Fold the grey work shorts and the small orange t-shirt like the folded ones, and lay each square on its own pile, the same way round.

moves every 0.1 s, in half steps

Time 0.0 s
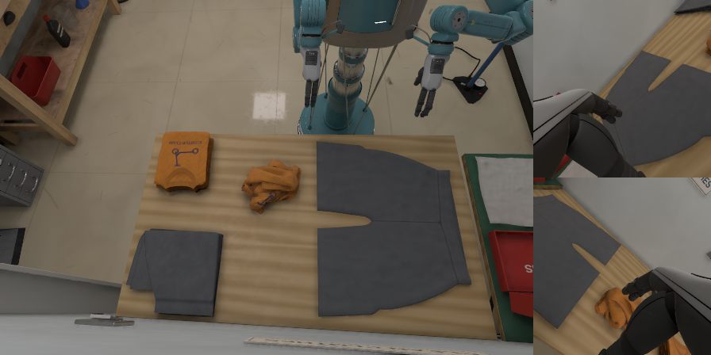C566 R527706416500600500487500401096t515488623i521606624m504606625e526715482 L608705402500600500513500599096t515512623i521394624m504394625e680679443

hold
R492498494499502501500e489498497
R480496486496506501500e469496492
R463492475494512503500e448492487
R449488463493518504500e434486482
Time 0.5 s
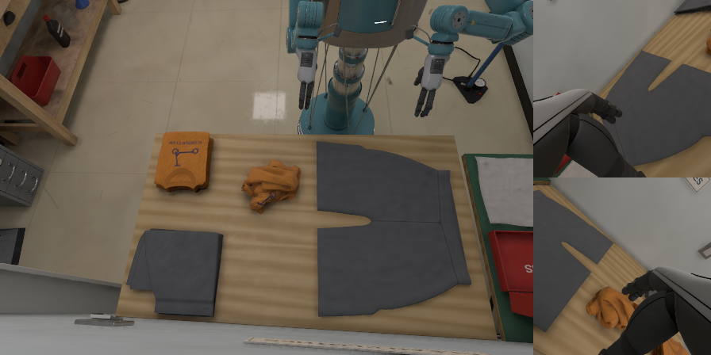C566 R522704412498600497481497402096t515488623i521606624m504606625e520714480 L608705402500600500513500599096t515512623i521394624m504394625e680679443

R441486458490522504500e426480483
R438486455490522504500e426478486
R438484455490520504500e431474487
R439484456490520504500e451478487
R439486456487522504500e470484487
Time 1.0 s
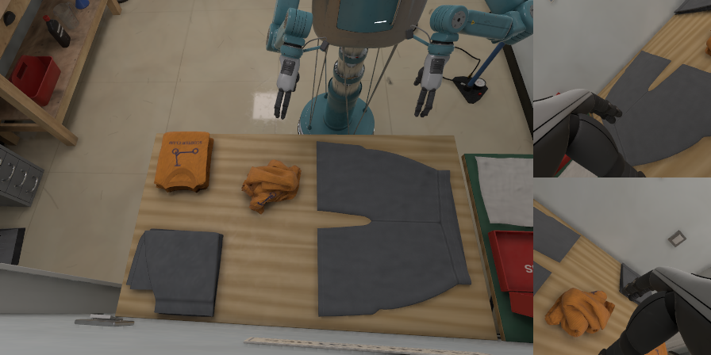C566 R506701400493599490463488408096t515488623i521606624m504606625e503708476 L608705402500600500513500599096t515512623i521394624m504394625e680678443

R439486456487522504500
R439486456489522506500
R439484456489522506500
R439486456490520504500
R439486456490520504500
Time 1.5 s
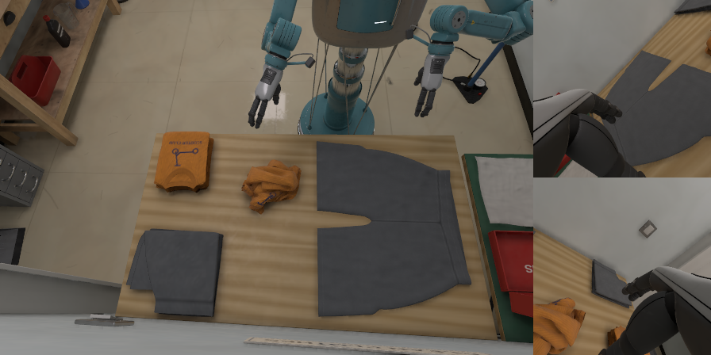C566 R489697388486597482446478419096t515488623i521606624m504606625e499704471 L608705402500600500513500599096t515512623i521394624m504394625e680679443

R438486455489522506500
R441486455489522506500
R448488462492518506500
R459490470493514504500
R476494482494508503500
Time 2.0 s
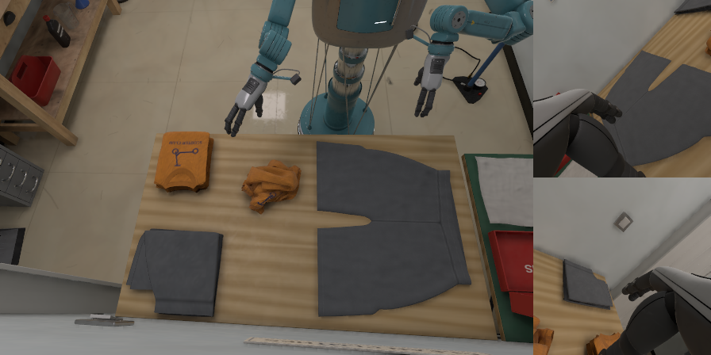C566 R475694379479595478435470430096t515488623i521606624m504606625e498698466 L608705402500600500513500599096t515512623i521394624m504394625e680679443

R490498493
hold
hold
R503502500 L501502499m500501500
R514508503501498499500t500506501i500494501m500494500 L507506493t500494501i500506501m500506500
R528518506504492499500t500511501i500489501m500488500 L513514484t500489501i500511501m500512500
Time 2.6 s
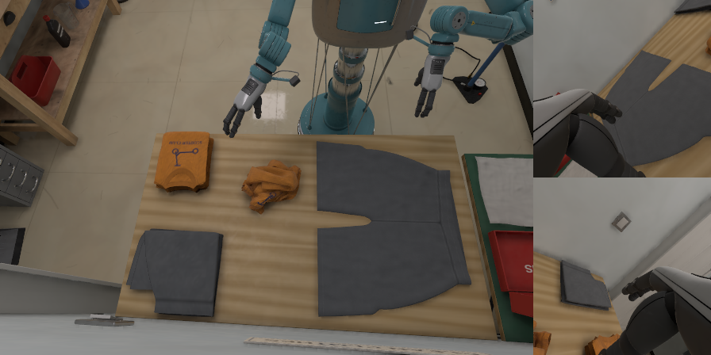C566 R476694378479595478435469431096t515489623i521604625m504605625e498698466 L608706401500600500513500599096t515511623i521396625m504395625e680679443

R545528511506486497500t500511501i500488501m500488500 L521524476t500489501i500512501m500512500
R558538513507484496500t500512500i500488500m500488500 L525530469500498500500t500487500i500512500m500512500
R565540514507482496500t500512500i500489500m500488500 L530532465t500488500i500511500m500512500
R565542514510480496500t500503500i500499500m500499500 L530534465t500497500i500501500m500501500
R564542516510480496500t500513500i500493500m500495500 L531534466t500487500i500508500m500505500
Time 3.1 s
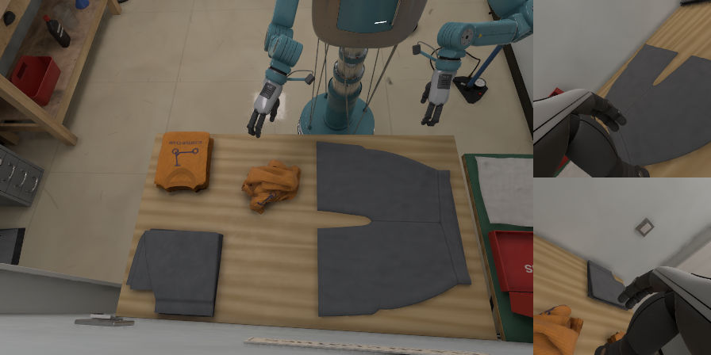C566 R490703382485597481445476420066t515506624i521587626m504588625e502704470 L615713393500600500513500599065t515493624i521413626m504413625e684680446

R564540516507480496500t500504500i500497500m500497500e500514520 L531532466500498500500t500496500i500503500m500504500
R564540516507482496500i500496500e487510518 L530534465t500492500i500505500m500504500
R562542514508482494500t500502500i500498500m500498500e496510516 L530534465t501483498i500511499m500508499
R564542513508482494500t501513499i500492500m500496500 L530534465t500499500i500502500m500501500
R565540514508480494500t500502500i500499500m500499500 L530532465497498500500t500505500i500499500m500501500
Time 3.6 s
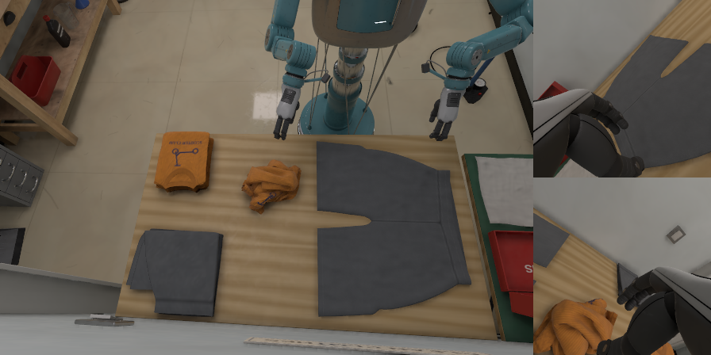C566 R508714386492599486459484410054t515514624i521582626m504584625e503707475 L623722384500600501512499599043t516479624i521423625m504419625e687681449

R565542514510480496500t500497500m500499500e500508511 L531534466
R564542516508482494500e494504508 L530532465500498500500
R562542514507482496500 L530532465
R562542514507482496500 L528534466
R557546511507482496500e510510510 L528540469
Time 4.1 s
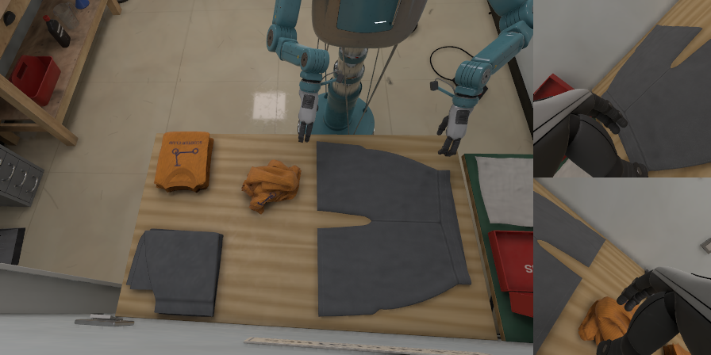C566 R525725390497600492475492404056t515511624i521583626m504583625e505710477 L631731375500600500510500599056t515489624i521418626m504418625e686682450

R548556511507484496500e494504508 L525546472500498500500
R535566510506488497500e492506511 L524554476
R528570508504492499500e501510516 L521558479497498500500
R527572510503492500500 L521562482
R527572510503490500500 L521562482500498500500
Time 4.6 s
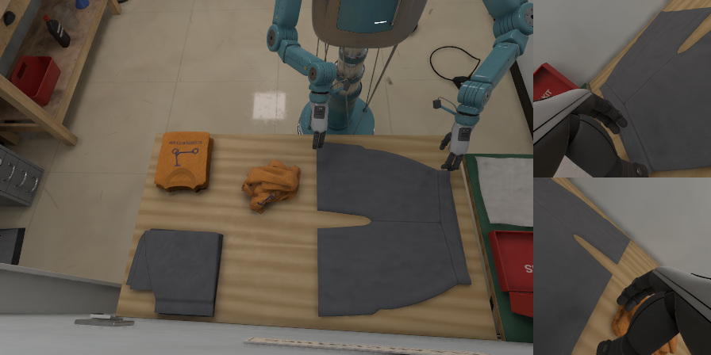C566 R535742392499600497485497401057t515511624i521583626m504583625e505712481 L637745368500600500509500600057t515489624i521418626m504418625e684686450

R525574508503490500500 L520562480500498500500
R524572507504492499500e504504507 L520558480
R521558504501494499500e493498499 L518550484
R514540503501496499500e494496497 L514536489
R508522503 L506518494
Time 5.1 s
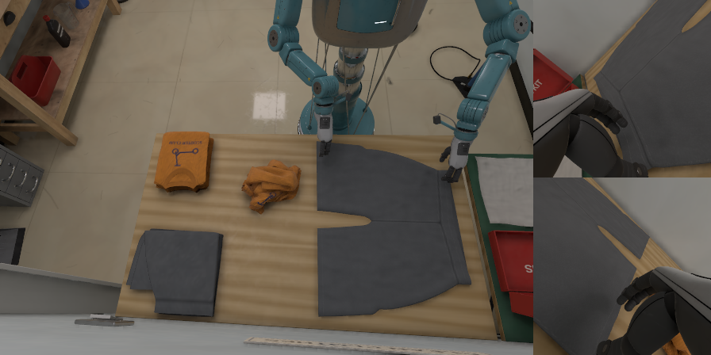C566 R540759394500600500491500400057t515511624i521583626m504583625e506713482 L642759364500600500508500600057t515489624i521418626m504418625e678690449

R503508503500498500500
L500500500500498500500
hold
hold
R499514493 L500514489
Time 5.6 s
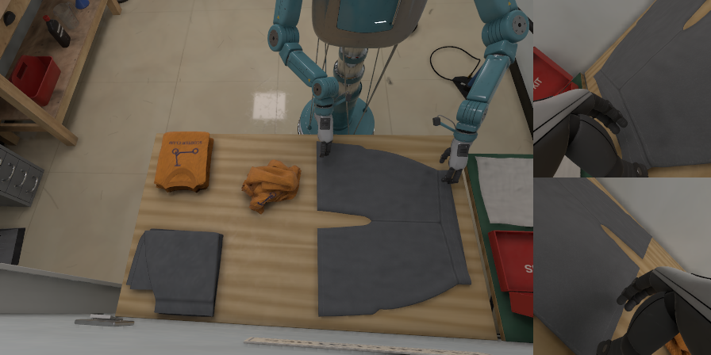C566 R541760394500600500492500400057t515511624i521583626m504583625e506713483 L642760364500600500507500600057t515489624i521418626m504418625e678690449

R497526489 L499526476
R499532487 L499534470
R497530489 L500532472
R499520493 L501520482
L501506493499500499500
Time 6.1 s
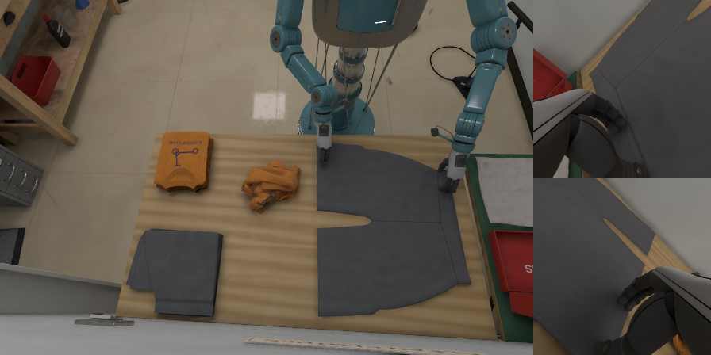C566 R540767392500600500492500400057t515511624i521583626m504583625e508713481 L642767357500600500507500600057t515489624i521418626m504418625e668691445

hold
hold
hold
L500502500
R500504500 L500504500
R500506500 L499506501
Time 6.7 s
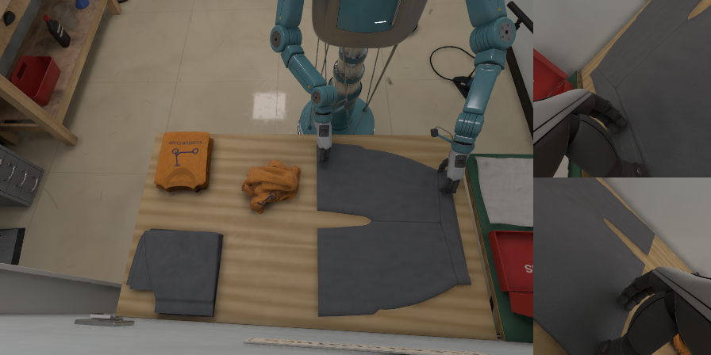C566 R540767392500600500492500400057t515511624i521583626m504583625e509713481 L642767357500600500507500600057t515489624i521418626m504418625e668692445

R500506500 L501508501
R500506500 L500508500
R500506500 L500506500
R500506500 L500506500
R500506500 L500506500
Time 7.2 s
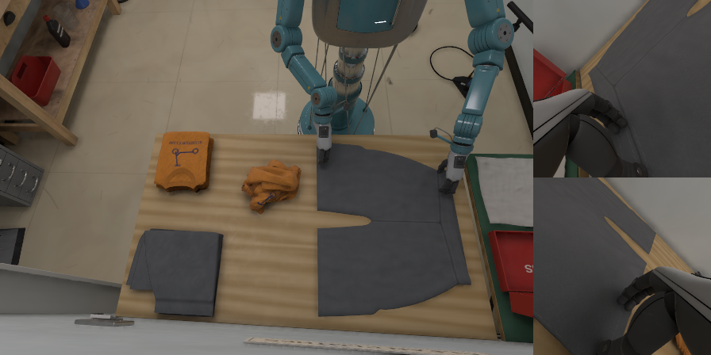C566 R540768392500600500492500400057t515511624i521583626m504583625e509713481 L642769357500600500507500600057t515489624i521418626m504418625e667692445

R501506501 L499506501
hold
hold
hold
Rt500505500i500495500m500495500 Lt500495500i500505500m500505500
L500504500
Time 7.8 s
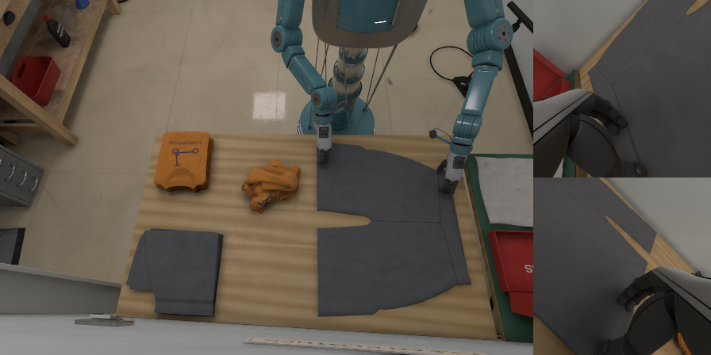C566 R540769392500600500492500400053t515513624i521581626m504581625e509713481 L642769357500600500507500600053t515488624i521419626m504419625e666692445

Rt500505500i500495500m500495500 Lt500495500i500505500m500505500
Rt500504500i500495500m500495500 L500504500t500496500i500505500m500505500
Rt500504500i500494500m500495500 L500506500t500496500i500506500m500505500
Rt500504500i500494500m500495500 Lt500496500m500505500
Rt500504500i500494500m500495500 L501506501t500496500i500506500m500505500
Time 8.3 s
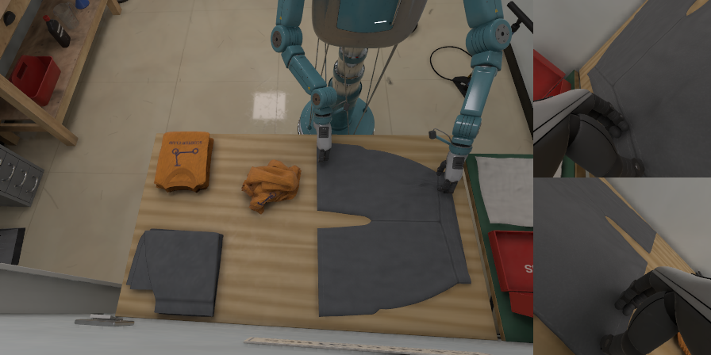C566 R540769392500600500492500400039t515519624i521572626m504574625e509713481 L642770357500600499507501600042t516483625i521426626m504426625e665693444

Rt500504500i500494500m500495500 Lt500496500i500506500m500505500
Rt500504500i500494500m500495500 Lt500495500i500506500m500505500
Rt500504500i500494500m500495500 Li500507500m500505500
Rt500505500i500494500m500495500 L503508503t500495500i500507500m500505500
Rt500505500i500494500m500495500 Lt499495500i500508499m500505500
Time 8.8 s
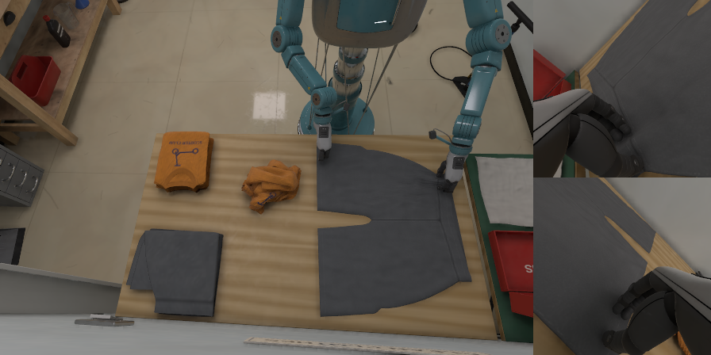C566 R540769392500600500492500400025t516525625i521563626m504566626e509713481 L642770357500600499507501600031t516478625i521432626m504432625e665693444

Rt500505500i500494500m500495500 Lt499494500i500508499m500505500
Rt499505500i500494500m500495500 Lt500494500i500508499m500505500
Rt499505500i500493500m500495500 Lt500494500m500505500
Rt500505500i500493500m500494500 Lt500494500i500507500m500505500
Rt500505500i500493500m500494500 Lt500493499i500506499m500505500
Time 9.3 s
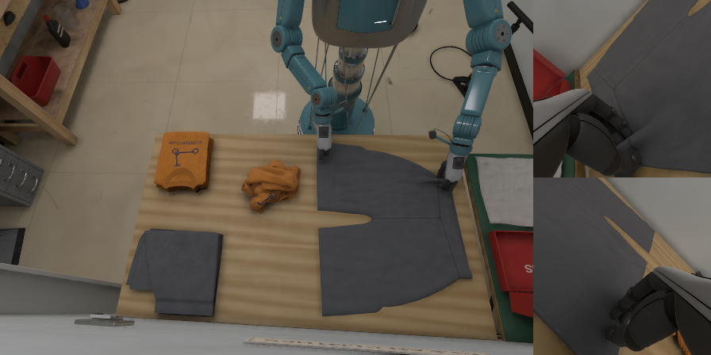C566 R540769392500600500492500400009t515532625i521554626m504558626e509713481 L642770357500600499507501600017t515472625i521440626m504439625e665693444

Rt500506500m500494500 Lt500493499i500507499m500505500
Rt500505500m500494500 Lt500493499i500507499m500505500
R499502499t500506500m500494500 L503506503m500505500
R500504500t500506500i500496499m500494500 Lt500496500i500506500m500505500
R500506500t500506500m500494500 L503508503t499495500i500506499m500505500
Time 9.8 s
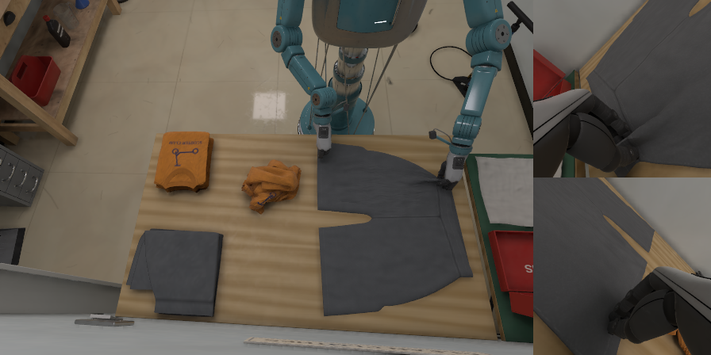C566 R540770392500600500492500400000t515539625i521550626m504550626e509713481 L642770357500600499507501600006t516467625i521446626m505445626e665693444

R501508499t500507500 Li500507499m500506500
R501508499t500507499 Lt500497499i499504499m500502499
R500510500i500498499m500499499 Lt501485495i499511496m500506497
Rt502514494i499491496m500496497 Lt502474491i498517493m500510495
R499508501t503524489i498484493m501493495 L503508503t503468486i497522490m500512494
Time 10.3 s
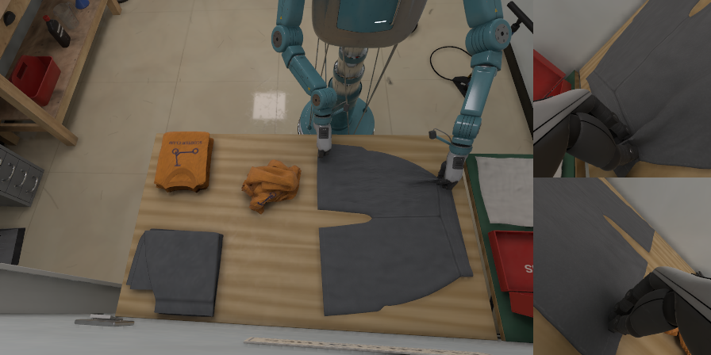C566 R540770392500600499492499400000t515542625i522549625m504546625e510713481 L641770357500600499508501600002t515465625i519449626m504447626e665693444

Rt504530484i497480490m501490494
Rt504529486
Rt504528486 L503508503
Lt503468486i497521490m502510495
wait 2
R500508500
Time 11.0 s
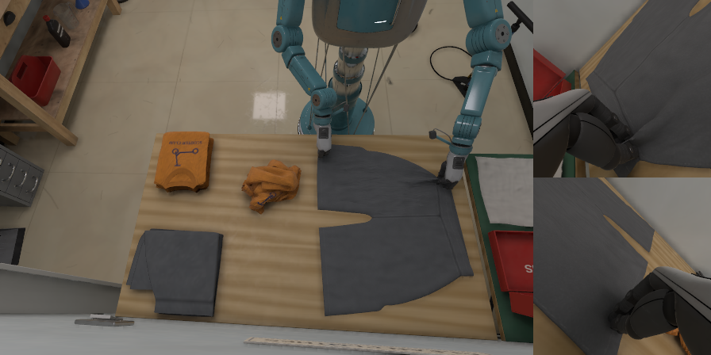C566 R540770391500600499492499400000t514545624i521549625m504545624e510713481 L642770357500600499507501600001t516465625i522449626m504448625e665693444

hold
hold
hold
hold
R499506501
hold
hold
R499508501
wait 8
R501486501
R501476504500500500500
R500480503
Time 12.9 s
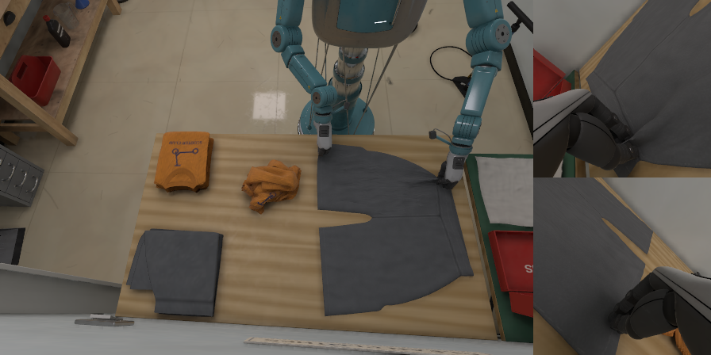C566 R540767392500600499492499400000t514545624i521549625m504545624e509713482 L642770357500600499507501600001t516465625i522449626m504449625e665693444

Rm501492496
R501498499
Rt501498501i500501500m500506501
hold
Rt501500500i499499499m499505500
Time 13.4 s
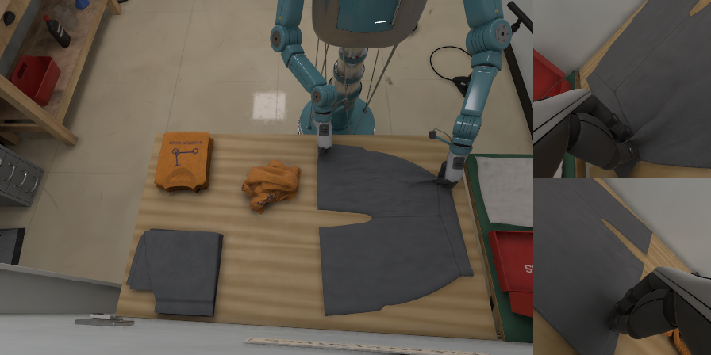C566 R540767392500600499492499400000t515543625i522552626m504548625e509713482 L642770357500600499507501600001t516465625i522449626m504449625e665693444

Rt502514495i498489496m500498499
Rt502515494m500497498
R501502504497500500500t501503498i500500499m500506501
R503502508t500479501i501521501m499522502
R503502511496500501500t501466501i502532501m500532502
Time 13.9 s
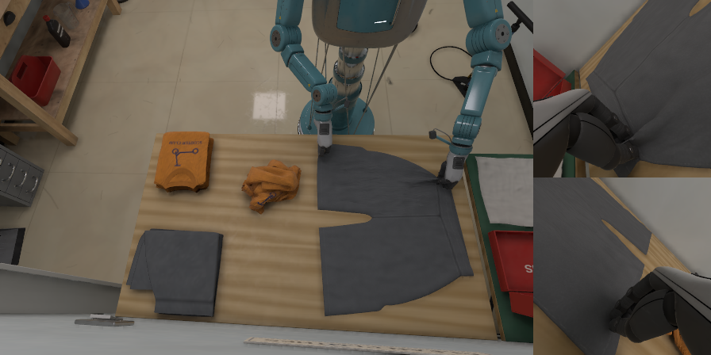C566 R541767393500600498492498400008t514537624i522560626m503561626e508714483 L642770357500600499507501600001t516465625i522449626m504448625e665693444

R501500510496500501500i501532500m500531500
R501502507t500476499i500520499
Rt500489499m500510499
Ri499502499
hold
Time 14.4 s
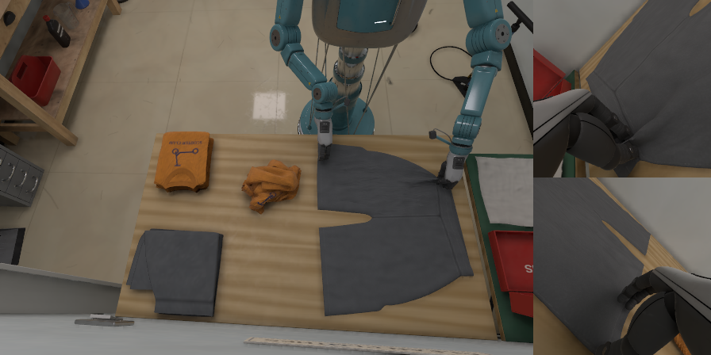C566 R541767395499600496492496400064t515507624i522586626m504587625e508715485 L642770357500600499507501600001t516465625i522449626m504449625e665693444

hold
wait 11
R500504500
R500508500
R501510499
R501508499
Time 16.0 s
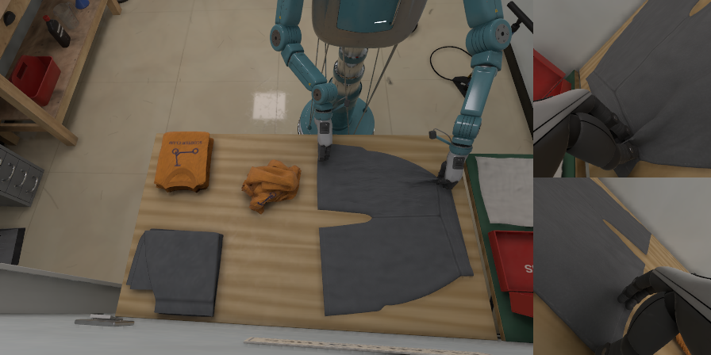C566 R541768395500600496492496400065t515507624i521586625m504587625e508715485 L642770357500600499507501600001t516465625i522449626m504449625e665693444

R499508499
R499508499
R500508500
R501506499
R501508499
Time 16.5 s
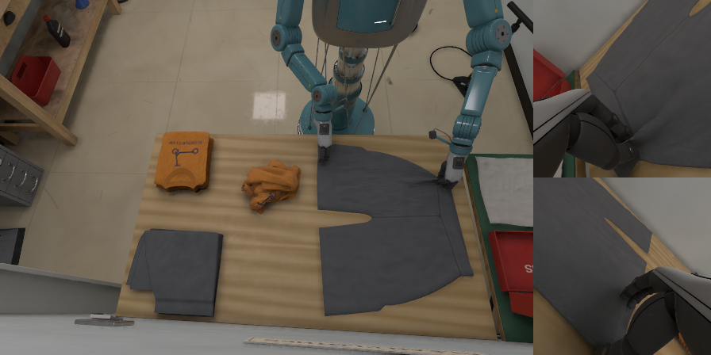C566 R541770394499600496492496400065t515507624i521586625m504587625e509715485 L642770357500600499507501600001t516465625i522449626m504449625e665693444

R501508499
R500508500m501500500
R500510500t501501500
hold
R499508501t501502500m500499500
hold
Rt501503500
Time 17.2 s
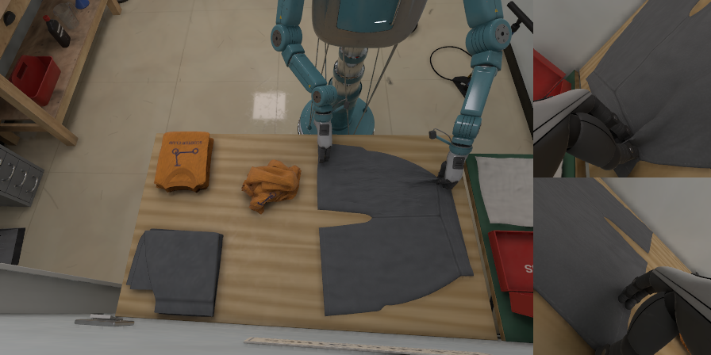C566 R541770394500600496492496400065t515506624i521586625m504587625e509715485 L642770357500600499507501600001t516465625i522449626m504448625e665693444

hold
hold
Rt502503501
hold
Rt502504501
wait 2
R500506500500500500500
R500506500503500500500t502504500
R500508500
hold
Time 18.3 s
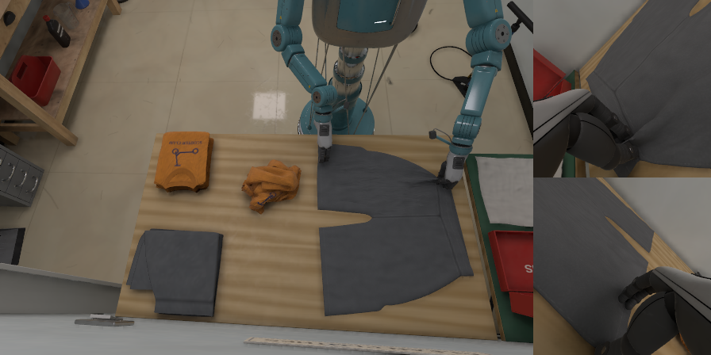C566 R541770394500600498493498400063t516508625i521586625m504586625e509715484 L642770357500600499507501600001t516465625i522449626m504449625e665693444

hold
hold
Rt500502500
Ri500501500
Rt500501500m500501500
hold
Ri499501500
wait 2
Rt500505500i500495500m500495500
R500510500
hold
Ri500495500m500495500
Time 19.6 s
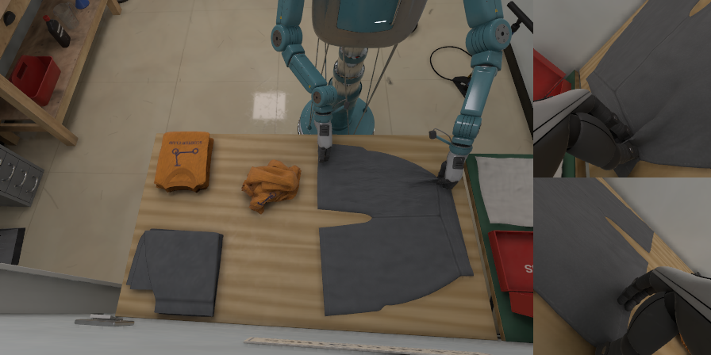C566 R541770394500600498493498400059t515509624i521583625m504583625e509715484 L642770357500600499507501600001t516465625i522449626m504448625e665693444

R500508503i500495500m500495500
Rt499500500
Rt500499500i500495500m500495500
R499510501i500495500m500495500
Ri500495500
Ri500495500m500495500
Ri500495500m500495500
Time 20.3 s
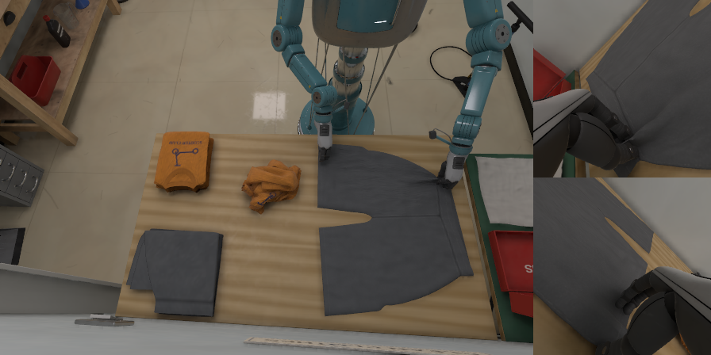C566 R541770394500600497493497400052t515508624i521575626m504576625e509715484 L642770357500600499507501600001t516465625i522449626m504449625e665693444

Ri500494500
Ri500494500m500495500
Ri500494500m500495500
Ri500493500
Ri500493500m500495500
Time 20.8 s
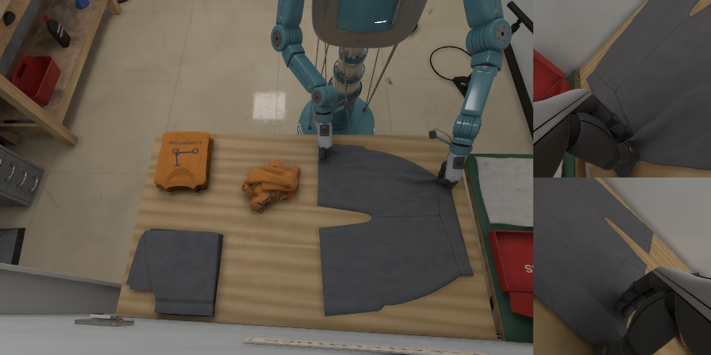C566 R541770394500600497493497400046t515508624i521569626m504570625e509715484 L642770357500600499507501600001t516465625i522449626m504449625e665693444

Ri500493499m500495500
Ri500492499
Ri500492499m500495500
Rm500495500
R499512504i500494500
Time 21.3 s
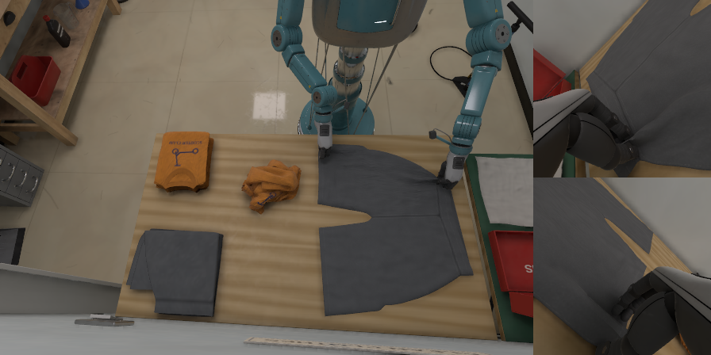C566 R541770394500600497493497400039t515508624i521561626m504563625e509715484 L642770357500600499507501600001t516465625i522449626m504449625e665693444

Ri500494500m500495500
Rm500495500
R499512507i500499499m500495500
Rm500495500
Rm500495500
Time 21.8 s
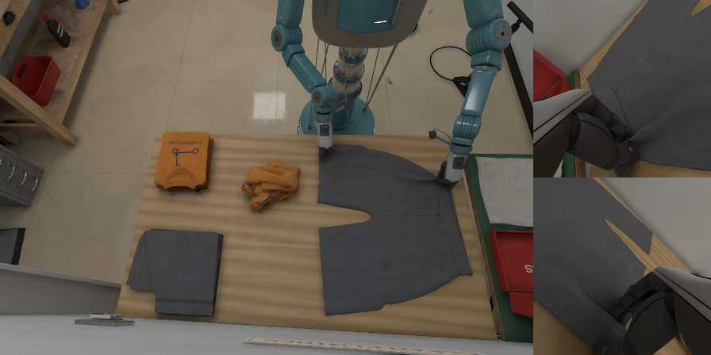C566 R541770394500600496493496400034t515508625i522558626m504557625e509715484 L642770357500600499507501600001t516465625i522449626m504449625e665693444

Rm500495500
Rt500506500i500499500m500499500
Rt500517498i499492497m500497498
Rt501528496i499485495m500493497
Rt502533492i498480492m500490495
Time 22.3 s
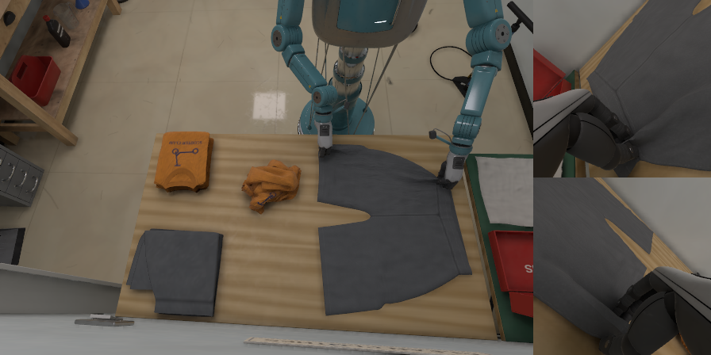C566 R541770394500600497493497400016t515521623i521552623m504553624e509715484 L642770357500600499507501600001t516465625i522449626m504449625e665693444

Rt502526493i499484494m501490496
Rt502519494i499487495m501491497
Rt502518494i501487495m501492498
R499510501t503519494i501486495m500492498
Rt502521493i499485494m500490497
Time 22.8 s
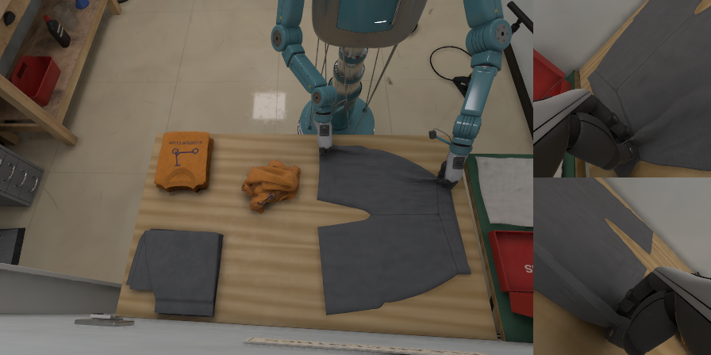C566 R541771394500600497493497400000t516530623i521545623m505546623e509715484 L642770357500600499507501600001t516465625i522449626m504449625e665693444

Rt502523492i498484492
Rt502525491
R497512506t503527491
R497510506
hold
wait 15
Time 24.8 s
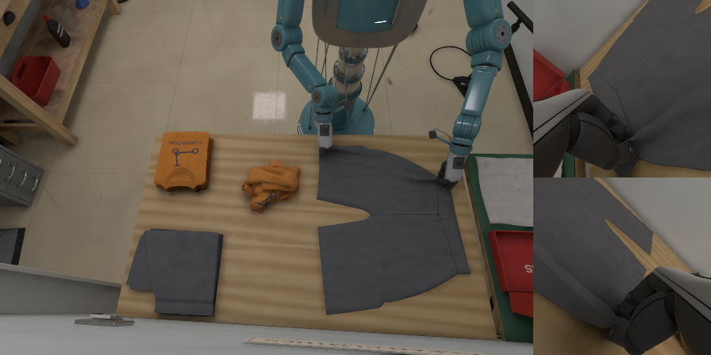C566 R541770394500600497493497400000t516530623i521545624m504545624e509715484 L642770357500600499507501600001t516465625i522449626m504449625e665693444

R499500507 L503500506
R497490508 L501492510
R499474510 L503480514
R499460510 L504470516
R500454511 L504464516
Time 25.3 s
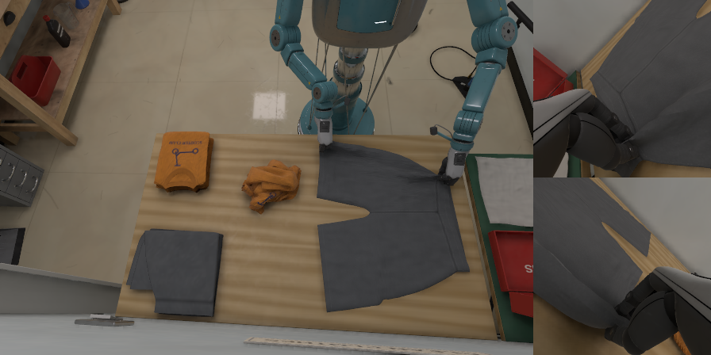C566 R541765396500600498493498400000t516530623i521545624m504545625e508715485 L642766360500600500507500600001t516465625i522449626m504449625e671692447

R500454511503500500500 L503464517503500500500
R501456516 L503466523
R501456518 L503470528
R501458524 L501472533
R501460524 L503472534
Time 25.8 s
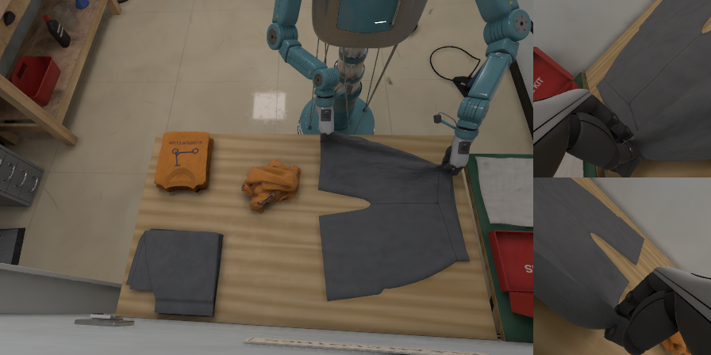C566 R541754400500600499493499400000t516530623i521545624m504545625e505715487 L643757366500600501507499600001t516465625i522449626m504449625e680690451

R501462524 L503474534
R501460524 L503472534
R501460524503500500500 L503472534
R501460524 L503472534
R501460524 L503474534
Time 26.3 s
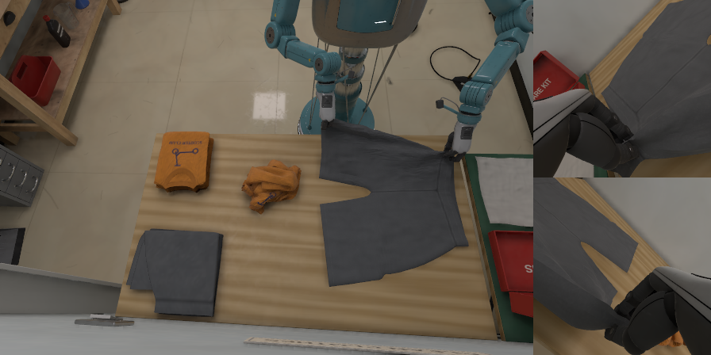C566 R542743406500600499493499400000t516530623i521545624m504545625e503715489 L643750375500600501507499600001t516465625i522449626m504449625e689688456

R501460524e490496499 L503474534
R501460524e490496496 L503472534
R501458524 L503472534
R501460524 L503474534
R503460523 L501474533
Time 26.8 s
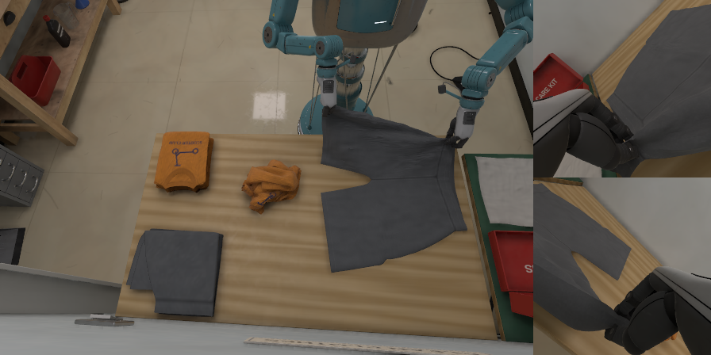C566 R542732413500600500493500400000t516530623i521545624m504545625e501715488 L644743384500600501507499600001t516465625i522449626m504449625e696684461

R501468518503500500500 L501478527
R500476514 L503484520e516482507
R500486508 L501492510
L500496503
hold
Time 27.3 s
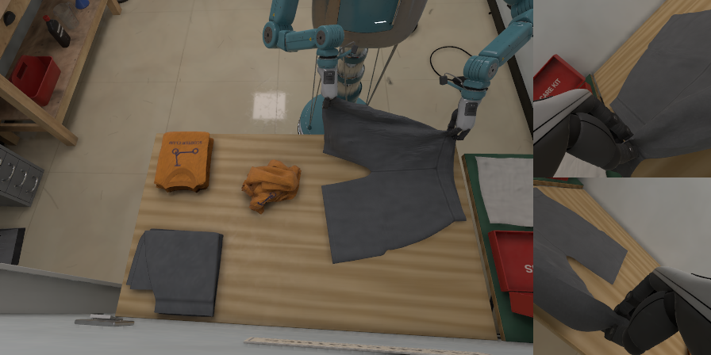C566 R543727416500600501493501400000t516530623i521545624m504545625e501714487 L644739388500600501507499600001t516465625i522449626m504449625e699681463

hold
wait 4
R501494490 L500500497
R501488479 L499502493
R500480466 L500504489499498501500
R500476458500498500500 L501506484
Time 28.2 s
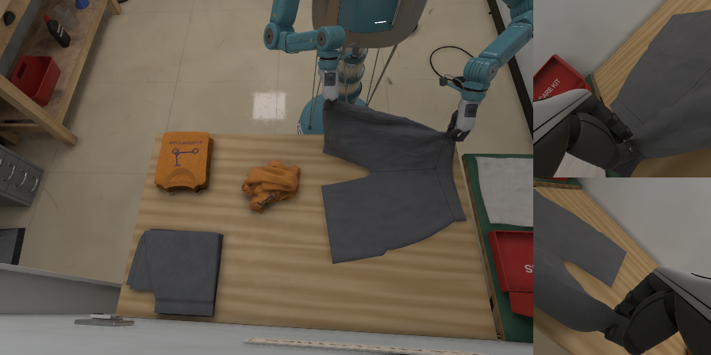C566 R543725412500600501493501400000t516530623i521545624m504545625e503713484 L644740387500600501507499600001t516465625i522449626m504449625e698682462

R499474453 L503506483
R500472452499498499500 L500504483500498500500
R500472452497498500500 L500506483
R500472455 L500506483499498499500
R499474453500498500500e496466459 L503506483
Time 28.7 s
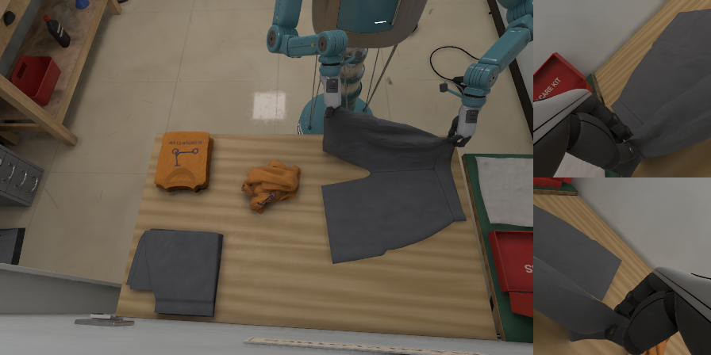C566 R543718400500600500494500400000t516530623i521545624m504545625e506707473 L644742382500600500505500600001t516465625i522449626m504449625e696683460

R500476452500498500500e486460458 L500504483500498500500
R499486451500498500500e493466465 L500504480
R499496448e504474470 L500504477503498500500
R501502445499498499500e503472472 L503506477503498500500
R501502445e497466469 L501506476503498500500
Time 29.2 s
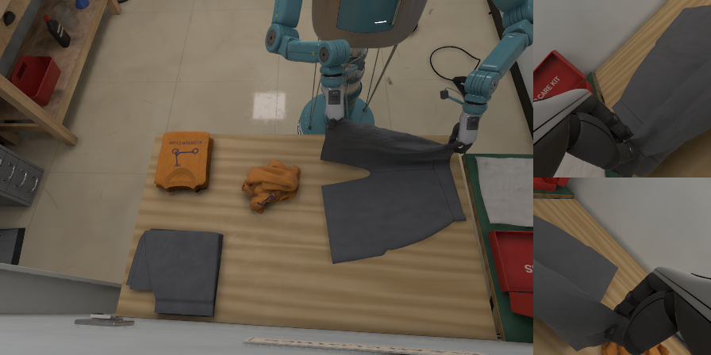C566 R543715386500600501496501400000t516530623i521545624m504545625e505698464 L645743377500600502504498600001t516465625i522449626m504449625e692684457

R500500446500498500500 L501504476503498500500
R499500448500496500500 L500504477503498500500
R500502446 L503506477503498500500
R500502446497498500500 L501506476503498500500
R500500446497498500500 L501506476504498499500
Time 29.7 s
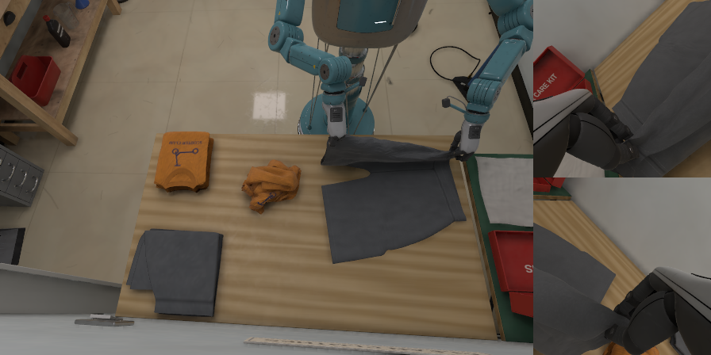C566 R543716372500600501498501400000t516530623i521545624m504545625e508690456 L645744371500600505502495600001t516465625i522449626m504449625e687685453

R500500446 L501504476504498499500
R499502445500498500500 L503504477503498500500
R500502446 L501504479503498500500
R501500456499498501500 L501504482503498500500
R500500469497498500500 L500504486
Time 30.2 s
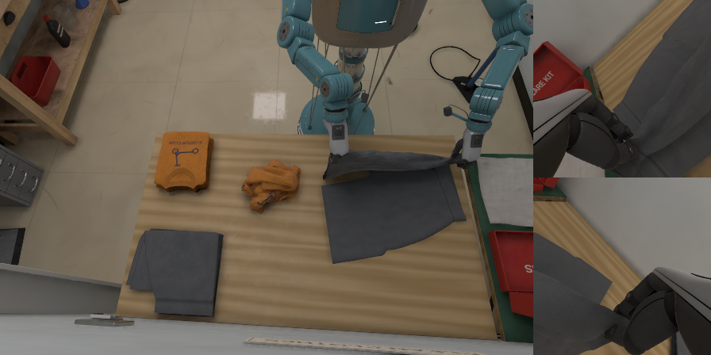C566 R543716358500600501500501400000t516530623i521545624m504545625e516680449 L645746365500600508500492600001t516466625i522449626m504449625e682685448

R499500484
hold
R500498500500500500500
hold
hold
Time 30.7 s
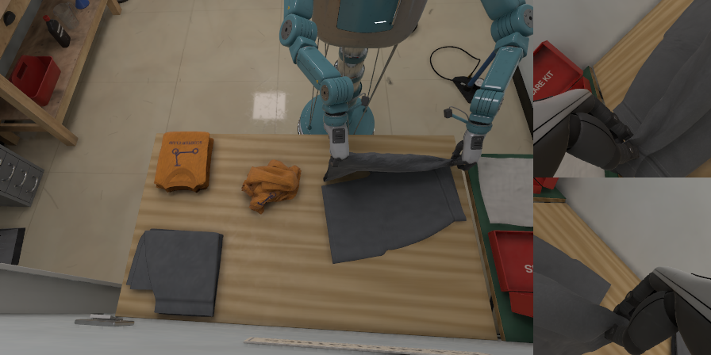C566 R543716356500600500500500400000t516530623i521545624m504545625e517678448 L645746364500600508500492600001t516466625i522449626m504449625e681685448

hold
R499500501
R497500503 L499500501 B501500500
R497500506 L497500503 B502500501
R496500507 L496500504 B503501502
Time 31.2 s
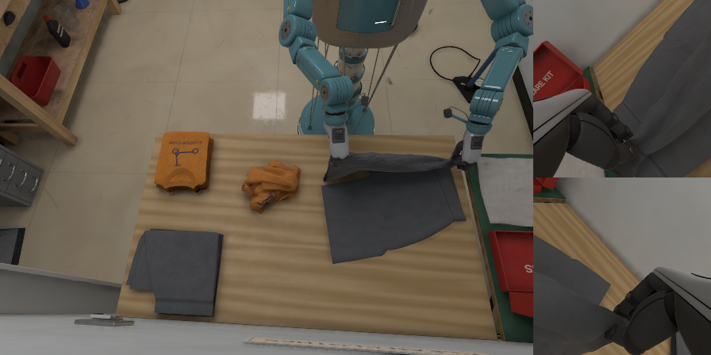C566 R542716356500600500501500400000t516530623i521545624m504545625e517679448 L645746364500600508500492600001t516466625i522449626m504449625e681685448

R494500508 L496500507 B504501502
R494500511500502500500 L494500508 B505501502
R492500514 L493500510 B506501503
R489500517 L492500511500502500500 B506502503
R489500517 L492502511 B507502503
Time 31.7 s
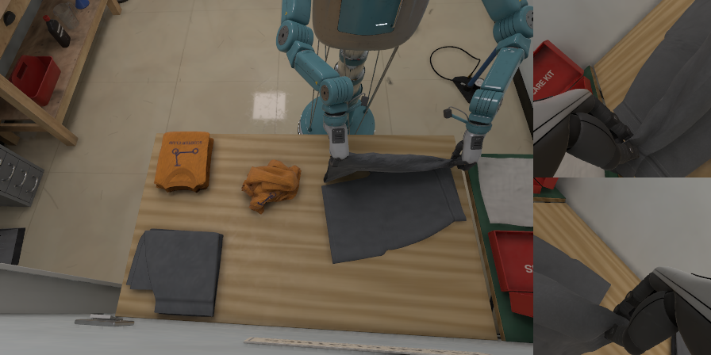C566 R542716356500600500501500400000t516530623i521545624m504545625e515683446 L645746364500600508499492600001t516466625i522449626m504449625e683686447

R489498520500502500500 L490500516500502500500 B508502504
R486500523 L489500517500502500500 B509502505
R484500524500502500500 L487500516 B510502505
R484500527501502501500 L486500517500502500500 B511502505
R484500527503502500500 L486500520501504499500 B512503505
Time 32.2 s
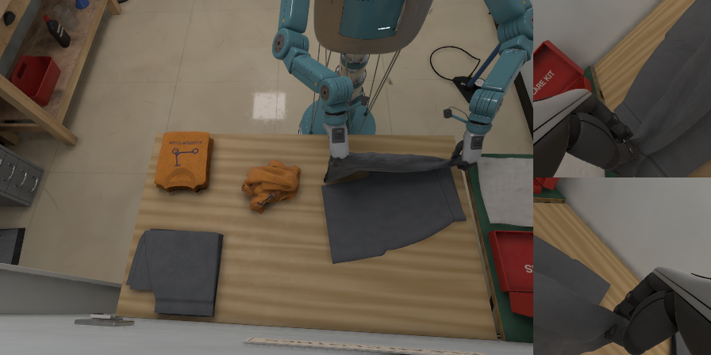C566 R542716356500600500501500400000t516530623i521545624m504545625e511688444 L645746364500600508499492600001t516466625i522449626m504449625e686687445

R483500528501504499500 L484500521 B512503505
R483500531 L484502521501502501500 B513503506
R480500534500502500500 L482500524501502501500 B513503507
R480500534500502500500 L482500524500504500500 B514503507
R482500535500504500500e469514520 L482500524 B514503507
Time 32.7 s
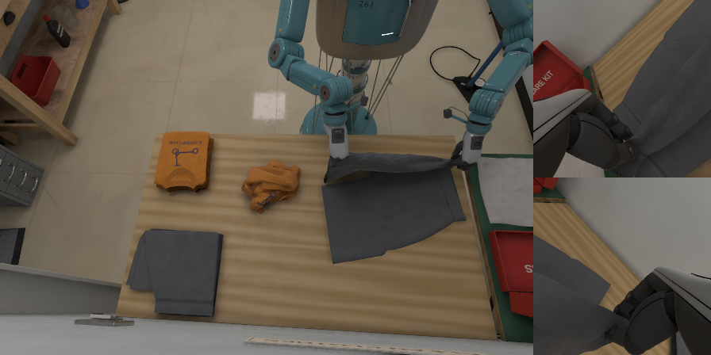C566 R542716356500600500501500400000t516530623i521545624m504545625e507693440 L645746364500600508499492600001t516466625i522450626m504449625e690688442

R480500537 L480500525500504500500 B515503507
R477498537501502501500 L479500527 B515504507
R477500537503504500500 L479500527500504500500e506498506 B516504507
R479500538 L482502527 B516503507
R477500540500504500500 L480500528500504500500 B516503508
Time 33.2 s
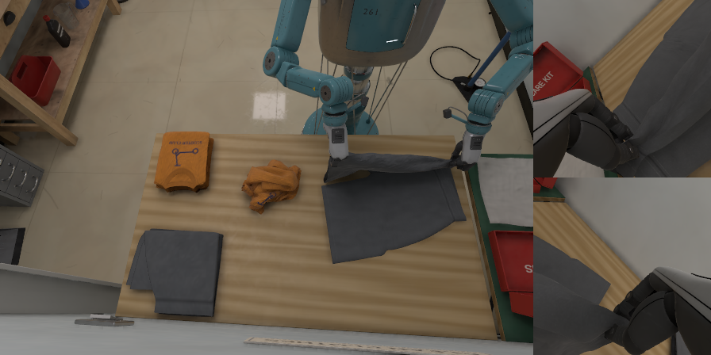C566 R542716356500600500500500400000t516530623i521545624m504545625e502697435 L645746364500600508499492600001t516466625i522449626m504449625e695688438

R476500541 L477500528 B516504508
R476498541500504500500 L479500527500504500500 B516504508
R479500541 L480502528 B517504508
R477500540503504500500 L479500530501504499500 B517504508
R476500538 L477500528 B516504507
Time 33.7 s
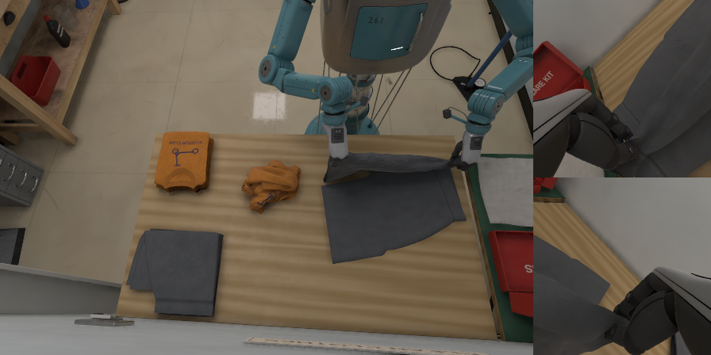C566 R542716356500600500500500400000t516530623i521545624m504545625e499700430 L645746364500600508500492600001t516466625i522449626m504449625e699690434

R477500540500502500500 L479500527501504501500 B516504507
R479500541500504500500 L479500530 B516503508
R479500538 L480500528500504500500 B516503508
R477500537501504501500 L479500527 B516504507
R479500538 L480500525500504500500 B515504507
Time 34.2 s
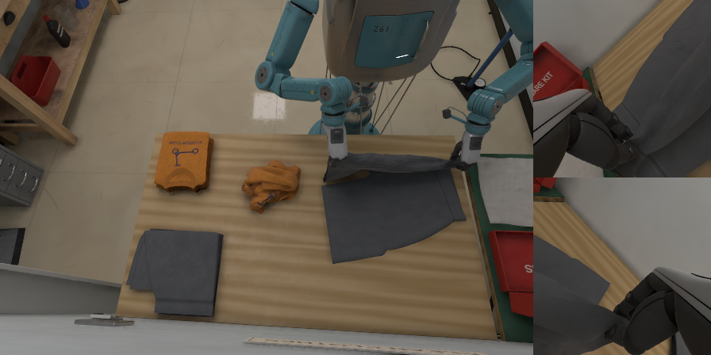C566 R541716356500600500500500400000t516530623i521545624m504545625e496702426 L644746364500600508500492600001t516466625i522450626m504449625e702691431

R480498537500502500500 L480500525 B515503507
R480498537500502500500 L480500525 B515503507
R479500535500504500500 L480500523500502500500 B514503507
R482500533 L483500523500504500500 B513503507
R483500531501502499500 L484500524 B513503506
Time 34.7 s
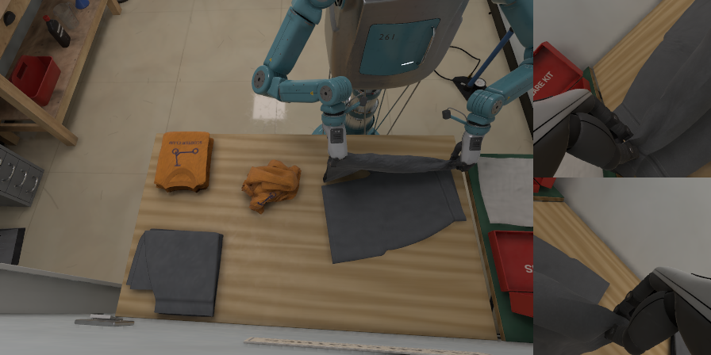C566 R542716356500600499500499400000t516530623i521545624m504545625e493703423 L644746364500600508499492600001t516466625i522450626m504449625e705693427

R482500530501502499500 L484500521500504500500 B512503505
R483500528501502501500 L484500518e499500499 B511503505
R484498527501502501500 L486500520501502499500 B511502505
R487498524500502500500 L487500518 B510502505
R486500523500502500500 L487500516500502500500 B509502505
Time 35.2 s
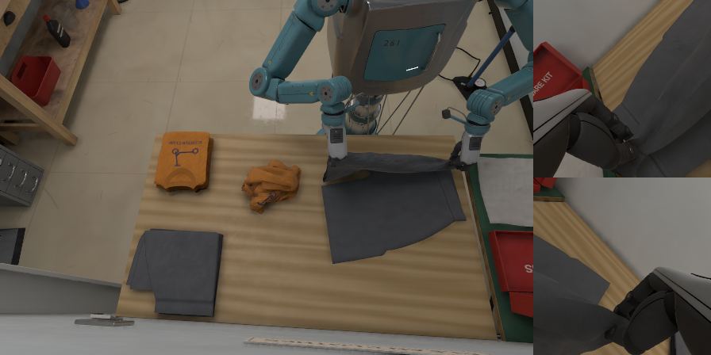C566 R541716356500600500500500400000t516530623i521545624m504545625e491703421 L644746364500600508500492600001t516466625i522450626m504449625e706694424

R487500521500502500500 L489500514 B509502504
R492500520500502500500 L492500514500502500500 B508502503
R490500516 L492500511 B507502503
R492498514 L493500510 B506501503
R493500513500502500500 L493500510500502500500 B505501503
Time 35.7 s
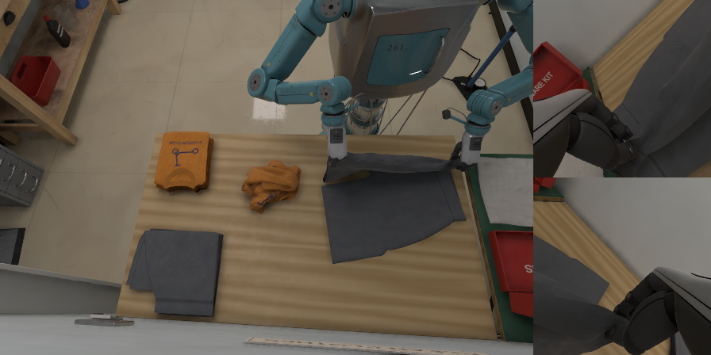C566 R541716356500600500500500400000t516530623i521545624m504545625e490702420 L644746364500600508499492600001t516466625i522450626m504449625e708695422

R493500510 L494500508 B503501502
R496500507 L497500506 B503501501
R497500506 L499500504
hold
hold
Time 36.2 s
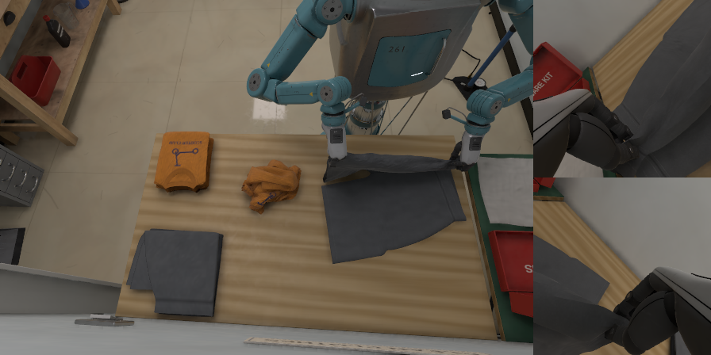C566 R541716356500600500500500400000t516530623i521545624m504545625e489702420 L644746364500600508500492600001t516466625i522450626m504449625e708695421

hold
R500498500 L500500500
hold
hold
hold
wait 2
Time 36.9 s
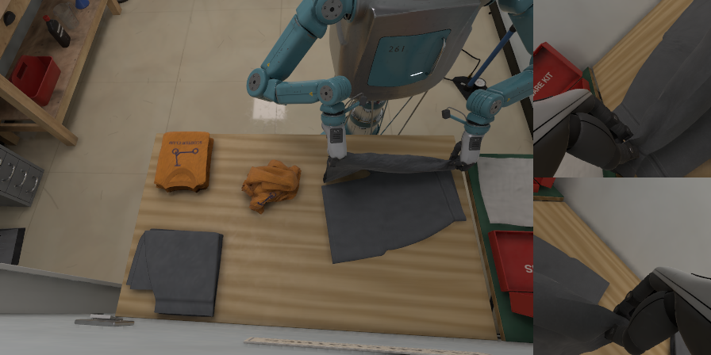C566 R541716356500600500500500400000t516530623i521545624m504545625e489702420 L644746364500600508500492600001t516466625i522450626m504449625e708695421

R501504490 L500500497
R503510480503500500500 L501502493503500500500
R503514469 L503506486508500500500
R504518459506498500500 L503506483511498500500
R503522455506498500500 L503506483511498500500
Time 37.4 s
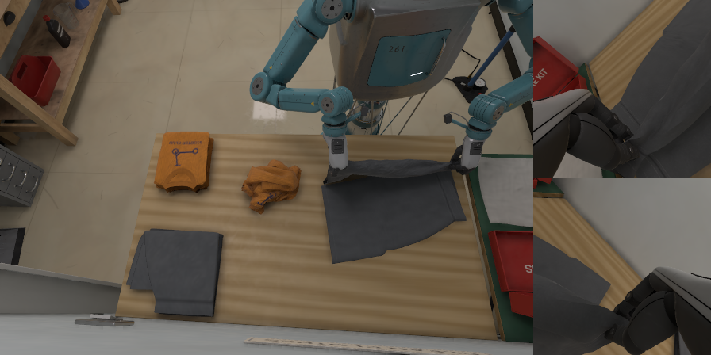C566 R542720349500600503500503400000t516530623i521545624m504545625e492703416 L644747361500599514499486599001t516466625i522450626m504449625e707695419

R504520453506498500500 L501506482508498500500
R506520455 L501508482508500500500
R504520456503498500500 L504506482510500501500
R503522455504498499500 L504506482511498500500
R503522455506498500500 L503508483511498500500
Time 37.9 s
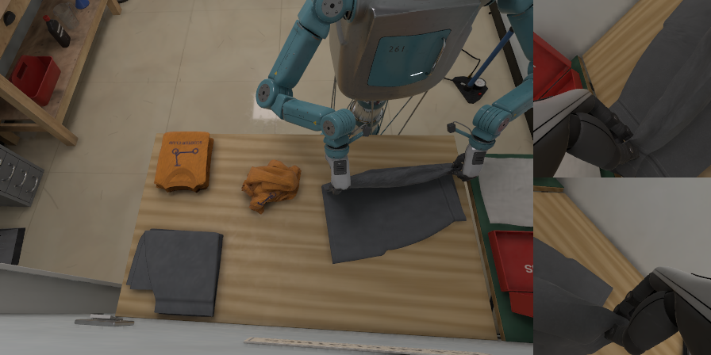C566 R543725337500600508502508400000t516530623i521545624m504545625e497703410 L645749357500597523498477597001t516466625i522450626m504449625e704695415

R503524458506498500500 L503510483511500500500
R504528459 L503510483510500501500
R503532463504500501500 L501510484510498501500
R503534466506500500500 L501512484508498500500
R501534465506498500500 L501512482510500499500
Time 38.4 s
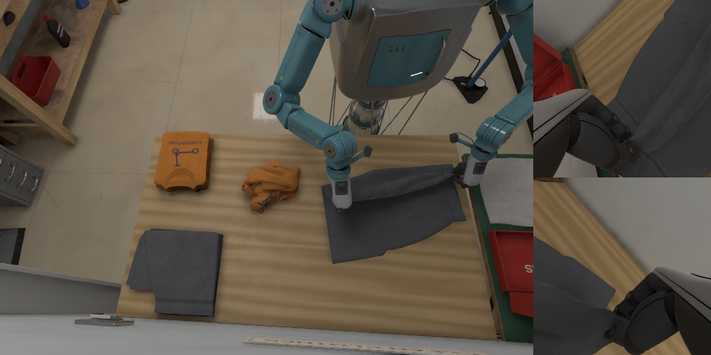C566 R544733328500599513503513401000t516530623i521545624m504545625e502703404 L645752353499595532497468595001t516466625i522450626m504449625e700695410

R503536463506498500500 L503512483511500500500
R501536465506500500500 L503512483511498500500
R503536466506500500500 L503514483510498501500
R503536466506498500500 L501514484510500501500
R504534465506498500500 L501512484511500500500
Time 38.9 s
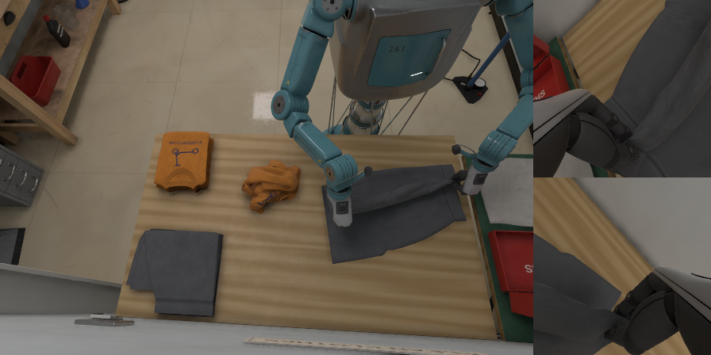C566 R544743319499598519504519402000t516530623i521545624m504545625e509702397 L646755349498591541497459591001t516466625i522450626m504450625e696695406

R501536467506500500500 L501514484511500500500
R501538467506500500500 L503516483510500501500
R500540472506500500500 L501518484508500500500
R500542475507500501500 L503520483508500500500
R501544476507500501500 L501522484510500501500
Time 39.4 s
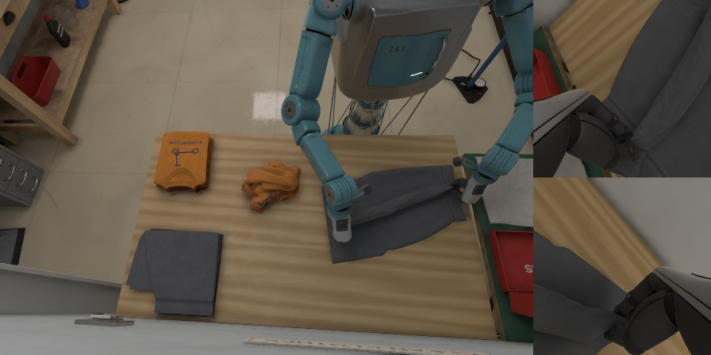C566 R544754311499597525504525403000t516530623i521545624m504545625e517700391 L646760345498587550497450587001t516466625i522450626m504450625e690695401

R501544476506500500500 L501522484511500500500
R501544476506500500500 L501522484510500499500
R500542477504500501500 L501522484508500500500m501509495
R500536480504500501500 L501518487507500501500
R500526486504500501500 L501512493506500500500
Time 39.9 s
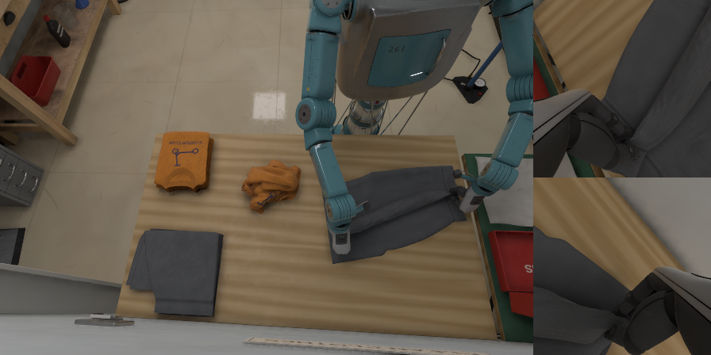C566 R545764306499595531504531405000t516530623i521545624m504545625e527694383 L646765342497582557497443582001t516466625i522450626m505450625e682694397

R500512492 L501506496
hold
hold
R499500501
hold
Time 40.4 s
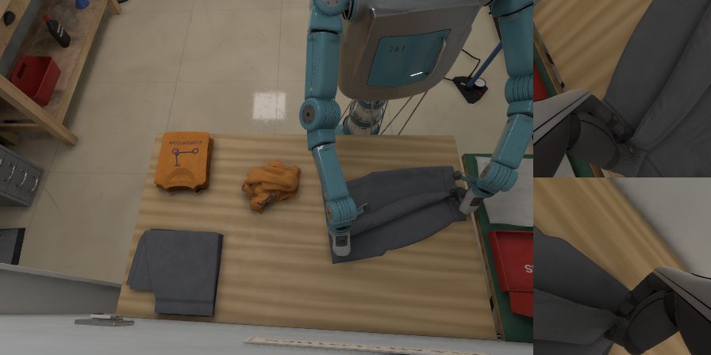C566 R545765305499595531504531405000t516530623i521545624m504545625e530692381 L646765341498582557497443582001t516466625i522450626m505450625e681694396

hold
Rt502523492i498487493m501495496 Lt502471488i497518492m500507496
Rt501511497i500503500m500509500 Lt501487495i499500499m499495499
Rt500496501i500518503m499522501 Lt499507499i499486501m499482501
Rt499490501i500523502m499525501 Lt499514500i500478500m500478501
Rt499486501i499522500m499520500 Lt499516500i499478498m500481500
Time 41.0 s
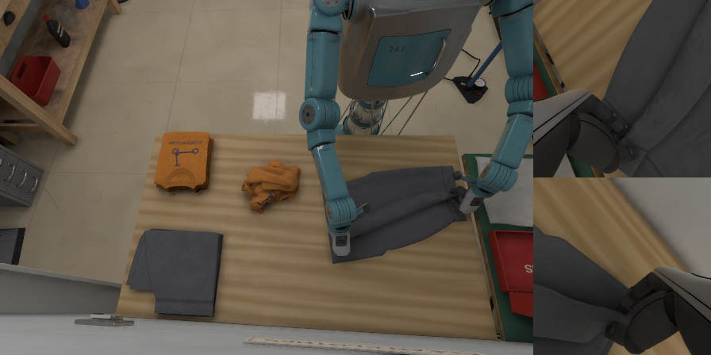C566 R545765305499595531504531405016t516529624i521559626m504563625e530692381 L647765341498582557496443582016t515469624i521440627m504435626e681694396

Rt500491501i500515499 Li500485498m500491500
Ri500507499 Lt500504500i500495500m500498500
Rm500501500
Rt500501500 Lt500499500i500502500
hold
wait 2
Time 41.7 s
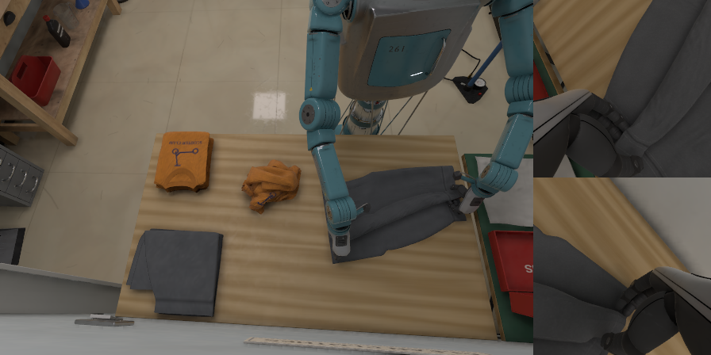C566 R545765305499595531504531405037t515521624i521573625m504573625e530692381 L646765341498582557497443582037t515479624i521428625m504427626e681694396

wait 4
R500500497497500500500 L499500499497500500500
R501500496494500500500 L500500494490500499500
R499500493489500500500 L501498490482500499500
R500500489484500499500 L501498487475500500500
R501500487482500499500 L500498486469500500500
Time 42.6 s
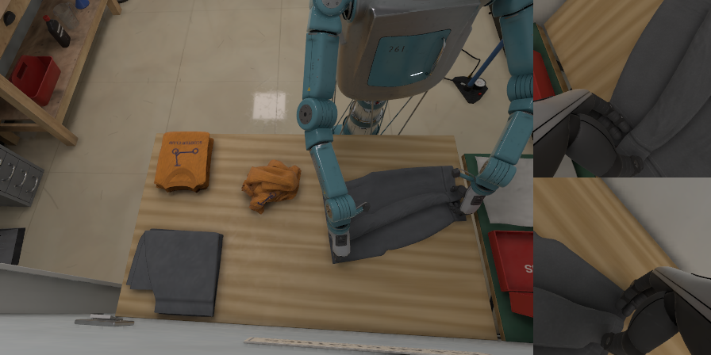C566 R545765303499597524504524403037t515521624i521573625m504573625e528694383 L646765339498588547496453588037t515479624i521428625m504427626e684695399

R501502487482500499500 L500498486467500499500e531506523
R500502486480500500500 L500500486467500499500
R500500486479500499500 L501500484467500499500
R501500484482498499500 L500500480472500500500
R501500482484500499500 L499500476479500499500
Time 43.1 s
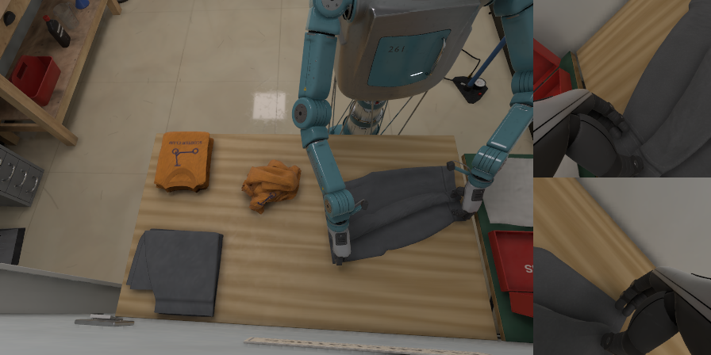C566 R545765299500600507505507400037t515521624i521573625m504573625e525699388 L646765334499598520496480598037t515479624i521428625m504427626e690698404

R501502479486500500500 L500502472484500499500
R501502479489500500500 L500504469489500500500
R501500479489500500500 L501502467489500500500
R501500479489500500500 L501500467489500500500
R500500477487500499500 L501502467489500500500
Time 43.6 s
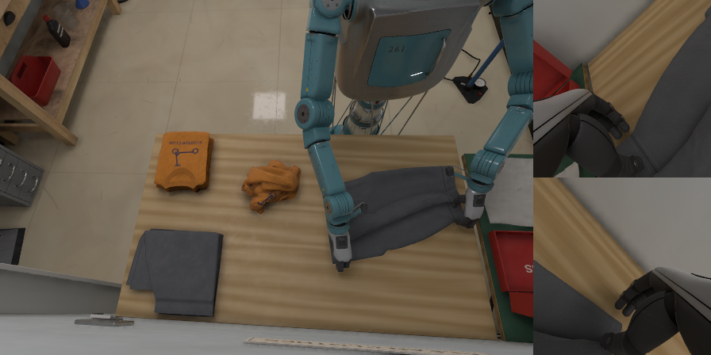C566 R545766293500600496504496400037t515521624i521573625m504573625e527698387 L647766325500600509496491600037t515479624i521428625m504427626e688698403

R501500476487500499500 L501502467489500500500
R500500477489500500500 L500500469490500499500
R501496479492500500500 L501496470492500500500
R501486484492500500500 L500488475494500500500
R500478489 L499478482
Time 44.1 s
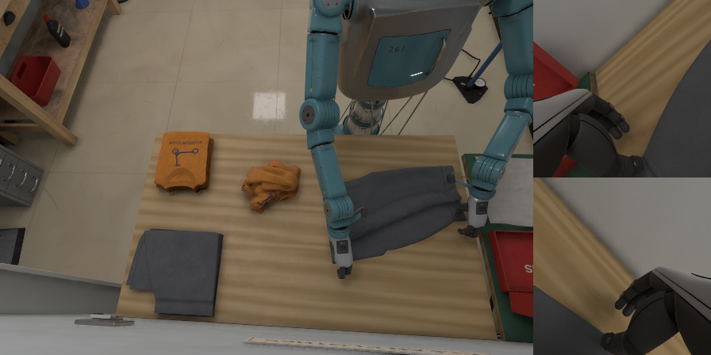C566 R546764287501599486504486401037t515521624i521573625m504573625e530696384 L647765317500600501496499600037t515479624i521428625m504427626e684698401

R499472493497500500500 L499470487
R499468493497500500500 L500468489
R500470494497500500500 L501468487
R501470493497500500500 L501468487
R501472493 L500470489
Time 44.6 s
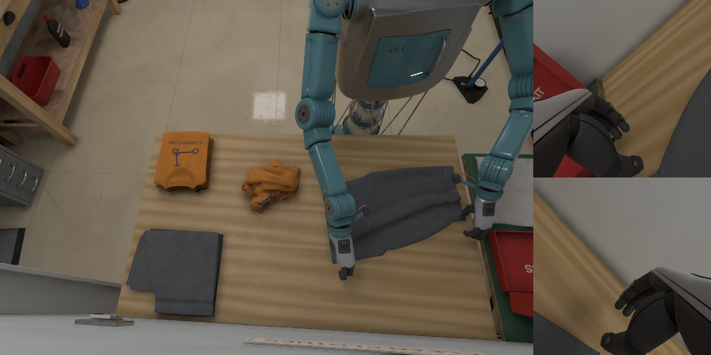C566 R546757285500599484504484401037t515521624i521573625m504573625e527697385 L647757313500600501496499600037t515479624i521428625m504427626e685695399

R500478494499500499500 L499476490
R500486497 L499486496
Le504492496
hold
hold
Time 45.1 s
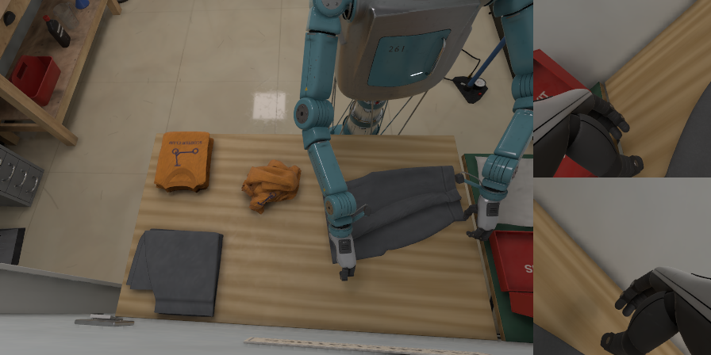C566 R546753284501599483504483402037t515521624i521573625m504573625e526696385 L647753312500600500496500600037t515479624i521428625m504427626e685693397

hold
R503502508 L494500508500498500500
R506502520501498501500 L489502517
R511502534504496501500 L480504528500496500500
R514504542506496500500 L475504537500496500500
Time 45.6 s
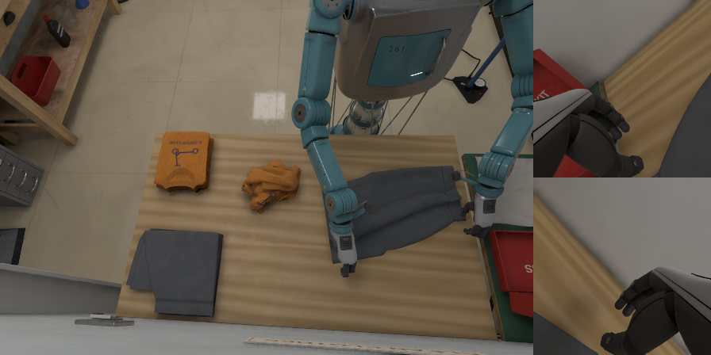C566 R547754288501599484506484401037t515521624i521573625m504573625e524699388 L644754316500600500494500600037t515479624i521428625m504427626e686694399

R516504547506496500500e473522530 L472504540500496500500
R516504547506496500500 L473504541499496499500
R516504547506496500500 L473506541500494500500
R516506547506496500500 L472506540500494500500
R516504547507494501500 L472504540500496500500
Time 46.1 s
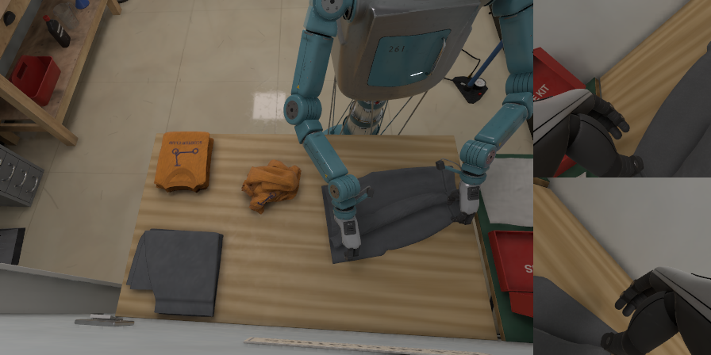C566 R551755301501599489509489401037t515521624i521573625m504573625e518705396 L637755326500600500490500599037t515479624i521428625m504427626e686699403

R517504548507494501500 L470504541500496500500
R516504547506496500500 L472504540500496500500
R516506547506496500500 L470504541500496500500
R516504547506496500500 L470504541500496500500e493512510
R516504547507496501500 L472506542500496500500e493512510
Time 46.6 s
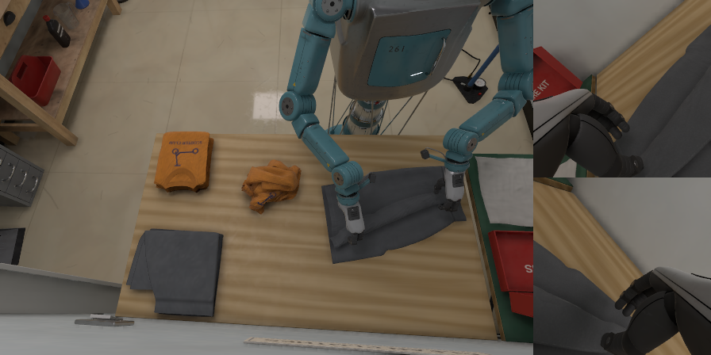C566 R556756313501600494514494401037t515521624i521573625m504573625e515709403 L630756337500600499486501599037t515479624i521428625m504427626e685703407

R516504547507496501500 L473504541500496500500
R516506547506494500500 L472504540500494500500
R516508547506494500500 L472506540
R514508545504496501500 L473510541501496499500
R511514542503496500500 L479516541501496499500
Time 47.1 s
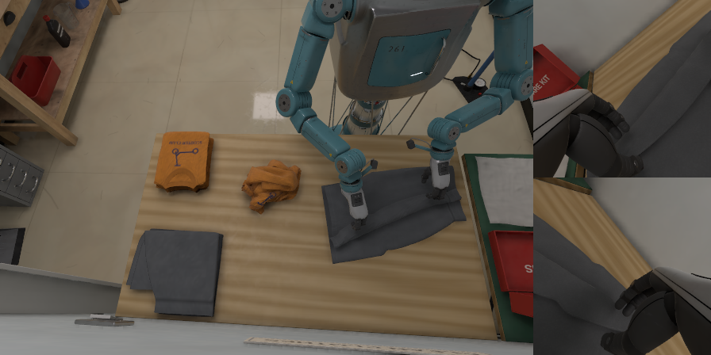C566 R559757326500600499518499402037t515521624i521573625m504573625e512712409 L622758348500600499482501598037t515479624i521428625m504427626e681707411

R507524541503496500500 L482522538500496500500
R503528540500496500500 L483528540500496500500
R501528535500496500500 L486530537500496500500
R503534517 L490534518e492508508
R503540494 L499538496
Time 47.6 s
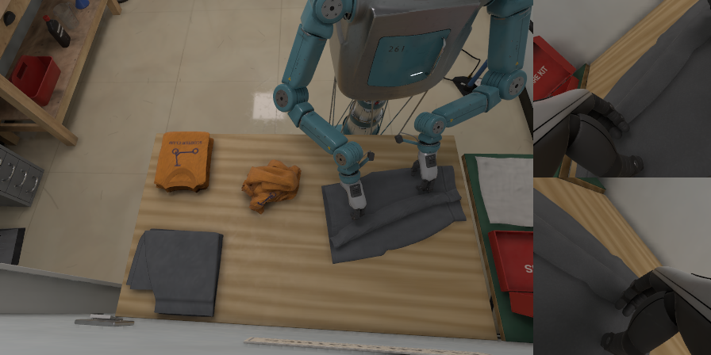C566 R561765335500600500521500402037t515521624i521573625m504573625e511714416 L618765357500600499479501598037t515479624i521428625m504427626e679711416

R504528473 L504528470
R506510460497500500500 L507512456
R507502456 L507502451
R507500456 L508500449
R507500453499502499500 L510500451500502500500
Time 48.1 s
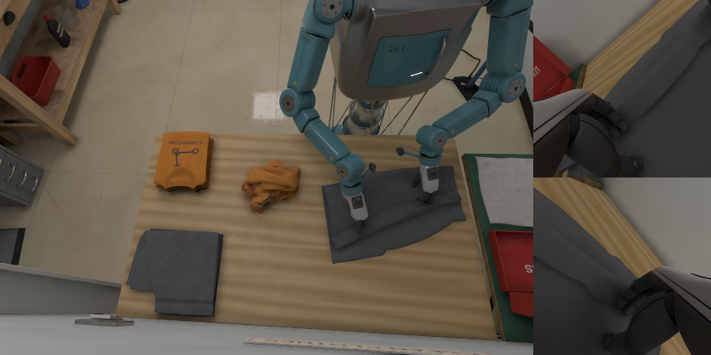C566 R562768325500600499521499402036t515521624i521573625m504573625e516713410 L620768346500600500479501598037t515479624i521428625m504427626e676710411

R507500453 L510500451
R506500455497502500500 L508498449
R507500456 L508498449e489482472
R506500455497502500500 L510500451500502500500
R507500453i500500501 L508500449
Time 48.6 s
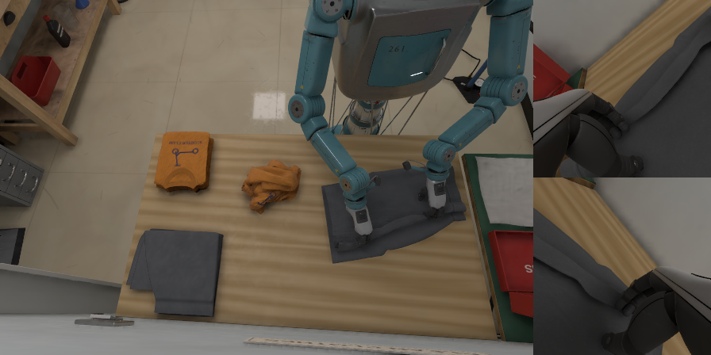C566 R564769313500600497519497402036t515521624i521573625m504573625e523710401 L622768333501600500480500598036t515479624i521428625m504427626e672706405

R507500453497500500500 L507500451
R506498455497500500500 L507500451
R506500455497502500500 L508500449499502501500
R506500455 L510500451
R506496458497502500500 L508496452
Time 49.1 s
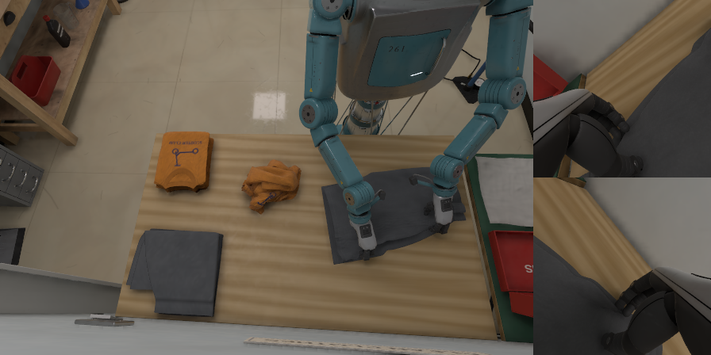C566 R565768301500600495518495402036t515521624i521573626m504572625e532703391 L624769320500600500481500598036t515479624i521428625m504427626e667702398

R506488463m500500501 L507488456
R504476470496500499500 L506474463
R503464477 L504464470
R501458482496500499500 L503458475
R501458484 L503458475
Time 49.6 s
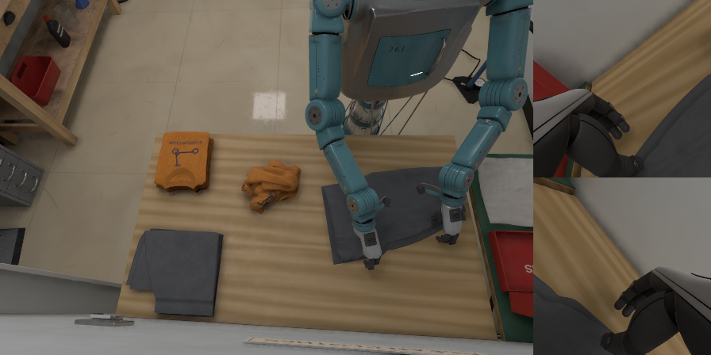C566 R566762293501600492518492402036t515521624i521573626m504573626e535698386 L626762310500600499481501598036t515479624i521428625m504427626e663696393

R501466487497500500500 L503466480
R501474490 L503476486
R500486494 L500486492
Le501490493
R500500500
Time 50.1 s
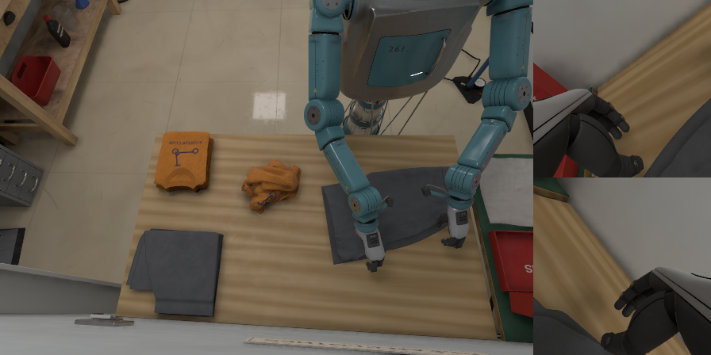C566 R566756291501600491518491402036t515521624i521573626m504572626e534697385 L626756307500600499481501598036t515479624i521428625m504427626e663693391

hold
hold
R500490503500494500500t500495500i500504500m500505500 L496490510500496500500t500506500i500494501m500494500
R500480506503488500500t500490500i500510500m500510500 L489476523500492500500t500511500i500488501m500489500
R501466510504482501500t500484500i500515500m500515500e470492496 L480460540500486500500t500516500i500483500m500484500
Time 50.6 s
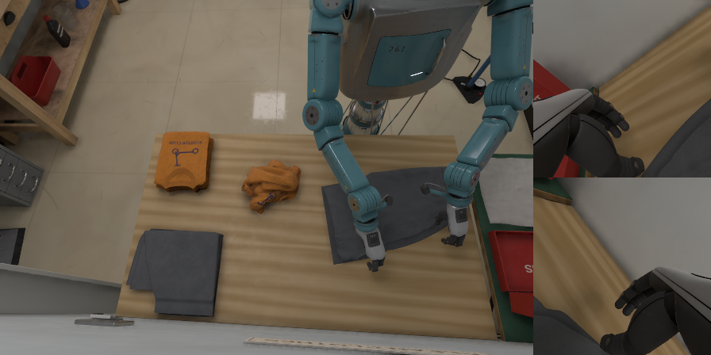C566 R567754292502600492522492403044t515518625i521576626m504577626e532697385 L625754309500600499479501598046t515483624i521423626m504422626e665694391

R501454513506476503500t500485500i500514500m500514500 L473452549503482500500t500514500i500487500m500487500
R504450516506472503500 L472446554501480499500t500509500
R504450516507472501500i500504499m500505499 L472444554501480499500i500497500
R503452514507474501500 L472444554500478500500
R501452513507472501500 L469446554501478501500
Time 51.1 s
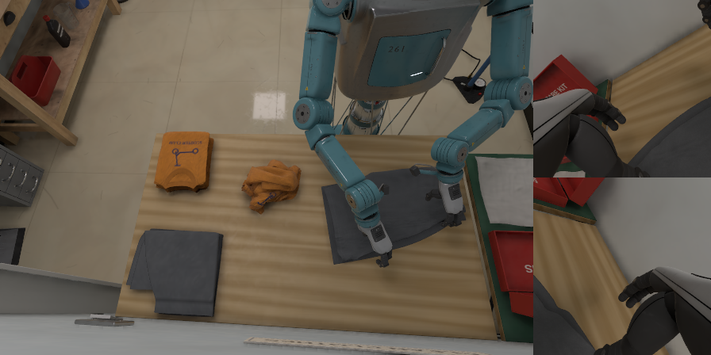C566 R567742296501600497544497410072t515503625i521590625m504591625e525694383 L618740323500600499462501592072t515497624i521410626m504410626e666696393

R501456513504472501500 L466454554503476500500
R501460513503470500500 L463462554501474499500
R501468513503468500500 L460470554501470499500e453500499
R503472511500470500500 L459476552501468499500e449498497
R501480507500476500500 L466482540501474499500e459496496
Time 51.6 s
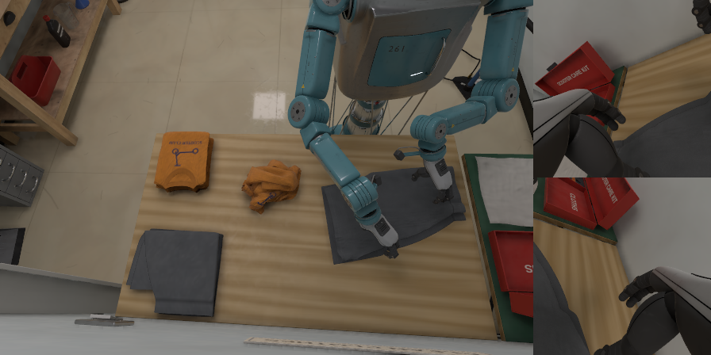C566 R568732299500600499567499426073t515502625i521590625m504591625e521689381 L609730337500600500440500580073t515497624i521409626m504410626e656697393

R501486504500484500500 L465484527500486503500e482474479
R500488503501488499500 L469486520500492503500e513412439
R501490504501488499500 L489492520501486499500e520392432
R501490504500486500500 L500496520503482497500e503426460
R501484507500480500500 L480490531503478500500e479450479
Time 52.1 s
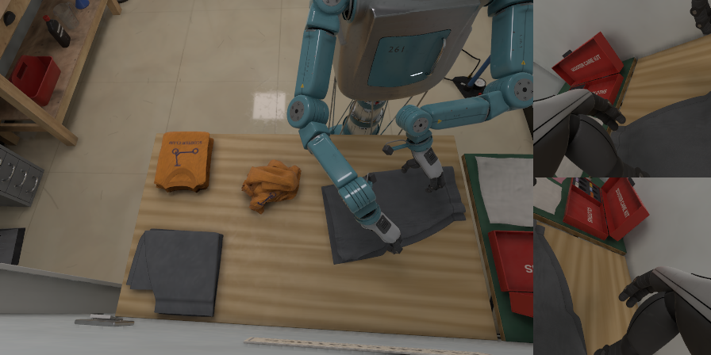C566 R568729300501600500576499435073t515502625i521590625m504591625e521687380 L603727343500600500430500571073t515497624i521409626m504410626e655681383

R501476510500474500500 L463480545501474501500e456434476
R501474510500470500500 L458476551501468501500e446422477
R501474510500468500500 L459476552501466499500e441428486
R503476508500472500500 L465480544501472499500e446446494
R501482507501480501500 L473484533500480500500e460464500
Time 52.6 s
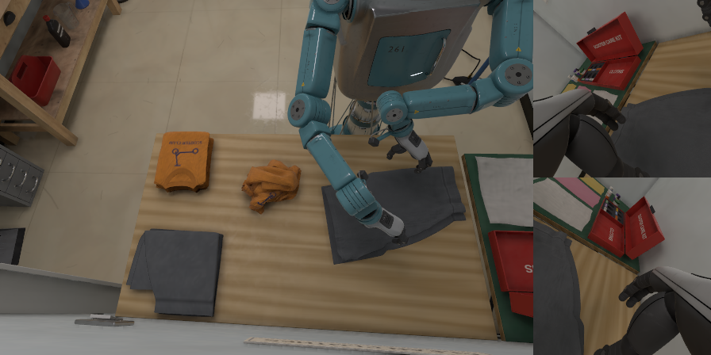C566 R569722303501600500590499457073t515502625i521590625m504591625e522682377 L594722356500600500414500550073t515497624i521409626m504410626e642664379

R501490504501488501500 L484490518501488501500e479480501
L494496508
R500500500
hold
L500500500500500500500
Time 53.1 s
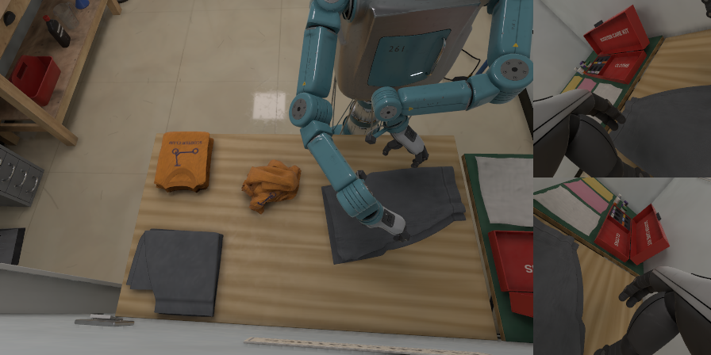C566 R569721303500600500593500462073t515502625i521590625m504591625e522681376 L592721358500600500411500546073t515497624i521409626m504410626e639662379

B500498502
B498491512
B496481527
B494470543
B492461555
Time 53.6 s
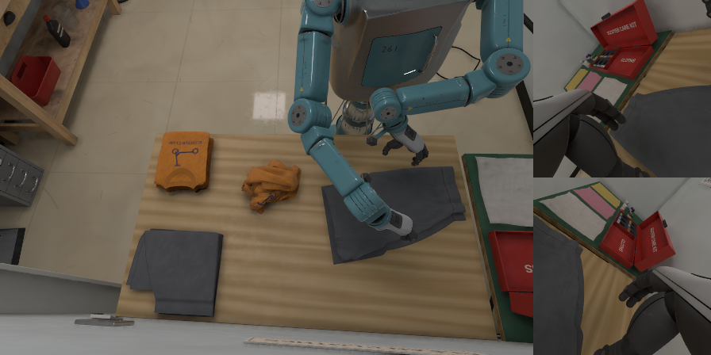C566 R574721303500600500596500471073t515502625i521590625m504591625e521681371 L592721359500600500407500537073t515497624i521409626m504410626e637662383

B491455563
B491452567
B492452568
B492455564
B493460556
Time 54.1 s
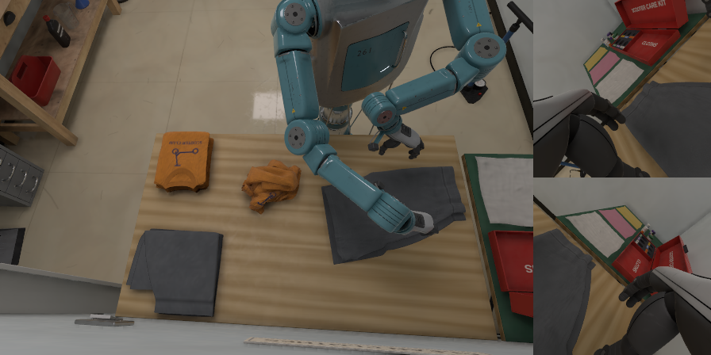C566 R587721303500600500600500496073t515502625i521590625m504591625e519681356 L590721362500600500401500512073t515497624i521409626m504410626e629662397

B494468545
B496479531
B498491514
hold
hold
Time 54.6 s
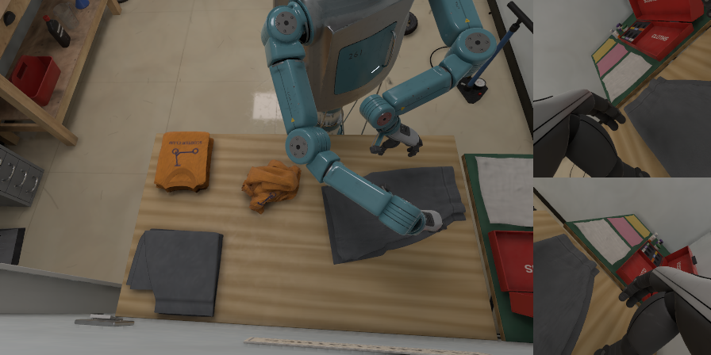C566 R592721304500600500600500504073t515502625i521590625m504591625e519681350 L590721363500600500400500505073t515497624i521409626m504410626e624662402

hold
hold
hold
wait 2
R500506500 L500506500
R500518500e504522501 L500518500e500516497
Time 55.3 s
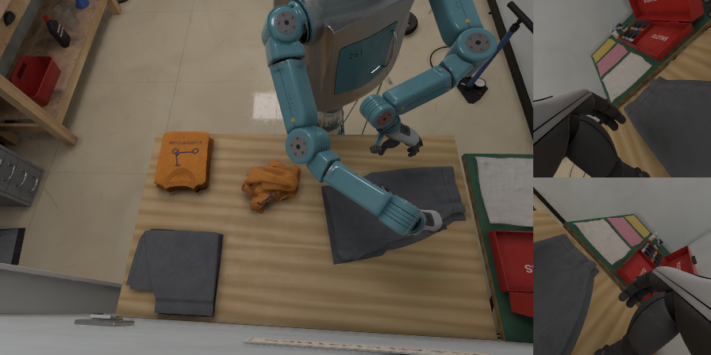C566 R591721304500600500600500504073t515502625i521590625m504591625e519681351 L589721363500600500400500505073t515497624i521409626m504410626e624662402

R500534500e504544501 L500532500e503530494
R500548500e503556500 L501544499e503540492
R501552499e503556500 L501550499e503542492
R500548500e503552497 L500548500e503542492
R500542500e500550497 L500542500e503538492
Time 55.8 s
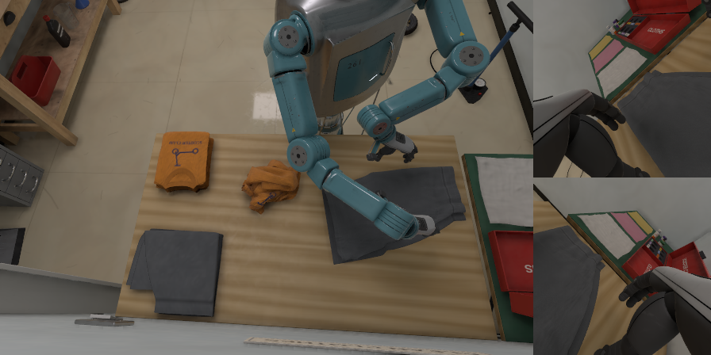C566 R591733304500600500600500504073t515502625i521590625m504591625e520694351 L590733363500600500400500505073t515497624i521409626m504410626e625672400

R499536499e497548494 L500536500e504536490
R500538500e499550493 L500538500501500501500e504538490
R500540500e499550493 L500540500e504538490
R500542500501500501500e500550494 L500540500e504538490
R500542500e500552494 L500540500e503538489
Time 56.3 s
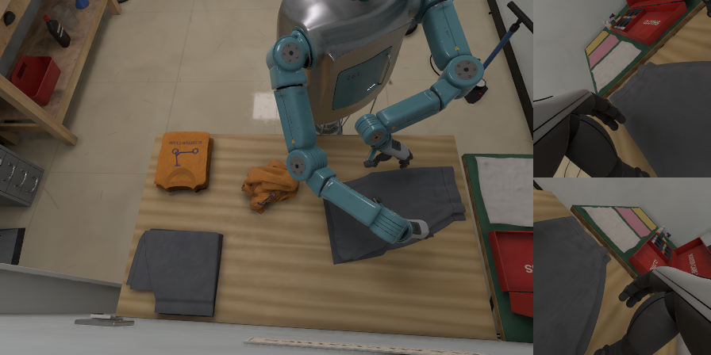C566 R591743304500600501600500504073t515502625i521590625m504591625e519707350 L590743363499600501400499505073t515497624i521409626m504410626e626682397

R500542500e497554494 L500542500e503540489
R500542500e494554494 L500542500e503540489
R500536500e496552493 L500538500e504536487
R500526500499500499500e497550492 L500528500499500499500e506532486
Re497532494
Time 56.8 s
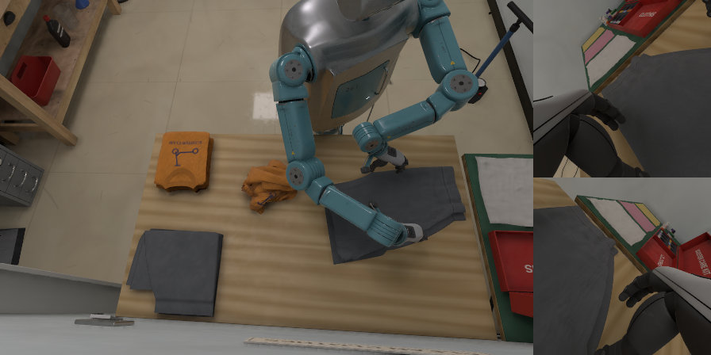C566 R591753304500600500600500504073t515502625i521590625m504591625e519721348 L590753363499600500400499505073t515497624i521409626m504410626e627692394

hold
R499496501 L499500501
hold
hold
hold
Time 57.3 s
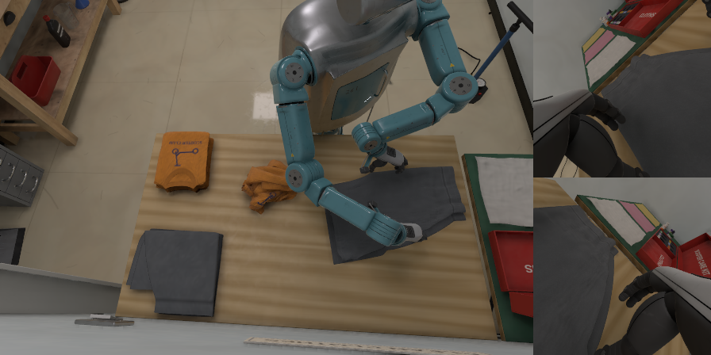C566 R591753304500600500600500504073t515502625i521590625m504591625e518722347 L589753363500600500400500505073t515497624i521409626m504410626e628692394

R501510504 L501510499
R503520508 L501520499
R501532513501498499500 L503532497501500499500e496528504
R501540516 L503538497500500497500e493540507
R501544518500498497500 L501542496e492544508
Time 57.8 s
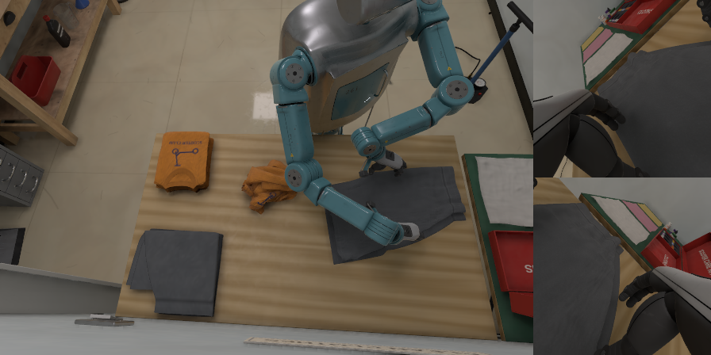C566 R592759306501600501600499504073t515502625i521590625m504591625e517725350 L590759363501600501400501505073t515497624i521409626m504410626e627697395

R501544518 L503542494499500499500e493540510
R500536514499498499500 L503536497e494532508
R500526511 L501526499e494524506
R500514506501498499500 L501514499
hold
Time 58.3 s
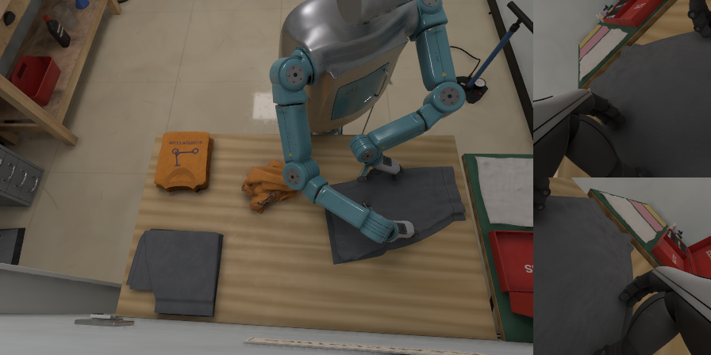C566 R592767310502600500600498506073t515502625i521590625m504591625e516730353 L590767362501600500400501505073t515497624i521409626m504410626e625705397

R500500500500500500500 L500500500501500499500
hold
R500500500 L500500500
hold
R500502500
R500506500 L500504500
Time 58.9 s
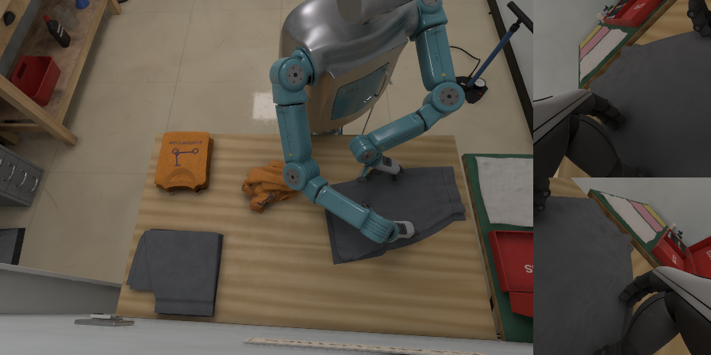C566 R592767310502600500600498506073t515502625i521590625m504591625e516730353 L590767362502600501400502505073t515497624i521409626m504410626e625705397

R500508500 L500506500
R500508500 L500508500
R500508500 L500506500
R500508500 L500506500
R500506500 L500506500
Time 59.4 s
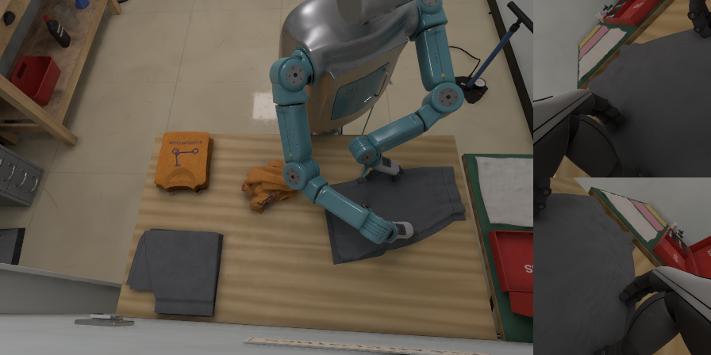C566 R592769309502600500600498506073t515502625i521590625m504591625e516730353 L590769362502600501400502505073t515497624i521409626m504410626e625705397

R500506500 L500508500
R500508500 L500508500
Rt500501500 L500506500
hold
R500508500 L500506500m500499500
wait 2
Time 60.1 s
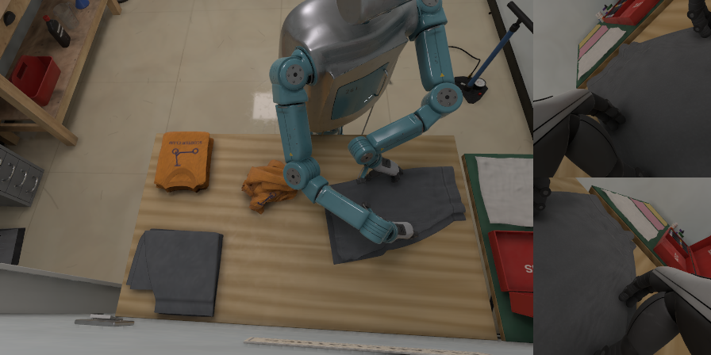C566 R592770309502600500600498506073t515502624i521590625m504591625e516730353 L590770362502600501400502505073t515497624i521409626m504409625e625706397

Rt500502500 Lm500499500
hold
R500508500
Ri500501500 L501506501m500499500
Lt501500500i500500499
Rt500503500 L500506500
Ri500501501m500500501
Rt500505500i500496500m500497500 Lt500497500i500504500m500503500
Rt500507500i500495500m500495500 Lt500495500i500507500m500505500
Ri500496500
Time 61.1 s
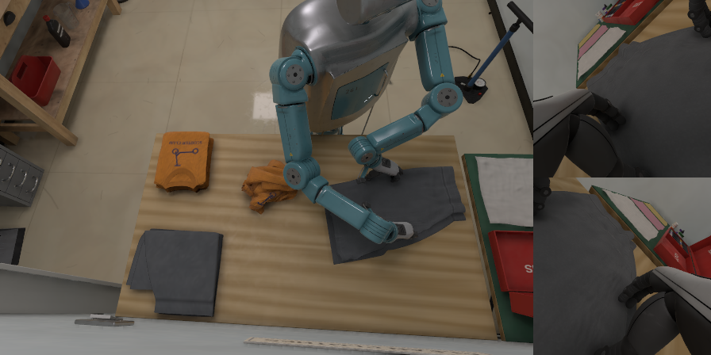C566 R592770309502600500600498506069t515504624i521588625m504588625e517730353 L590770362502600501400502505069t515496624i521414625m504411625e625706397

Rt500507500i500495500m500495500 Lt500494500i500506500m500505500
Rt500507500i500495500m500495500 Li500506500m500505500
Rt500507501m500495500 L500508500t500494500i500506500m500505500
Rt500507501i500495500m500495500 Lt500494500i500506500m500505500
Ri500495500m500495500 L501506501i500505500m500505500
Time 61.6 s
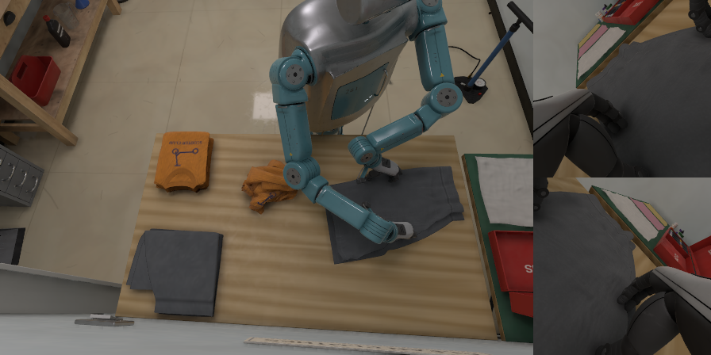C566 R592770309502600500600498506061t515507624i521583625m504582625e517730353 L590770362502600500400502505060t515493624i521421625m504416625e625706397

R500510500i500495500m500495500 Lt500494500i500505500m500505500
Rt500505500i500495500m500495500 Lt500494500i500505500m500505500
R500508500i500495500m500495500 Lt500494500
Ri500495500m500495500 Lt500494500i500504500m500504500
Rt500505500i500495500m500495500 Lt500494500i500504500m500504500
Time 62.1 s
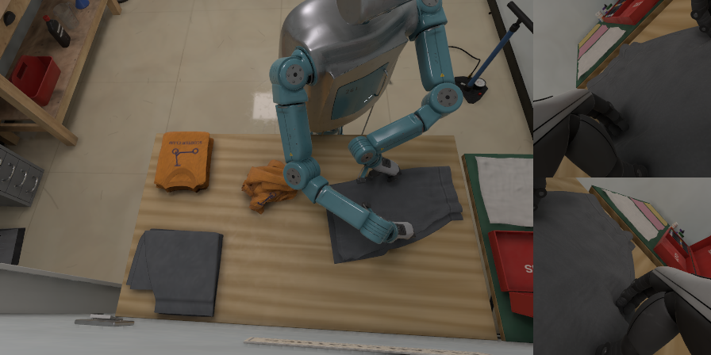C566 R592770309502600500600498506053t515508624i521577625m504575625e517730353 L590770362502600500400502505052t515490624i521425625m504421625e625706397

Rt500506500i500495500m500495500 Lt500494500m500504500
Ri500495500m500495500 Lt500494500i500504500m500504500
Rt500506500i500495500m500495500 Lt500494500i500504500m500504500
Rt500506500i500494500m500495500 Lt500494500i500504500m500504500
Rt500506500i500494500m500495500 Lt500494500i500505500m500504500
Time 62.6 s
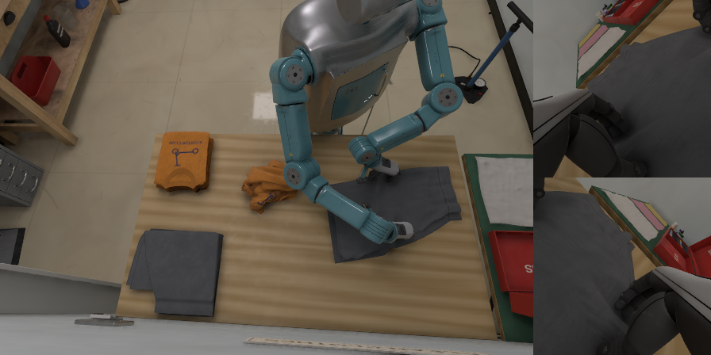C566 R592770309502600500600498506045t515510624i521571626m504569625e517730353 L590770362502600500400502505044t515487624i521429625m504426625e625706397

Rt500507500i500494500m500495500 Lm500504500
Ri500494500m500495500 L500508500500500500500t500494500i500505500m500504500
Rt500507500i500493500m500494500 Li500505500m500504500
Rt500507500i500493500m500494500 L500506500t500494500i500506500m500504500
Rt500507500i500492500m500494500 Lt500494500i500506499m500504500
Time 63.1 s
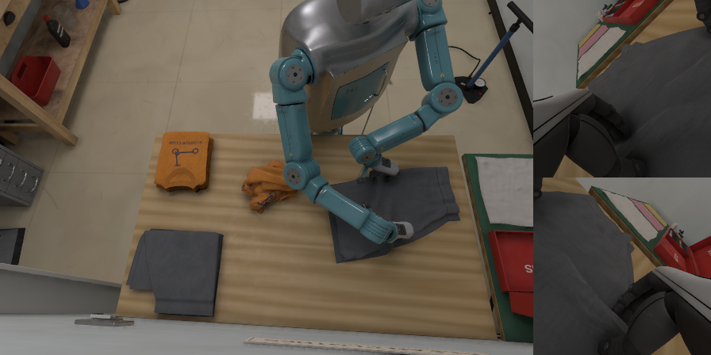C566 R592770310502600500600498506033t515514625i521564626m504561626e517730353 L590770362502600500400502505036t515484624i521434626m505430625e625706397

Rt500507500i500492499m500494499 Lt500494500i500507499m500504500
Rt500507500i500491499m500494499 Lt500494500i500507500m500504501
Rt500508500i500492499m500494500 Lt500494500m500504500
Rt500508500i500493500m500495500 Lt500493500i500506500m500505500
Rt500509499i500493499m500495500 Lt501493500i500508499m500505500
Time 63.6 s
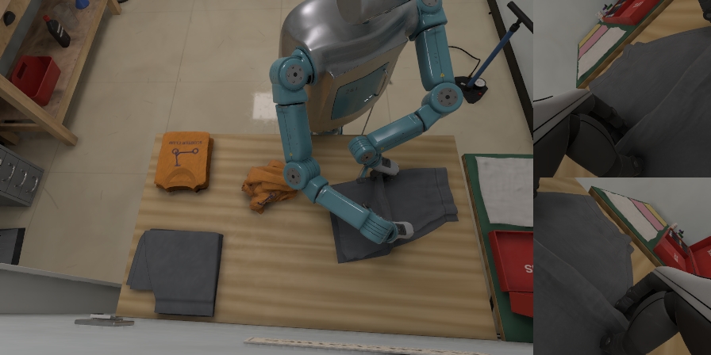C566 R592769309502600500600498506019t515520625i522555627m504553626e517730353 L590769362502600500400502505027t515480625i522440626m505436625e625706397

Rt500509499i500492498m500494499 Lt501492500i500508499m499505500
R497508500t500504500i500493498m500494500 Lt500497499i499508499m499505500
Rt500508499i499495498m500498499 Li499508499m500505500
Rt501519496i498489496m500495497 L501506499i499508499m500505500
R500510500t502530491i497482492m501491495 Li500508498m500506500
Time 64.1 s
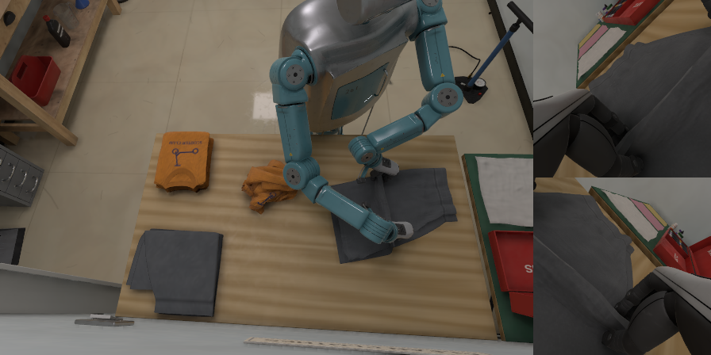C566 R592770310502600500600498506008t515526624i521549625m504549625e516730353 L591769362502600500400502505019t514480624i521449626m504442626e625706397

Rt503532489i497480491m501490495 L500506500t501497500m500506500
Rt503531489m501490495 Lm500506500
R499508499i497482491m500490495 Lm500506499
Rt502532489 L500508500t501491499i499504499m500503499
Lt502479496i498511496m501506497
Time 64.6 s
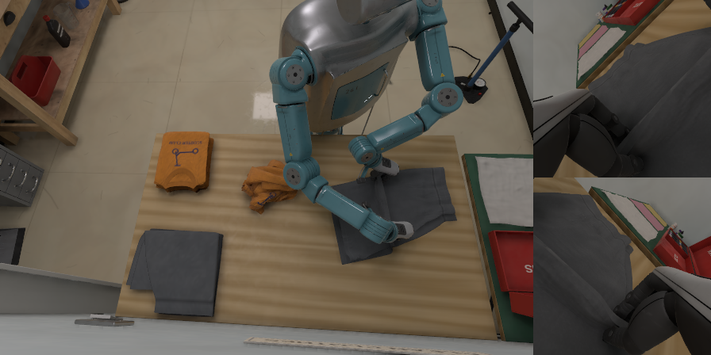C566 R592769310502600500600498506004t516527624i521546624m503546625e516730353 L591770362502600500400502505014t515479625i521453624m504447626e625706397

Rt503533488 L500506500t503469491i497516492m501509495
Lt503467490i498518491m501510495
Lt503470490
R499510499 L501508501t503470489m500508496
Lt503469489m500508496
Lm500509496
R499508499
Lt503469489m500509496
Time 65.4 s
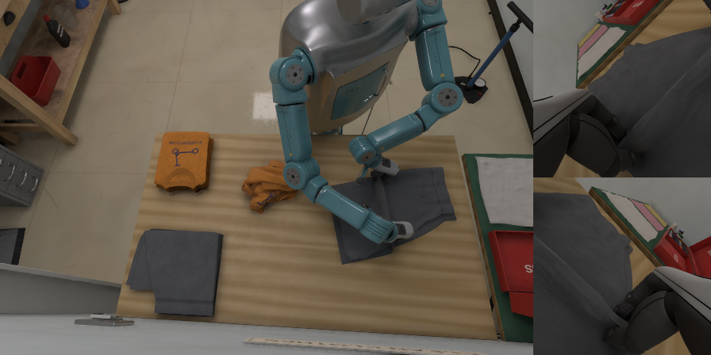C566 R592769310502600500600498506004t516527624i521546624m502546625e516730353 L590770362502600500400502505004t515473624i521456624m505452624e625706397

R499510499
L501506501t503468489m501509496
hold
R499508499
L501508499
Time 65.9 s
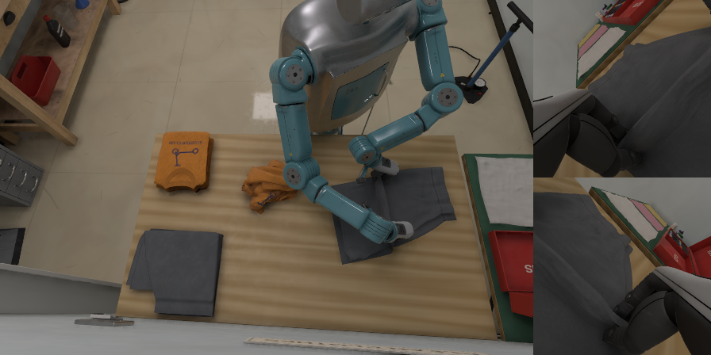C566 R592769310502600500600498506004t516527624i521546624m502546625e516730353 L590769362502600500400502505003t515473624i521455624m506453624e625706397

hold
R499510499
hold
L501506501
hold
Lm499509495
L501508499
hold
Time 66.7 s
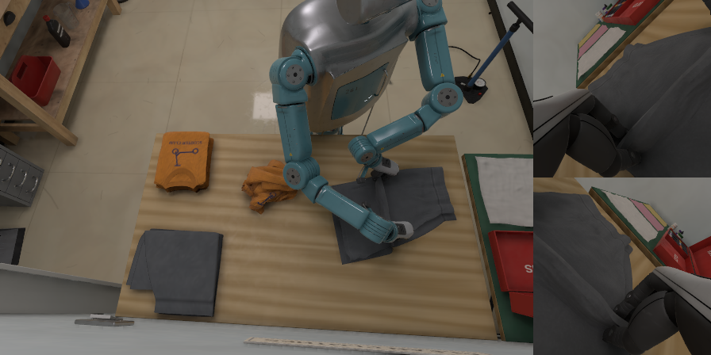C566 R592769310502600500600498506004t516527624i521547624m502546625e516730353 L590769362502600500400502505003t515473625i521455624m504453624e625706397

R499508499 Lt503468488
L501506501
R499510499
L501508501
hold
R499508499
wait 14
L501506501
R499504499 L501502501
R499494499e500486503 L501492501e497502508
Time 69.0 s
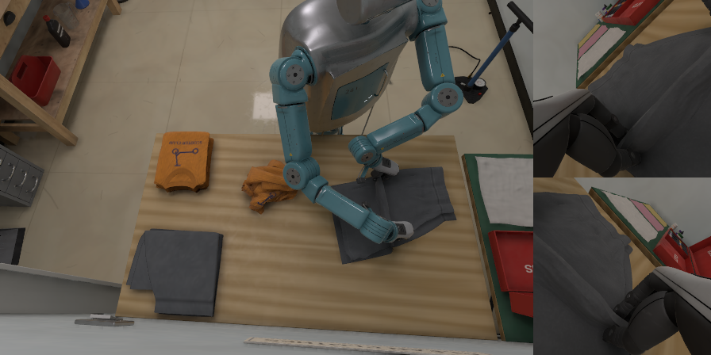C566 R592769310502600500600498506004t516528624i521547624m502546625e516730353 L590769362502600500400502505003t515473624i521455624m504454624e625706397

R499482499e503472506 L501480501e496492513
R500468500e504460507 L501470501499500499500e494474514
R500460500t502532488e504454507 L500462500e493464513
R500450500e503448506 L500452500e494460511
R500446500e504448504 L500446500e496458513
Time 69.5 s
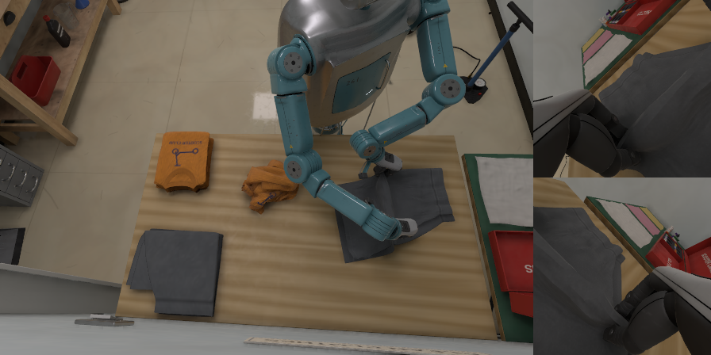C566 R592759310502600500600498506003t516528624i521547625m502546625e517720354 L590759362502600500400502505003t515472624i521455624m504454624e624700400

R500448500e504448504 L500450500e496458510
R500456500e504450504 L500456500e494460511
R499460499e503450506 L500458500e494462511
R500458500e504450507 L500458500e494462511
R500458500e506450506 L500460500e494464511
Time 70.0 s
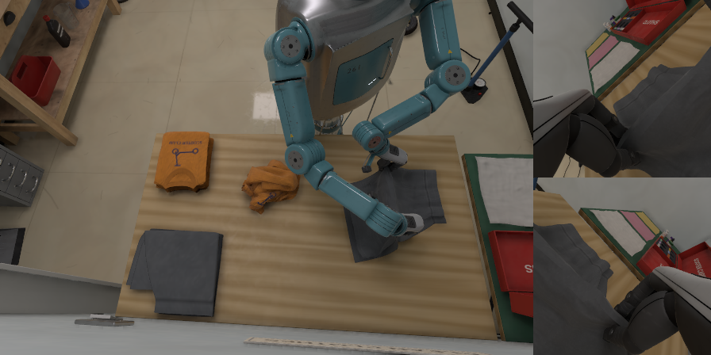C566 R592747310502600500600498506003t516528624i521547625m502546625e518706356 L591747362502600500400502505003t515472624i521455624m504454624e622689403

R501458499e506452506 L500458500e493462510
R501460499e506452506 L499460501e494462508
R500462500e503454506 L499460501e494464508
R499462501e503454506 L500462500e496466510
R500462500e503454506 L500462500e494464508
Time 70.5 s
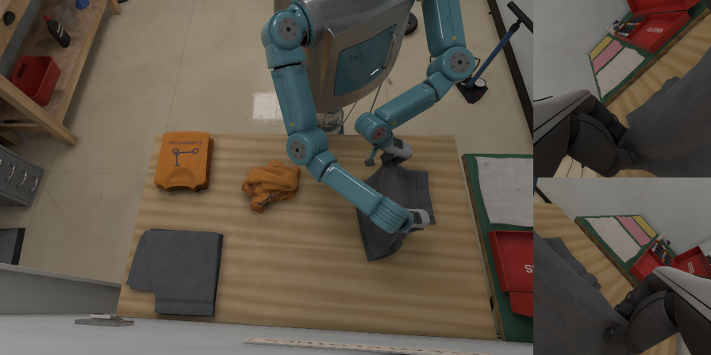C566 R592736310502600500600498506003t516528624i521547625m502546625e520694357 L591736362502600500400502505003t515472624i521455624m504454624e621679405

R500462500e506454506 L500462500e494464508
R500458500e504452504 L500458500e496462507
R500458500e504452504 L501458501e496462507
R500458500e504452504 L501458501e496462507
R500458500e504452504 L500458500e496462507
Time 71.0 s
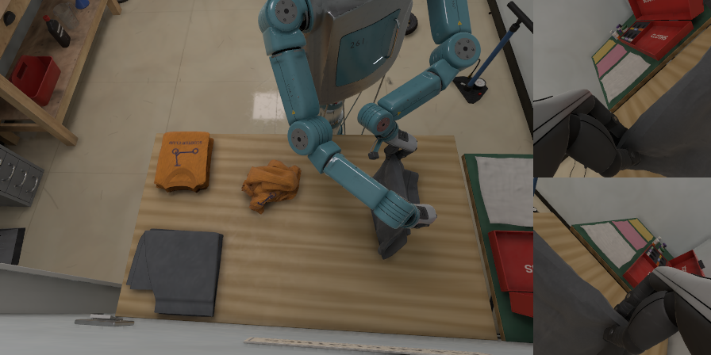C566 R592726310502600500600498506003t516528624i521547625m502546625e521681358 L591726362502600500400502505003t515472624i521455624m504454624e620669407

R500458500e504452504 L500458500e496460507
R500460500e504452504 L499460501e496462507
R500458500e506452503 L500458500e496462507
R500458500e506452503 L500458500e494460506
R500456500e506452503 L500456500e496458504
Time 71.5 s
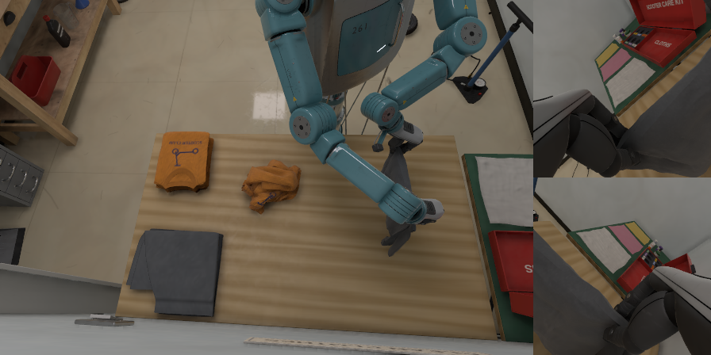C566 R592715310502600500600498506003t516528624i521547625m502546625e522669359 L591715362502600500400502505003t515472624i521455624m504454624e619659409

R500456500e506452503 L500456500e496460504
R500458500e506452503 L500460500e496460504
R500466500e507454504 L499466501e494462506
R500474500e507460504 L499474501e494468506
R500484500e506476503 L500482500e497480503
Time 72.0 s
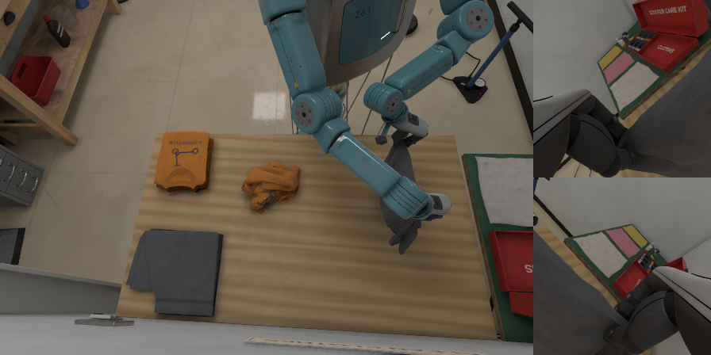C566 R592706310502600500600498506003t516528624i521547625m502546625e524657360 L590706362502600500400502505003t515472624i521455624m504454624e617649411

hold
L500498500501500501500
hold
hold
hold
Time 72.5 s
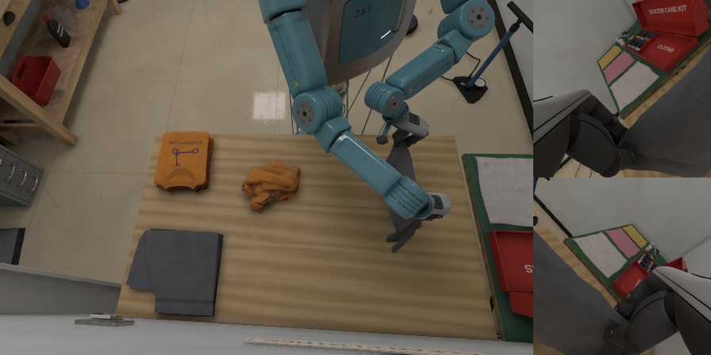C566 R592706310502600500600498506003t516528624i521547625m502546625e524656361 L590706362502600500400502505003t515472624i521455624m504454624e617648411

hold
hold
hold
hold
hold
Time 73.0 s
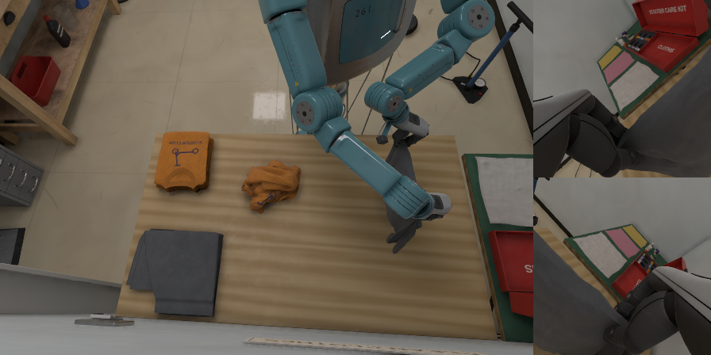C566 R592706310502600500600498506003t516528624i521547625m502546625e524656361 L590705362502600500400502505003t515472624i521455624m504454624e617648411

hold
hold
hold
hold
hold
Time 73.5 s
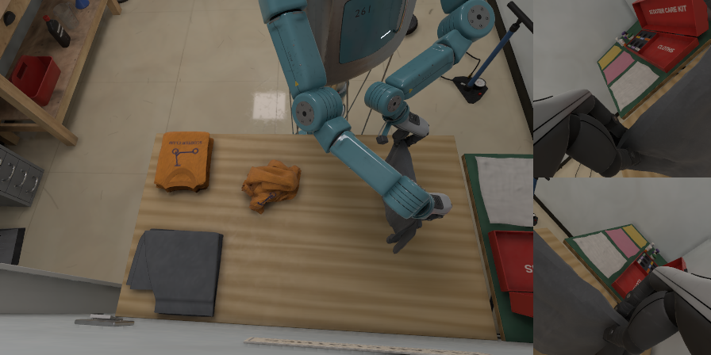C566 R592706310502600500600498506003t516528624i521547625m502546625e524656361 L590705362502600500400502505003t515472624i521455624m504454624e617648411

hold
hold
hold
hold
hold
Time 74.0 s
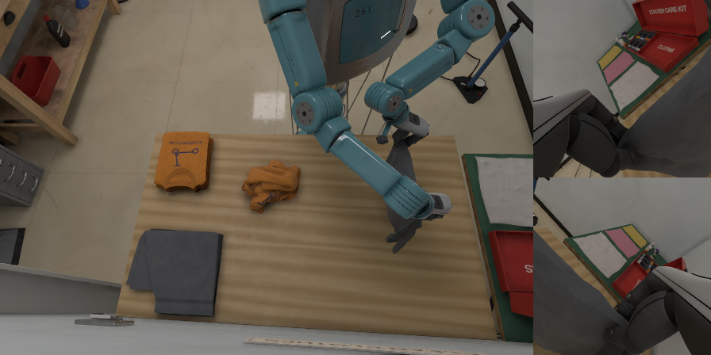C566 R592706310502600500600498506003t516528624i521547625m502546625e524656361 L590705362502600500400502505003t515472624i521455624m504454624e617648411

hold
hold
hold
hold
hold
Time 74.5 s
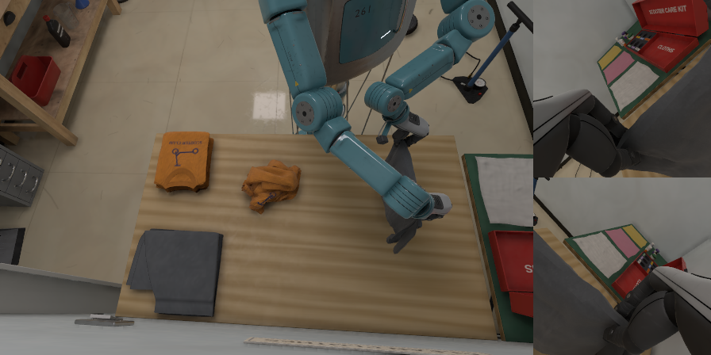C566 R592706310502600500600498506003t516528624i521547625m502546625e524656361 L590705362502600500400502505003t515472624i521455624m504454624e617648411

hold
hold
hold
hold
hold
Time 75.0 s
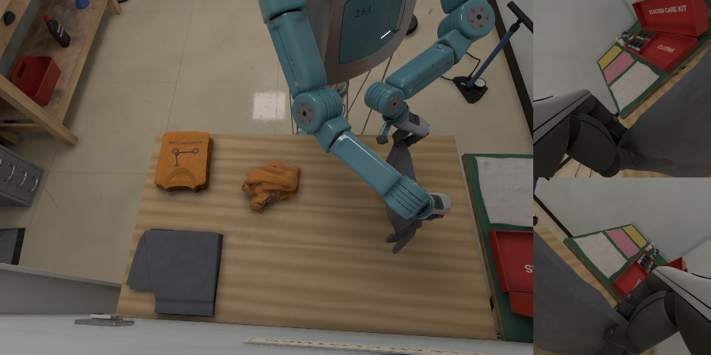C566 R592706310502600500600498506003t516528624i521547625m502546625e524656361 L590705362502600500400502505003t515472624i521455624m504454624e617648411

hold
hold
R500498500499504499500 L508498500499504499500
R500496497500510497500 L518496496499510496500
R501492496500516494500 L530494493499514493500
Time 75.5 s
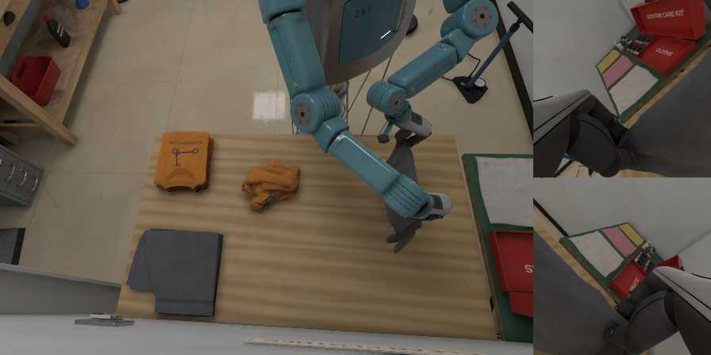C566 R592705309504600500600496501003t516528624i521547625m502546625e523657361 L593705361504600499401504509003t515472624i521455624m504454624e619648411

R503490494499518493500 L537492492499518493500
R503492494499520493500 L541490490499522493500
R503492494500522492500 L541490490499522493500
R503492494500522492500 L541492490497522492500
R501490496500522492500 L540492492497522492500
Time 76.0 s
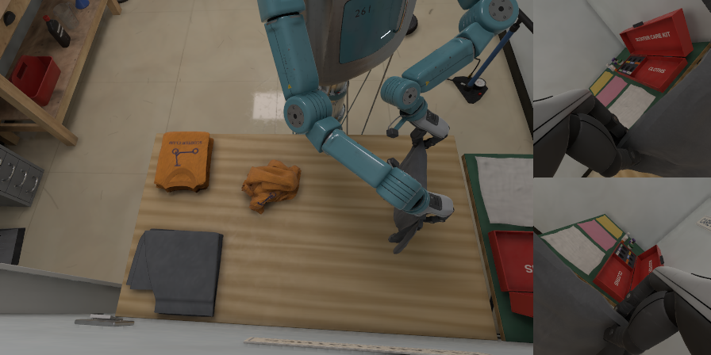C566 R593703308511599498598489482003t515528624i521547625m502547625e519662364 L604703358510599496405511528003t516472624i521454624m504454624e629645412

R503490497497522492500 L541490490497522492500
R504490499497522492500 L541490487497520492500
R504492501497522492500 L541492487499520493500
R503492500497520492500 L540492486497522494500e540476508
R503490500496520493500 L538492487496522493500
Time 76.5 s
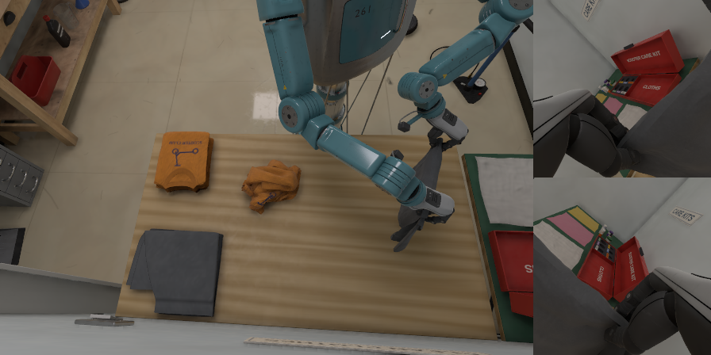C566 R594701307517598493591482464003t515528624i521547625m502547625e515668368 L615701355516598491413518546003t516472624i521454624m504454624e639641414

R504490501496522493500 L540490486496522493500
R506492503496522493500 L540490486496522493500
R506492503496522493500e493514516 L540490486496520493500
R506490503496522493500e487510510 L540490483494520494500
R504490504496522493500e492512511 L538492482494522494500
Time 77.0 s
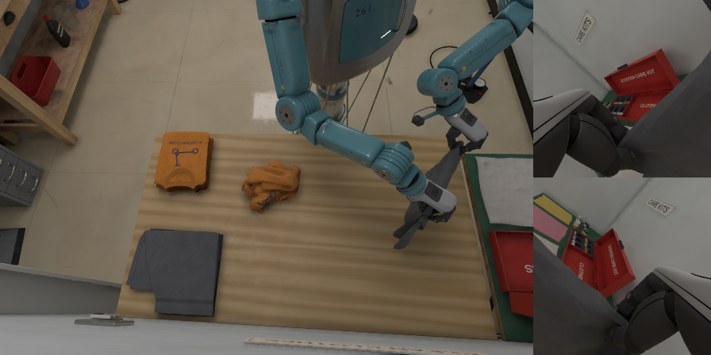C566 R596698307521597486581474447003t515528624i521547625m502547625e513672372 L625699350519597484424525560003t516472624i521454624m504454624e649636418

R506492506496520493500e494512511 L537492483494522494500
R508492506496520493500e494510511 L537490483494522494500
R507492504496522493500t504532488e500510514 L540490483494522494500
R507490507494522494500e503512514 L538490482494522494500
R508490508494522494500e503510511 L537490480493520493500
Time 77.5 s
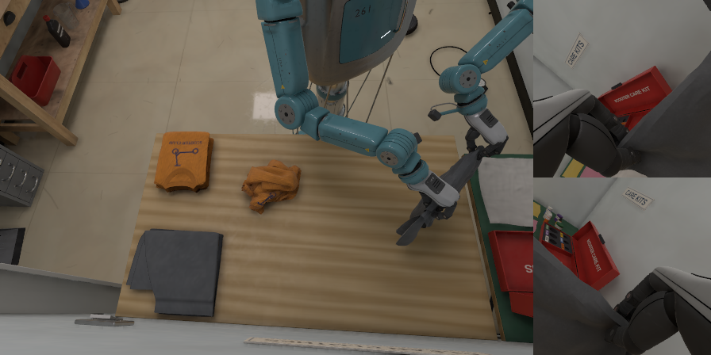C566 R598696309523595477568467434003t514529624i521547625m502547625e513675376 L635696345521595475439533573002t516471624i521454624m504454624e657632423

R510492510494522494500e503506508 L537492480492522494500
R511492508494520494500e506504508 L535492479493522496500
R511492508493520496500m503490495e508504508 L535490479493522496500
R511490508493522496500e510504507 L535490479493522496500
R510490510493522496500e511502506 L534492480493520496500
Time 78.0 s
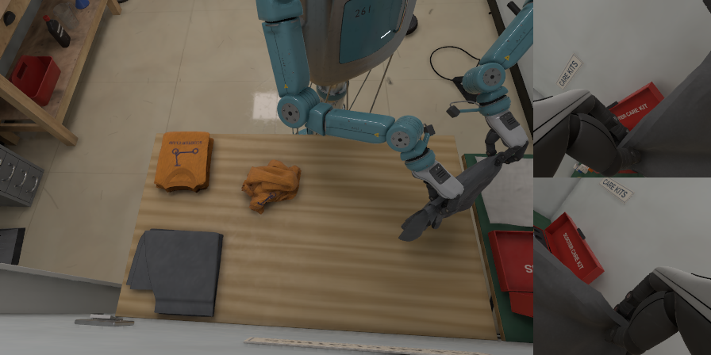C566 R601694310522592467552461424003t514529624i521547625m502547626e514677378 L644694339519592465456540581002t517471624i521454624m504454624e664629428

R508492508496518496500e510500504 L528492483494516497500
R507494507496512496500e508500503 L520494489496512499500
L511496494
L504500499499502499500
R499500499
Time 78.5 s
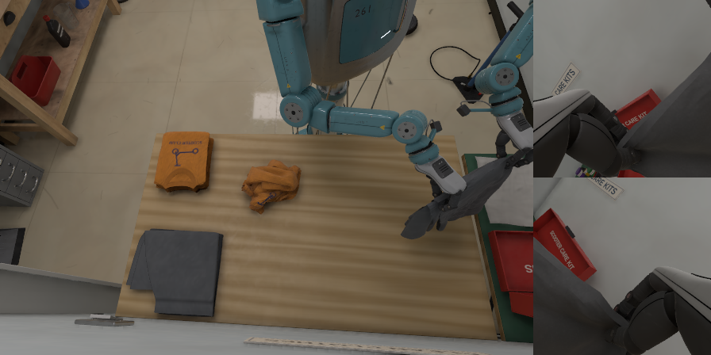C566 R602693311522591463546458422003t514529624i521547625m502547626e516677379 L648693336517590461463543582002t517471624i521454624m504454624e666628431

hold
hold
hold
hold
hold
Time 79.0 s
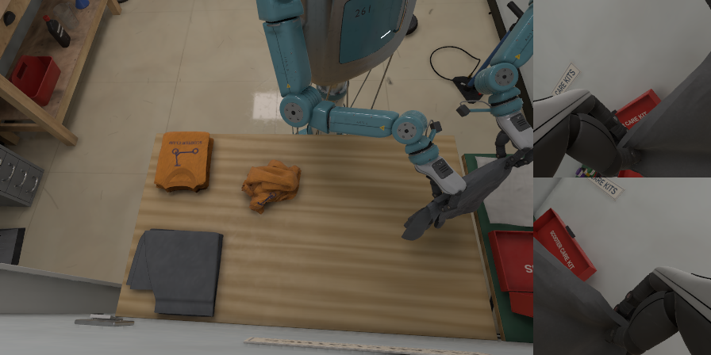C566 R602693311522591463546458422003t514529624i521547625m502547626e516677379 L648693336517590461463543582002t517471624i521454624m504454624e666628431

B500499498
B498494489
B495487476
B492479462
B489471450
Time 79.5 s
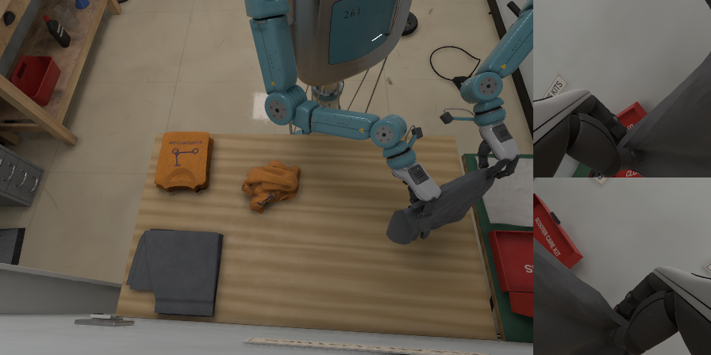C566 R582693307518591462539458418003t514529624i521547625m502547626e505677381 L630693328514590460470543585002t517471624i521454624m504454624e659628422

B486465441
B484462434
B484461429
B483460428
B483461430
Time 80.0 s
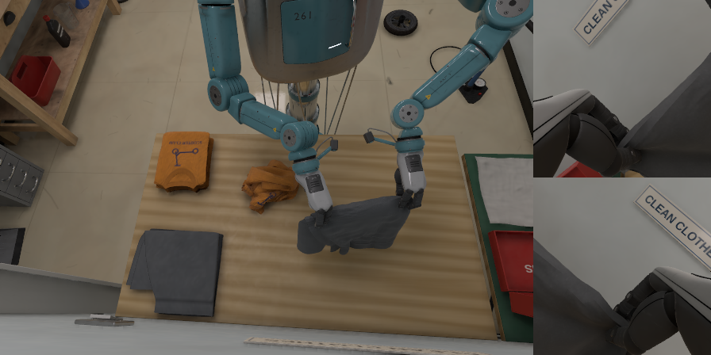C566 R519693303508591458516458411003t513529624i521547625m502547626e465677394 L570693311503591458493543590002t517471624i521453624m504454624e624628396

B485463434
B487467441
B489472451
B492479463
B495487476
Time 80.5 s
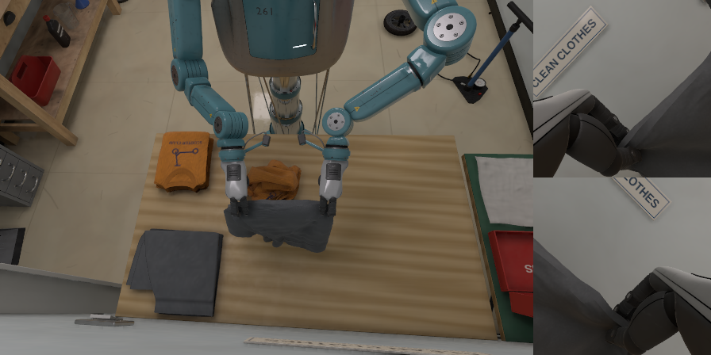C566 R473693311500591457499457409003t513529624i521547625m502547626e436677413 L525693309495590458511543590002t517471624i521453624m504454624e592628381

B498494490
B500494498
B502485500
R497500500500502500500 B502472498
B503460496
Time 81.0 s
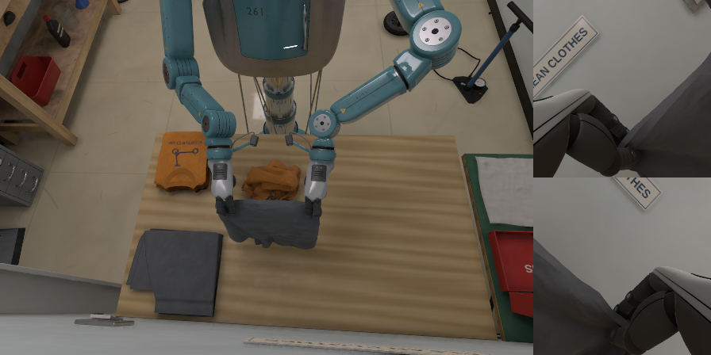C566 R463693312498591458497458409003t513529624i521547625m502547626e428677415 L515693309494590458512543590002t517471624i521453624m504454624e583628380

B503450495
B504443494
B504439494
B504437494
B504438494
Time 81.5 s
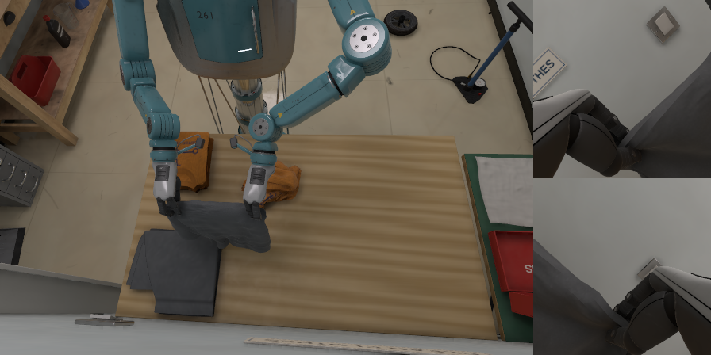C566 R426693313498591458495458410003t513529624i521547625m502547626e395677416 L478693309493590458514543589002t517471624i521453624m504454624e549628378

B504441494
B504447495
B503454496
B502464497
B502475497
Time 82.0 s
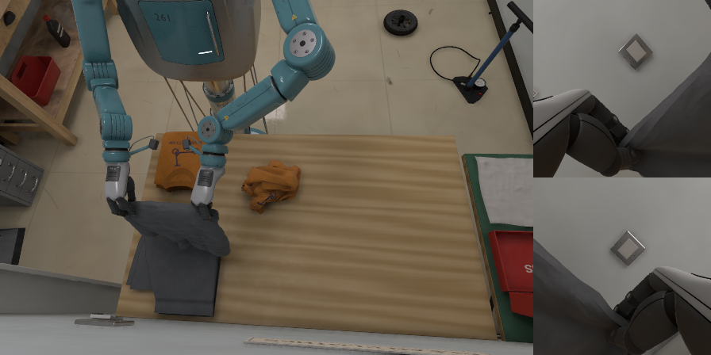C566 R398693314497591458493458410003t513529624i521547625m502547626e367677418 L450693309493590458515543589002t517471624i521453624m504454624e520628377

B501487498
hold
hold
hold
hold
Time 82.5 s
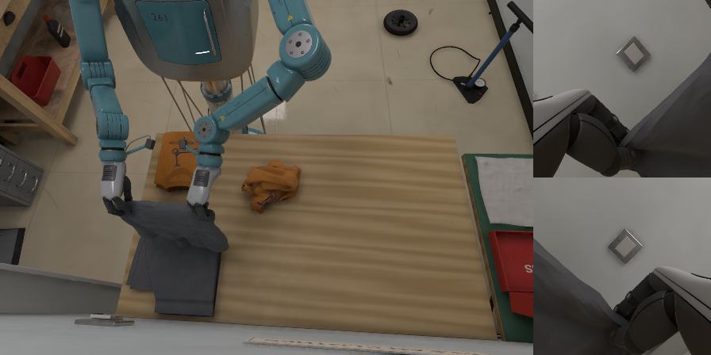C566 R397693314497591458493458410003t513529624i521547625m502547626e364677418 L449693309492590458515543589002t517471624i521453624m504454624e517628377

hold
hold
hold
hold
hold
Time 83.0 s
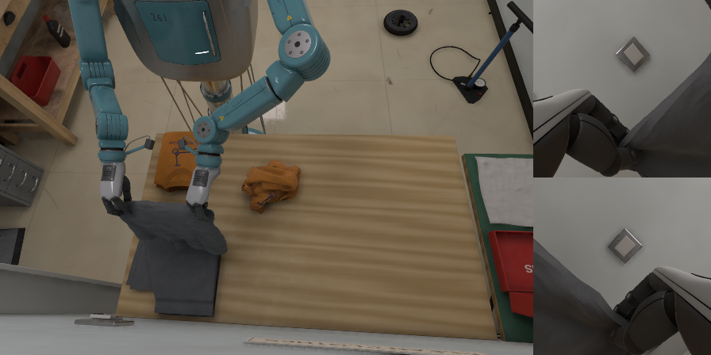C566 R396693314497591458493458410003t513529624i521547625m502547626e363677418 L448693309492590458516543589002t517471624i521453624m504454624e516628376

hold
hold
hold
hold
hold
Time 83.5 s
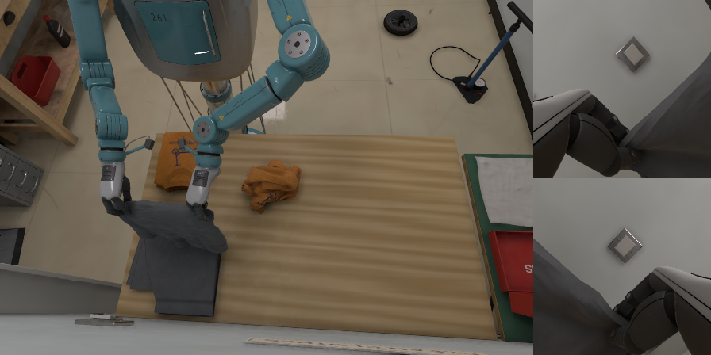C566 R396693314497591458493458410003t513529624i521547625m502547626e363677418 L448693309492590458516543589002t517471624i521453624m504454624e516628376

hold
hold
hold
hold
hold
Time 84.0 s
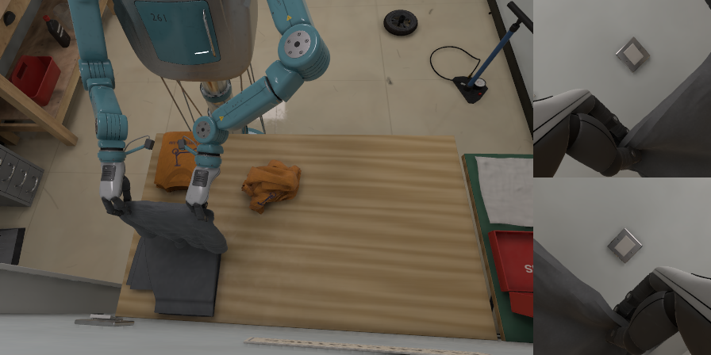C566 R396693314497591458493458410003t513529624i521547625m502547626e363677418 L448693309492590458516543589002t517471624i521453624m504454624e516628376

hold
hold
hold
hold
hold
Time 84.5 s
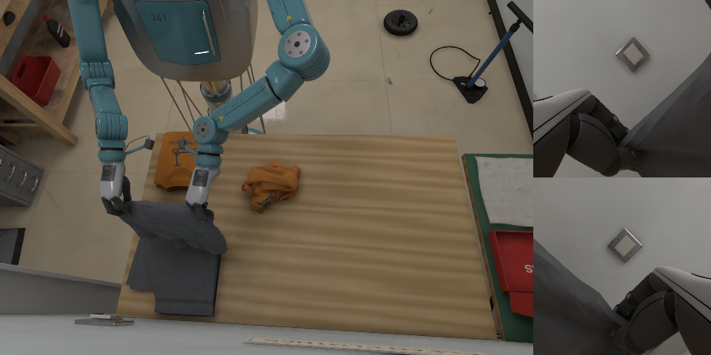C566 R396693314497591458493458410003t513529624i521547625m502547626e363677418 L448693309492590458516543589002t517471624i521453624m504454624e516628376

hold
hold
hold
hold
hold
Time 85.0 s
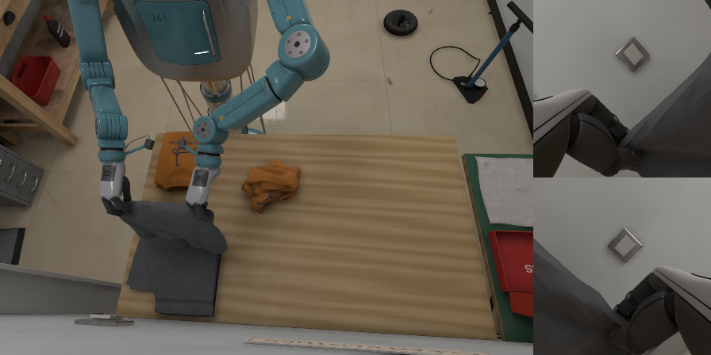C566 R396693314497591458493458410003t513529624i521547625m502547626e363677418 L448693309492590458516543589002t517471624i521453624m504454624e516628376

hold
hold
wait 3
R497502494497500500500 L497502494497500500500
R493504487493500501500e486494494 L492504489493500501500
R486506477489498500500e477490492 L486506480490498501500
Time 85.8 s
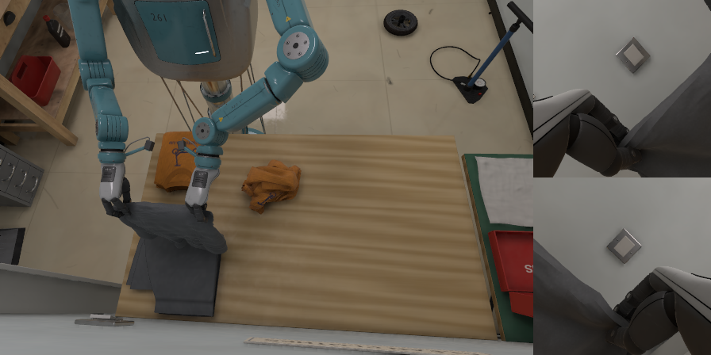C566 R396694313496590456493456411003t512529624i521547624m502547626e362676418 L447694308492589456515545588002t517471624i521453624m504454624e515629376

R482508470486498500500e483492494 L483508475486498503500
R480510469484498501500e493496499 L483508472484498501500
R482508470484498501500 L483508472483500503500
R480508469483498500500 L483508472483500503500
R482508467483498500500 L483510472484498501500
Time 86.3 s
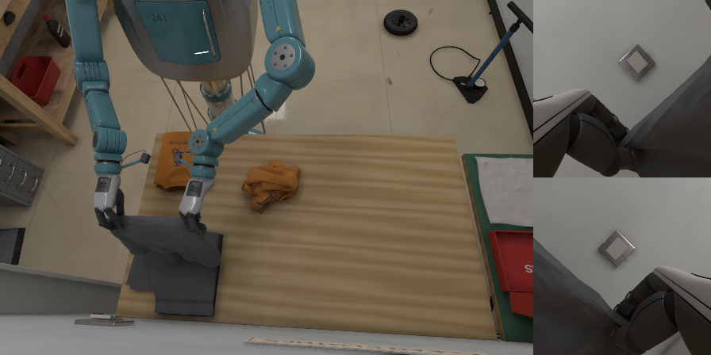C566 R391696304497583444495444417003t512529624i521547625m502547626e361675417 L443696300491583444513556582002t517471624i521453624m504454624e508636376

R480508469483498500500 L482508470484498501500
R480508469484500501500 L483510472484498501500
R480510469484500501500 L483510472483498503500
R483508469484498501500 L483508472483498503500
R486506475486498500500 L486506477487500501500
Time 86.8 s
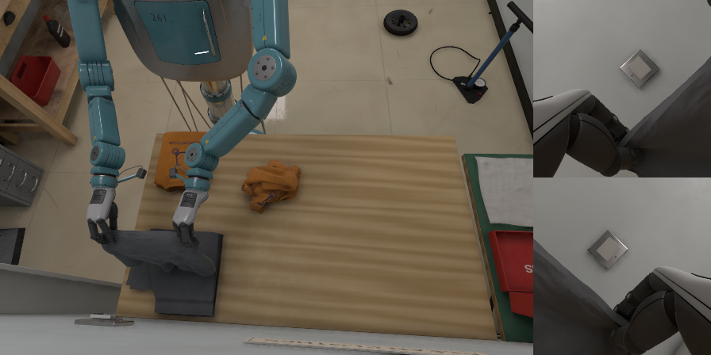C566 R386698295497574433497433426003t513529624i521547625m502547626e366675415 L438698292491574433510568573002t517471624i521453625m504454624e497644378

R490506484489498500500 L490504484490500501500
R494506494 L496502493
R499502499 L499500499
hold
hold
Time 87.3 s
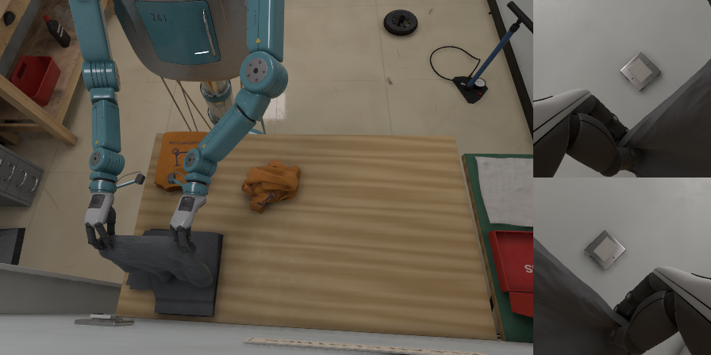C566 R384699293498571429498429430003t513529624i521547625m502547626e369675414 L436699289490571430510571570002t517471624i521453625m504454624e494646379

hold
hold
hold
hold
R500498500e489506500 L500498500e503496494
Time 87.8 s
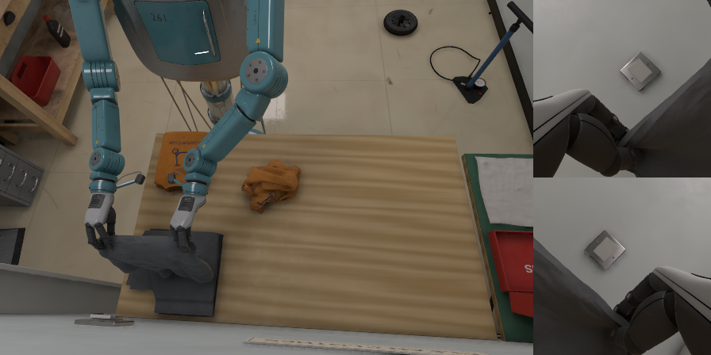C566 R384699293497571429497429429003t513529624i521547625m502547626e369675414 L436699289490571430510571570002t517471624i521453625m504454624e494646379

Re484510499 Le506498492
R499498501e482514499 Le510502493
Re484516499 Le513506493
Re483520497 Le514508492
R500498500e482522496 Le516508490
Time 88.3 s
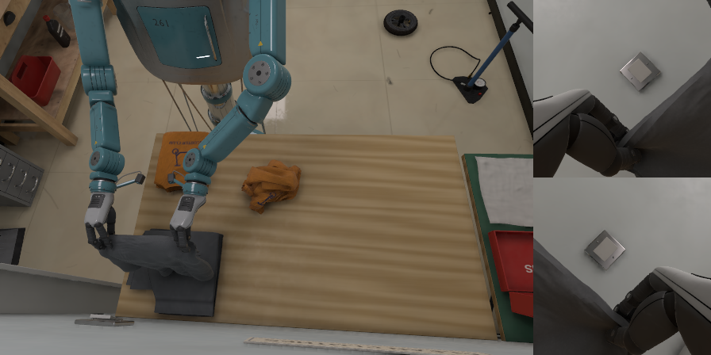C566 R384699293497571429497429429003t513529624i521547625m502547626e365679413 L436699290490571430510571570002t517471624i521453625m504454624e496647377

R500496500e480524494 L501496499e516510490
Re479526493 Le517512489
Re479528493 Le517512489
Re480530492 Le517514489
Re480532492 Le517516489
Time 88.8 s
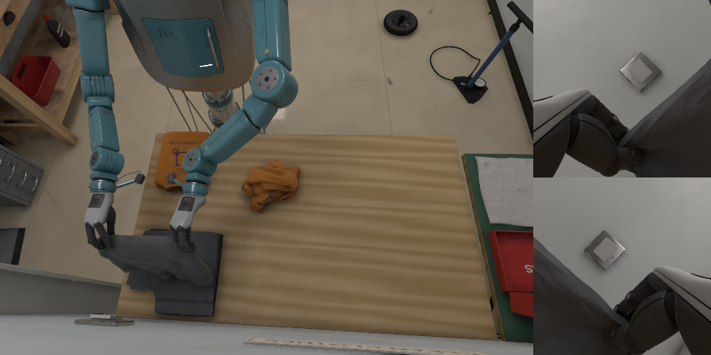C566 R384698293497571429497429429003t513529624i521547625m502547626e360686412 L436698289490571430510571570002t517471624i521453625m504454624e500650374

Re480532489 Le517518489
Re480532489 Le517516489
Re483532489 Le516516490
Re484532487 Le516518490
Re486532486 Le516518490
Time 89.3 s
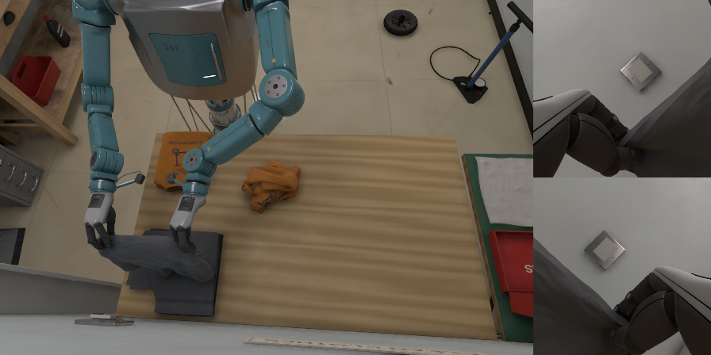C566 R384698293497571429497429429003t513529624i521547625m502547626e355694409 L436698289490571430510571570002t517471624i521453625m504454624e504655372

Re486532486 L500498500e514518492
Re486530486 Le513518490
Re487530484 Le513518490
Re489532483 Le513518490
Re489532483 Le513520490
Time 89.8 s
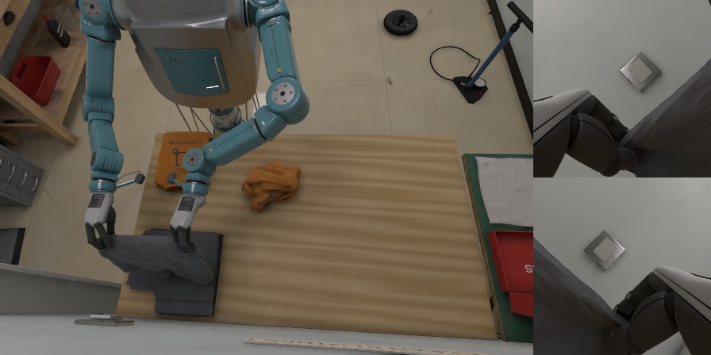C566 R384698293498571429497429429003t513529624i521547625m502547626e352703405 L436698289490571430510571570002t517471624i521453625m504454624e507660369

Re490532482 Le511520492
Re490530482 Le511520492
Re492530480 Le510520490
Re492530480 Le510518490
Re493530479 Le508518492
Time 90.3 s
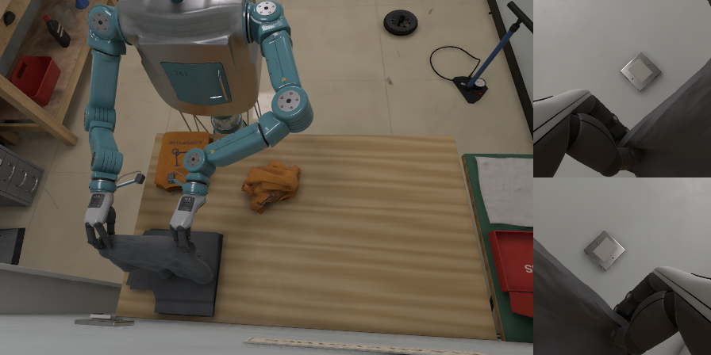C566 R384698293498571429497429429003t513529624i521547625m502547626e349711400 L436698289490571430510571570002t517471624i521453625m504454624e510665367

Re496526482 Le508518492
R500500500e496522484 L501500501e506516494
Re496516487 Le504512496
R499502501e497514489 L500500500e503510494
Re497512492 L500502500e501510496
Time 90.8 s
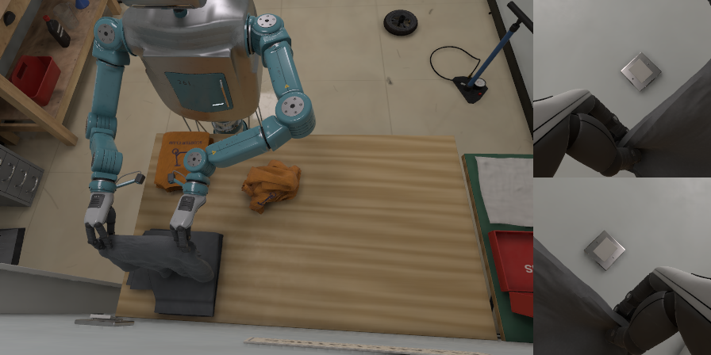C566 R384698293497571429498429429003t513529624i521547625m502547626e348716396 L436698289490571430510571570002t517471624i521453625m504454624e512669365

Le503508497
R500502500
hold
R500500500
L500502500
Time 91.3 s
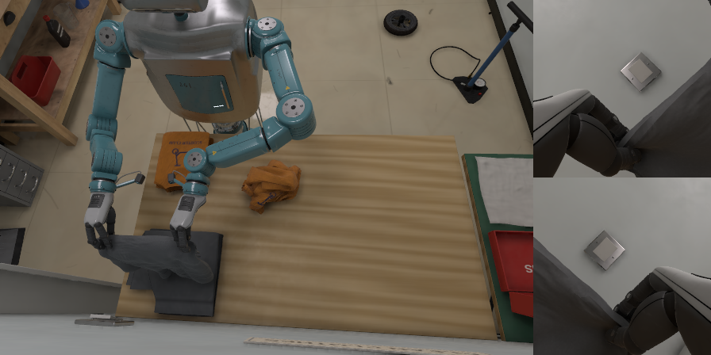C566 R384698293497571429498429429003t513529624i521547625m502547626e348717396 L436698290490571430510571570002t517471624i521453625m504454624e512669365

hold
hold
hold
hold
hold
R500502494 L500500494
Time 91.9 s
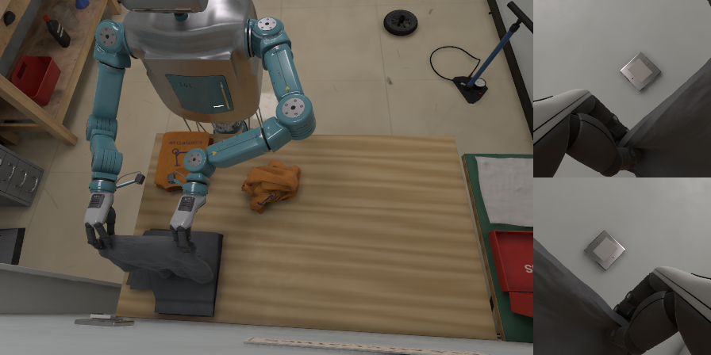C566 R384699293497571429498429429003t513529624i521547625m502547626e348717396 L436699289490571430510571570002t517471624i521453625m504454624e512670365

R499502487 L500502486497500500500
R499502476497500500500 L499502476
R499502470 L499502470497500500500
R497502469496500501500 L499502467496500501500
R497502469494500500500 L500504469496500501500
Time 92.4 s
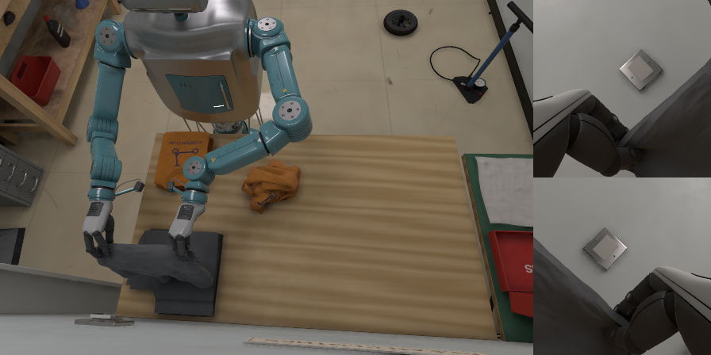C566 R384699286497569428498428431003t513529624i521547625m502547626e350716393 L436699283490569428510572568002t517471624i521453625m504454625e509671364

R499502467494500500500 L500504469496500501500
R499502467 L499502467
R499502467496500501500 L499502467496500499500
R499502470 L499502467494500500500e482504496
R497502469496500499500 L497502469e483506497
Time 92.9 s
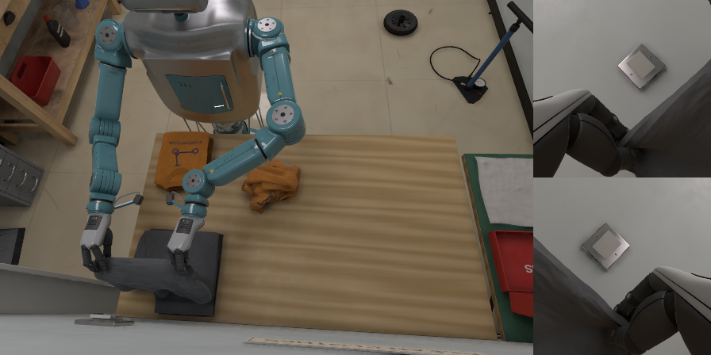C566 R384700278497567426498426433003t513529624i521547625m502547626e354714390 L435700274490567426509575566002t517471624i521453625m504454625e505674363

R499502467496500499500 L499502467496500501500e480506497
R499500467494500500500 L500502469494500500500
R499502470 L500502469
R499504470496500501500 L499502467497500500500
R497502469494500500500 L499502467496500501500
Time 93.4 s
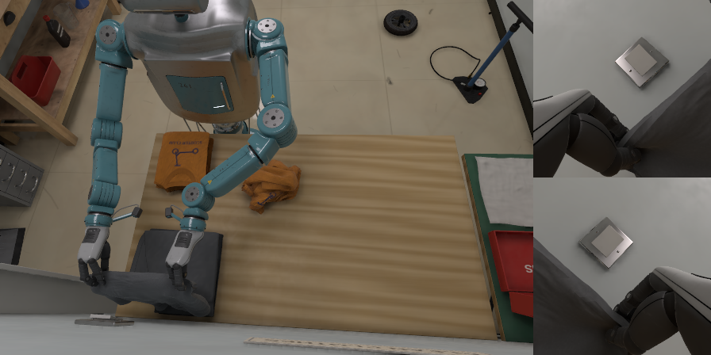C566 R383701269497564423498423436003t513529624i521547625m502547626e359710386 L435701266490564424509577564002t517471624i521453625m504454625e499676363

R499502467 L499504470496500501500
R497502469497500500500 L500502469494500500500
R499502476497500500500 L500502475
R499502482497500500500 L500500483497500500500
L500500492
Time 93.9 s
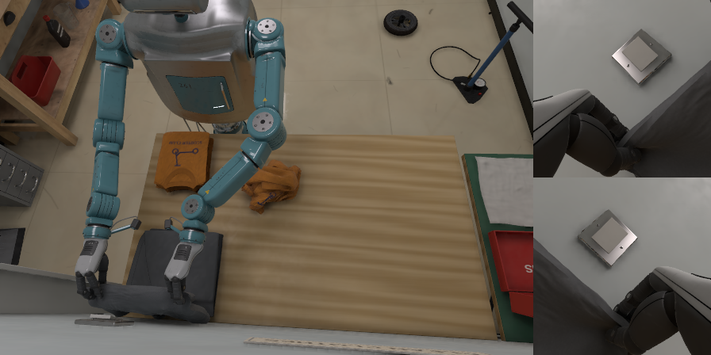C566 R383701262497562422498422438003t513529624i521547625m502547626e364706383 L435701258489562422509579561002t517471624i521453625m504454625e492679363

hold
hold
hold
R500498500
hold
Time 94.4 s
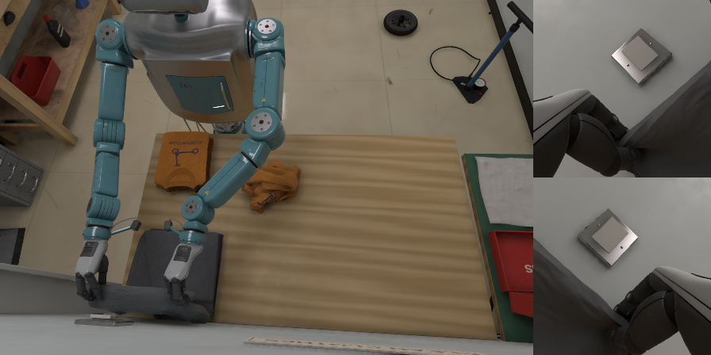C566 R383701261497562422498422438003t513529624i521547625m502547626e364705382 L434701258489562422509579561002t517471624i521453625m504454625e492679363

hold
hold
hold
hold
hold
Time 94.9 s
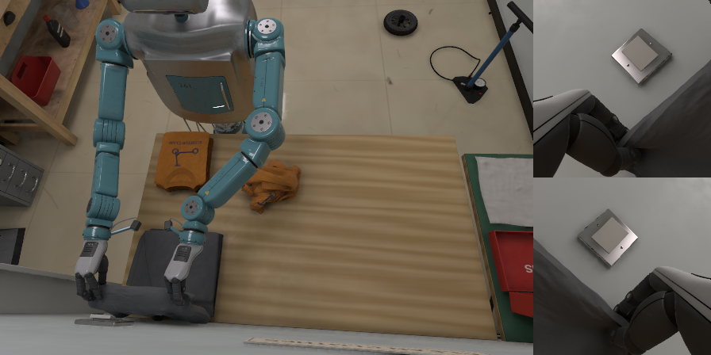C566 R383701261497562422498422438003t513529624i521547625m502547626e364705382 L435701258489562422509579561002t517471624i521453625m504454625e492679363

hold
hold
hold
hold
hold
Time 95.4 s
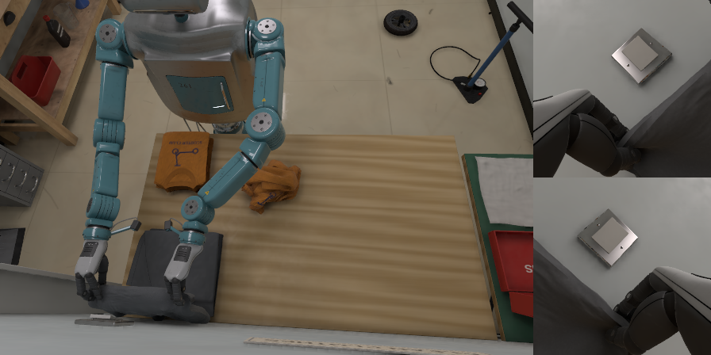C566 R383701261497562422498422438003t513529624i521547625m502547626e364705382 L435701258489562422509579561002t517471624i521453625m504454625e492679363

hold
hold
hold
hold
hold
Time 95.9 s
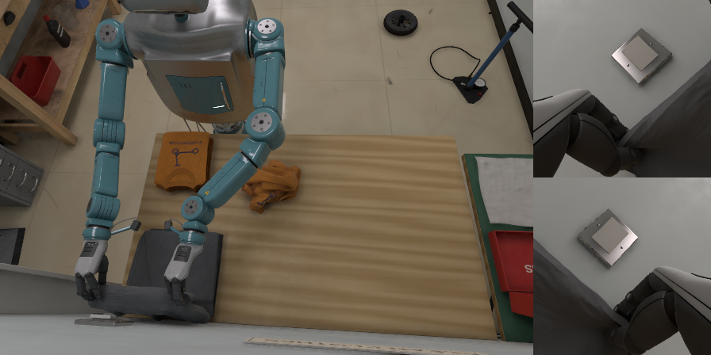C566 R383701261497562422498422438003t513529624i521547625m502547626e364705382 L435701258489562422509579561002t517471624i521453625m504454625e492679363

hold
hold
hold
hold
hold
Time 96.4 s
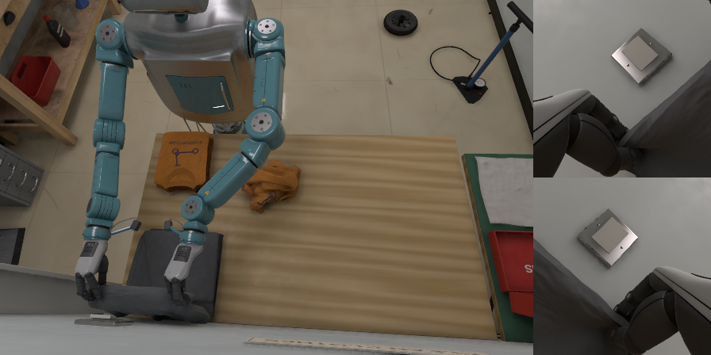C566 R383701261497562422498422438003t513529624i521547625m502547626e364705382 L435701258489562422509579561002t517471624i521453625m504454625e492679363

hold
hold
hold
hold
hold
R500500500
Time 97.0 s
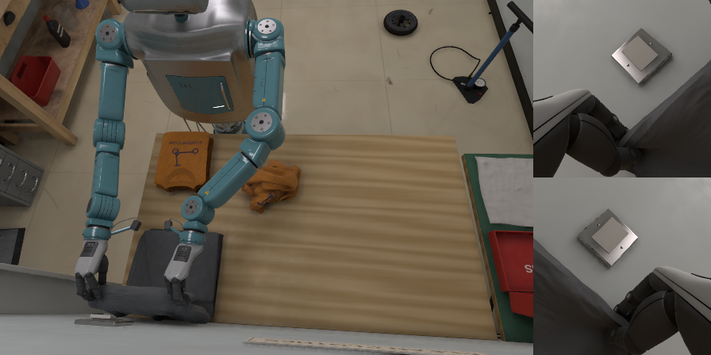C566 R383701261497562422498422438003t513529624i521547625m502547626e364705382 L434701258489562422509579561002t517471624i521453625m504454625e492679363

R499502493497502500500 L500502494497500500500
R499504487494502500500 L499506487496500501500
R497510483494500500500 L500512483496500501500
R497518486494500500500 L500516486494500500500
R500524497 L500522497
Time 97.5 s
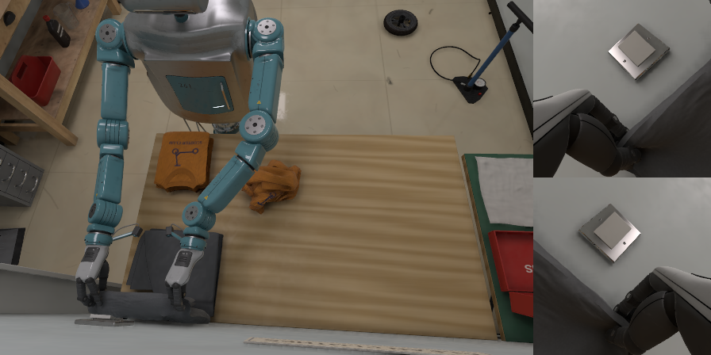C566 R382704258497559419497419441003t513529624i521547625m502547626e369704381 L434704255489559420508581558002t517471624i521453625m504454625e487682363

R500532508 L501528507
R501530513 L501530513
R501532513 L501534513e507512501
R500534508 L501534507e500512503
R500536506 L501534504e496516504
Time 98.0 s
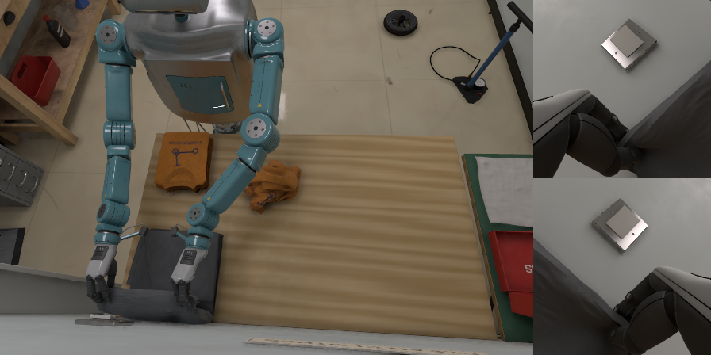C566 R383713260497559419497419441003t513529624i521547625m502547626e370710384 L435713257489559420508581558002t517471624i521453625m504454625e488686364

R499536504 L500536506e492520506
R500534506 L500534506e493520504
R500528508 L501530510e501516504
R500524514 L501526516
R500512523 L503514523501500501500
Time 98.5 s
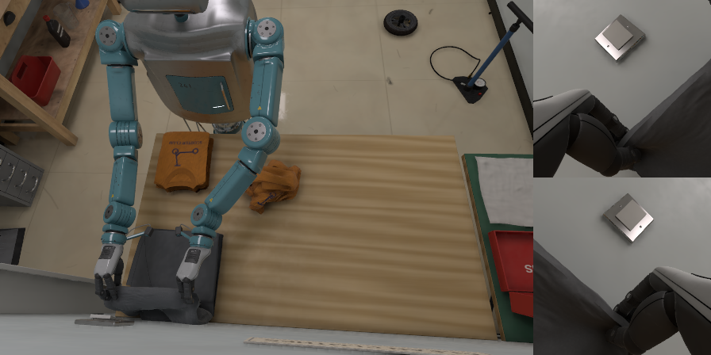C566 R383720263497559419497419441003t513529624i521547625m502547626e373714387 L435721260489559420508581558002t517471624i521453625m504454625e488691365

R501512533501500501500 L503510531503500500500
R501508535503498500500 L503508534
R501508535 L503508534503500500500
R501506535503500500500e467524524 L501508535
R503506534 L503506534503500500500
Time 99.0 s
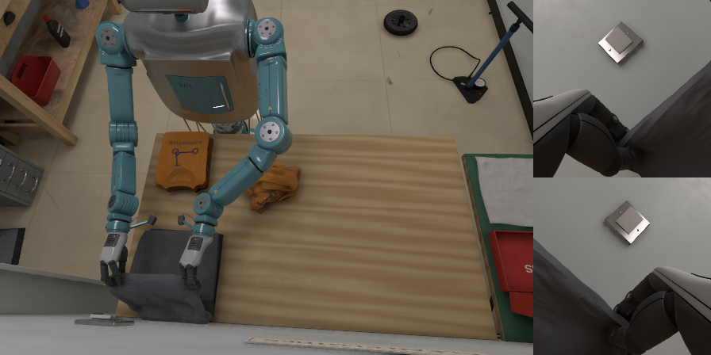C566 R383722272497561420498420440003t513529624i521547625m502547626e366722393 L435723269489560421508580560002t517471624i521453625m504454625e497691365

R503508534503500500500 L503508534e525494500
R501512533 L501510533503500500500
R500516531503500500500 L501514530504502499500
R500520528506500500500 L501518527504500499500
R501520527506500500500 L503522525504500499500
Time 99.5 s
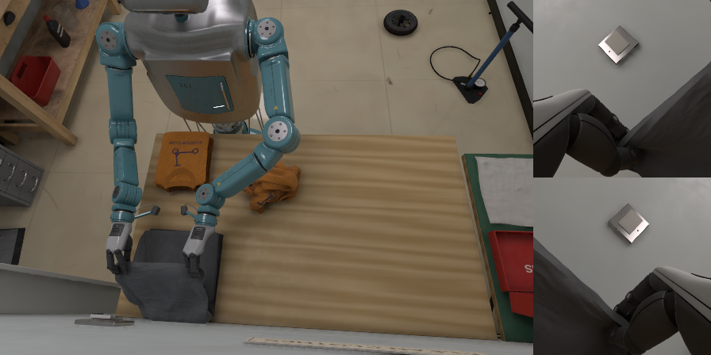C566 R384727280497563423498423437003t513529624i521547625m502547626e361728400 L436727277489563423509578562002t517471624i521453625m504454625e502691365

R501520527506500500500 L501522527506500500500
R501522527 L501522527506500500500
R501520527504500499500 L501520527504500499500
R501522527506500500500 L501522527504500499500
R500520525506500500500 L503520525504500499500e510500501
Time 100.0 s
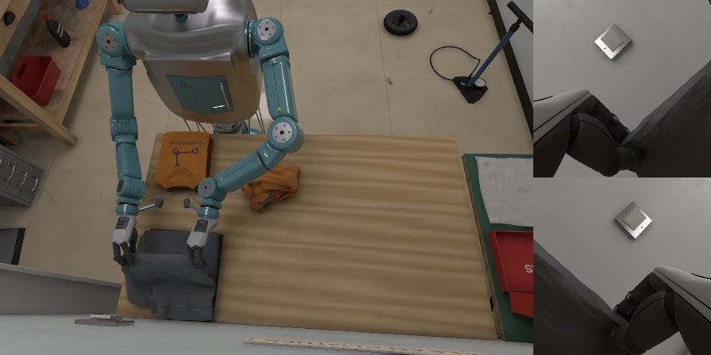C566 R384732288497567426497426433003t513529624i521547625m502547626e359732405 L436733284489566426509575566002t517471624i521453625m504454625e505694366

R501518521 L501518521504500499500
R501512516503500500500 L501512516503500500500
R500506508 L501508510503500500500
hold
L500498500
R500500500
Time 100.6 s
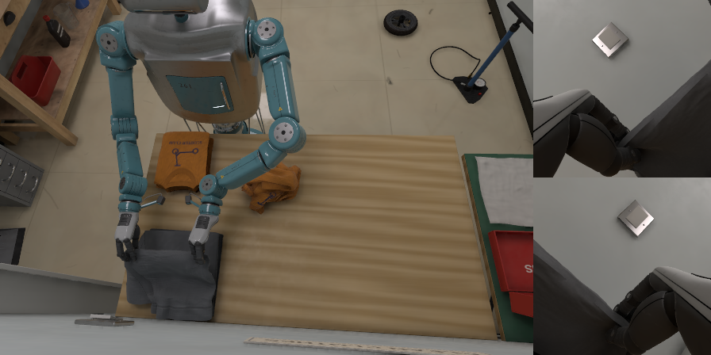C566 R384735290497568427497427432003t513529624i521547625m502547626e358734408 L436735287490568427509573567002t517471624i521453625m504454625e506694366

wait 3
R500500500 L500502500
R500502500e499490501 Le496496504
Re503482506 Le493492507
Re510476510 L500500500e490486510
Re517474511 Le487486513
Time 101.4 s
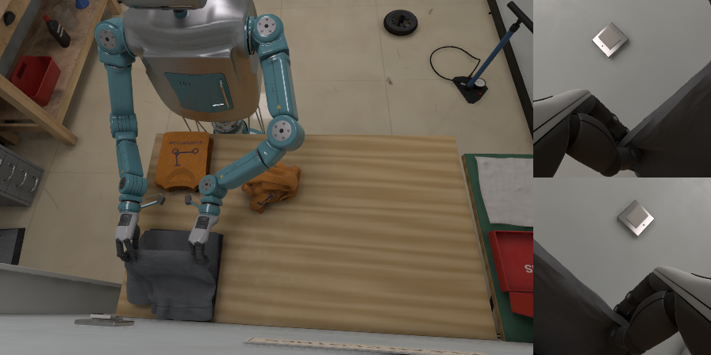C566 R384735290497568427497427432003t513529624i521547625m502547626e359731409 L436735287490568427509573567002t517471624i521453625m504454625e505692367

Re520468511 Le483484514
Re523466511 Le482482516
Re524464510 L501500501e482480516
Re524466510 Le482482516
R500500500e523470508 Le483484514
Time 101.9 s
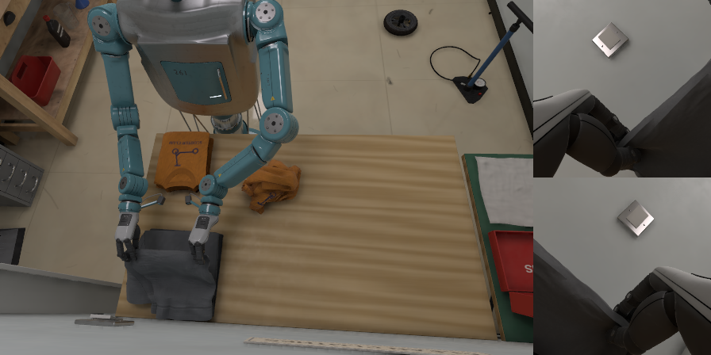C566 R384735290497568427497427432003t513529624i521547625m502547626e365722411 L436735287490568427509573567002t517471624i521453625m504454625e500687371

Re520476506 L500500500e486488511
R500498500e514482503 L500498500e492490508
Re508490503 Le496494504
hold
hold
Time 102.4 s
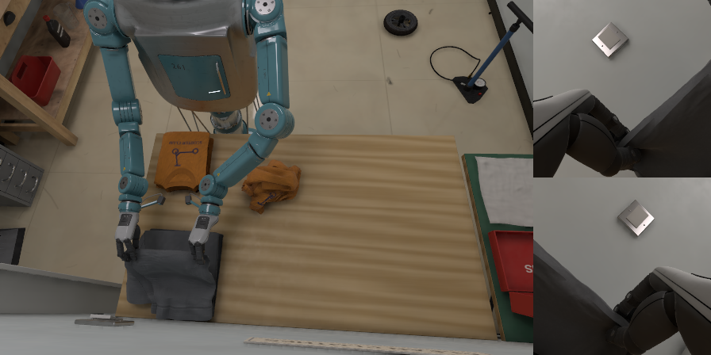C566 R384735290497568427497427432003t513529624i521547625m502547626e368718412 L436735287490568428509573567002t517471624i521453625m504454625e498686373

hold
hold
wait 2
R500500503 L501500501
R500504506 L501504504
R500508508501500499500 L500508508501500499500
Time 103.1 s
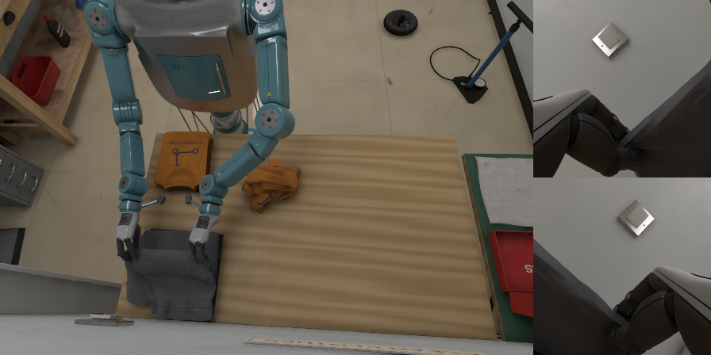C566 R384736291497568427497427432003t513529624i521547625m502547626e368718413 L436736288490568428509573567002t517471624i521453625m504454625e498686373

R500508508 L501508510
R499508507503498500500 L501508510503500500500
R500508508 L501508507
R500508508 L501508507
R500508508 L501508507
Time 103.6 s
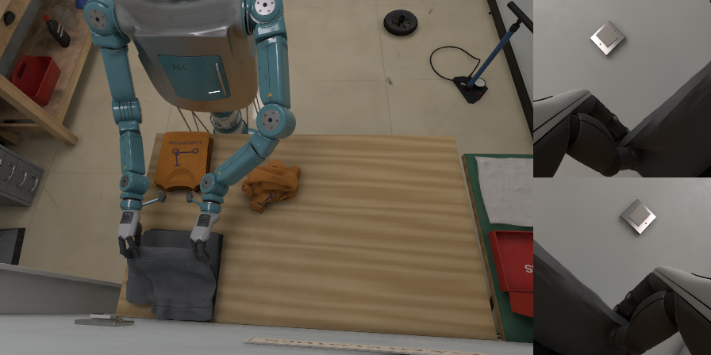C566 R385738293498569428498428431003t513529624i521547625m502547626e367719414 L437738290490569429509572569002t517471624i521453625m504454625e499687374

R501508507503500500500 L501508507503500500500
R501508507 L500508508
R499508507 L500508508
R500508508 L501508507501500499500
R500508508503500500500 L501506507
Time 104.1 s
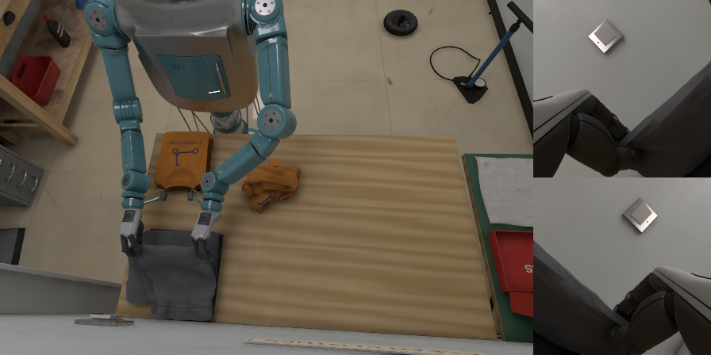C566 R385740295498570429498429430003t513529624i521547625m502547626e367720416 L437740292490571430510571570002t517471624i521453625m504454625e499688374

R500508508 L503508508
R500508508 L501508510503500500500
R500508508 L500508508
R500506508503500500500 L501508507
R500508508 L501508507
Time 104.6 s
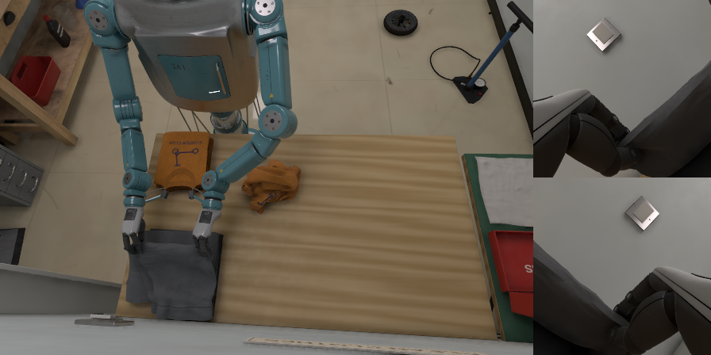C566 R385742297498572430498430428003t513529624i521547625m502547626e366721418 L437742294490572431510570571002t517471624i521453625m504454625e500689375

R499508507 L501508507503500500500
R501508507501500499500 L501508507
R500508508 L501508507
R500510508503500500500 L500508508501502499500
R500508508 L500508508
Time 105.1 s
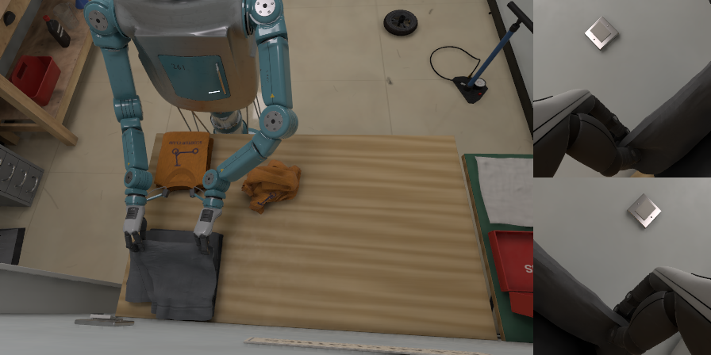C566 R385745299498573432497432427003t513529624i521547625m502547626e366722419 L437745296490573432511569572002t517471624i521453625m504454624e500690375

R500506508 L500508508503500500500
R500508508 L500508508
R500508508503500500500 L500508508e499498499
R500508508 L501508507501500499500
R500508508 L501506507
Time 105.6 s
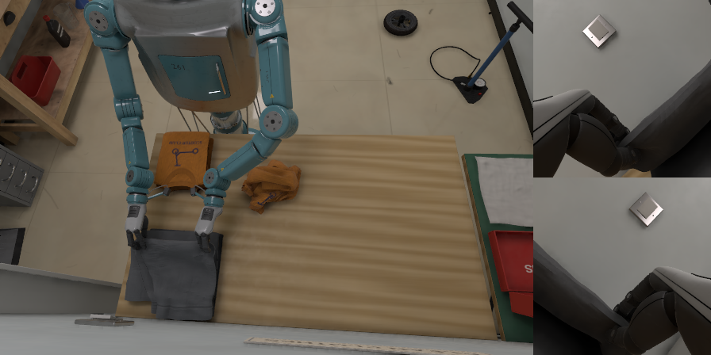C566 R385747301497574433497433426003t513529624i521547625m502547626e365723421 L437747298491574433510567573002t517471624i521453625m504454624e500690375

R501510507503500500500 L501508507503500500500
R501508507 L501510507
R499508507 L501510507
R499508507503498500500 L500510508501500499500
R501508507 L500508508
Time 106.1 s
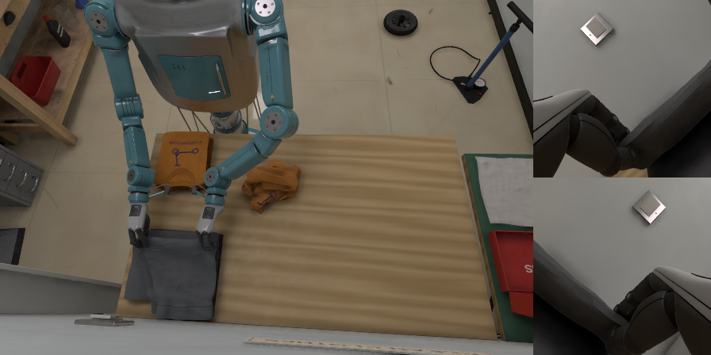C566 R385749303498575434498434425003t513529624i521547625m502547626e365723422 L437749300491575434511566574002t517471624i521453625m504454624e501691376

R499508507503500500500 L500508506503500500500
R499510507 L500508506503500500500
R499510507503500500500 L501508507503500500500
R500510508 L500510508
R500508508503500500500 L501510507503500500500
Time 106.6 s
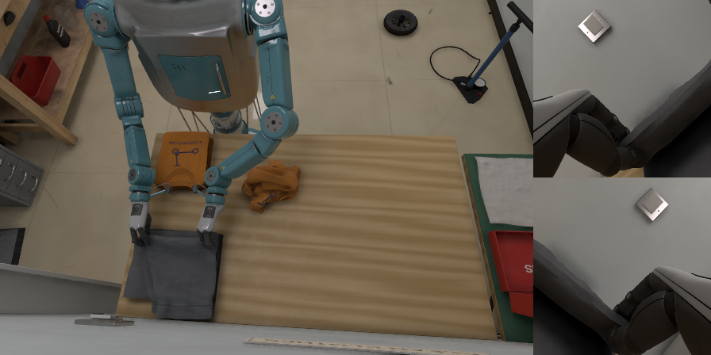C566 R385752305498576436498436424003t513529624i521547625m502547626e365724423 L437752302491576436510565575002t517471624i521453625m504454624e501692376

R501508507 L501508507
R500510506503500500500 L501508507503500500500
R500510506 L501510507
R499510507503500500500 L499510507503500500500
R500508508 L499508507
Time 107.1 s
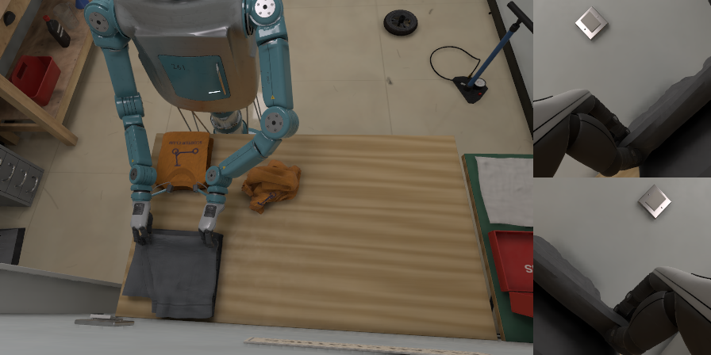C566 R385754307498578437497437422003t513529624i521547625m502547626e365724425 L437754304491578438510563577002t517471624i521453625m504454624e501693377

R500508508503500500500 L501508507501502499500
R500510508 L501508507503502497500
L500506506
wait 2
R500500500
hold
R500502503501500499500 L500502503
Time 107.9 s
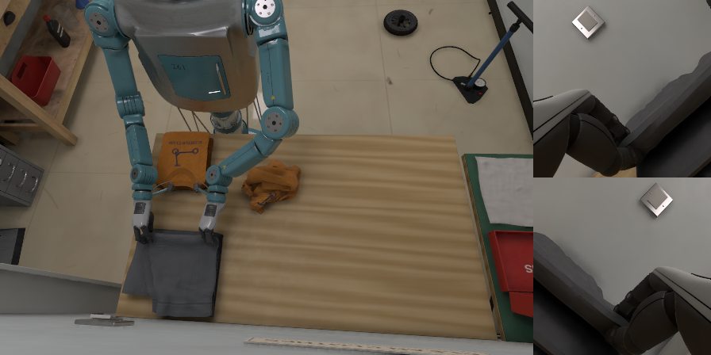C566 R385756308498578438497438422003t513529624i521547625m502547626e365725426 L438756305491579439512562578002t517471624i521453625m504454624e501694377

R499504507 L500506506501500501500
R497506508 L497508508
R497506508 L497506508
R497504506 L497504506
hold
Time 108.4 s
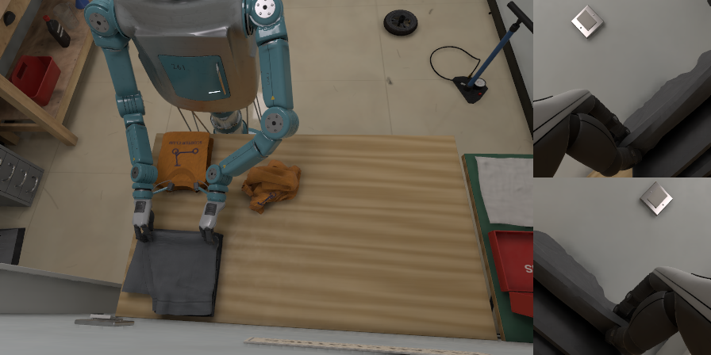C566 R385757310498579438497438421003t513529624i521547625m502547626e364725427 L437757306491579439511561578002t517471624i521453625m504454624e501695378

hold
Rm503490494
Rt505527490i498487493m503494495 Lt501474491i498514493m501504497
Rt503514497i499502500m501506499 Lt499487496i500498499m500492500
Rt502501500i500516501m501513500 Lt498500500i500484501m500483501
Rt502496500i500514500m500516500 Lt498504500i500485500m500480502
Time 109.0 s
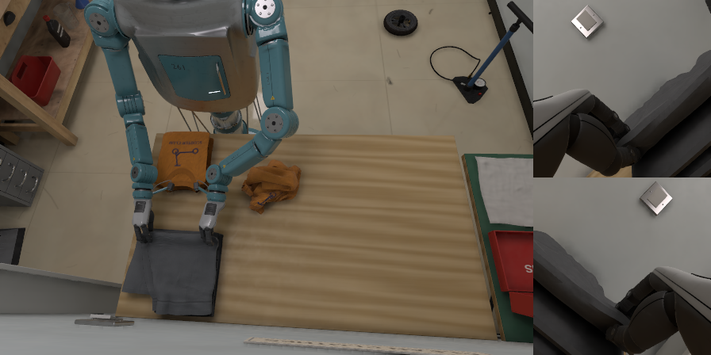C566 R385757310498579438497438421006t514532624i521553626m504554625e364725427 L437757306491579439511561578006t517468624i521447625m504446625e501695378

R501500501t502493500i500518499m500517499 Li499483499m501484500
Ri500512499m500511499 Lt499506501i500489500m501492500
Rt500498500i500506500m500504500 Lt499502500i500495500m500498499
Ri500500501 Lm500501500
hold
Rt500501500m500499500 Lt500499500
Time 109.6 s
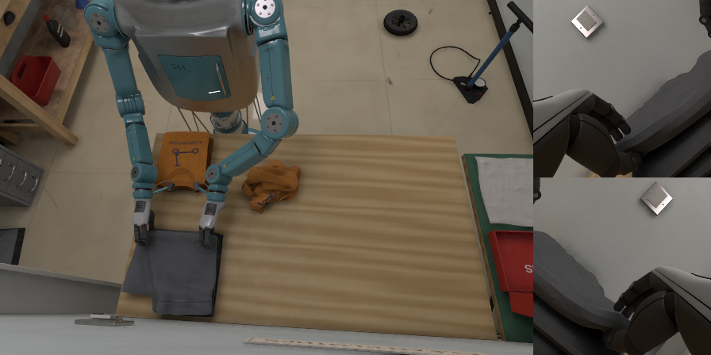C566 R385757310498579438497438421028t515525624i521568626m504568625e364725427 L437757306491579439511561578027t515474624i521432625m504433625e501695378

hold
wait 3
R500500506503500500500 L500500506500498500500
R500500511 L501500513501498501500e503494497
R501500521503500500500 L501498521503500500500e508494497
R501500530504500501500 L503498528504500499500e514496500
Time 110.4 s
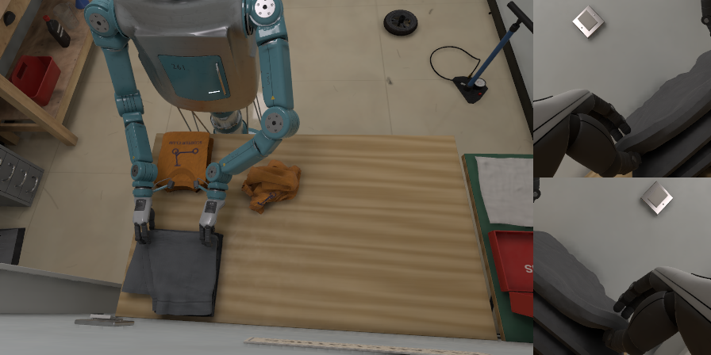C566 R385757312498580440497440420027t515526624i521568626m504568625e363726429 L437757309491579440511561579026t515474624i521432625m504433625e502694378

R501498533506500500500 L503498534504500499500e516498501
R503496534506500500500 L501496535507500499500
R501492533508500500500 L501492533510500499500
R503488531514500500500 L501488530513500499500
R501486530516500499500e462490501 L501484530514500497500
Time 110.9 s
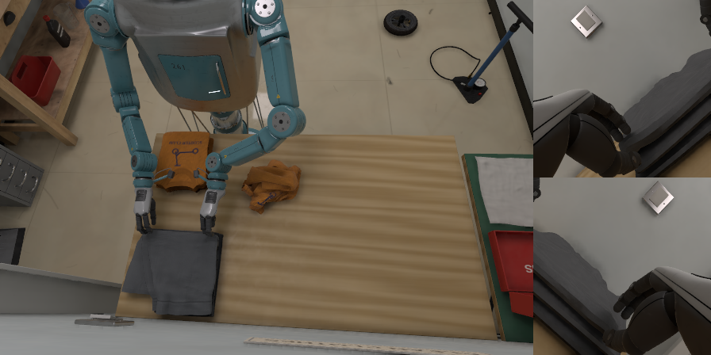C566 R386756321498584446497446416027t515526624i521568626m504568625e357726434 L438756318492584446511555583026t515474624i521432625m504433625e507693378

R501486530514500500500e466490500 L501484530516500499500
R501480524514500500500e475492497 L501482524514500497500
R501474516514500500500 L500476517513500499500
R501470510511500500500 L500468508511498497500
R500468508511500500500 L500466506510500499500
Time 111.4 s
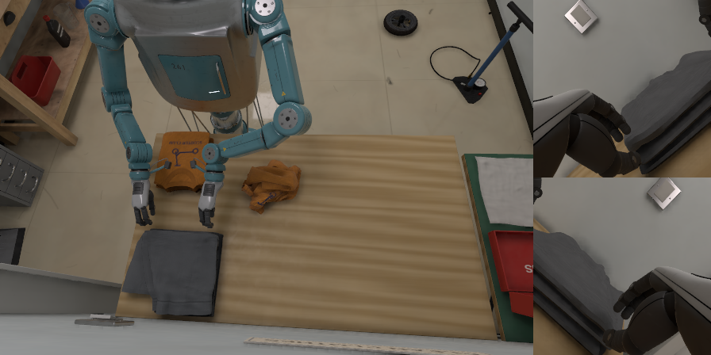C566 R386750327498590457497457410027t515526624i521568626m504568625e351724433 L438750324494590456512544589026t515474624i521432625m504433625e511688376

R500464506511500500500 L500466506510500499500e508470489
R500464506511500500500 L500466506511500500500e508468489
R501464504510500499500 L500464506510500499500
R499464504510500499500 L500464506510500499500
R499464504511500500500 L500466506511500497500
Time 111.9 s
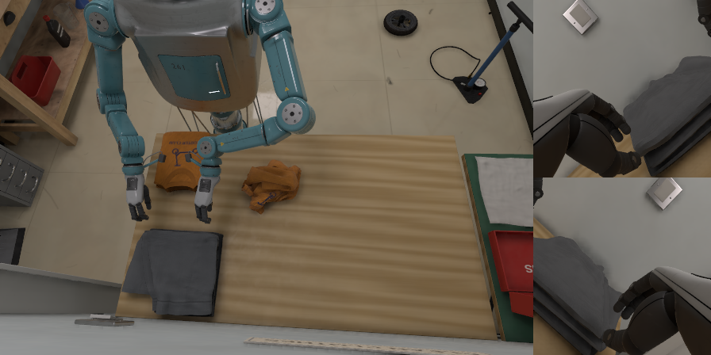C566 R386741329499594465496465406027t515526624i521568626m504568625e348721428 L438741326495593465513536593026t515474624i521432625m504433625e513681373

R500466506511500500500 L500464506511500497500
R501466504510500499500 L500466506510500499500
R500466506510500499500 L501466504510500499500
R500464506510500501500 L500466506511500500500e504470493
R500464506511500500500 L500464506511500500500
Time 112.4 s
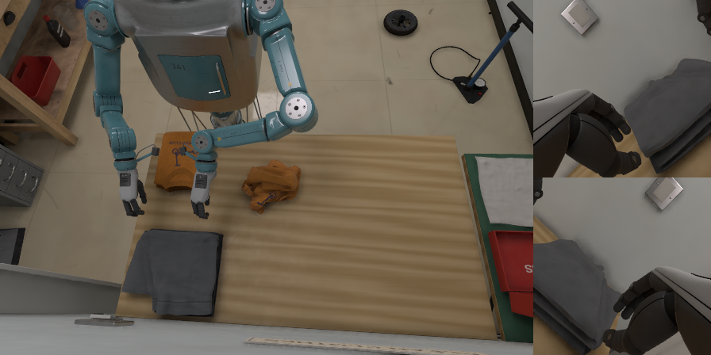C566 R386732331499597474496474403026t515526624i521568626m504568625e347718422 L438732328496596474513526596026t515474624i521432625m504433625e515674372

R501464504511500500500 L500464506510500499500
R501466504510500499500 L500466506510500499500
R501472504508500500500 L500470503510500499500
R500478503507500501500 L500478503507500499500
R500486503 L500486503504500499500
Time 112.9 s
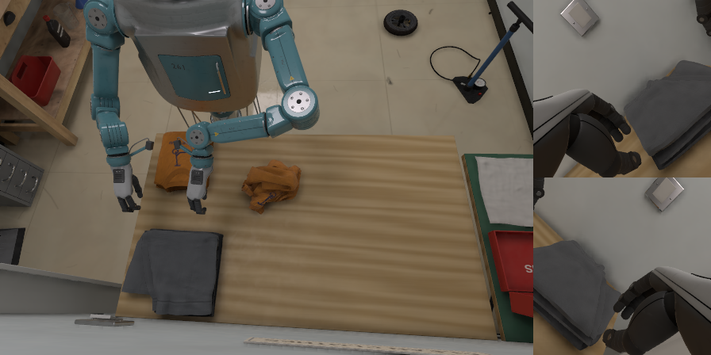C566 R386724332499598483497483402026t515526624i521568626m504568625e348715416 L438724329497598482514518597026t515474624i521432625m504433625e515668371

R499494501501500499500
hold
hold
hold
R500502500 L500504500
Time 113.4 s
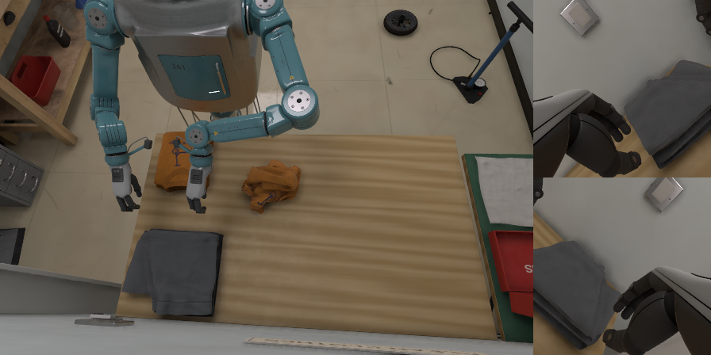C566 R386724333500599483496483401026t515526624i521568626m504568625e348715416 L438723329498598483514517598026t515474624i521432625m504433625e515668371

R500514500e504514499 L499514499e503548506
R501530499e513536499 L499530499e504598513
R501546499501500501500e518554501 L503546497e503624517
R501554499e518560504 L501554499e497626520
R500552500e516558504 L500554500e494612517
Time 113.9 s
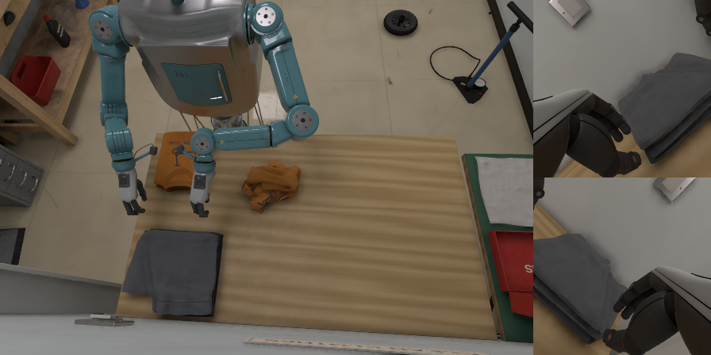C566 R386734332499599484497484401026t515526624i521568626m504568625e351724417 L438734329498599483514517598026t515474624i521432625m504433625e516691374

R500546500e513554501 L500548500e493598513
R500542500e510552499 L500542500e492588511
R500540500e510552499 L500542500e490590513
R500538500e511552497 L500538500e486590514
R500532500e514552494 L500530500e482592516
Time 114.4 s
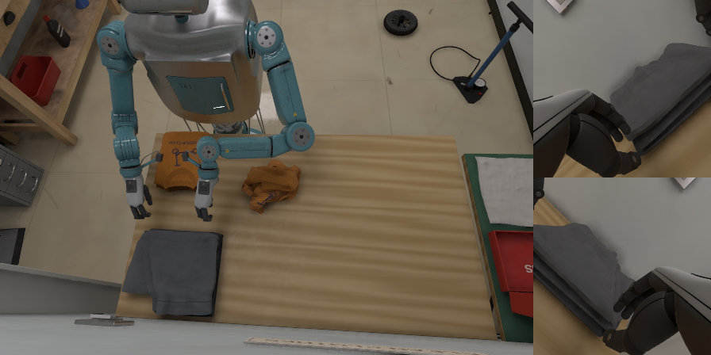C566 R386745333499599484497484401026t515526624i521568626m504568625e354739417 L438745329498599483513517598026t515474624i521432625m504433625e513715378

R500518500e516542493 L501518501e476580518
Re513520496 Le480550517
R500496500
hold
L500502500
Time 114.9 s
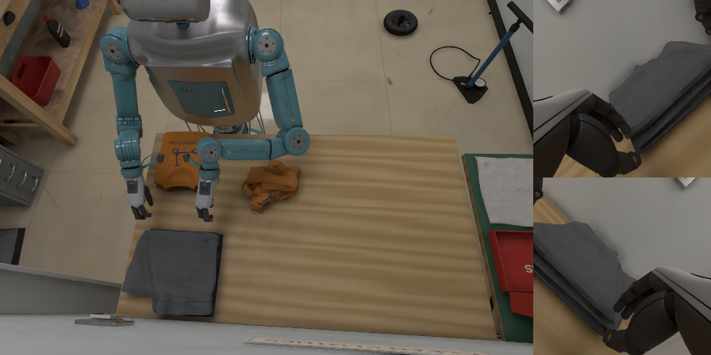C566 R386746333499599484497484401026t515526624i521568626m504568625e357744415 L438746329497598483514517598026t515474624i521432625m504433625e510727381

R500504500
R497502500499500499500
R487502496497498500500
R473502490494496500500
R458502483492494500500
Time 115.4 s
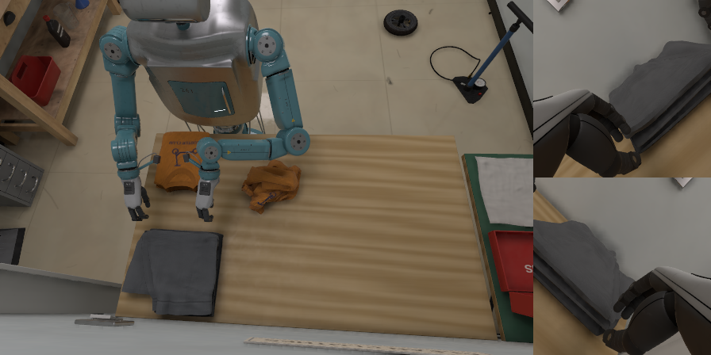C566 R383746331500598481498481402026t515526624i521568626m504568625e354744417 L438746329498598483514517598026t515474624i521432625m504433625e510727381

R445500479490494499500
R439500476489492497500
R438502475487492499500
R438502475489492500500
R439502476489492500500
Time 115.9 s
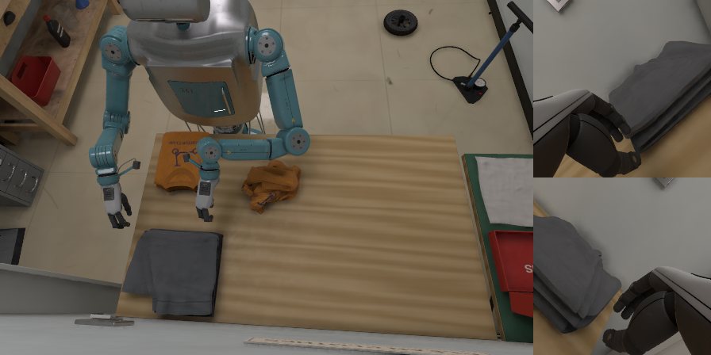C566 R367746324502596471505471404026t515526624i521568626m504568625e344742421 L438746329497598483514517598026t515474624i521432625m504433625e510727381

R436502476487492499500
R438502475487492499500
R442502470487492499500
R449506466486492500500
R456510456484492499500
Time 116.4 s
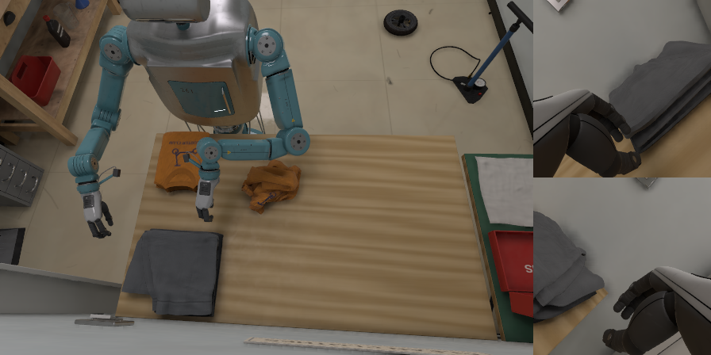C566 R352747316506592460512460409026t515526624i521568626m504568625e335738424 L438746329498598483514517598026t515474624i521432625m504433625e510727381

R463512449484492499500
R467514445486490497500
R467514445484490496500
R467514445483490497500
R469512446483492497500
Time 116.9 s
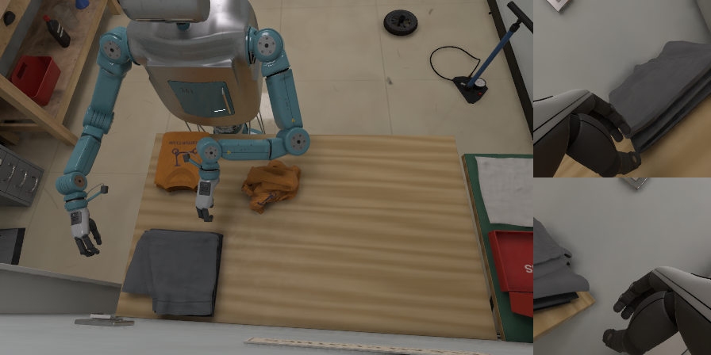C566 R343750301512585449518447417026t515526624i521568626m504568625e332732417 L438746329498598483513517598026t515474624i521432625m504433625e510727381

R473510456487494499500
R480508469490496499500
R490504484
hold
hold
hold
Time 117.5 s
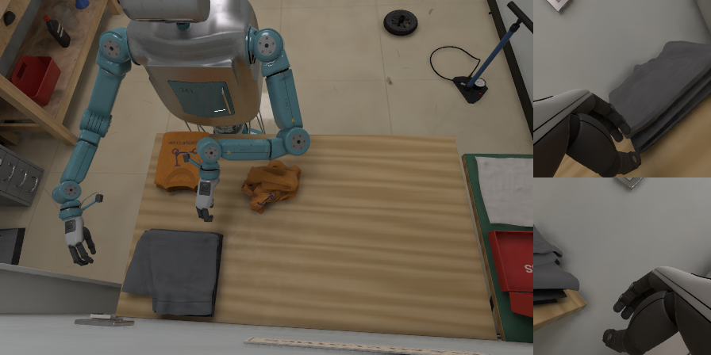C566 R340751295514582444520442421026t515526624i521568626m504568625e333729412 L438746329498598483514517598026t515474624i521432625m504433625e510727381

hold
hold
R503502500500498500500
hold
hold
hold
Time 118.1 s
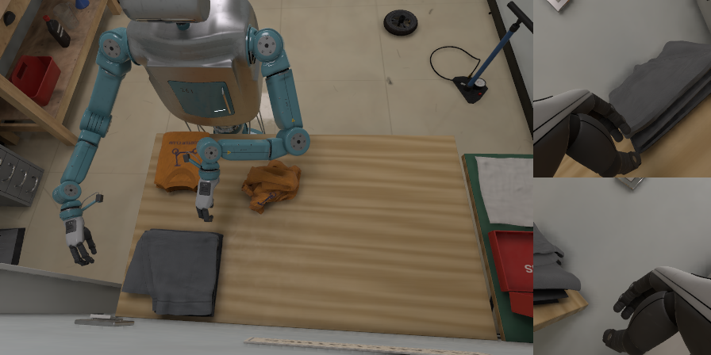C566 R340752295515582444520442421026t515526624i521568626m504568625e333729412 L438746329498598483514517598026t515474624i521432625m504433625e510727381

R507490513504504501500t500494500i500506499m500506500 L504490501t500506500i500494500m500494500
R514480528510506501500t500488500i500511499m500512500 L508482506503500500500t500512500i500489500m500488500
R521468544514508503500t500483500i500516500m500516500 L514470508506500500500t500517500i500484500m500484500
R527460555518512504500t500482500i500518500m500517500 L520464511507498499500t500519500i500482500m500483500
R530456561520514503500t500487500m500513500 L520460511507498499500m500487500
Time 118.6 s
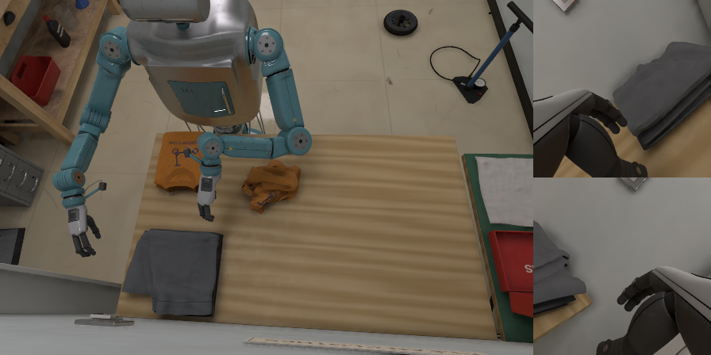C566 R345745306509588453516452414062t515508624i521586625m504586625e330731418 L442739331498599486513514598063t515492625i521414625m504415625e511725379

R528456562520516503500t500492500 L521458510507500499500
R528456562521514504500 L521458510507500499500
R531458562523514503500 L523462511507500499500
R537464559521514501500 L521472510507500499500
R547472558523512500500 L521482507
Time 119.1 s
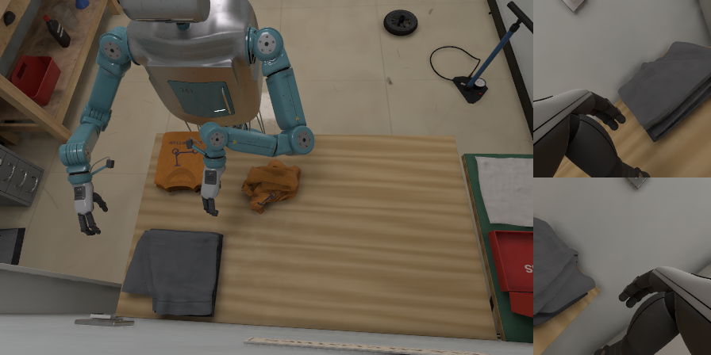C566 R353735323501595469504469405073t515503624i521590625m504591625e330732420 L447730334499600492513508599073t515497624i521410625m504410625e513721377

R552478558523512500500 L521488507504500499500
R552480558521512499500 L521490507506500500500
R552478558521512499500 L521490507507500499500
R552478558524510499500 L521490507
R552480558524510499500 L523490506504500499500e520486497
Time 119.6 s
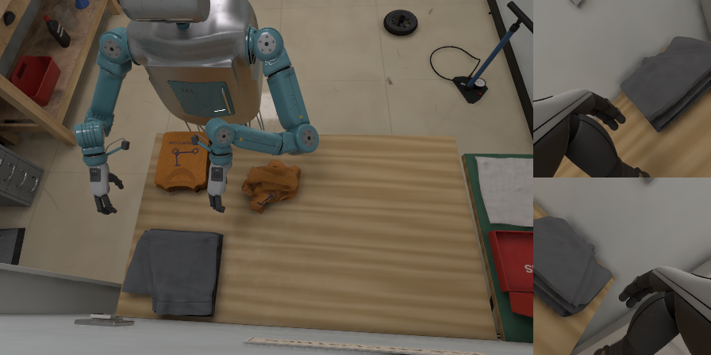C566 R367729339500599488493488401073t515503624i521590625m504591625e334731413 L453727336500600497513503599073t515497624i521410625m504410625e516719377

R551480557523512500500 L523490506506500500500e524482496
R544482547517510500500e518484462 L518492504506500500500e521480496
R531488534514506500500e489466472 L513494504e517484497
R516494518e480470486 Le510490499
Re489486494
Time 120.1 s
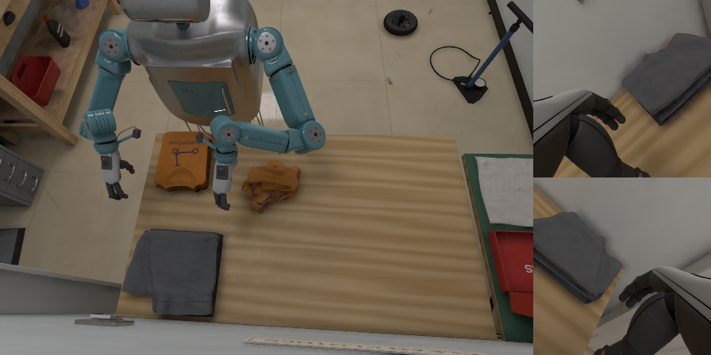C566 R375726348499600499487499401073t515503624i521590625m504591625e335726405 L457726337500600499513501599073t515497624i521410625m504410625e521715376

hold
R499502499501500499500
hold
R500500500
R500494500 L500496500
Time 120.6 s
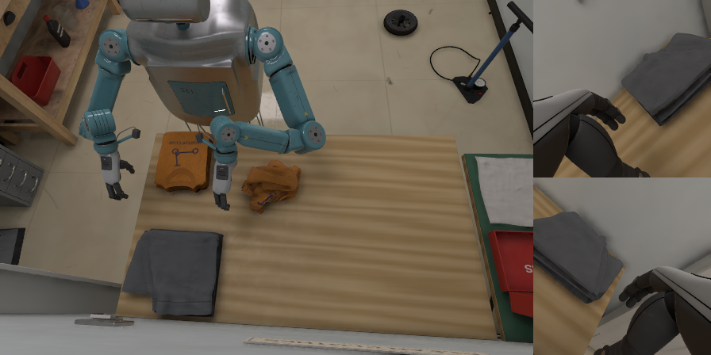C566 R375726348500600500487500401073t515503624i521590625m504591625e335726405 L457726337500600500513500599073t515497624i521410625m504410625e521715376

R501482501e506486503 L501482501e489494506
R501466501e510470507 L500464503e483484514
R500450503499500501500e511458508 L500450503e482470516
R499444501e511454503 L501444501e480464511
R500450500500500500500e511456503 L499450499e482464510
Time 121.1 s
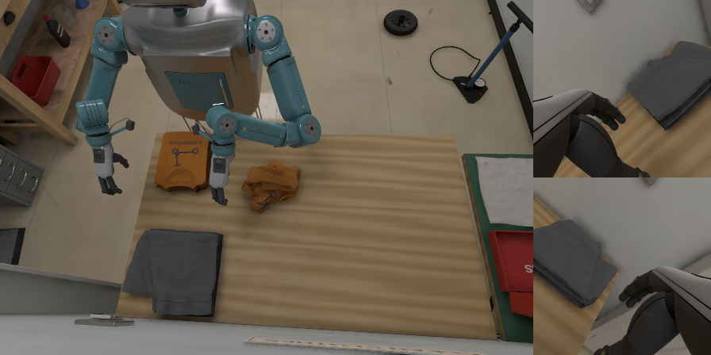C566 R375714349500600499487499401073t515503624i521590625m504591625e337718406 L457714338500600500513500599073t515497624i521410625m504410625e517710379

R501456499e508458506 L499456499e486466511
R500460500e508460508 L500460500e490466513
R500460500e508460508 L501460499e490466513
R500464497e508462508 L501464499e487470516
R500472497e508468514 L499474499e487476518
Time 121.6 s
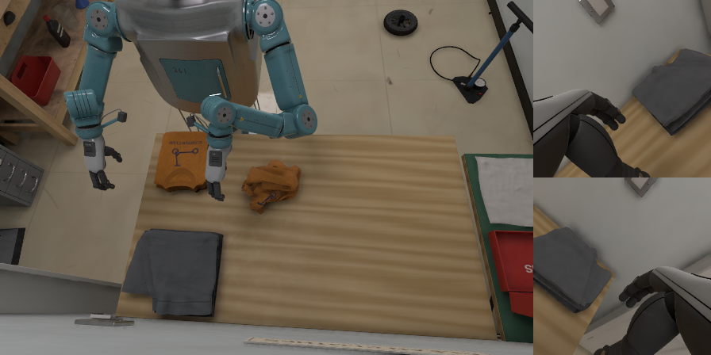C566 R375704348500600500487500401073t515503624i521590625m504591625e340707407 L457704337500600500513500599073t515497624i521410625m504410625e514701382

Re507484513 Le490492516
hold
hold
hold
R500498500
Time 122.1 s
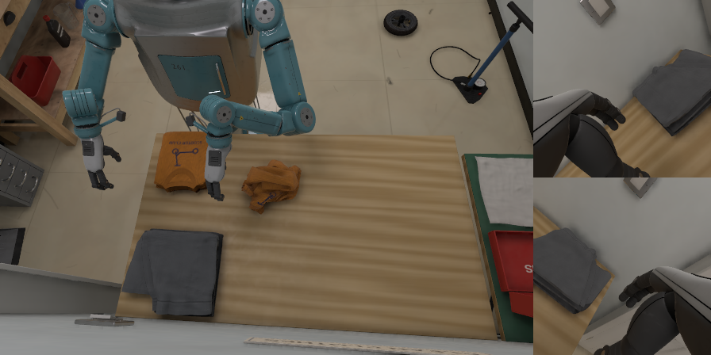C566 R375703348500600500487500401073t515503624i521590625m504591625e341705409 L457704337500600500513500599073t515497624i521410625m504410625e513700384

hold
R500500500 B497501500
B489502500
B477504501
R501496507500500500500 B464505501
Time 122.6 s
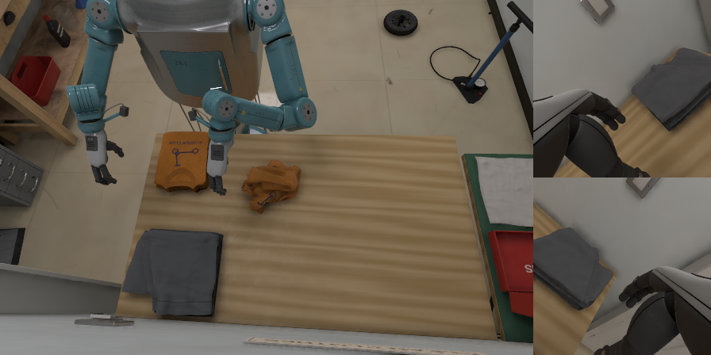C566 R377704354500600500487500401073t515503624i521590625m504591625e342705414 L459704343500600500513500599073t515497624i521410625m504410625e514700389

R501496507 B454507501
B447509501
B442510501
B438510502
B438509502
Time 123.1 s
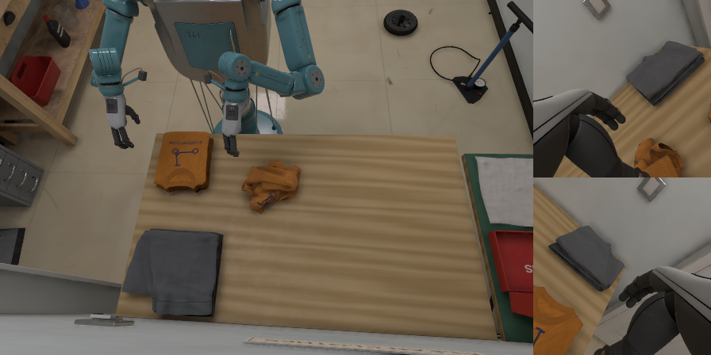C566 R386703385500600500487500401073t515503624i521590625m504591625e350705442 L467703375500600500513500599073t515497624i521410625m504410625e522700418

B440509501
B445509501
B452508501
B461506501
B472504501
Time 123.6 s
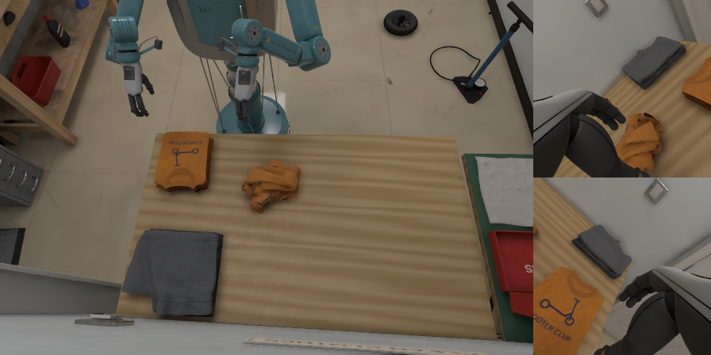C566 R393703412500600500488500401073t515503624i521590625m504591625e357705470 L475703402500600499512501599073t515497624i521410625m504410625e530700447

B484503501
hold
R500502494
hold
hold
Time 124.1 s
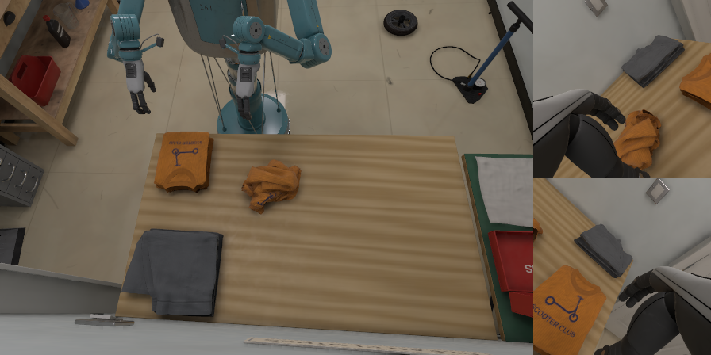C566 R393703413500600500488500401073t515503624i521590625m504591625e358705474 L475703403500600500512500599073t515497624i521410625m504410625e531700451

hold
hold
hold
L500500500
hold
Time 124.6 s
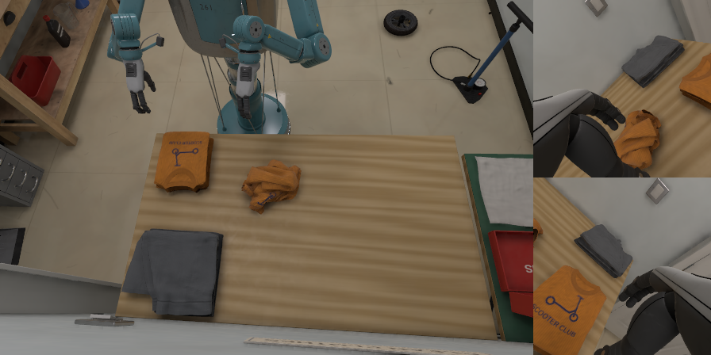C566 R394703414500600500488500401073t515503624i521590625m504591625e358705474 L475703404500600500512500599073t515497624i521410625m504410625e531700451

hold
hold
B502504500
B505513499
B509525498
B514536497
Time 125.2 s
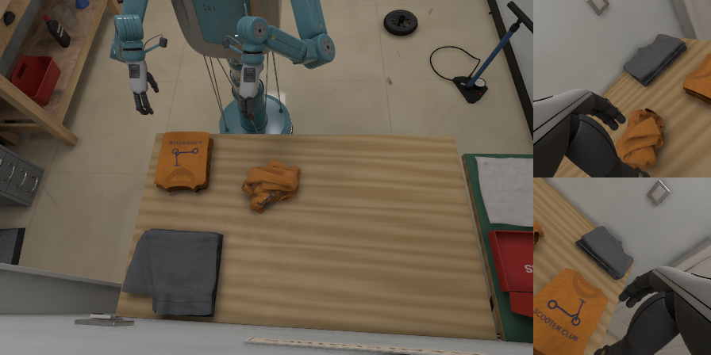C566 R398703412500600500488500401073t515503624i521590625m504591625e364705472 L480703401500600499512501599073t515497624i521410625m504410625e536700448

B517545496
B520552495
B522557495
B522559495
B522558495
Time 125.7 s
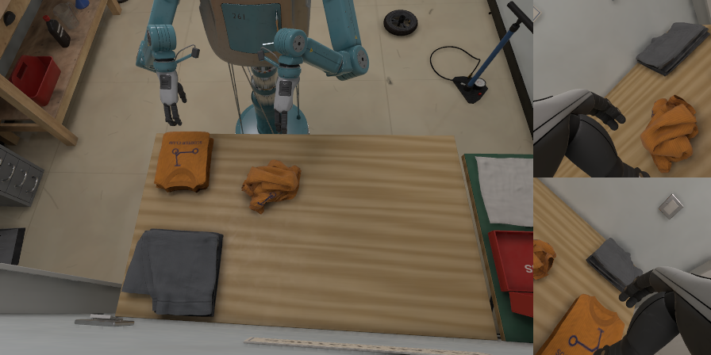C566 R424703399500600500486500401073t515503624i521590625m504591625e390705460 L506703387500600500514500599073t515497624i521410625m504410625e563700433

B521554495
B519549495
B515541496
B512531497
B508521498
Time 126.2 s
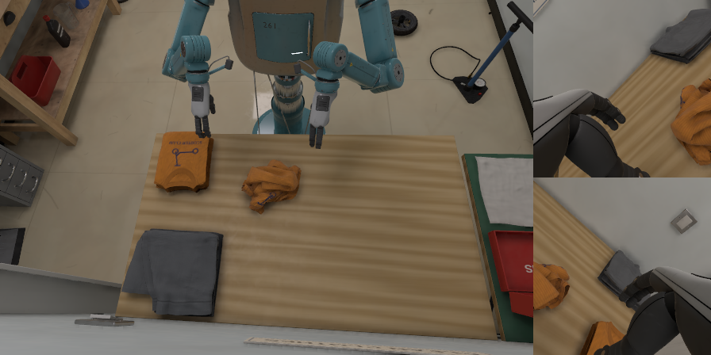C566 R447703387499600500484500401073t515503624i521590625m504591625e414705449 L529703374500600500516500599073t515497624i521410625m504410625e585700420

B503509499
hold
hold
hold
hold
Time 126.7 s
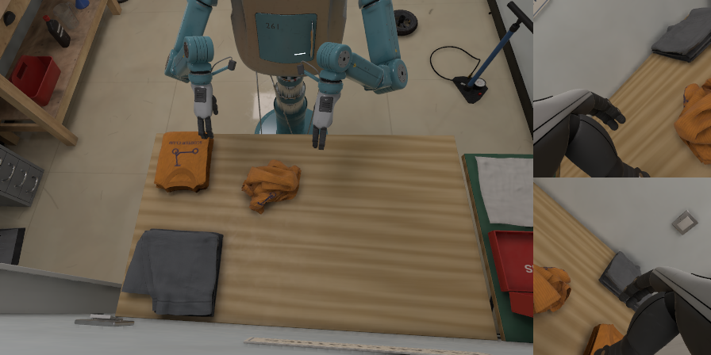C566 R448703387500600500484500401073t515503624i521590625m504591625e416705448 L529703373500600500516500599073t515497624i521410625m504410625e587700419

hold
hold
R504512490t500503500i500497500m500498500e493496501 L496514501500502500500t500498500i500503500m500502500
R510524479500498500500t500506500i500494500m500493500e487492501 L493532501500504500500t500495500i500506500m500505500
R517540466500496500500t500506500i500494500m500490500e496498501 L487552501500508500500
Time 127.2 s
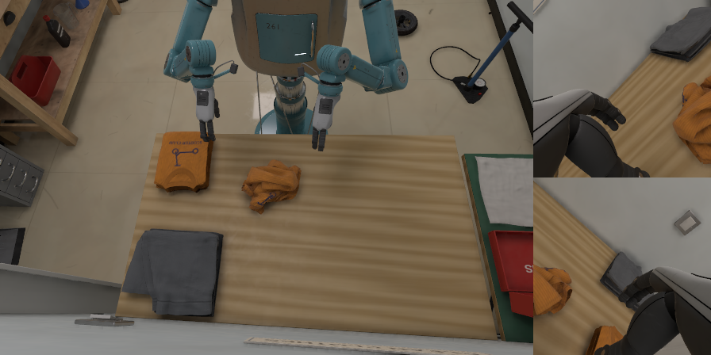C566 R449706384500600500484500401068t515505624i521588625m504589625e414704448 L529706373500600500517500599069t515496624i521412625m504411625e588702420

R521550456500494500500t500506500i500494500m500495500 L483564503500510500500t500495500m500504500
R523554452500494500500t500505500i500495500m500495500 L483570503500510500500i500503500m500501500
R523554452499494499500t500501500i500499500m500499500 L484572501499510501500t501491500i500507500m500503500
R523556452499496499500t500507500i500496500m500497500 L483572500499510501500t500499500i500501500m500501500
R523556452500496500500t500502500i500499500m500499500 L482572501500512500500i500498500
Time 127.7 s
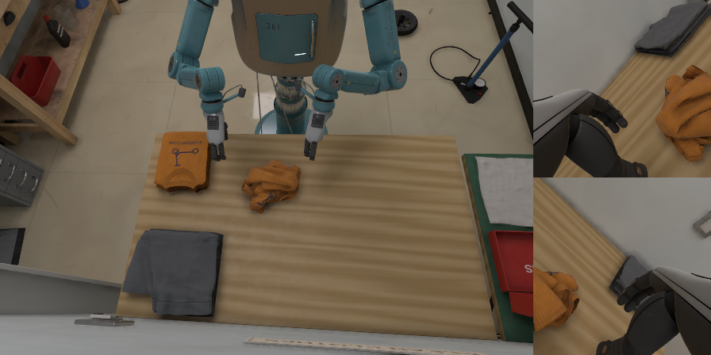C566 R455720372500600501489501401055t515511624i521582625m504581625e419706447 L525724374500600499526501596055t515488625i521420625m504416625e590709427

R523556452499494501500t500505500i500496500m500498500 L482570501499512499500
R524556451497494500500t500499500i501500500m500499500 L482570504499510501500
R524554451499494499500t500499500m500500499 L482572504499510501500
R523552455i500501500m500501500 L483570503499510501500
R518542462499496499500m500501500 L486556500499508501500
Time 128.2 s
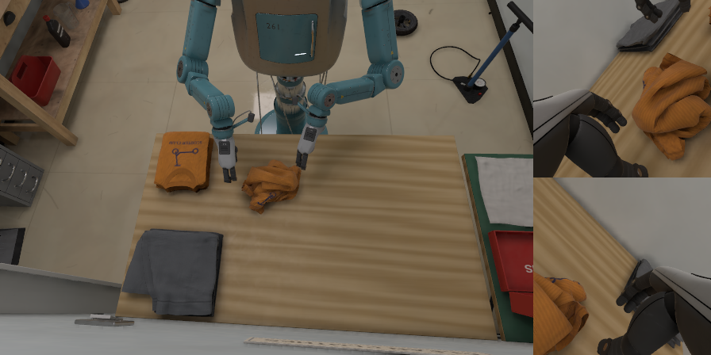C566 R461734359500600501494501400051t515513624i521580625m504580625e427707443 L520743374500600498536502593060t515491624i521416625m504416625e590714433

R514532472 L490540501500506500500
R506516486 L494520500
L499508501
R500500500
hold
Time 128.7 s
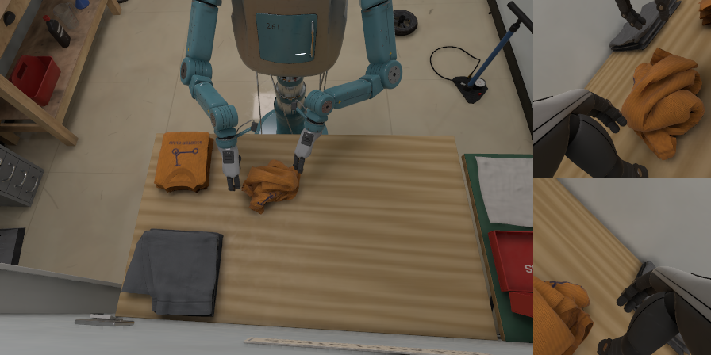C566 R463738356501600500495500400052t515513624i521580625m504581625e429707442 L518748375500600498538502592060t515491624i521416625m504416625e590715435

hold
hold
hold
R497498500
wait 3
R503506497 L497506503t500495500i500506500m500505500
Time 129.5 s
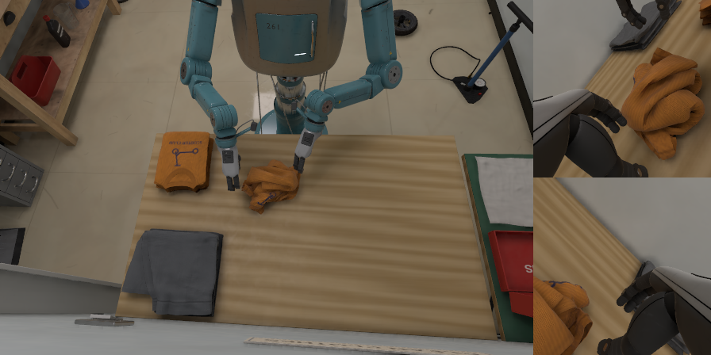C566 R463738356501600500495500400052t515513624i521580625m504581625e429707442 L519748375500600498538502592060t515491624i521416625m504416625e590715435

R507512493 L496512504
R511518492 L493522507m500505500
R514522489500502503500 L490526510t500499500i500501500m500501500
R517526489 L489528511t500493500i500505500m500502500
R517526489500502500500 L490528513t500499500i500501500
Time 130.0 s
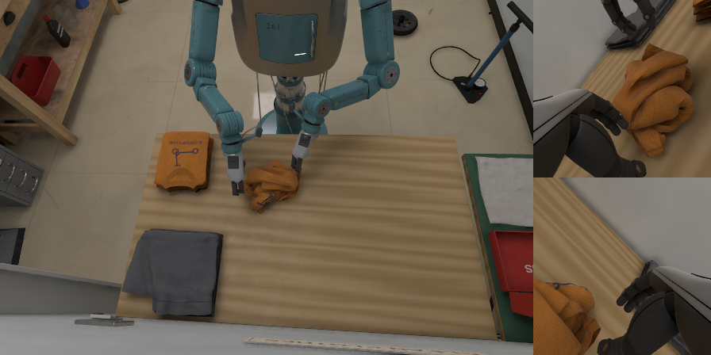C566 R466744353499600500494500400052t515513624i521580625m504581625e433707441 L516755377500600499538502592047t515484625i521423625m504421625e589717437

R514528489500504500500 L492530511t500495500i500503500m500502500e500506508
R513528490 L493530507499502501500t500501500i500499500
R507530493 L496530501
R503532497 L497530497
R500534500 L496528496
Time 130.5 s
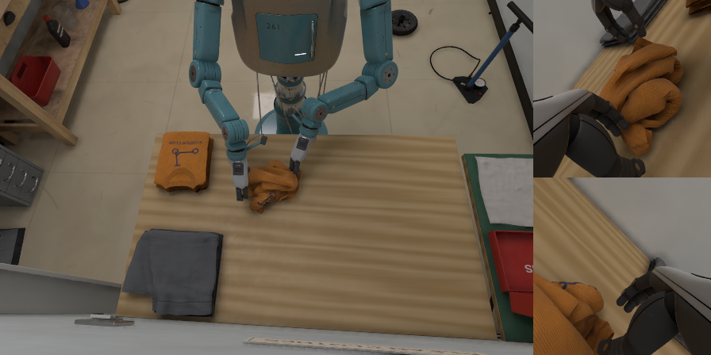C566 R468752351499600500492500400052t515513624i521580625m504581625e437708440 L515762378499600498539502592046t515484625i521423625m504423625e588719439

R501532501 L499528496
R501526501 L499522496
R501520501 L499516496
R500510500
R500504500
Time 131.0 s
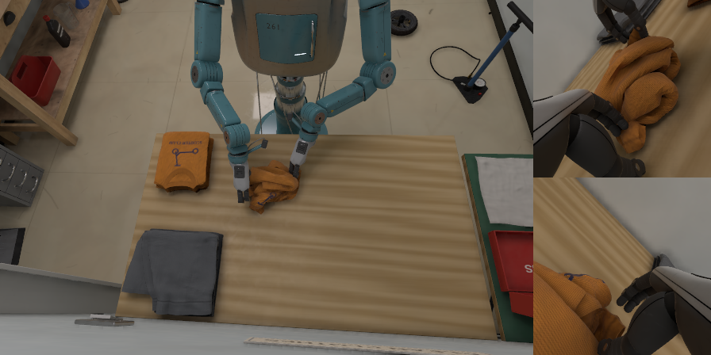C566 R468757351499600500492500400052t515513624i521580625m504581625e438710441 L514767377499600498539502592046t515484625i521423625m504423625e587719440

L500500500
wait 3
Rt500505500i500495500m500495500
hold
Rm500495500
Rt500504500i500496500m500495500
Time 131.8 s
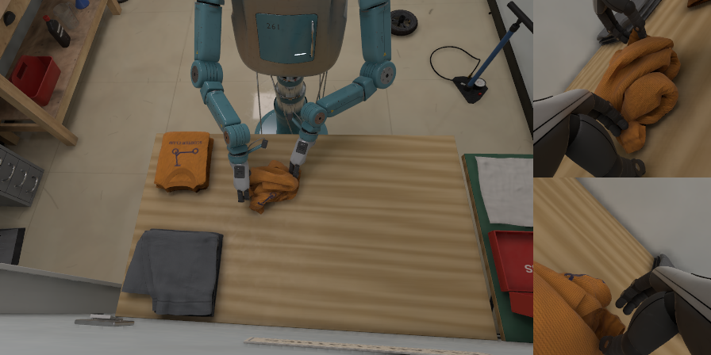C566 R468757351499600500492500400043t515517624i521575625m504576625e438710441 L514767377499600498539502592046t515484625i521423625m504423625e587719440

Rt500504500i500496500m500495500
Ri500496500m500495500
Rt500504500i500496500m500495500
Rt500504500i500496500m500495500
Rt499504500i500496500m500495500
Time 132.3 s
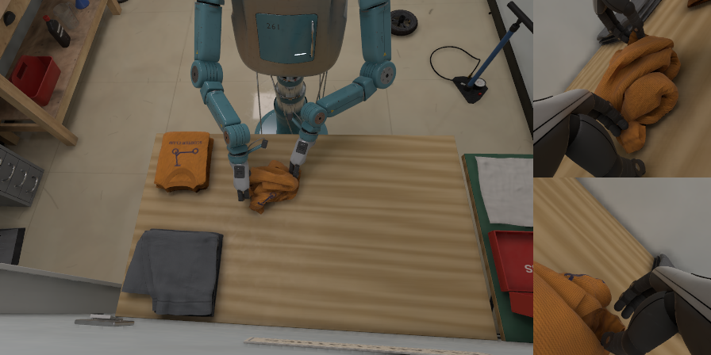C566 R468757351499600500492500400031t516523624i521569625m504568625e438710441 L514767377499600498539502592046t515484625i521423625m504423625e587719440

Rt499504500i500496500m500495500
Rt500504500i500496500m500495500
Rt500504500i500496500m500495500
Rt500505500i500496500m500495500
Rt500505500i500496500m500495500
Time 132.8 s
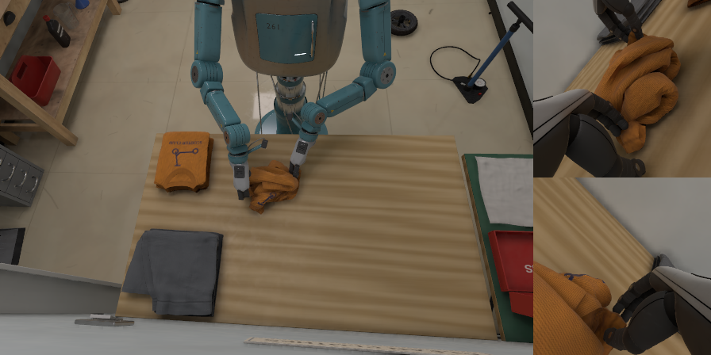C566 R468757351499600500492500400018t515529624i521563625m504560625e438710441 L514767377499600498539502592046t515484625i521423625m504423625e587719440

Rt500505500i500496500m500495500
Rt500505500i500496500m500495500
Rt500505500i500496500m500495500
Rt500505500i500496500m500495500
Rt500505500i500495500m500495500
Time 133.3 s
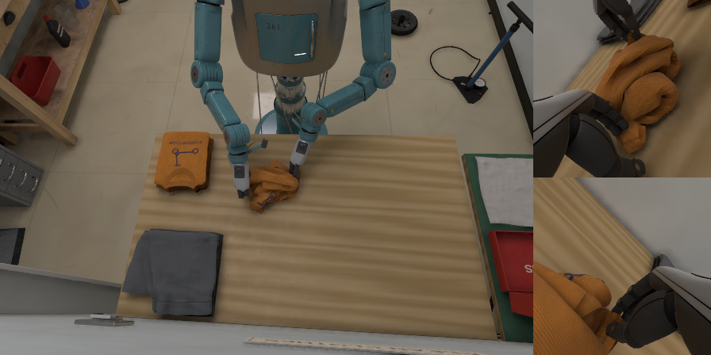C566 R468757351499600500492500400004t515536624i521557625m504553625e438710441 L514767377499600498539502592046t515484625i521423625m504423625e587719440

Rt500505500i500495500m500495500
Rt500505500i500495500m500495500
Rt500505500i500495500m500495500
Rt500506500i500495500
Rt500508499i500494499m500497499
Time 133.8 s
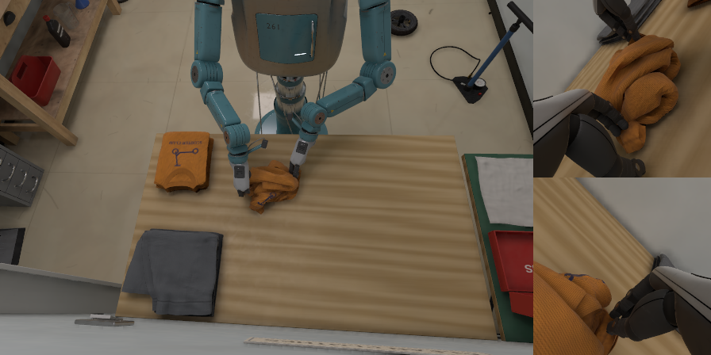C566 R468757351499600500492500400000t515538626i521553626m504549627e438710441 L514767377499600498539502592046t515484625i521423625m504423625e587719440

Rt500509497i500494498m500496498
Rt501521492i499487495m501492495
Rt503531486i498480491m501489493
Rt503533484i497479490m501488493
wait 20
L500502500
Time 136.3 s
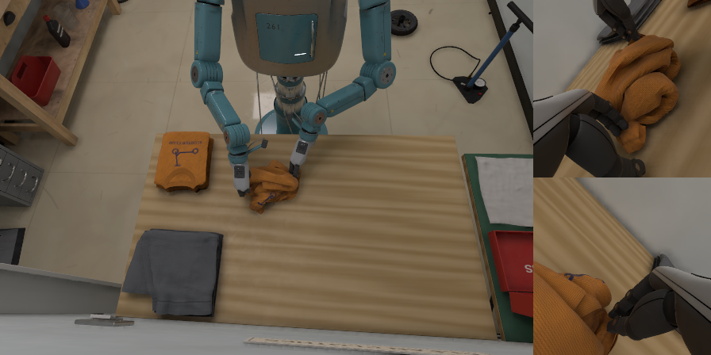C566 R468757351499600500492500400000t516540625i522551626m505549626e438710441 L514767377499600498539502592046t515484625i521423625m504423625e587719440

L500504500
L500504500
L500504500
L500504500
L500504500
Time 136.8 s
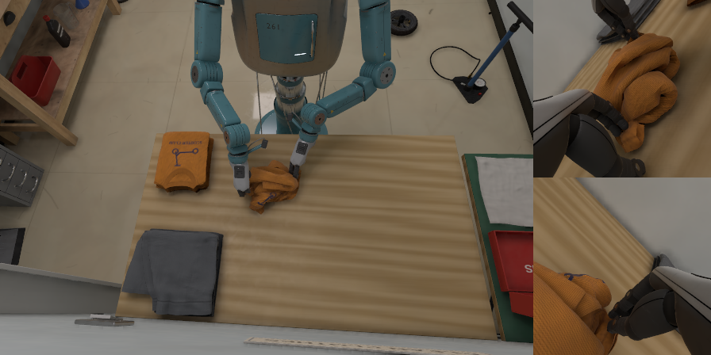C566 R468757351499600500492500400000t516540625i522551626m505549626e438710441 L514768377499600498539502592046t515484625i521423625m504423625e587720440

L500504500
hold
L500502500
L500504500
Li500499501
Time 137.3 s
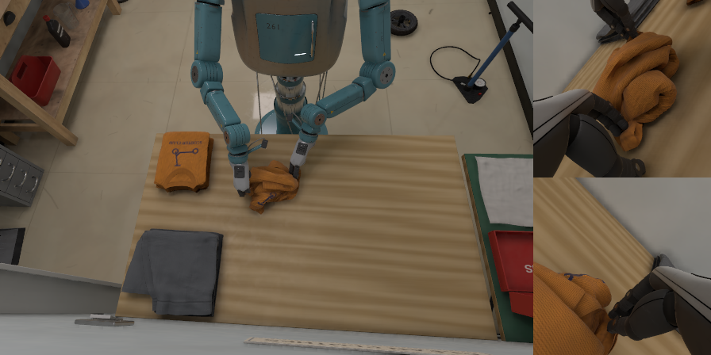C566 R468757351499600500492500400000t516540625i522551626m505549626e438710441 L514769377499600498539502592046t515484625i521423625m504423625e586720440

L500504500
hold
L500504500i499500500
hold
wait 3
L500502500i500500499
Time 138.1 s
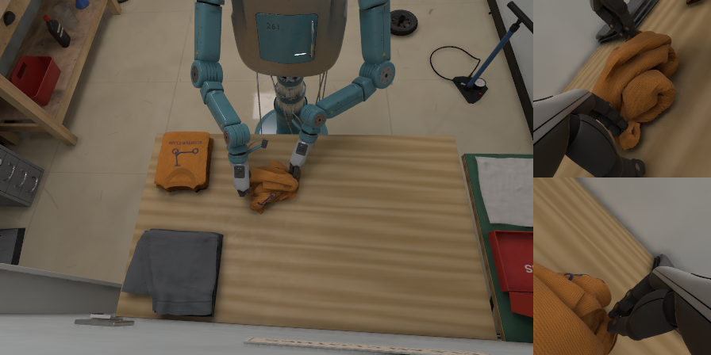C566 R468757351499600500492500400000t516540625i522551626m505549626e438710441 L514769377499600498539502592046t515484625i521422626m504423625e586720440

L500504500
Li501500499
hold
L500504500m500499500
Li500499501
L500504500m499499500
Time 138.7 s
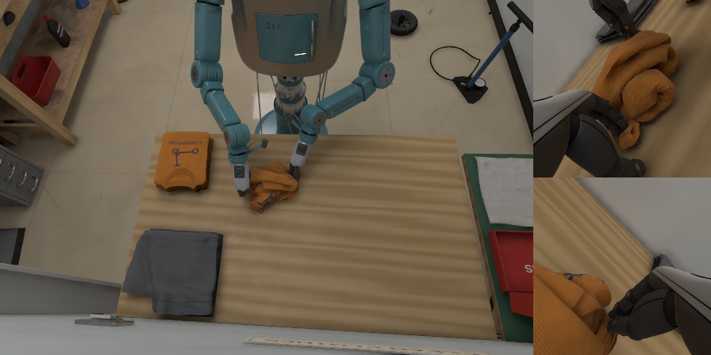C566 R468757351499600500492500400000t516540625i522551626m505549626e438710441 L514770377499600498539503592046t515484625i521422625m504422625e586720440

hold
hold
L500506500
hold
Rt503532485
hold
Lm501500501
L501504501
hold
Lm500499500
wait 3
Lt500497500i500503500m500504500
Lt500495500i500505500m500505500
Lm500505500
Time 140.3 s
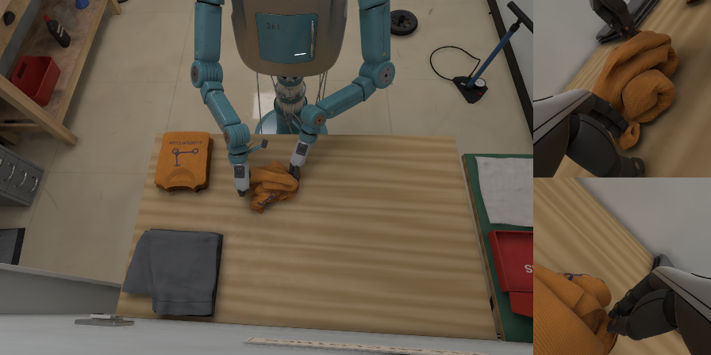C566 R468757351499600500492500400000t516540625i522551626m505549626e438710441 L514770377499600497539503592041t515481625i521424625m504425626e586720441

Lt500495500i500505500m500505500
Lt500496500i500505500m500505500
Lt500496500i500505500m500505500
Lt500495500i500506500m500506500
L501506501t500495500i500506500m500506500
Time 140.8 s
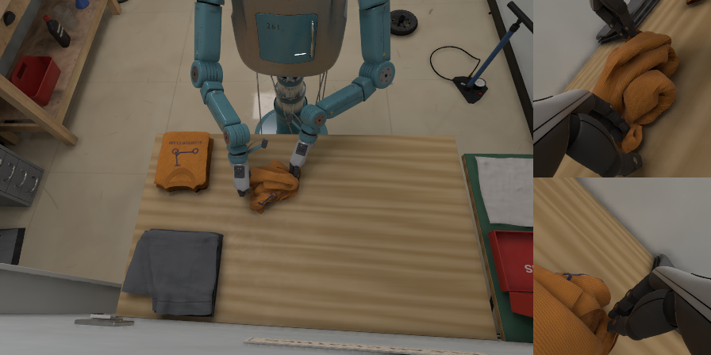C566 R468757351499600500492500400000t516540625i522551626m505549626e438710441 L514769377499600497539503592029t515475625i521430626m504433626e586720441

Lt500495500i500506500m500506500
Lt500495500i500506500m500506500
Lt500495500i500506500m500506500
Lt500495500i500507500m500506500
Lt500495500i500507500m500506500
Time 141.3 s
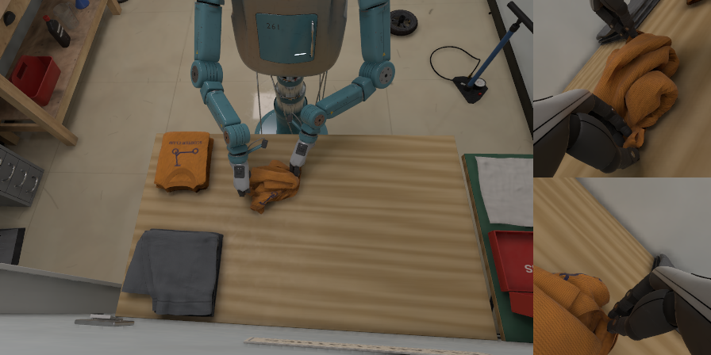C566 R468757351499600500492500400000t516540625i522551626m505549626e438710441 L514769377498600497539503592014t516468625i521437626m504441626e586720440

Lt500495499i500507499m500506499
L503506503t500495499i500508499m500506499
Lt500495499i500507499m500506499
Lt499497500i500506500m500505500
Lt499497500i500506500m500505500
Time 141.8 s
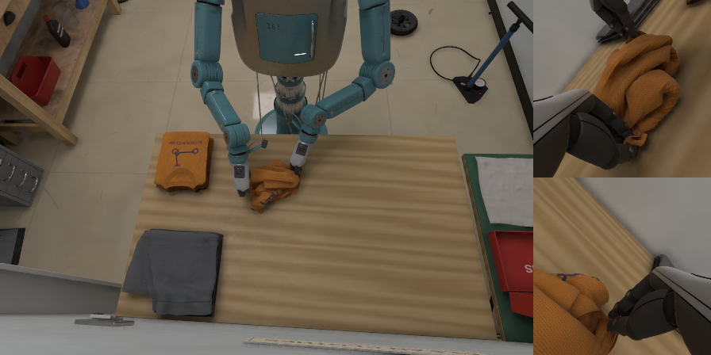C566 R468757351499600500492500400000t516540625i522551626m505549626e438710441 L514769377499600497539503592001t515463624i521445626m504448626e586720440

L501506501t500497501i500506500m500505500
Lt500495500i500507498m500505499
Lt500493500i500507498
Lt500493499i500504499m500503499
Lt501482494i499510496m501507497
Lt503472488i498517492m501510494
Lt504465484i497522490m501513493
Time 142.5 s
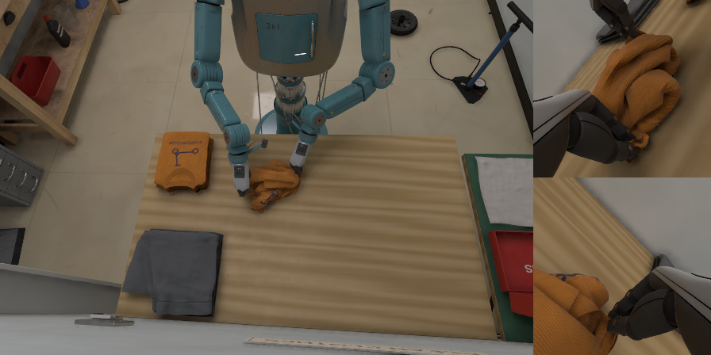C566 R468757351499600500492500400000t516540625i522551626m505549626e438710441 L514769377499600498539503592000t515464626i521451625m504451626e586720440

L501504501
hold
L501506501
hold
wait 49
R499494501 L507496499501498499500
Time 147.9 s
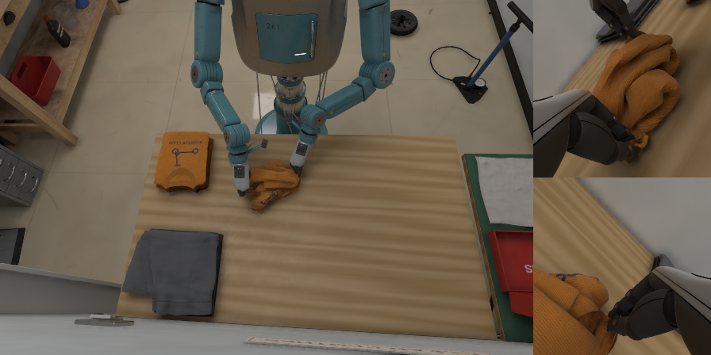C566 R468757351499600500492500400000t516540625i522551626m505549626e438710441 L514769377499600498539503592000t515464626i521451625m506451626e586720440

R497486503 L513486496
R494478503 L520472492500496500500
R496470504 L523462489500494500500
R493466504 L524456487500494500500
R493468504 L525456486500494500500
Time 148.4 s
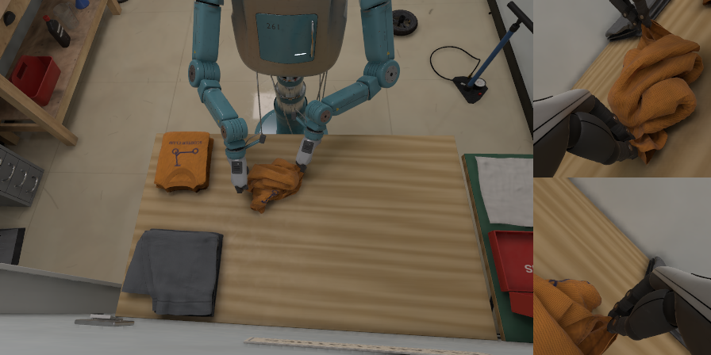C566 R467750352499600500492500400000t516540625i522551626m505549626e436709442 L520761374499600498535502594000t515464626i521451625m506451626e589718439

R494468506 L525456489
R494468506e483492497 L525458489501496499500
R494468506 L525456489501494499500
R494468506499502499500 L525458489500494500500
R497468508 L528460486
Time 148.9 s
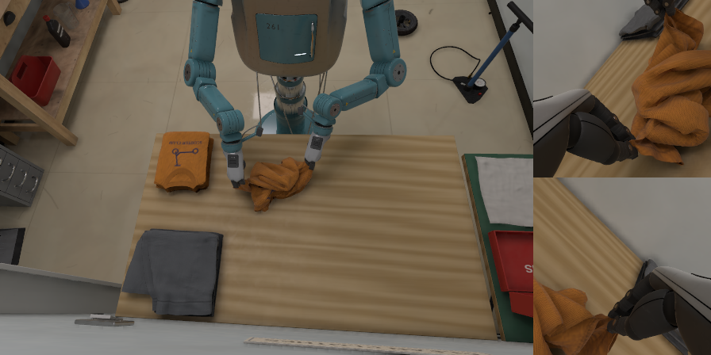C566 R465741354500600499492499400000t516540625i522551626m505549626e433708441 L527750371500600498531502595000t515464626i521451625m506451626e594715436

R500470511497500500500 L531462486499496501500
R503472514496498501500 L534462486497496500500
R504474516494498500500 L534464486496496501500
R503474517 L534464486496498501500
R503472517497500500500 L534466486496498501500
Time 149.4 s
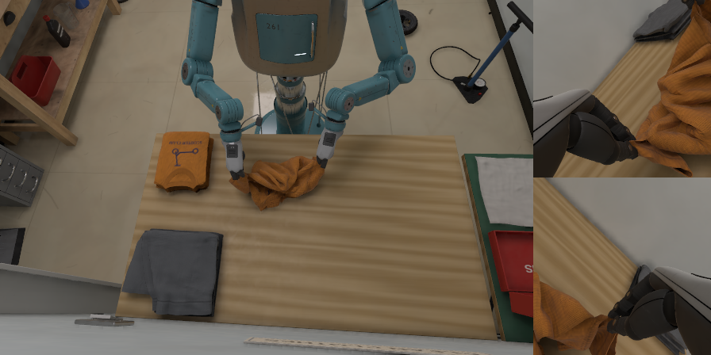C566 R466734358500600496493496400000t516540625i522551626m505549626e430708443 L535740367499600495528505596000t515463626i521451625m506451626e600712435

R501472516496498501500 L534466486496498501500e530480496
R503472514494498500500 L534466486496498501500
R504472516494500500500 L534464486494496500500
R504472516494500500500 L534464486
R501472516496498501500 L535464487496498501500
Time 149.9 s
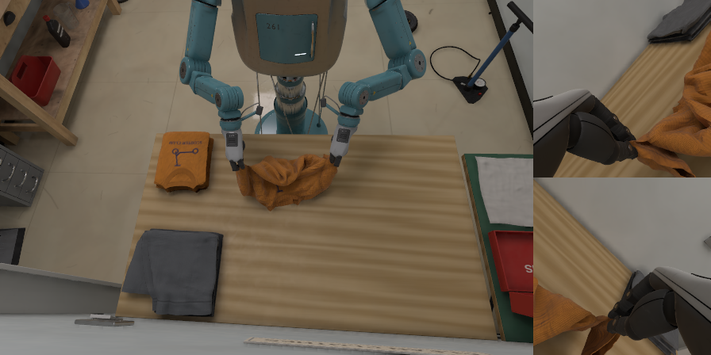C566 R467726362500600490494490401000t516540625i522551626m505549626e428709444 L544731363498600491526509596000t515463626i521451625m506451626e606707434

R501472516496498501500 L535464487496498501500
R504472516494500500500 L534466486496498501500
R504474516 L534464486496496501500
R503474517497498500500 L534464486496496501500
R504472516496498501500 L534464486496498501500
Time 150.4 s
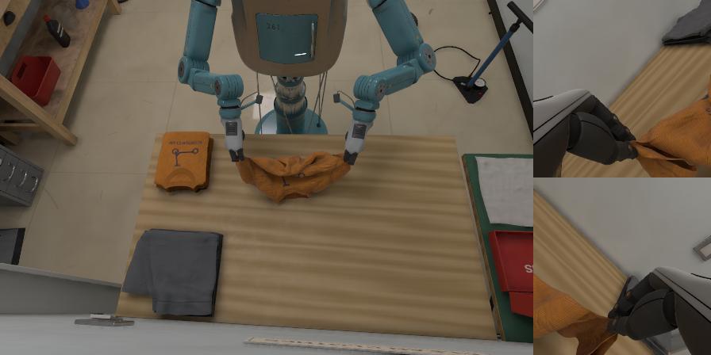C566 R468719366499599486495486401000t516540625i522551626m505549626e426709445 L553721360497599487523513596000t515463626i521451625m506451626e612703434

R504472516494498500500 L534464486496498501500
R503472514494500500500 L533466487496498501500
R501478513497500500500 L528472489496498501500
R501484510497500500500 L520480492497498500500
L510490496
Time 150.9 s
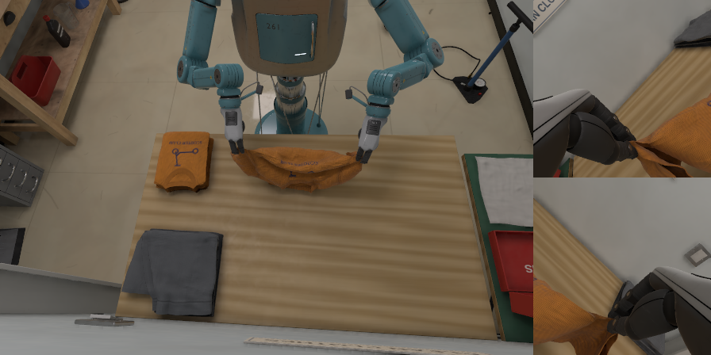C566 R469713369499598482495482402000t516540625i522551626m505549626e426708445 L560714357496599484521517596000t515463626i521451625m506451626e616699435

hold
L500500500
hold
hold
hold
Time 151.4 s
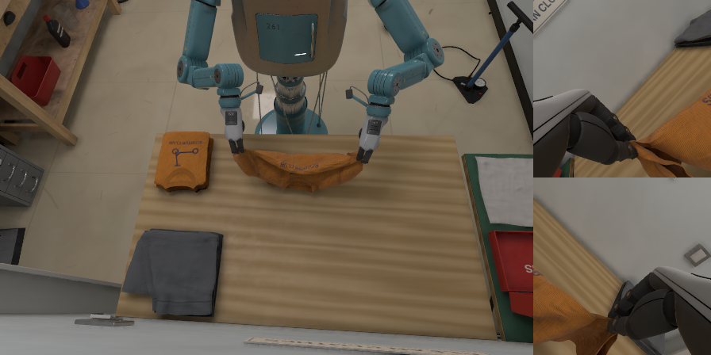C566 R468714369499598482495482402000t516540625i522551626m505549626e426708445 L560714357496599484521517596000t515463626i521451625m506451626e617698434

R500496500 L500496500
R500488500e501488501 L500488500e500490503
R500476500e507480504 L500476500e496480504
R500466500e510472507 L500468500e494470506
R501460501e511466508 L501460501e494464506
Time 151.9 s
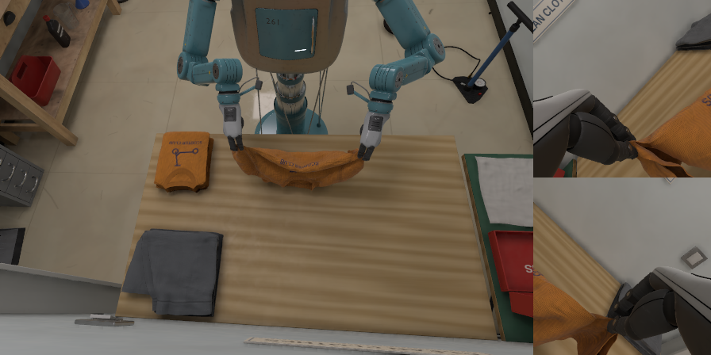C566 R469708369499598482495482402000t516540625i522551626m505549626e427705446 L560708357496599484521517596000t515463626i521451625m506451626e616694435

R500452500e511458506 L500452500e496458504
R500444500e511456503 L500444500e493456501
R499446501e510456501 L500446500e494456503
R500454500e507458504 L500454500e496458504
R500460500e506460506 L500458500e497460506
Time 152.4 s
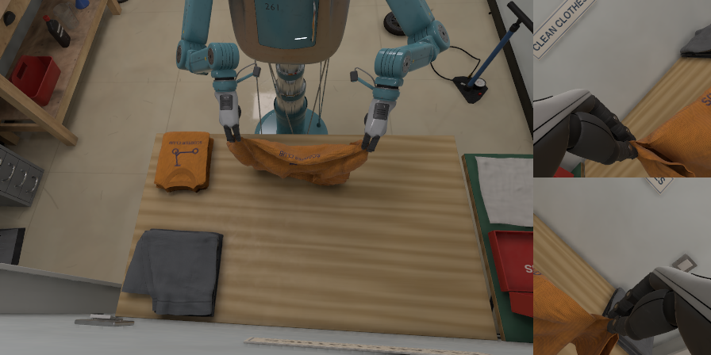C566 R469694369500598482495482402000t516540625i522551626m505549626e430693447 L560695357496599484521517596000t515463626i521451625m506451626e614683435

R500462500e506460506 L500462500e497460506
R500458500e506460506 L500460500e497460506
R500456500e507458504 L499456501e496460504
R500458500e506458506 L500456500e496460504
R500458500e504458504 L500458500e497458503
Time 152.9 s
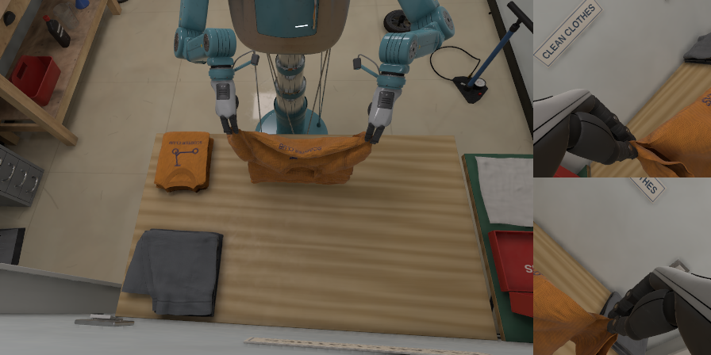C566 R468684369499598483495483402000t516540625i522551626m505549626e431682448 L560684357496599484521517596000t515463626i521451625m506451626e613672436

R500458500e504460504 L500460500e499460504
R500456500e506460503 L500458500e497460503
R500460500e504460504 L500460500e497460503
R500460500e504460504 L500458500e497460503
R500458500e506460503 L500458500e497460503
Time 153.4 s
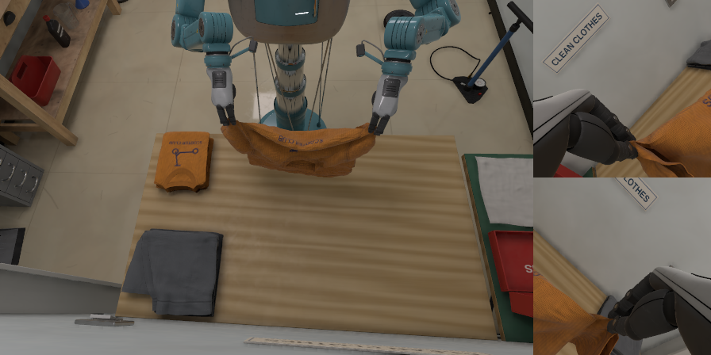C566 R468672369499598482495482402000t516540625i522551626m505549626e433671449 L560673357496599484521517596000t515463626i521451625m506451626e612662437

R500458500e506460503 L500458500e497460503
R500460500e504460504 L500460500e497460503
R500460500e506460503 L499458499e497460503
R500460500e506460503 L499458499e497460503
R500458500e507460501 L500458500e497460503
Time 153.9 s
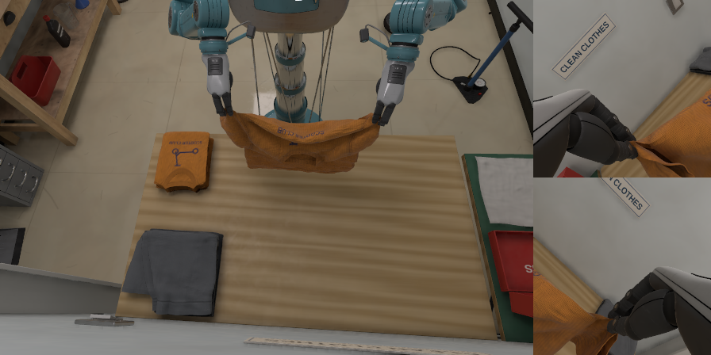C566 R468662369499598482495482402000t516540625i522551626m505549626e434661450 L560662357496599484521517596000t515463626i521451625m506451626e611651437

R500458500e508460503 L500460500e497460503
R500462500e507462504 L500462500e497462503
R500468500e507466507 L500468500e497466506
R500478500e507476507 L500478500e497476506
R500488500e507488504 L500490500e499488504
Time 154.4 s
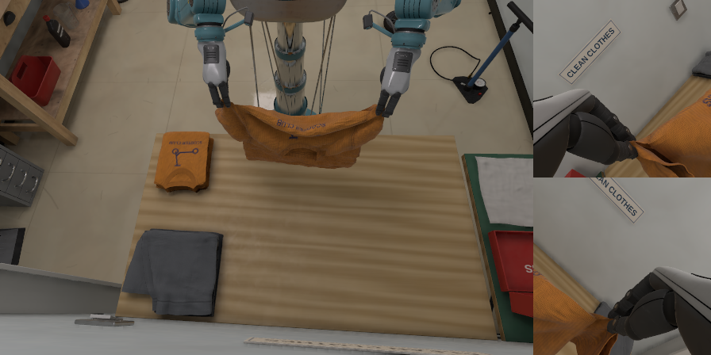C566 R468654369499598483495482402000t516540625i522551626m505549626e436652451 L560654357496599484521517596000t515463626i521451625m506451626e611642438

Re504498501 Le499498501
L500498500
hold
R500498500
hold
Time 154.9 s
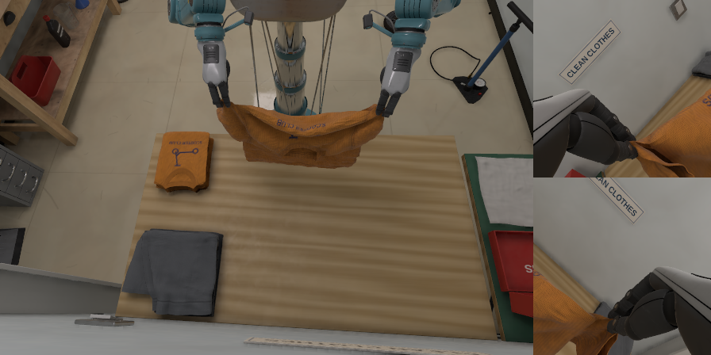C566 R468654369499598482495482402000t516540625i522551626m505549626e437651451 L560654357496599484521517596000t515463626i521451625m506451626e610641438

hold
hold
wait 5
B506508500
B514520499
B522533498
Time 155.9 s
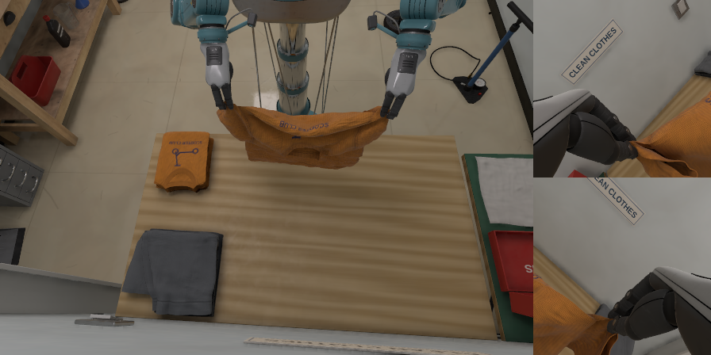C566 R472653365500598482495482402000t516540625i522551626m505549626e440651448 L564653353497599483521517596000t515463626i521451625m506451626e614641435

B528541498
B531544498
B530542498
B525536499
B517525499
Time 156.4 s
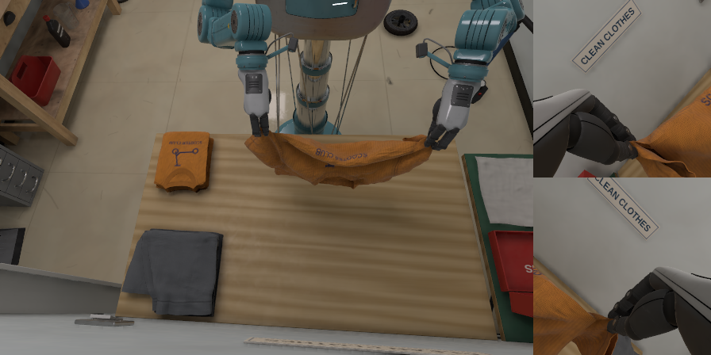C566 R493654346499598483494483402000t516540625i522551626m505549626e460651430 L584654333496599484522516596000t515463626i521451625m506451626e634641416

B508512499
hold
hold
hold
hold
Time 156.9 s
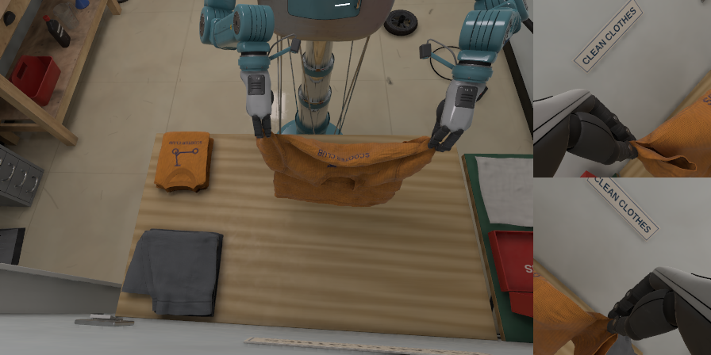C566 R493653346499598482494482402000t516540625i522551626m505549626e462651428 L585654333496599484522517596000t515463626i521451625m506451626e636641413

hold
hold
hold
hold
hold
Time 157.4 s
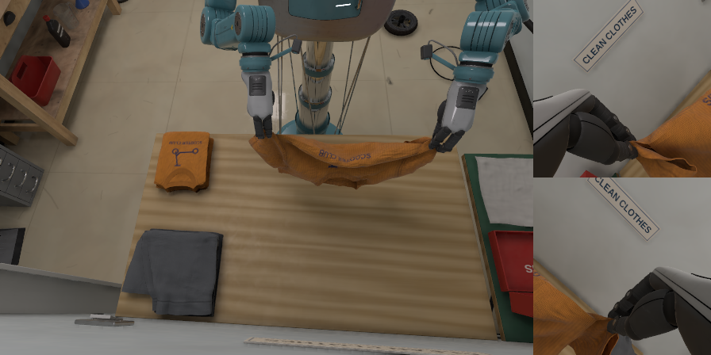C566 R493653345499598482494482402000t516540625i522551626m505549626e462651428 L585654332496599484522517596000t515463626i521451625m506451626e636641413

R501502499 L501502499
R500510500e506512500 L500510500e497512500
R499524501e510528501 L499524501e496528501
R500538500e513542501 L500538500e496542501
R501548499e513550504 L501548499e496550501
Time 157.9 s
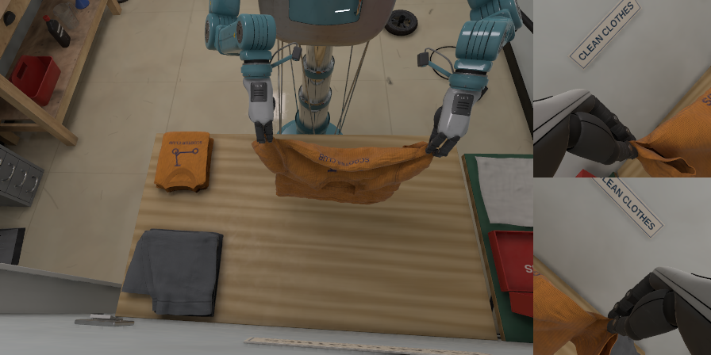C566 R494660345499598482494482402000t516540625i522551626m505549626e464656429 L585660332496599484522517596000t515463626i521451625m506451626e636646413

R501556499e511554506 L501556499e496554504
R500550500e507550504 L500550500e497550503
R499542501e506546500 L500542500e497546500
R499540501e507546499 L500538500e499544499
R500544500e508548500 L500544500e499546499
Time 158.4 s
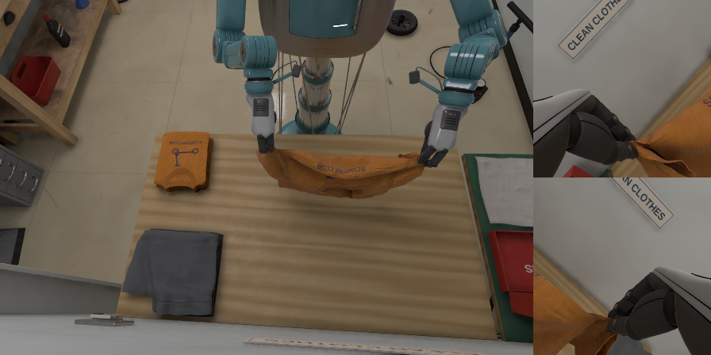C566 R493672345499598482494482402000t516540625i522551626m505549626e466670429 L585673332496599484522517596000t515463626i521451625m506451626e635660414

R501542499e507546499 L500542500e499546499
R500542500e506546497 L500542500e499546499
R500542500e507546499 L500542500e499546499
R500542500e508546500 L500542500e497546497
R500536500e508544497 L500536500e497544497
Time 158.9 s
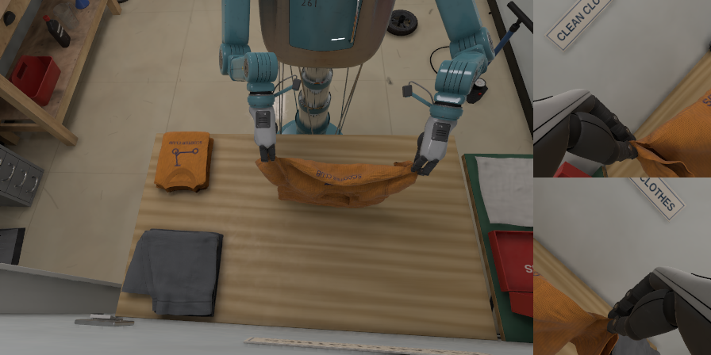C566 R494683345499598482494482402000t516540625i522551626m505549626e468682429 L585684332496599484522517596000t515463626i521451625m506451626e634672414

R500526500e508542492 L500528500e497542492
R500512500e508526494 Le497526494
hold
hold
R500502503 L500502503
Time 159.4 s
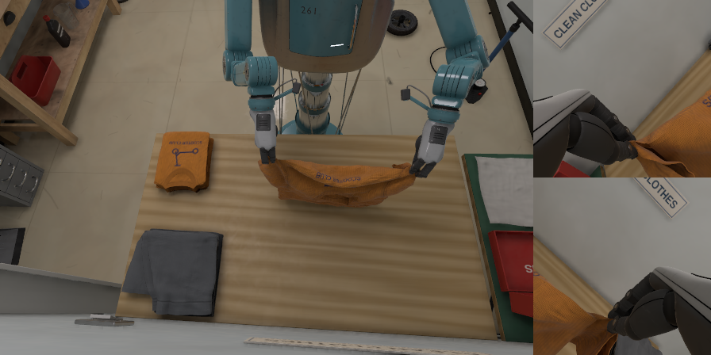C566 R494686345499598482494482402000t516540625i522551626m505549626e470688428 L585686332496599484522517596000t515463626i521451625m506451626e634677413

hold
R500502500
hold
hold
hold
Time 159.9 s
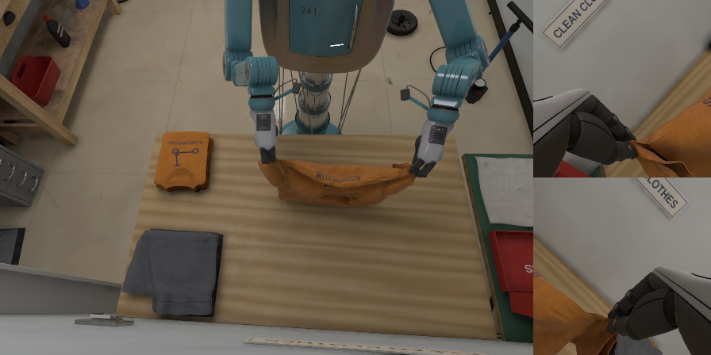C566 R494686345499598482494482402000t516540625i522551626m505549626e470688428 L585686332496599484522517596000t515463626i521451625m506451626e634677413

hold
hold
hold
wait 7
R497500492497500500500 L499500490497500500500
R493502479494500500500e483494494 L494502480494500500500
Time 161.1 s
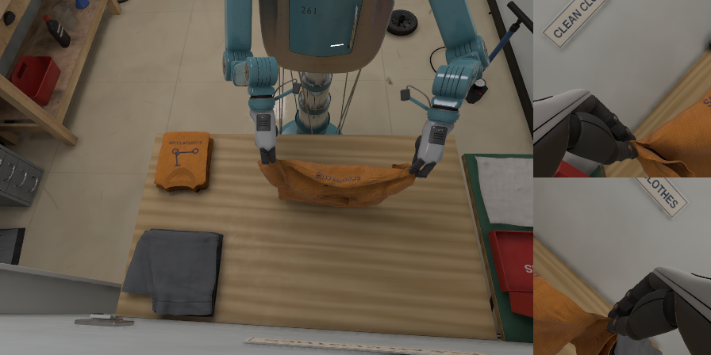C566 R494686345499598482494482402000t516540625i522551626m505549626e470688428 L585687332496598483522517596000t515463626i521451625m506451626e634677413

R489502466490502501500e469488492 L490502467490498501500
R484502459487502501500e465484490 L487502459489498503500
R483502455487502501500e466482489 L486502455487498504500
R484504453487502501500e466480489 L489502455486498503500
R486502455486502500500e469480489 L489502455487498501500
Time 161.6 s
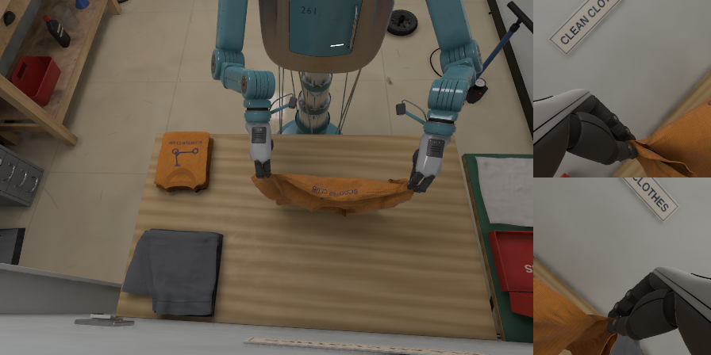C566 R490687334497596472493472404000t516540625i522551626m505548626e461683425 L582687321494596473520527594000t515463626i521451625m506451626e629678410

R486502455486502500500e482486490 L489502455487498501500
R483504455487500501500 L486502455486498503500
R484502453487500501500 L486502455486496503500
R486502455486502500500 L487502453486496503500
R486502455486502500500 L489502455486498503500
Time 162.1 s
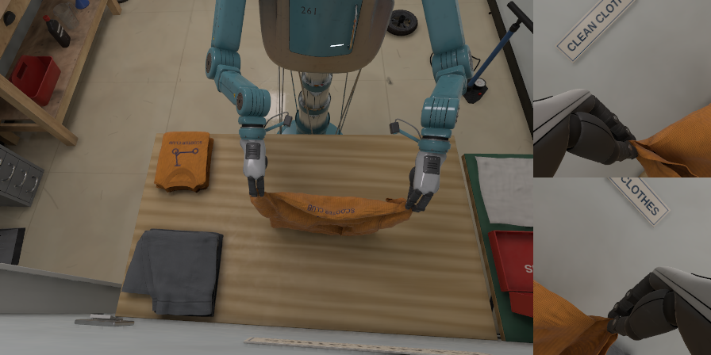C566 R486687321496592461492461408000t516540625i522551626m505548626e459680423 L579687308493592462517538591000t515463626i521451625m506451626e622678406

R484502456487502501500e496484487 L489502455484498501500
R483502455487502501500e487478484 L487504456487498501500
R483504455487502501500e494482486 L486504455487498501500
R484504453486502500500e506488486 L487502453486498503500
R487504453484502501500 L489502455486498503500
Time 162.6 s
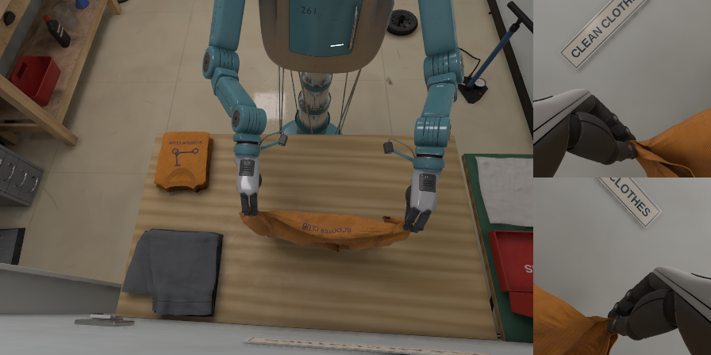C566 R481688309495587451491451414000t516540625i522551626m505548626e459676419 L575688296492587451515549586000t515463626i521451625m506451626e615677402

R486504455486502503500 L489502455486496503500
R483502455487502501500 L487502453486496503500
R483502455487502501500 L487502453486498503500
R484504453486502500500 L489502455487498501500
R487502456486502500500 L489502458487498501500
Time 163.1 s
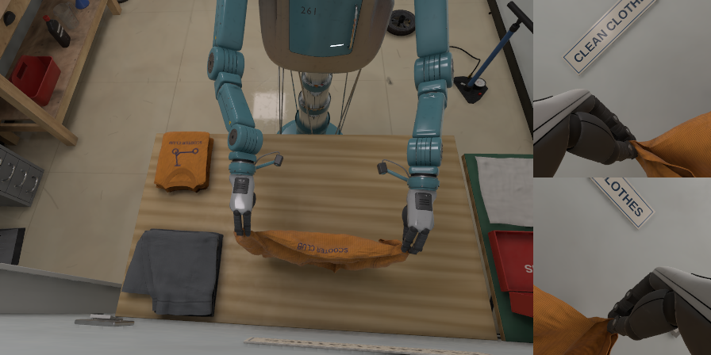C566 R477689296493580441490441420000t516540625i522551626m505548626e464672414 L572688283492581441512559580000t515463626i521451625m506451626e606674398

R487502465490502501500 L490502465489498503500
R492502475493500501500 L492502475493498501500
R496500487 L496500487
L499500496497500500500
hold
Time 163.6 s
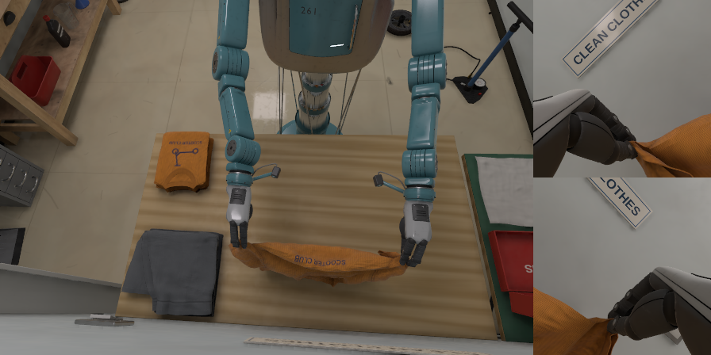C566 R475689290492577437490436424000t516540625i522551626m505548626e468668410 L570689277491577437510564576000t514463626i521451625m506451626e600670395

R500500500
hold
hold
R500498500
hold
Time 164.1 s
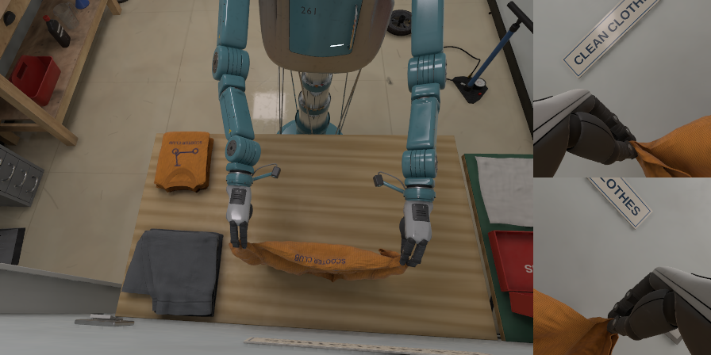C566 R475689290492577437490436424000t516540625i522551626m505548626e468668410 L570689277491577436510564576000t514463626i521451625m506451626e600671395

hold
hold
hold
R500508503 L501508504
R501518507 L501518507
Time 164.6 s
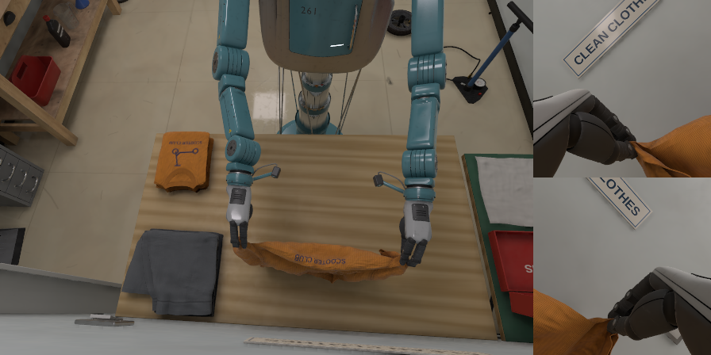C566 R475689290492577437490436424000t516540625i522551626m505548626e468668411 L570689277491577436510564576000t514463626i521451625m506451626e600671395

R503532511497502500500 L503530511
R501538516 L501538516501500499500
R503534525501500501500 L503534525
R504524533503500500500 L504526533504498499500
R506520540504500499500 L506520540
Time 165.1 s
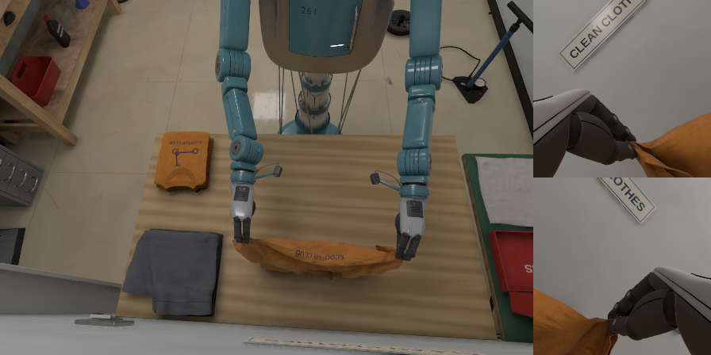C566 R476697295491577437490436424000t516540625i522551626m505548626e468675416 L571697283492578437510563577000t514463626i521451625m506451626e601677400

R506518542507500499500 L506518542506500500500
R506518542 L506518542506502500500
R504520541506500500500 L506518540506500500500
R504520541506500500500e480522531 L506518540504500499500
R506518540506500500500 L504518541506500497500
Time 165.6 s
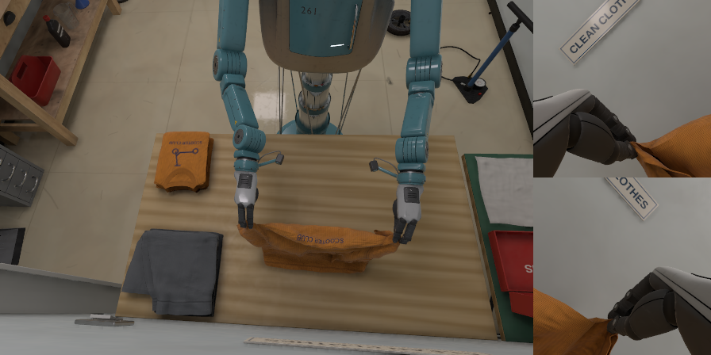C566 R477702306492580441489440421000t516540625i522551626m505548626e463683424 L573702294492580441510560580000t514463626i521451625m506451626e606685408

R506520540504500499500 L506520540507500499500
R506524537504500499500 L506524537506500500500
R504528533506500500500 L504528533506500500500e517516525
R503532531506500500500 L503532531506500500500e514514523
R503534531507500499500 L504534530506500500500
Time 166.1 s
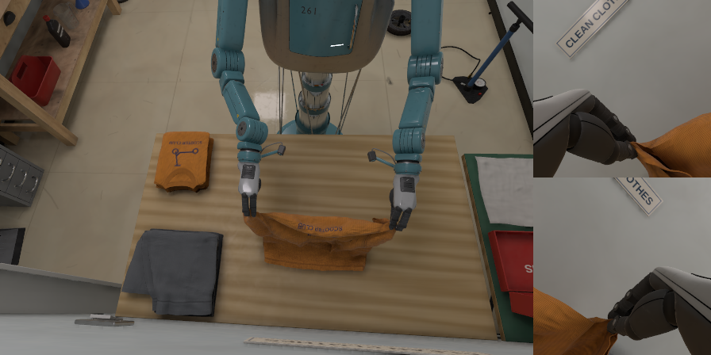C566 R479709316492583444489444418000t516540625i522551626m505548626e461688432 L574709303493583445511555583000t514463626i521451625m506451626e610690415

R503534528 L504534530504500499500
R503534528504500499500 L504534530504500499500
R504534530506500500500 L503534528506500500500
R504532530506500500500 L504534530506500500500
R504534530506500500500 L504534530506500500500
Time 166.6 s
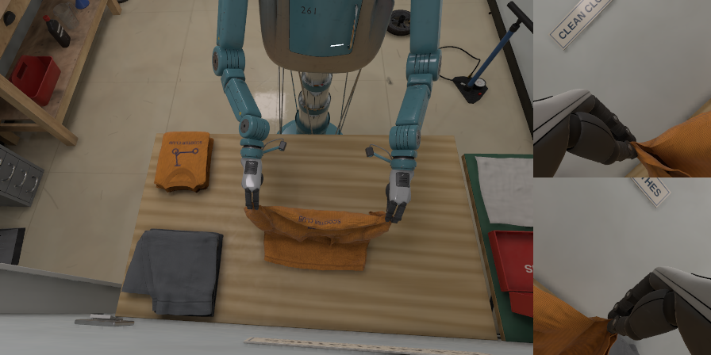C566 R480718324493585448489448415000t516540625i522551626m505548626e461692438 L575718311493586449511551585000t514463626i521451625m506451626e612693422

R504534530504500499500 L504534530504500499500
R504534530504500499500 L503534528504500499500
R504534530506500500500 L503534528506500500500
R503534528506500500500 L503534531506500500500
R504534530506500500500e494506520 L504534530506500500500
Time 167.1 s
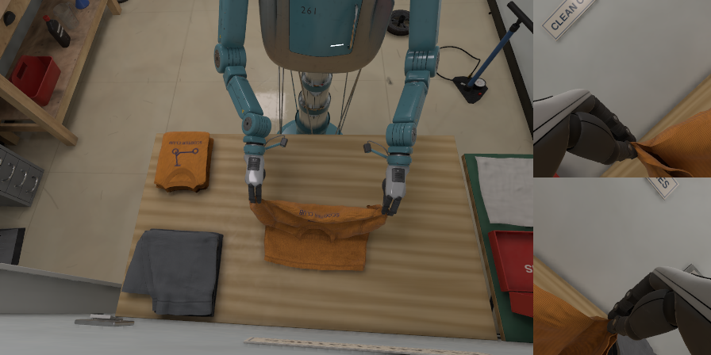C566 R481727332493588452488452413000t516540625i522551626m505549626e461695445 L576727319494588453511547587000t514463626i521451625m506451626e613696429

R504534530506500497500 L504534530506500500500
R503532528504500499500 L504534530506500497500
R504534530506500500500 L504534530506500497500
R504534530506500500500 L504534530506500500500
R504534530507500499500 L504534530506500500500
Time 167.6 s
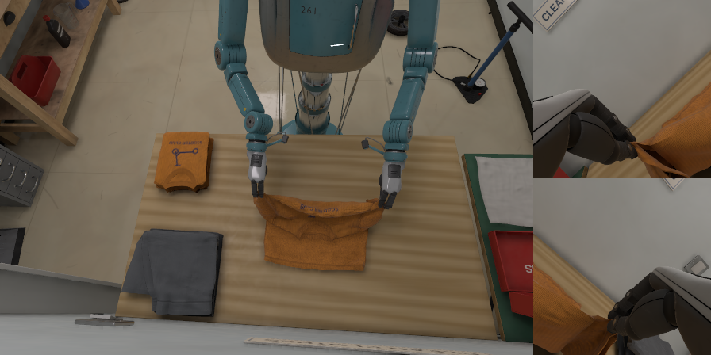C566 R482736340494590457488456411000t516540625i522551626m505549626e461697450 L577736327495590457512543590000t514463626i521451625m506451626e614698435

R503532531507500499500 L504532530506500500500
R503534531507500499500 L503532531507500499500
R503532531506500500500 L503532531507500499500
R504532530507500499500 L503532531507500499500
R506532531507500499500 L504532530507500499500
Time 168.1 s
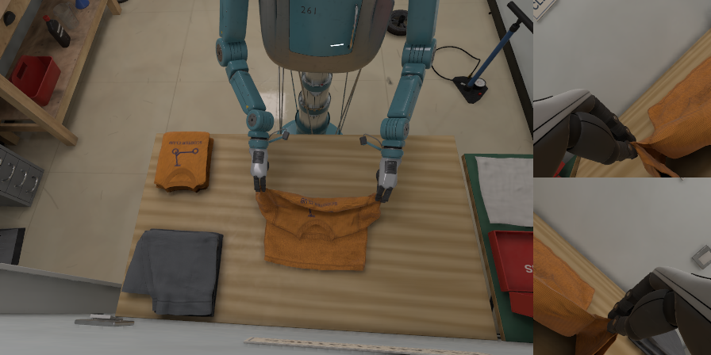C566 R483745348495592462488462409000t516540625i522551626m505549626e461699456 L578745336496593463512538592000t514463626i521451625m506451626e614700441

R504532533508500500500 L504532533507500499500
R503532531508500500500 L504532533508500500500
R503532531507500499500 L503532531508500500500
R506532531507500499500 L504532530507500499500
R506532531507500499500 L503532531507500499500e507502516
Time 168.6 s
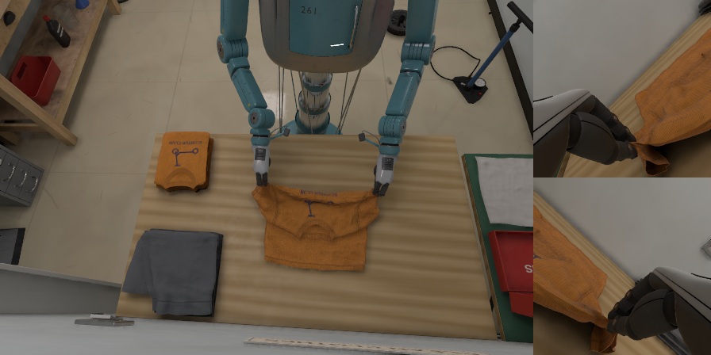C566 R484753357496595468487468406000t516540625i522551626m505549626e462700461 L579753344496595469513531594000t514463626i521451625m506451626e615701446

R504532530507500499500 L506532531507500499500
R503532531507500499500 L506532531507500499500
R504530533508500500500 L504530533508500500500
R504528535510500499500 L503526534510500499500
R506524537510500499500e490498516 L504524538510500499500
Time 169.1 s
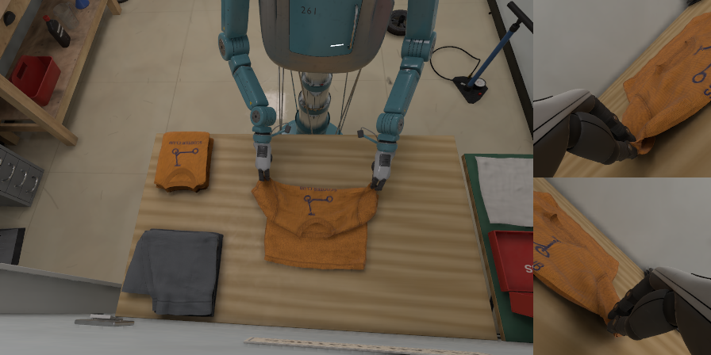C566 R485761365497597475487475404000t516540625i522551626m505549626e463701466 L580761353497597476513524596000t514463626i521451625m506451626e617701450

R506520537511500500500 L504522538510500499500
R503516531510500499500 L504516530510500499500
R503512523507500499500 L504512521508500500500
R501506513 L503506511
hold
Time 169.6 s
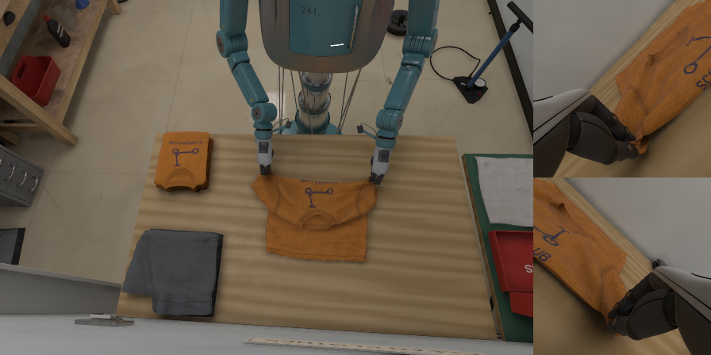C566 R486765373497598482487482403000t516540625i522551626m505549626e461701469 L581765360498598483513517598000t514463626i521451625m506451626e618700454

hold
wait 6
Rt502523490i497487494m499495496 Lt503474489i499513494m499506496
Rt500501497i499507500m499510499 Lt501496497i500494500m499490499
Rt500482499i500521500m499521500 Lt500516499i500479501m498479500
Rt501478500i501522499m500526501 Lt499521500i497475501m499476500
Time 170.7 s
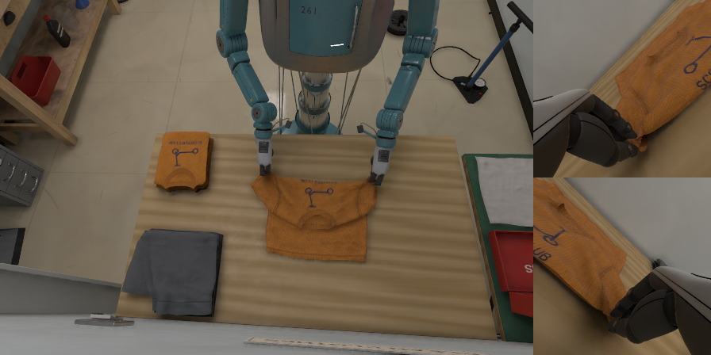C566 R486765373497598482487482403002t515539624i521557626m504556625e461701469 L581765360498598483513517598003t515462624i523446625m505443625e618700454

Rt500476501i501519499m500518500 Lt500522500i498480500m499482500
Rt499488500m500510499 Lt500510499i498489499m500490499
Rt499496500i500503500m500503499
Lm500499500
Rt500501500
hold
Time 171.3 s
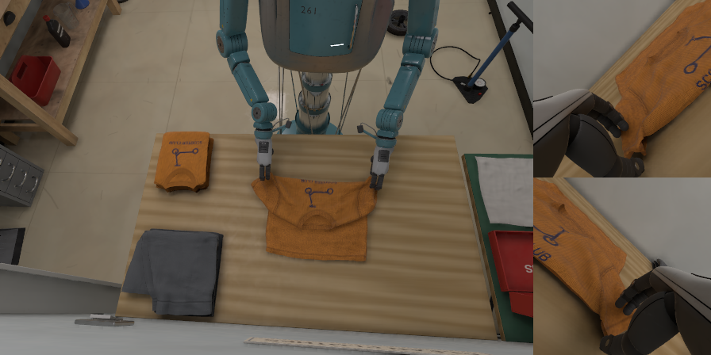C566 R486765373497598482487482403042t515519624i521575625m504575625e461701469 L581765360498598483513517598042t515482624i521425625m504425625e618700454

hold
Lt500499501
hold
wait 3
R497494500503500500500 L501492501501500499500
R496484501506500500500 L504484501504500499500
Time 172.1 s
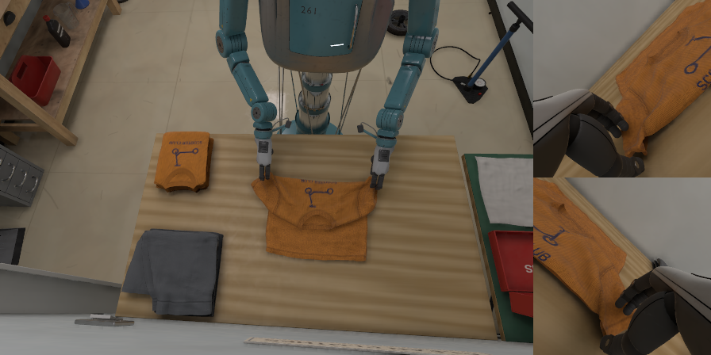C566 R486764373497599483487483402042t515519624i521575625m504575625e461701469 L582764360498599484513517598041t515481625i521425625m504425625e619700454

R493470501510500499500 L507472501507500499500
R489462503511500497500 L511462500510500499500
R489464503510500499500 L510462501510500499500
R493472504508500500500 L507472501508500500500
R497484503 L503484500506500500500
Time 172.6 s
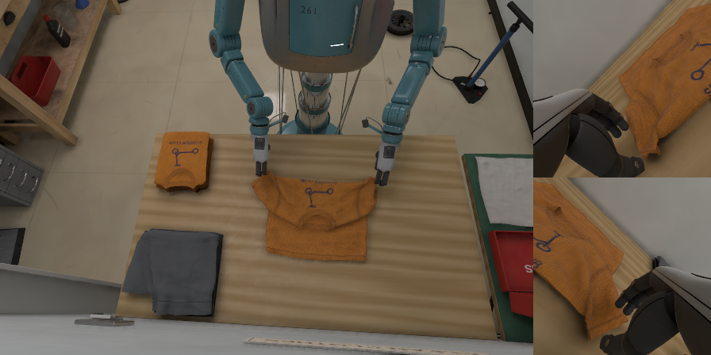C566 R484756374498600491487491401042t515519624i521575625m504575625e455699467 L584756361499600491513509599041t515481625i521425625m504425625e624699452

hold
hold
hold
R506496486501498499500 L492496492500502500500
R514492472503494500500 L480492480501506499500
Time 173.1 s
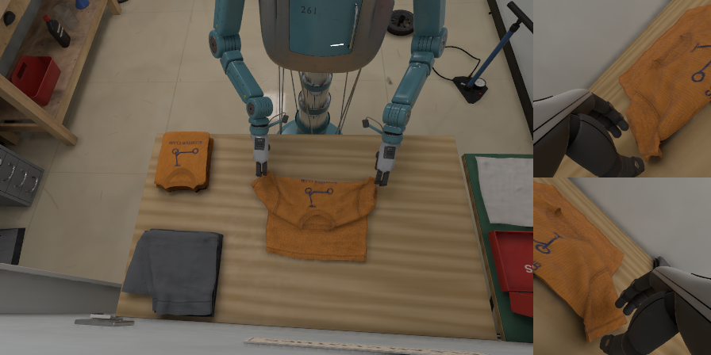C566 R485755372499600492488492401042t515519624i521575625m504575625e455699466 L583755360499600492514508599041t515481625i521425625m504425625e624698450

R523486455504492499500 L469486466504508499500
R527482445504490499500 L459484456504510499500
R530480439504488499500 L455480452503512500500
R531480438506488500500 L453480453506512500500
R531480438506488500500 L456480453506512500500
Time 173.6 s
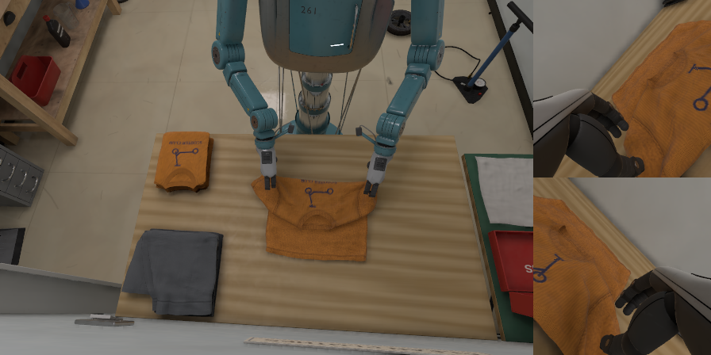C566 R492751358500600496497496400042t515519624i521575625m504575625e459697451 L572751349500600496524504597041t515481625i521425625m504425625e618698437

R533480439504488499500 L455482452504512499500
R531482438503488500500 L455482452503512500500
R530482439503488500500 L458480455504510501500
R525484452503490500500 L466484463503508500500
R518488465503494500500 L473488473503506500500
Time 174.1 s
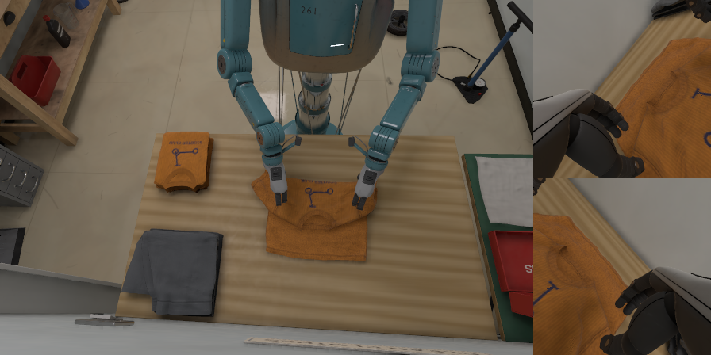C566 R499747343500600500507500400042t515519624i521575625m504575625e466691434 L561746337500600499533501595041t515481625i521425625m504425625e610694422

R510492482 L486494486
L496496496500502500500
L500500500
hold
hold
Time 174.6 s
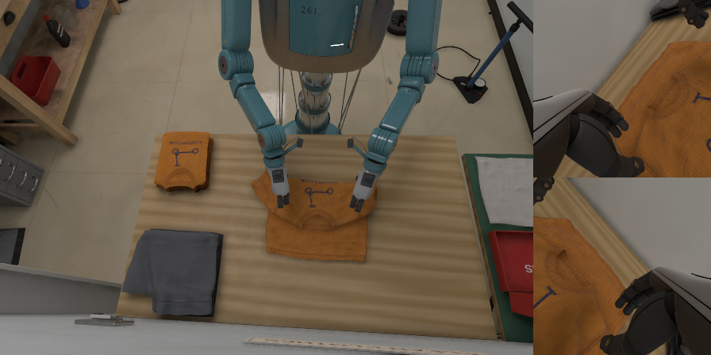C566 R500746342500600500508500400042t515519624i521575625m504575625e467689431 L560746336500600500534500594041t515481625i521425625m504425625e608693420

R501496487499506499500t500502500i500499500 L494496489497494500500t500497499m500501500
R506492472494512500500t501507499i500496500m500498500 L489490472496488501500t500493499i500503500m500502500e483494483
R510484456492520500500t500502500i500499500m500499500 L482484453492480503500t500498500i501500500m500501500e476484467
R510480445489524500500t500507499i500496500m500497500 L480480443490474501500t500501500i500502500e466478463
R511480449489522500500t500497500i500501500m500499500 L480480449490476501500e462482470
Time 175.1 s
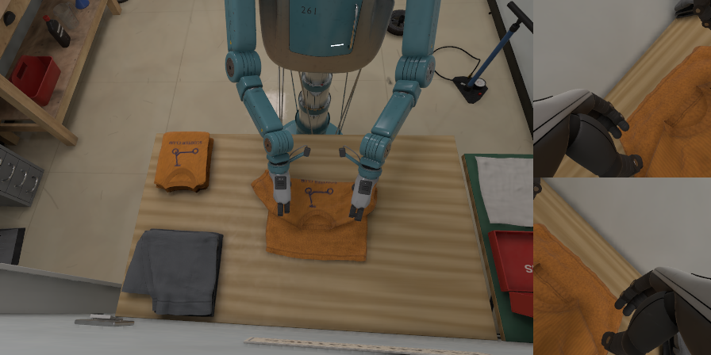C566 R502742332500600494493494400034t515524624i521572625m504573625e474687426 L556742326499600494519506598037t515478624i521426625m504426625e603690414

R507486465492516500500 L486486463493484501500i500501500
R504492482496510501500 L493492482496492501500
L499496493
R500500500500500500500
L500500500
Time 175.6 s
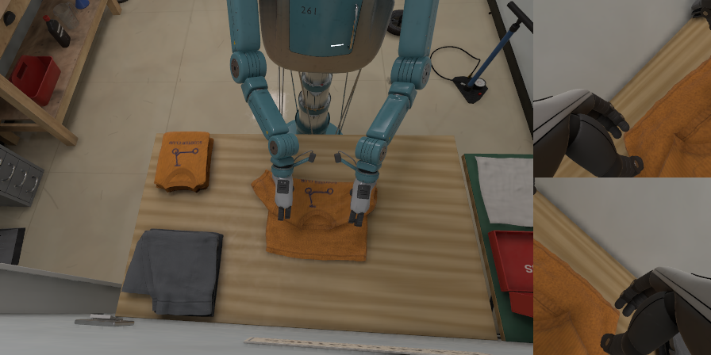C566 R503741328499600491487491401038t515520624i521574625m504573625e478684423 L555741322499600491513509599038t515480624i521427625m504426625e599688412

hold
R500504500 L500506500
R500518500e506520503 L500518500e489522506
R500534500e513542504 L500534500e484544510
R500550500e516556507 L499548501e483556511
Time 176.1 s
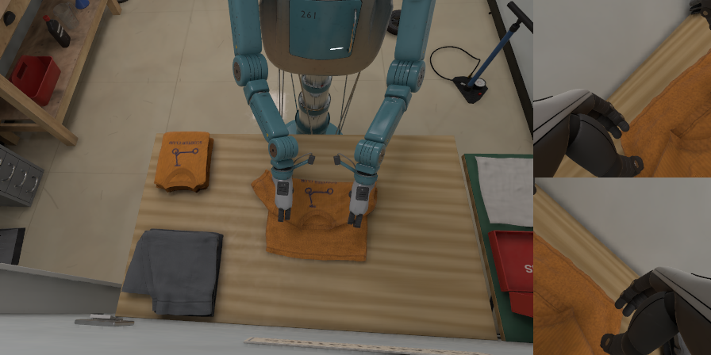C566 R503746328500600492487492401038t515520624i521574625m504573625e479688424 L555746323499600491513509599038t515480624i521427625m504426625e597692413

R501556499e517554506 L500556500e483554508
R500554500e516552504 L500554500e486552506
R500544500e510550504 L500546500e490550504
R500540500e507550504 L500540500e493548504
R500540500e510550504 L500538500e493548504
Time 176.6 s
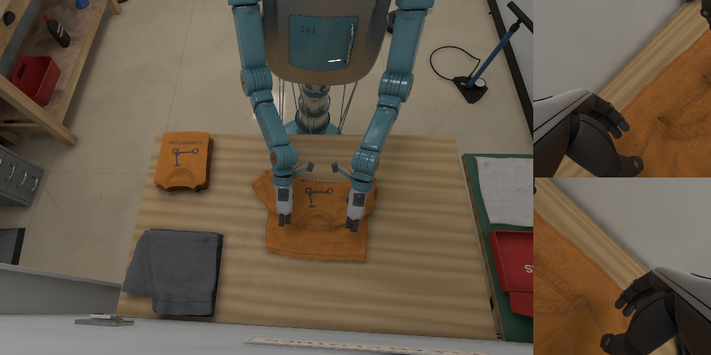C566 R503759328500600492487492401038t515520624i521574625m504573625e483702425 L555759322499600491513509599038t515480624i521427625m504426625e594706414

R500538500e511550506 L500538500e490548504
R500526500e510550504 L500528500e490548504
R500512500e508536506 Le492534506
Re508514503
hold
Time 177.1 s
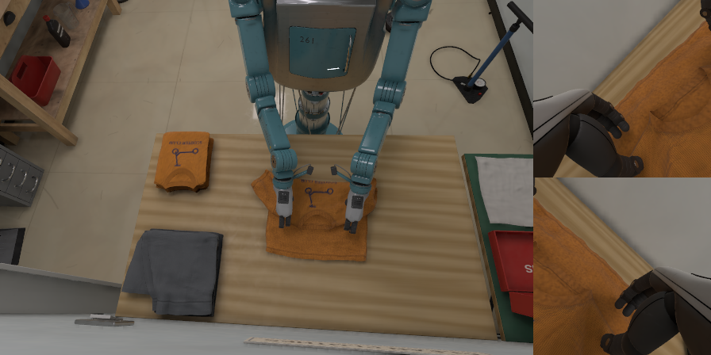C566 R503763328500600491487491401038t515520624i521574625m504573625e485712426 L555763322499600491514509599038t515480624i521427625m504426625e592716416

hold
hold
hold
R500504500 L500504500
R500506500e492500497 L500506500e507498496
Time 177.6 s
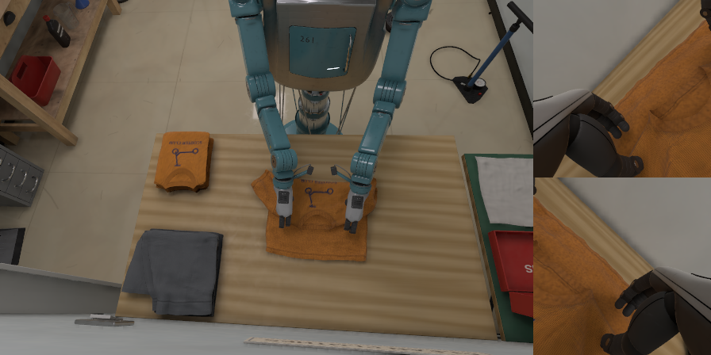C566 R503764328500600491487491401038t515520624i521574625m504573625e485711426 L555764323499600491513509599038t515480624i521427625m504426625e592715416

R500510500e487498496 L500510500e513498493
R499512499e489498494 L501514499e511496492
R500514500e492498494 L501514499e510496493
R500514500e492498494 L500514500500498500500e507496493
R500514500e492496494 L500516500e507496493
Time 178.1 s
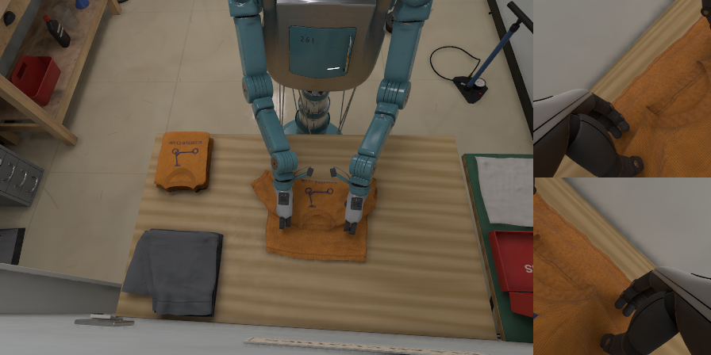C566 R503767328499600491487491401038t515520624i521574625m504573625e483711425 L555767322499600491513509599038t515480624i521427625m504426625e594715414

R500514500499502501500e493496496 L500514500e506496494
R500512500e493496496 L500512500e504498496
R500508500500500500500e493498496 L500508500e500500497
hold
L500504500
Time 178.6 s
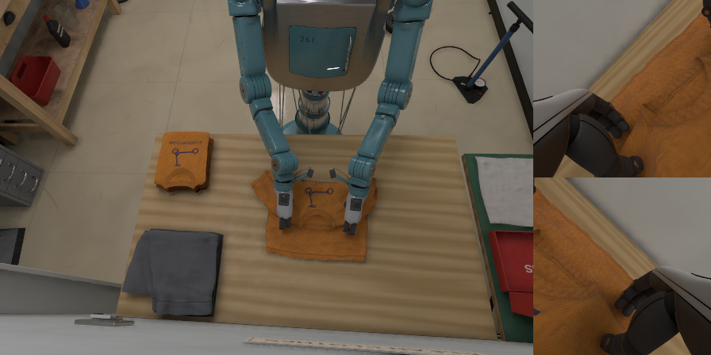C566 R503769328499600491487491401038t515520624i521574625m504573625e481710424 L555769322499600491513509599038t515480624i521427625m504426625e595714413

Rt500500501
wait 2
R500504497506500500500t500505500i500495500m500495500 L500504500504500499500t500496500i500504500m500505500
R500506497508500500500t500506500e497486483 L500506500510500499500
R500504500 Lt500496500i500504500m500505500
R499502504503500500500t500505500i500495500m500495500 L500504503t500496500i500504500m500505500
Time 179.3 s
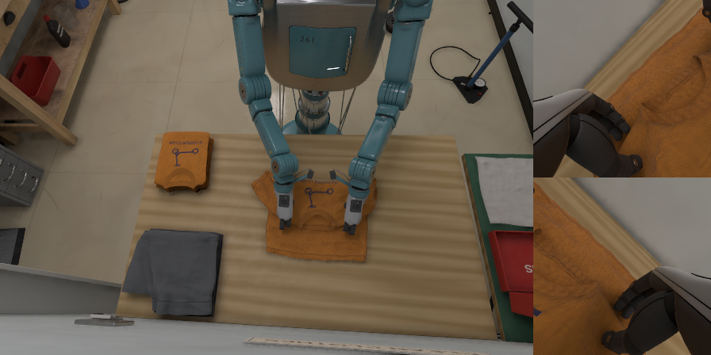C566 R503769328499600495487495401030t515524625i521569625m504569625e481708421 L555769322499600496513504599032t515477624i521430625m504431625e594713411

R500502506t500505500i500495500m500495500e487500501 L501504504i500504500m500505500
R500502506t500505500m500495500e483500500 L503504506t501496500i500504500m500505500
R500502506t500505500i500495500m500495500e484502501 L503504506t501496500i500504500m500505500
R500502506t499505500i500495500m500495500e489502503 L501504507t500496500i500504500m500505500
R500502506t499505500i500495500m500495500 L501504507t500496500i500504500m500505500
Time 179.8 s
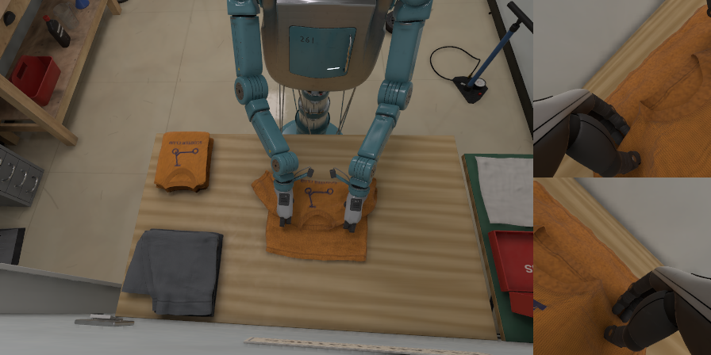C566 R503769330499600496487495401016t516531625i521562625m504562625e477709422 L555769324499600496513504599020t515472624i521436625m504438626e595714412

R500502506t499505500i500495500m500495500 L501504507t500496500i500505500m500505500
R500502506t500506500i500495500m500495500 Lt500497500i500505500m500505500
R501502504t500506500i500495500m500495500 L503504506t500497500i500505500m500506500e511500500
R501502504t500506500i500494500m500495500 L501502507t500496500i500505500m500506500e516500499
R501502504t500507500i500494500m500494500 L501502507i500506500m500506500e514500500
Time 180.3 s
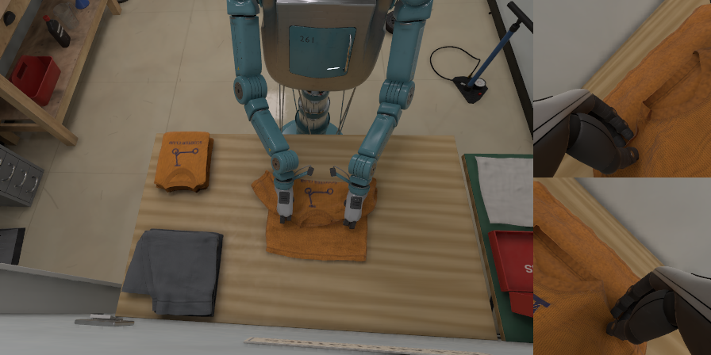C566 R503769331499600495487495401003t515538625i521556626m504555626e477709423 L555769325500600496513504599008t515467624i521442626m504446626e597714413

R500504506t500508499i500493499m500494499 L501504507t500497501i500506500m500506500
R500504506t500508499i500492498m500494499 Lt500496500i500507499m500506499
Rt500509498i499493498m500497499 L501504504t500495500i500507499
R500504503t501519493i498486495m501494497 L500504503t500494500i500507498
Rt503529487i497479491m501491495
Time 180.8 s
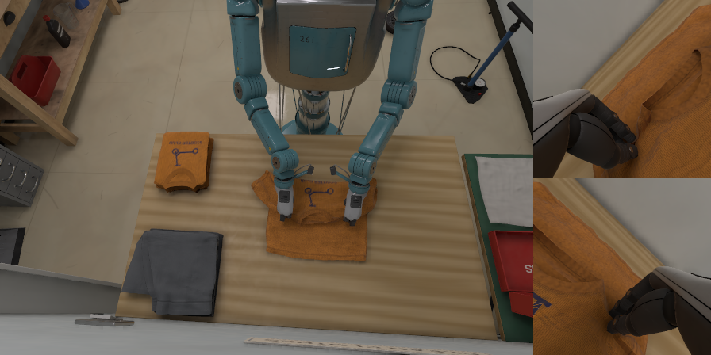C566 R503769332499600495487495401000t515540626i522554627m504550626e476710424 L555769326499600496513504599000t516464625i522448626m504451626e598714414

Rt503533484i497476489m501490494 Lt500496500i499504499
Lt501487496i498509497m500505498
Lt502476490i497517493m501509496
Lt503468485i497522489m501511494
Li497522489
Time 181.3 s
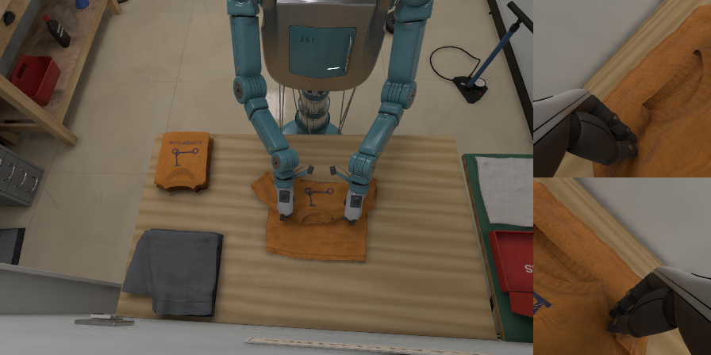C566 R503769332499600495487495401000t515541626i522554627m504546623e476710424 L555769326499600496513504599000t516462625i523450626m505454625e598714413

hold
hold
hold
R500498503 L501498504
R500490506 L500492506e516498499
R500482508m501494497 L501482507e525496494
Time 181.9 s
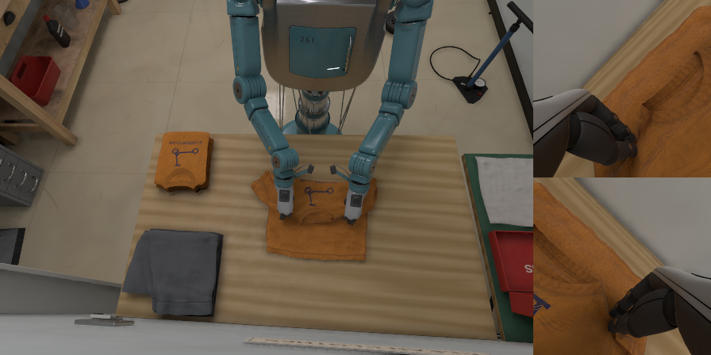C566 R503769333499600496487495401000t515541625i522554627m504546623e476711425 L555769327499600496513504599000t516462625i522450626m506454625e599714414

R500474508 L503474508e524498499
R500470508 L501470510
R503470508 L500470511500502500500
R501472510499500499500t504532485 L500472511
R501472510 L501474510
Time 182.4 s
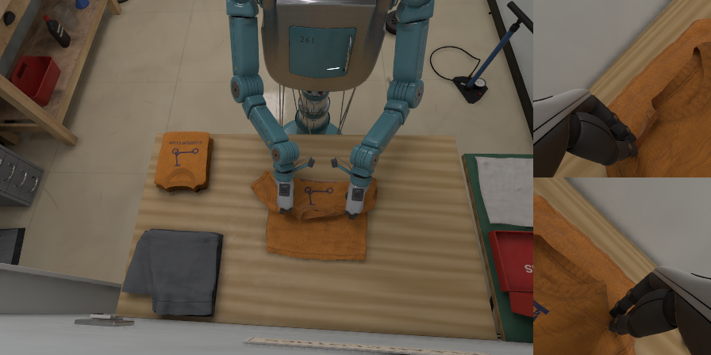C566 R504761335499600495487495401000t514543625i522555627m504543622e473712427 L556761330499600495513505599000t516462625i521450626m506454625e604715414

R500476508 L501478507
R501484504 L501482504499500501500
R501492501
L501496501500500500500
R500500500
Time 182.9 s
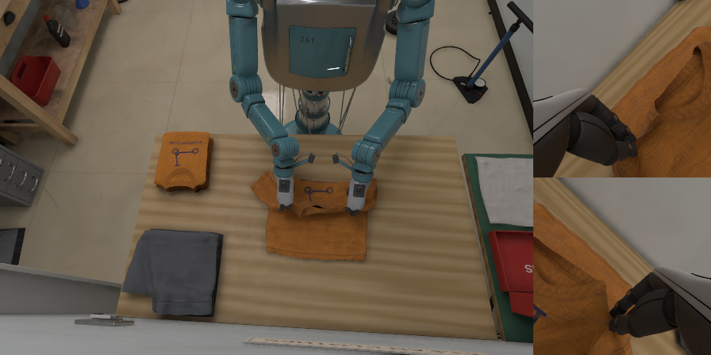C566 R504757336500600495487495401000t514543625i522555627m504543622e472713428 L556758331499600495513505599000t516462625i521450626m506454625e605715415

L500500500
hold
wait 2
R501492504 L500492503
R500484508 L500484508
R501474513 L501474513
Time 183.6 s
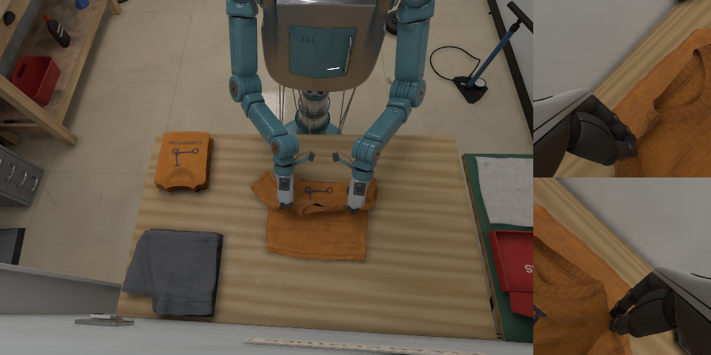C566 R504755337500600495487495401000t514543625i522555627m504543622e472713428 L556755332499600495513505599000t516462625i521450626m506454625e606715415

R501466516501500501500 L501468516
R501462518e479494496 L503464517
R501462518503500500500e469490492 L503464517501500499500
R500462517e477492494 L503462517
R501464518e487496499 L503462517503500500500
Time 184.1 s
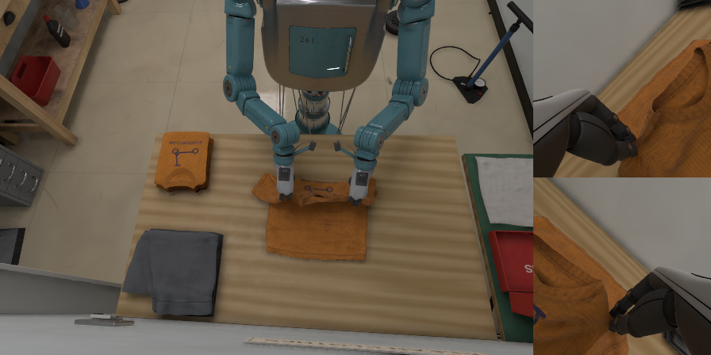C566 R504746342500600496487496401000t514543625i522555627m504543622e467712428 L557746336500600495513505599000t516462625i521450626m506454625e608715416

R504464518e483492494 L503464520
R503466520503500500500e476488490 L503466520
R501468524e480492494 L504470524501500499500
R503472528503500500500 L504472527503500500500
R504472530503500500500 L503472531503500500500
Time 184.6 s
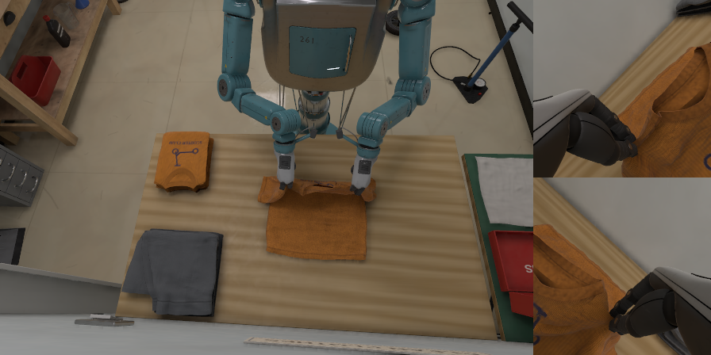C566 R505737349500600497487497401000t514543625i522555627m504543622e463711427 L558737343499600497513503599000t516462625i521450626m506454625e610715416

R504472530503500500500e487496499 L503472531504500499500
R503472531503500500500e486494497 L504472530
R503474531503500500500 L504474530503500500500
R506482531 L503482531503500500500
R506492531503500500500 L504492533
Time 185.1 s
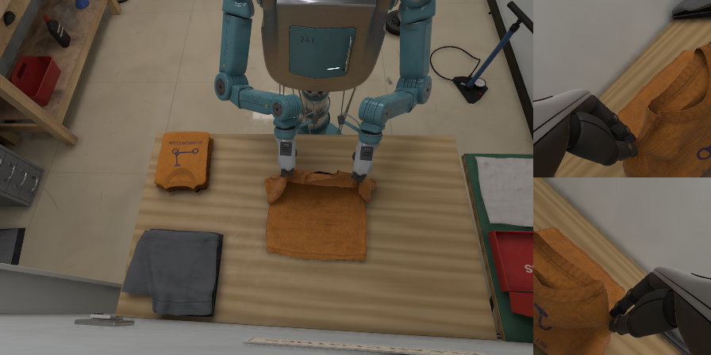C566 R506731357500600499487499401000t514543625i522555627m504543622e460711428 L559731351500600499513501599000t516462625i521450626m506454625e611716418

R504504533 L504504533
R503516534 L504516535
R504522535 L504520535
R504522535 L504522535
R504520535 L506522534
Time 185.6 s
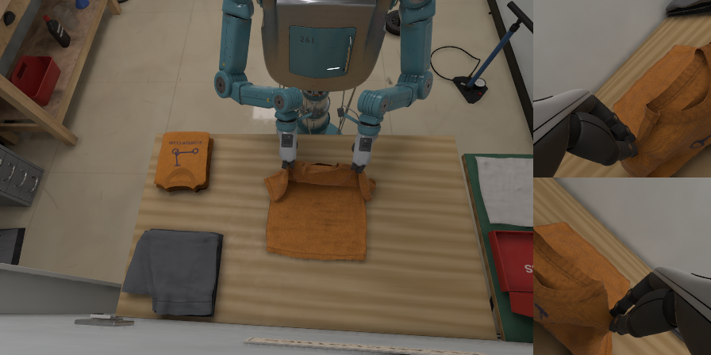C566 R507735366500600500487500401000t514543625i522555627m504543622e459714434 L560735360500600499513501599000t516462625i521450626m506454625e615718425

R504520535 L504522535
R504522535 L504522535
R504522535 L504522535e518504527
R506524534 L503522534
R506526531 L504524533
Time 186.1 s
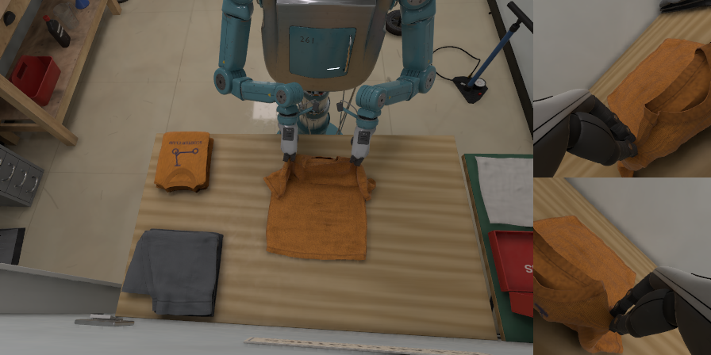C566 R509741375500600500487500401000t514543625i522555627m504543622e458717441 L561741369500600499513501599000t516462625i521450626m506454625e619720433

R504528530 L504528530
R503528528 L506530528
R503530528 L503530528
R503530528e490504524 L503530528
R503532528e490502524 L503530528
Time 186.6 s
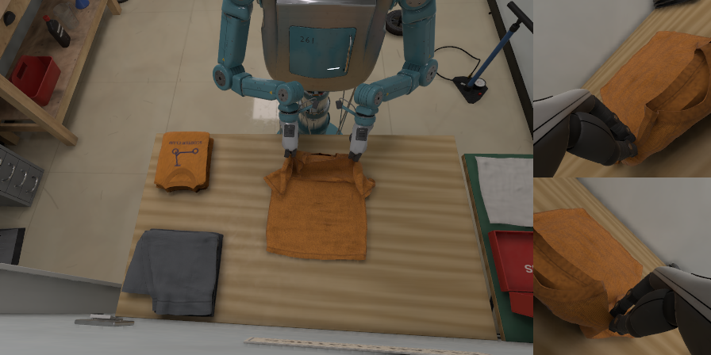C566 R510749383500600500487500401000t514543625i522555627m504543622e456720448 L562749377500600500513500599000t516462625i521450626m506454625e623721442

R503532528 L504532527
R506532528 L504532527
R504530527 L504532527
R504530527 L503530528
R503532528 L503530528
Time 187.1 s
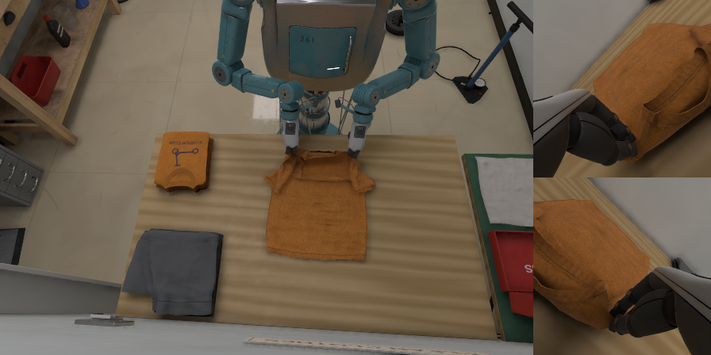C566 R511757390500600500487500401000t514543625i522555627m504543622e455721455 L563757384500600500513500599000t516462625i521450626m506454625e626720450

R503532528 L503532528
R503532525 L504532527
R503530525 L506532525
R503530525 L503532525
R504526521 L501526521
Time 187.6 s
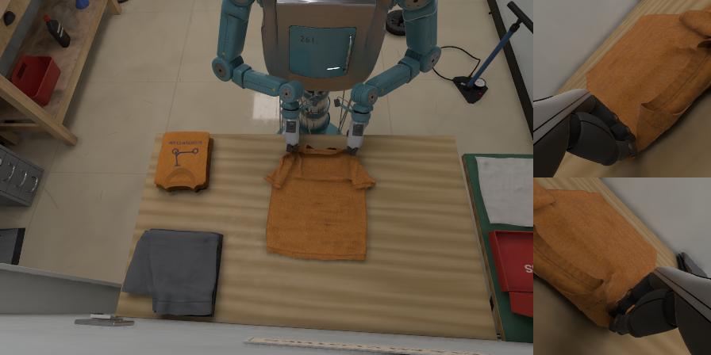C566 R512765397500600500487500401000t514543625i522555627m504543622e454722462 L564765391500600500513500599000t516462625i521450626m506454625e628720457

R501520516 L501518516
hold
R500504503
L500500500
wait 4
R500500503503500500500 L500502503503500500500
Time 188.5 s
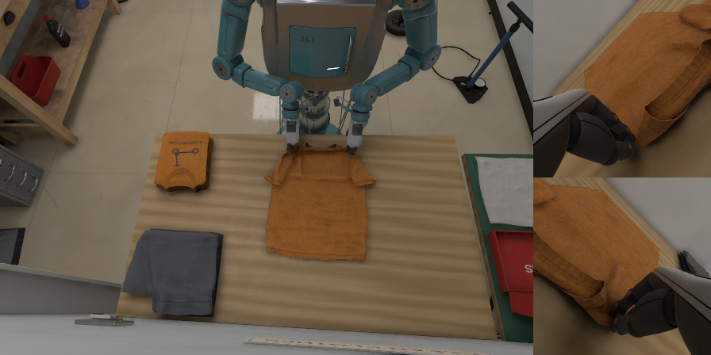C566 R512767398500600500487500401000t514543625i522555627m504543622e454722464 L564767392500600500513500599000t516462625i521450626m506454625e628719459

R501502507504500499500 L501502507504500499500
R501502510507500499500 L503502511507500499500
R501502513507500499500e496500496 L503504514508500500500e504500496
R501502513507500499500 L503504511507500499500e504500496
R501504510507500499500 L501502510507500499500e501500496
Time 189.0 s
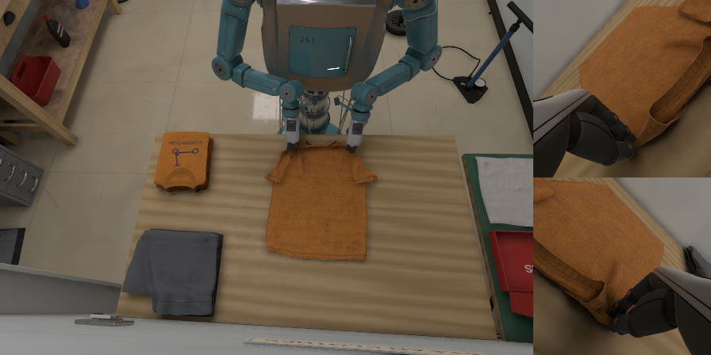C566 R512768401501600506487506401000t514543625i522555627m504543622e454722464 L565768395501600506513494599000t516462625i521450626m506454625e629719458

hold
hold
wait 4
Rt503521491i498484493m500504501 Lt502478491i498513494m498504497
Rt501498498i499501498m500516503 Lt500498497i500495499m498488500
Rt501485500i499514500m499525504 Lt499515500i500483501m499478501
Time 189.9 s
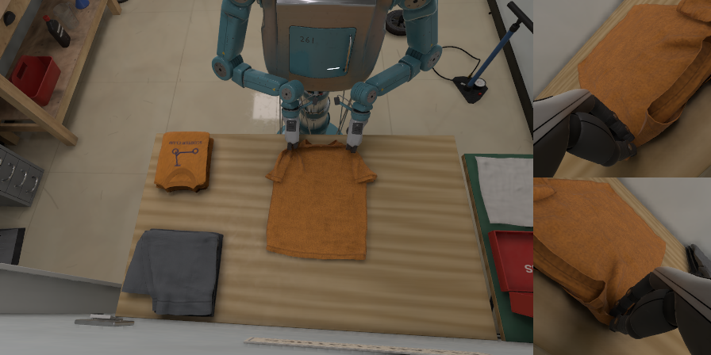C566 R512768402501600507487507401000t514543624i522556626m504550623e454722464 L565768396501600507513493599000t515461624i521447626m504449624e629719458

Rt501478499i499517499m499524503 Lt500519500i501479500m500479501
Rt501477500i500518499m501514501 Lt500519501i500481500m500486500
Rt500488500i500508499m501508500 Lt500508500i500491499m499491500
Rt500496500
Ri500499500 Lm500497500
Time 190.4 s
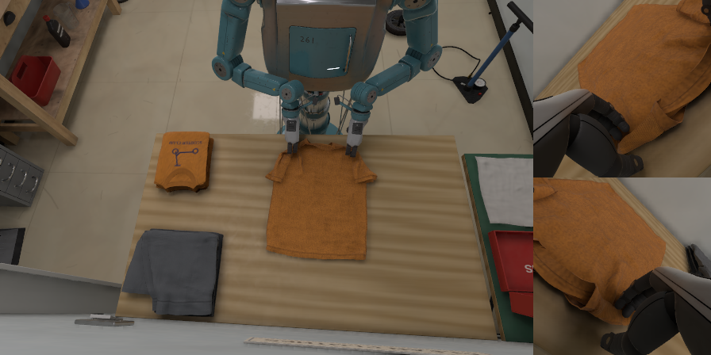C566 R512768402501600507487507401037t515521624i521573625m504571625e454722464 L565768396501600507513493599036t515479625i521428625m504428625e629719458

Rt500501500
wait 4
R500500503
R500498508506500500500 L501500507506498500500
R500496517513500499500 L503498517513498499500
R501496524520500497500 L506496525520500497500
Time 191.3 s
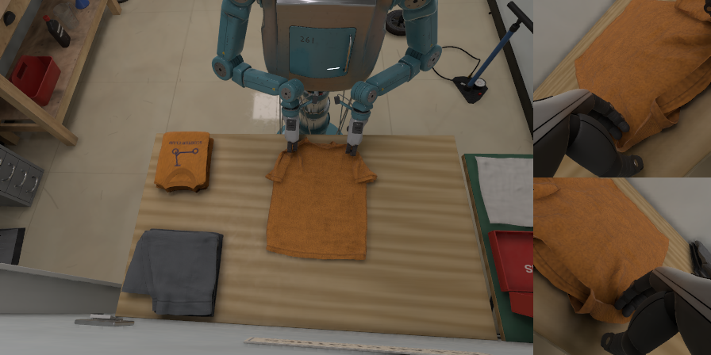C566 R512767404502599513487513402036t515521624i521572625m504572625e454722464 L565768399502599513512487598036t515479625i521428625m504428625e629719458

R500494531525500497500 L507492530525500497500
R494480523520500497500 L511480520520500497500
R489466508 L513466504
R484458499 L514460494
R483458497 L516458493
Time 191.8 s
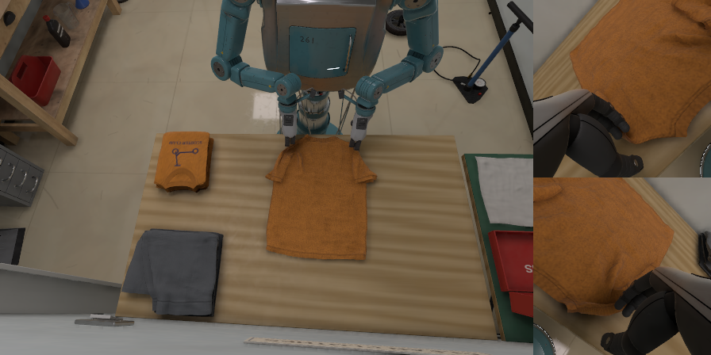C566 R510760408504597524487524404036t515521624i521572625m504572625e453722463 L569760402503597524512476596036t515479625i521428625m504428625e629719456

R483458494 L517458492
R483458494 L516458490
R480462489496498501500 L516462484496502501500
R476466484493494501500 L517466477493506501500
R473468482493494501500 L518468473493506501500
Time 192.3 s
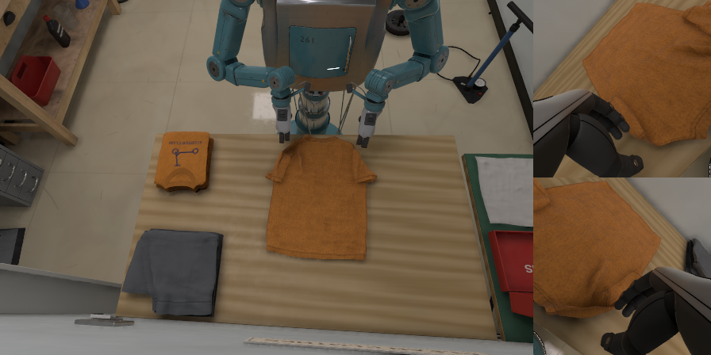C566 R505750405503598520490521403036t515521624i521572625m504572625e449720460 L573750397503598520515479597036t515479625i521428625m504428625e633717452

R475468480492494500500e472484486 L518468473492506503500e525484480
R475470480492494500500 L520468475492506503500
R475468480492494500500 L518468473492506503500
R473468482490494501500 L518468473492506500500
R473468482490494501500 L518468473492506500500
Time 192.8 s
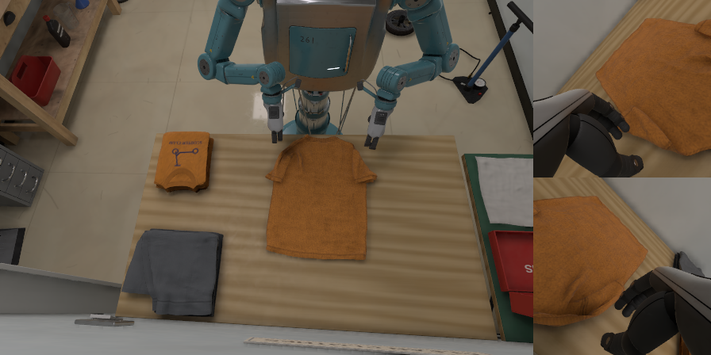C566 R498742400501599513495513401036t515521624i521572625m504572625e442716458 L578742390502599513521487597036t515479625i521428625m504428625e639714448

R475468480492494500500 L520468475492506503500
R475468480492494500500 L520470475492506503500
R476468482492494500500 L518470473492506503500
R475470483492494500500 L518468473490506501500
R473470482492492500500 L518468473490508501500
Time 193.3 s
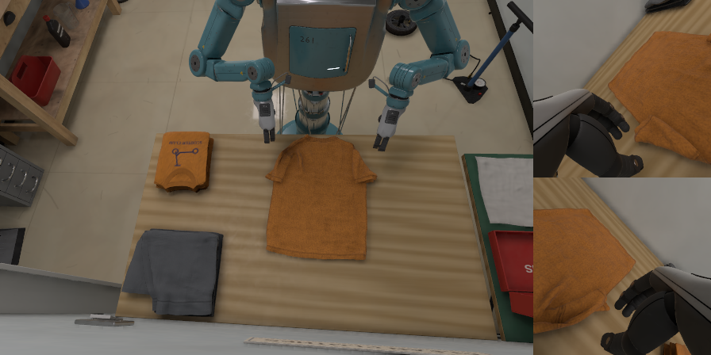C566 R491733395501600505501505400036t515521624i521572625m504572625e436712457 L583733383501600504526496596036t515479625i521428625m504428625e644709445

R473470482490494501500 L520470475493506501500
R479474484493496501500 L516474479493504501500
R486482489496496501500 L511482483494504500500
R492490494 L506490492
R497496497
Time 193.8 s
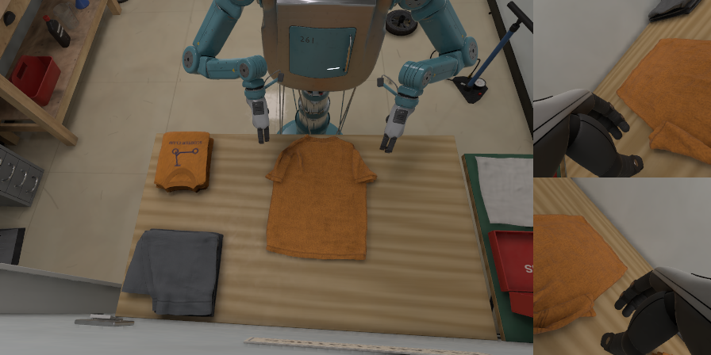C566 R487728392500600500504500400036t515521624i521572625m504572625e431708456 L586728378500600500530500595036t515479625i521428625m504428625e648705442

R499498499499500499500
R500500500 L500500500
hold
R501502493 L494500500
R504502479500496500500 L484502499499502501500
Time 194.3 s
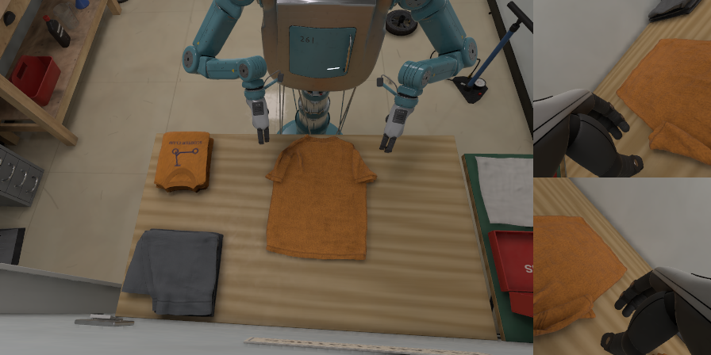C566 R487728391500600500505500400036t515521624i521572625m504572625e431708456 L585728378500600500530500595036t515479625i521428625m504428625e648706442

R507502459500490500500 L470502496
R511502441500486500500 L456502493499504501500
R513502428500484500500 L446502492499504501500
R513502425500484500500 L443502494500506500500
R513502425499484499500 L443502494500506500500
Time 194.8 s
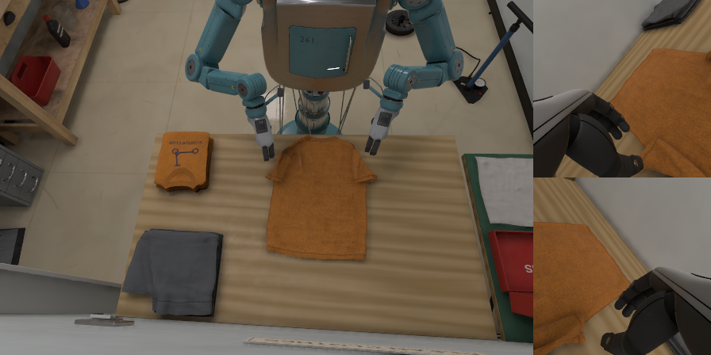C566 R490729374500600500518500402036t515521624i521572625m504572625e434707445 L573729377500600499534501594036t515479625i521428625m504428625e639711436

R514502426497484500500 L443502494499504501500
R514502426497484500500 L445502493499504501500
R514502426499484499500 L443502492499506501500
R513502425499484499500 L445502493499506501500
R513502425499484499500 L443502494499504501500
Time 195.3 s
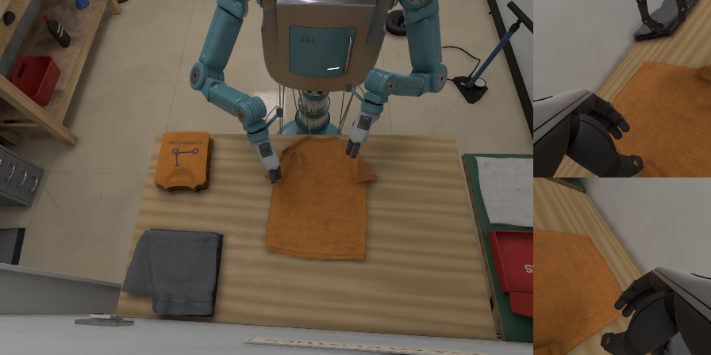C566 R493730354501600499532499405036t515521624i521572625m504572625e440704432 L558730375499600498538502592036t515479625i521428625m504428625e626716429

R514502426497484500500 L443502494499504501500
R514502426497484500500 L445502493499506501500
R511502426497484500500 L445504493499506501500
R513502425499484499500 L445502493499504501500
R514502426499484499500 L443502494499504501500
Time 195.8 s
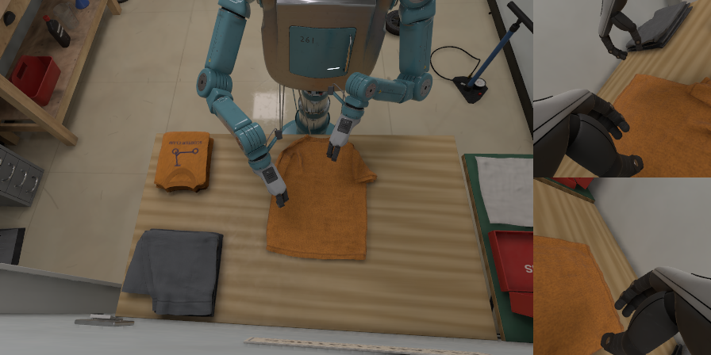C566 R497730334501600499546498411036t515521624i521572625m504572625e449698419 L543730373498600497542504591036t515479625i521428625m504428625e613718424

R514502426497484500500 L443502494499506501500
R513504428499484501500 L445502493497506500500
R513504425500484500500 L445502493497506500500e463494477
R511502432499486499500 L449502494499504501500e475488472
R508502446497488500500 L460502494500504503500e483488475
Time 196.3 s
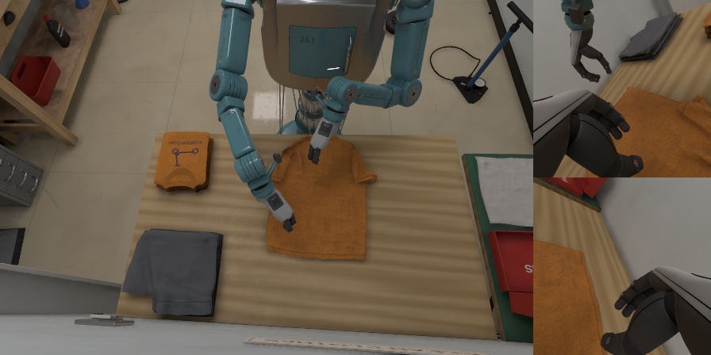C566 R500731316502600498558497419036t515521624i521572625m504572625e463685405 L529731371497600496546505589036t515479625i521428625m504428625e603717419

R506502466499492501500 L475500497e490492482
R501502484 L487500499e497496492
hold
hold
hold
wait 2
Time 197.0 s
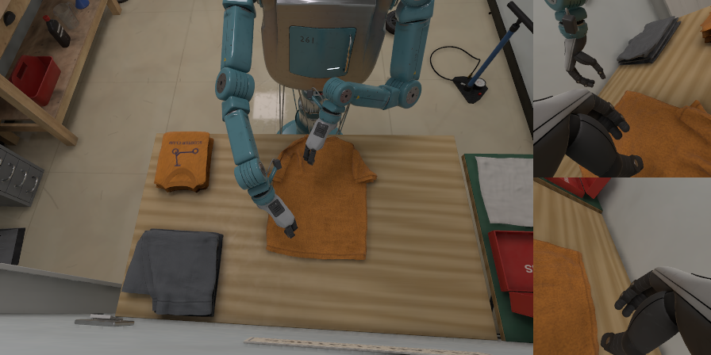C566 R501731313502600498560497420036t515521624i521572625m504572625e469680401 L526731371497600496547505588036t515479625i521428625m504428625e602716416

B501500503
B504502515
B509505532
B513508547
L503502497500500500500 B516510558
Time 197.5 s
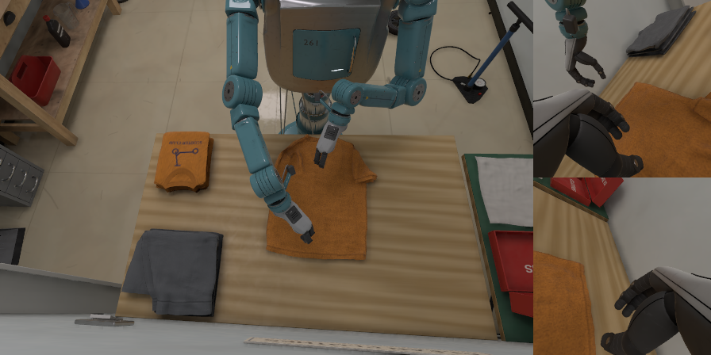C566 R516731306502600498567497426036t515521624i521572625m504572625e477680392 L537731367497600495539505592036t515479625i521428625m504428625e608716418

B518511564
B518510564
B516509559
B513508548
L500498503 B509506533
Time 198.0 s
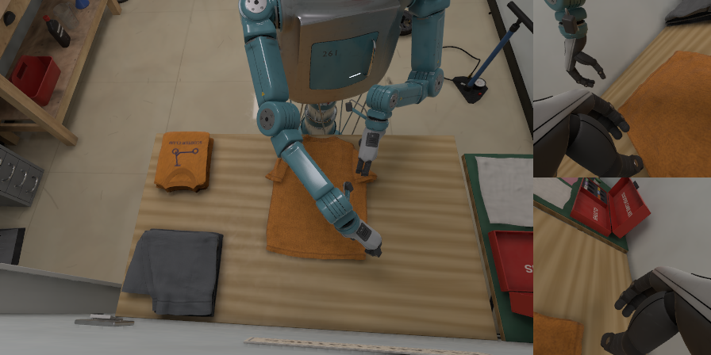C566 R559731296502600499582498443036t515521624i521572625m504572625e502680370 L566731359498600495517505598036t515479625i521428625m504428625e623716426

B504503516
hold
hold
hold
hold
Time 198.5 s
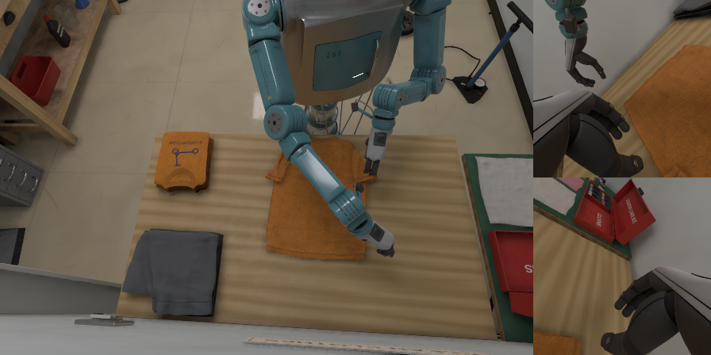C566 R564731296502600499583497445036t515521624i521572625m504572625e505680368 L569731360499600495514505599036t515479625i521428625m504428625e625716427

hold
R500506500 L500506500e494508503
R500520500e503526500 L500518500e486526508
R500536500e503548500 L500534500e480546511
R500550500e503560500 L500548500e480556511
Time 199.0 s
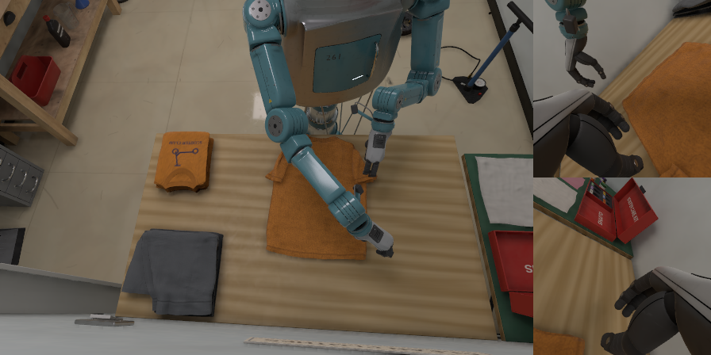C566 R565735296502600499584498445036t515521624i521572625m504572625e506685368 L569735360498600495514505599036t515479625i521428625m504428625e623721429

R499554499e501562499 L500554500e483558514
R500548500e499558499 L500548500500500500500e486554508
R500542500500500500500e497556497 L500542500e487550504
R499542499e496556496 L500542500e489550503
R499542499e496556496 L500540500e489550503
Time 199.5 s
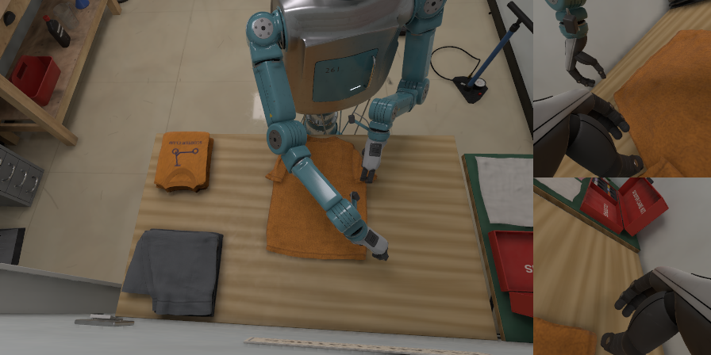C566 R565748296502600499584498445036t515521624i521572625m504572625e505701368 L570748359498600495514505599036t515479625i521428625m504428625e619735431

R500540500e496556496 L500540500e487550501
R500538500e496558496 L500540500e486550503
R500540500e496560496 L500540500e484552504
R500532500e494558494 L500532500e482550501
R501516501e496544496 L500520500e479540501
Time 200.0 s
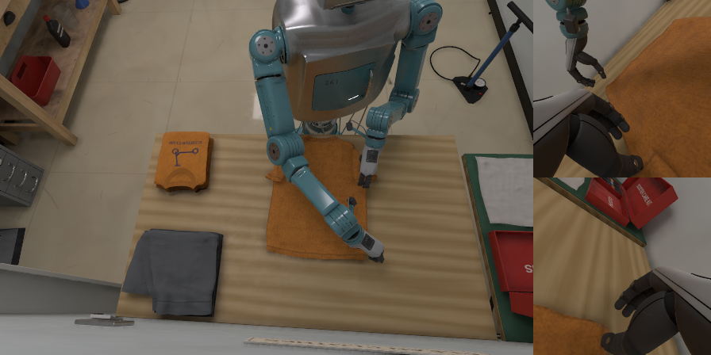C566 R565758295502600499583498445036t515521624i521572625m504572625e504716367 L570758359498600495514505599036t515479625i521428625m504428625e616748432

L499506501e483520503
hold
hold
hold
L501502499
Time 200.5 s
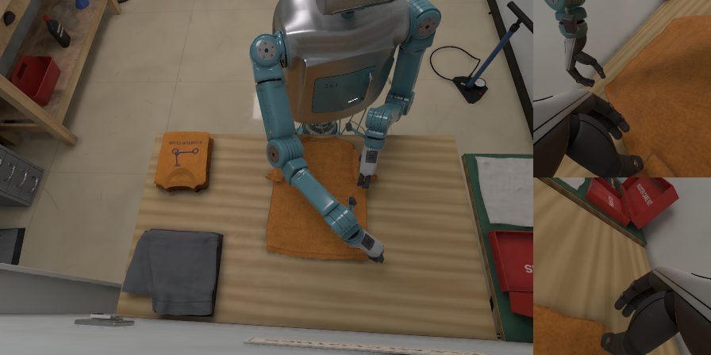C566 R565758296502600499584498445036t515521624i521572625m504572625e504719367 L569758360498600495514505599036t515479625i521428625m504428625e613751433

hold
L500500500e531492483
Le564480462
Le576470449
Le574462446
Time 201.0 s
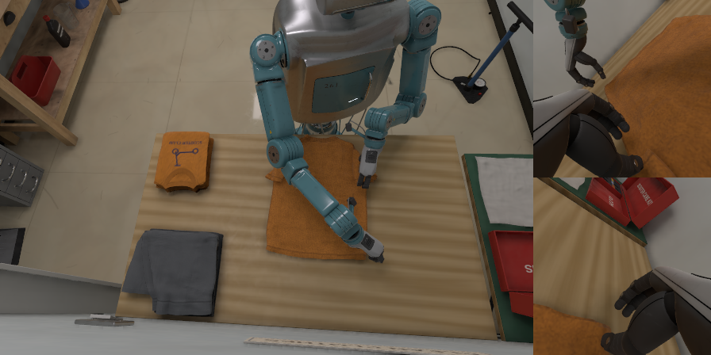C566 R565759296502600499584498445036t515521624i521572625m504572625e504719367 L569758360499600495514505599036t515479625i521428625m504428625e623747426

Le568454446
Le564448448
Le557444446
Le550440448
Le542438449
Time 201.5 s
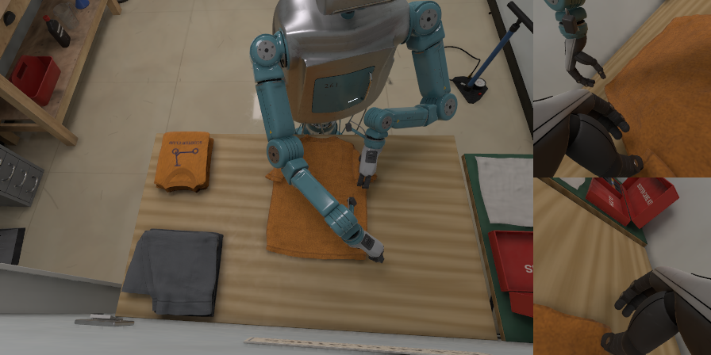C566 R565759296502600499584498445036t515521624i521572625m504572625e504719367 L569759360499600495514505599036t515479625i521428625m504428625e639734412

Le528456466
hold
L500500500
hold
hold
R500504500 L501504499
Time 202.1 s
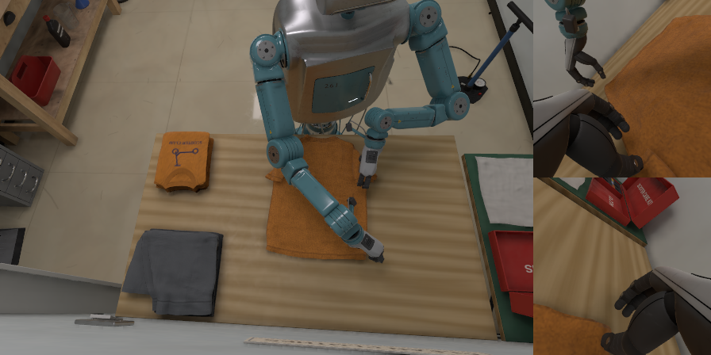C566 R565759296502600499584498445036t515521624i521572625m504572625e504719367 L570758360498600495514505599036t515479625i521428625m504428625e643728407

R503510500 L501510499
R506516503 L501516501499500499500
R507520501 L501520501
R507522501500498500500 L503522500500498500500
R507522501 L503524500500498500500
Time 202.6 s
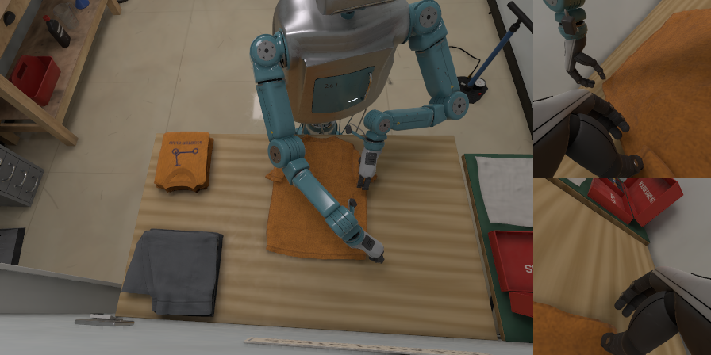C566 R566763296502600499584498445036t515521624i521572625m504572625e505719367 L570763360499600495514505599036t515479625i521428625m504428625e643729409

R506522503 L503522500
R504522501 L501522501
R503522500 L500520500
R500522500 L500520500
R500518500 L500516500
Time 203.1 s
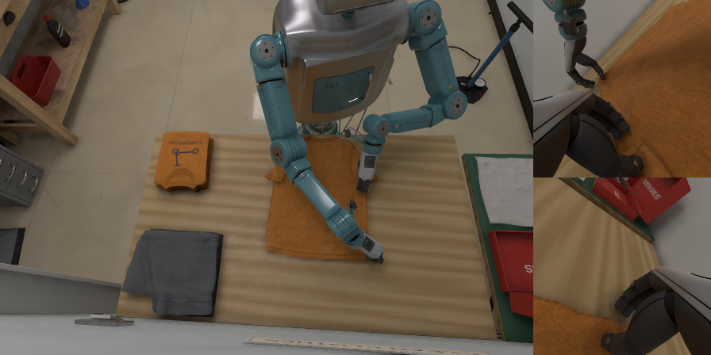C566 R567769296502600499584498446036t515521624i521572625m504572625e506720368 L570768360499600495513505599036t515479625i521428625m504428625e643731412

R500514500 L500510500
L500506500
L500504500
hold
Lt501500500
Rt500501500
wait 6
R499502501t500503500i500497500m500496500 L500502503t501496500i500503500m500503500
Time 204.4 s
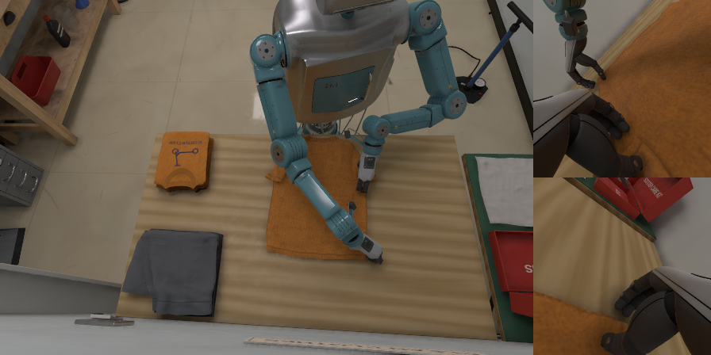C566 R567770296502600499584498446036t515521624i521572625m504572625e507720368 L570769360499600495513505599036t515479624i521428625m504428625e643732412

R497502503t500505500i500495500m500495500 Lt501495500i500504500m500505500
R496502501m500495500 L501504504t500495500i500504500
R496502501t500504500i500495500m500495500 L500504506t500495500i500504500m500505500
R497502503t500504500i500495500m500495500 L500502506t500496500i500504500m500505500
R497502503t500504500i500495500m500495500 L501502504t500496500i500504500m500505500
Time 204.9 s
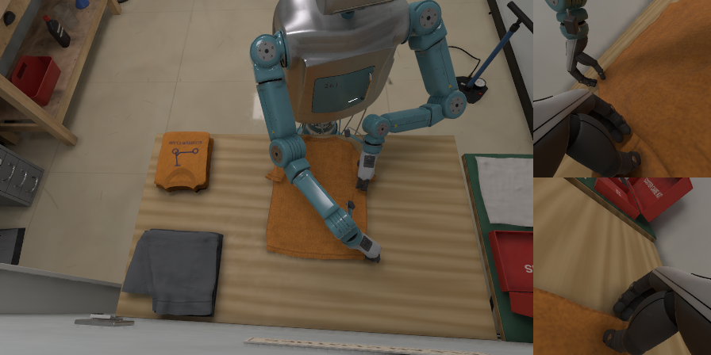C566 R566770297502600499584498446024t515526624i521566625m504565626e506721369 L570769361499600495513505599024t515473624i521433625m504435625e643732413

R496502501t500504500i500495500m500495500 L501504504t500496500i500504500m500505500
R496502501t500504500i500495500m500495500 L501504504t500496500i500504500m500505500
R496502501t500504500i500495500m500494500 L501502504t500496500i500504500m500505500
R496502501t500504500i500495500m500494500 L503502506t500495500i500504500m500505500
R494502503t500505500i500495500m500494500 L503502506t500495500i500504500m500505500e504496499
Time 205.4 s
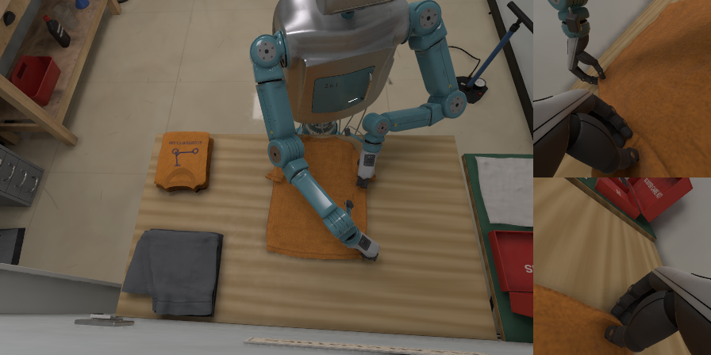C566 R565770297502600499584498446011t515531624i521558625m504557626e504722369 L571769362499600495513505599012t515468624i521439625m504442625e644732413

Rt500505500i500495500m500494500 L501502504t500495500i500505500m500505500
R497502503t500505500i500494500m500494500 L501502504t500495500i500505500m500505500
R497502503t500505500i500494500m500494500 L501502504t500495500i500505500m500505500
Rt500505500i500494499m500494499 L500502503t500495500i500505500m500505500
Rt500505500i500494498m500496499 Lt500494500i500505500m500506500
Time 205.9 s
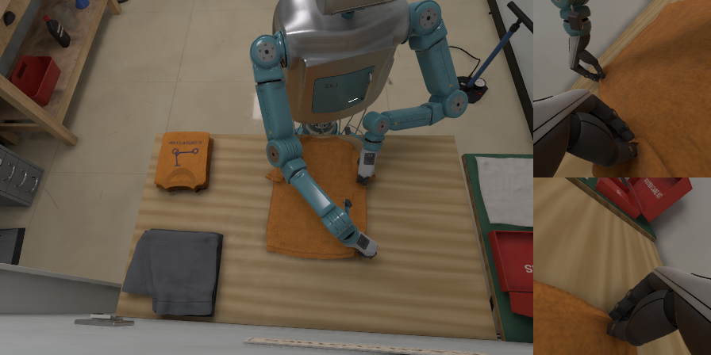C566 R564770298502600499584498446000t515537625i521552626m504549626e503723370 L571769363499600495513505599000t515462625i521445626m504449626e644732413

Rt500507500 Lt500493499i500506499
Rt501508497i499494498m500496498 Li500507499m500504499
Rt502519493i498487495m501492496 Lt500492497i499506498m500504497
Rt504529487i497480491m501489494 Lt502481493i498513495m501508496
Rt504532485i498479489m502488493 Lt503470487i497519491m501511494
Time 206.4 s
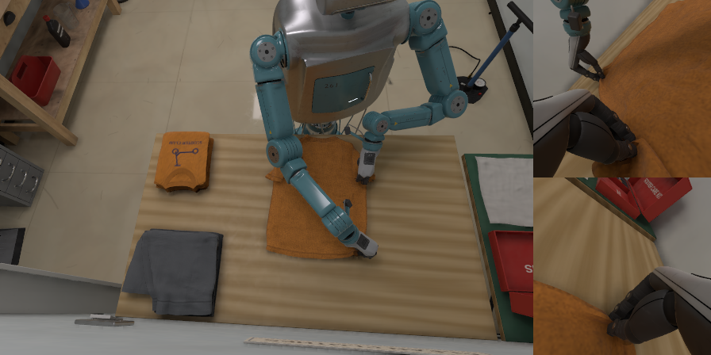C566 R564770298502600499584498446000t514537625i521549625m503548626e503723370 L571769363499600495513506599000t515462625i521447626m504451626e644732413

Ri498480490 Lt504467485i498521490m501512494
Rm503491494 Lm500512493
Rm503491495
hold
hold
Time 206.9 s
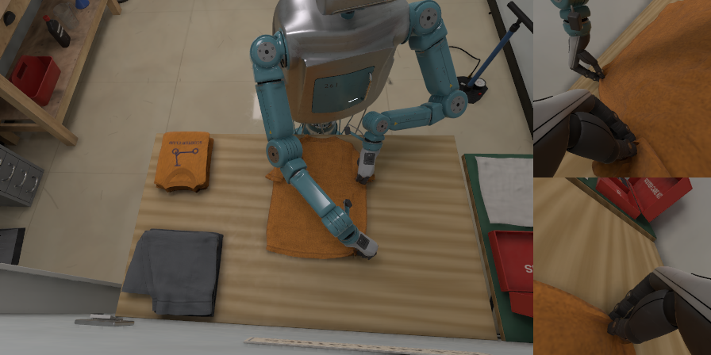C566 R564770298502600499584498446000t515538625i521550625m502546625e503723370 L571769363499600495513505599000t515460625i521448626m507451626e644732413

R499498499 L500496500500502500500
R497494500 L499488501500504500500
R497490500 L496480501501506499500
R496484501499498501500 L494472503501508499500
R494482500 L492468503500510500500
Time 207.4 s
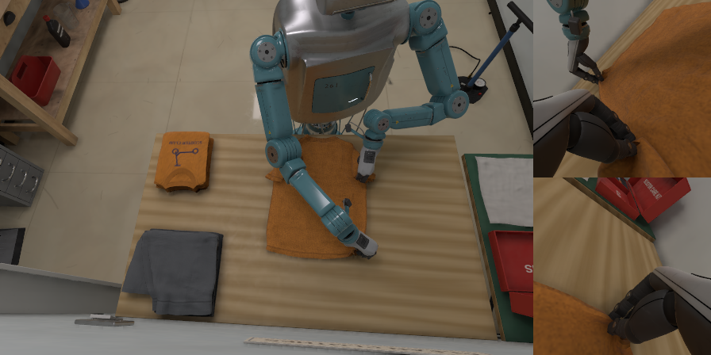C566 R563768298502600499584498446000t515538625i521550625m502546625e502723370 L570765364499600495518505598000t515461625i521448626m507451626e645730412

R496482499 L494468503500510500500
R497482500 L494468503503508500500
R496482501 L494468503503508500500
R496486501 L494474503500508500500
R497490500 L496482501500506500500
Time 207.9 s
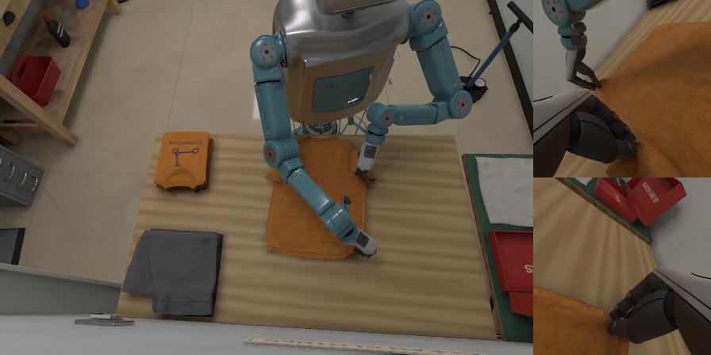C566 R562764298501600498584498446000t515538625i521550625m502546625e501723369 L569757365499600496525504597000t515461625i521448626m507451626e645727409

hold
L500496500
hold
hold
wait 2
R497498500 L494496500501504499500
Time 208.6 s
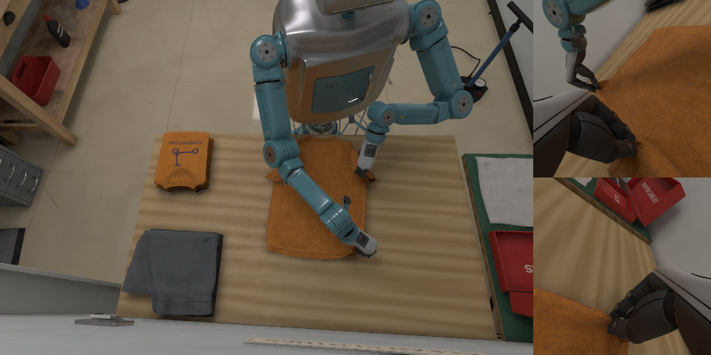C566 R562763298501600498584498446000t515538625i521550625m502546625e500723369 L568756365499600496526504596000t515461625i521448626m507451626e645727408

R493494501 L489490503501506499500
R487490501500498500500 L482482504501510499500
R484488501 L477476506501512499500e490484479
R483488503501496501500 L476472507503514500500
R483488503 L476474507503514500500
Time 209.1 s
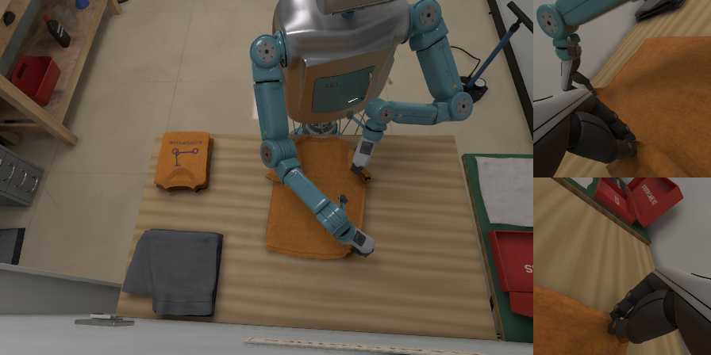C566 R559760299501600499585498448000t515538625i521550625m502546625e498723369 L564751366500600498535502594000t515461625i521448626m507451626e642724404

R484486501501498501500 L476474507503514500500
R484486501501498501500 L475474506501512499500
R484486501 L475472506501512499500
R483488503501496501500 L476474507503514500500
R483492503 L476482507501514501500
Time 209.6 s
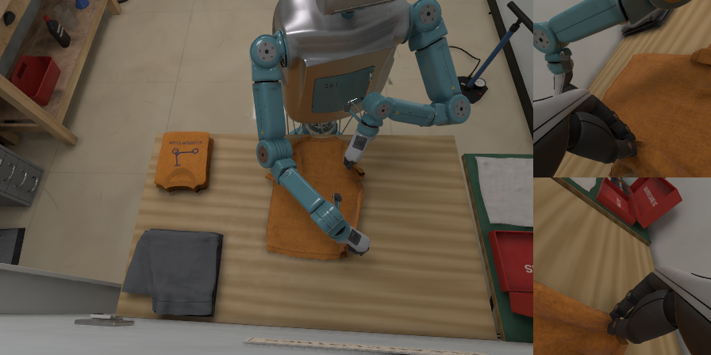C566 R554757300500600500587500450000t515538625i521550625m502546625e495722368 L557744368500600500546500589000t515461625i521448626m507451626e637721398

R484496501500496500500 L473492507500514500500
R484502501500496500500 L472506508500514500500
R484506501500496500500 L470516507500512500500
R484508501500496500500 L470520507500512500500
R486508503500496500500 L470520510500514500500
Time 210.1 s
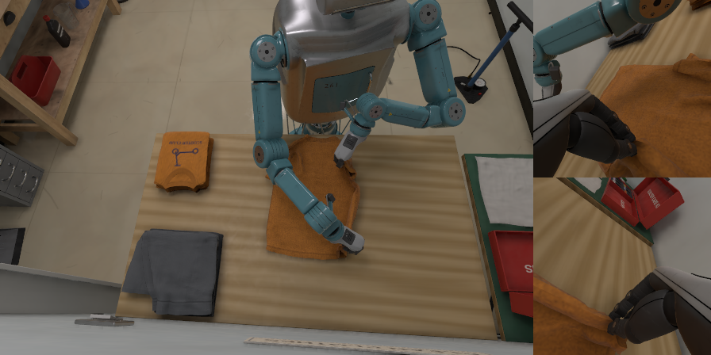C566 R550758300500600500588500453000t514538625i521550625m502546625e492723369 L550746370501600500556500583000t515461625i521448626m507451626e633722397

R486510503500496500500 L472520508501514501500
R486510503500496500500 L472520508500514500500
R484510501500496500500 L470520507500512500500
R484510501500496500500 L470520507500512500500
R486512503 L473524507500512500500
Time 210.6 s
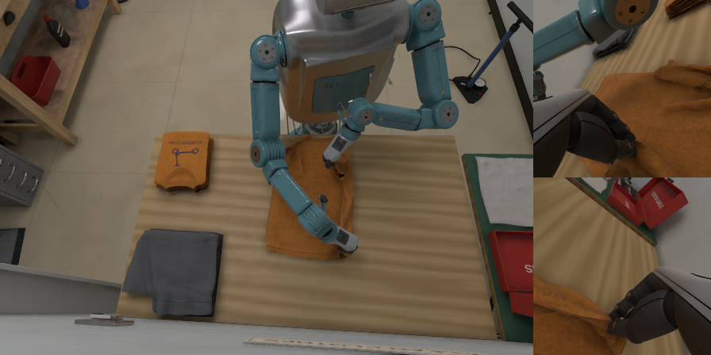C566 R546760301500600499590500456000t514538625i521550625m502546625e489724370 L542751372501600500566500575000t515461625i521448626m507451626e628724397

R489512503500496500500 L477528506500510500500
R492514503 L480530506500508500500
R493516501500496500500 L480530506499508501500
R492516503 L480530506499508501500
R492516503500496500500 L482530504500508500500e492504500
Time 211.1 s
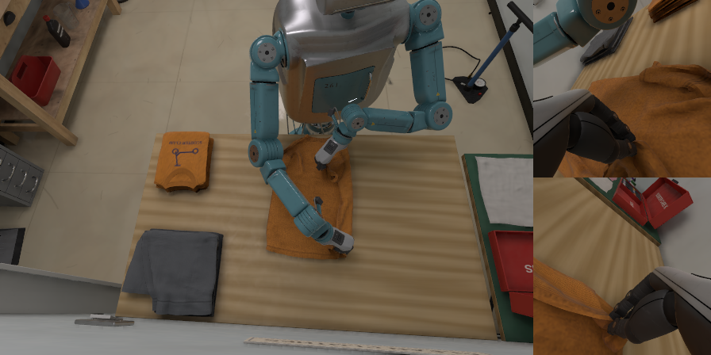C566 R544764301500600499591500459000t514538625i521550625m502546625e488725371 L537759373500600499572500570000t515461625i521448626m507451626e625726398

R492516503 L482530504501508501500
R492514500500498500500 L482530504501508501500
R493512501500498500500 L484524504500506500500
R496510501 L489518503500504500500
R497506500500498500500
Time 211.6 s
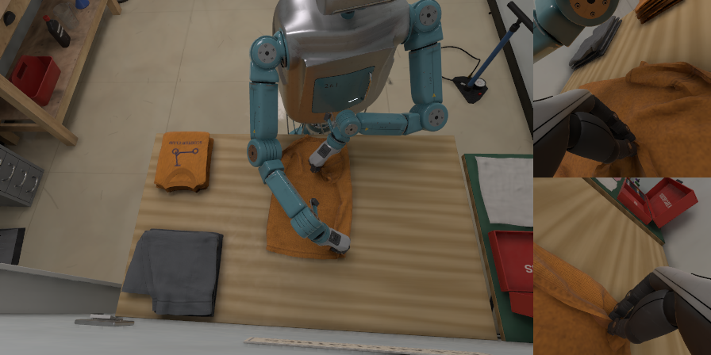C566 R542767302500600499592500461000t514538625i521550625m502546625e487726371 L532766375500600500576500565000t515461625i521448626m507451626e623728399

L500504500500502500500
hold
L500500500
hold
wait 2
R497498500 L496498501
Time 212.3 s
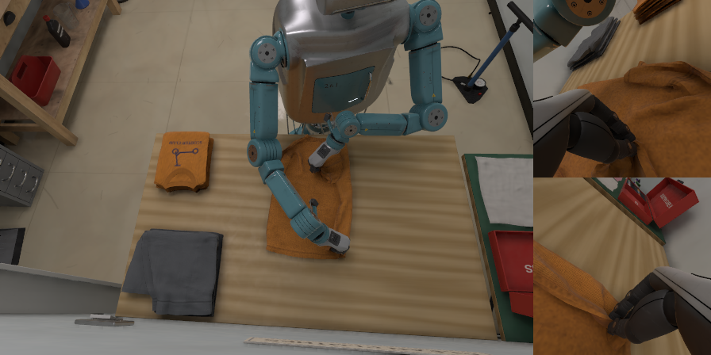C566 R542767302500600499592500462000t514538625i521550625m502546625e487726371 L532766375500600500576500564000t515461625i521448626m507451626e623728399

R494496500 L493496501500502500500
R490494499 L487492501500504500500
R489494497503500500500 L483490503500504500500
R489492497 L480488503500504500500
R489494497 L480490503500506500500
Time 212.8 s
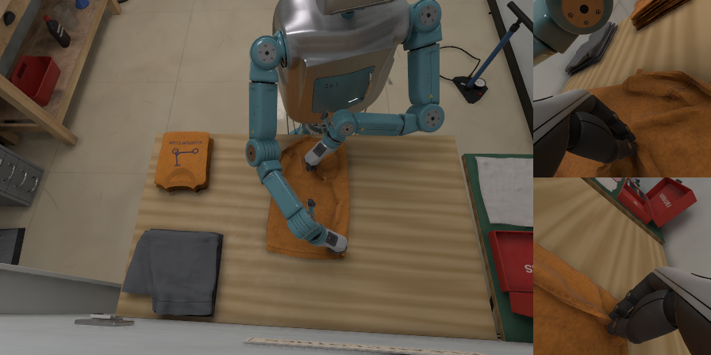C566 R539766301500600501592500462000t514538625i521550625m502546625e486726371 L528764375500600500578500562000t515461625i521448626m507451626e620727397

R490498499 L482498501
R490504499 L480506503
R490506499 L482510504
R490508499 L482508504
R493506499 L484508501
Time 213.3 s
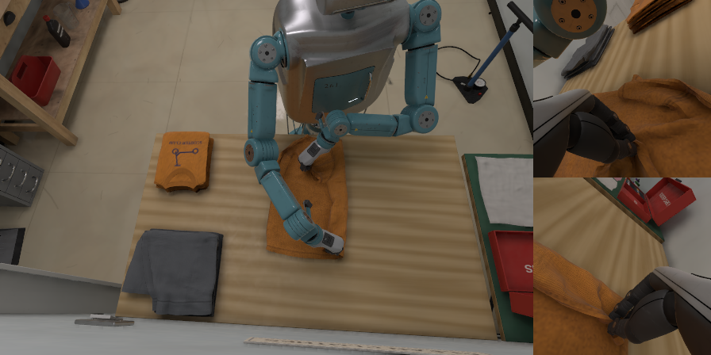C566 R537767301500600501592500462000t514538625i521550625m502546625e484726371 L523765376500600500579500561000t515461625i521448626m507451626e615728397

R494506500 L489506500
hold
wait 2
Rt504527488i498483492m502494496 Lt503472487i498517492m498510494
Rt502510495i500498498m501505499 Lt501490495i499502497m497497498
Rt501490499i500514501m500520501 Lt500511499i499486500m497482499
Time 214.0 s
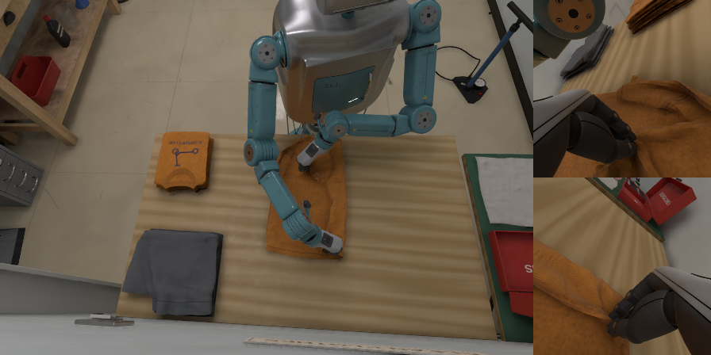C566 R536767301500600501592500462000t515539625i521550626m503547625e484726371 L522766376500600500579500561000t516460625i523448626m507450626e614728397

Rt501483500i499517500m501523501 Lt499519500i499482501m498481500
Rt501479500i499522499m501520500 Lt500522500i499481500m499483499
Rt500487500i500514499 Lt500513500m499489500
Rt500496500i500507500 Li500495499m499495499
Lt500499500i500499500m500498500
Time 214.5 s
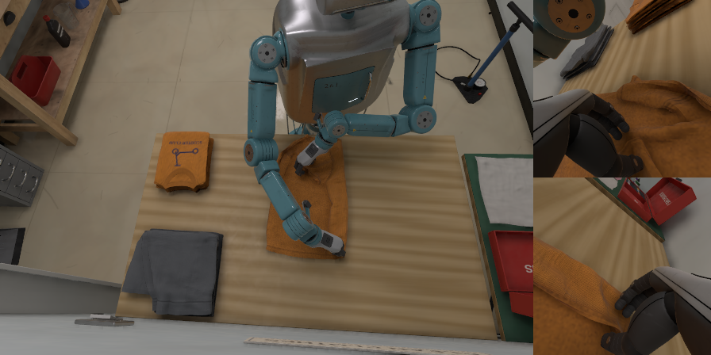C566 R536767301500600501592500462036t515521624i521573625m504572625e484726371 L522766376500600500579500561036t515479624i521427625m504428625e614728397

Lt500499500
hold
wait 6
R496500501 L497500500
R489500503 L496498501
R477500506 L493496499
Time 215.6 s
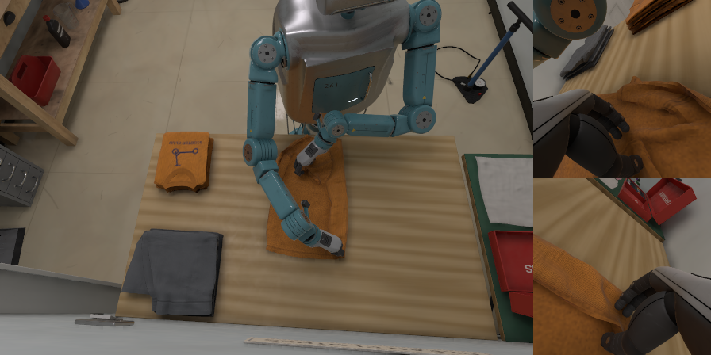C566 R535767301500600501592500462036t515521624i521572625m504572625e483726372 L522765376500600500579500561035t515478624i521428625m504428625e614728397

R467500510 L492492497
R460500511 L490490499
R458500511 L487490499
R465492510499502501500 L492486497e496486487
R477476508500506500500 L501476496499498501500e506472477
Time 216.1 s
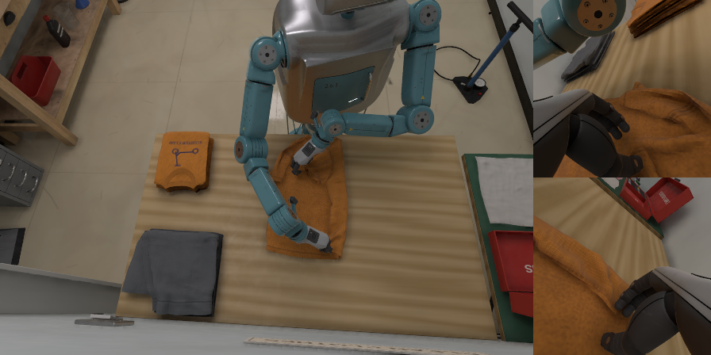C566 R525766304500600500592500461036t515521624i521572625m504572625e475728375 L519762376500600500579500561035t515478624i521428625m504428625e611726396

R487464507500508500500 L510466496499496501500e510468476
R490460507500508500500 L513462496500494500500e510468479
R490460507500506500500 L511462497500494500500e510464476
R490460507500506500500 L511464497500494500500e508464477
R490460507500508500500 L511464497500494500500e507472484
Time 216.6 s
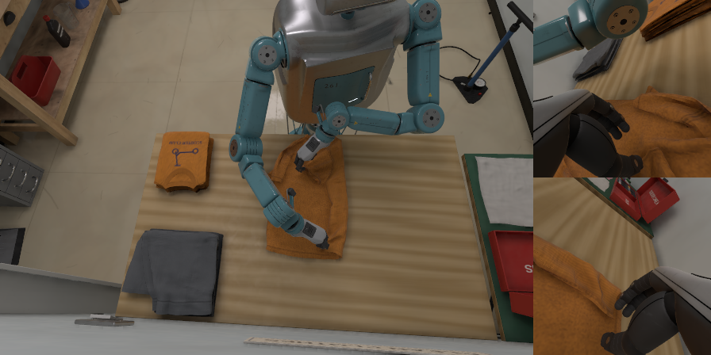C566 R523756306500600500589500455036t515521624i521572625m504572625e471727376 L523753375500600499576501565035t515478624i521428625m504428625e614717390

R490460507500508500500 L511462497500494500500
R492464508501506501500 L510466496
R493472504501506501500 L508474497501498499500
R496482501 L504484499501498499500
L501494499500498500500
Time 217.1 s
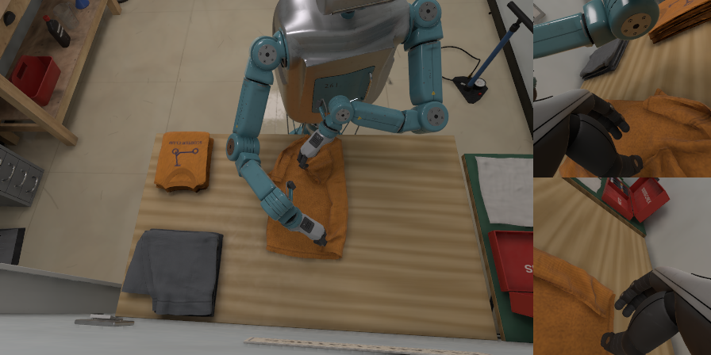C566 R521748307499600500587501450036t515521624i521572625m504572625e469726376 L525746374500600500574500567035t515478624i521428625m504428625e615713388

L500498500
hold
hold
R499498504500502500500 L516498496500498500500
R497496508499504499500 L534496489500494500500
R496494513499508499500 L557494483500492500500
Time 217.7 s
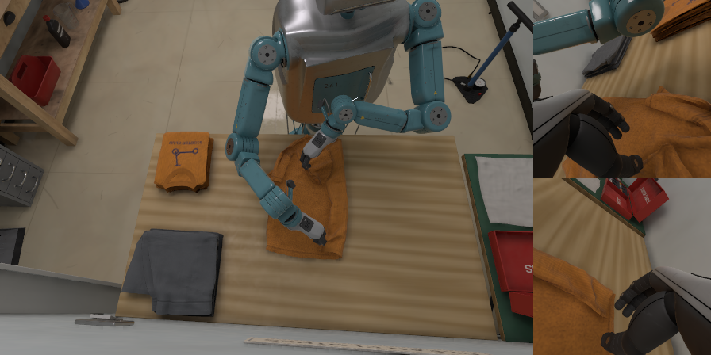C566 R521748308500600500586500449036t515521624i521572625m504572625e468726376 L528745373500600500572500569035t515478624i521428625m504428625e618714388

R496494518501510499500 L571494480500490500500
R494492520501510499500 L578494479500488500500
R494492520500510500500 L578492479500488500500
R493494518500510500500 L576492477501488499500
R494492517500510500500 L578492476501488499500e566484518
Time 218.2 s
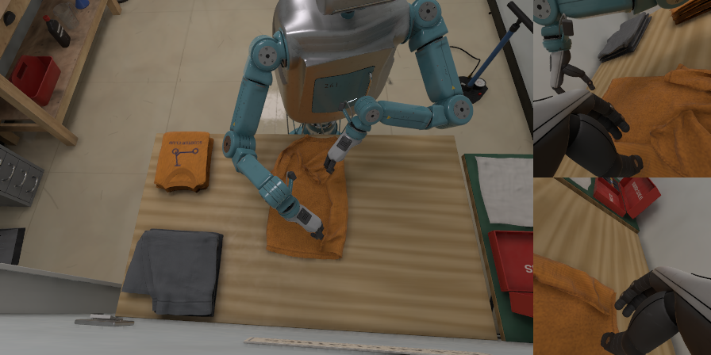C566 R519746313500600500581500441036t515521624i521572625m504572625e465728380 L547743367500600500565501576035t515478624i521428625m504428625e635713392

R496492518500510500500 L579492477501488499500
R494492520500510500500 L579492477500488500500
R494494520500510500500 L578492479500488500500
R496492518500510500500 L576492477500488500500
R503494523500510500500 L571496469500490500500
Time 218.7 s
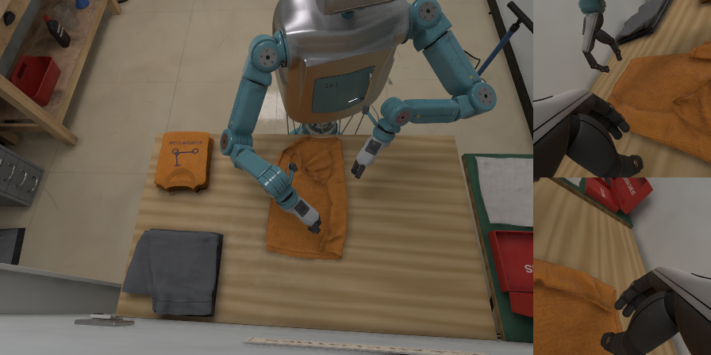C566 R518744318500600499575499434036t515521624i521572625m504572625e462730383 L568741361499600500557500582035t515478624i521428625m504428625e652709399

R514496528501510499500 L565500458501492499500
R525498534501510499500 L559502446
R531500537500510500500 L555502439500496500500
R535500538500512500500 L554504438
R535500538501512501500 L551504438e513484504
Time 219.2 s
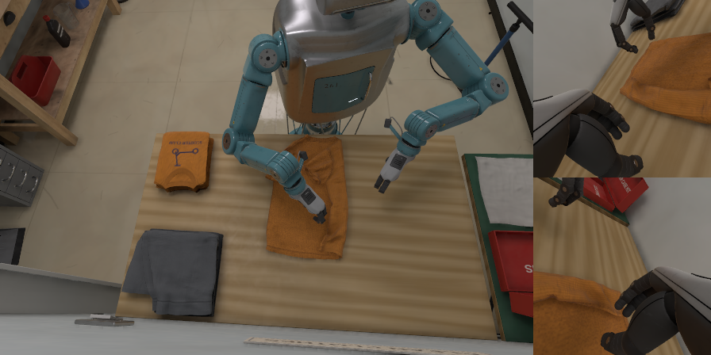C566 R524743327501600499568499427036t515521624i521572625m504572625e464734386 L583742347499600500553500585035t515478624i521428625m504428625e659706404

R535500538500510500500 L551504438499498499500e508484500
R535500538500510500500 L554504438499496499500e506486497
R535500538500512500500 L552506439500496500500
R535500538500512500500 L552504436
R534502540501510499500 L551504438500498500500
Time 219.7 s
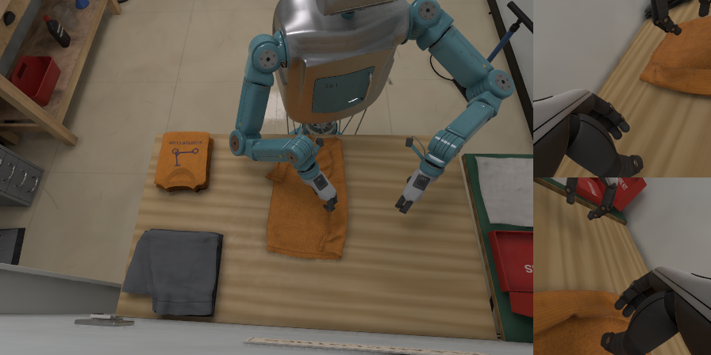C566 R534743337501600499560499420036t515521624i521572625m504572625e470738388 L597743331500600501551500586035t515478624i521428625m504428625e660703403

R537502540501510499500 L547504439
R552502538500508500500 L521508442497500500500
R565504537497504500500 L496512445497502500500
R571506537496502499500 L482514448497504500500
R571508537497504497500 L479514451497504500500
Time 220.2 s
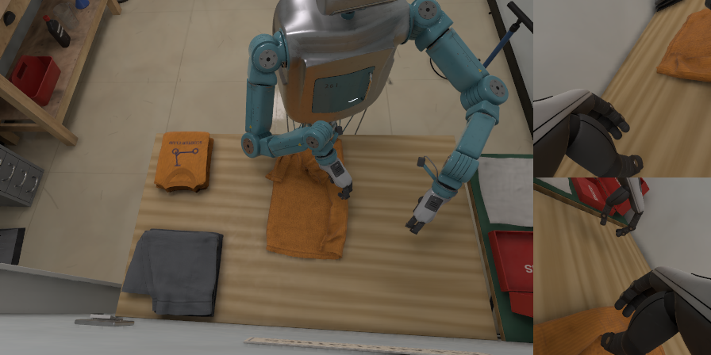C566 R548744347501600498555497417036t515521624i521572625m504572625e481742389 L601745316499600500552500586035t515478624i521428625m504428625e653702397

R574506537497504497500 L479514451497504500500
R571506537497502497500e541496490 L479512451497504500500
R558506530497502497500e521486479 L483510458497504500500
R540504520e511484477 L489506469499502501500
R523502511e507490487 L494504483499502501500
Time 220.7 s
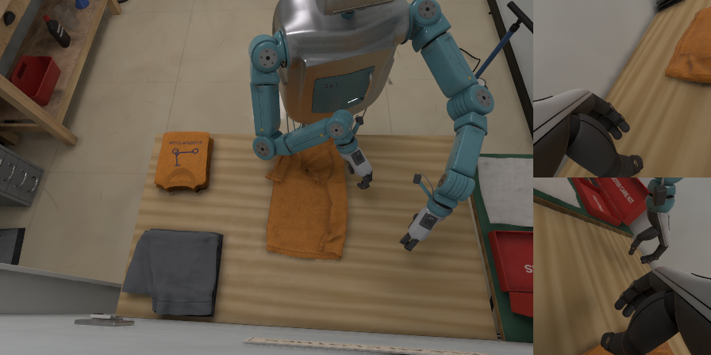C566 R564746355503600495553494415036t515522624i521572625m504572625e490741386 L596748304499600499555502584035t515478624i521428625m504428625e641702390

hold
hold
hold
hold
B500500497
B500500489
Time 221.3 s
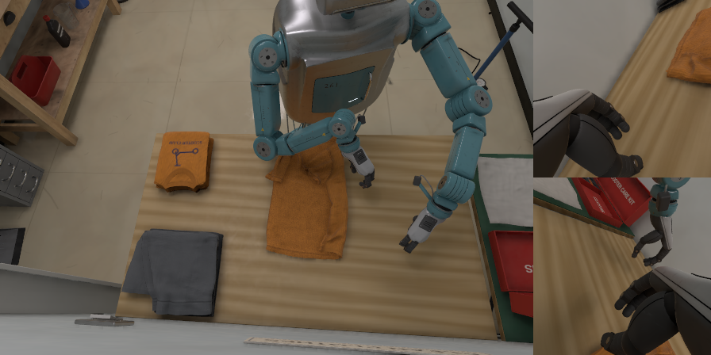C566 R565746355503600495553494415036t515522624i521572625m504572625e490740386 L596748303498600498555503583035t515478624i521428625m504428625e640702389

B500500477
B500500464
B500499453
B501499444
B501500437
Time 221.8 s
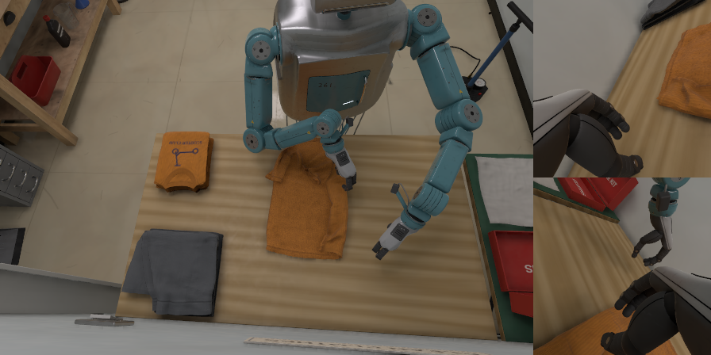C566 R549746354503600495540494408036t515522624i521572625m504572625e480740395 L572748298498600498567503574035t515478624i521428625m504428625e628702376

L500500500 B501500431
B501499427
B501499425
B500499425
B500500427
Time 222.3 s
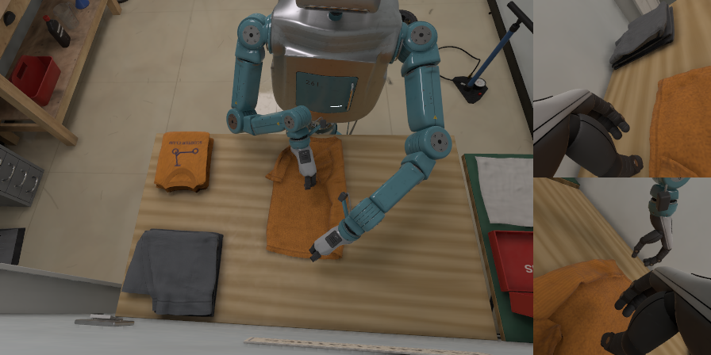C566 R519746357501600495512494401036t515522624i521572625m504572625e464740416 L525749297498600499585502553035t515478624i521428625m504428625e602702356

B501500431
B501500438
B500499446
B500499456
B500500466
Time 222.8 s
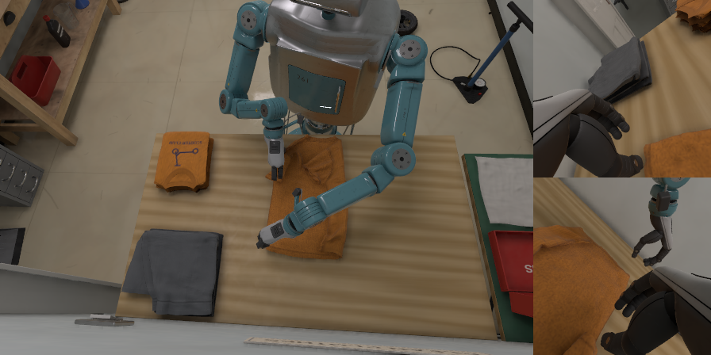C566 R496746366500600494490494401036t515522624i521572625m504572625e457740435 L489748306498600499595502532035t515478624i521428625m504428625e577702346

B501500478
B501500490
hold
hold
hold
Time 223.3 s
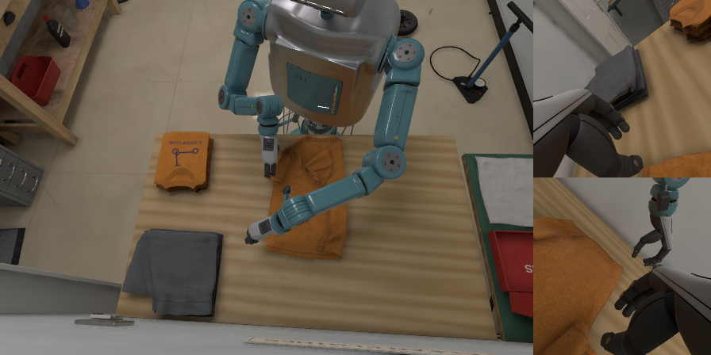C566 R493746367500600494486494401036t515522624i521572625m504572625e456740439 L483748308498600499596502528035t515478624i521428625m504428625e572702345

hold
hold
Re477486494
Re452466486
R500500500e438452480
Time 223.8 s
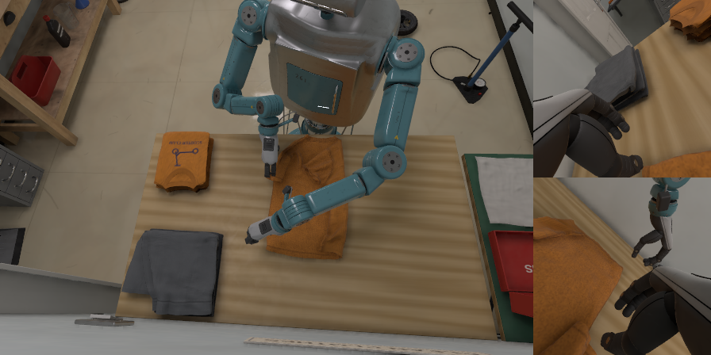C566 R493746367499600494486494401036t515522624i521572625m504572625e451737437 L483748308498600499596503528035t515478624i521428625m504428625e572702345

Re439446479
Re445442479
Re451438479
Re462448482
hold
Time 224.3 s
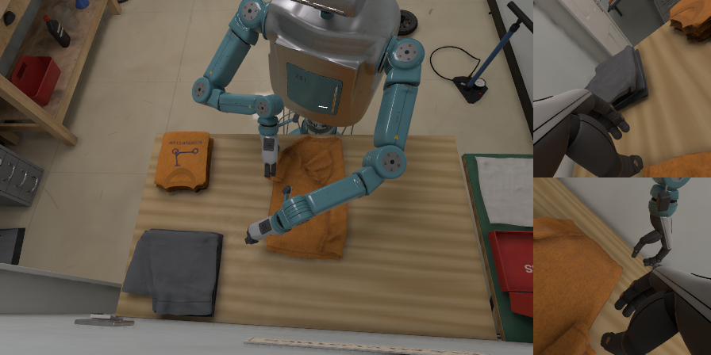C566 R493746367499600494486494401036t515522624i521572625m504572625e438722432 L483748308498600499596503528035t515478624i521428625m504428625e572702345

hold
hold
R501506499 L501506499
R500514497 L501514499
R500524494 L501524499
R501528493 L501528499
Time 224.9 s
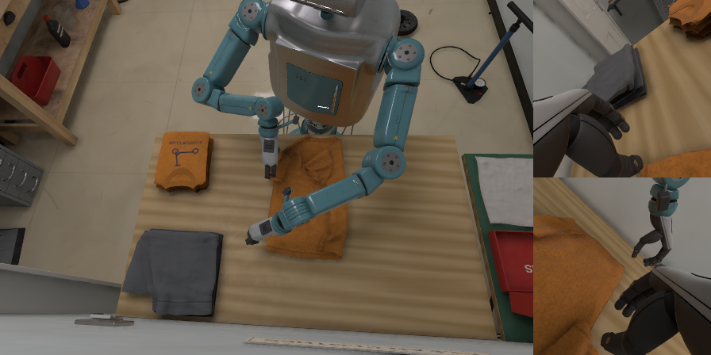C566 R493749367500600494486494401036t515522624i521572625m504572625e437723433 L483751308498600500596503528035t515478624i521428625m504428625e572703345

R501532493500498500500 L503530497500498500500
R501532493 L503532497
R500532492 L504532499
R501532493 L503532497
R501532493 L503532497
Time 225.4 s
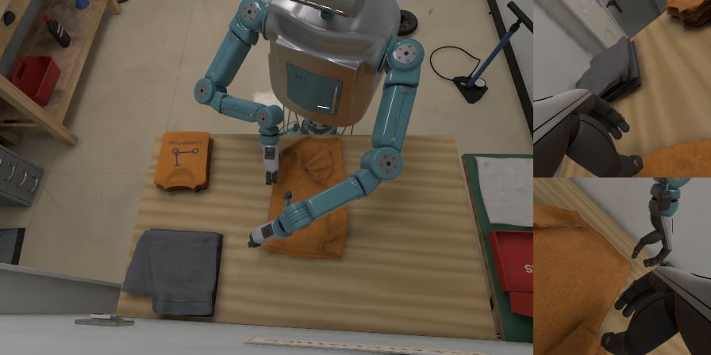C566 R493757365500600495487495401036t515522624i521572625m504572625e439726435 L484759307498600500596503529035t515478624i521428625m504428625e571707347

R501530493e501504501 L503532497500498500500
R501530493e501502501 L501530499
R500532494 L503530500
R500532497 L503526500
R501532499 L501522499
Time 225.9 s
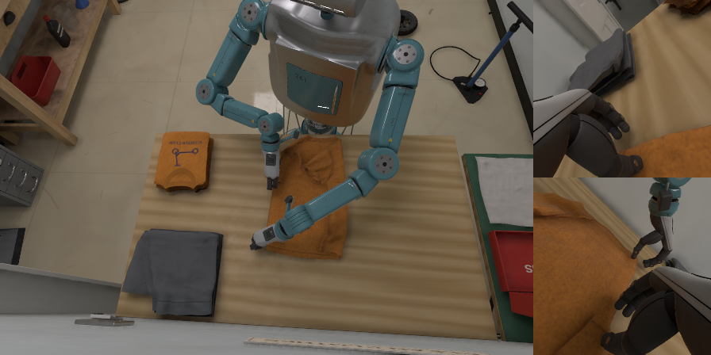C566 R493765363500600495487495401036t515522624i521572625m504572625e439727436 L485767307498600500595502530035t515478624i521428625m504428625e570710349

R500526500 L500518500
R500518500 L499514501
R499510501501500501500
hold
R500504500
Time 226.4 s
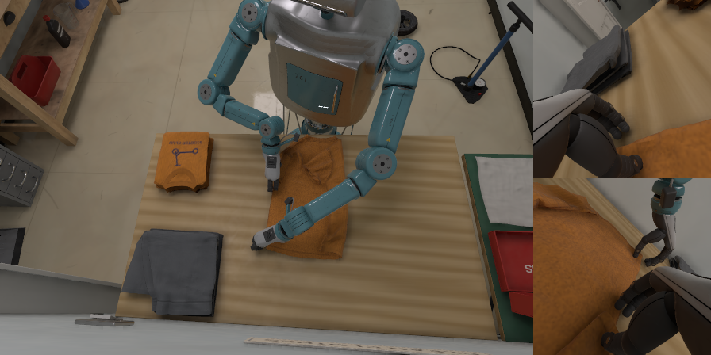C566 R493769363499600495487495401035t516522624i521572625m504572625e440729437 L485770307497600500595503530035t515478624i521428625m504428625e569711349

Rt499500500
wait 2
R499504501t500504500i500495500m500496500 L501502499t500496500i500505500m500504500
R499504504 L503502500
Rt500504500i500495500m500496500 L504502501t500496500i500505500m500504500
R499504504t500504500i500495500m500496500 L504502501t500496500i500505500m500504500
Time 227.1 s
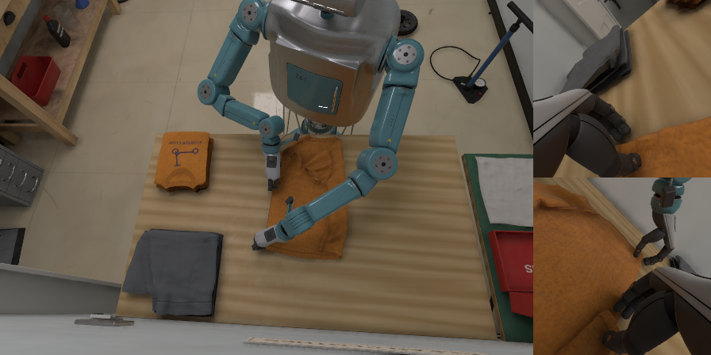C566 R493769364499600495487495401028t515525624i521567625m504568625e440729437 L485770307498600499595502530027t515475624i521433625m504432625e570711349

R500504506t500504500i500495500m500496500 L506502500i500505500m500504500
R500504506t500504500i500495500m500496500 L506502500t501497500i500505500m500504500
R500502506t500504500i500494500m500496500 L504502501t500497500i500505500m500504500
R500502506t500504500i500495500m500496500 L504502501t500497500i500505500m500504500
R500504506t500504500i500494500m500496500 L504500501t500497500i500505500m500504500
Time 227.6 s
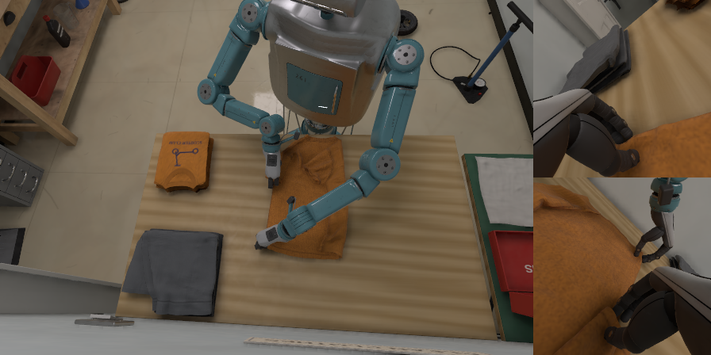C566 R494769365499600495487495401015t515530624i521559626m504562625e440729438 L487770307498600499595502530015t515470624i521440626m504438625e572712349

Rt500504500i500494500m500496500 L504500501t500497500i500506500m500504500
R499502504t500504500i500494500m500496500 L504502501t500497501i500506500m500504501
R500502506t500504500i500494499m500496500 L504502501t500497501i500506500m500504501
R500502506t500504500i500494499m500496500 L506500500t500496500i500506499m500505500
R499504504t500504500i500494499m500495500 L506502500t500495500i500506499m500506500
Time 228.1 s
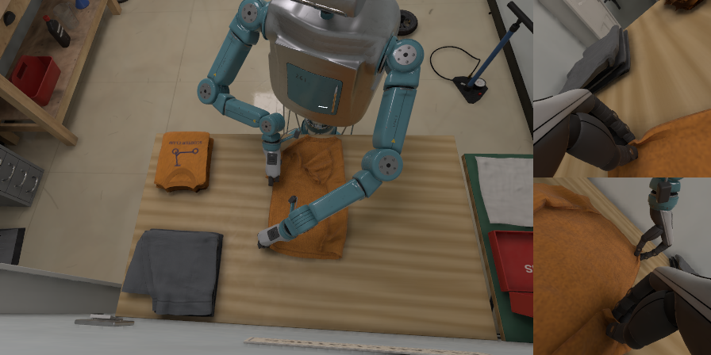C566 R494769367499600495487495401003t516535624i521551625m504556625e440730439 L488770308498600499595502530003t515465624i521448626m504445626e574712349

R500504503t500504500m500495500 Lt500495500i500506499m500506500
Rt499505500i500496499m500495500 Lt500495500m500506500
Rt499505500m500495500 L500502500t500493499m500506499
Rm500495500 Lt501492498i499505498m500503498
Rt500503499i500498499m500499500 Lt502481493i498512495m500507496
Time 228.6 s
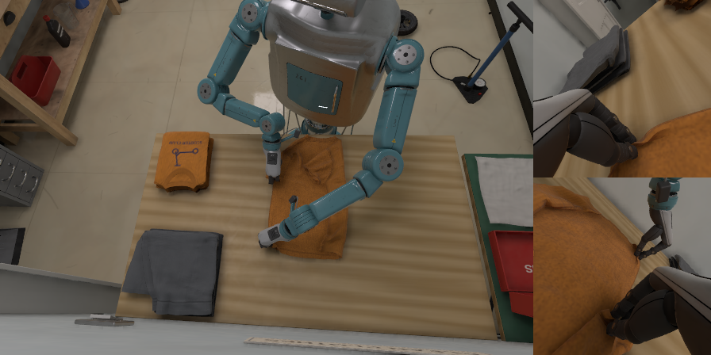C566 R494769367499600495487495401000t515537625i521551626m504550626e440730439 L488770308497600500595503530000t515464625i521451625m504450626e574712349

R499504501t501514495i499490496m501496498 Lt503471487i497519491m501510494
Rt502525490i498483493m501493496 Lt504467485i498521489m501511494
Rt504532486i497478490m501491495 Li498521490
Rt504531486 L500502500
hold
hold
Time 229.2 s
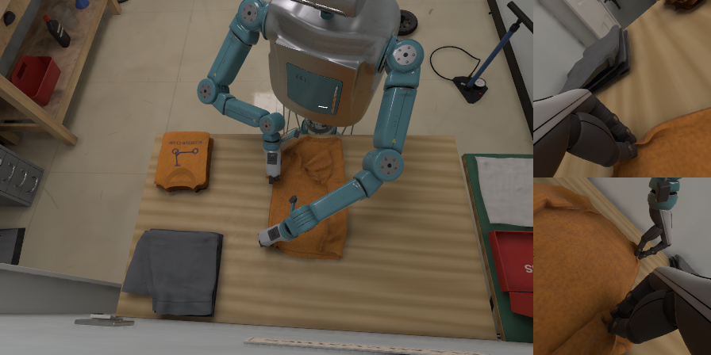C566 R494769367499600495487495401000t514539625i521549625m504549625e440730439 L488770308498600499595502530000t515463625i522451625m505451625e574712349

R500496500500498500500 L500498500
R501486501500496500500 L501494499
R501476504500492500500 L503490500
R503466506500492500500 L503484500
R506464506501490499500 L503482500
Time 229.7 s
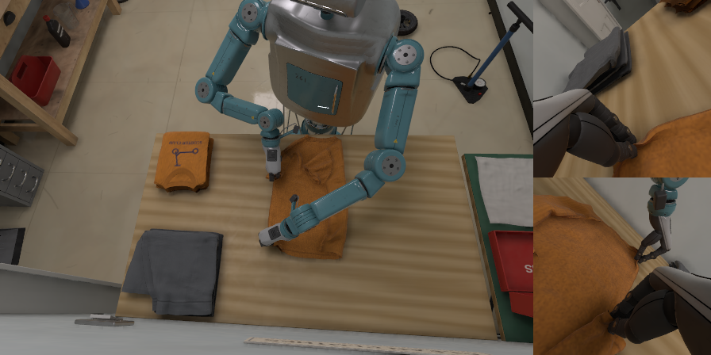C566 R494764368500600495492495400000t514539625i521549625m504549625e438728438 L489767308498600500595503530000t515463625i522451625m505451625e575711348

R507464504501490499500 L504482499499500499500
R506462506503490500500 L504484499
R506462506503492500500e490478484 L504484499
R510466507503490500500 L507484499
R514470506503490500500 L508484500
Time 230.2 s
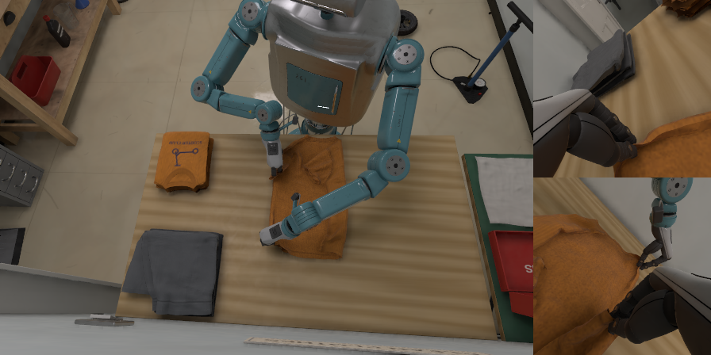C566 R497754369500600497501497400000t514539625i521549625m504549625e436723435 L490763308498600499595502530000t515463625i522451625m505451625e577710347

R521472504503488500500 L513486499501502499500
R525476506504488501500 L514488497
R528476506506486500500 L514488497500504500500
R530476507506486500500 L516488499
R528478506506488500500 L516488499501502499500
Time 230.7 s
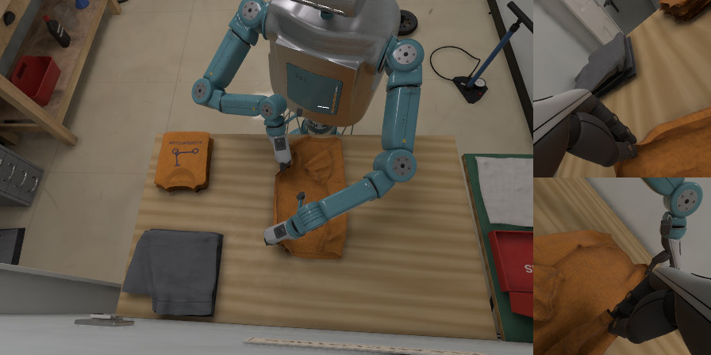C566 R504748371500600501513501401000t514540625i521549625m504549625e438720429 L494760307499600499596502528000t515463625i522451625m505451625e581709346

R528478506507488501500 L516488499501502499500e514488492
R528478506507488501500 L517488497500504497500
R530478504504486501500 L517488497
R530480504506486500500 L516490499500502500500
R530486504506488500500 L516492499500502500500
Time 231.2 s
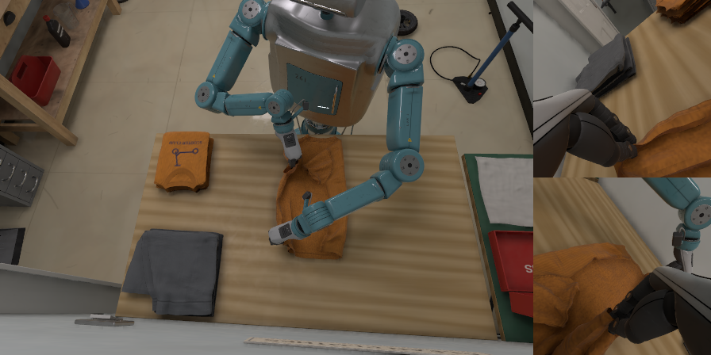C566 R511742372499600506524507403000t514540624i521548625m504549625e442718422 L498757306500600499597500525000t515463625i522451625m505451625e585706344

R533498504504488501500 L516498499500504500500
R534508503504488501500m501491495 L517504497500504500500
R534514500503490500500 L517506497500504500500
R534514500503490500500 L517506497
R534516500501490501500 L517506497500504500500
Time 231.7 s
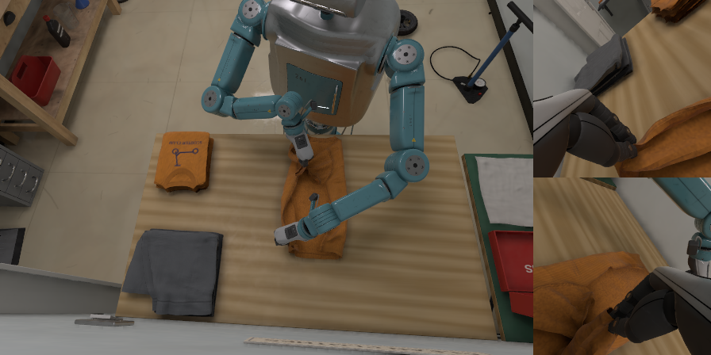C566 R520745373497600509533510406000t515540624i521548625m506549625e448718418 L502758306500600499597500522000t515463625i522451625m505451625e589707344

R537514500501488501500 L517508497
R534516500504488501500 L516508496501504499500
R534514500504488501500 L514508497
R534516500503490500500 L517508497500504500500
R535516501503490500500 L518508499
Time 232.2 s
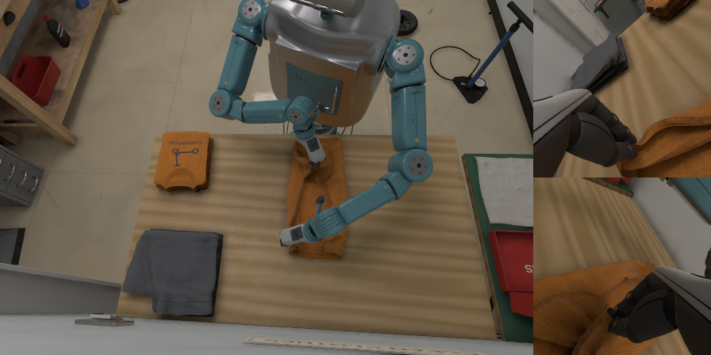C566 R529749373495599512543513410000t515540624i521548625m506550625e455719415 L507760305500600500598500519000t515463625i522451625m505451625e592708344

R534516500503490500500 L517508497500504500500
R531520500501490501500e520498492 L514508497
R528524500500490500500 L511512497500502500500
R528524500499490499500 L511514497500502500500
R527526501500490500500 L513514499500504500500
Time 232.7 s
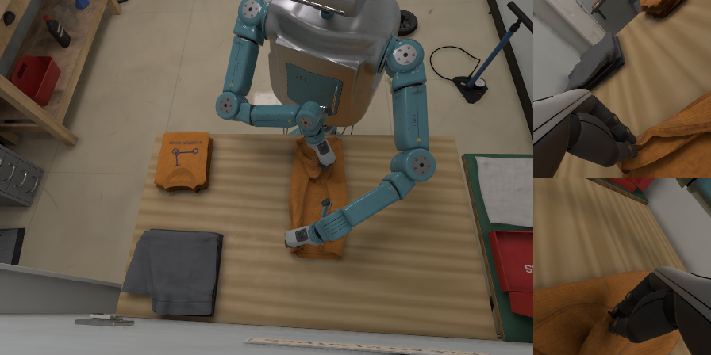C566 R537754373493599512551514415000t515540624i521548625m506550625e460720413 L510763304500600500599500517000t515463625i522451625m505451625e594709345

R527524501500490500500 L514514497
R528524500500490500500 L513514496500502500500
R528526500500490500500e514496492 L513514496500502500500
R527526501499490499500e508486486 L513514499500504500500
R525524500499492499500e511490489 L513512499
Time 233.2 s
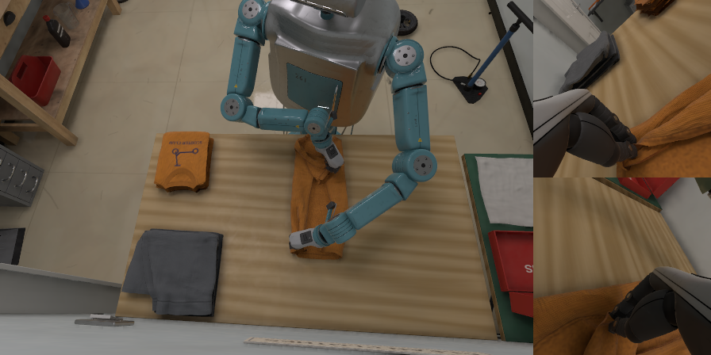C566 R544761373492599511558514420000t514540624i521548625m506550625e465720411 L514766304500600500599500514000t515463625i522451625m505451625e596710346

R520520500500494500500 L510510499500502500500
R517514500500494500500 L507508499
hold
R503502500
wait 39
Rt503523490i498486494m498494496 Lt503474489i498515493m499505497
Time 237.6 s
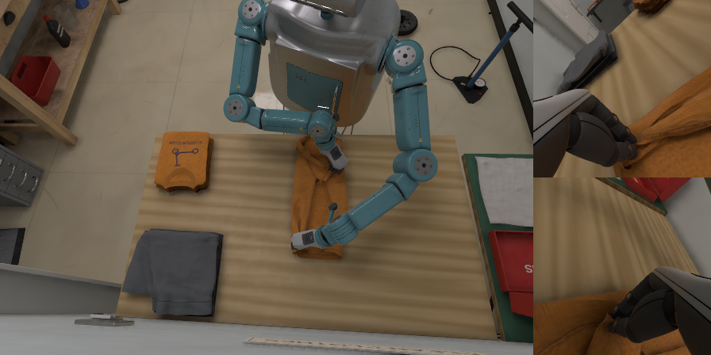C566 R547764373492599511560514422000t514541624i521548625m506550625e467720410 L515767303500600500599500513000t515463625i522451625m505451625e596711346

Rt502503497i500505500m498508499 Lt501493496i499497499m499491500
Rt501484500i502522501m498523501 Lt501514499i500479501m499475502
Rt501476501i501527501m500525501 Lt501521500i501475500m500478501
Rt502474501i500525499m500520500 Lt501524501i501474500m500485500
Rt500486500i499513499m500509499 Lt500513500i500487499m500491499
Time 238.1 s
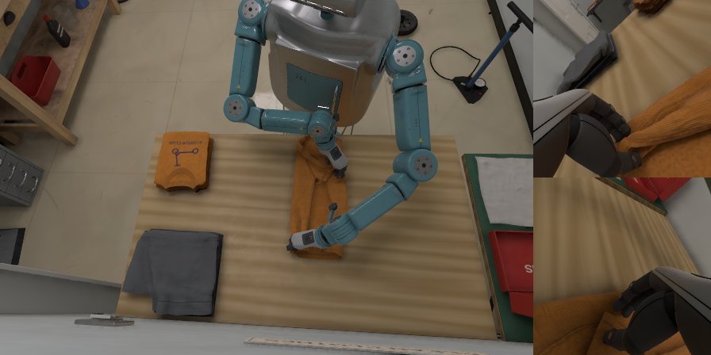C566 R547764373492599511561514422036t515522625i522572626m504574626e467720410 L515768303500600499599500513035t515479625i521428626m504429626e596711346

Rt500496500i499504500 Lt500504500i500496500
hold
Rt500501500i500499500
hold
hold
Rm500499500
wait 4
L506500500
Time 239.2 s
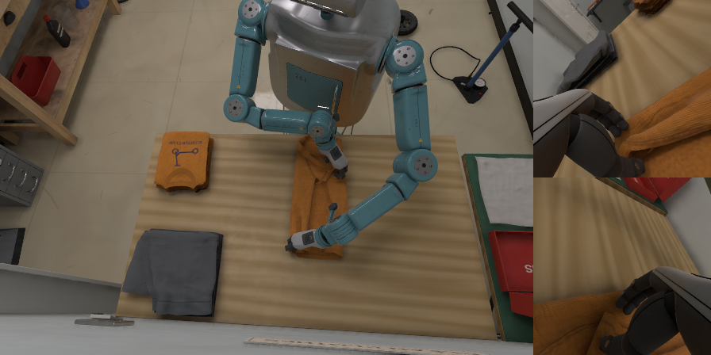C566 R547764373492599511561514422043t515518624i521576625m504576625e467720410 L515768303500600499599500513044t515483625i521424626m504424625e596711346

R503496497 L513500501
R506490494 L524498501
R508486494 L534498503
R504482493500502500500 L531492503
R494474492500506500500 L520484503501496499500
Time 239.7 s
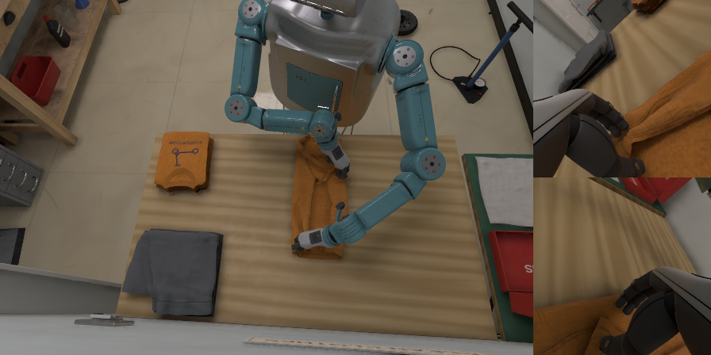C566 R548761372492599511560514421043t515518624i521576625m504576625e468718409 L521767304500600499599500513044t515483625i521424626m504424625e602710347

R487468490499508499500e487480490 L510476504501494499500
R483466492497508497500e479466487 L504474504500492500500
R483466492497508497500e479466487 L503472503500490500500
R483464492496510499500e480466489 L500470503501490501500
R483464492497510500500e479462487 L501472504500492500500
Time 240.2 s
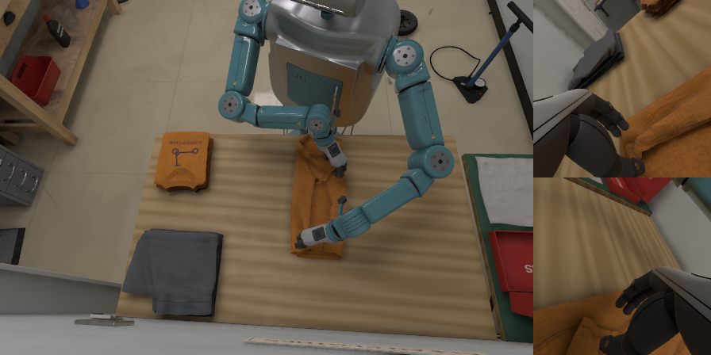C566 R544752370494599509554511417043t515518624i521576625m504576625e464711406 L523760305500600500598500521044t515483625i521424626m504424625e606708346

R483464492499508499500e480462489 L503470503500492500500
R483466492497508497500e480466492 L503472503500492500500
R482464490497510497500e480460492 L500472503500490500500
R484468493499508499500e484462493 L500474503500492500500
R489476494499506499500e490476496 L501480501500494500500
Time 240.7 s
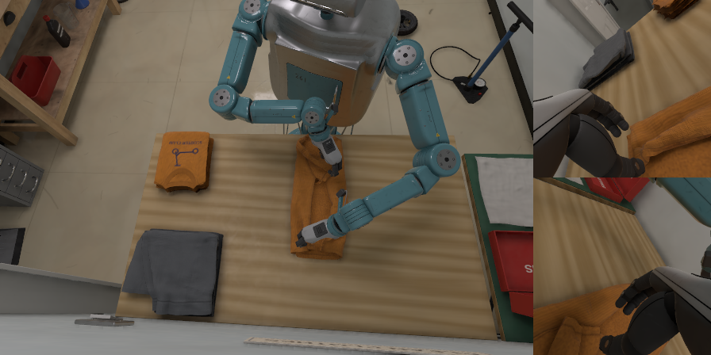C566 R540743367497600507547508412043t515518624i521576625m504576625e459701404 L523752306500600500596500528044t515483625i521424626m504424625e609705346

R494486497 L501488501
R496494499
hold
hold
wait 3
R501502499
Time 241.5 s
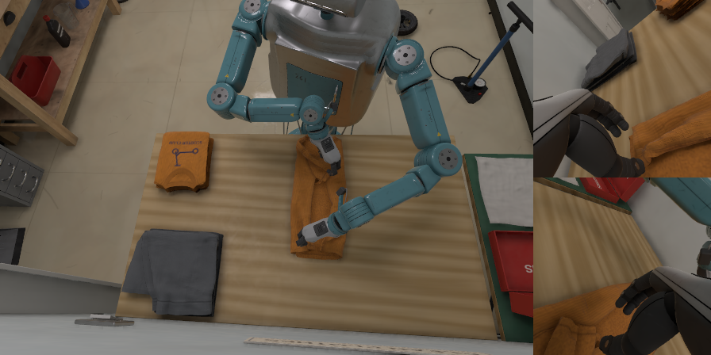C566 R539741367497600507546507412043t515518624i521576625m504576625e458700404 L523751306500600500596500529044t515483625i521424626m504424625e609704346

hold
hold
R497500500
R486498500499504501500 L499496501500498500500
R467496499497506500500 L497492503500496500500
R448494499497510500500 L496488507500494500500
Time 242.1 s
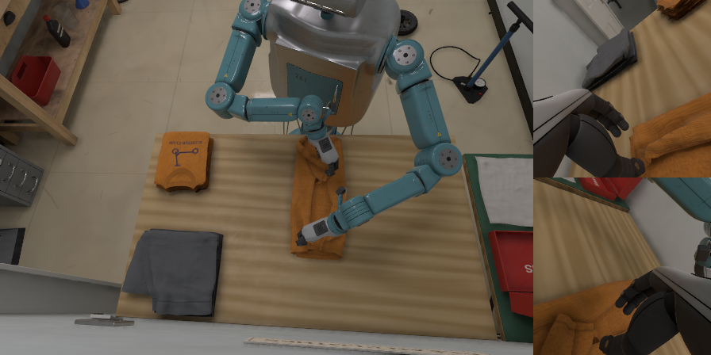C566 R536741366497600506544507410043t515518624i521576625m504576625e456700405 L523750306500600500595500531044t515483625i521424626m504424625e609704346

R434492499499512499500 L494486508500492500500
R425490499497514500500 L493484510500492500500
R424492497496514499500 L493484510500492500500
R425492499496514499500 L493484510500490500500
R425492499497514500500 L494484508501490501500
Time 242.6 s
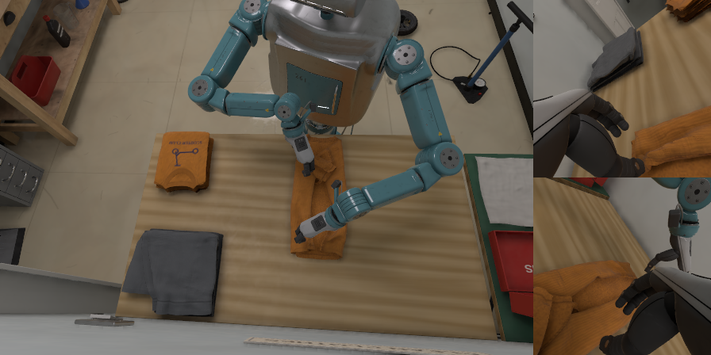C566 R517739366499600503533503406043t515518624i521576625m504576625e441700413 L521746309500600500593500538044t515483625i521424626m504424625e610703345

R425492499497514500500e450488538 L493482507501492501500e499488496
R425490496497514500500 L493482507500492500500
R424490497497516500500 L493484510500492500500
R425492496497516500500 L492484511500492500500
R429496486499516499500 L482484518500490500500
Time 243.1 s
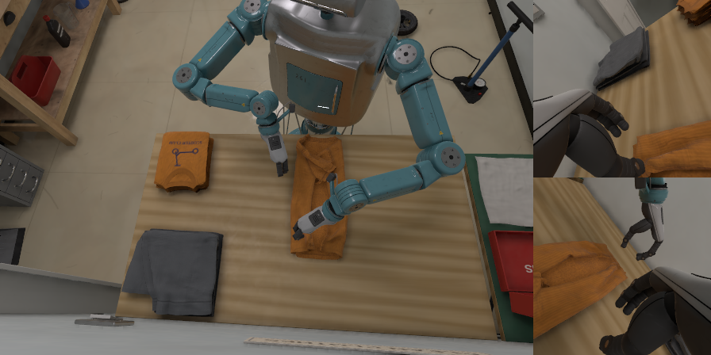C566 R497736365499600500520500402043t515518624i521576625m504576625e429698425 L519742311500600500589500545044t515483625i521424626m504424625e609701345

R434496473500516500500 L473486527500486500500
R436498465500518500500 L466490534500486500500
R436500459499520501500 L462490538500484500500
R438500458499522501500e492490506 L460488540500484500500
R438500458500522500500 L459488538500484500500
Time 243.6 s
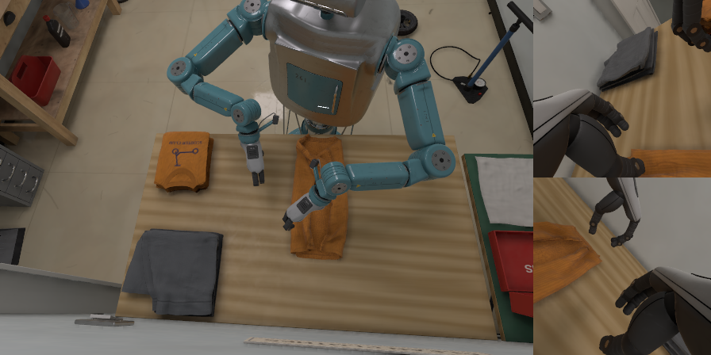C566 R480736356500600500503500400043t515518624i521576625m504576625e425696429 L511738320499600500582501557044t515483625i521424626m504424625e603702343

R438500458500520500500 L459490538500484500500
R441500458500520500500 L460490540500486500500
R451500465499516501500 L467490533500488500500
R465500476499512501500 L477492523500492500500
R482500487 L489496511500496500500
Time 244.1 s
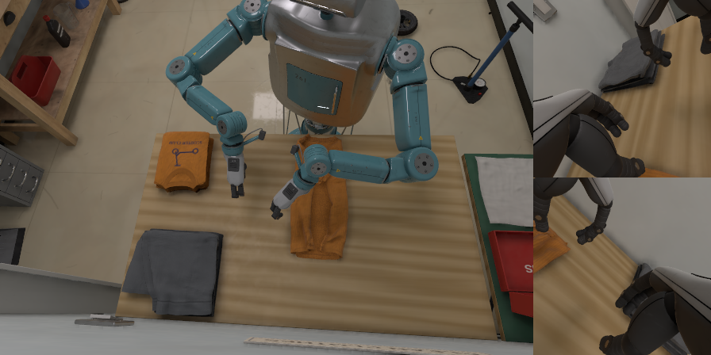C566 R466736347500600500487500401043t515518624i521576625m504576625e424695429 L502736328499600500575501566044t515483625i521424626m504424625e592703343

L496500504
hold
R500500500
R500500500
B500500504
B498500516
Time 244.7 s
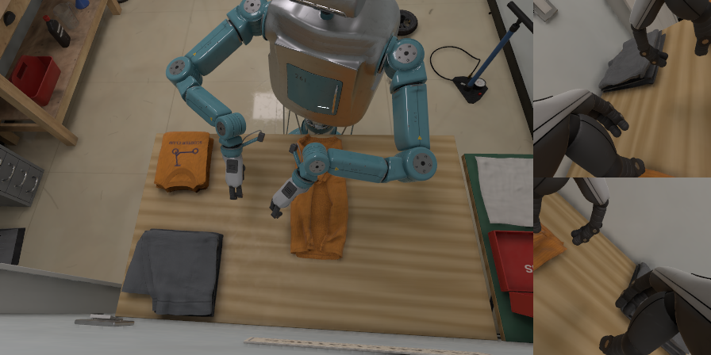C566 R467736346500600500488500401043t515518624i521576625m504576625e425695428 L502736329499600500574500567044t515483625i521424626m504424625e592703343

B497500533
B496500548
B495500558
B494501564
B494501565
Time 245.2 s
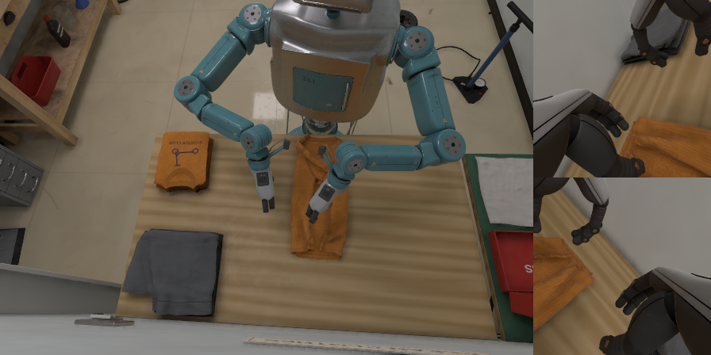C566 R493736334500600500508500400043t515518624i521576625m504576625e433695408 L531736325499600500559501581044t515483625i521424626m504424625e614703355

B494500560
B495500549
B497500535
B498500519
hold
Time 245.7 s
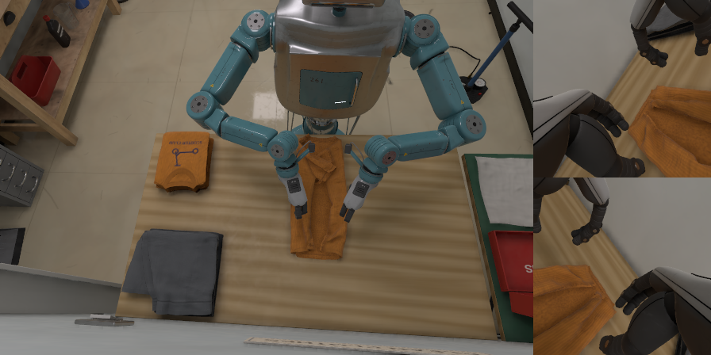C566 R512736330499600500522500402043t515518624i521576625m504576625e444695393 L551736326499600500547501588044t515483625i521424626m504424625e631703370

hold
hold
hold
hold
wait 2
R500504508503500500500t500505500i500495500m500495500
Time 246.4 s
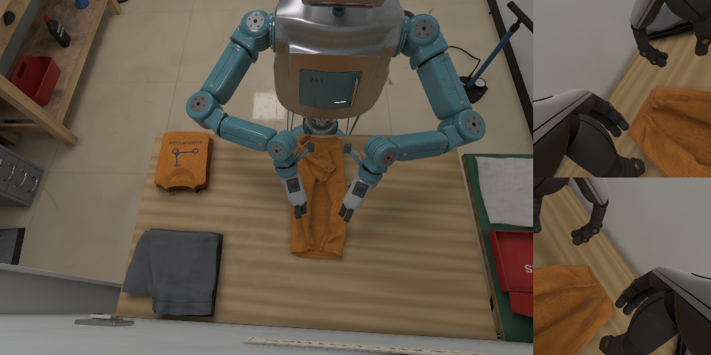C566 R511736330500600500522500402043t515518624i521576625m504576625e444695393 L551736326500600500547501588044t515483625i521424626m504424625e631703370

R499506518504500501500t500511500i500489500m500489500
R496510530507500501500t500512500i500489500m500489500
R494514537508500503500t500511500i500489500m500489500
R496516541510500501500t500502500i500499500m500499500
R496516541511500503500t501510497i500493498m500497499
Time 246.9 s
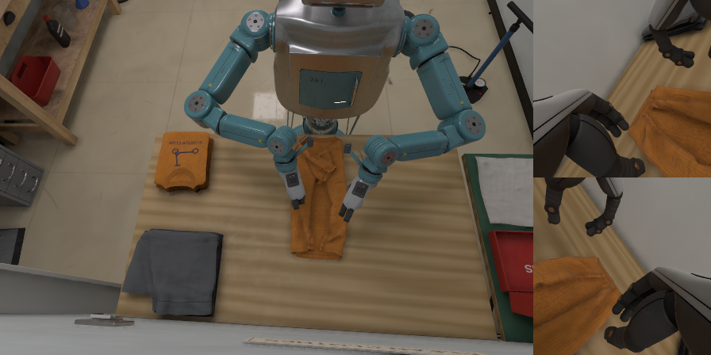C566 R511739338498600506522506403017t515530624i521563625m504563625e442696395 L551736326499600500547501588044t515483625i521424626m504424625e631703370

R496516541511500503500t500502500i500497500m500497500
R496516541511500503500t500503500
R496516541510500501500t499498501i500501501m500500501
R496514541510500501500t500509497i499494498m500497499
R496514541511500503500t500501500i500499500m500499500
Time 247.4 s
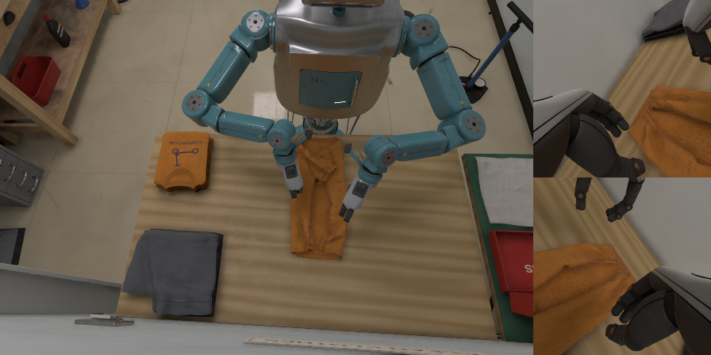C566 R509743349497599515521515404011t515534624i521560625m504561625e440698397 L551736326499600500547501588044t515483625i521424626m504424625e631703370

R496516541511500503500t500505499i500497499m500498499
R496516541511500503500t501509497i500494498m500496499e490500507
R496516541511500503500t500497501i500502500m500500501e490500507
R496514541510500501500t500500501i500500501m500499500e492502508
R494516542510500501500t499492503i500505502m500502501
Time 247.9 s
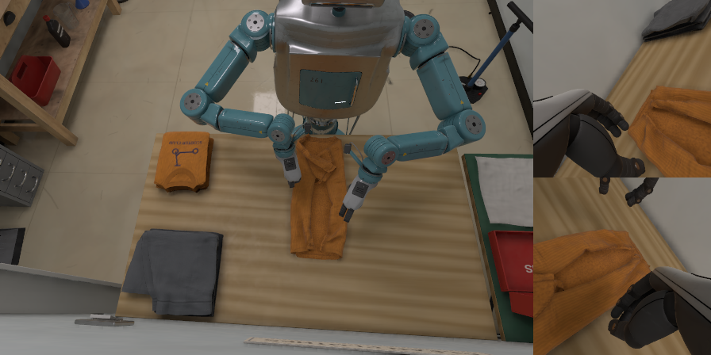C566 R508747360494597524521525405004t515538623i521557624m504558625e437699399 L551736326499600500547501588044t515483625i521424626m504424625e631703370

R496516541511500503500
R496516541511500503500
R496516541511500503500
R496516541511500503500
R504520535513500501500
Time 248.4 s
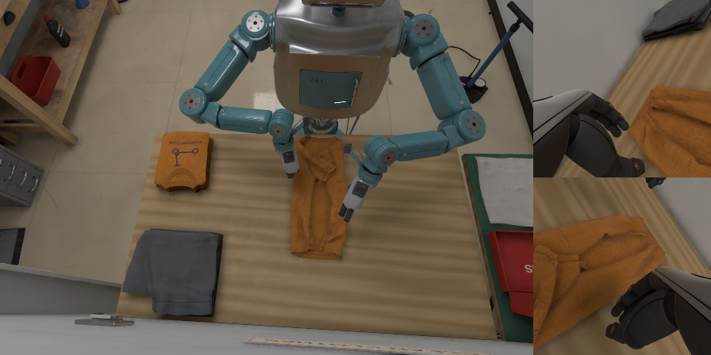C566 R507751372492594534520534408010t515534625i521559625m504559625e436701402 L551736326499600500547501588044t515483625i521424626m504424625e631703370

R514524531514500503500
R520528528517500503500
R520530528518500504500
R520530525518500504500
R521530527518500504500
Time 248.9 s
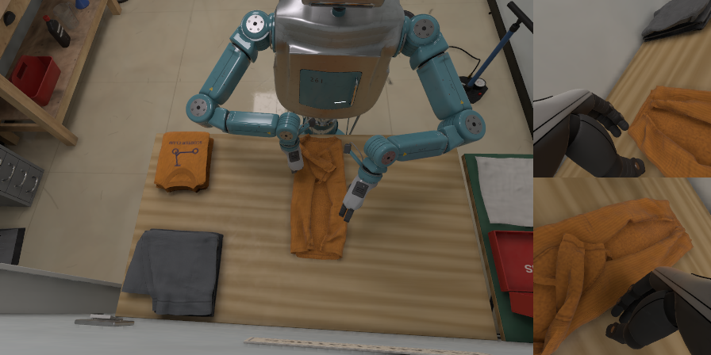C566 R511758380490588547519548415010t515534625i521559625m504559625e441705399 L551736326500600500547501588044t515483625i521424626m504424625e631703370

R521530527516500504500
R523526528514500503500
R528516528510500501500
R531506528
R534502528
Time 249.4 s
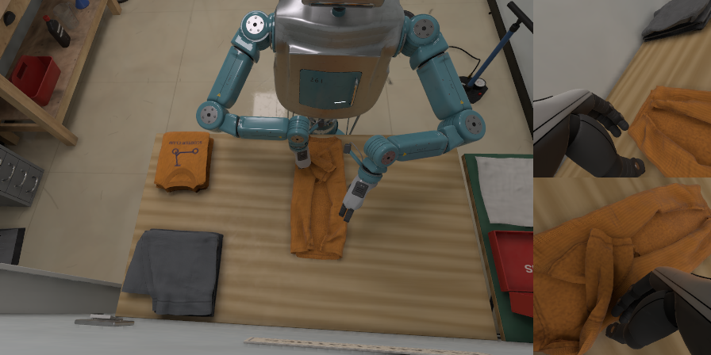C566 R518763387488582556518558420010t515534625i521560625m504559625e448710397 L551736326500600500547501588044t515483625i521424626m504424625e631703370

R535502530e528508486
R537502528e530506487
R537500528
R535502530
R535502530
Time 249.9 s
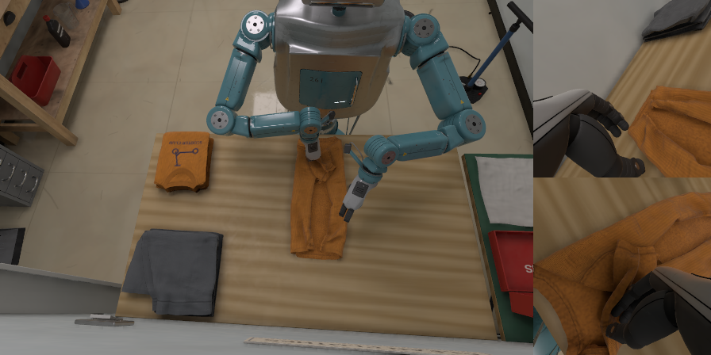C566 R527763395488582556518557420010t515534625i521560625m504559625e456713394 L551736326500600500547501588044t515483625i521424626m504424625e631703370

R534502528
R535504530
R535504530
R534500525
R524486516
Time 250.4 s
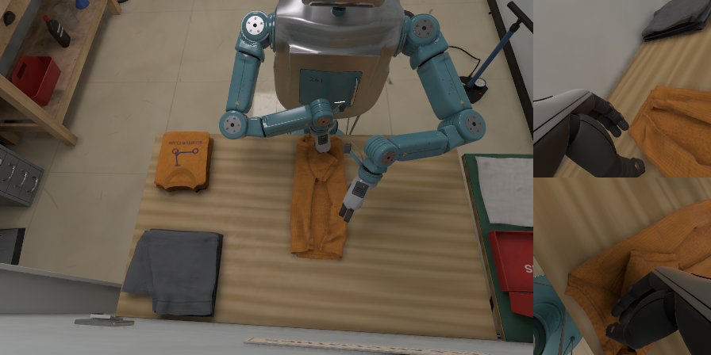C566 R537764403488582556518557420010t515534625i521560625m504559625e465717392 L551736326500600500547500588044t515483625i521424626m504424625e631703370

R514472506e517478480
R506462497e507458473
R500458494e503456477
R500454494e501456479
R500456494e501452479
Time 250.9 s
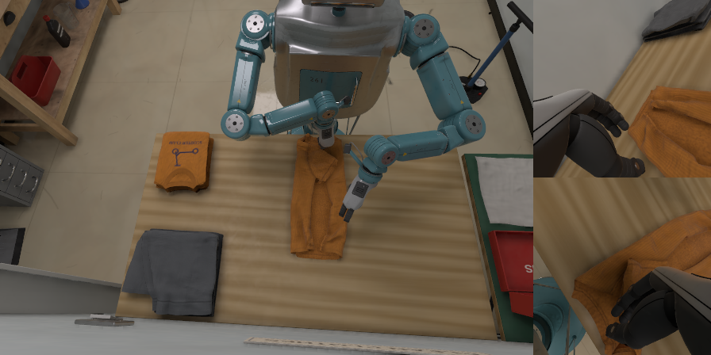C566 R538754402488582556518557420010t515534625i521560625m504559625e467708387 L551736326499600500547501588044t515483625i521424626m504424625e631703370

R501464493e503462483
R500474494e503478492
R500486497
hold
hold
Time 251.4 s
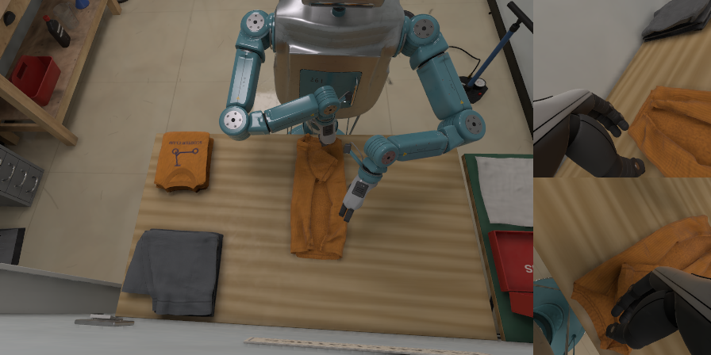C566 R539748401488582556518557420010t515534625i521560625m504559625e468702384 L551736326499600500547501588044t515483625i521424626m504424625e631703370

hold
R489496489497500500500t500495500i500505500m500505500 L499502499t500499500i500501500m500501500
R477492475493500499500t500490500i500510500m500511500
R463488458489500497500t500485500i500515500m500513500 L499504496
R455486446486500497500m500512500 L497506494
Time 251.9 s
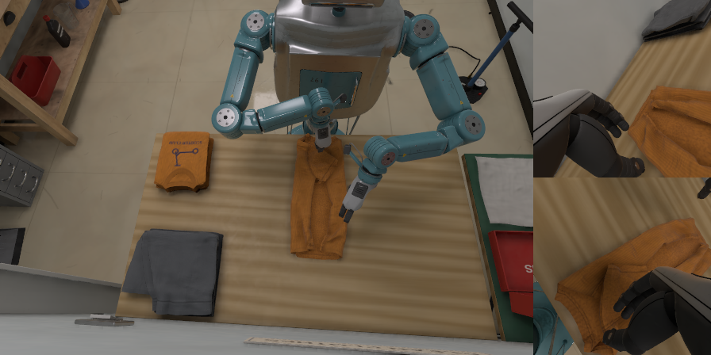C566 R533747395489585551519552417032t515523625i521571625m504570625e462700385 L551736325499600500547501588042t515482625i521425626m504424625e631703370

R449484441486500497500 L496506493
R449484441486500497500 L497506492
R449482441483502497500 L499506493501498499500
R449482441483500497500 L497506494
R449484441484500496500 L496504493
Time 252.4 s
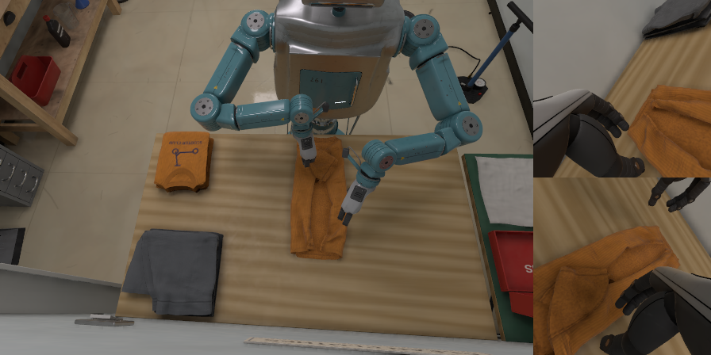C566 R520743379491592539520540410042t515518625i521575625m504575625e447695391 L550738323500600500547500588042t515482625i521425626m504425625e629704370

R452486438484500496500 L496506490
R467496434486500497500e473484516 L494512483
R486508426487500499500 L493518476
R494516424490500499500 L492522472
R497518424489500497500 L492522472
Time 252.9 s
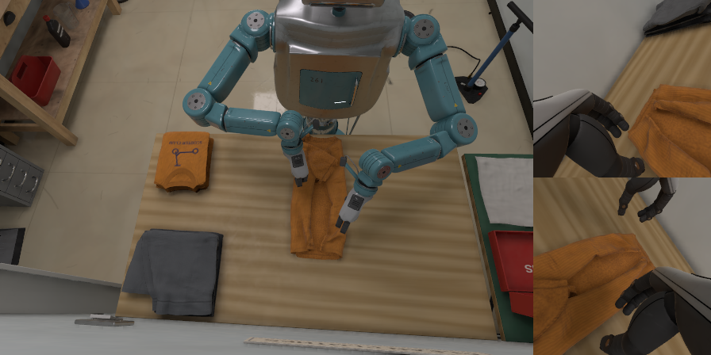C566 R514744360494596529520529407042t515518625i521575625m504575625e442693394 L548742318500600501547499588042t515482625i521425626m504425625e626705369

R496516422489500497500 L492520472500500500500
R496516422489500497500 L490520470
R497516424487500499500 L490520470501500499500
R496516425487500499500 L492522469
R494516424489500497500 L490520470
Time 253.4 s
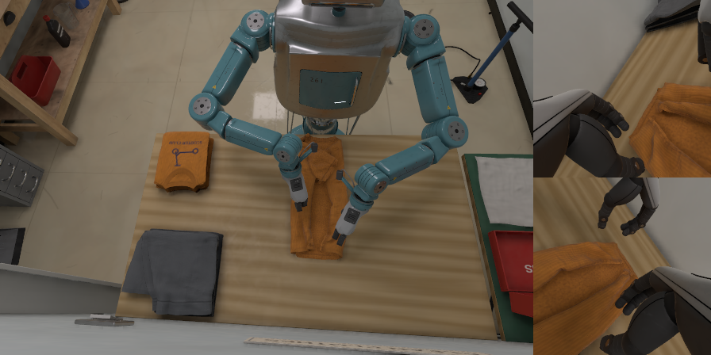C566 R513748339496598519521519404042t515518625i521575625m504575625e446695392 L545748310501600502547498588042t515482625i521425626m504425625e620706368

R496516422489500497500e520504489 L492522472
R497518424489500497500e524502487 L492522472
R496516422489500497500 L493522470500500500500
R496516422487500496500 L490520470
R497518424486502497500 L490520470
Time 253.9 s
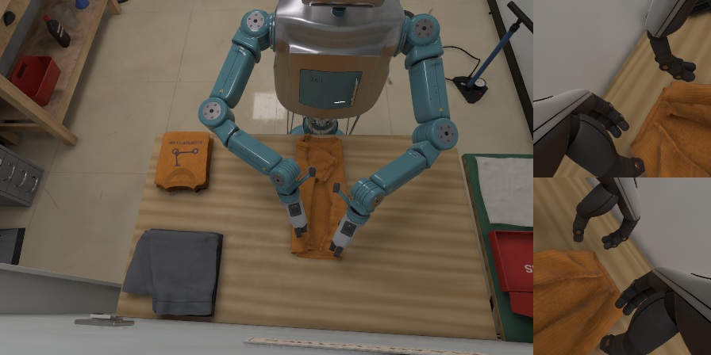C566 R511752318498600509521510403042t515518625i521575625m504575625e453697388 L543753302501600502547498588042t515482625i521425626m504425625e613706367

R496520425487502499500 L492522472500500500500
R499522428490500499500 L492526472
R501536434493500499500 L492536472
R506548441496500499500 L494544475
R507546453 L496540479
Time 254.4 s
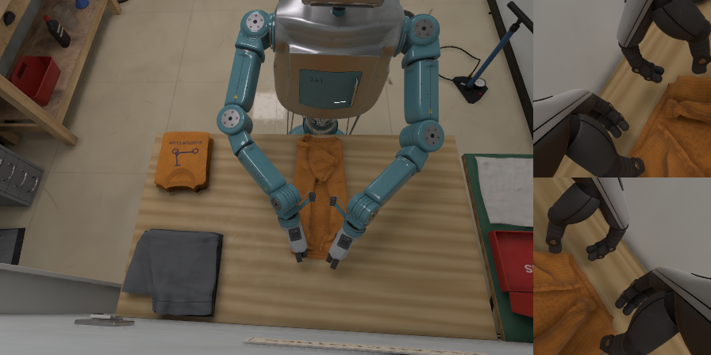C566 R511761301499600504521504402042t515518625i521575625m504575625e467701384 L541762295501600502547497588042t515482625i521425626m504425625e604707367

R506532469 L497528483
R504518484 L497514492
hold
hold
hold
hold
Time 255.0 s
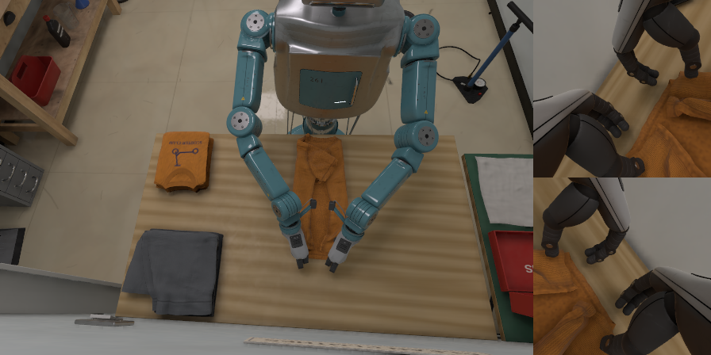C566 R512765297499600503521503402042t515518625i521575625m504575625e474702383 L541765294501600502547498588042t515482625i521425626m504425625e600708367

R500504500 L500504500
R500508500 L500508500
R500512500 L500512500501500499500
R500514500 L500514500
R500516500499500499500 L500516500
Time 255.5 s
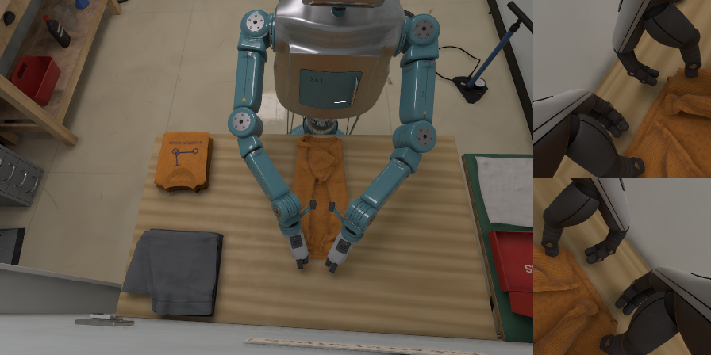C566 R512767298499600503521503402042t515518625i521575625m504575625e475703383 L541767294502600503547497588042t515482625i521425626m504425625e599708368

R500516500 L501516501
R499514499 L501514501
R500510500 L500510500
R500506500 L500506500
hold
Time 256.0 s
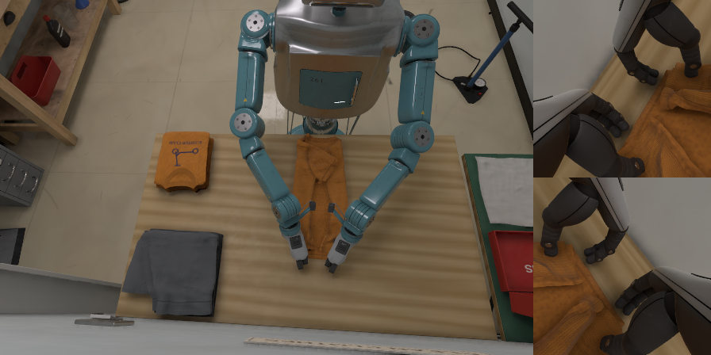C566 R512770297500600502521502402042t515518625i521575625m504575625e476705383 L541770294502600503547497588042t515482625i521425626m504425625e598709368

Rt501500500 L500502500500498500500
Lt500499500
hold
hold
R501502501t500506500i500495500m500495500 L501502501t500495500i500506500m500505500
R499502504 L503502503
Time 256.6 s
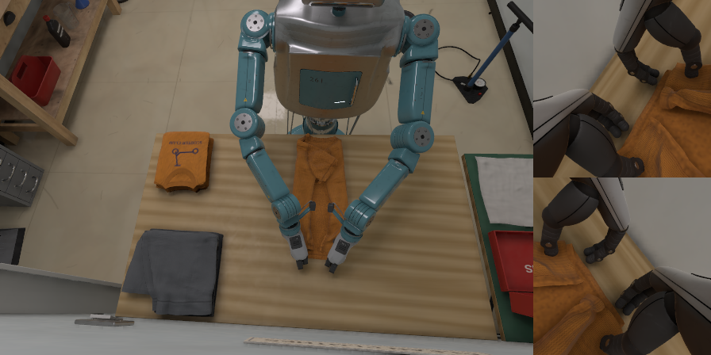C566 R512770298500600503521503402040t515519625i521574625m504574625e476705383 L541770294502600503546497589040t515481625i521426626m504425625e598709368

R497502506i500495500m500495500 L503502506t500495500i500506500m500505500
R499502504t500505500i500495500m500495500 Lt500495500i500506500m500505500
R499502504t500505500i500495500m500495500 L503502503t500495500i500506500m500505500
R500502506t500505500i500495500m500495500 L504502504t501495500i500506500m500505500
R499502507t500506500i500495500m500495500 L504502504t501494500i500506500m500505500
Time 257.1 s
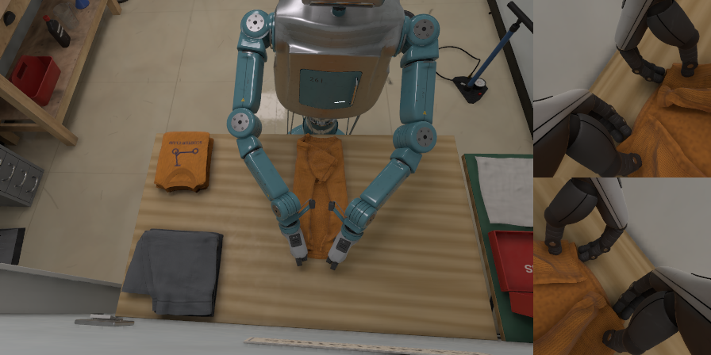C566 R512770299500600502521502402025t515526625i521566625m504566625e473705384 L541770295502600503546497589025t515475625i521435626m504434625e601710368

Rt500506500i500495500m500495500 L504504504t500494500i500506500m500505500
R499502504t501506500i500495500m500495500 L503504506t500494500i500506500m500505500
R499502504t500506500i500495500m500495500e489496500 L503504506t500494500i500507500m500506500
R497504506t500507500i500495500m500495500e489496500 L504504504t500494500i500507500m500506500
R499502504t500506500i500494500m500495500 L504504504t500493499i500508499m500506499
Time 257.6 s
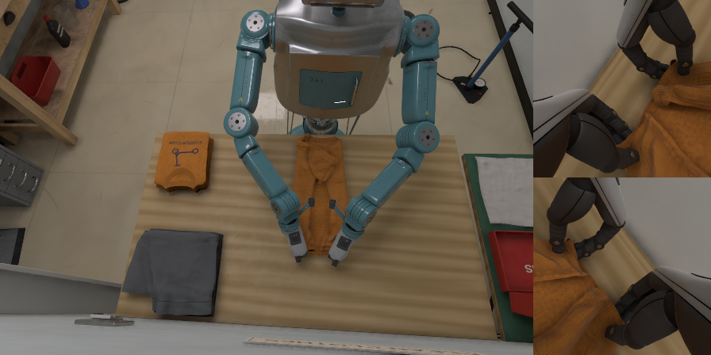C566 R511770301500600502521502402011t515533625i521559626m504559625e471705384 L542770297502600503546497589011t515468625i521444626m504442626e603711369

R499502504t500507499i500494500m500495500 L504504504t500493500i500508499m500506500
R499504504t500508499i500493500m500495500 L503504506t500493499i500508498m500505500
R499504504t500508499i500493499m500494499 Lt500494499m500505500
Ri500492498m500494499 Lt500494499m500506499
Rt500502499i500492498m500493499 Lt500497499i500502499m500507499
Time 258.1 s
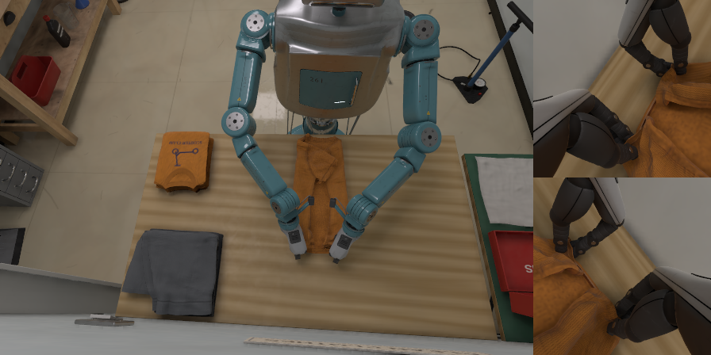C566 R511770302500600502521502402000t515538625i521553626m504553626e469705385 L542769298501600503546497589001t515465625i522449626m504448626e604712369

Ri500497499 Lt501491497i499506498m500503498
Rt501509497i499494498m500497498 Lt502479493i498514494m501506496
Rt502521493i498488495m500495496 Lt503469487i497521491m501509494
Rt503531488i498482492m501492495 Lt504467485i497522489m501510494
Rt504533485i498479490m501490494 L501504499
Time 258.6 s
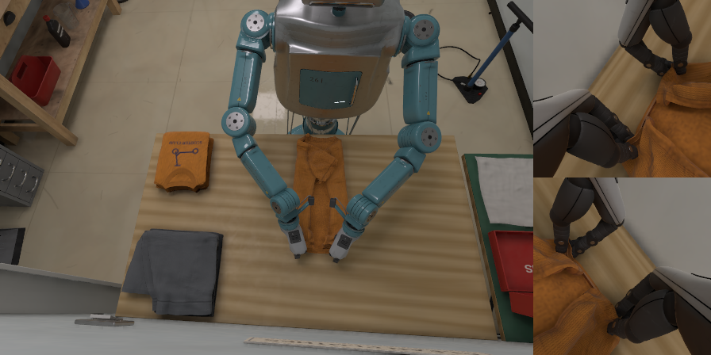C566 R511770302500600502521502402000t515539625i521552626m504551625e469705385 L543770298501600503546497589000t515464625i522449626m505449625e604712369

hold
Rm501490495
hold
hold
hold
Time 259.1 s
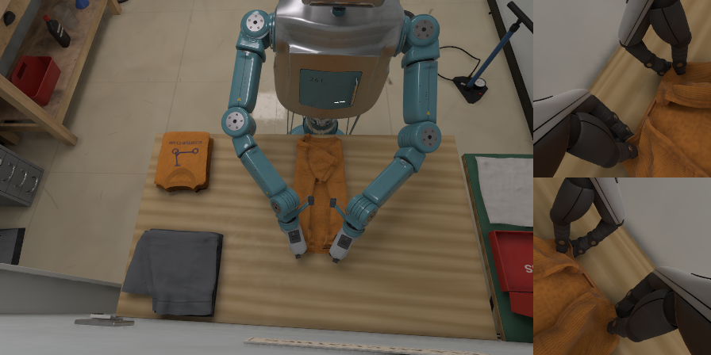C566 R511770302500600502521502402000t515539625i521552626m505551626e469705385 L543770298501600503546497589000t515463625i522449626m505449625e604712369

R500496500 L501496501e508494497
R500486503499498501500 L501486504e516492496
R500472508 L501474507499500501500t503468486e523492497
R500462511497500500500 L501462510496502501500
R503458511 L503458511
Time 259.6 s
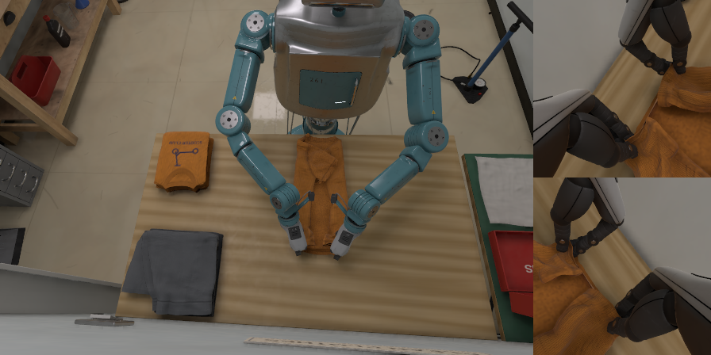C566 R511764303499600501522501402000t515539625i521552626m505551626e465703385 L543763299501600501546499589000t515463625i522448626m505449625e609710368

R503458511497500500500 L501460513499500501500
R501460516 L503462514499500501500
R500464520 L501462518
R500466523 L503464523
R503466523 L501466524
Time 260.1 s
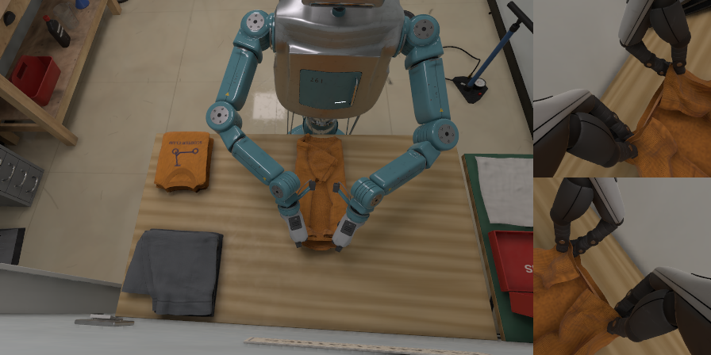C566 R512754308499600500522500402000t515539625i521552626m505551626e458700386 L544754304500600500547500589000t515463625i522448626m505449625e614708368

R501466524 L503466523
R503466525e479480504 L501466524
R501464524 L501466524
R503464523 L501464524
R503466523 L503466523
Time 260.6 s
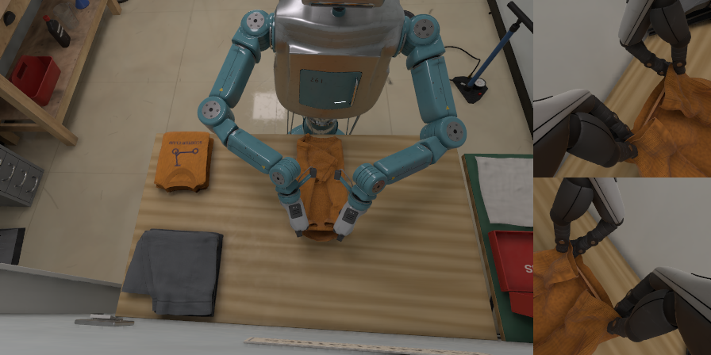C566 R512744314499600500522500402000t515539625i521552626m505551626e453695388 L544744310500600500547500588000t515463625i522448626m505449625e619706367

R501466524 L503466523
R503468525 L503468525
R503470528 L501470530
R503474531 L503474531e516486499
R503476534 L503476534
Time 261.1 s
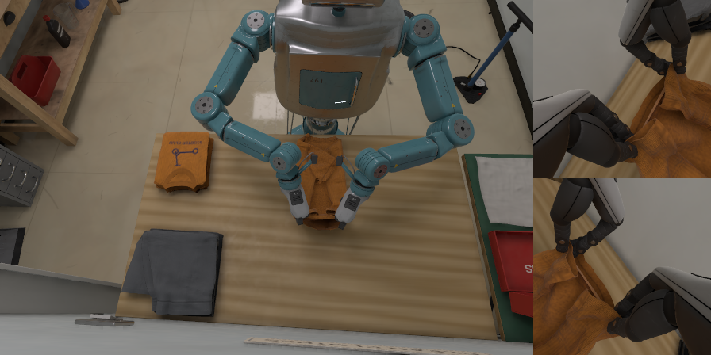C566 R513736322499600500522500402000t515539625i521552626m505551626e449692389 L545736318500600500547500589000t515463625i522448626m505449625e622703367

R503478537 L503478537
R503480537 L503480537
R504480535 L504480535
R504478535e486484506 L503478534
R501478535 L503478534
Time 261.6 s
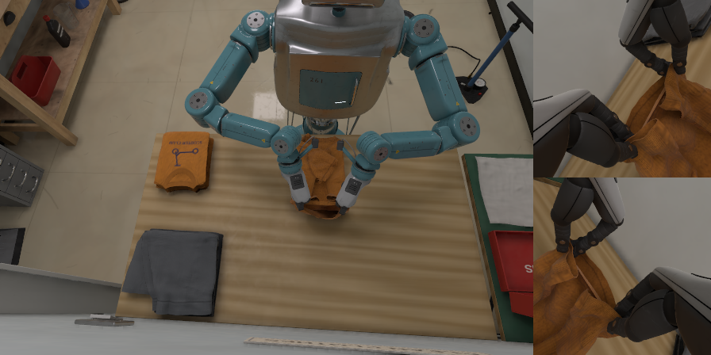C566 R514731331499600499522500402000t515539625i521552626m505551626e445690391 L546731327500600500547500588000t515463625i522448626m505449625e626702368

R503480534 L503478534
R503484528 L501482530
R501486521 L501488521
L500494511
hold
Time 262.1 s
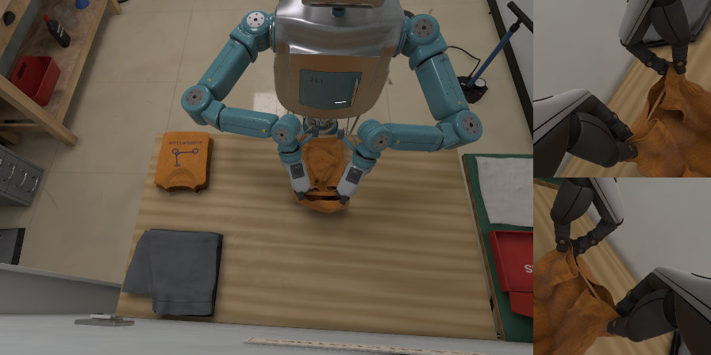C566 R514727337499600500522500402000t515539625i521552626m505551626e443688392 L546728333500600500547500589000t515463625i522448626m505449625e627701368

hold
hold
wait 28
B498500500
B488499500
B473499500
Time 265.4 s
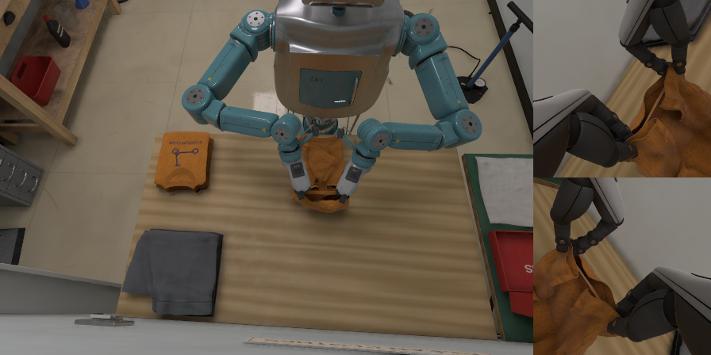C566 R515728339499600500522501402000t515539625i521552626m505551626e443688394 L546728335500600501547499588000t515463625i522448626m505449625e627701369

R501496507 B458498500
L501496507 B450498500
B451498500
B459498500
B472499500
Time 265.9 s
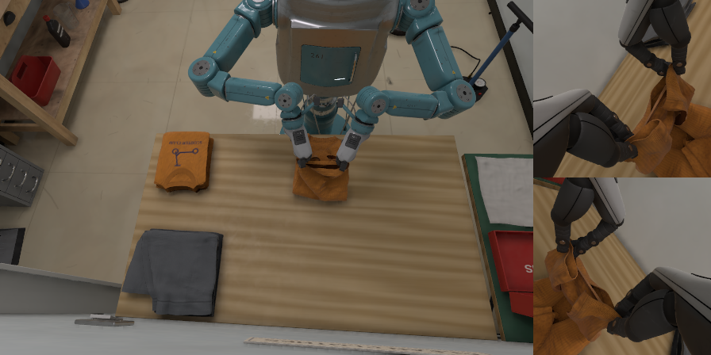C566 R517727365499600500522500402000t515539625i521552626m505551626e446688418 L549727361500600500547500588000t515463625i522448626m505449625e629701394

B489500500
hold
hold
hold
hold
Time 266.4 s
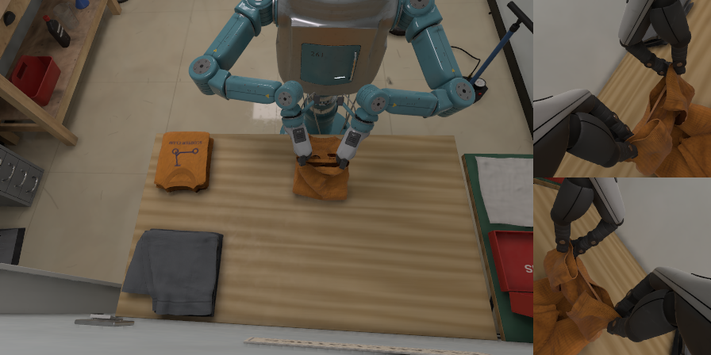C566 R517727366499600500522500402000t515539625i521552626m505551626e446688421 L549728362500600500547500588000t515463625i522448626m505449625e630701396

hold
hold
hold
hold
hold
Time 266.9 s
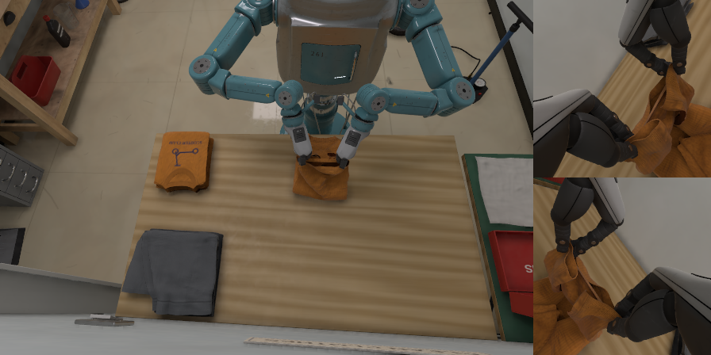C566 R517727366499600500522500402000t515539625i521552626m505551626e446688421 L549728362500600500547500588000t515463625i522448626m505449625e630701396

R500504506 L500504506
R501510513 L501510513
R501516521 L504516521
R504520527 L504520527
R504522530 L503522528
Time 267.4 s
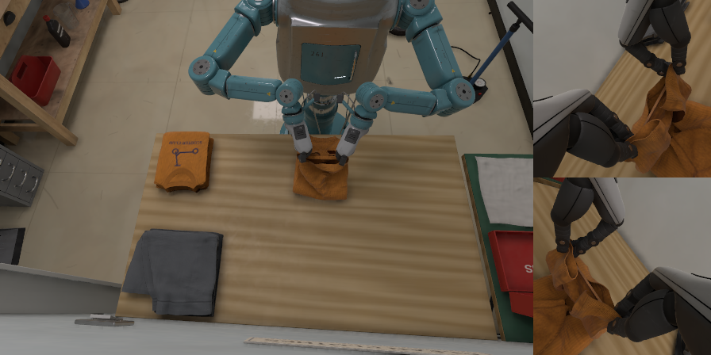C566 R518731371499600500522500402000t515539625i521552626m505551626e445690422 L550731367500600500547500589000t515463625i522448626m505449625e631703398

R503522531 L503522528
R501522530 L504520530
R504522530 L503522531
R504522530501500499500 L503522531
R504522530 L504522530
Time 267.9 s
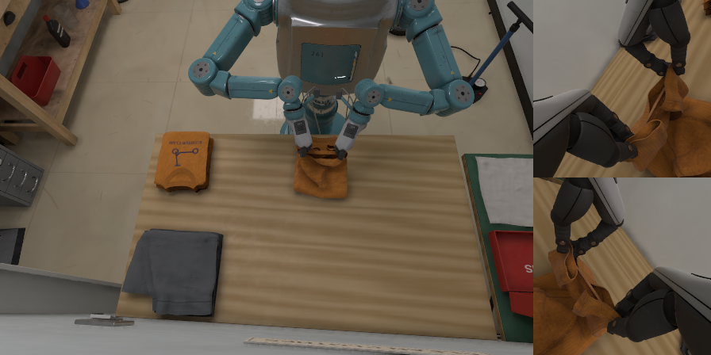C566 R519737379500600500522500402000t515539625i521552626m505551626e443693424 L550737374500600500547500588000t515463625i522448626m505449625e633707400

R504522530 L503522528
R503522528 L503522528
R503522528 L503522528
R503524528 L503522528
R503524528e497510506 L503526528
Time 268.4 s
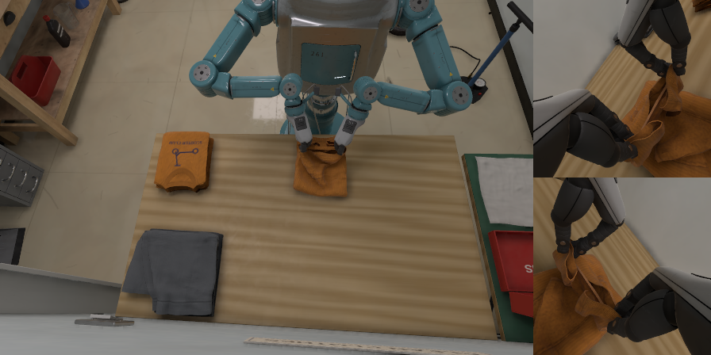C566 R520743386500600500522500402000t515539625i521552626m505551626e443698426 L551743382500600500547500588000t515463625i522448626m505449625e634711402

R503528525e497510506 L503528525
R501528524 L501528524
R501528524 L503528523
R501528524 L501528524
R503528523 L503528523
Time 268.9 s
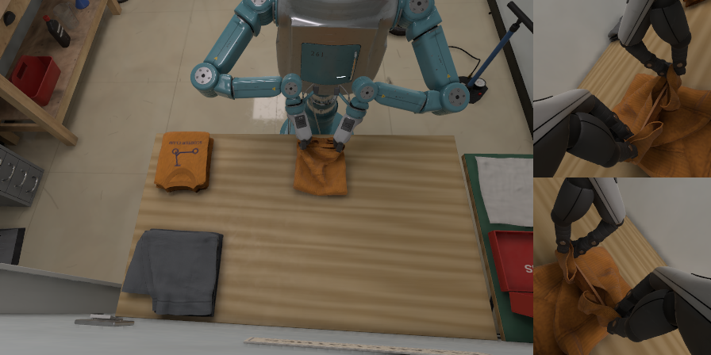C566 R520750392500600500522500402000t515539625i521552626m505551626e442702428 L552750388500600500547500588000t515463625i522448626m505449625e636715406

R501528524 L501528524e506512508
R501528524 L503528523
R503530523 L503528523
R503530523 L503530523
R504530521 L501530521
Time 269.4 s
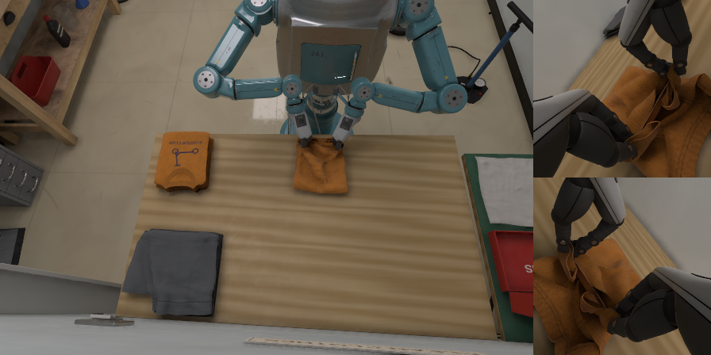C566 R521758398500600500522500402000t515539625i521552626m505551626e442707430 L553758394500600500547500589000t515463625i522448626m505449625e637719409

R501530518 L503530520
R501526516 L501526516
R501518510 L501518510
R501510507 L500510506
hold
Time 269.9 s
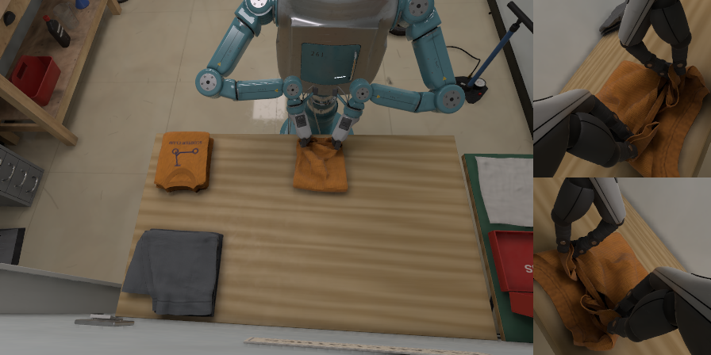C566 R521763401500600500522500402000t515539625i521552626m505551626e443711432 L553763397500600500547500588000t515463625i522448626m505449625e637723411

R500500500
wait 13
Lt503469486
Rt502522491i499487494m499496497 Lt502478491i498514494m499504497
Rt501501497i500506500m499510499 Lt501497497i499496499m499490499
Rt500485499i500517500m499516500 Lt500513499i500482499m499484500
Rt500480500i500518500m500520500 Lt500517500i500481500m500480500
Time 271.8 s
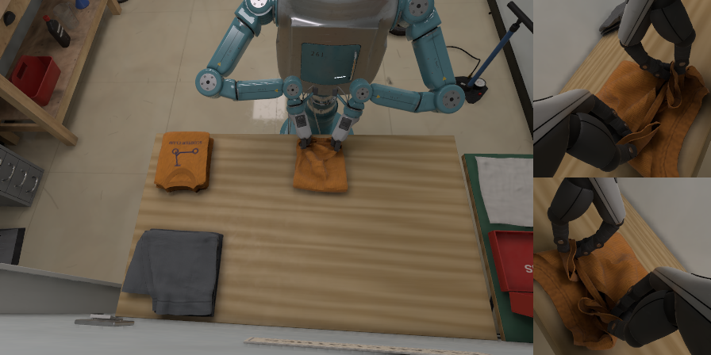C566 R521763401500600500522500402012t515534624i521561626m504562625e443711432 L553763397500600500547500588012t515467624i521440625m504438625e637723411

Rt500480501i500517499 Lt500519501i500481499m500485501
Rt500491500i500508499m500507500 Lt500509500i500491500m500493500
Rt500498500i500503499 Lt500502500i500498500
hold
Ri500499500
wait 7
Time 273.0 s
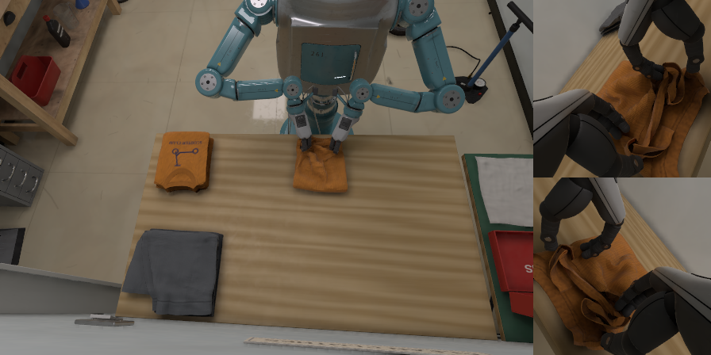C566 R521763401500600500522500402036t515521625i521572625m504572625e443711432 L553763397500600500547500588036t515479624i521428626m504428625e637723411

R501504507506500500500 L500504506506498497500
R503508514511500503500e507494490 L501508516511498494500
R504508527516500504500 L501508527516500493500
R506506537518500504500 L504508535517500492500
R506506542518500504500 L506506542517500492500e487502496
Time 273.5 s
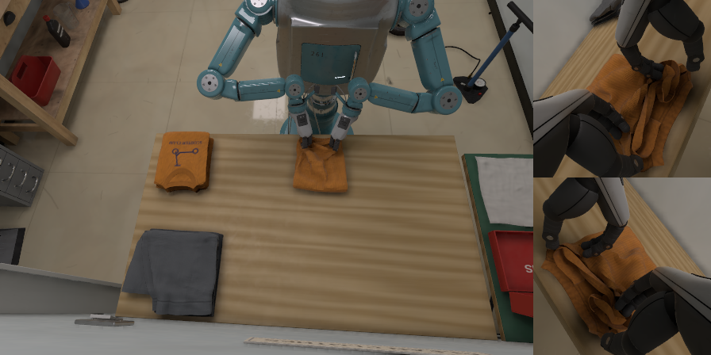C566 R522764407498599511522511403036t515521625i521572625m504572625e444711430 L554764403505599510546489588036t515479624i521428626m504428625e635724411

R507504541518500504500 L504502544516500493500
R506490528 L501488530510500496500
R501472513 L501474513
R499460501 L500460500
R499456496 L499456496
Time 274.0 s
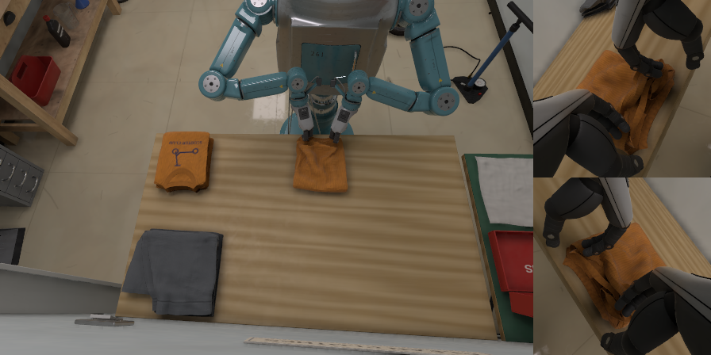C566 R523760413496598518521519404036t515521625i521572625m504572625e446710429 L554760409508598517545481587036t515479624i521428626m504428625e633723409

R499454493497500500500 L499454493497500500500
R499454490e500472486 L500454489496500501500
R496466479496502499500e496474490 L501464479496500501500
R494478466496502499500 L503478466496498501500
R490486459494502500500 L504486456494498503500
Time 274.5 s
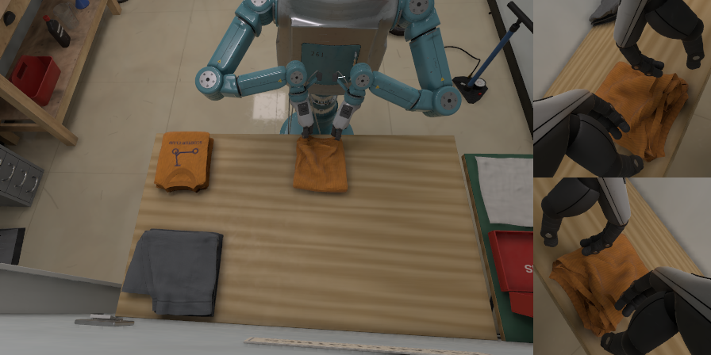C566 R522750409497599516521516403036t515521625i521572625m504572625e445704426 L554750404507599514545484588036t515479624i521428626m504428625e632719406

R490486456493502499500 L506486455494498503500
R490486456493502499500 L506486455494498503500
R489488458493504499500 L504488456494496503500
R489488458493504499500 L504488456494496503500e513482496
R490488456493502499500 L504488456493498504500e513480496
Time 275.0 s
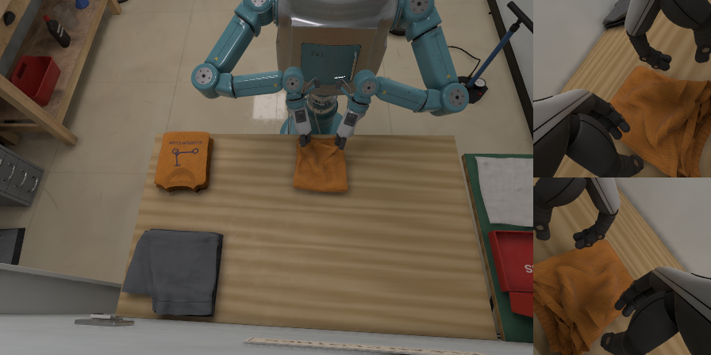C566 R519747397498599510518510402036t515521625i521572625m504572625e443701427 L555747392504599510543490590036t515479624i521428626m504428625e635715405

R492486458493502499500 L504488456493498504500
R492486458493502499500 L506488455494498503500
R490486456493502499500 L506486455494498503500
R489488458493504499500 L504486456493496501500
R490488459493504499500e497486497 L504488456493496501500
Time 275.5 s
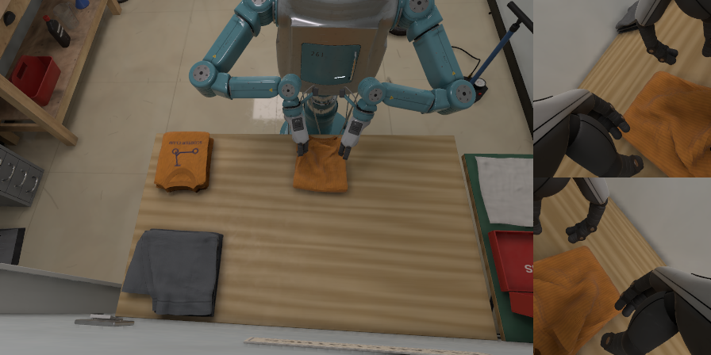C566 R517743386499600504516504401036t515521625i521572625m504572625e442699427 L557743380502600504541496591036t515479624i521428626m504428625e638711404

R490488459493502499500 L504488456494498503500
R492490466 L504490462494498503500
R494492475497502500500 L504492473
R497496486 L501496487
L501498496499500501500
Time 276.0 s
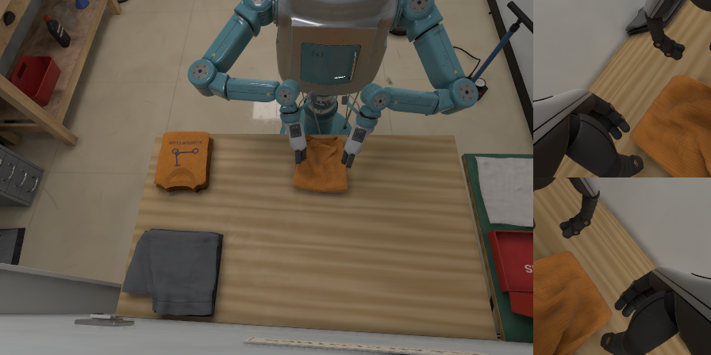C566 R515741378500600500514500401036t515521625i521572625m504572625e442697426 L557741372500600500540500592036t515479624i521428626m504428625e638710403

hold
R500500500
hold
R500502497t500502500 L497504497t500498500i500502500
R500508489t500507499i500497500m500498500 L494510489501500499500t500493499i500504499m500501500
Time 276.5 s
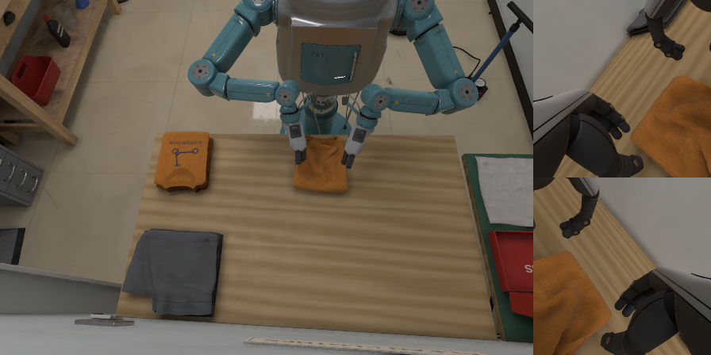C566 R515741377500600500514500401035t515522625i521572625m504572625e442697426 L557741371500600500540500592035t515478624i521429626m504428625e638710404

R503516477503500500500t500502500i501500500m499500500 L493516479504500499500t500498500i500501500m500500501
R504524467506500500500t500507499i500496500m500497500 L492524469504498499500t500494499i500504499m500502500
R504530462506502500500t500498500i500500501m500499500 L489528463506498497500t500502500i500499500
R503532460504502501500 L486530460506500497500
R504530459504500501500i500501500 L487530459506500497500
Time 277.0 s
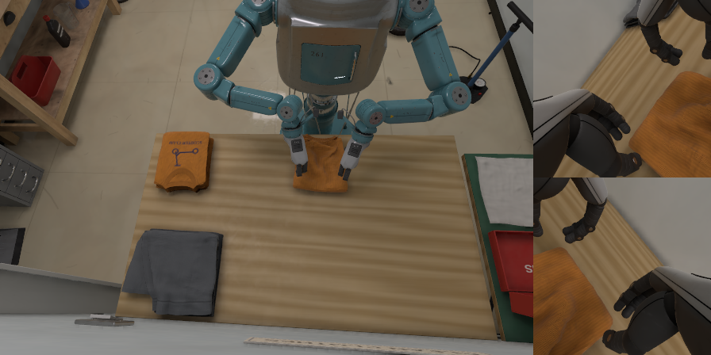C566 R516748368499600505514505401030t515524624i521570626m504570625e446699423 L554748363502600505539495592031t515476624i521430625m504430625e634711402

R504528459506500500500 L489530460504500499500
R504530459506500500500 L489530460504498499500
R504530459504502501500 L489530460504498499500
R503532463504502501500 L487532465506500497500e472498492
R504538470506500500500 L490538470506500497500e473500493
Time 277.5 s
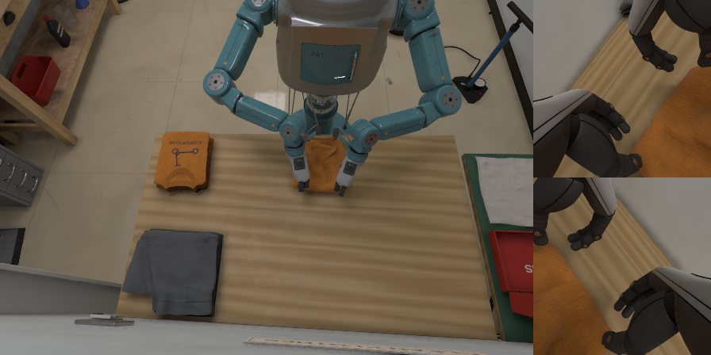C566 R517756358499599510513510401031t515523624i521570625m504570625e453702420 L551756353504599510538489592031t515477624i521430625m504430625e627712400

R503538477506500500500 L492538477504500499500
R504532484504500501500 L494532486504500499500
R501520490 L497520492
L497510497
R499502499500500500500
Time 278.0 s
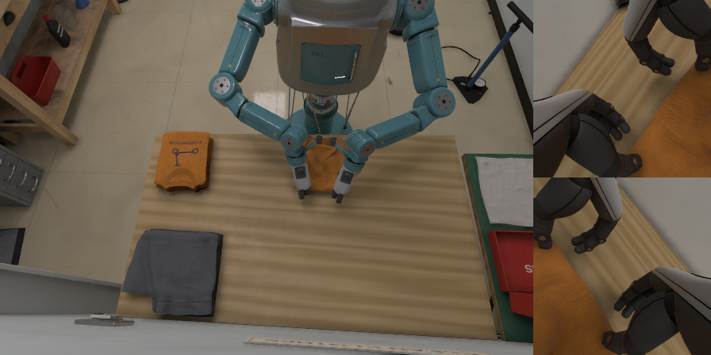C566 R517762355498599513513513402031t515523624i521570625m504570625e457704418 L550762350505599513538486591031t515477624i521430625m504430625e622713400

hold
hold
hold
R500504500 L500502500
R500508500 L500506500
R500512500 L500512500
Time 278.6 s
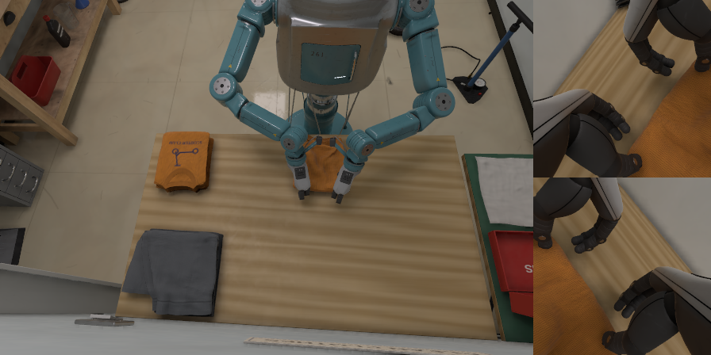C566 R517763355498599513513513402031t515523624i521570625m504570625e458704418 L550763350505599513538486591031t515477624i521430625m504430625e622714400

R500514500 L501516499
R501516501e504500499 L501518499
R501518501503500500500 L501518501
R500518500 L501516501
R500518500 L500516500
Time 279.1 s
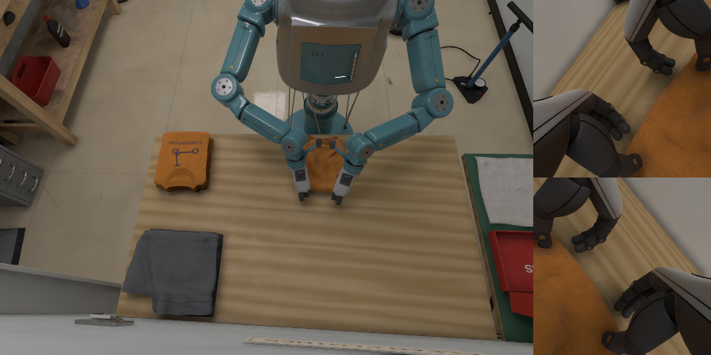C566 R517768355498599514513515402031t515523624i521570625m504570625e459705418 L550767350505599513538486591032t515477624i521430625m504430625e622715401

R500514500 L500514500
R500510500 L500510500
hold
hold
Lt500499501
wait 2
Rt500500501 L501502499
hold
Rt500501501
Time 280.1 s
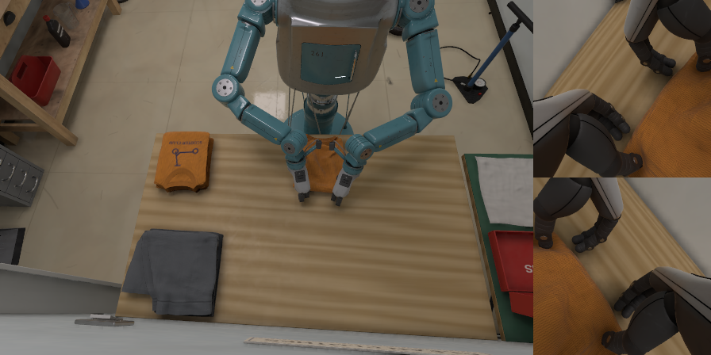C566 R517769355498599514513515402032t515523625i521570625m504570625e459706419 L550769350505599513538486591032t515477625i521430625m504430625e622716401

Rt500501500
Lt499499499
hold
hold
L500502500
hold
hold
Rt500500499 Lt499500500
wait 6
Rt500502500i500497500m500497500 L501502501t500497500i500502500m500503500
R500502503t500504500i500495500m500495500 Lt500495500i500504500m500505500
L503502503
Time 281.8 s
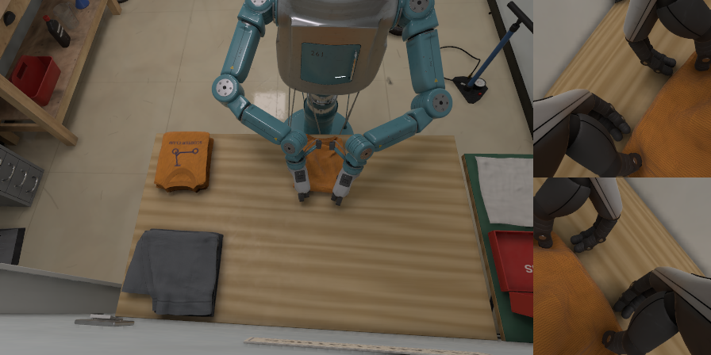C566 R518769356498599514513515402028t515525624i521568625m504568625e459706419 L550769351505599513538486591028t515475624i521432625m504432625e622716401

R499500504i500495500m500495500 L501502504t500496500i500504500m500505500
R500500503t500503500i500495500m500495500 Lt500495500i500504500m500505500
R500500503t500503500i500495500m500495500 L501502501i500504500m500505500
R500502503t500503500i500495500m500495500 L503502503t500495500i500504500m500505500
Rt500503500i500495500m500495500 L503502503t500495500i500504500m500505500
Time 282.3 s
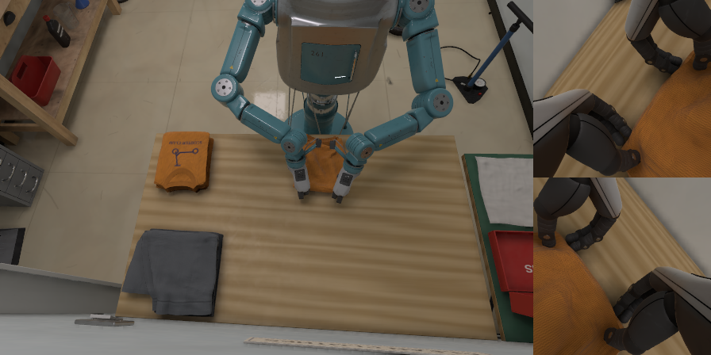C566 R517769357498599514513515402017t515528624i521561625m504560625e458706419 L551769351505599513538486591018t516471625i521437625m504439625e623716402

R500502503t500504500i500495500m500495500 Lt500494500i500504500m500505500
R499500504i500494500m500495500 L500502503t499494500i500505500m500505500
Rt500504500i500494500m500495500 L501502504t499493499i500505500m500505500
R499502501t500504500i500494500m500495500 Lt499492499i500505500m500505500
Rt500505500i500493499m500495500 L501504501t500492499i500506500m500506500
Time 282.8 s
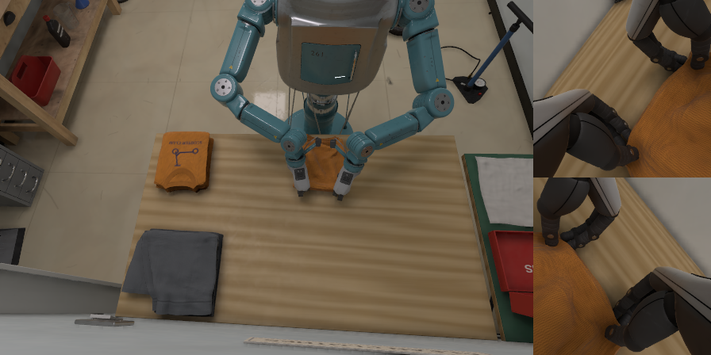C566 R517769357498599514513514402007t515532624i521554626m504553626e458707419 L551769352505599513538486591007t515466625i521443626m504446626e623716402

Rt500505500i500493498m500494500 Lt500495500i500506500m500506500
Rt500506500m500494500 Lt500499499i500507499m500507499
Rt500508498i499493498m500497498 Li500508498
Rt501520494i498486495m500494496 Lt500491498i499506498m500504498
Rt503530488i497479490m501490494 Lt501479493i498511495m501506496
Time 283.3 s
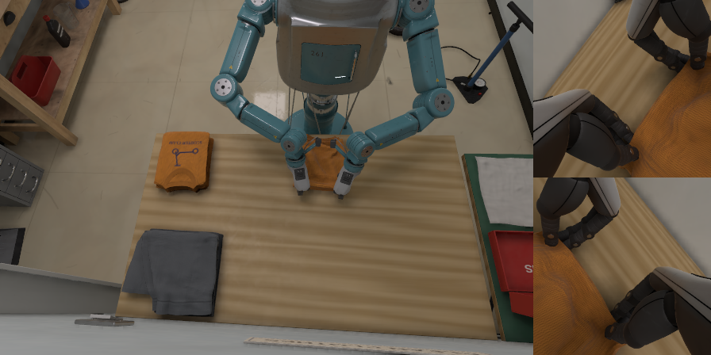C566 R517769357498599514513515402002t515533625i521550626m504550626e458707419 L551769352505599513538486591001t515466625i522448626m504451626e624716402

Rt503533486i497478489m501489494 Lt503469488i498517492m501509494
Ri498478489 Lt503467485i498519490m501510494
hold
Rm502489494 Lt504469486
Li498520491
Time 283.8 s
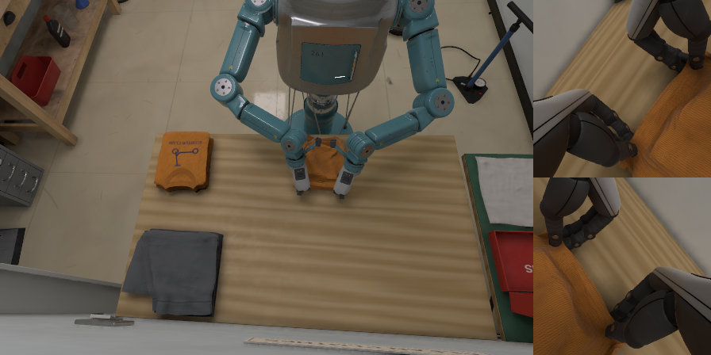C566 R517769357498599514513515402001t515533625i521550625m503549625e458707419 L551769352505599513538486591000t516461625i522448626m503454624e624716402

Lm502507496
R499500501 L500502500
R499494501497500500500 L500496503
R500486503494500500500 L499488504496498501500
R500476506493500499500 L500476506494498503500
R500468506493500499500 L503470508493500504500
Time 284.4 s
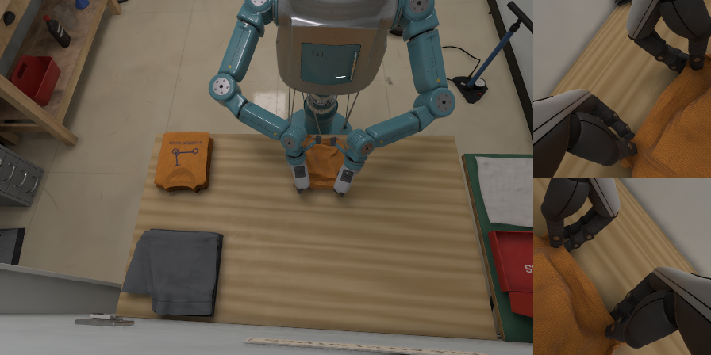C566 R517766358499599511513511402001t515533625i521550625m503549625e456706420 L551766353504599511538488592000t516460625i522448626m503455624e625716402

R501466507492502500500 L503466508492500503500
R501468510492500500500 L500468511493500501500
R500468514493500499500 L501468513496500501500
R501470516 L503470517496500501500
R501470516497500500500 L503470517496500501500e514488497
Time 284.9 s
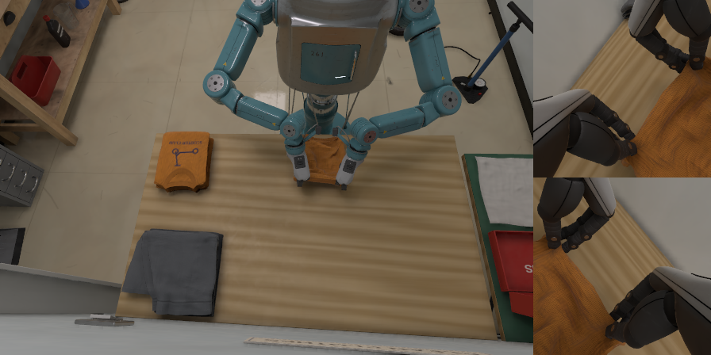C566 R518758361499600505512505401001t515533625i521550625m503548625e452704421 L552758356502600505538495592000t516460624i522447626m503455624e629715402

R503470517497500500500e487484501 L503470517497500503500
R500470517496500499500e487484501 L503470517497500503500
R501470518496500499500 L503470517496500501500
R503470517 L501470516
R501472516497500500500 L501472516497500500500
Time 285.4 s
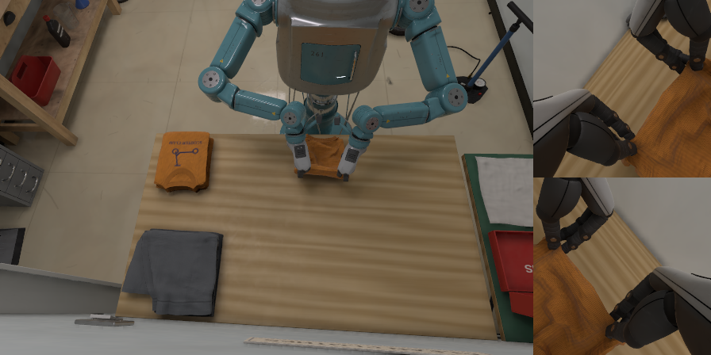C566 R518750365500600501512501401001t515533625i521550625m503548625e449700422 L552750360501600501538498593000t516460624i522447626m503455624e632712402

R501478513497500500500 L501478513
R500484508 L501486510499500501500
L501492504
hold
hold
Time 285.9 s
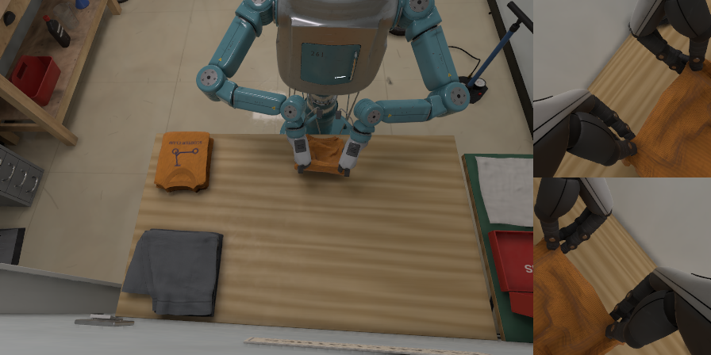C566 R518746367500600500512500401001t515533625i521550625m503548625e448699422 L553746362500600500538500593000t516460624i522447626m503455624e633711402

hold
R501500501
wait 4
R500498500 L500498500
R500490500e500502506 L500492500e496498504
R500480500e504502510 L500480500e493496510
R500468500497500500500e507496516 L499468501e492486514
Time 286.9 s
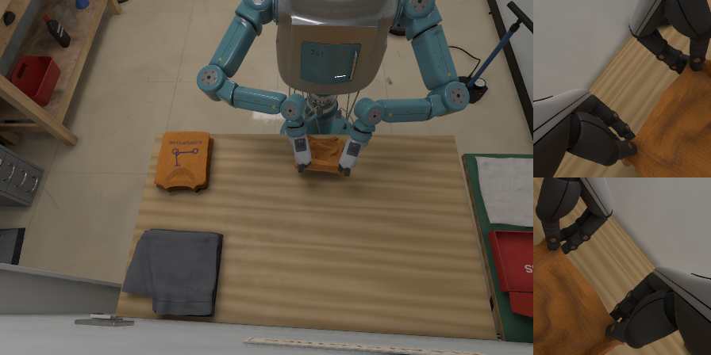C566 R519744367500600500512500401001t515533625i521550625m503548625e449700423 L553744362500600500538500593000t516460624i522447626m503455624e632711403

R499458501e508486517 L499458501e492476517
R499450501e510478516 L501450501499500499500e492470517
R500448500e510474513 L503446500e492468514
R500454500e510472513 L500452500e493466513
R500454500e508468511 L499456499e493464513
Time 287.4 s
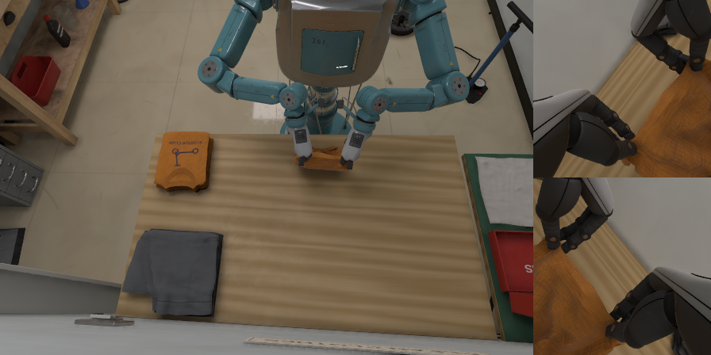C566 R519732367500600499512499401000t515533625i521550625m503548625e451694427 L553731363500600500538500593000t516460624i522447626m503455624e630703406

R500454500e508466511 L500456500e496464513
R500460500e508468511 L500460500e496464513
R500460500e508468511 L500460500e496462513
R500458500e508466511 L500456500e497462511
R499454499e508464508 L500454500e496462510
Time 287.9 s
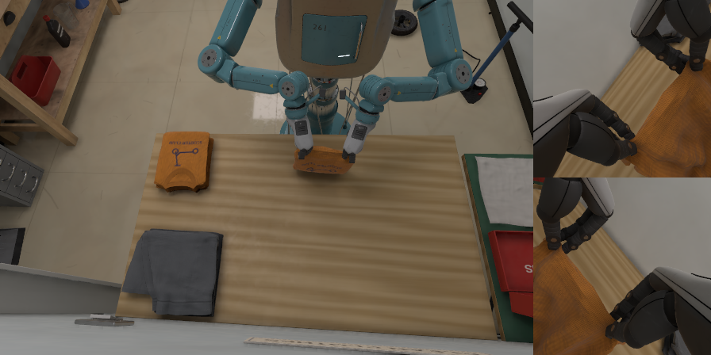C566 R519720367500600499513499401000t515533625i521550625m503548625e454685430 L553720363500600500538500593000t516460624i522447626m503455624e628693410

R500460500e507466510 L500460500e496464510
R500458500e508466508 L500460500e496464510
R500458500e508466508 L500458500e496464510
R500458500e508466508 L500458500e496464510
R500460500e508466508 L500460500e496464510
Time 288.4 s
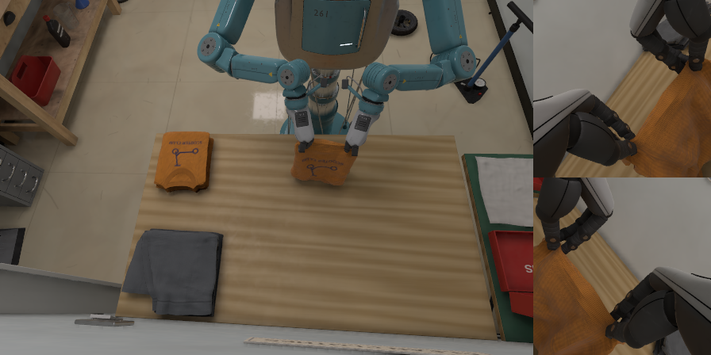C566 R519709367500600499512499401000t515533625i521550625m503548625e456676432 L553709363500600500538500593000t516460624i522447626m503455624e626683412

R500460500e508468508 L501458499e496462510
R500460500e508468508 L501458499e496464510
R499456499e510468507 L500458500e493464510
R499458501e511470508 L499458501e493466510
R500462500e511472508 L500462500e492468511
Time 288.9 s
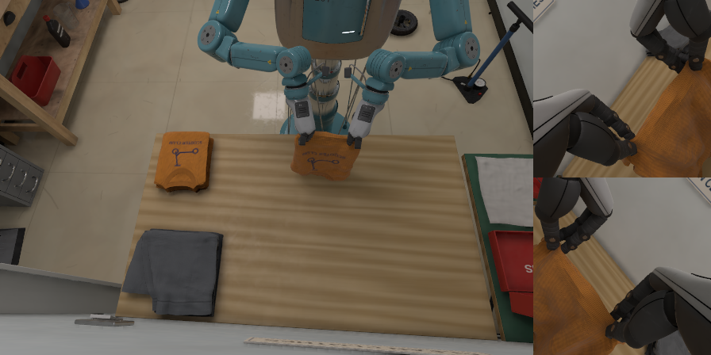C566 R518698367500600499512499401000t515533625i521550625m503548625e458667434 L553698362500600500538500593000t516460624i522447626m503455624e625674414

R500472500e511476511 L500472500e494472514
R500482500500500500500e513490510 L500484500e493484513
R500494500e510504507 L500494500e493498507
Le497506503
hold
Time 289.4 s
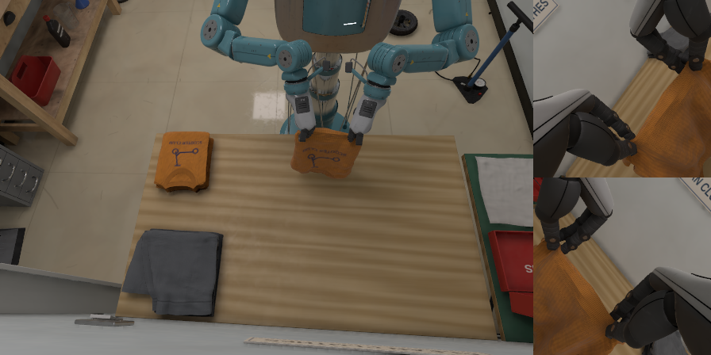C566 R518694367500600500512500401000t515533625i521550625m503548625e461665436 L553694363500600500538500593000t516460624i522447626m503455624e623671417

hold
hold
hold
hold
hold
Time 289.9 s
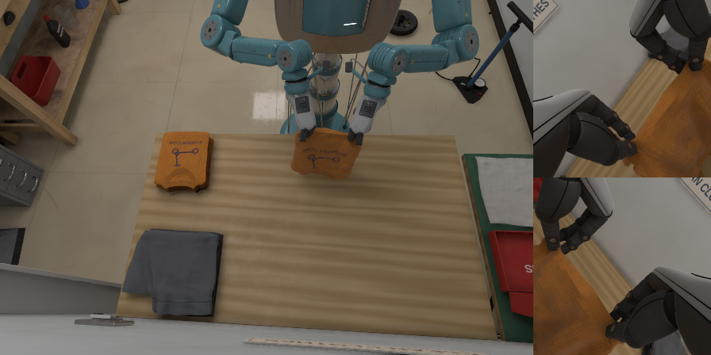C566 R519694367500600499512499401000t515533625i521550625m503548625e461665436 L553694363500600500538500593000t516460624i522447626m503455624e623671417

hold
hold
hold
hold
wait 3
B500496500
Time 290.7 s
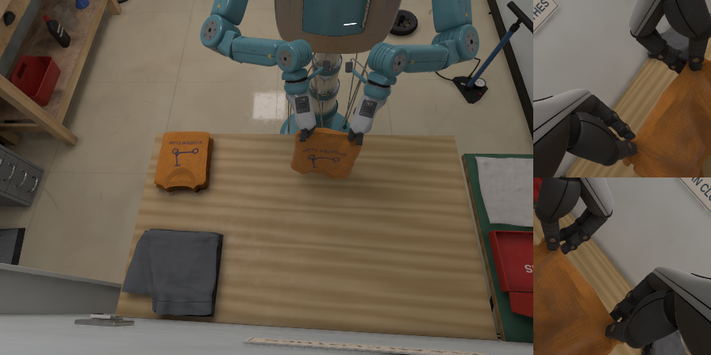C566 R519694367500600499512499401000t515533625i521550625m503548625e461665436 L553694362500600500538500593000t516460624i522447626m503455624e623671417

B500489501
B499482502
B498474502
B497467503
B497461503
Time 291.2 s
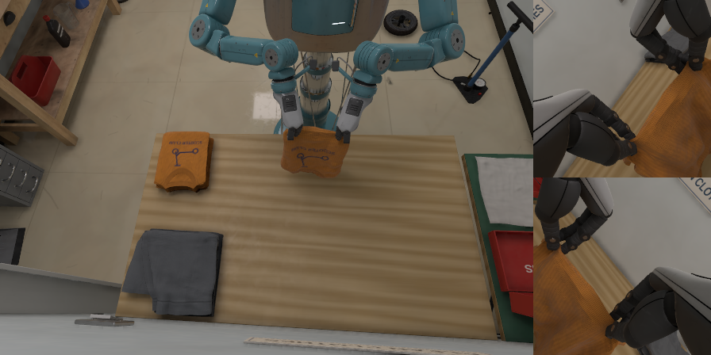C566 R509694369500600499513499401000t515533625i521550625m503548625e450665438 L543694365500600500537500593000t516460624i522447626m503455624e613671420

B497455504
B497449504
B496444505
B496440505
B496436506
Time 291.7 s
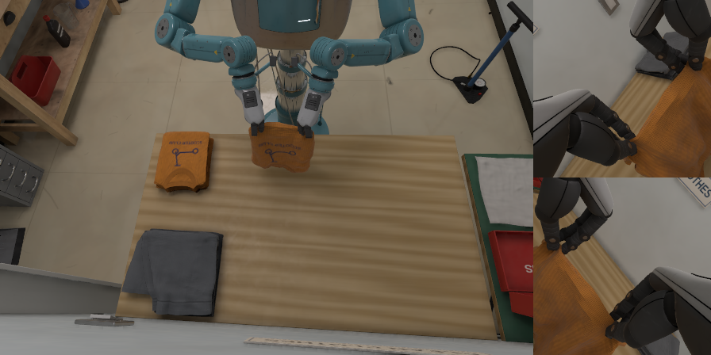C566 R482694374500600499515499401000t515533625i521550625m503548625e422665442 L516694371500600500536500593000t516460624i522447626m503455624e585671427

B496434506
B495432506
B495430506
B495430506
B495431506
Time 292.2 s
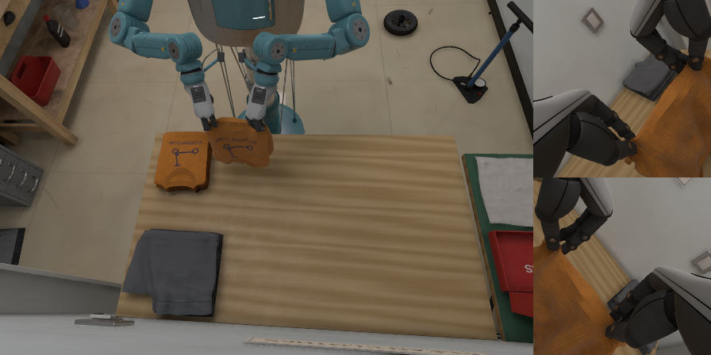C566 R447694380500600499517499401000t515533625i521550625m503548625e386665446 L481694378500600500533500594000t516460624i522447626m503455624e549671435

B496432506
B496433505
B496436505
B496440505
L503500500501500501500 B496445505
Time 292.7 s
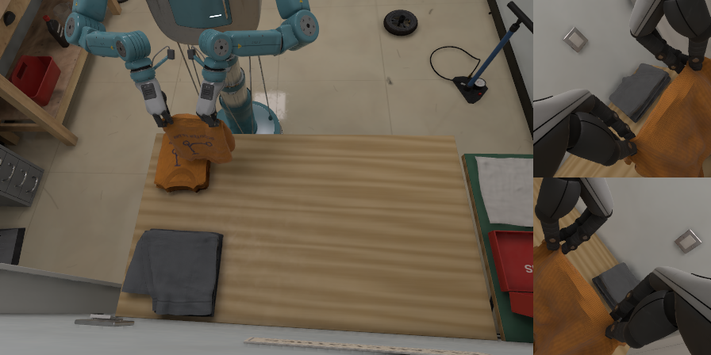C566 R414694385500600499519499402000t515533625i521550625m503548625e351665450 L448694383500600500531500595000t516460624i522447626m503455624e515671442

B496450505
B497455504
B497460503
B498467503
B498474502
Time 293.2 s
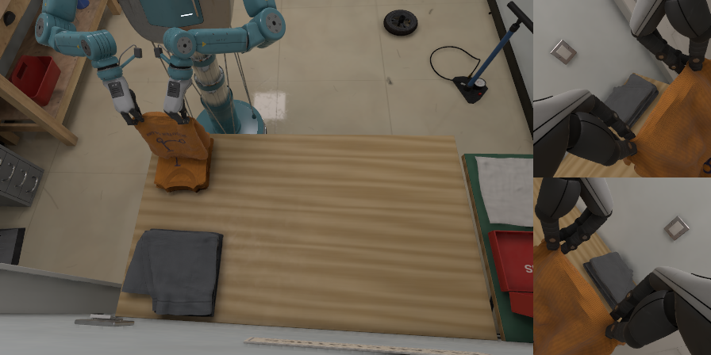C566 R391694388500600499521499402000t515533625i521550625m503548625e328665452 L426694387500600500530500595000t516460624i522447626m503455624e492671447

B499482501
B499489501
hold
hold
hold
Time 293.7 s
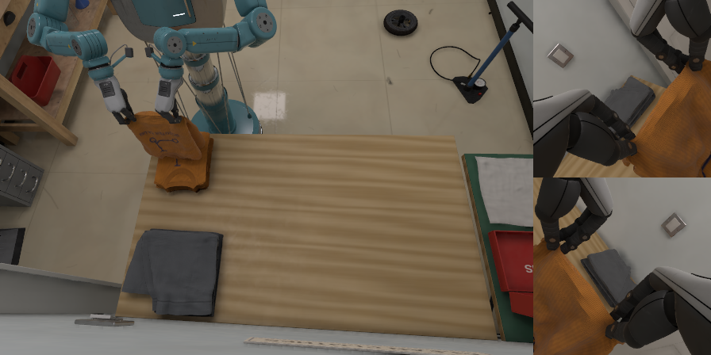C566 R387694389500600499521499402000t515533625i521550625m503548625e323665453 L421694387500600500530500596000t516460624i522447626m503455624e487671448

hold
hold
R497500492497500500500 L499500493497500500500
R500500480493500499500 L501500482493500501500
R501500470489500497500 L500500469489500503500
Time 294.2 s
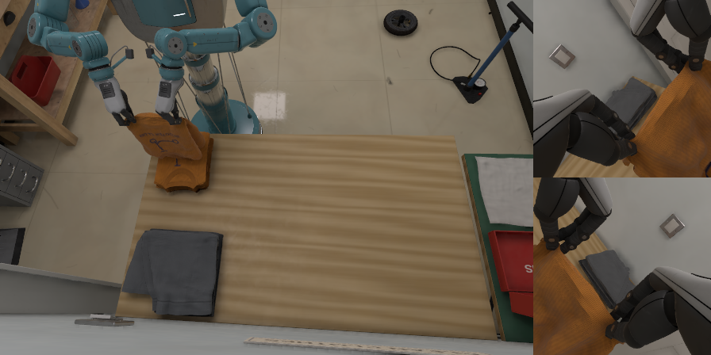C566 R387694387500600497521497402000t515534625i521550625m503548625e323665453 L421694386499600498530502595000t516460624i522447626m503455624e487671448

R499500462487500496500 L501500462487500504500
R497500458486498497500 L500500458486500506500
R499500456486498497500 L501500456484500504500
R500500458484500496500 L500502458484500504500
R500500458484500496500 L501500459484500504500
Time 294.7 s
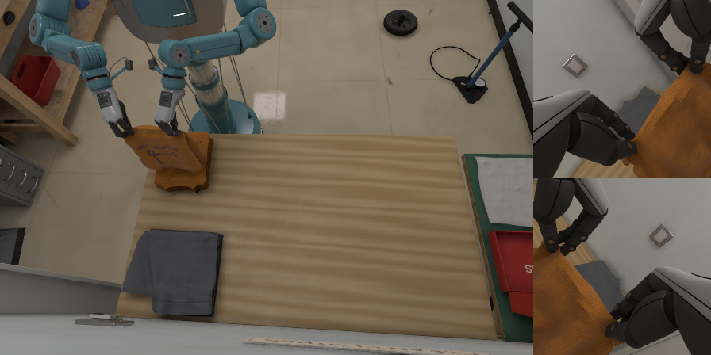C566 R387694376503599485521485403000t515534625i521550625m503548625e325666452 L421694374495599486529515594000t516460624i522447626m503455624e486671447

R499500459484500496500 L501500459484500504500
R499500456484500496500 L500500458484500504500
R499502456484498496500 L500502458484498504500
R499500456484498499500 L500500458486498506500
R497500458484500499500 L500500458486500506500
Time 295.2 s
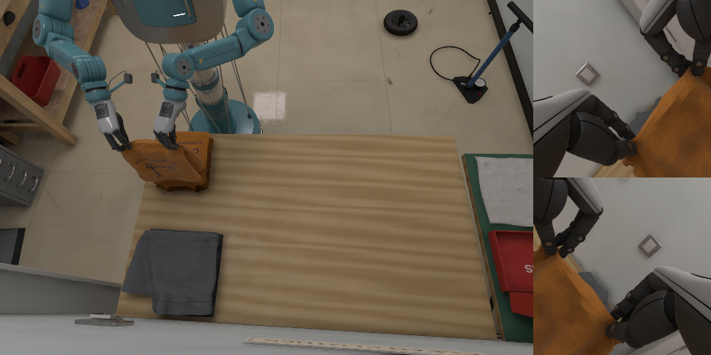C566 R387694364506596472521471407000t515534625i521550626m503548625e327666452 L421694363492596473528528592000t516460624i522447626m503455624e484671447

R500500458484500496500 L500500458484500504500
R500502458484500496500 L501502459484500504500
R499502459484500496500 L501500459484500504500
R499500459484500496500 L501500456484500504500
R499500456484498496500 L501500456484500504500
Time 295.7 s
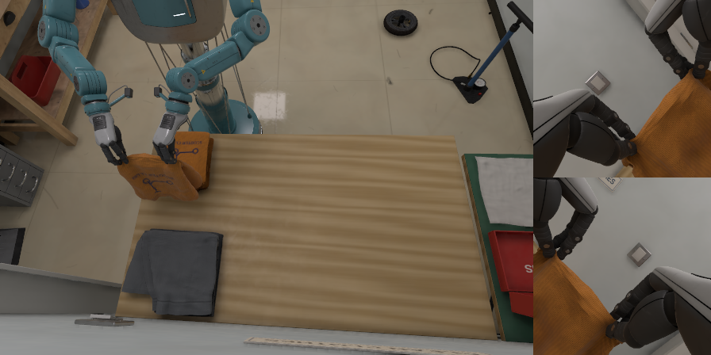C566 R387694352509591459520458411000t515534625i521550626m503548625e332666450 L421694351488591460526542587000t516460624i522447626m503455624e481671446

R499500456484498496500 L500502458484500504500
R499500456486500497500 L500502458484500504500
R500502458486500497500 L500502458484498504500
R499502459484500496500 L501500459484498504500
R500502466486500497500 L500500466487500504500
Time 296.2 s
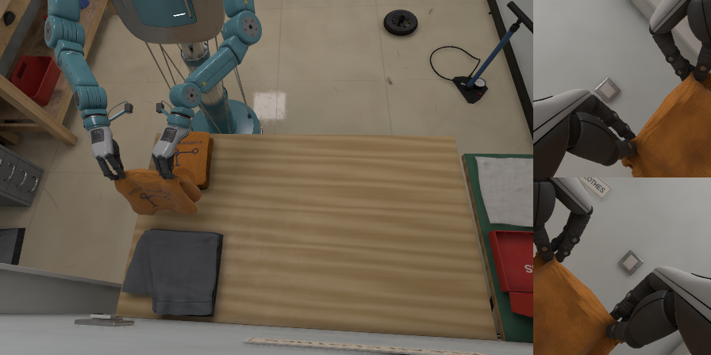C566 R386694340513584448519446418000t515534625i521550625m503548625e339665448 L421694339485584448524554581000t516460624i522447626m503455624e475669444

R500500475490500499500 L501500476492500503500
L500500489
L500500497
hold
hold
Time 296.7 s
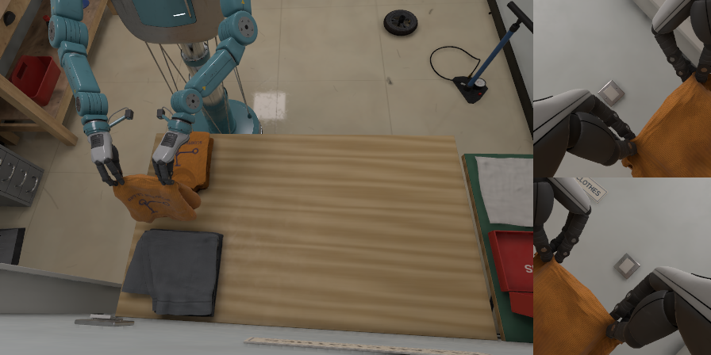C566 R386694337513582444519443420000t515534625i521550625m503548625e342664447 L421694336484582445523557579000t516460624i522447626m503455624e472668443

R499500499
hold
L500500500
hold
hold
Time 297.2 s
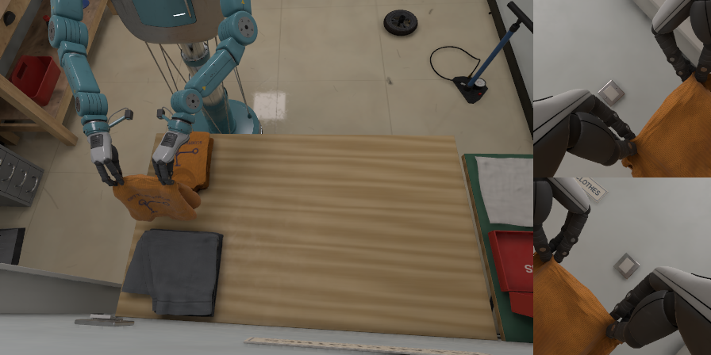C566 R386694337513582444519443420000t515534625i521550625m503548625e342664447 L421694336484582445523557579000t516460624i522447626m503455624e472668443

hold
hold
R499500501
hold
hold
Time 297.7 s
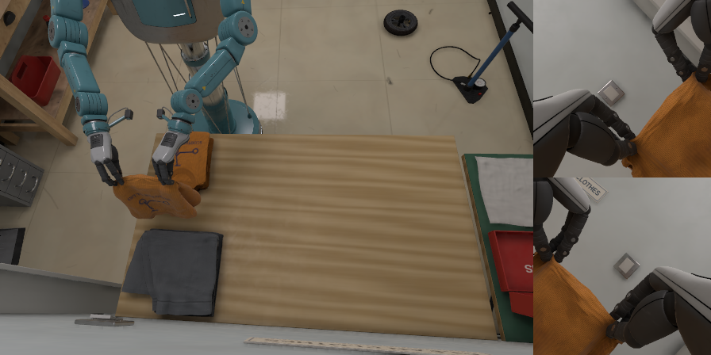C566 R386694337513582444519443420000t515534625i521550625m503548625e342664447 L421694336484582445523557579000t516460624i522447626m503455624e472668443

hold
hold
R500504500 L500504500
R500518500e506528503 L500518500e493526504
R500536500e511556506 L500538500e487554507
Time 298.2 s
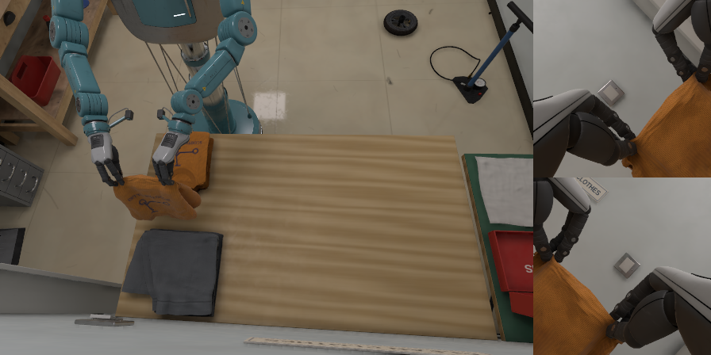C566 R386695337513582444519443420000t515534625i521550625m503548625e343666447 L421696336484582445523557579000t516460624i522447626m503455624e471670444

R500552500e514570508 L500554500e483568508
R500554497e518568507 L500554497e483564508
R500552500e516564507 L500552500e484562507
R500546503e511562506 L501546501e487560507
R500532500e510558504 L500534500e489556506
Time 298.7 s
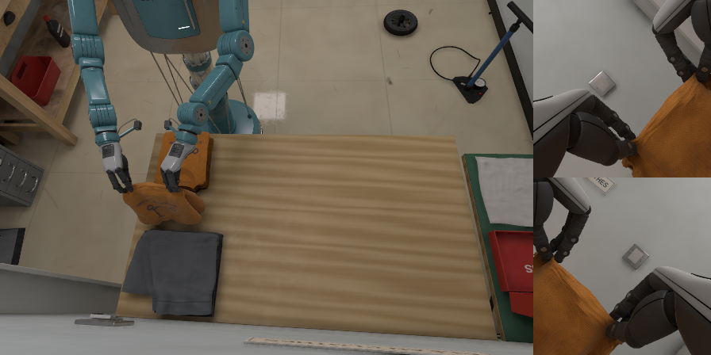C566 R386709337513582444519443420000t515534625i521550625m503548625e346683449 L421710336484582445523557579000t516460624i522447626m503455624e467687446

R500520500e510550504 L500520500e492546503
R500504500e508526503 L500504500e494524503
Le496506501
hold
hold
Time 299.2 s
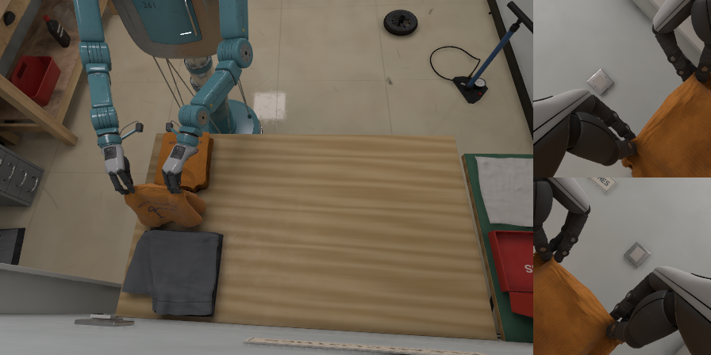C566 R386711337513582444519443420000t515534625i521550625m503548625e348690450 L421712336484582445523557579000t516460624i522447626m503455624e466693446

hold
hold
hold
hold
hold
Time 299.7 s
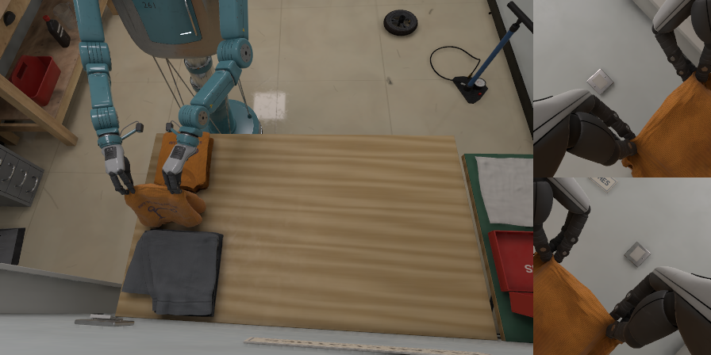C566 R386712337513582444519443420000t515534625i521550625m503548625e348690450 L421712336484582445523557579000t516460624i522447626m503455624e466693446

hold
hold
hold
hold
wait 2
R500502506 L501502507
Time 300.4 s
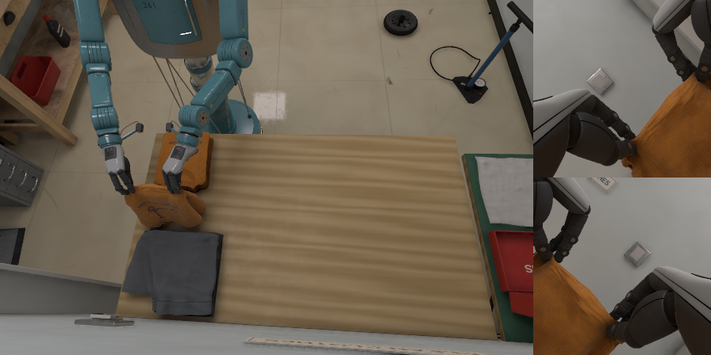C566 R386712337513582444519443420000t515534625i521550625m503548625e348690450 L421712336484582445523557579000t516460624i522447626m503455624e466693446

R500504514 L501504516
R499506524 L501506524
R499508530 L500506528
R501510533 L500510534
R501510533 L500510534
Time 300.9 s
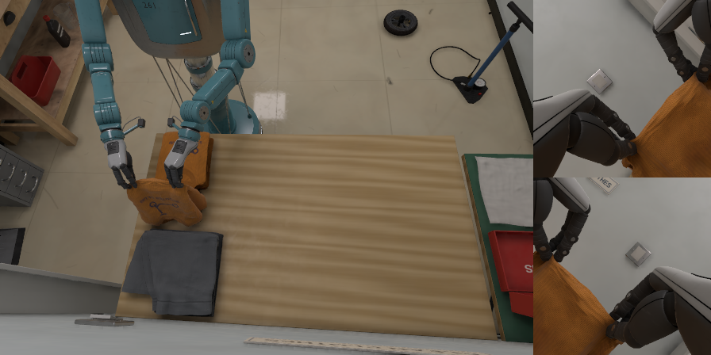C566 R386713343513582444519443420000t515534625i521550625m503548625e346695455 L421714342484582445523557579000t516460624i522447626m503455624e468698451

R501510533 L501510533
R501510533 L503508531
R501508533 L501508533e517518523
R501510533 L501510533e525514520
R500512531 L500512531e530510516
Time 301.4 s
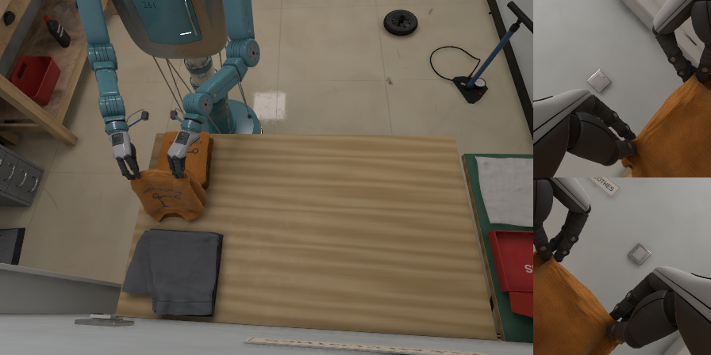C566 R387716352513582444519443420000t515534625i521550625m503548625e344702462 L421716351484582445523557579000t516460624i522447626m503455624e472704457

R501516530 L501514530e528508514
R501516530 L501518530
R501518530 L500518531503502500500
R500518528503500500500e483512520 L501518530
R500518528e476506516 L501516527e514510520
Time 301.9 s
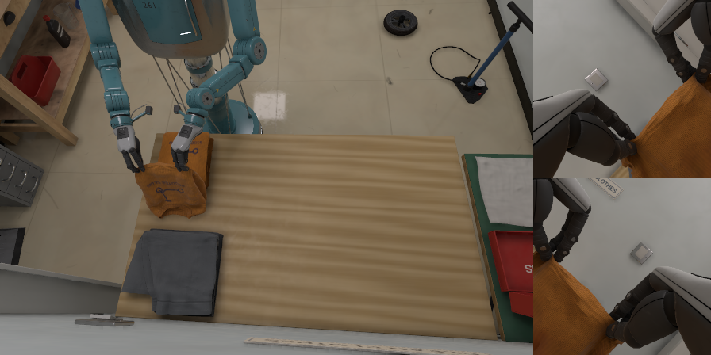C566 R387720359513582445519443420000t515534625i521550625m503548625e343707469 L422720359483583446524556579000t516460624i522447626m503455624e477707463

R500516528e482508518 L500518528501500499500e514510520
R501518530501500501500 L500518528e510510521
R503518531 L501518530
R501518530501500501500 L503516528503500500500
R500518528503500500500e484508518 L501518530
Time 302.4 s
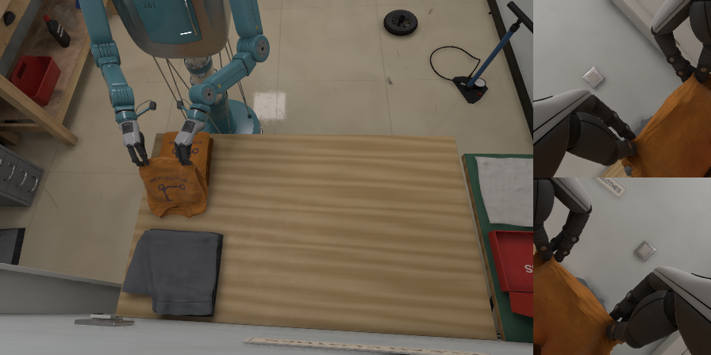C566 R387725367512583446519445419000t515534625i521550625m503548625e340710475 L422725366484583447524555580000t516460624i522447626m503455624e479710468

R501518527e477504514 L500518528
R501518527 L500518528501500499500
R503518528503498500500 L500518528503500500500
R500518528504500501500 L503520528503500500500
R500520528504500501500 L501520527504500499500
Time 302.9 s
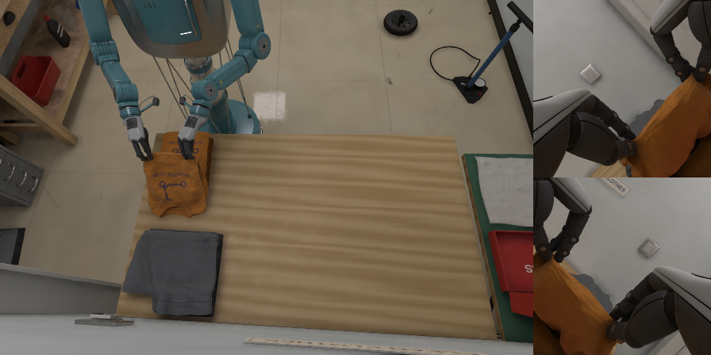C566 R388730375512585448520447418000t515534625i521550625m503548625e337712480 L422730374484584449524554581000t516460624i522447626m503455624e480712475

R501520527 L501520527
R501520527503500500500 L501518527
R501518527504500501500 L501520527503500500500
R501520527 L501520527504500499500
R501520527503500500500 L500520528504500499500
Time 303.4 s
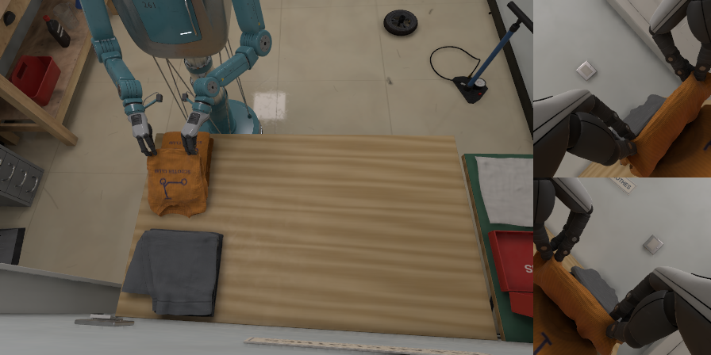C566 R388735382512586450520449416000t515534625i521550625m503548625e337714486 L423735381485586451525551582000t516460624i522447626m503455624e481714481

R500520528503500500500 L500520528504500499500
R500518528504500501500 L501520527i497521490
R501518527 L501518527504500499500
R501520527 L501518527
R501518527503500500500 L501520527t503471486
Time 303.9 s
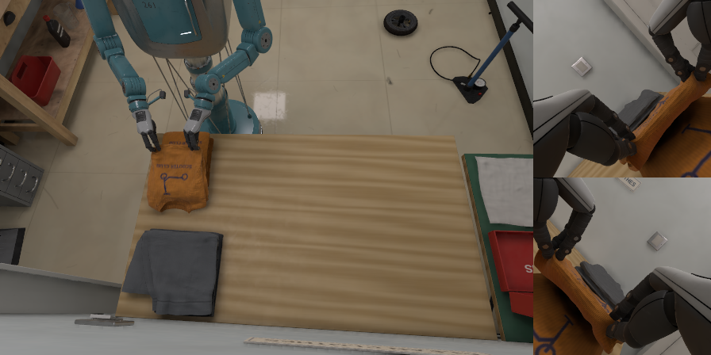C566 R388740389511587453520451415000t515534625i521550625m503548625e337716492 L423740388486588454525548584000t516460624i522447626m503455624e482716487

R501516524 L503516523501500499500
R501512516503500500500 L500510517
R500506508 L500506508
hold
R500500500
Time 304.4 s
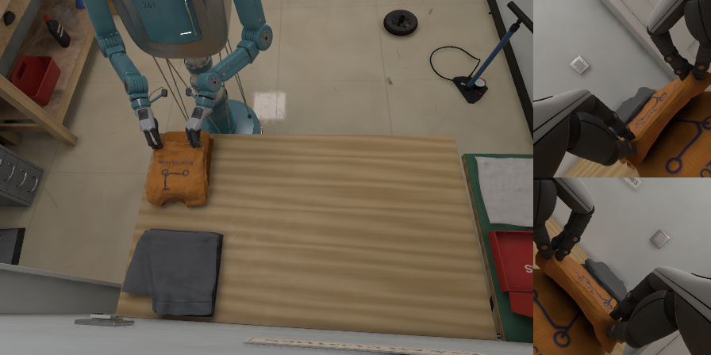C566 R389743393511588454520453414000t515534625i521550625m503548625e337717495 L423743392486588454525547584000t516460624i521447626m503455624e482717491

hold
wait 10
R500502506501498501500 L500502506503500500500
R499506510 L501506510
R499510516501500501500 L501510516503500500500
R500512520504500501500 L500510520504500499500
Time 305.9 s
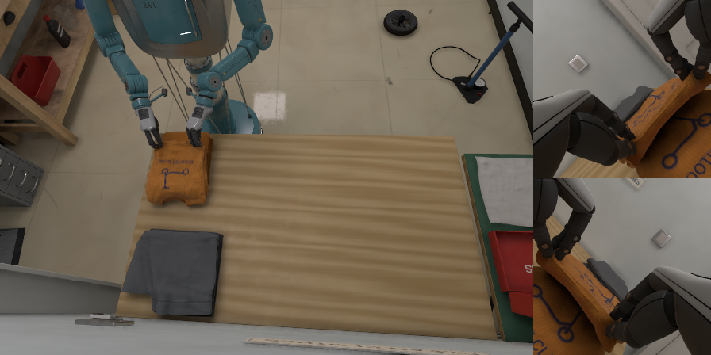C566 R388744394511589455521454414000t515534625i521550625m503548625e336717497 L423744394486589456525546585000t516460624i521447626m503455624e482717492

R503512523 L501512521504500499500
R501512521504500501500 L501514521504500499500e507500513
R501514521504500501500 L500512520504500499500e506500511
R500514523504500501500 L499512521504500499500e504502513
R500514523504500501500 L500514523504500499500
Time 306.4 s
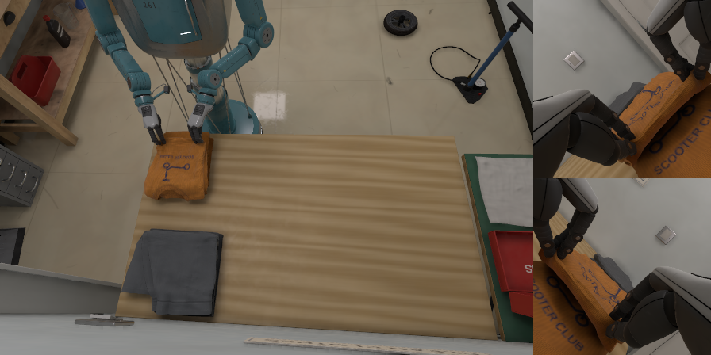C566 R389747400510590458521457412000t515534625i521550625m503548625e336717501 L423747399488590459526543587000t516460624i521447626m503455624e483717496

R501512521504500501500 L500514523504500499500
R501512521504498501500e492498511 L501512521504500499500
R501512521504498501500e490498510 L501512521504500499500
R500512517e493500510 L500510517
R499508513503500500500 L500508511503500500500
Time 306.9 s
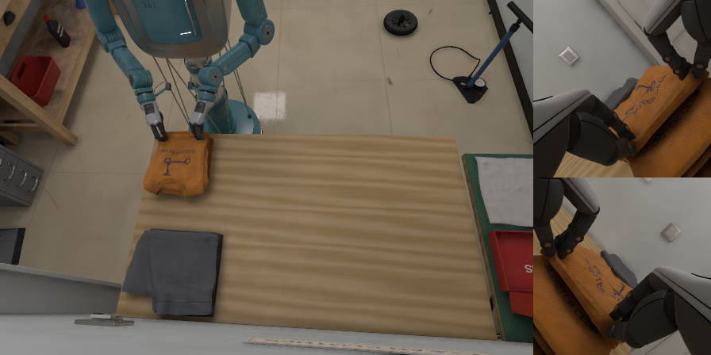C566 R389750406509592461522460411000t515534625i521550625m503548625e335718504 L424750405489592462526539588000t516460624i521447626m503455624e484717499

R499504507 L500504506
R500502503 L500502503
hold
hold
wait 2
R500502503 L501502504
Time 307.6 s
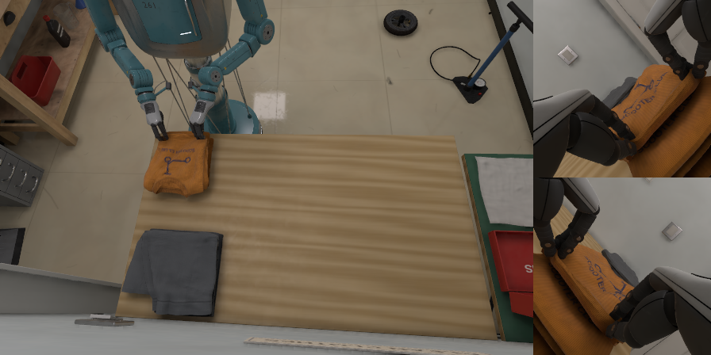C566 R389751407509592462522461411000t515534625i521550625m503548625e335718504 L423751406489592463526539588000t516460624i521447626m503455624e484717500

R500504508 L500504508501500499500
R500508514503500500500 L501506513
R500510517504502501500 L500508517503500500500
R501510518504502501500 L501510518504500499500
R503510520506500500500 L501510518
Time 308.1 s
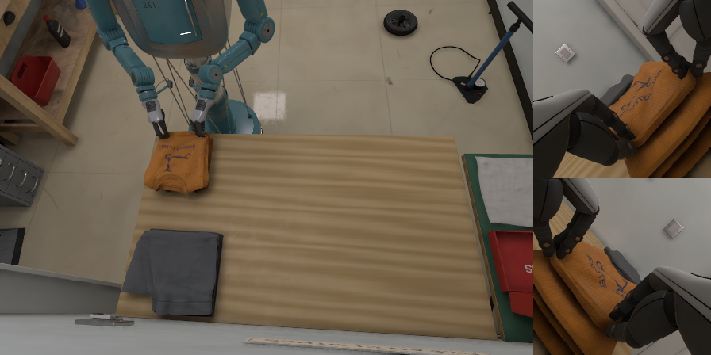C566 R389752410508593464522463410000t515534625i521550625m503548625e335718507 L424753410490593465527536589000t516460624i521447626m503455624e484717502

R501512521 L501510518503500497500
R500514520504500501500 L501510518
R499516518 L500510517504498499500
R500514514504500501500 L501510513
R499514510 L500508508503500500500
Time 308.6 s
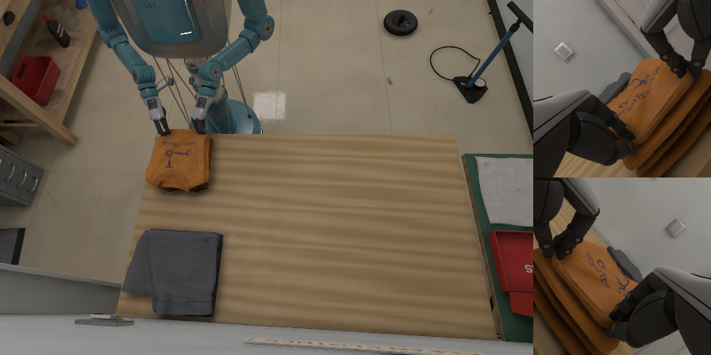C566 R390753414508593465522464409000t514535625i521549625m503549625e335718510 L424754413491594466526535590000t516460624i521447626m503455624e484717506

hold
R499512507 L501508504
hold
hold
hold
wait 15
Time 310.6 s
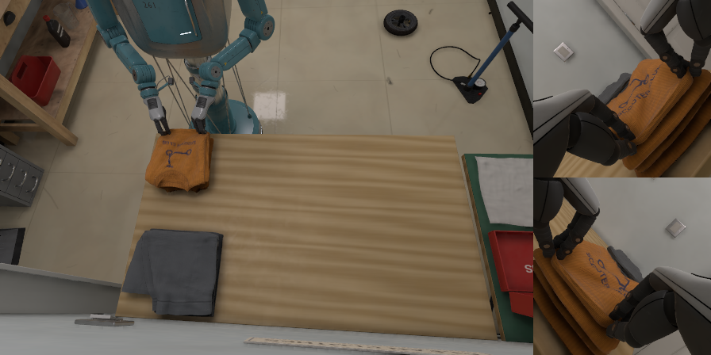C566 R390753414508593465522464409000t514535625i521549625m503549625e335718510 L424754413490594466527535590000t516460624i521447626m503455624e484717506

R499508504 L501502501
R499502504t503523491i498486494m502496497 L501498501t502480491i498514493m502501498
R499498504t502507497i500503499m501508499 L501494501t500498497i499499498m501490500
R500496503t501493499i499511499m500516500 L500492500t499512500i500487500m500481502
R501494501t500490500i497518500m500514500 L500492500t499516501i501484500m501484501
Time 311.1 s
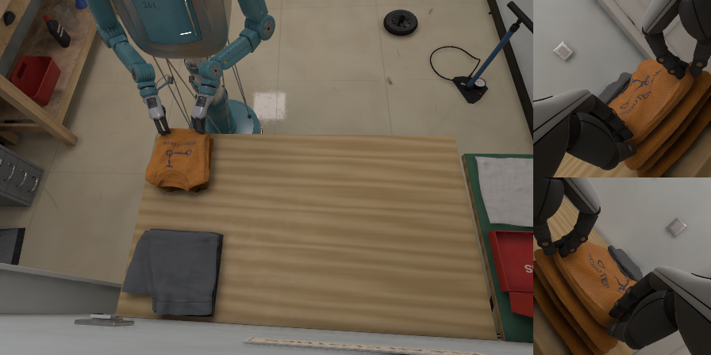C566 R389753415508594466522466409007t515534624i522555625m504558624e335718510 L424753414491594467527534590007t515463623i521440626m504443625e484717506

R500494500t500488501i498518499m500516501 L500492500t499517501i501486499m501483501
Rt500494500i499511500m501508500 Lt500508500i500495499m501490500
Rt500498500i500503500m500503500 Lt500502500m500496500
hold
hold
Rt500501500i500499500
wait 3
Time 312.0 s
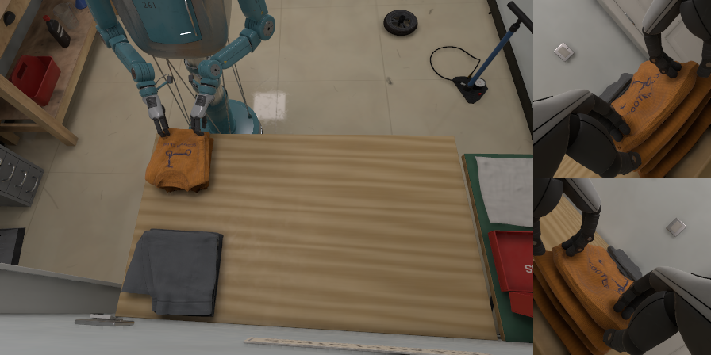C566 R389752415508594466522466409026t515526624i521568625m504568625e335718510 L424752414491594467527534590027t515474624i521432625m504432625e484717506

R500492500t500493500i500506500m500506500 L500492500t500506500i500494500m500494500
R501482501t500488500i500512500m500512500 L499482501t500512500i500488500m500488500
R501470504501500499500t500483500i500517500m500516500 L500472503t500517500i500484500m500484500
R500464506t500487500m500513500 L501464504m500487500
R494460506 L506462506i500493500
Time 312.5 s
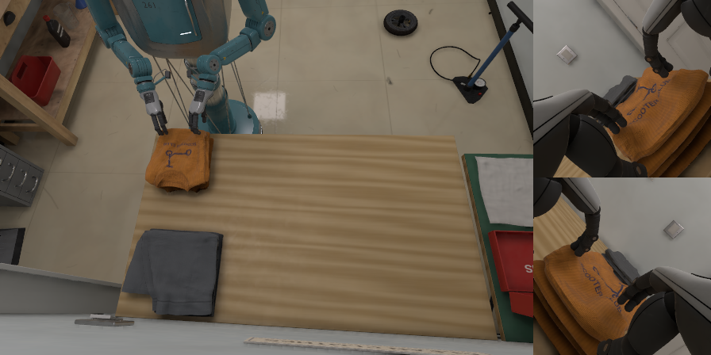C566 R390745416508594467522466408058t515510624i521584625m504584625e334718510 L424745414490594467527534590058t515490624i521416625m504416625e485717505

R490462507501500501500 L511462506501500499500
R486462508503500500500 L514462506503500500500e521494487
R486462508503500500500 L517462506503500500500e523494486
R484464507504502501500 L517464506504500499500e518496490
R483464508 L517464506504500499500
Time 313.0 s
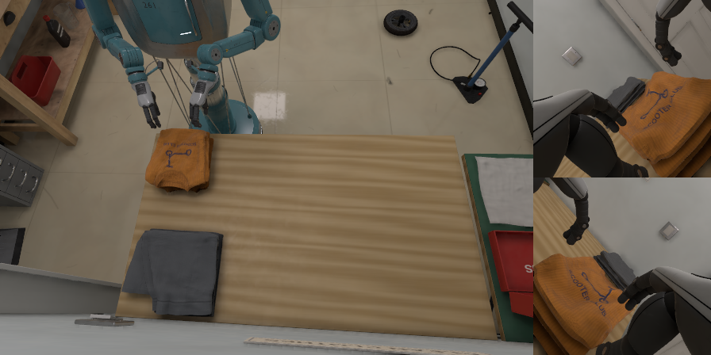C566 R386735418507595469521469407062t515508624i521585625m504585625e331717508 L428735416491595470527532591062t515492624i521415625m504415625e489716503

R483462508504500501500 L517462506
R483462508 L518462507503500500500
R484464507503500500500e484496484 L518464507504500499500
R484464507503500500500 L517464506
R484462507504500501500 L517464506504500499500
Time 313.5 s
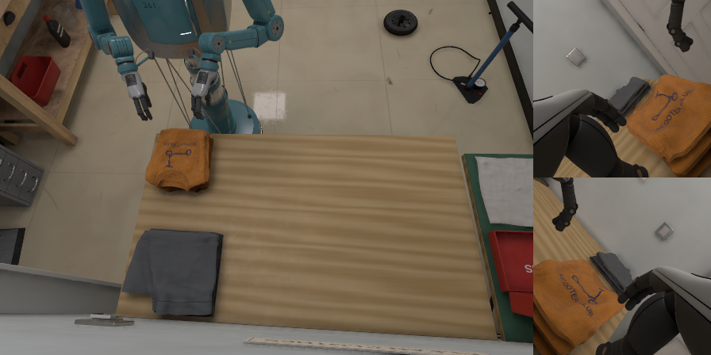C566 R382726420507596472522471407062t515508624i521585625m504585625e327716506 L433726418492596472527529592062t515492624i521415625m504415625e493715500

R483462508 L518462504
R484464510504500501500 L518462504503500497500
R486466508 L517464506503500497500
R489470506 L513470504503500500500
R490478504501500501500 L510480504
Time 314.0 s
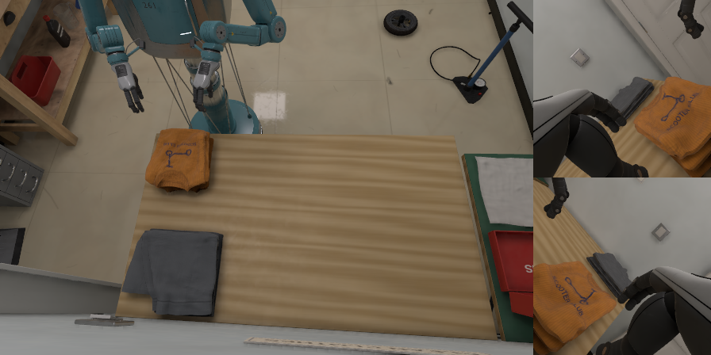C566 R378717422506596474522474406062t515508624i521585625m504585625e326715502 L437717419492596475528526592062t515492624i521415625m504415625e495714496

hold
R499496501
hold
hold
L500498500
hold
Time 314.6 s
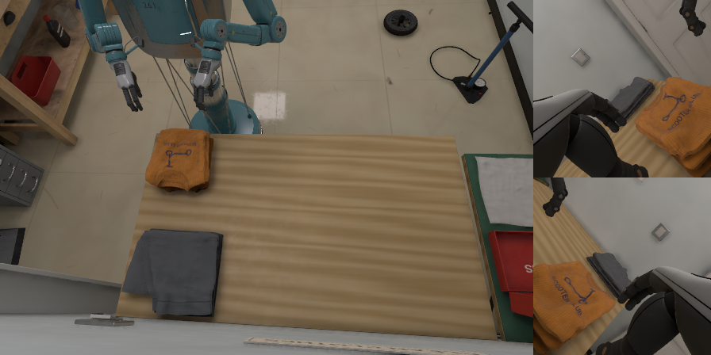C566 R377716423506597475522474406062t515508624i521585625m504585625e326715501 L438716420492596475528526592062t515492624i521415625m504415625e495714495

hold
R496498499t500495500i500505500m500505500 L504498499501500499500t500505500i500495500m500495500
R493496499501502499500t500490500i500510500m500510500 L508496497501498499500t500510500i500489500m500489500
R487494499503504500500t500486500i500515500m500515500 L514494494t500514500i500486500m500485500
R484492499503504500500t501485499i500513500m500517500 L517492494503496500500t500515499i500487500m500484500
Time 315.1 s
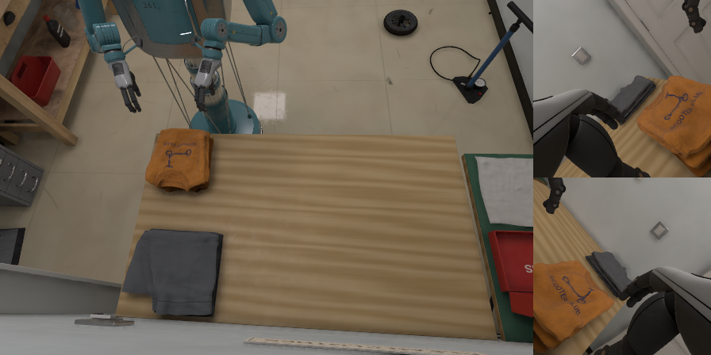C566 R376715422506597476521475405079t515500624i521595625m504594625e326715500 L439715419493597475527526593080t515500624i521405625m504405625e496713494

R484490499501504501500t500488499 L520490494t500512499i500492500
R482490499501506501500i500505499 L520488494503496500500i500496500m500494500
R482490499i500503499 L520488494i500497499
R483490497503504500500 L518490493501496499500
R483490497503504500500 L518490493501496499500m500499500
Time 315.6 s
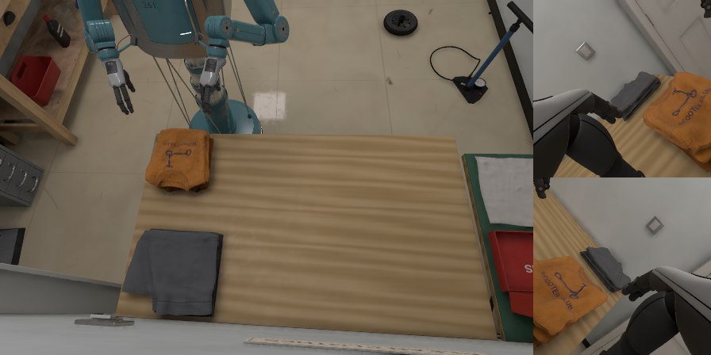C566 R371713422504597477517477404096t515488623i521605624m504606625e324714499 L444712417494597477524524594096t515512623i521397625m504394625e498712492

R483490497503506500500 L518490493503496500500
R483490500 L520490494503496500500
R483490500500504500500 L520490494
R482490499501506501500 L520490494501498499500
R483492497 L520490494503496497500
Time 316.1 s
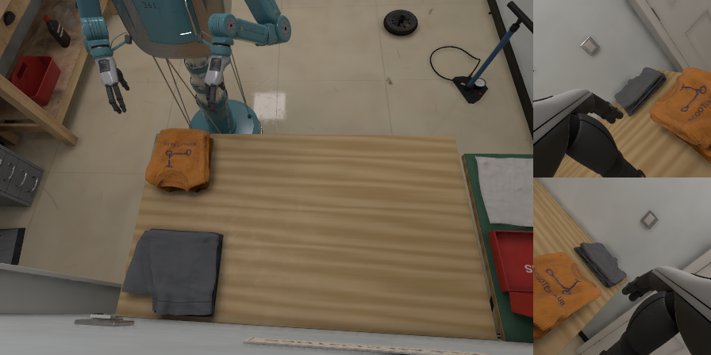C566 R367710422503598478513478403096t515488623i521605624m504606625e323714497 L449710416495598479521522595096t515512623i521398625m504394625e500711490

R487492496503504500500 L516492496
R490496499 L510494496501498501500
R496498499 L506496497
hold
hold
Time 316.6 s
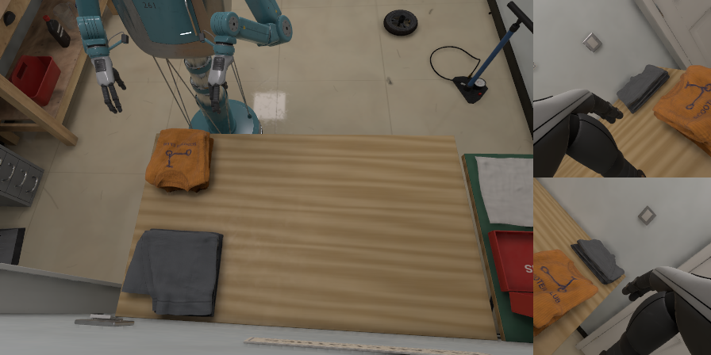C566 R365709421503598480511479403096t515488623i521605624m504606625e323713496 L452708415495598480520521596096t515512623i521398625m504394625e501710488

hold
hold
hold
hold
hold
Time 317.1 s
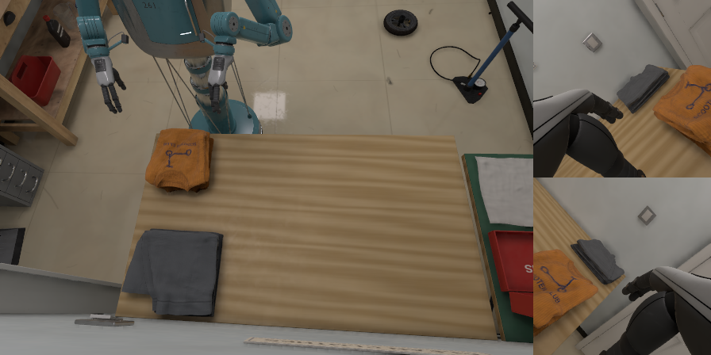C566 R365709421503598480511479403096t515488623i521605624m504606625e323713496 L452708415496598480520521596096t515512623i521398625m504394625e501710488

hold
hold
hold
hold
hold
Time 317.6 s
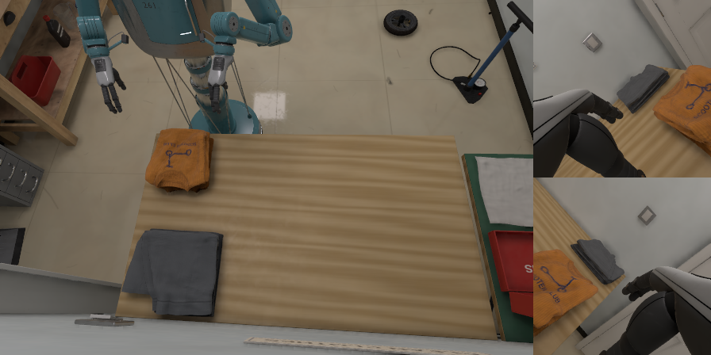C566 R365709421503598480511479403096t515488623i521605624m504606625e323713496 L452708415496598480520521596096t515512623i521398625m504394625e501710488

done
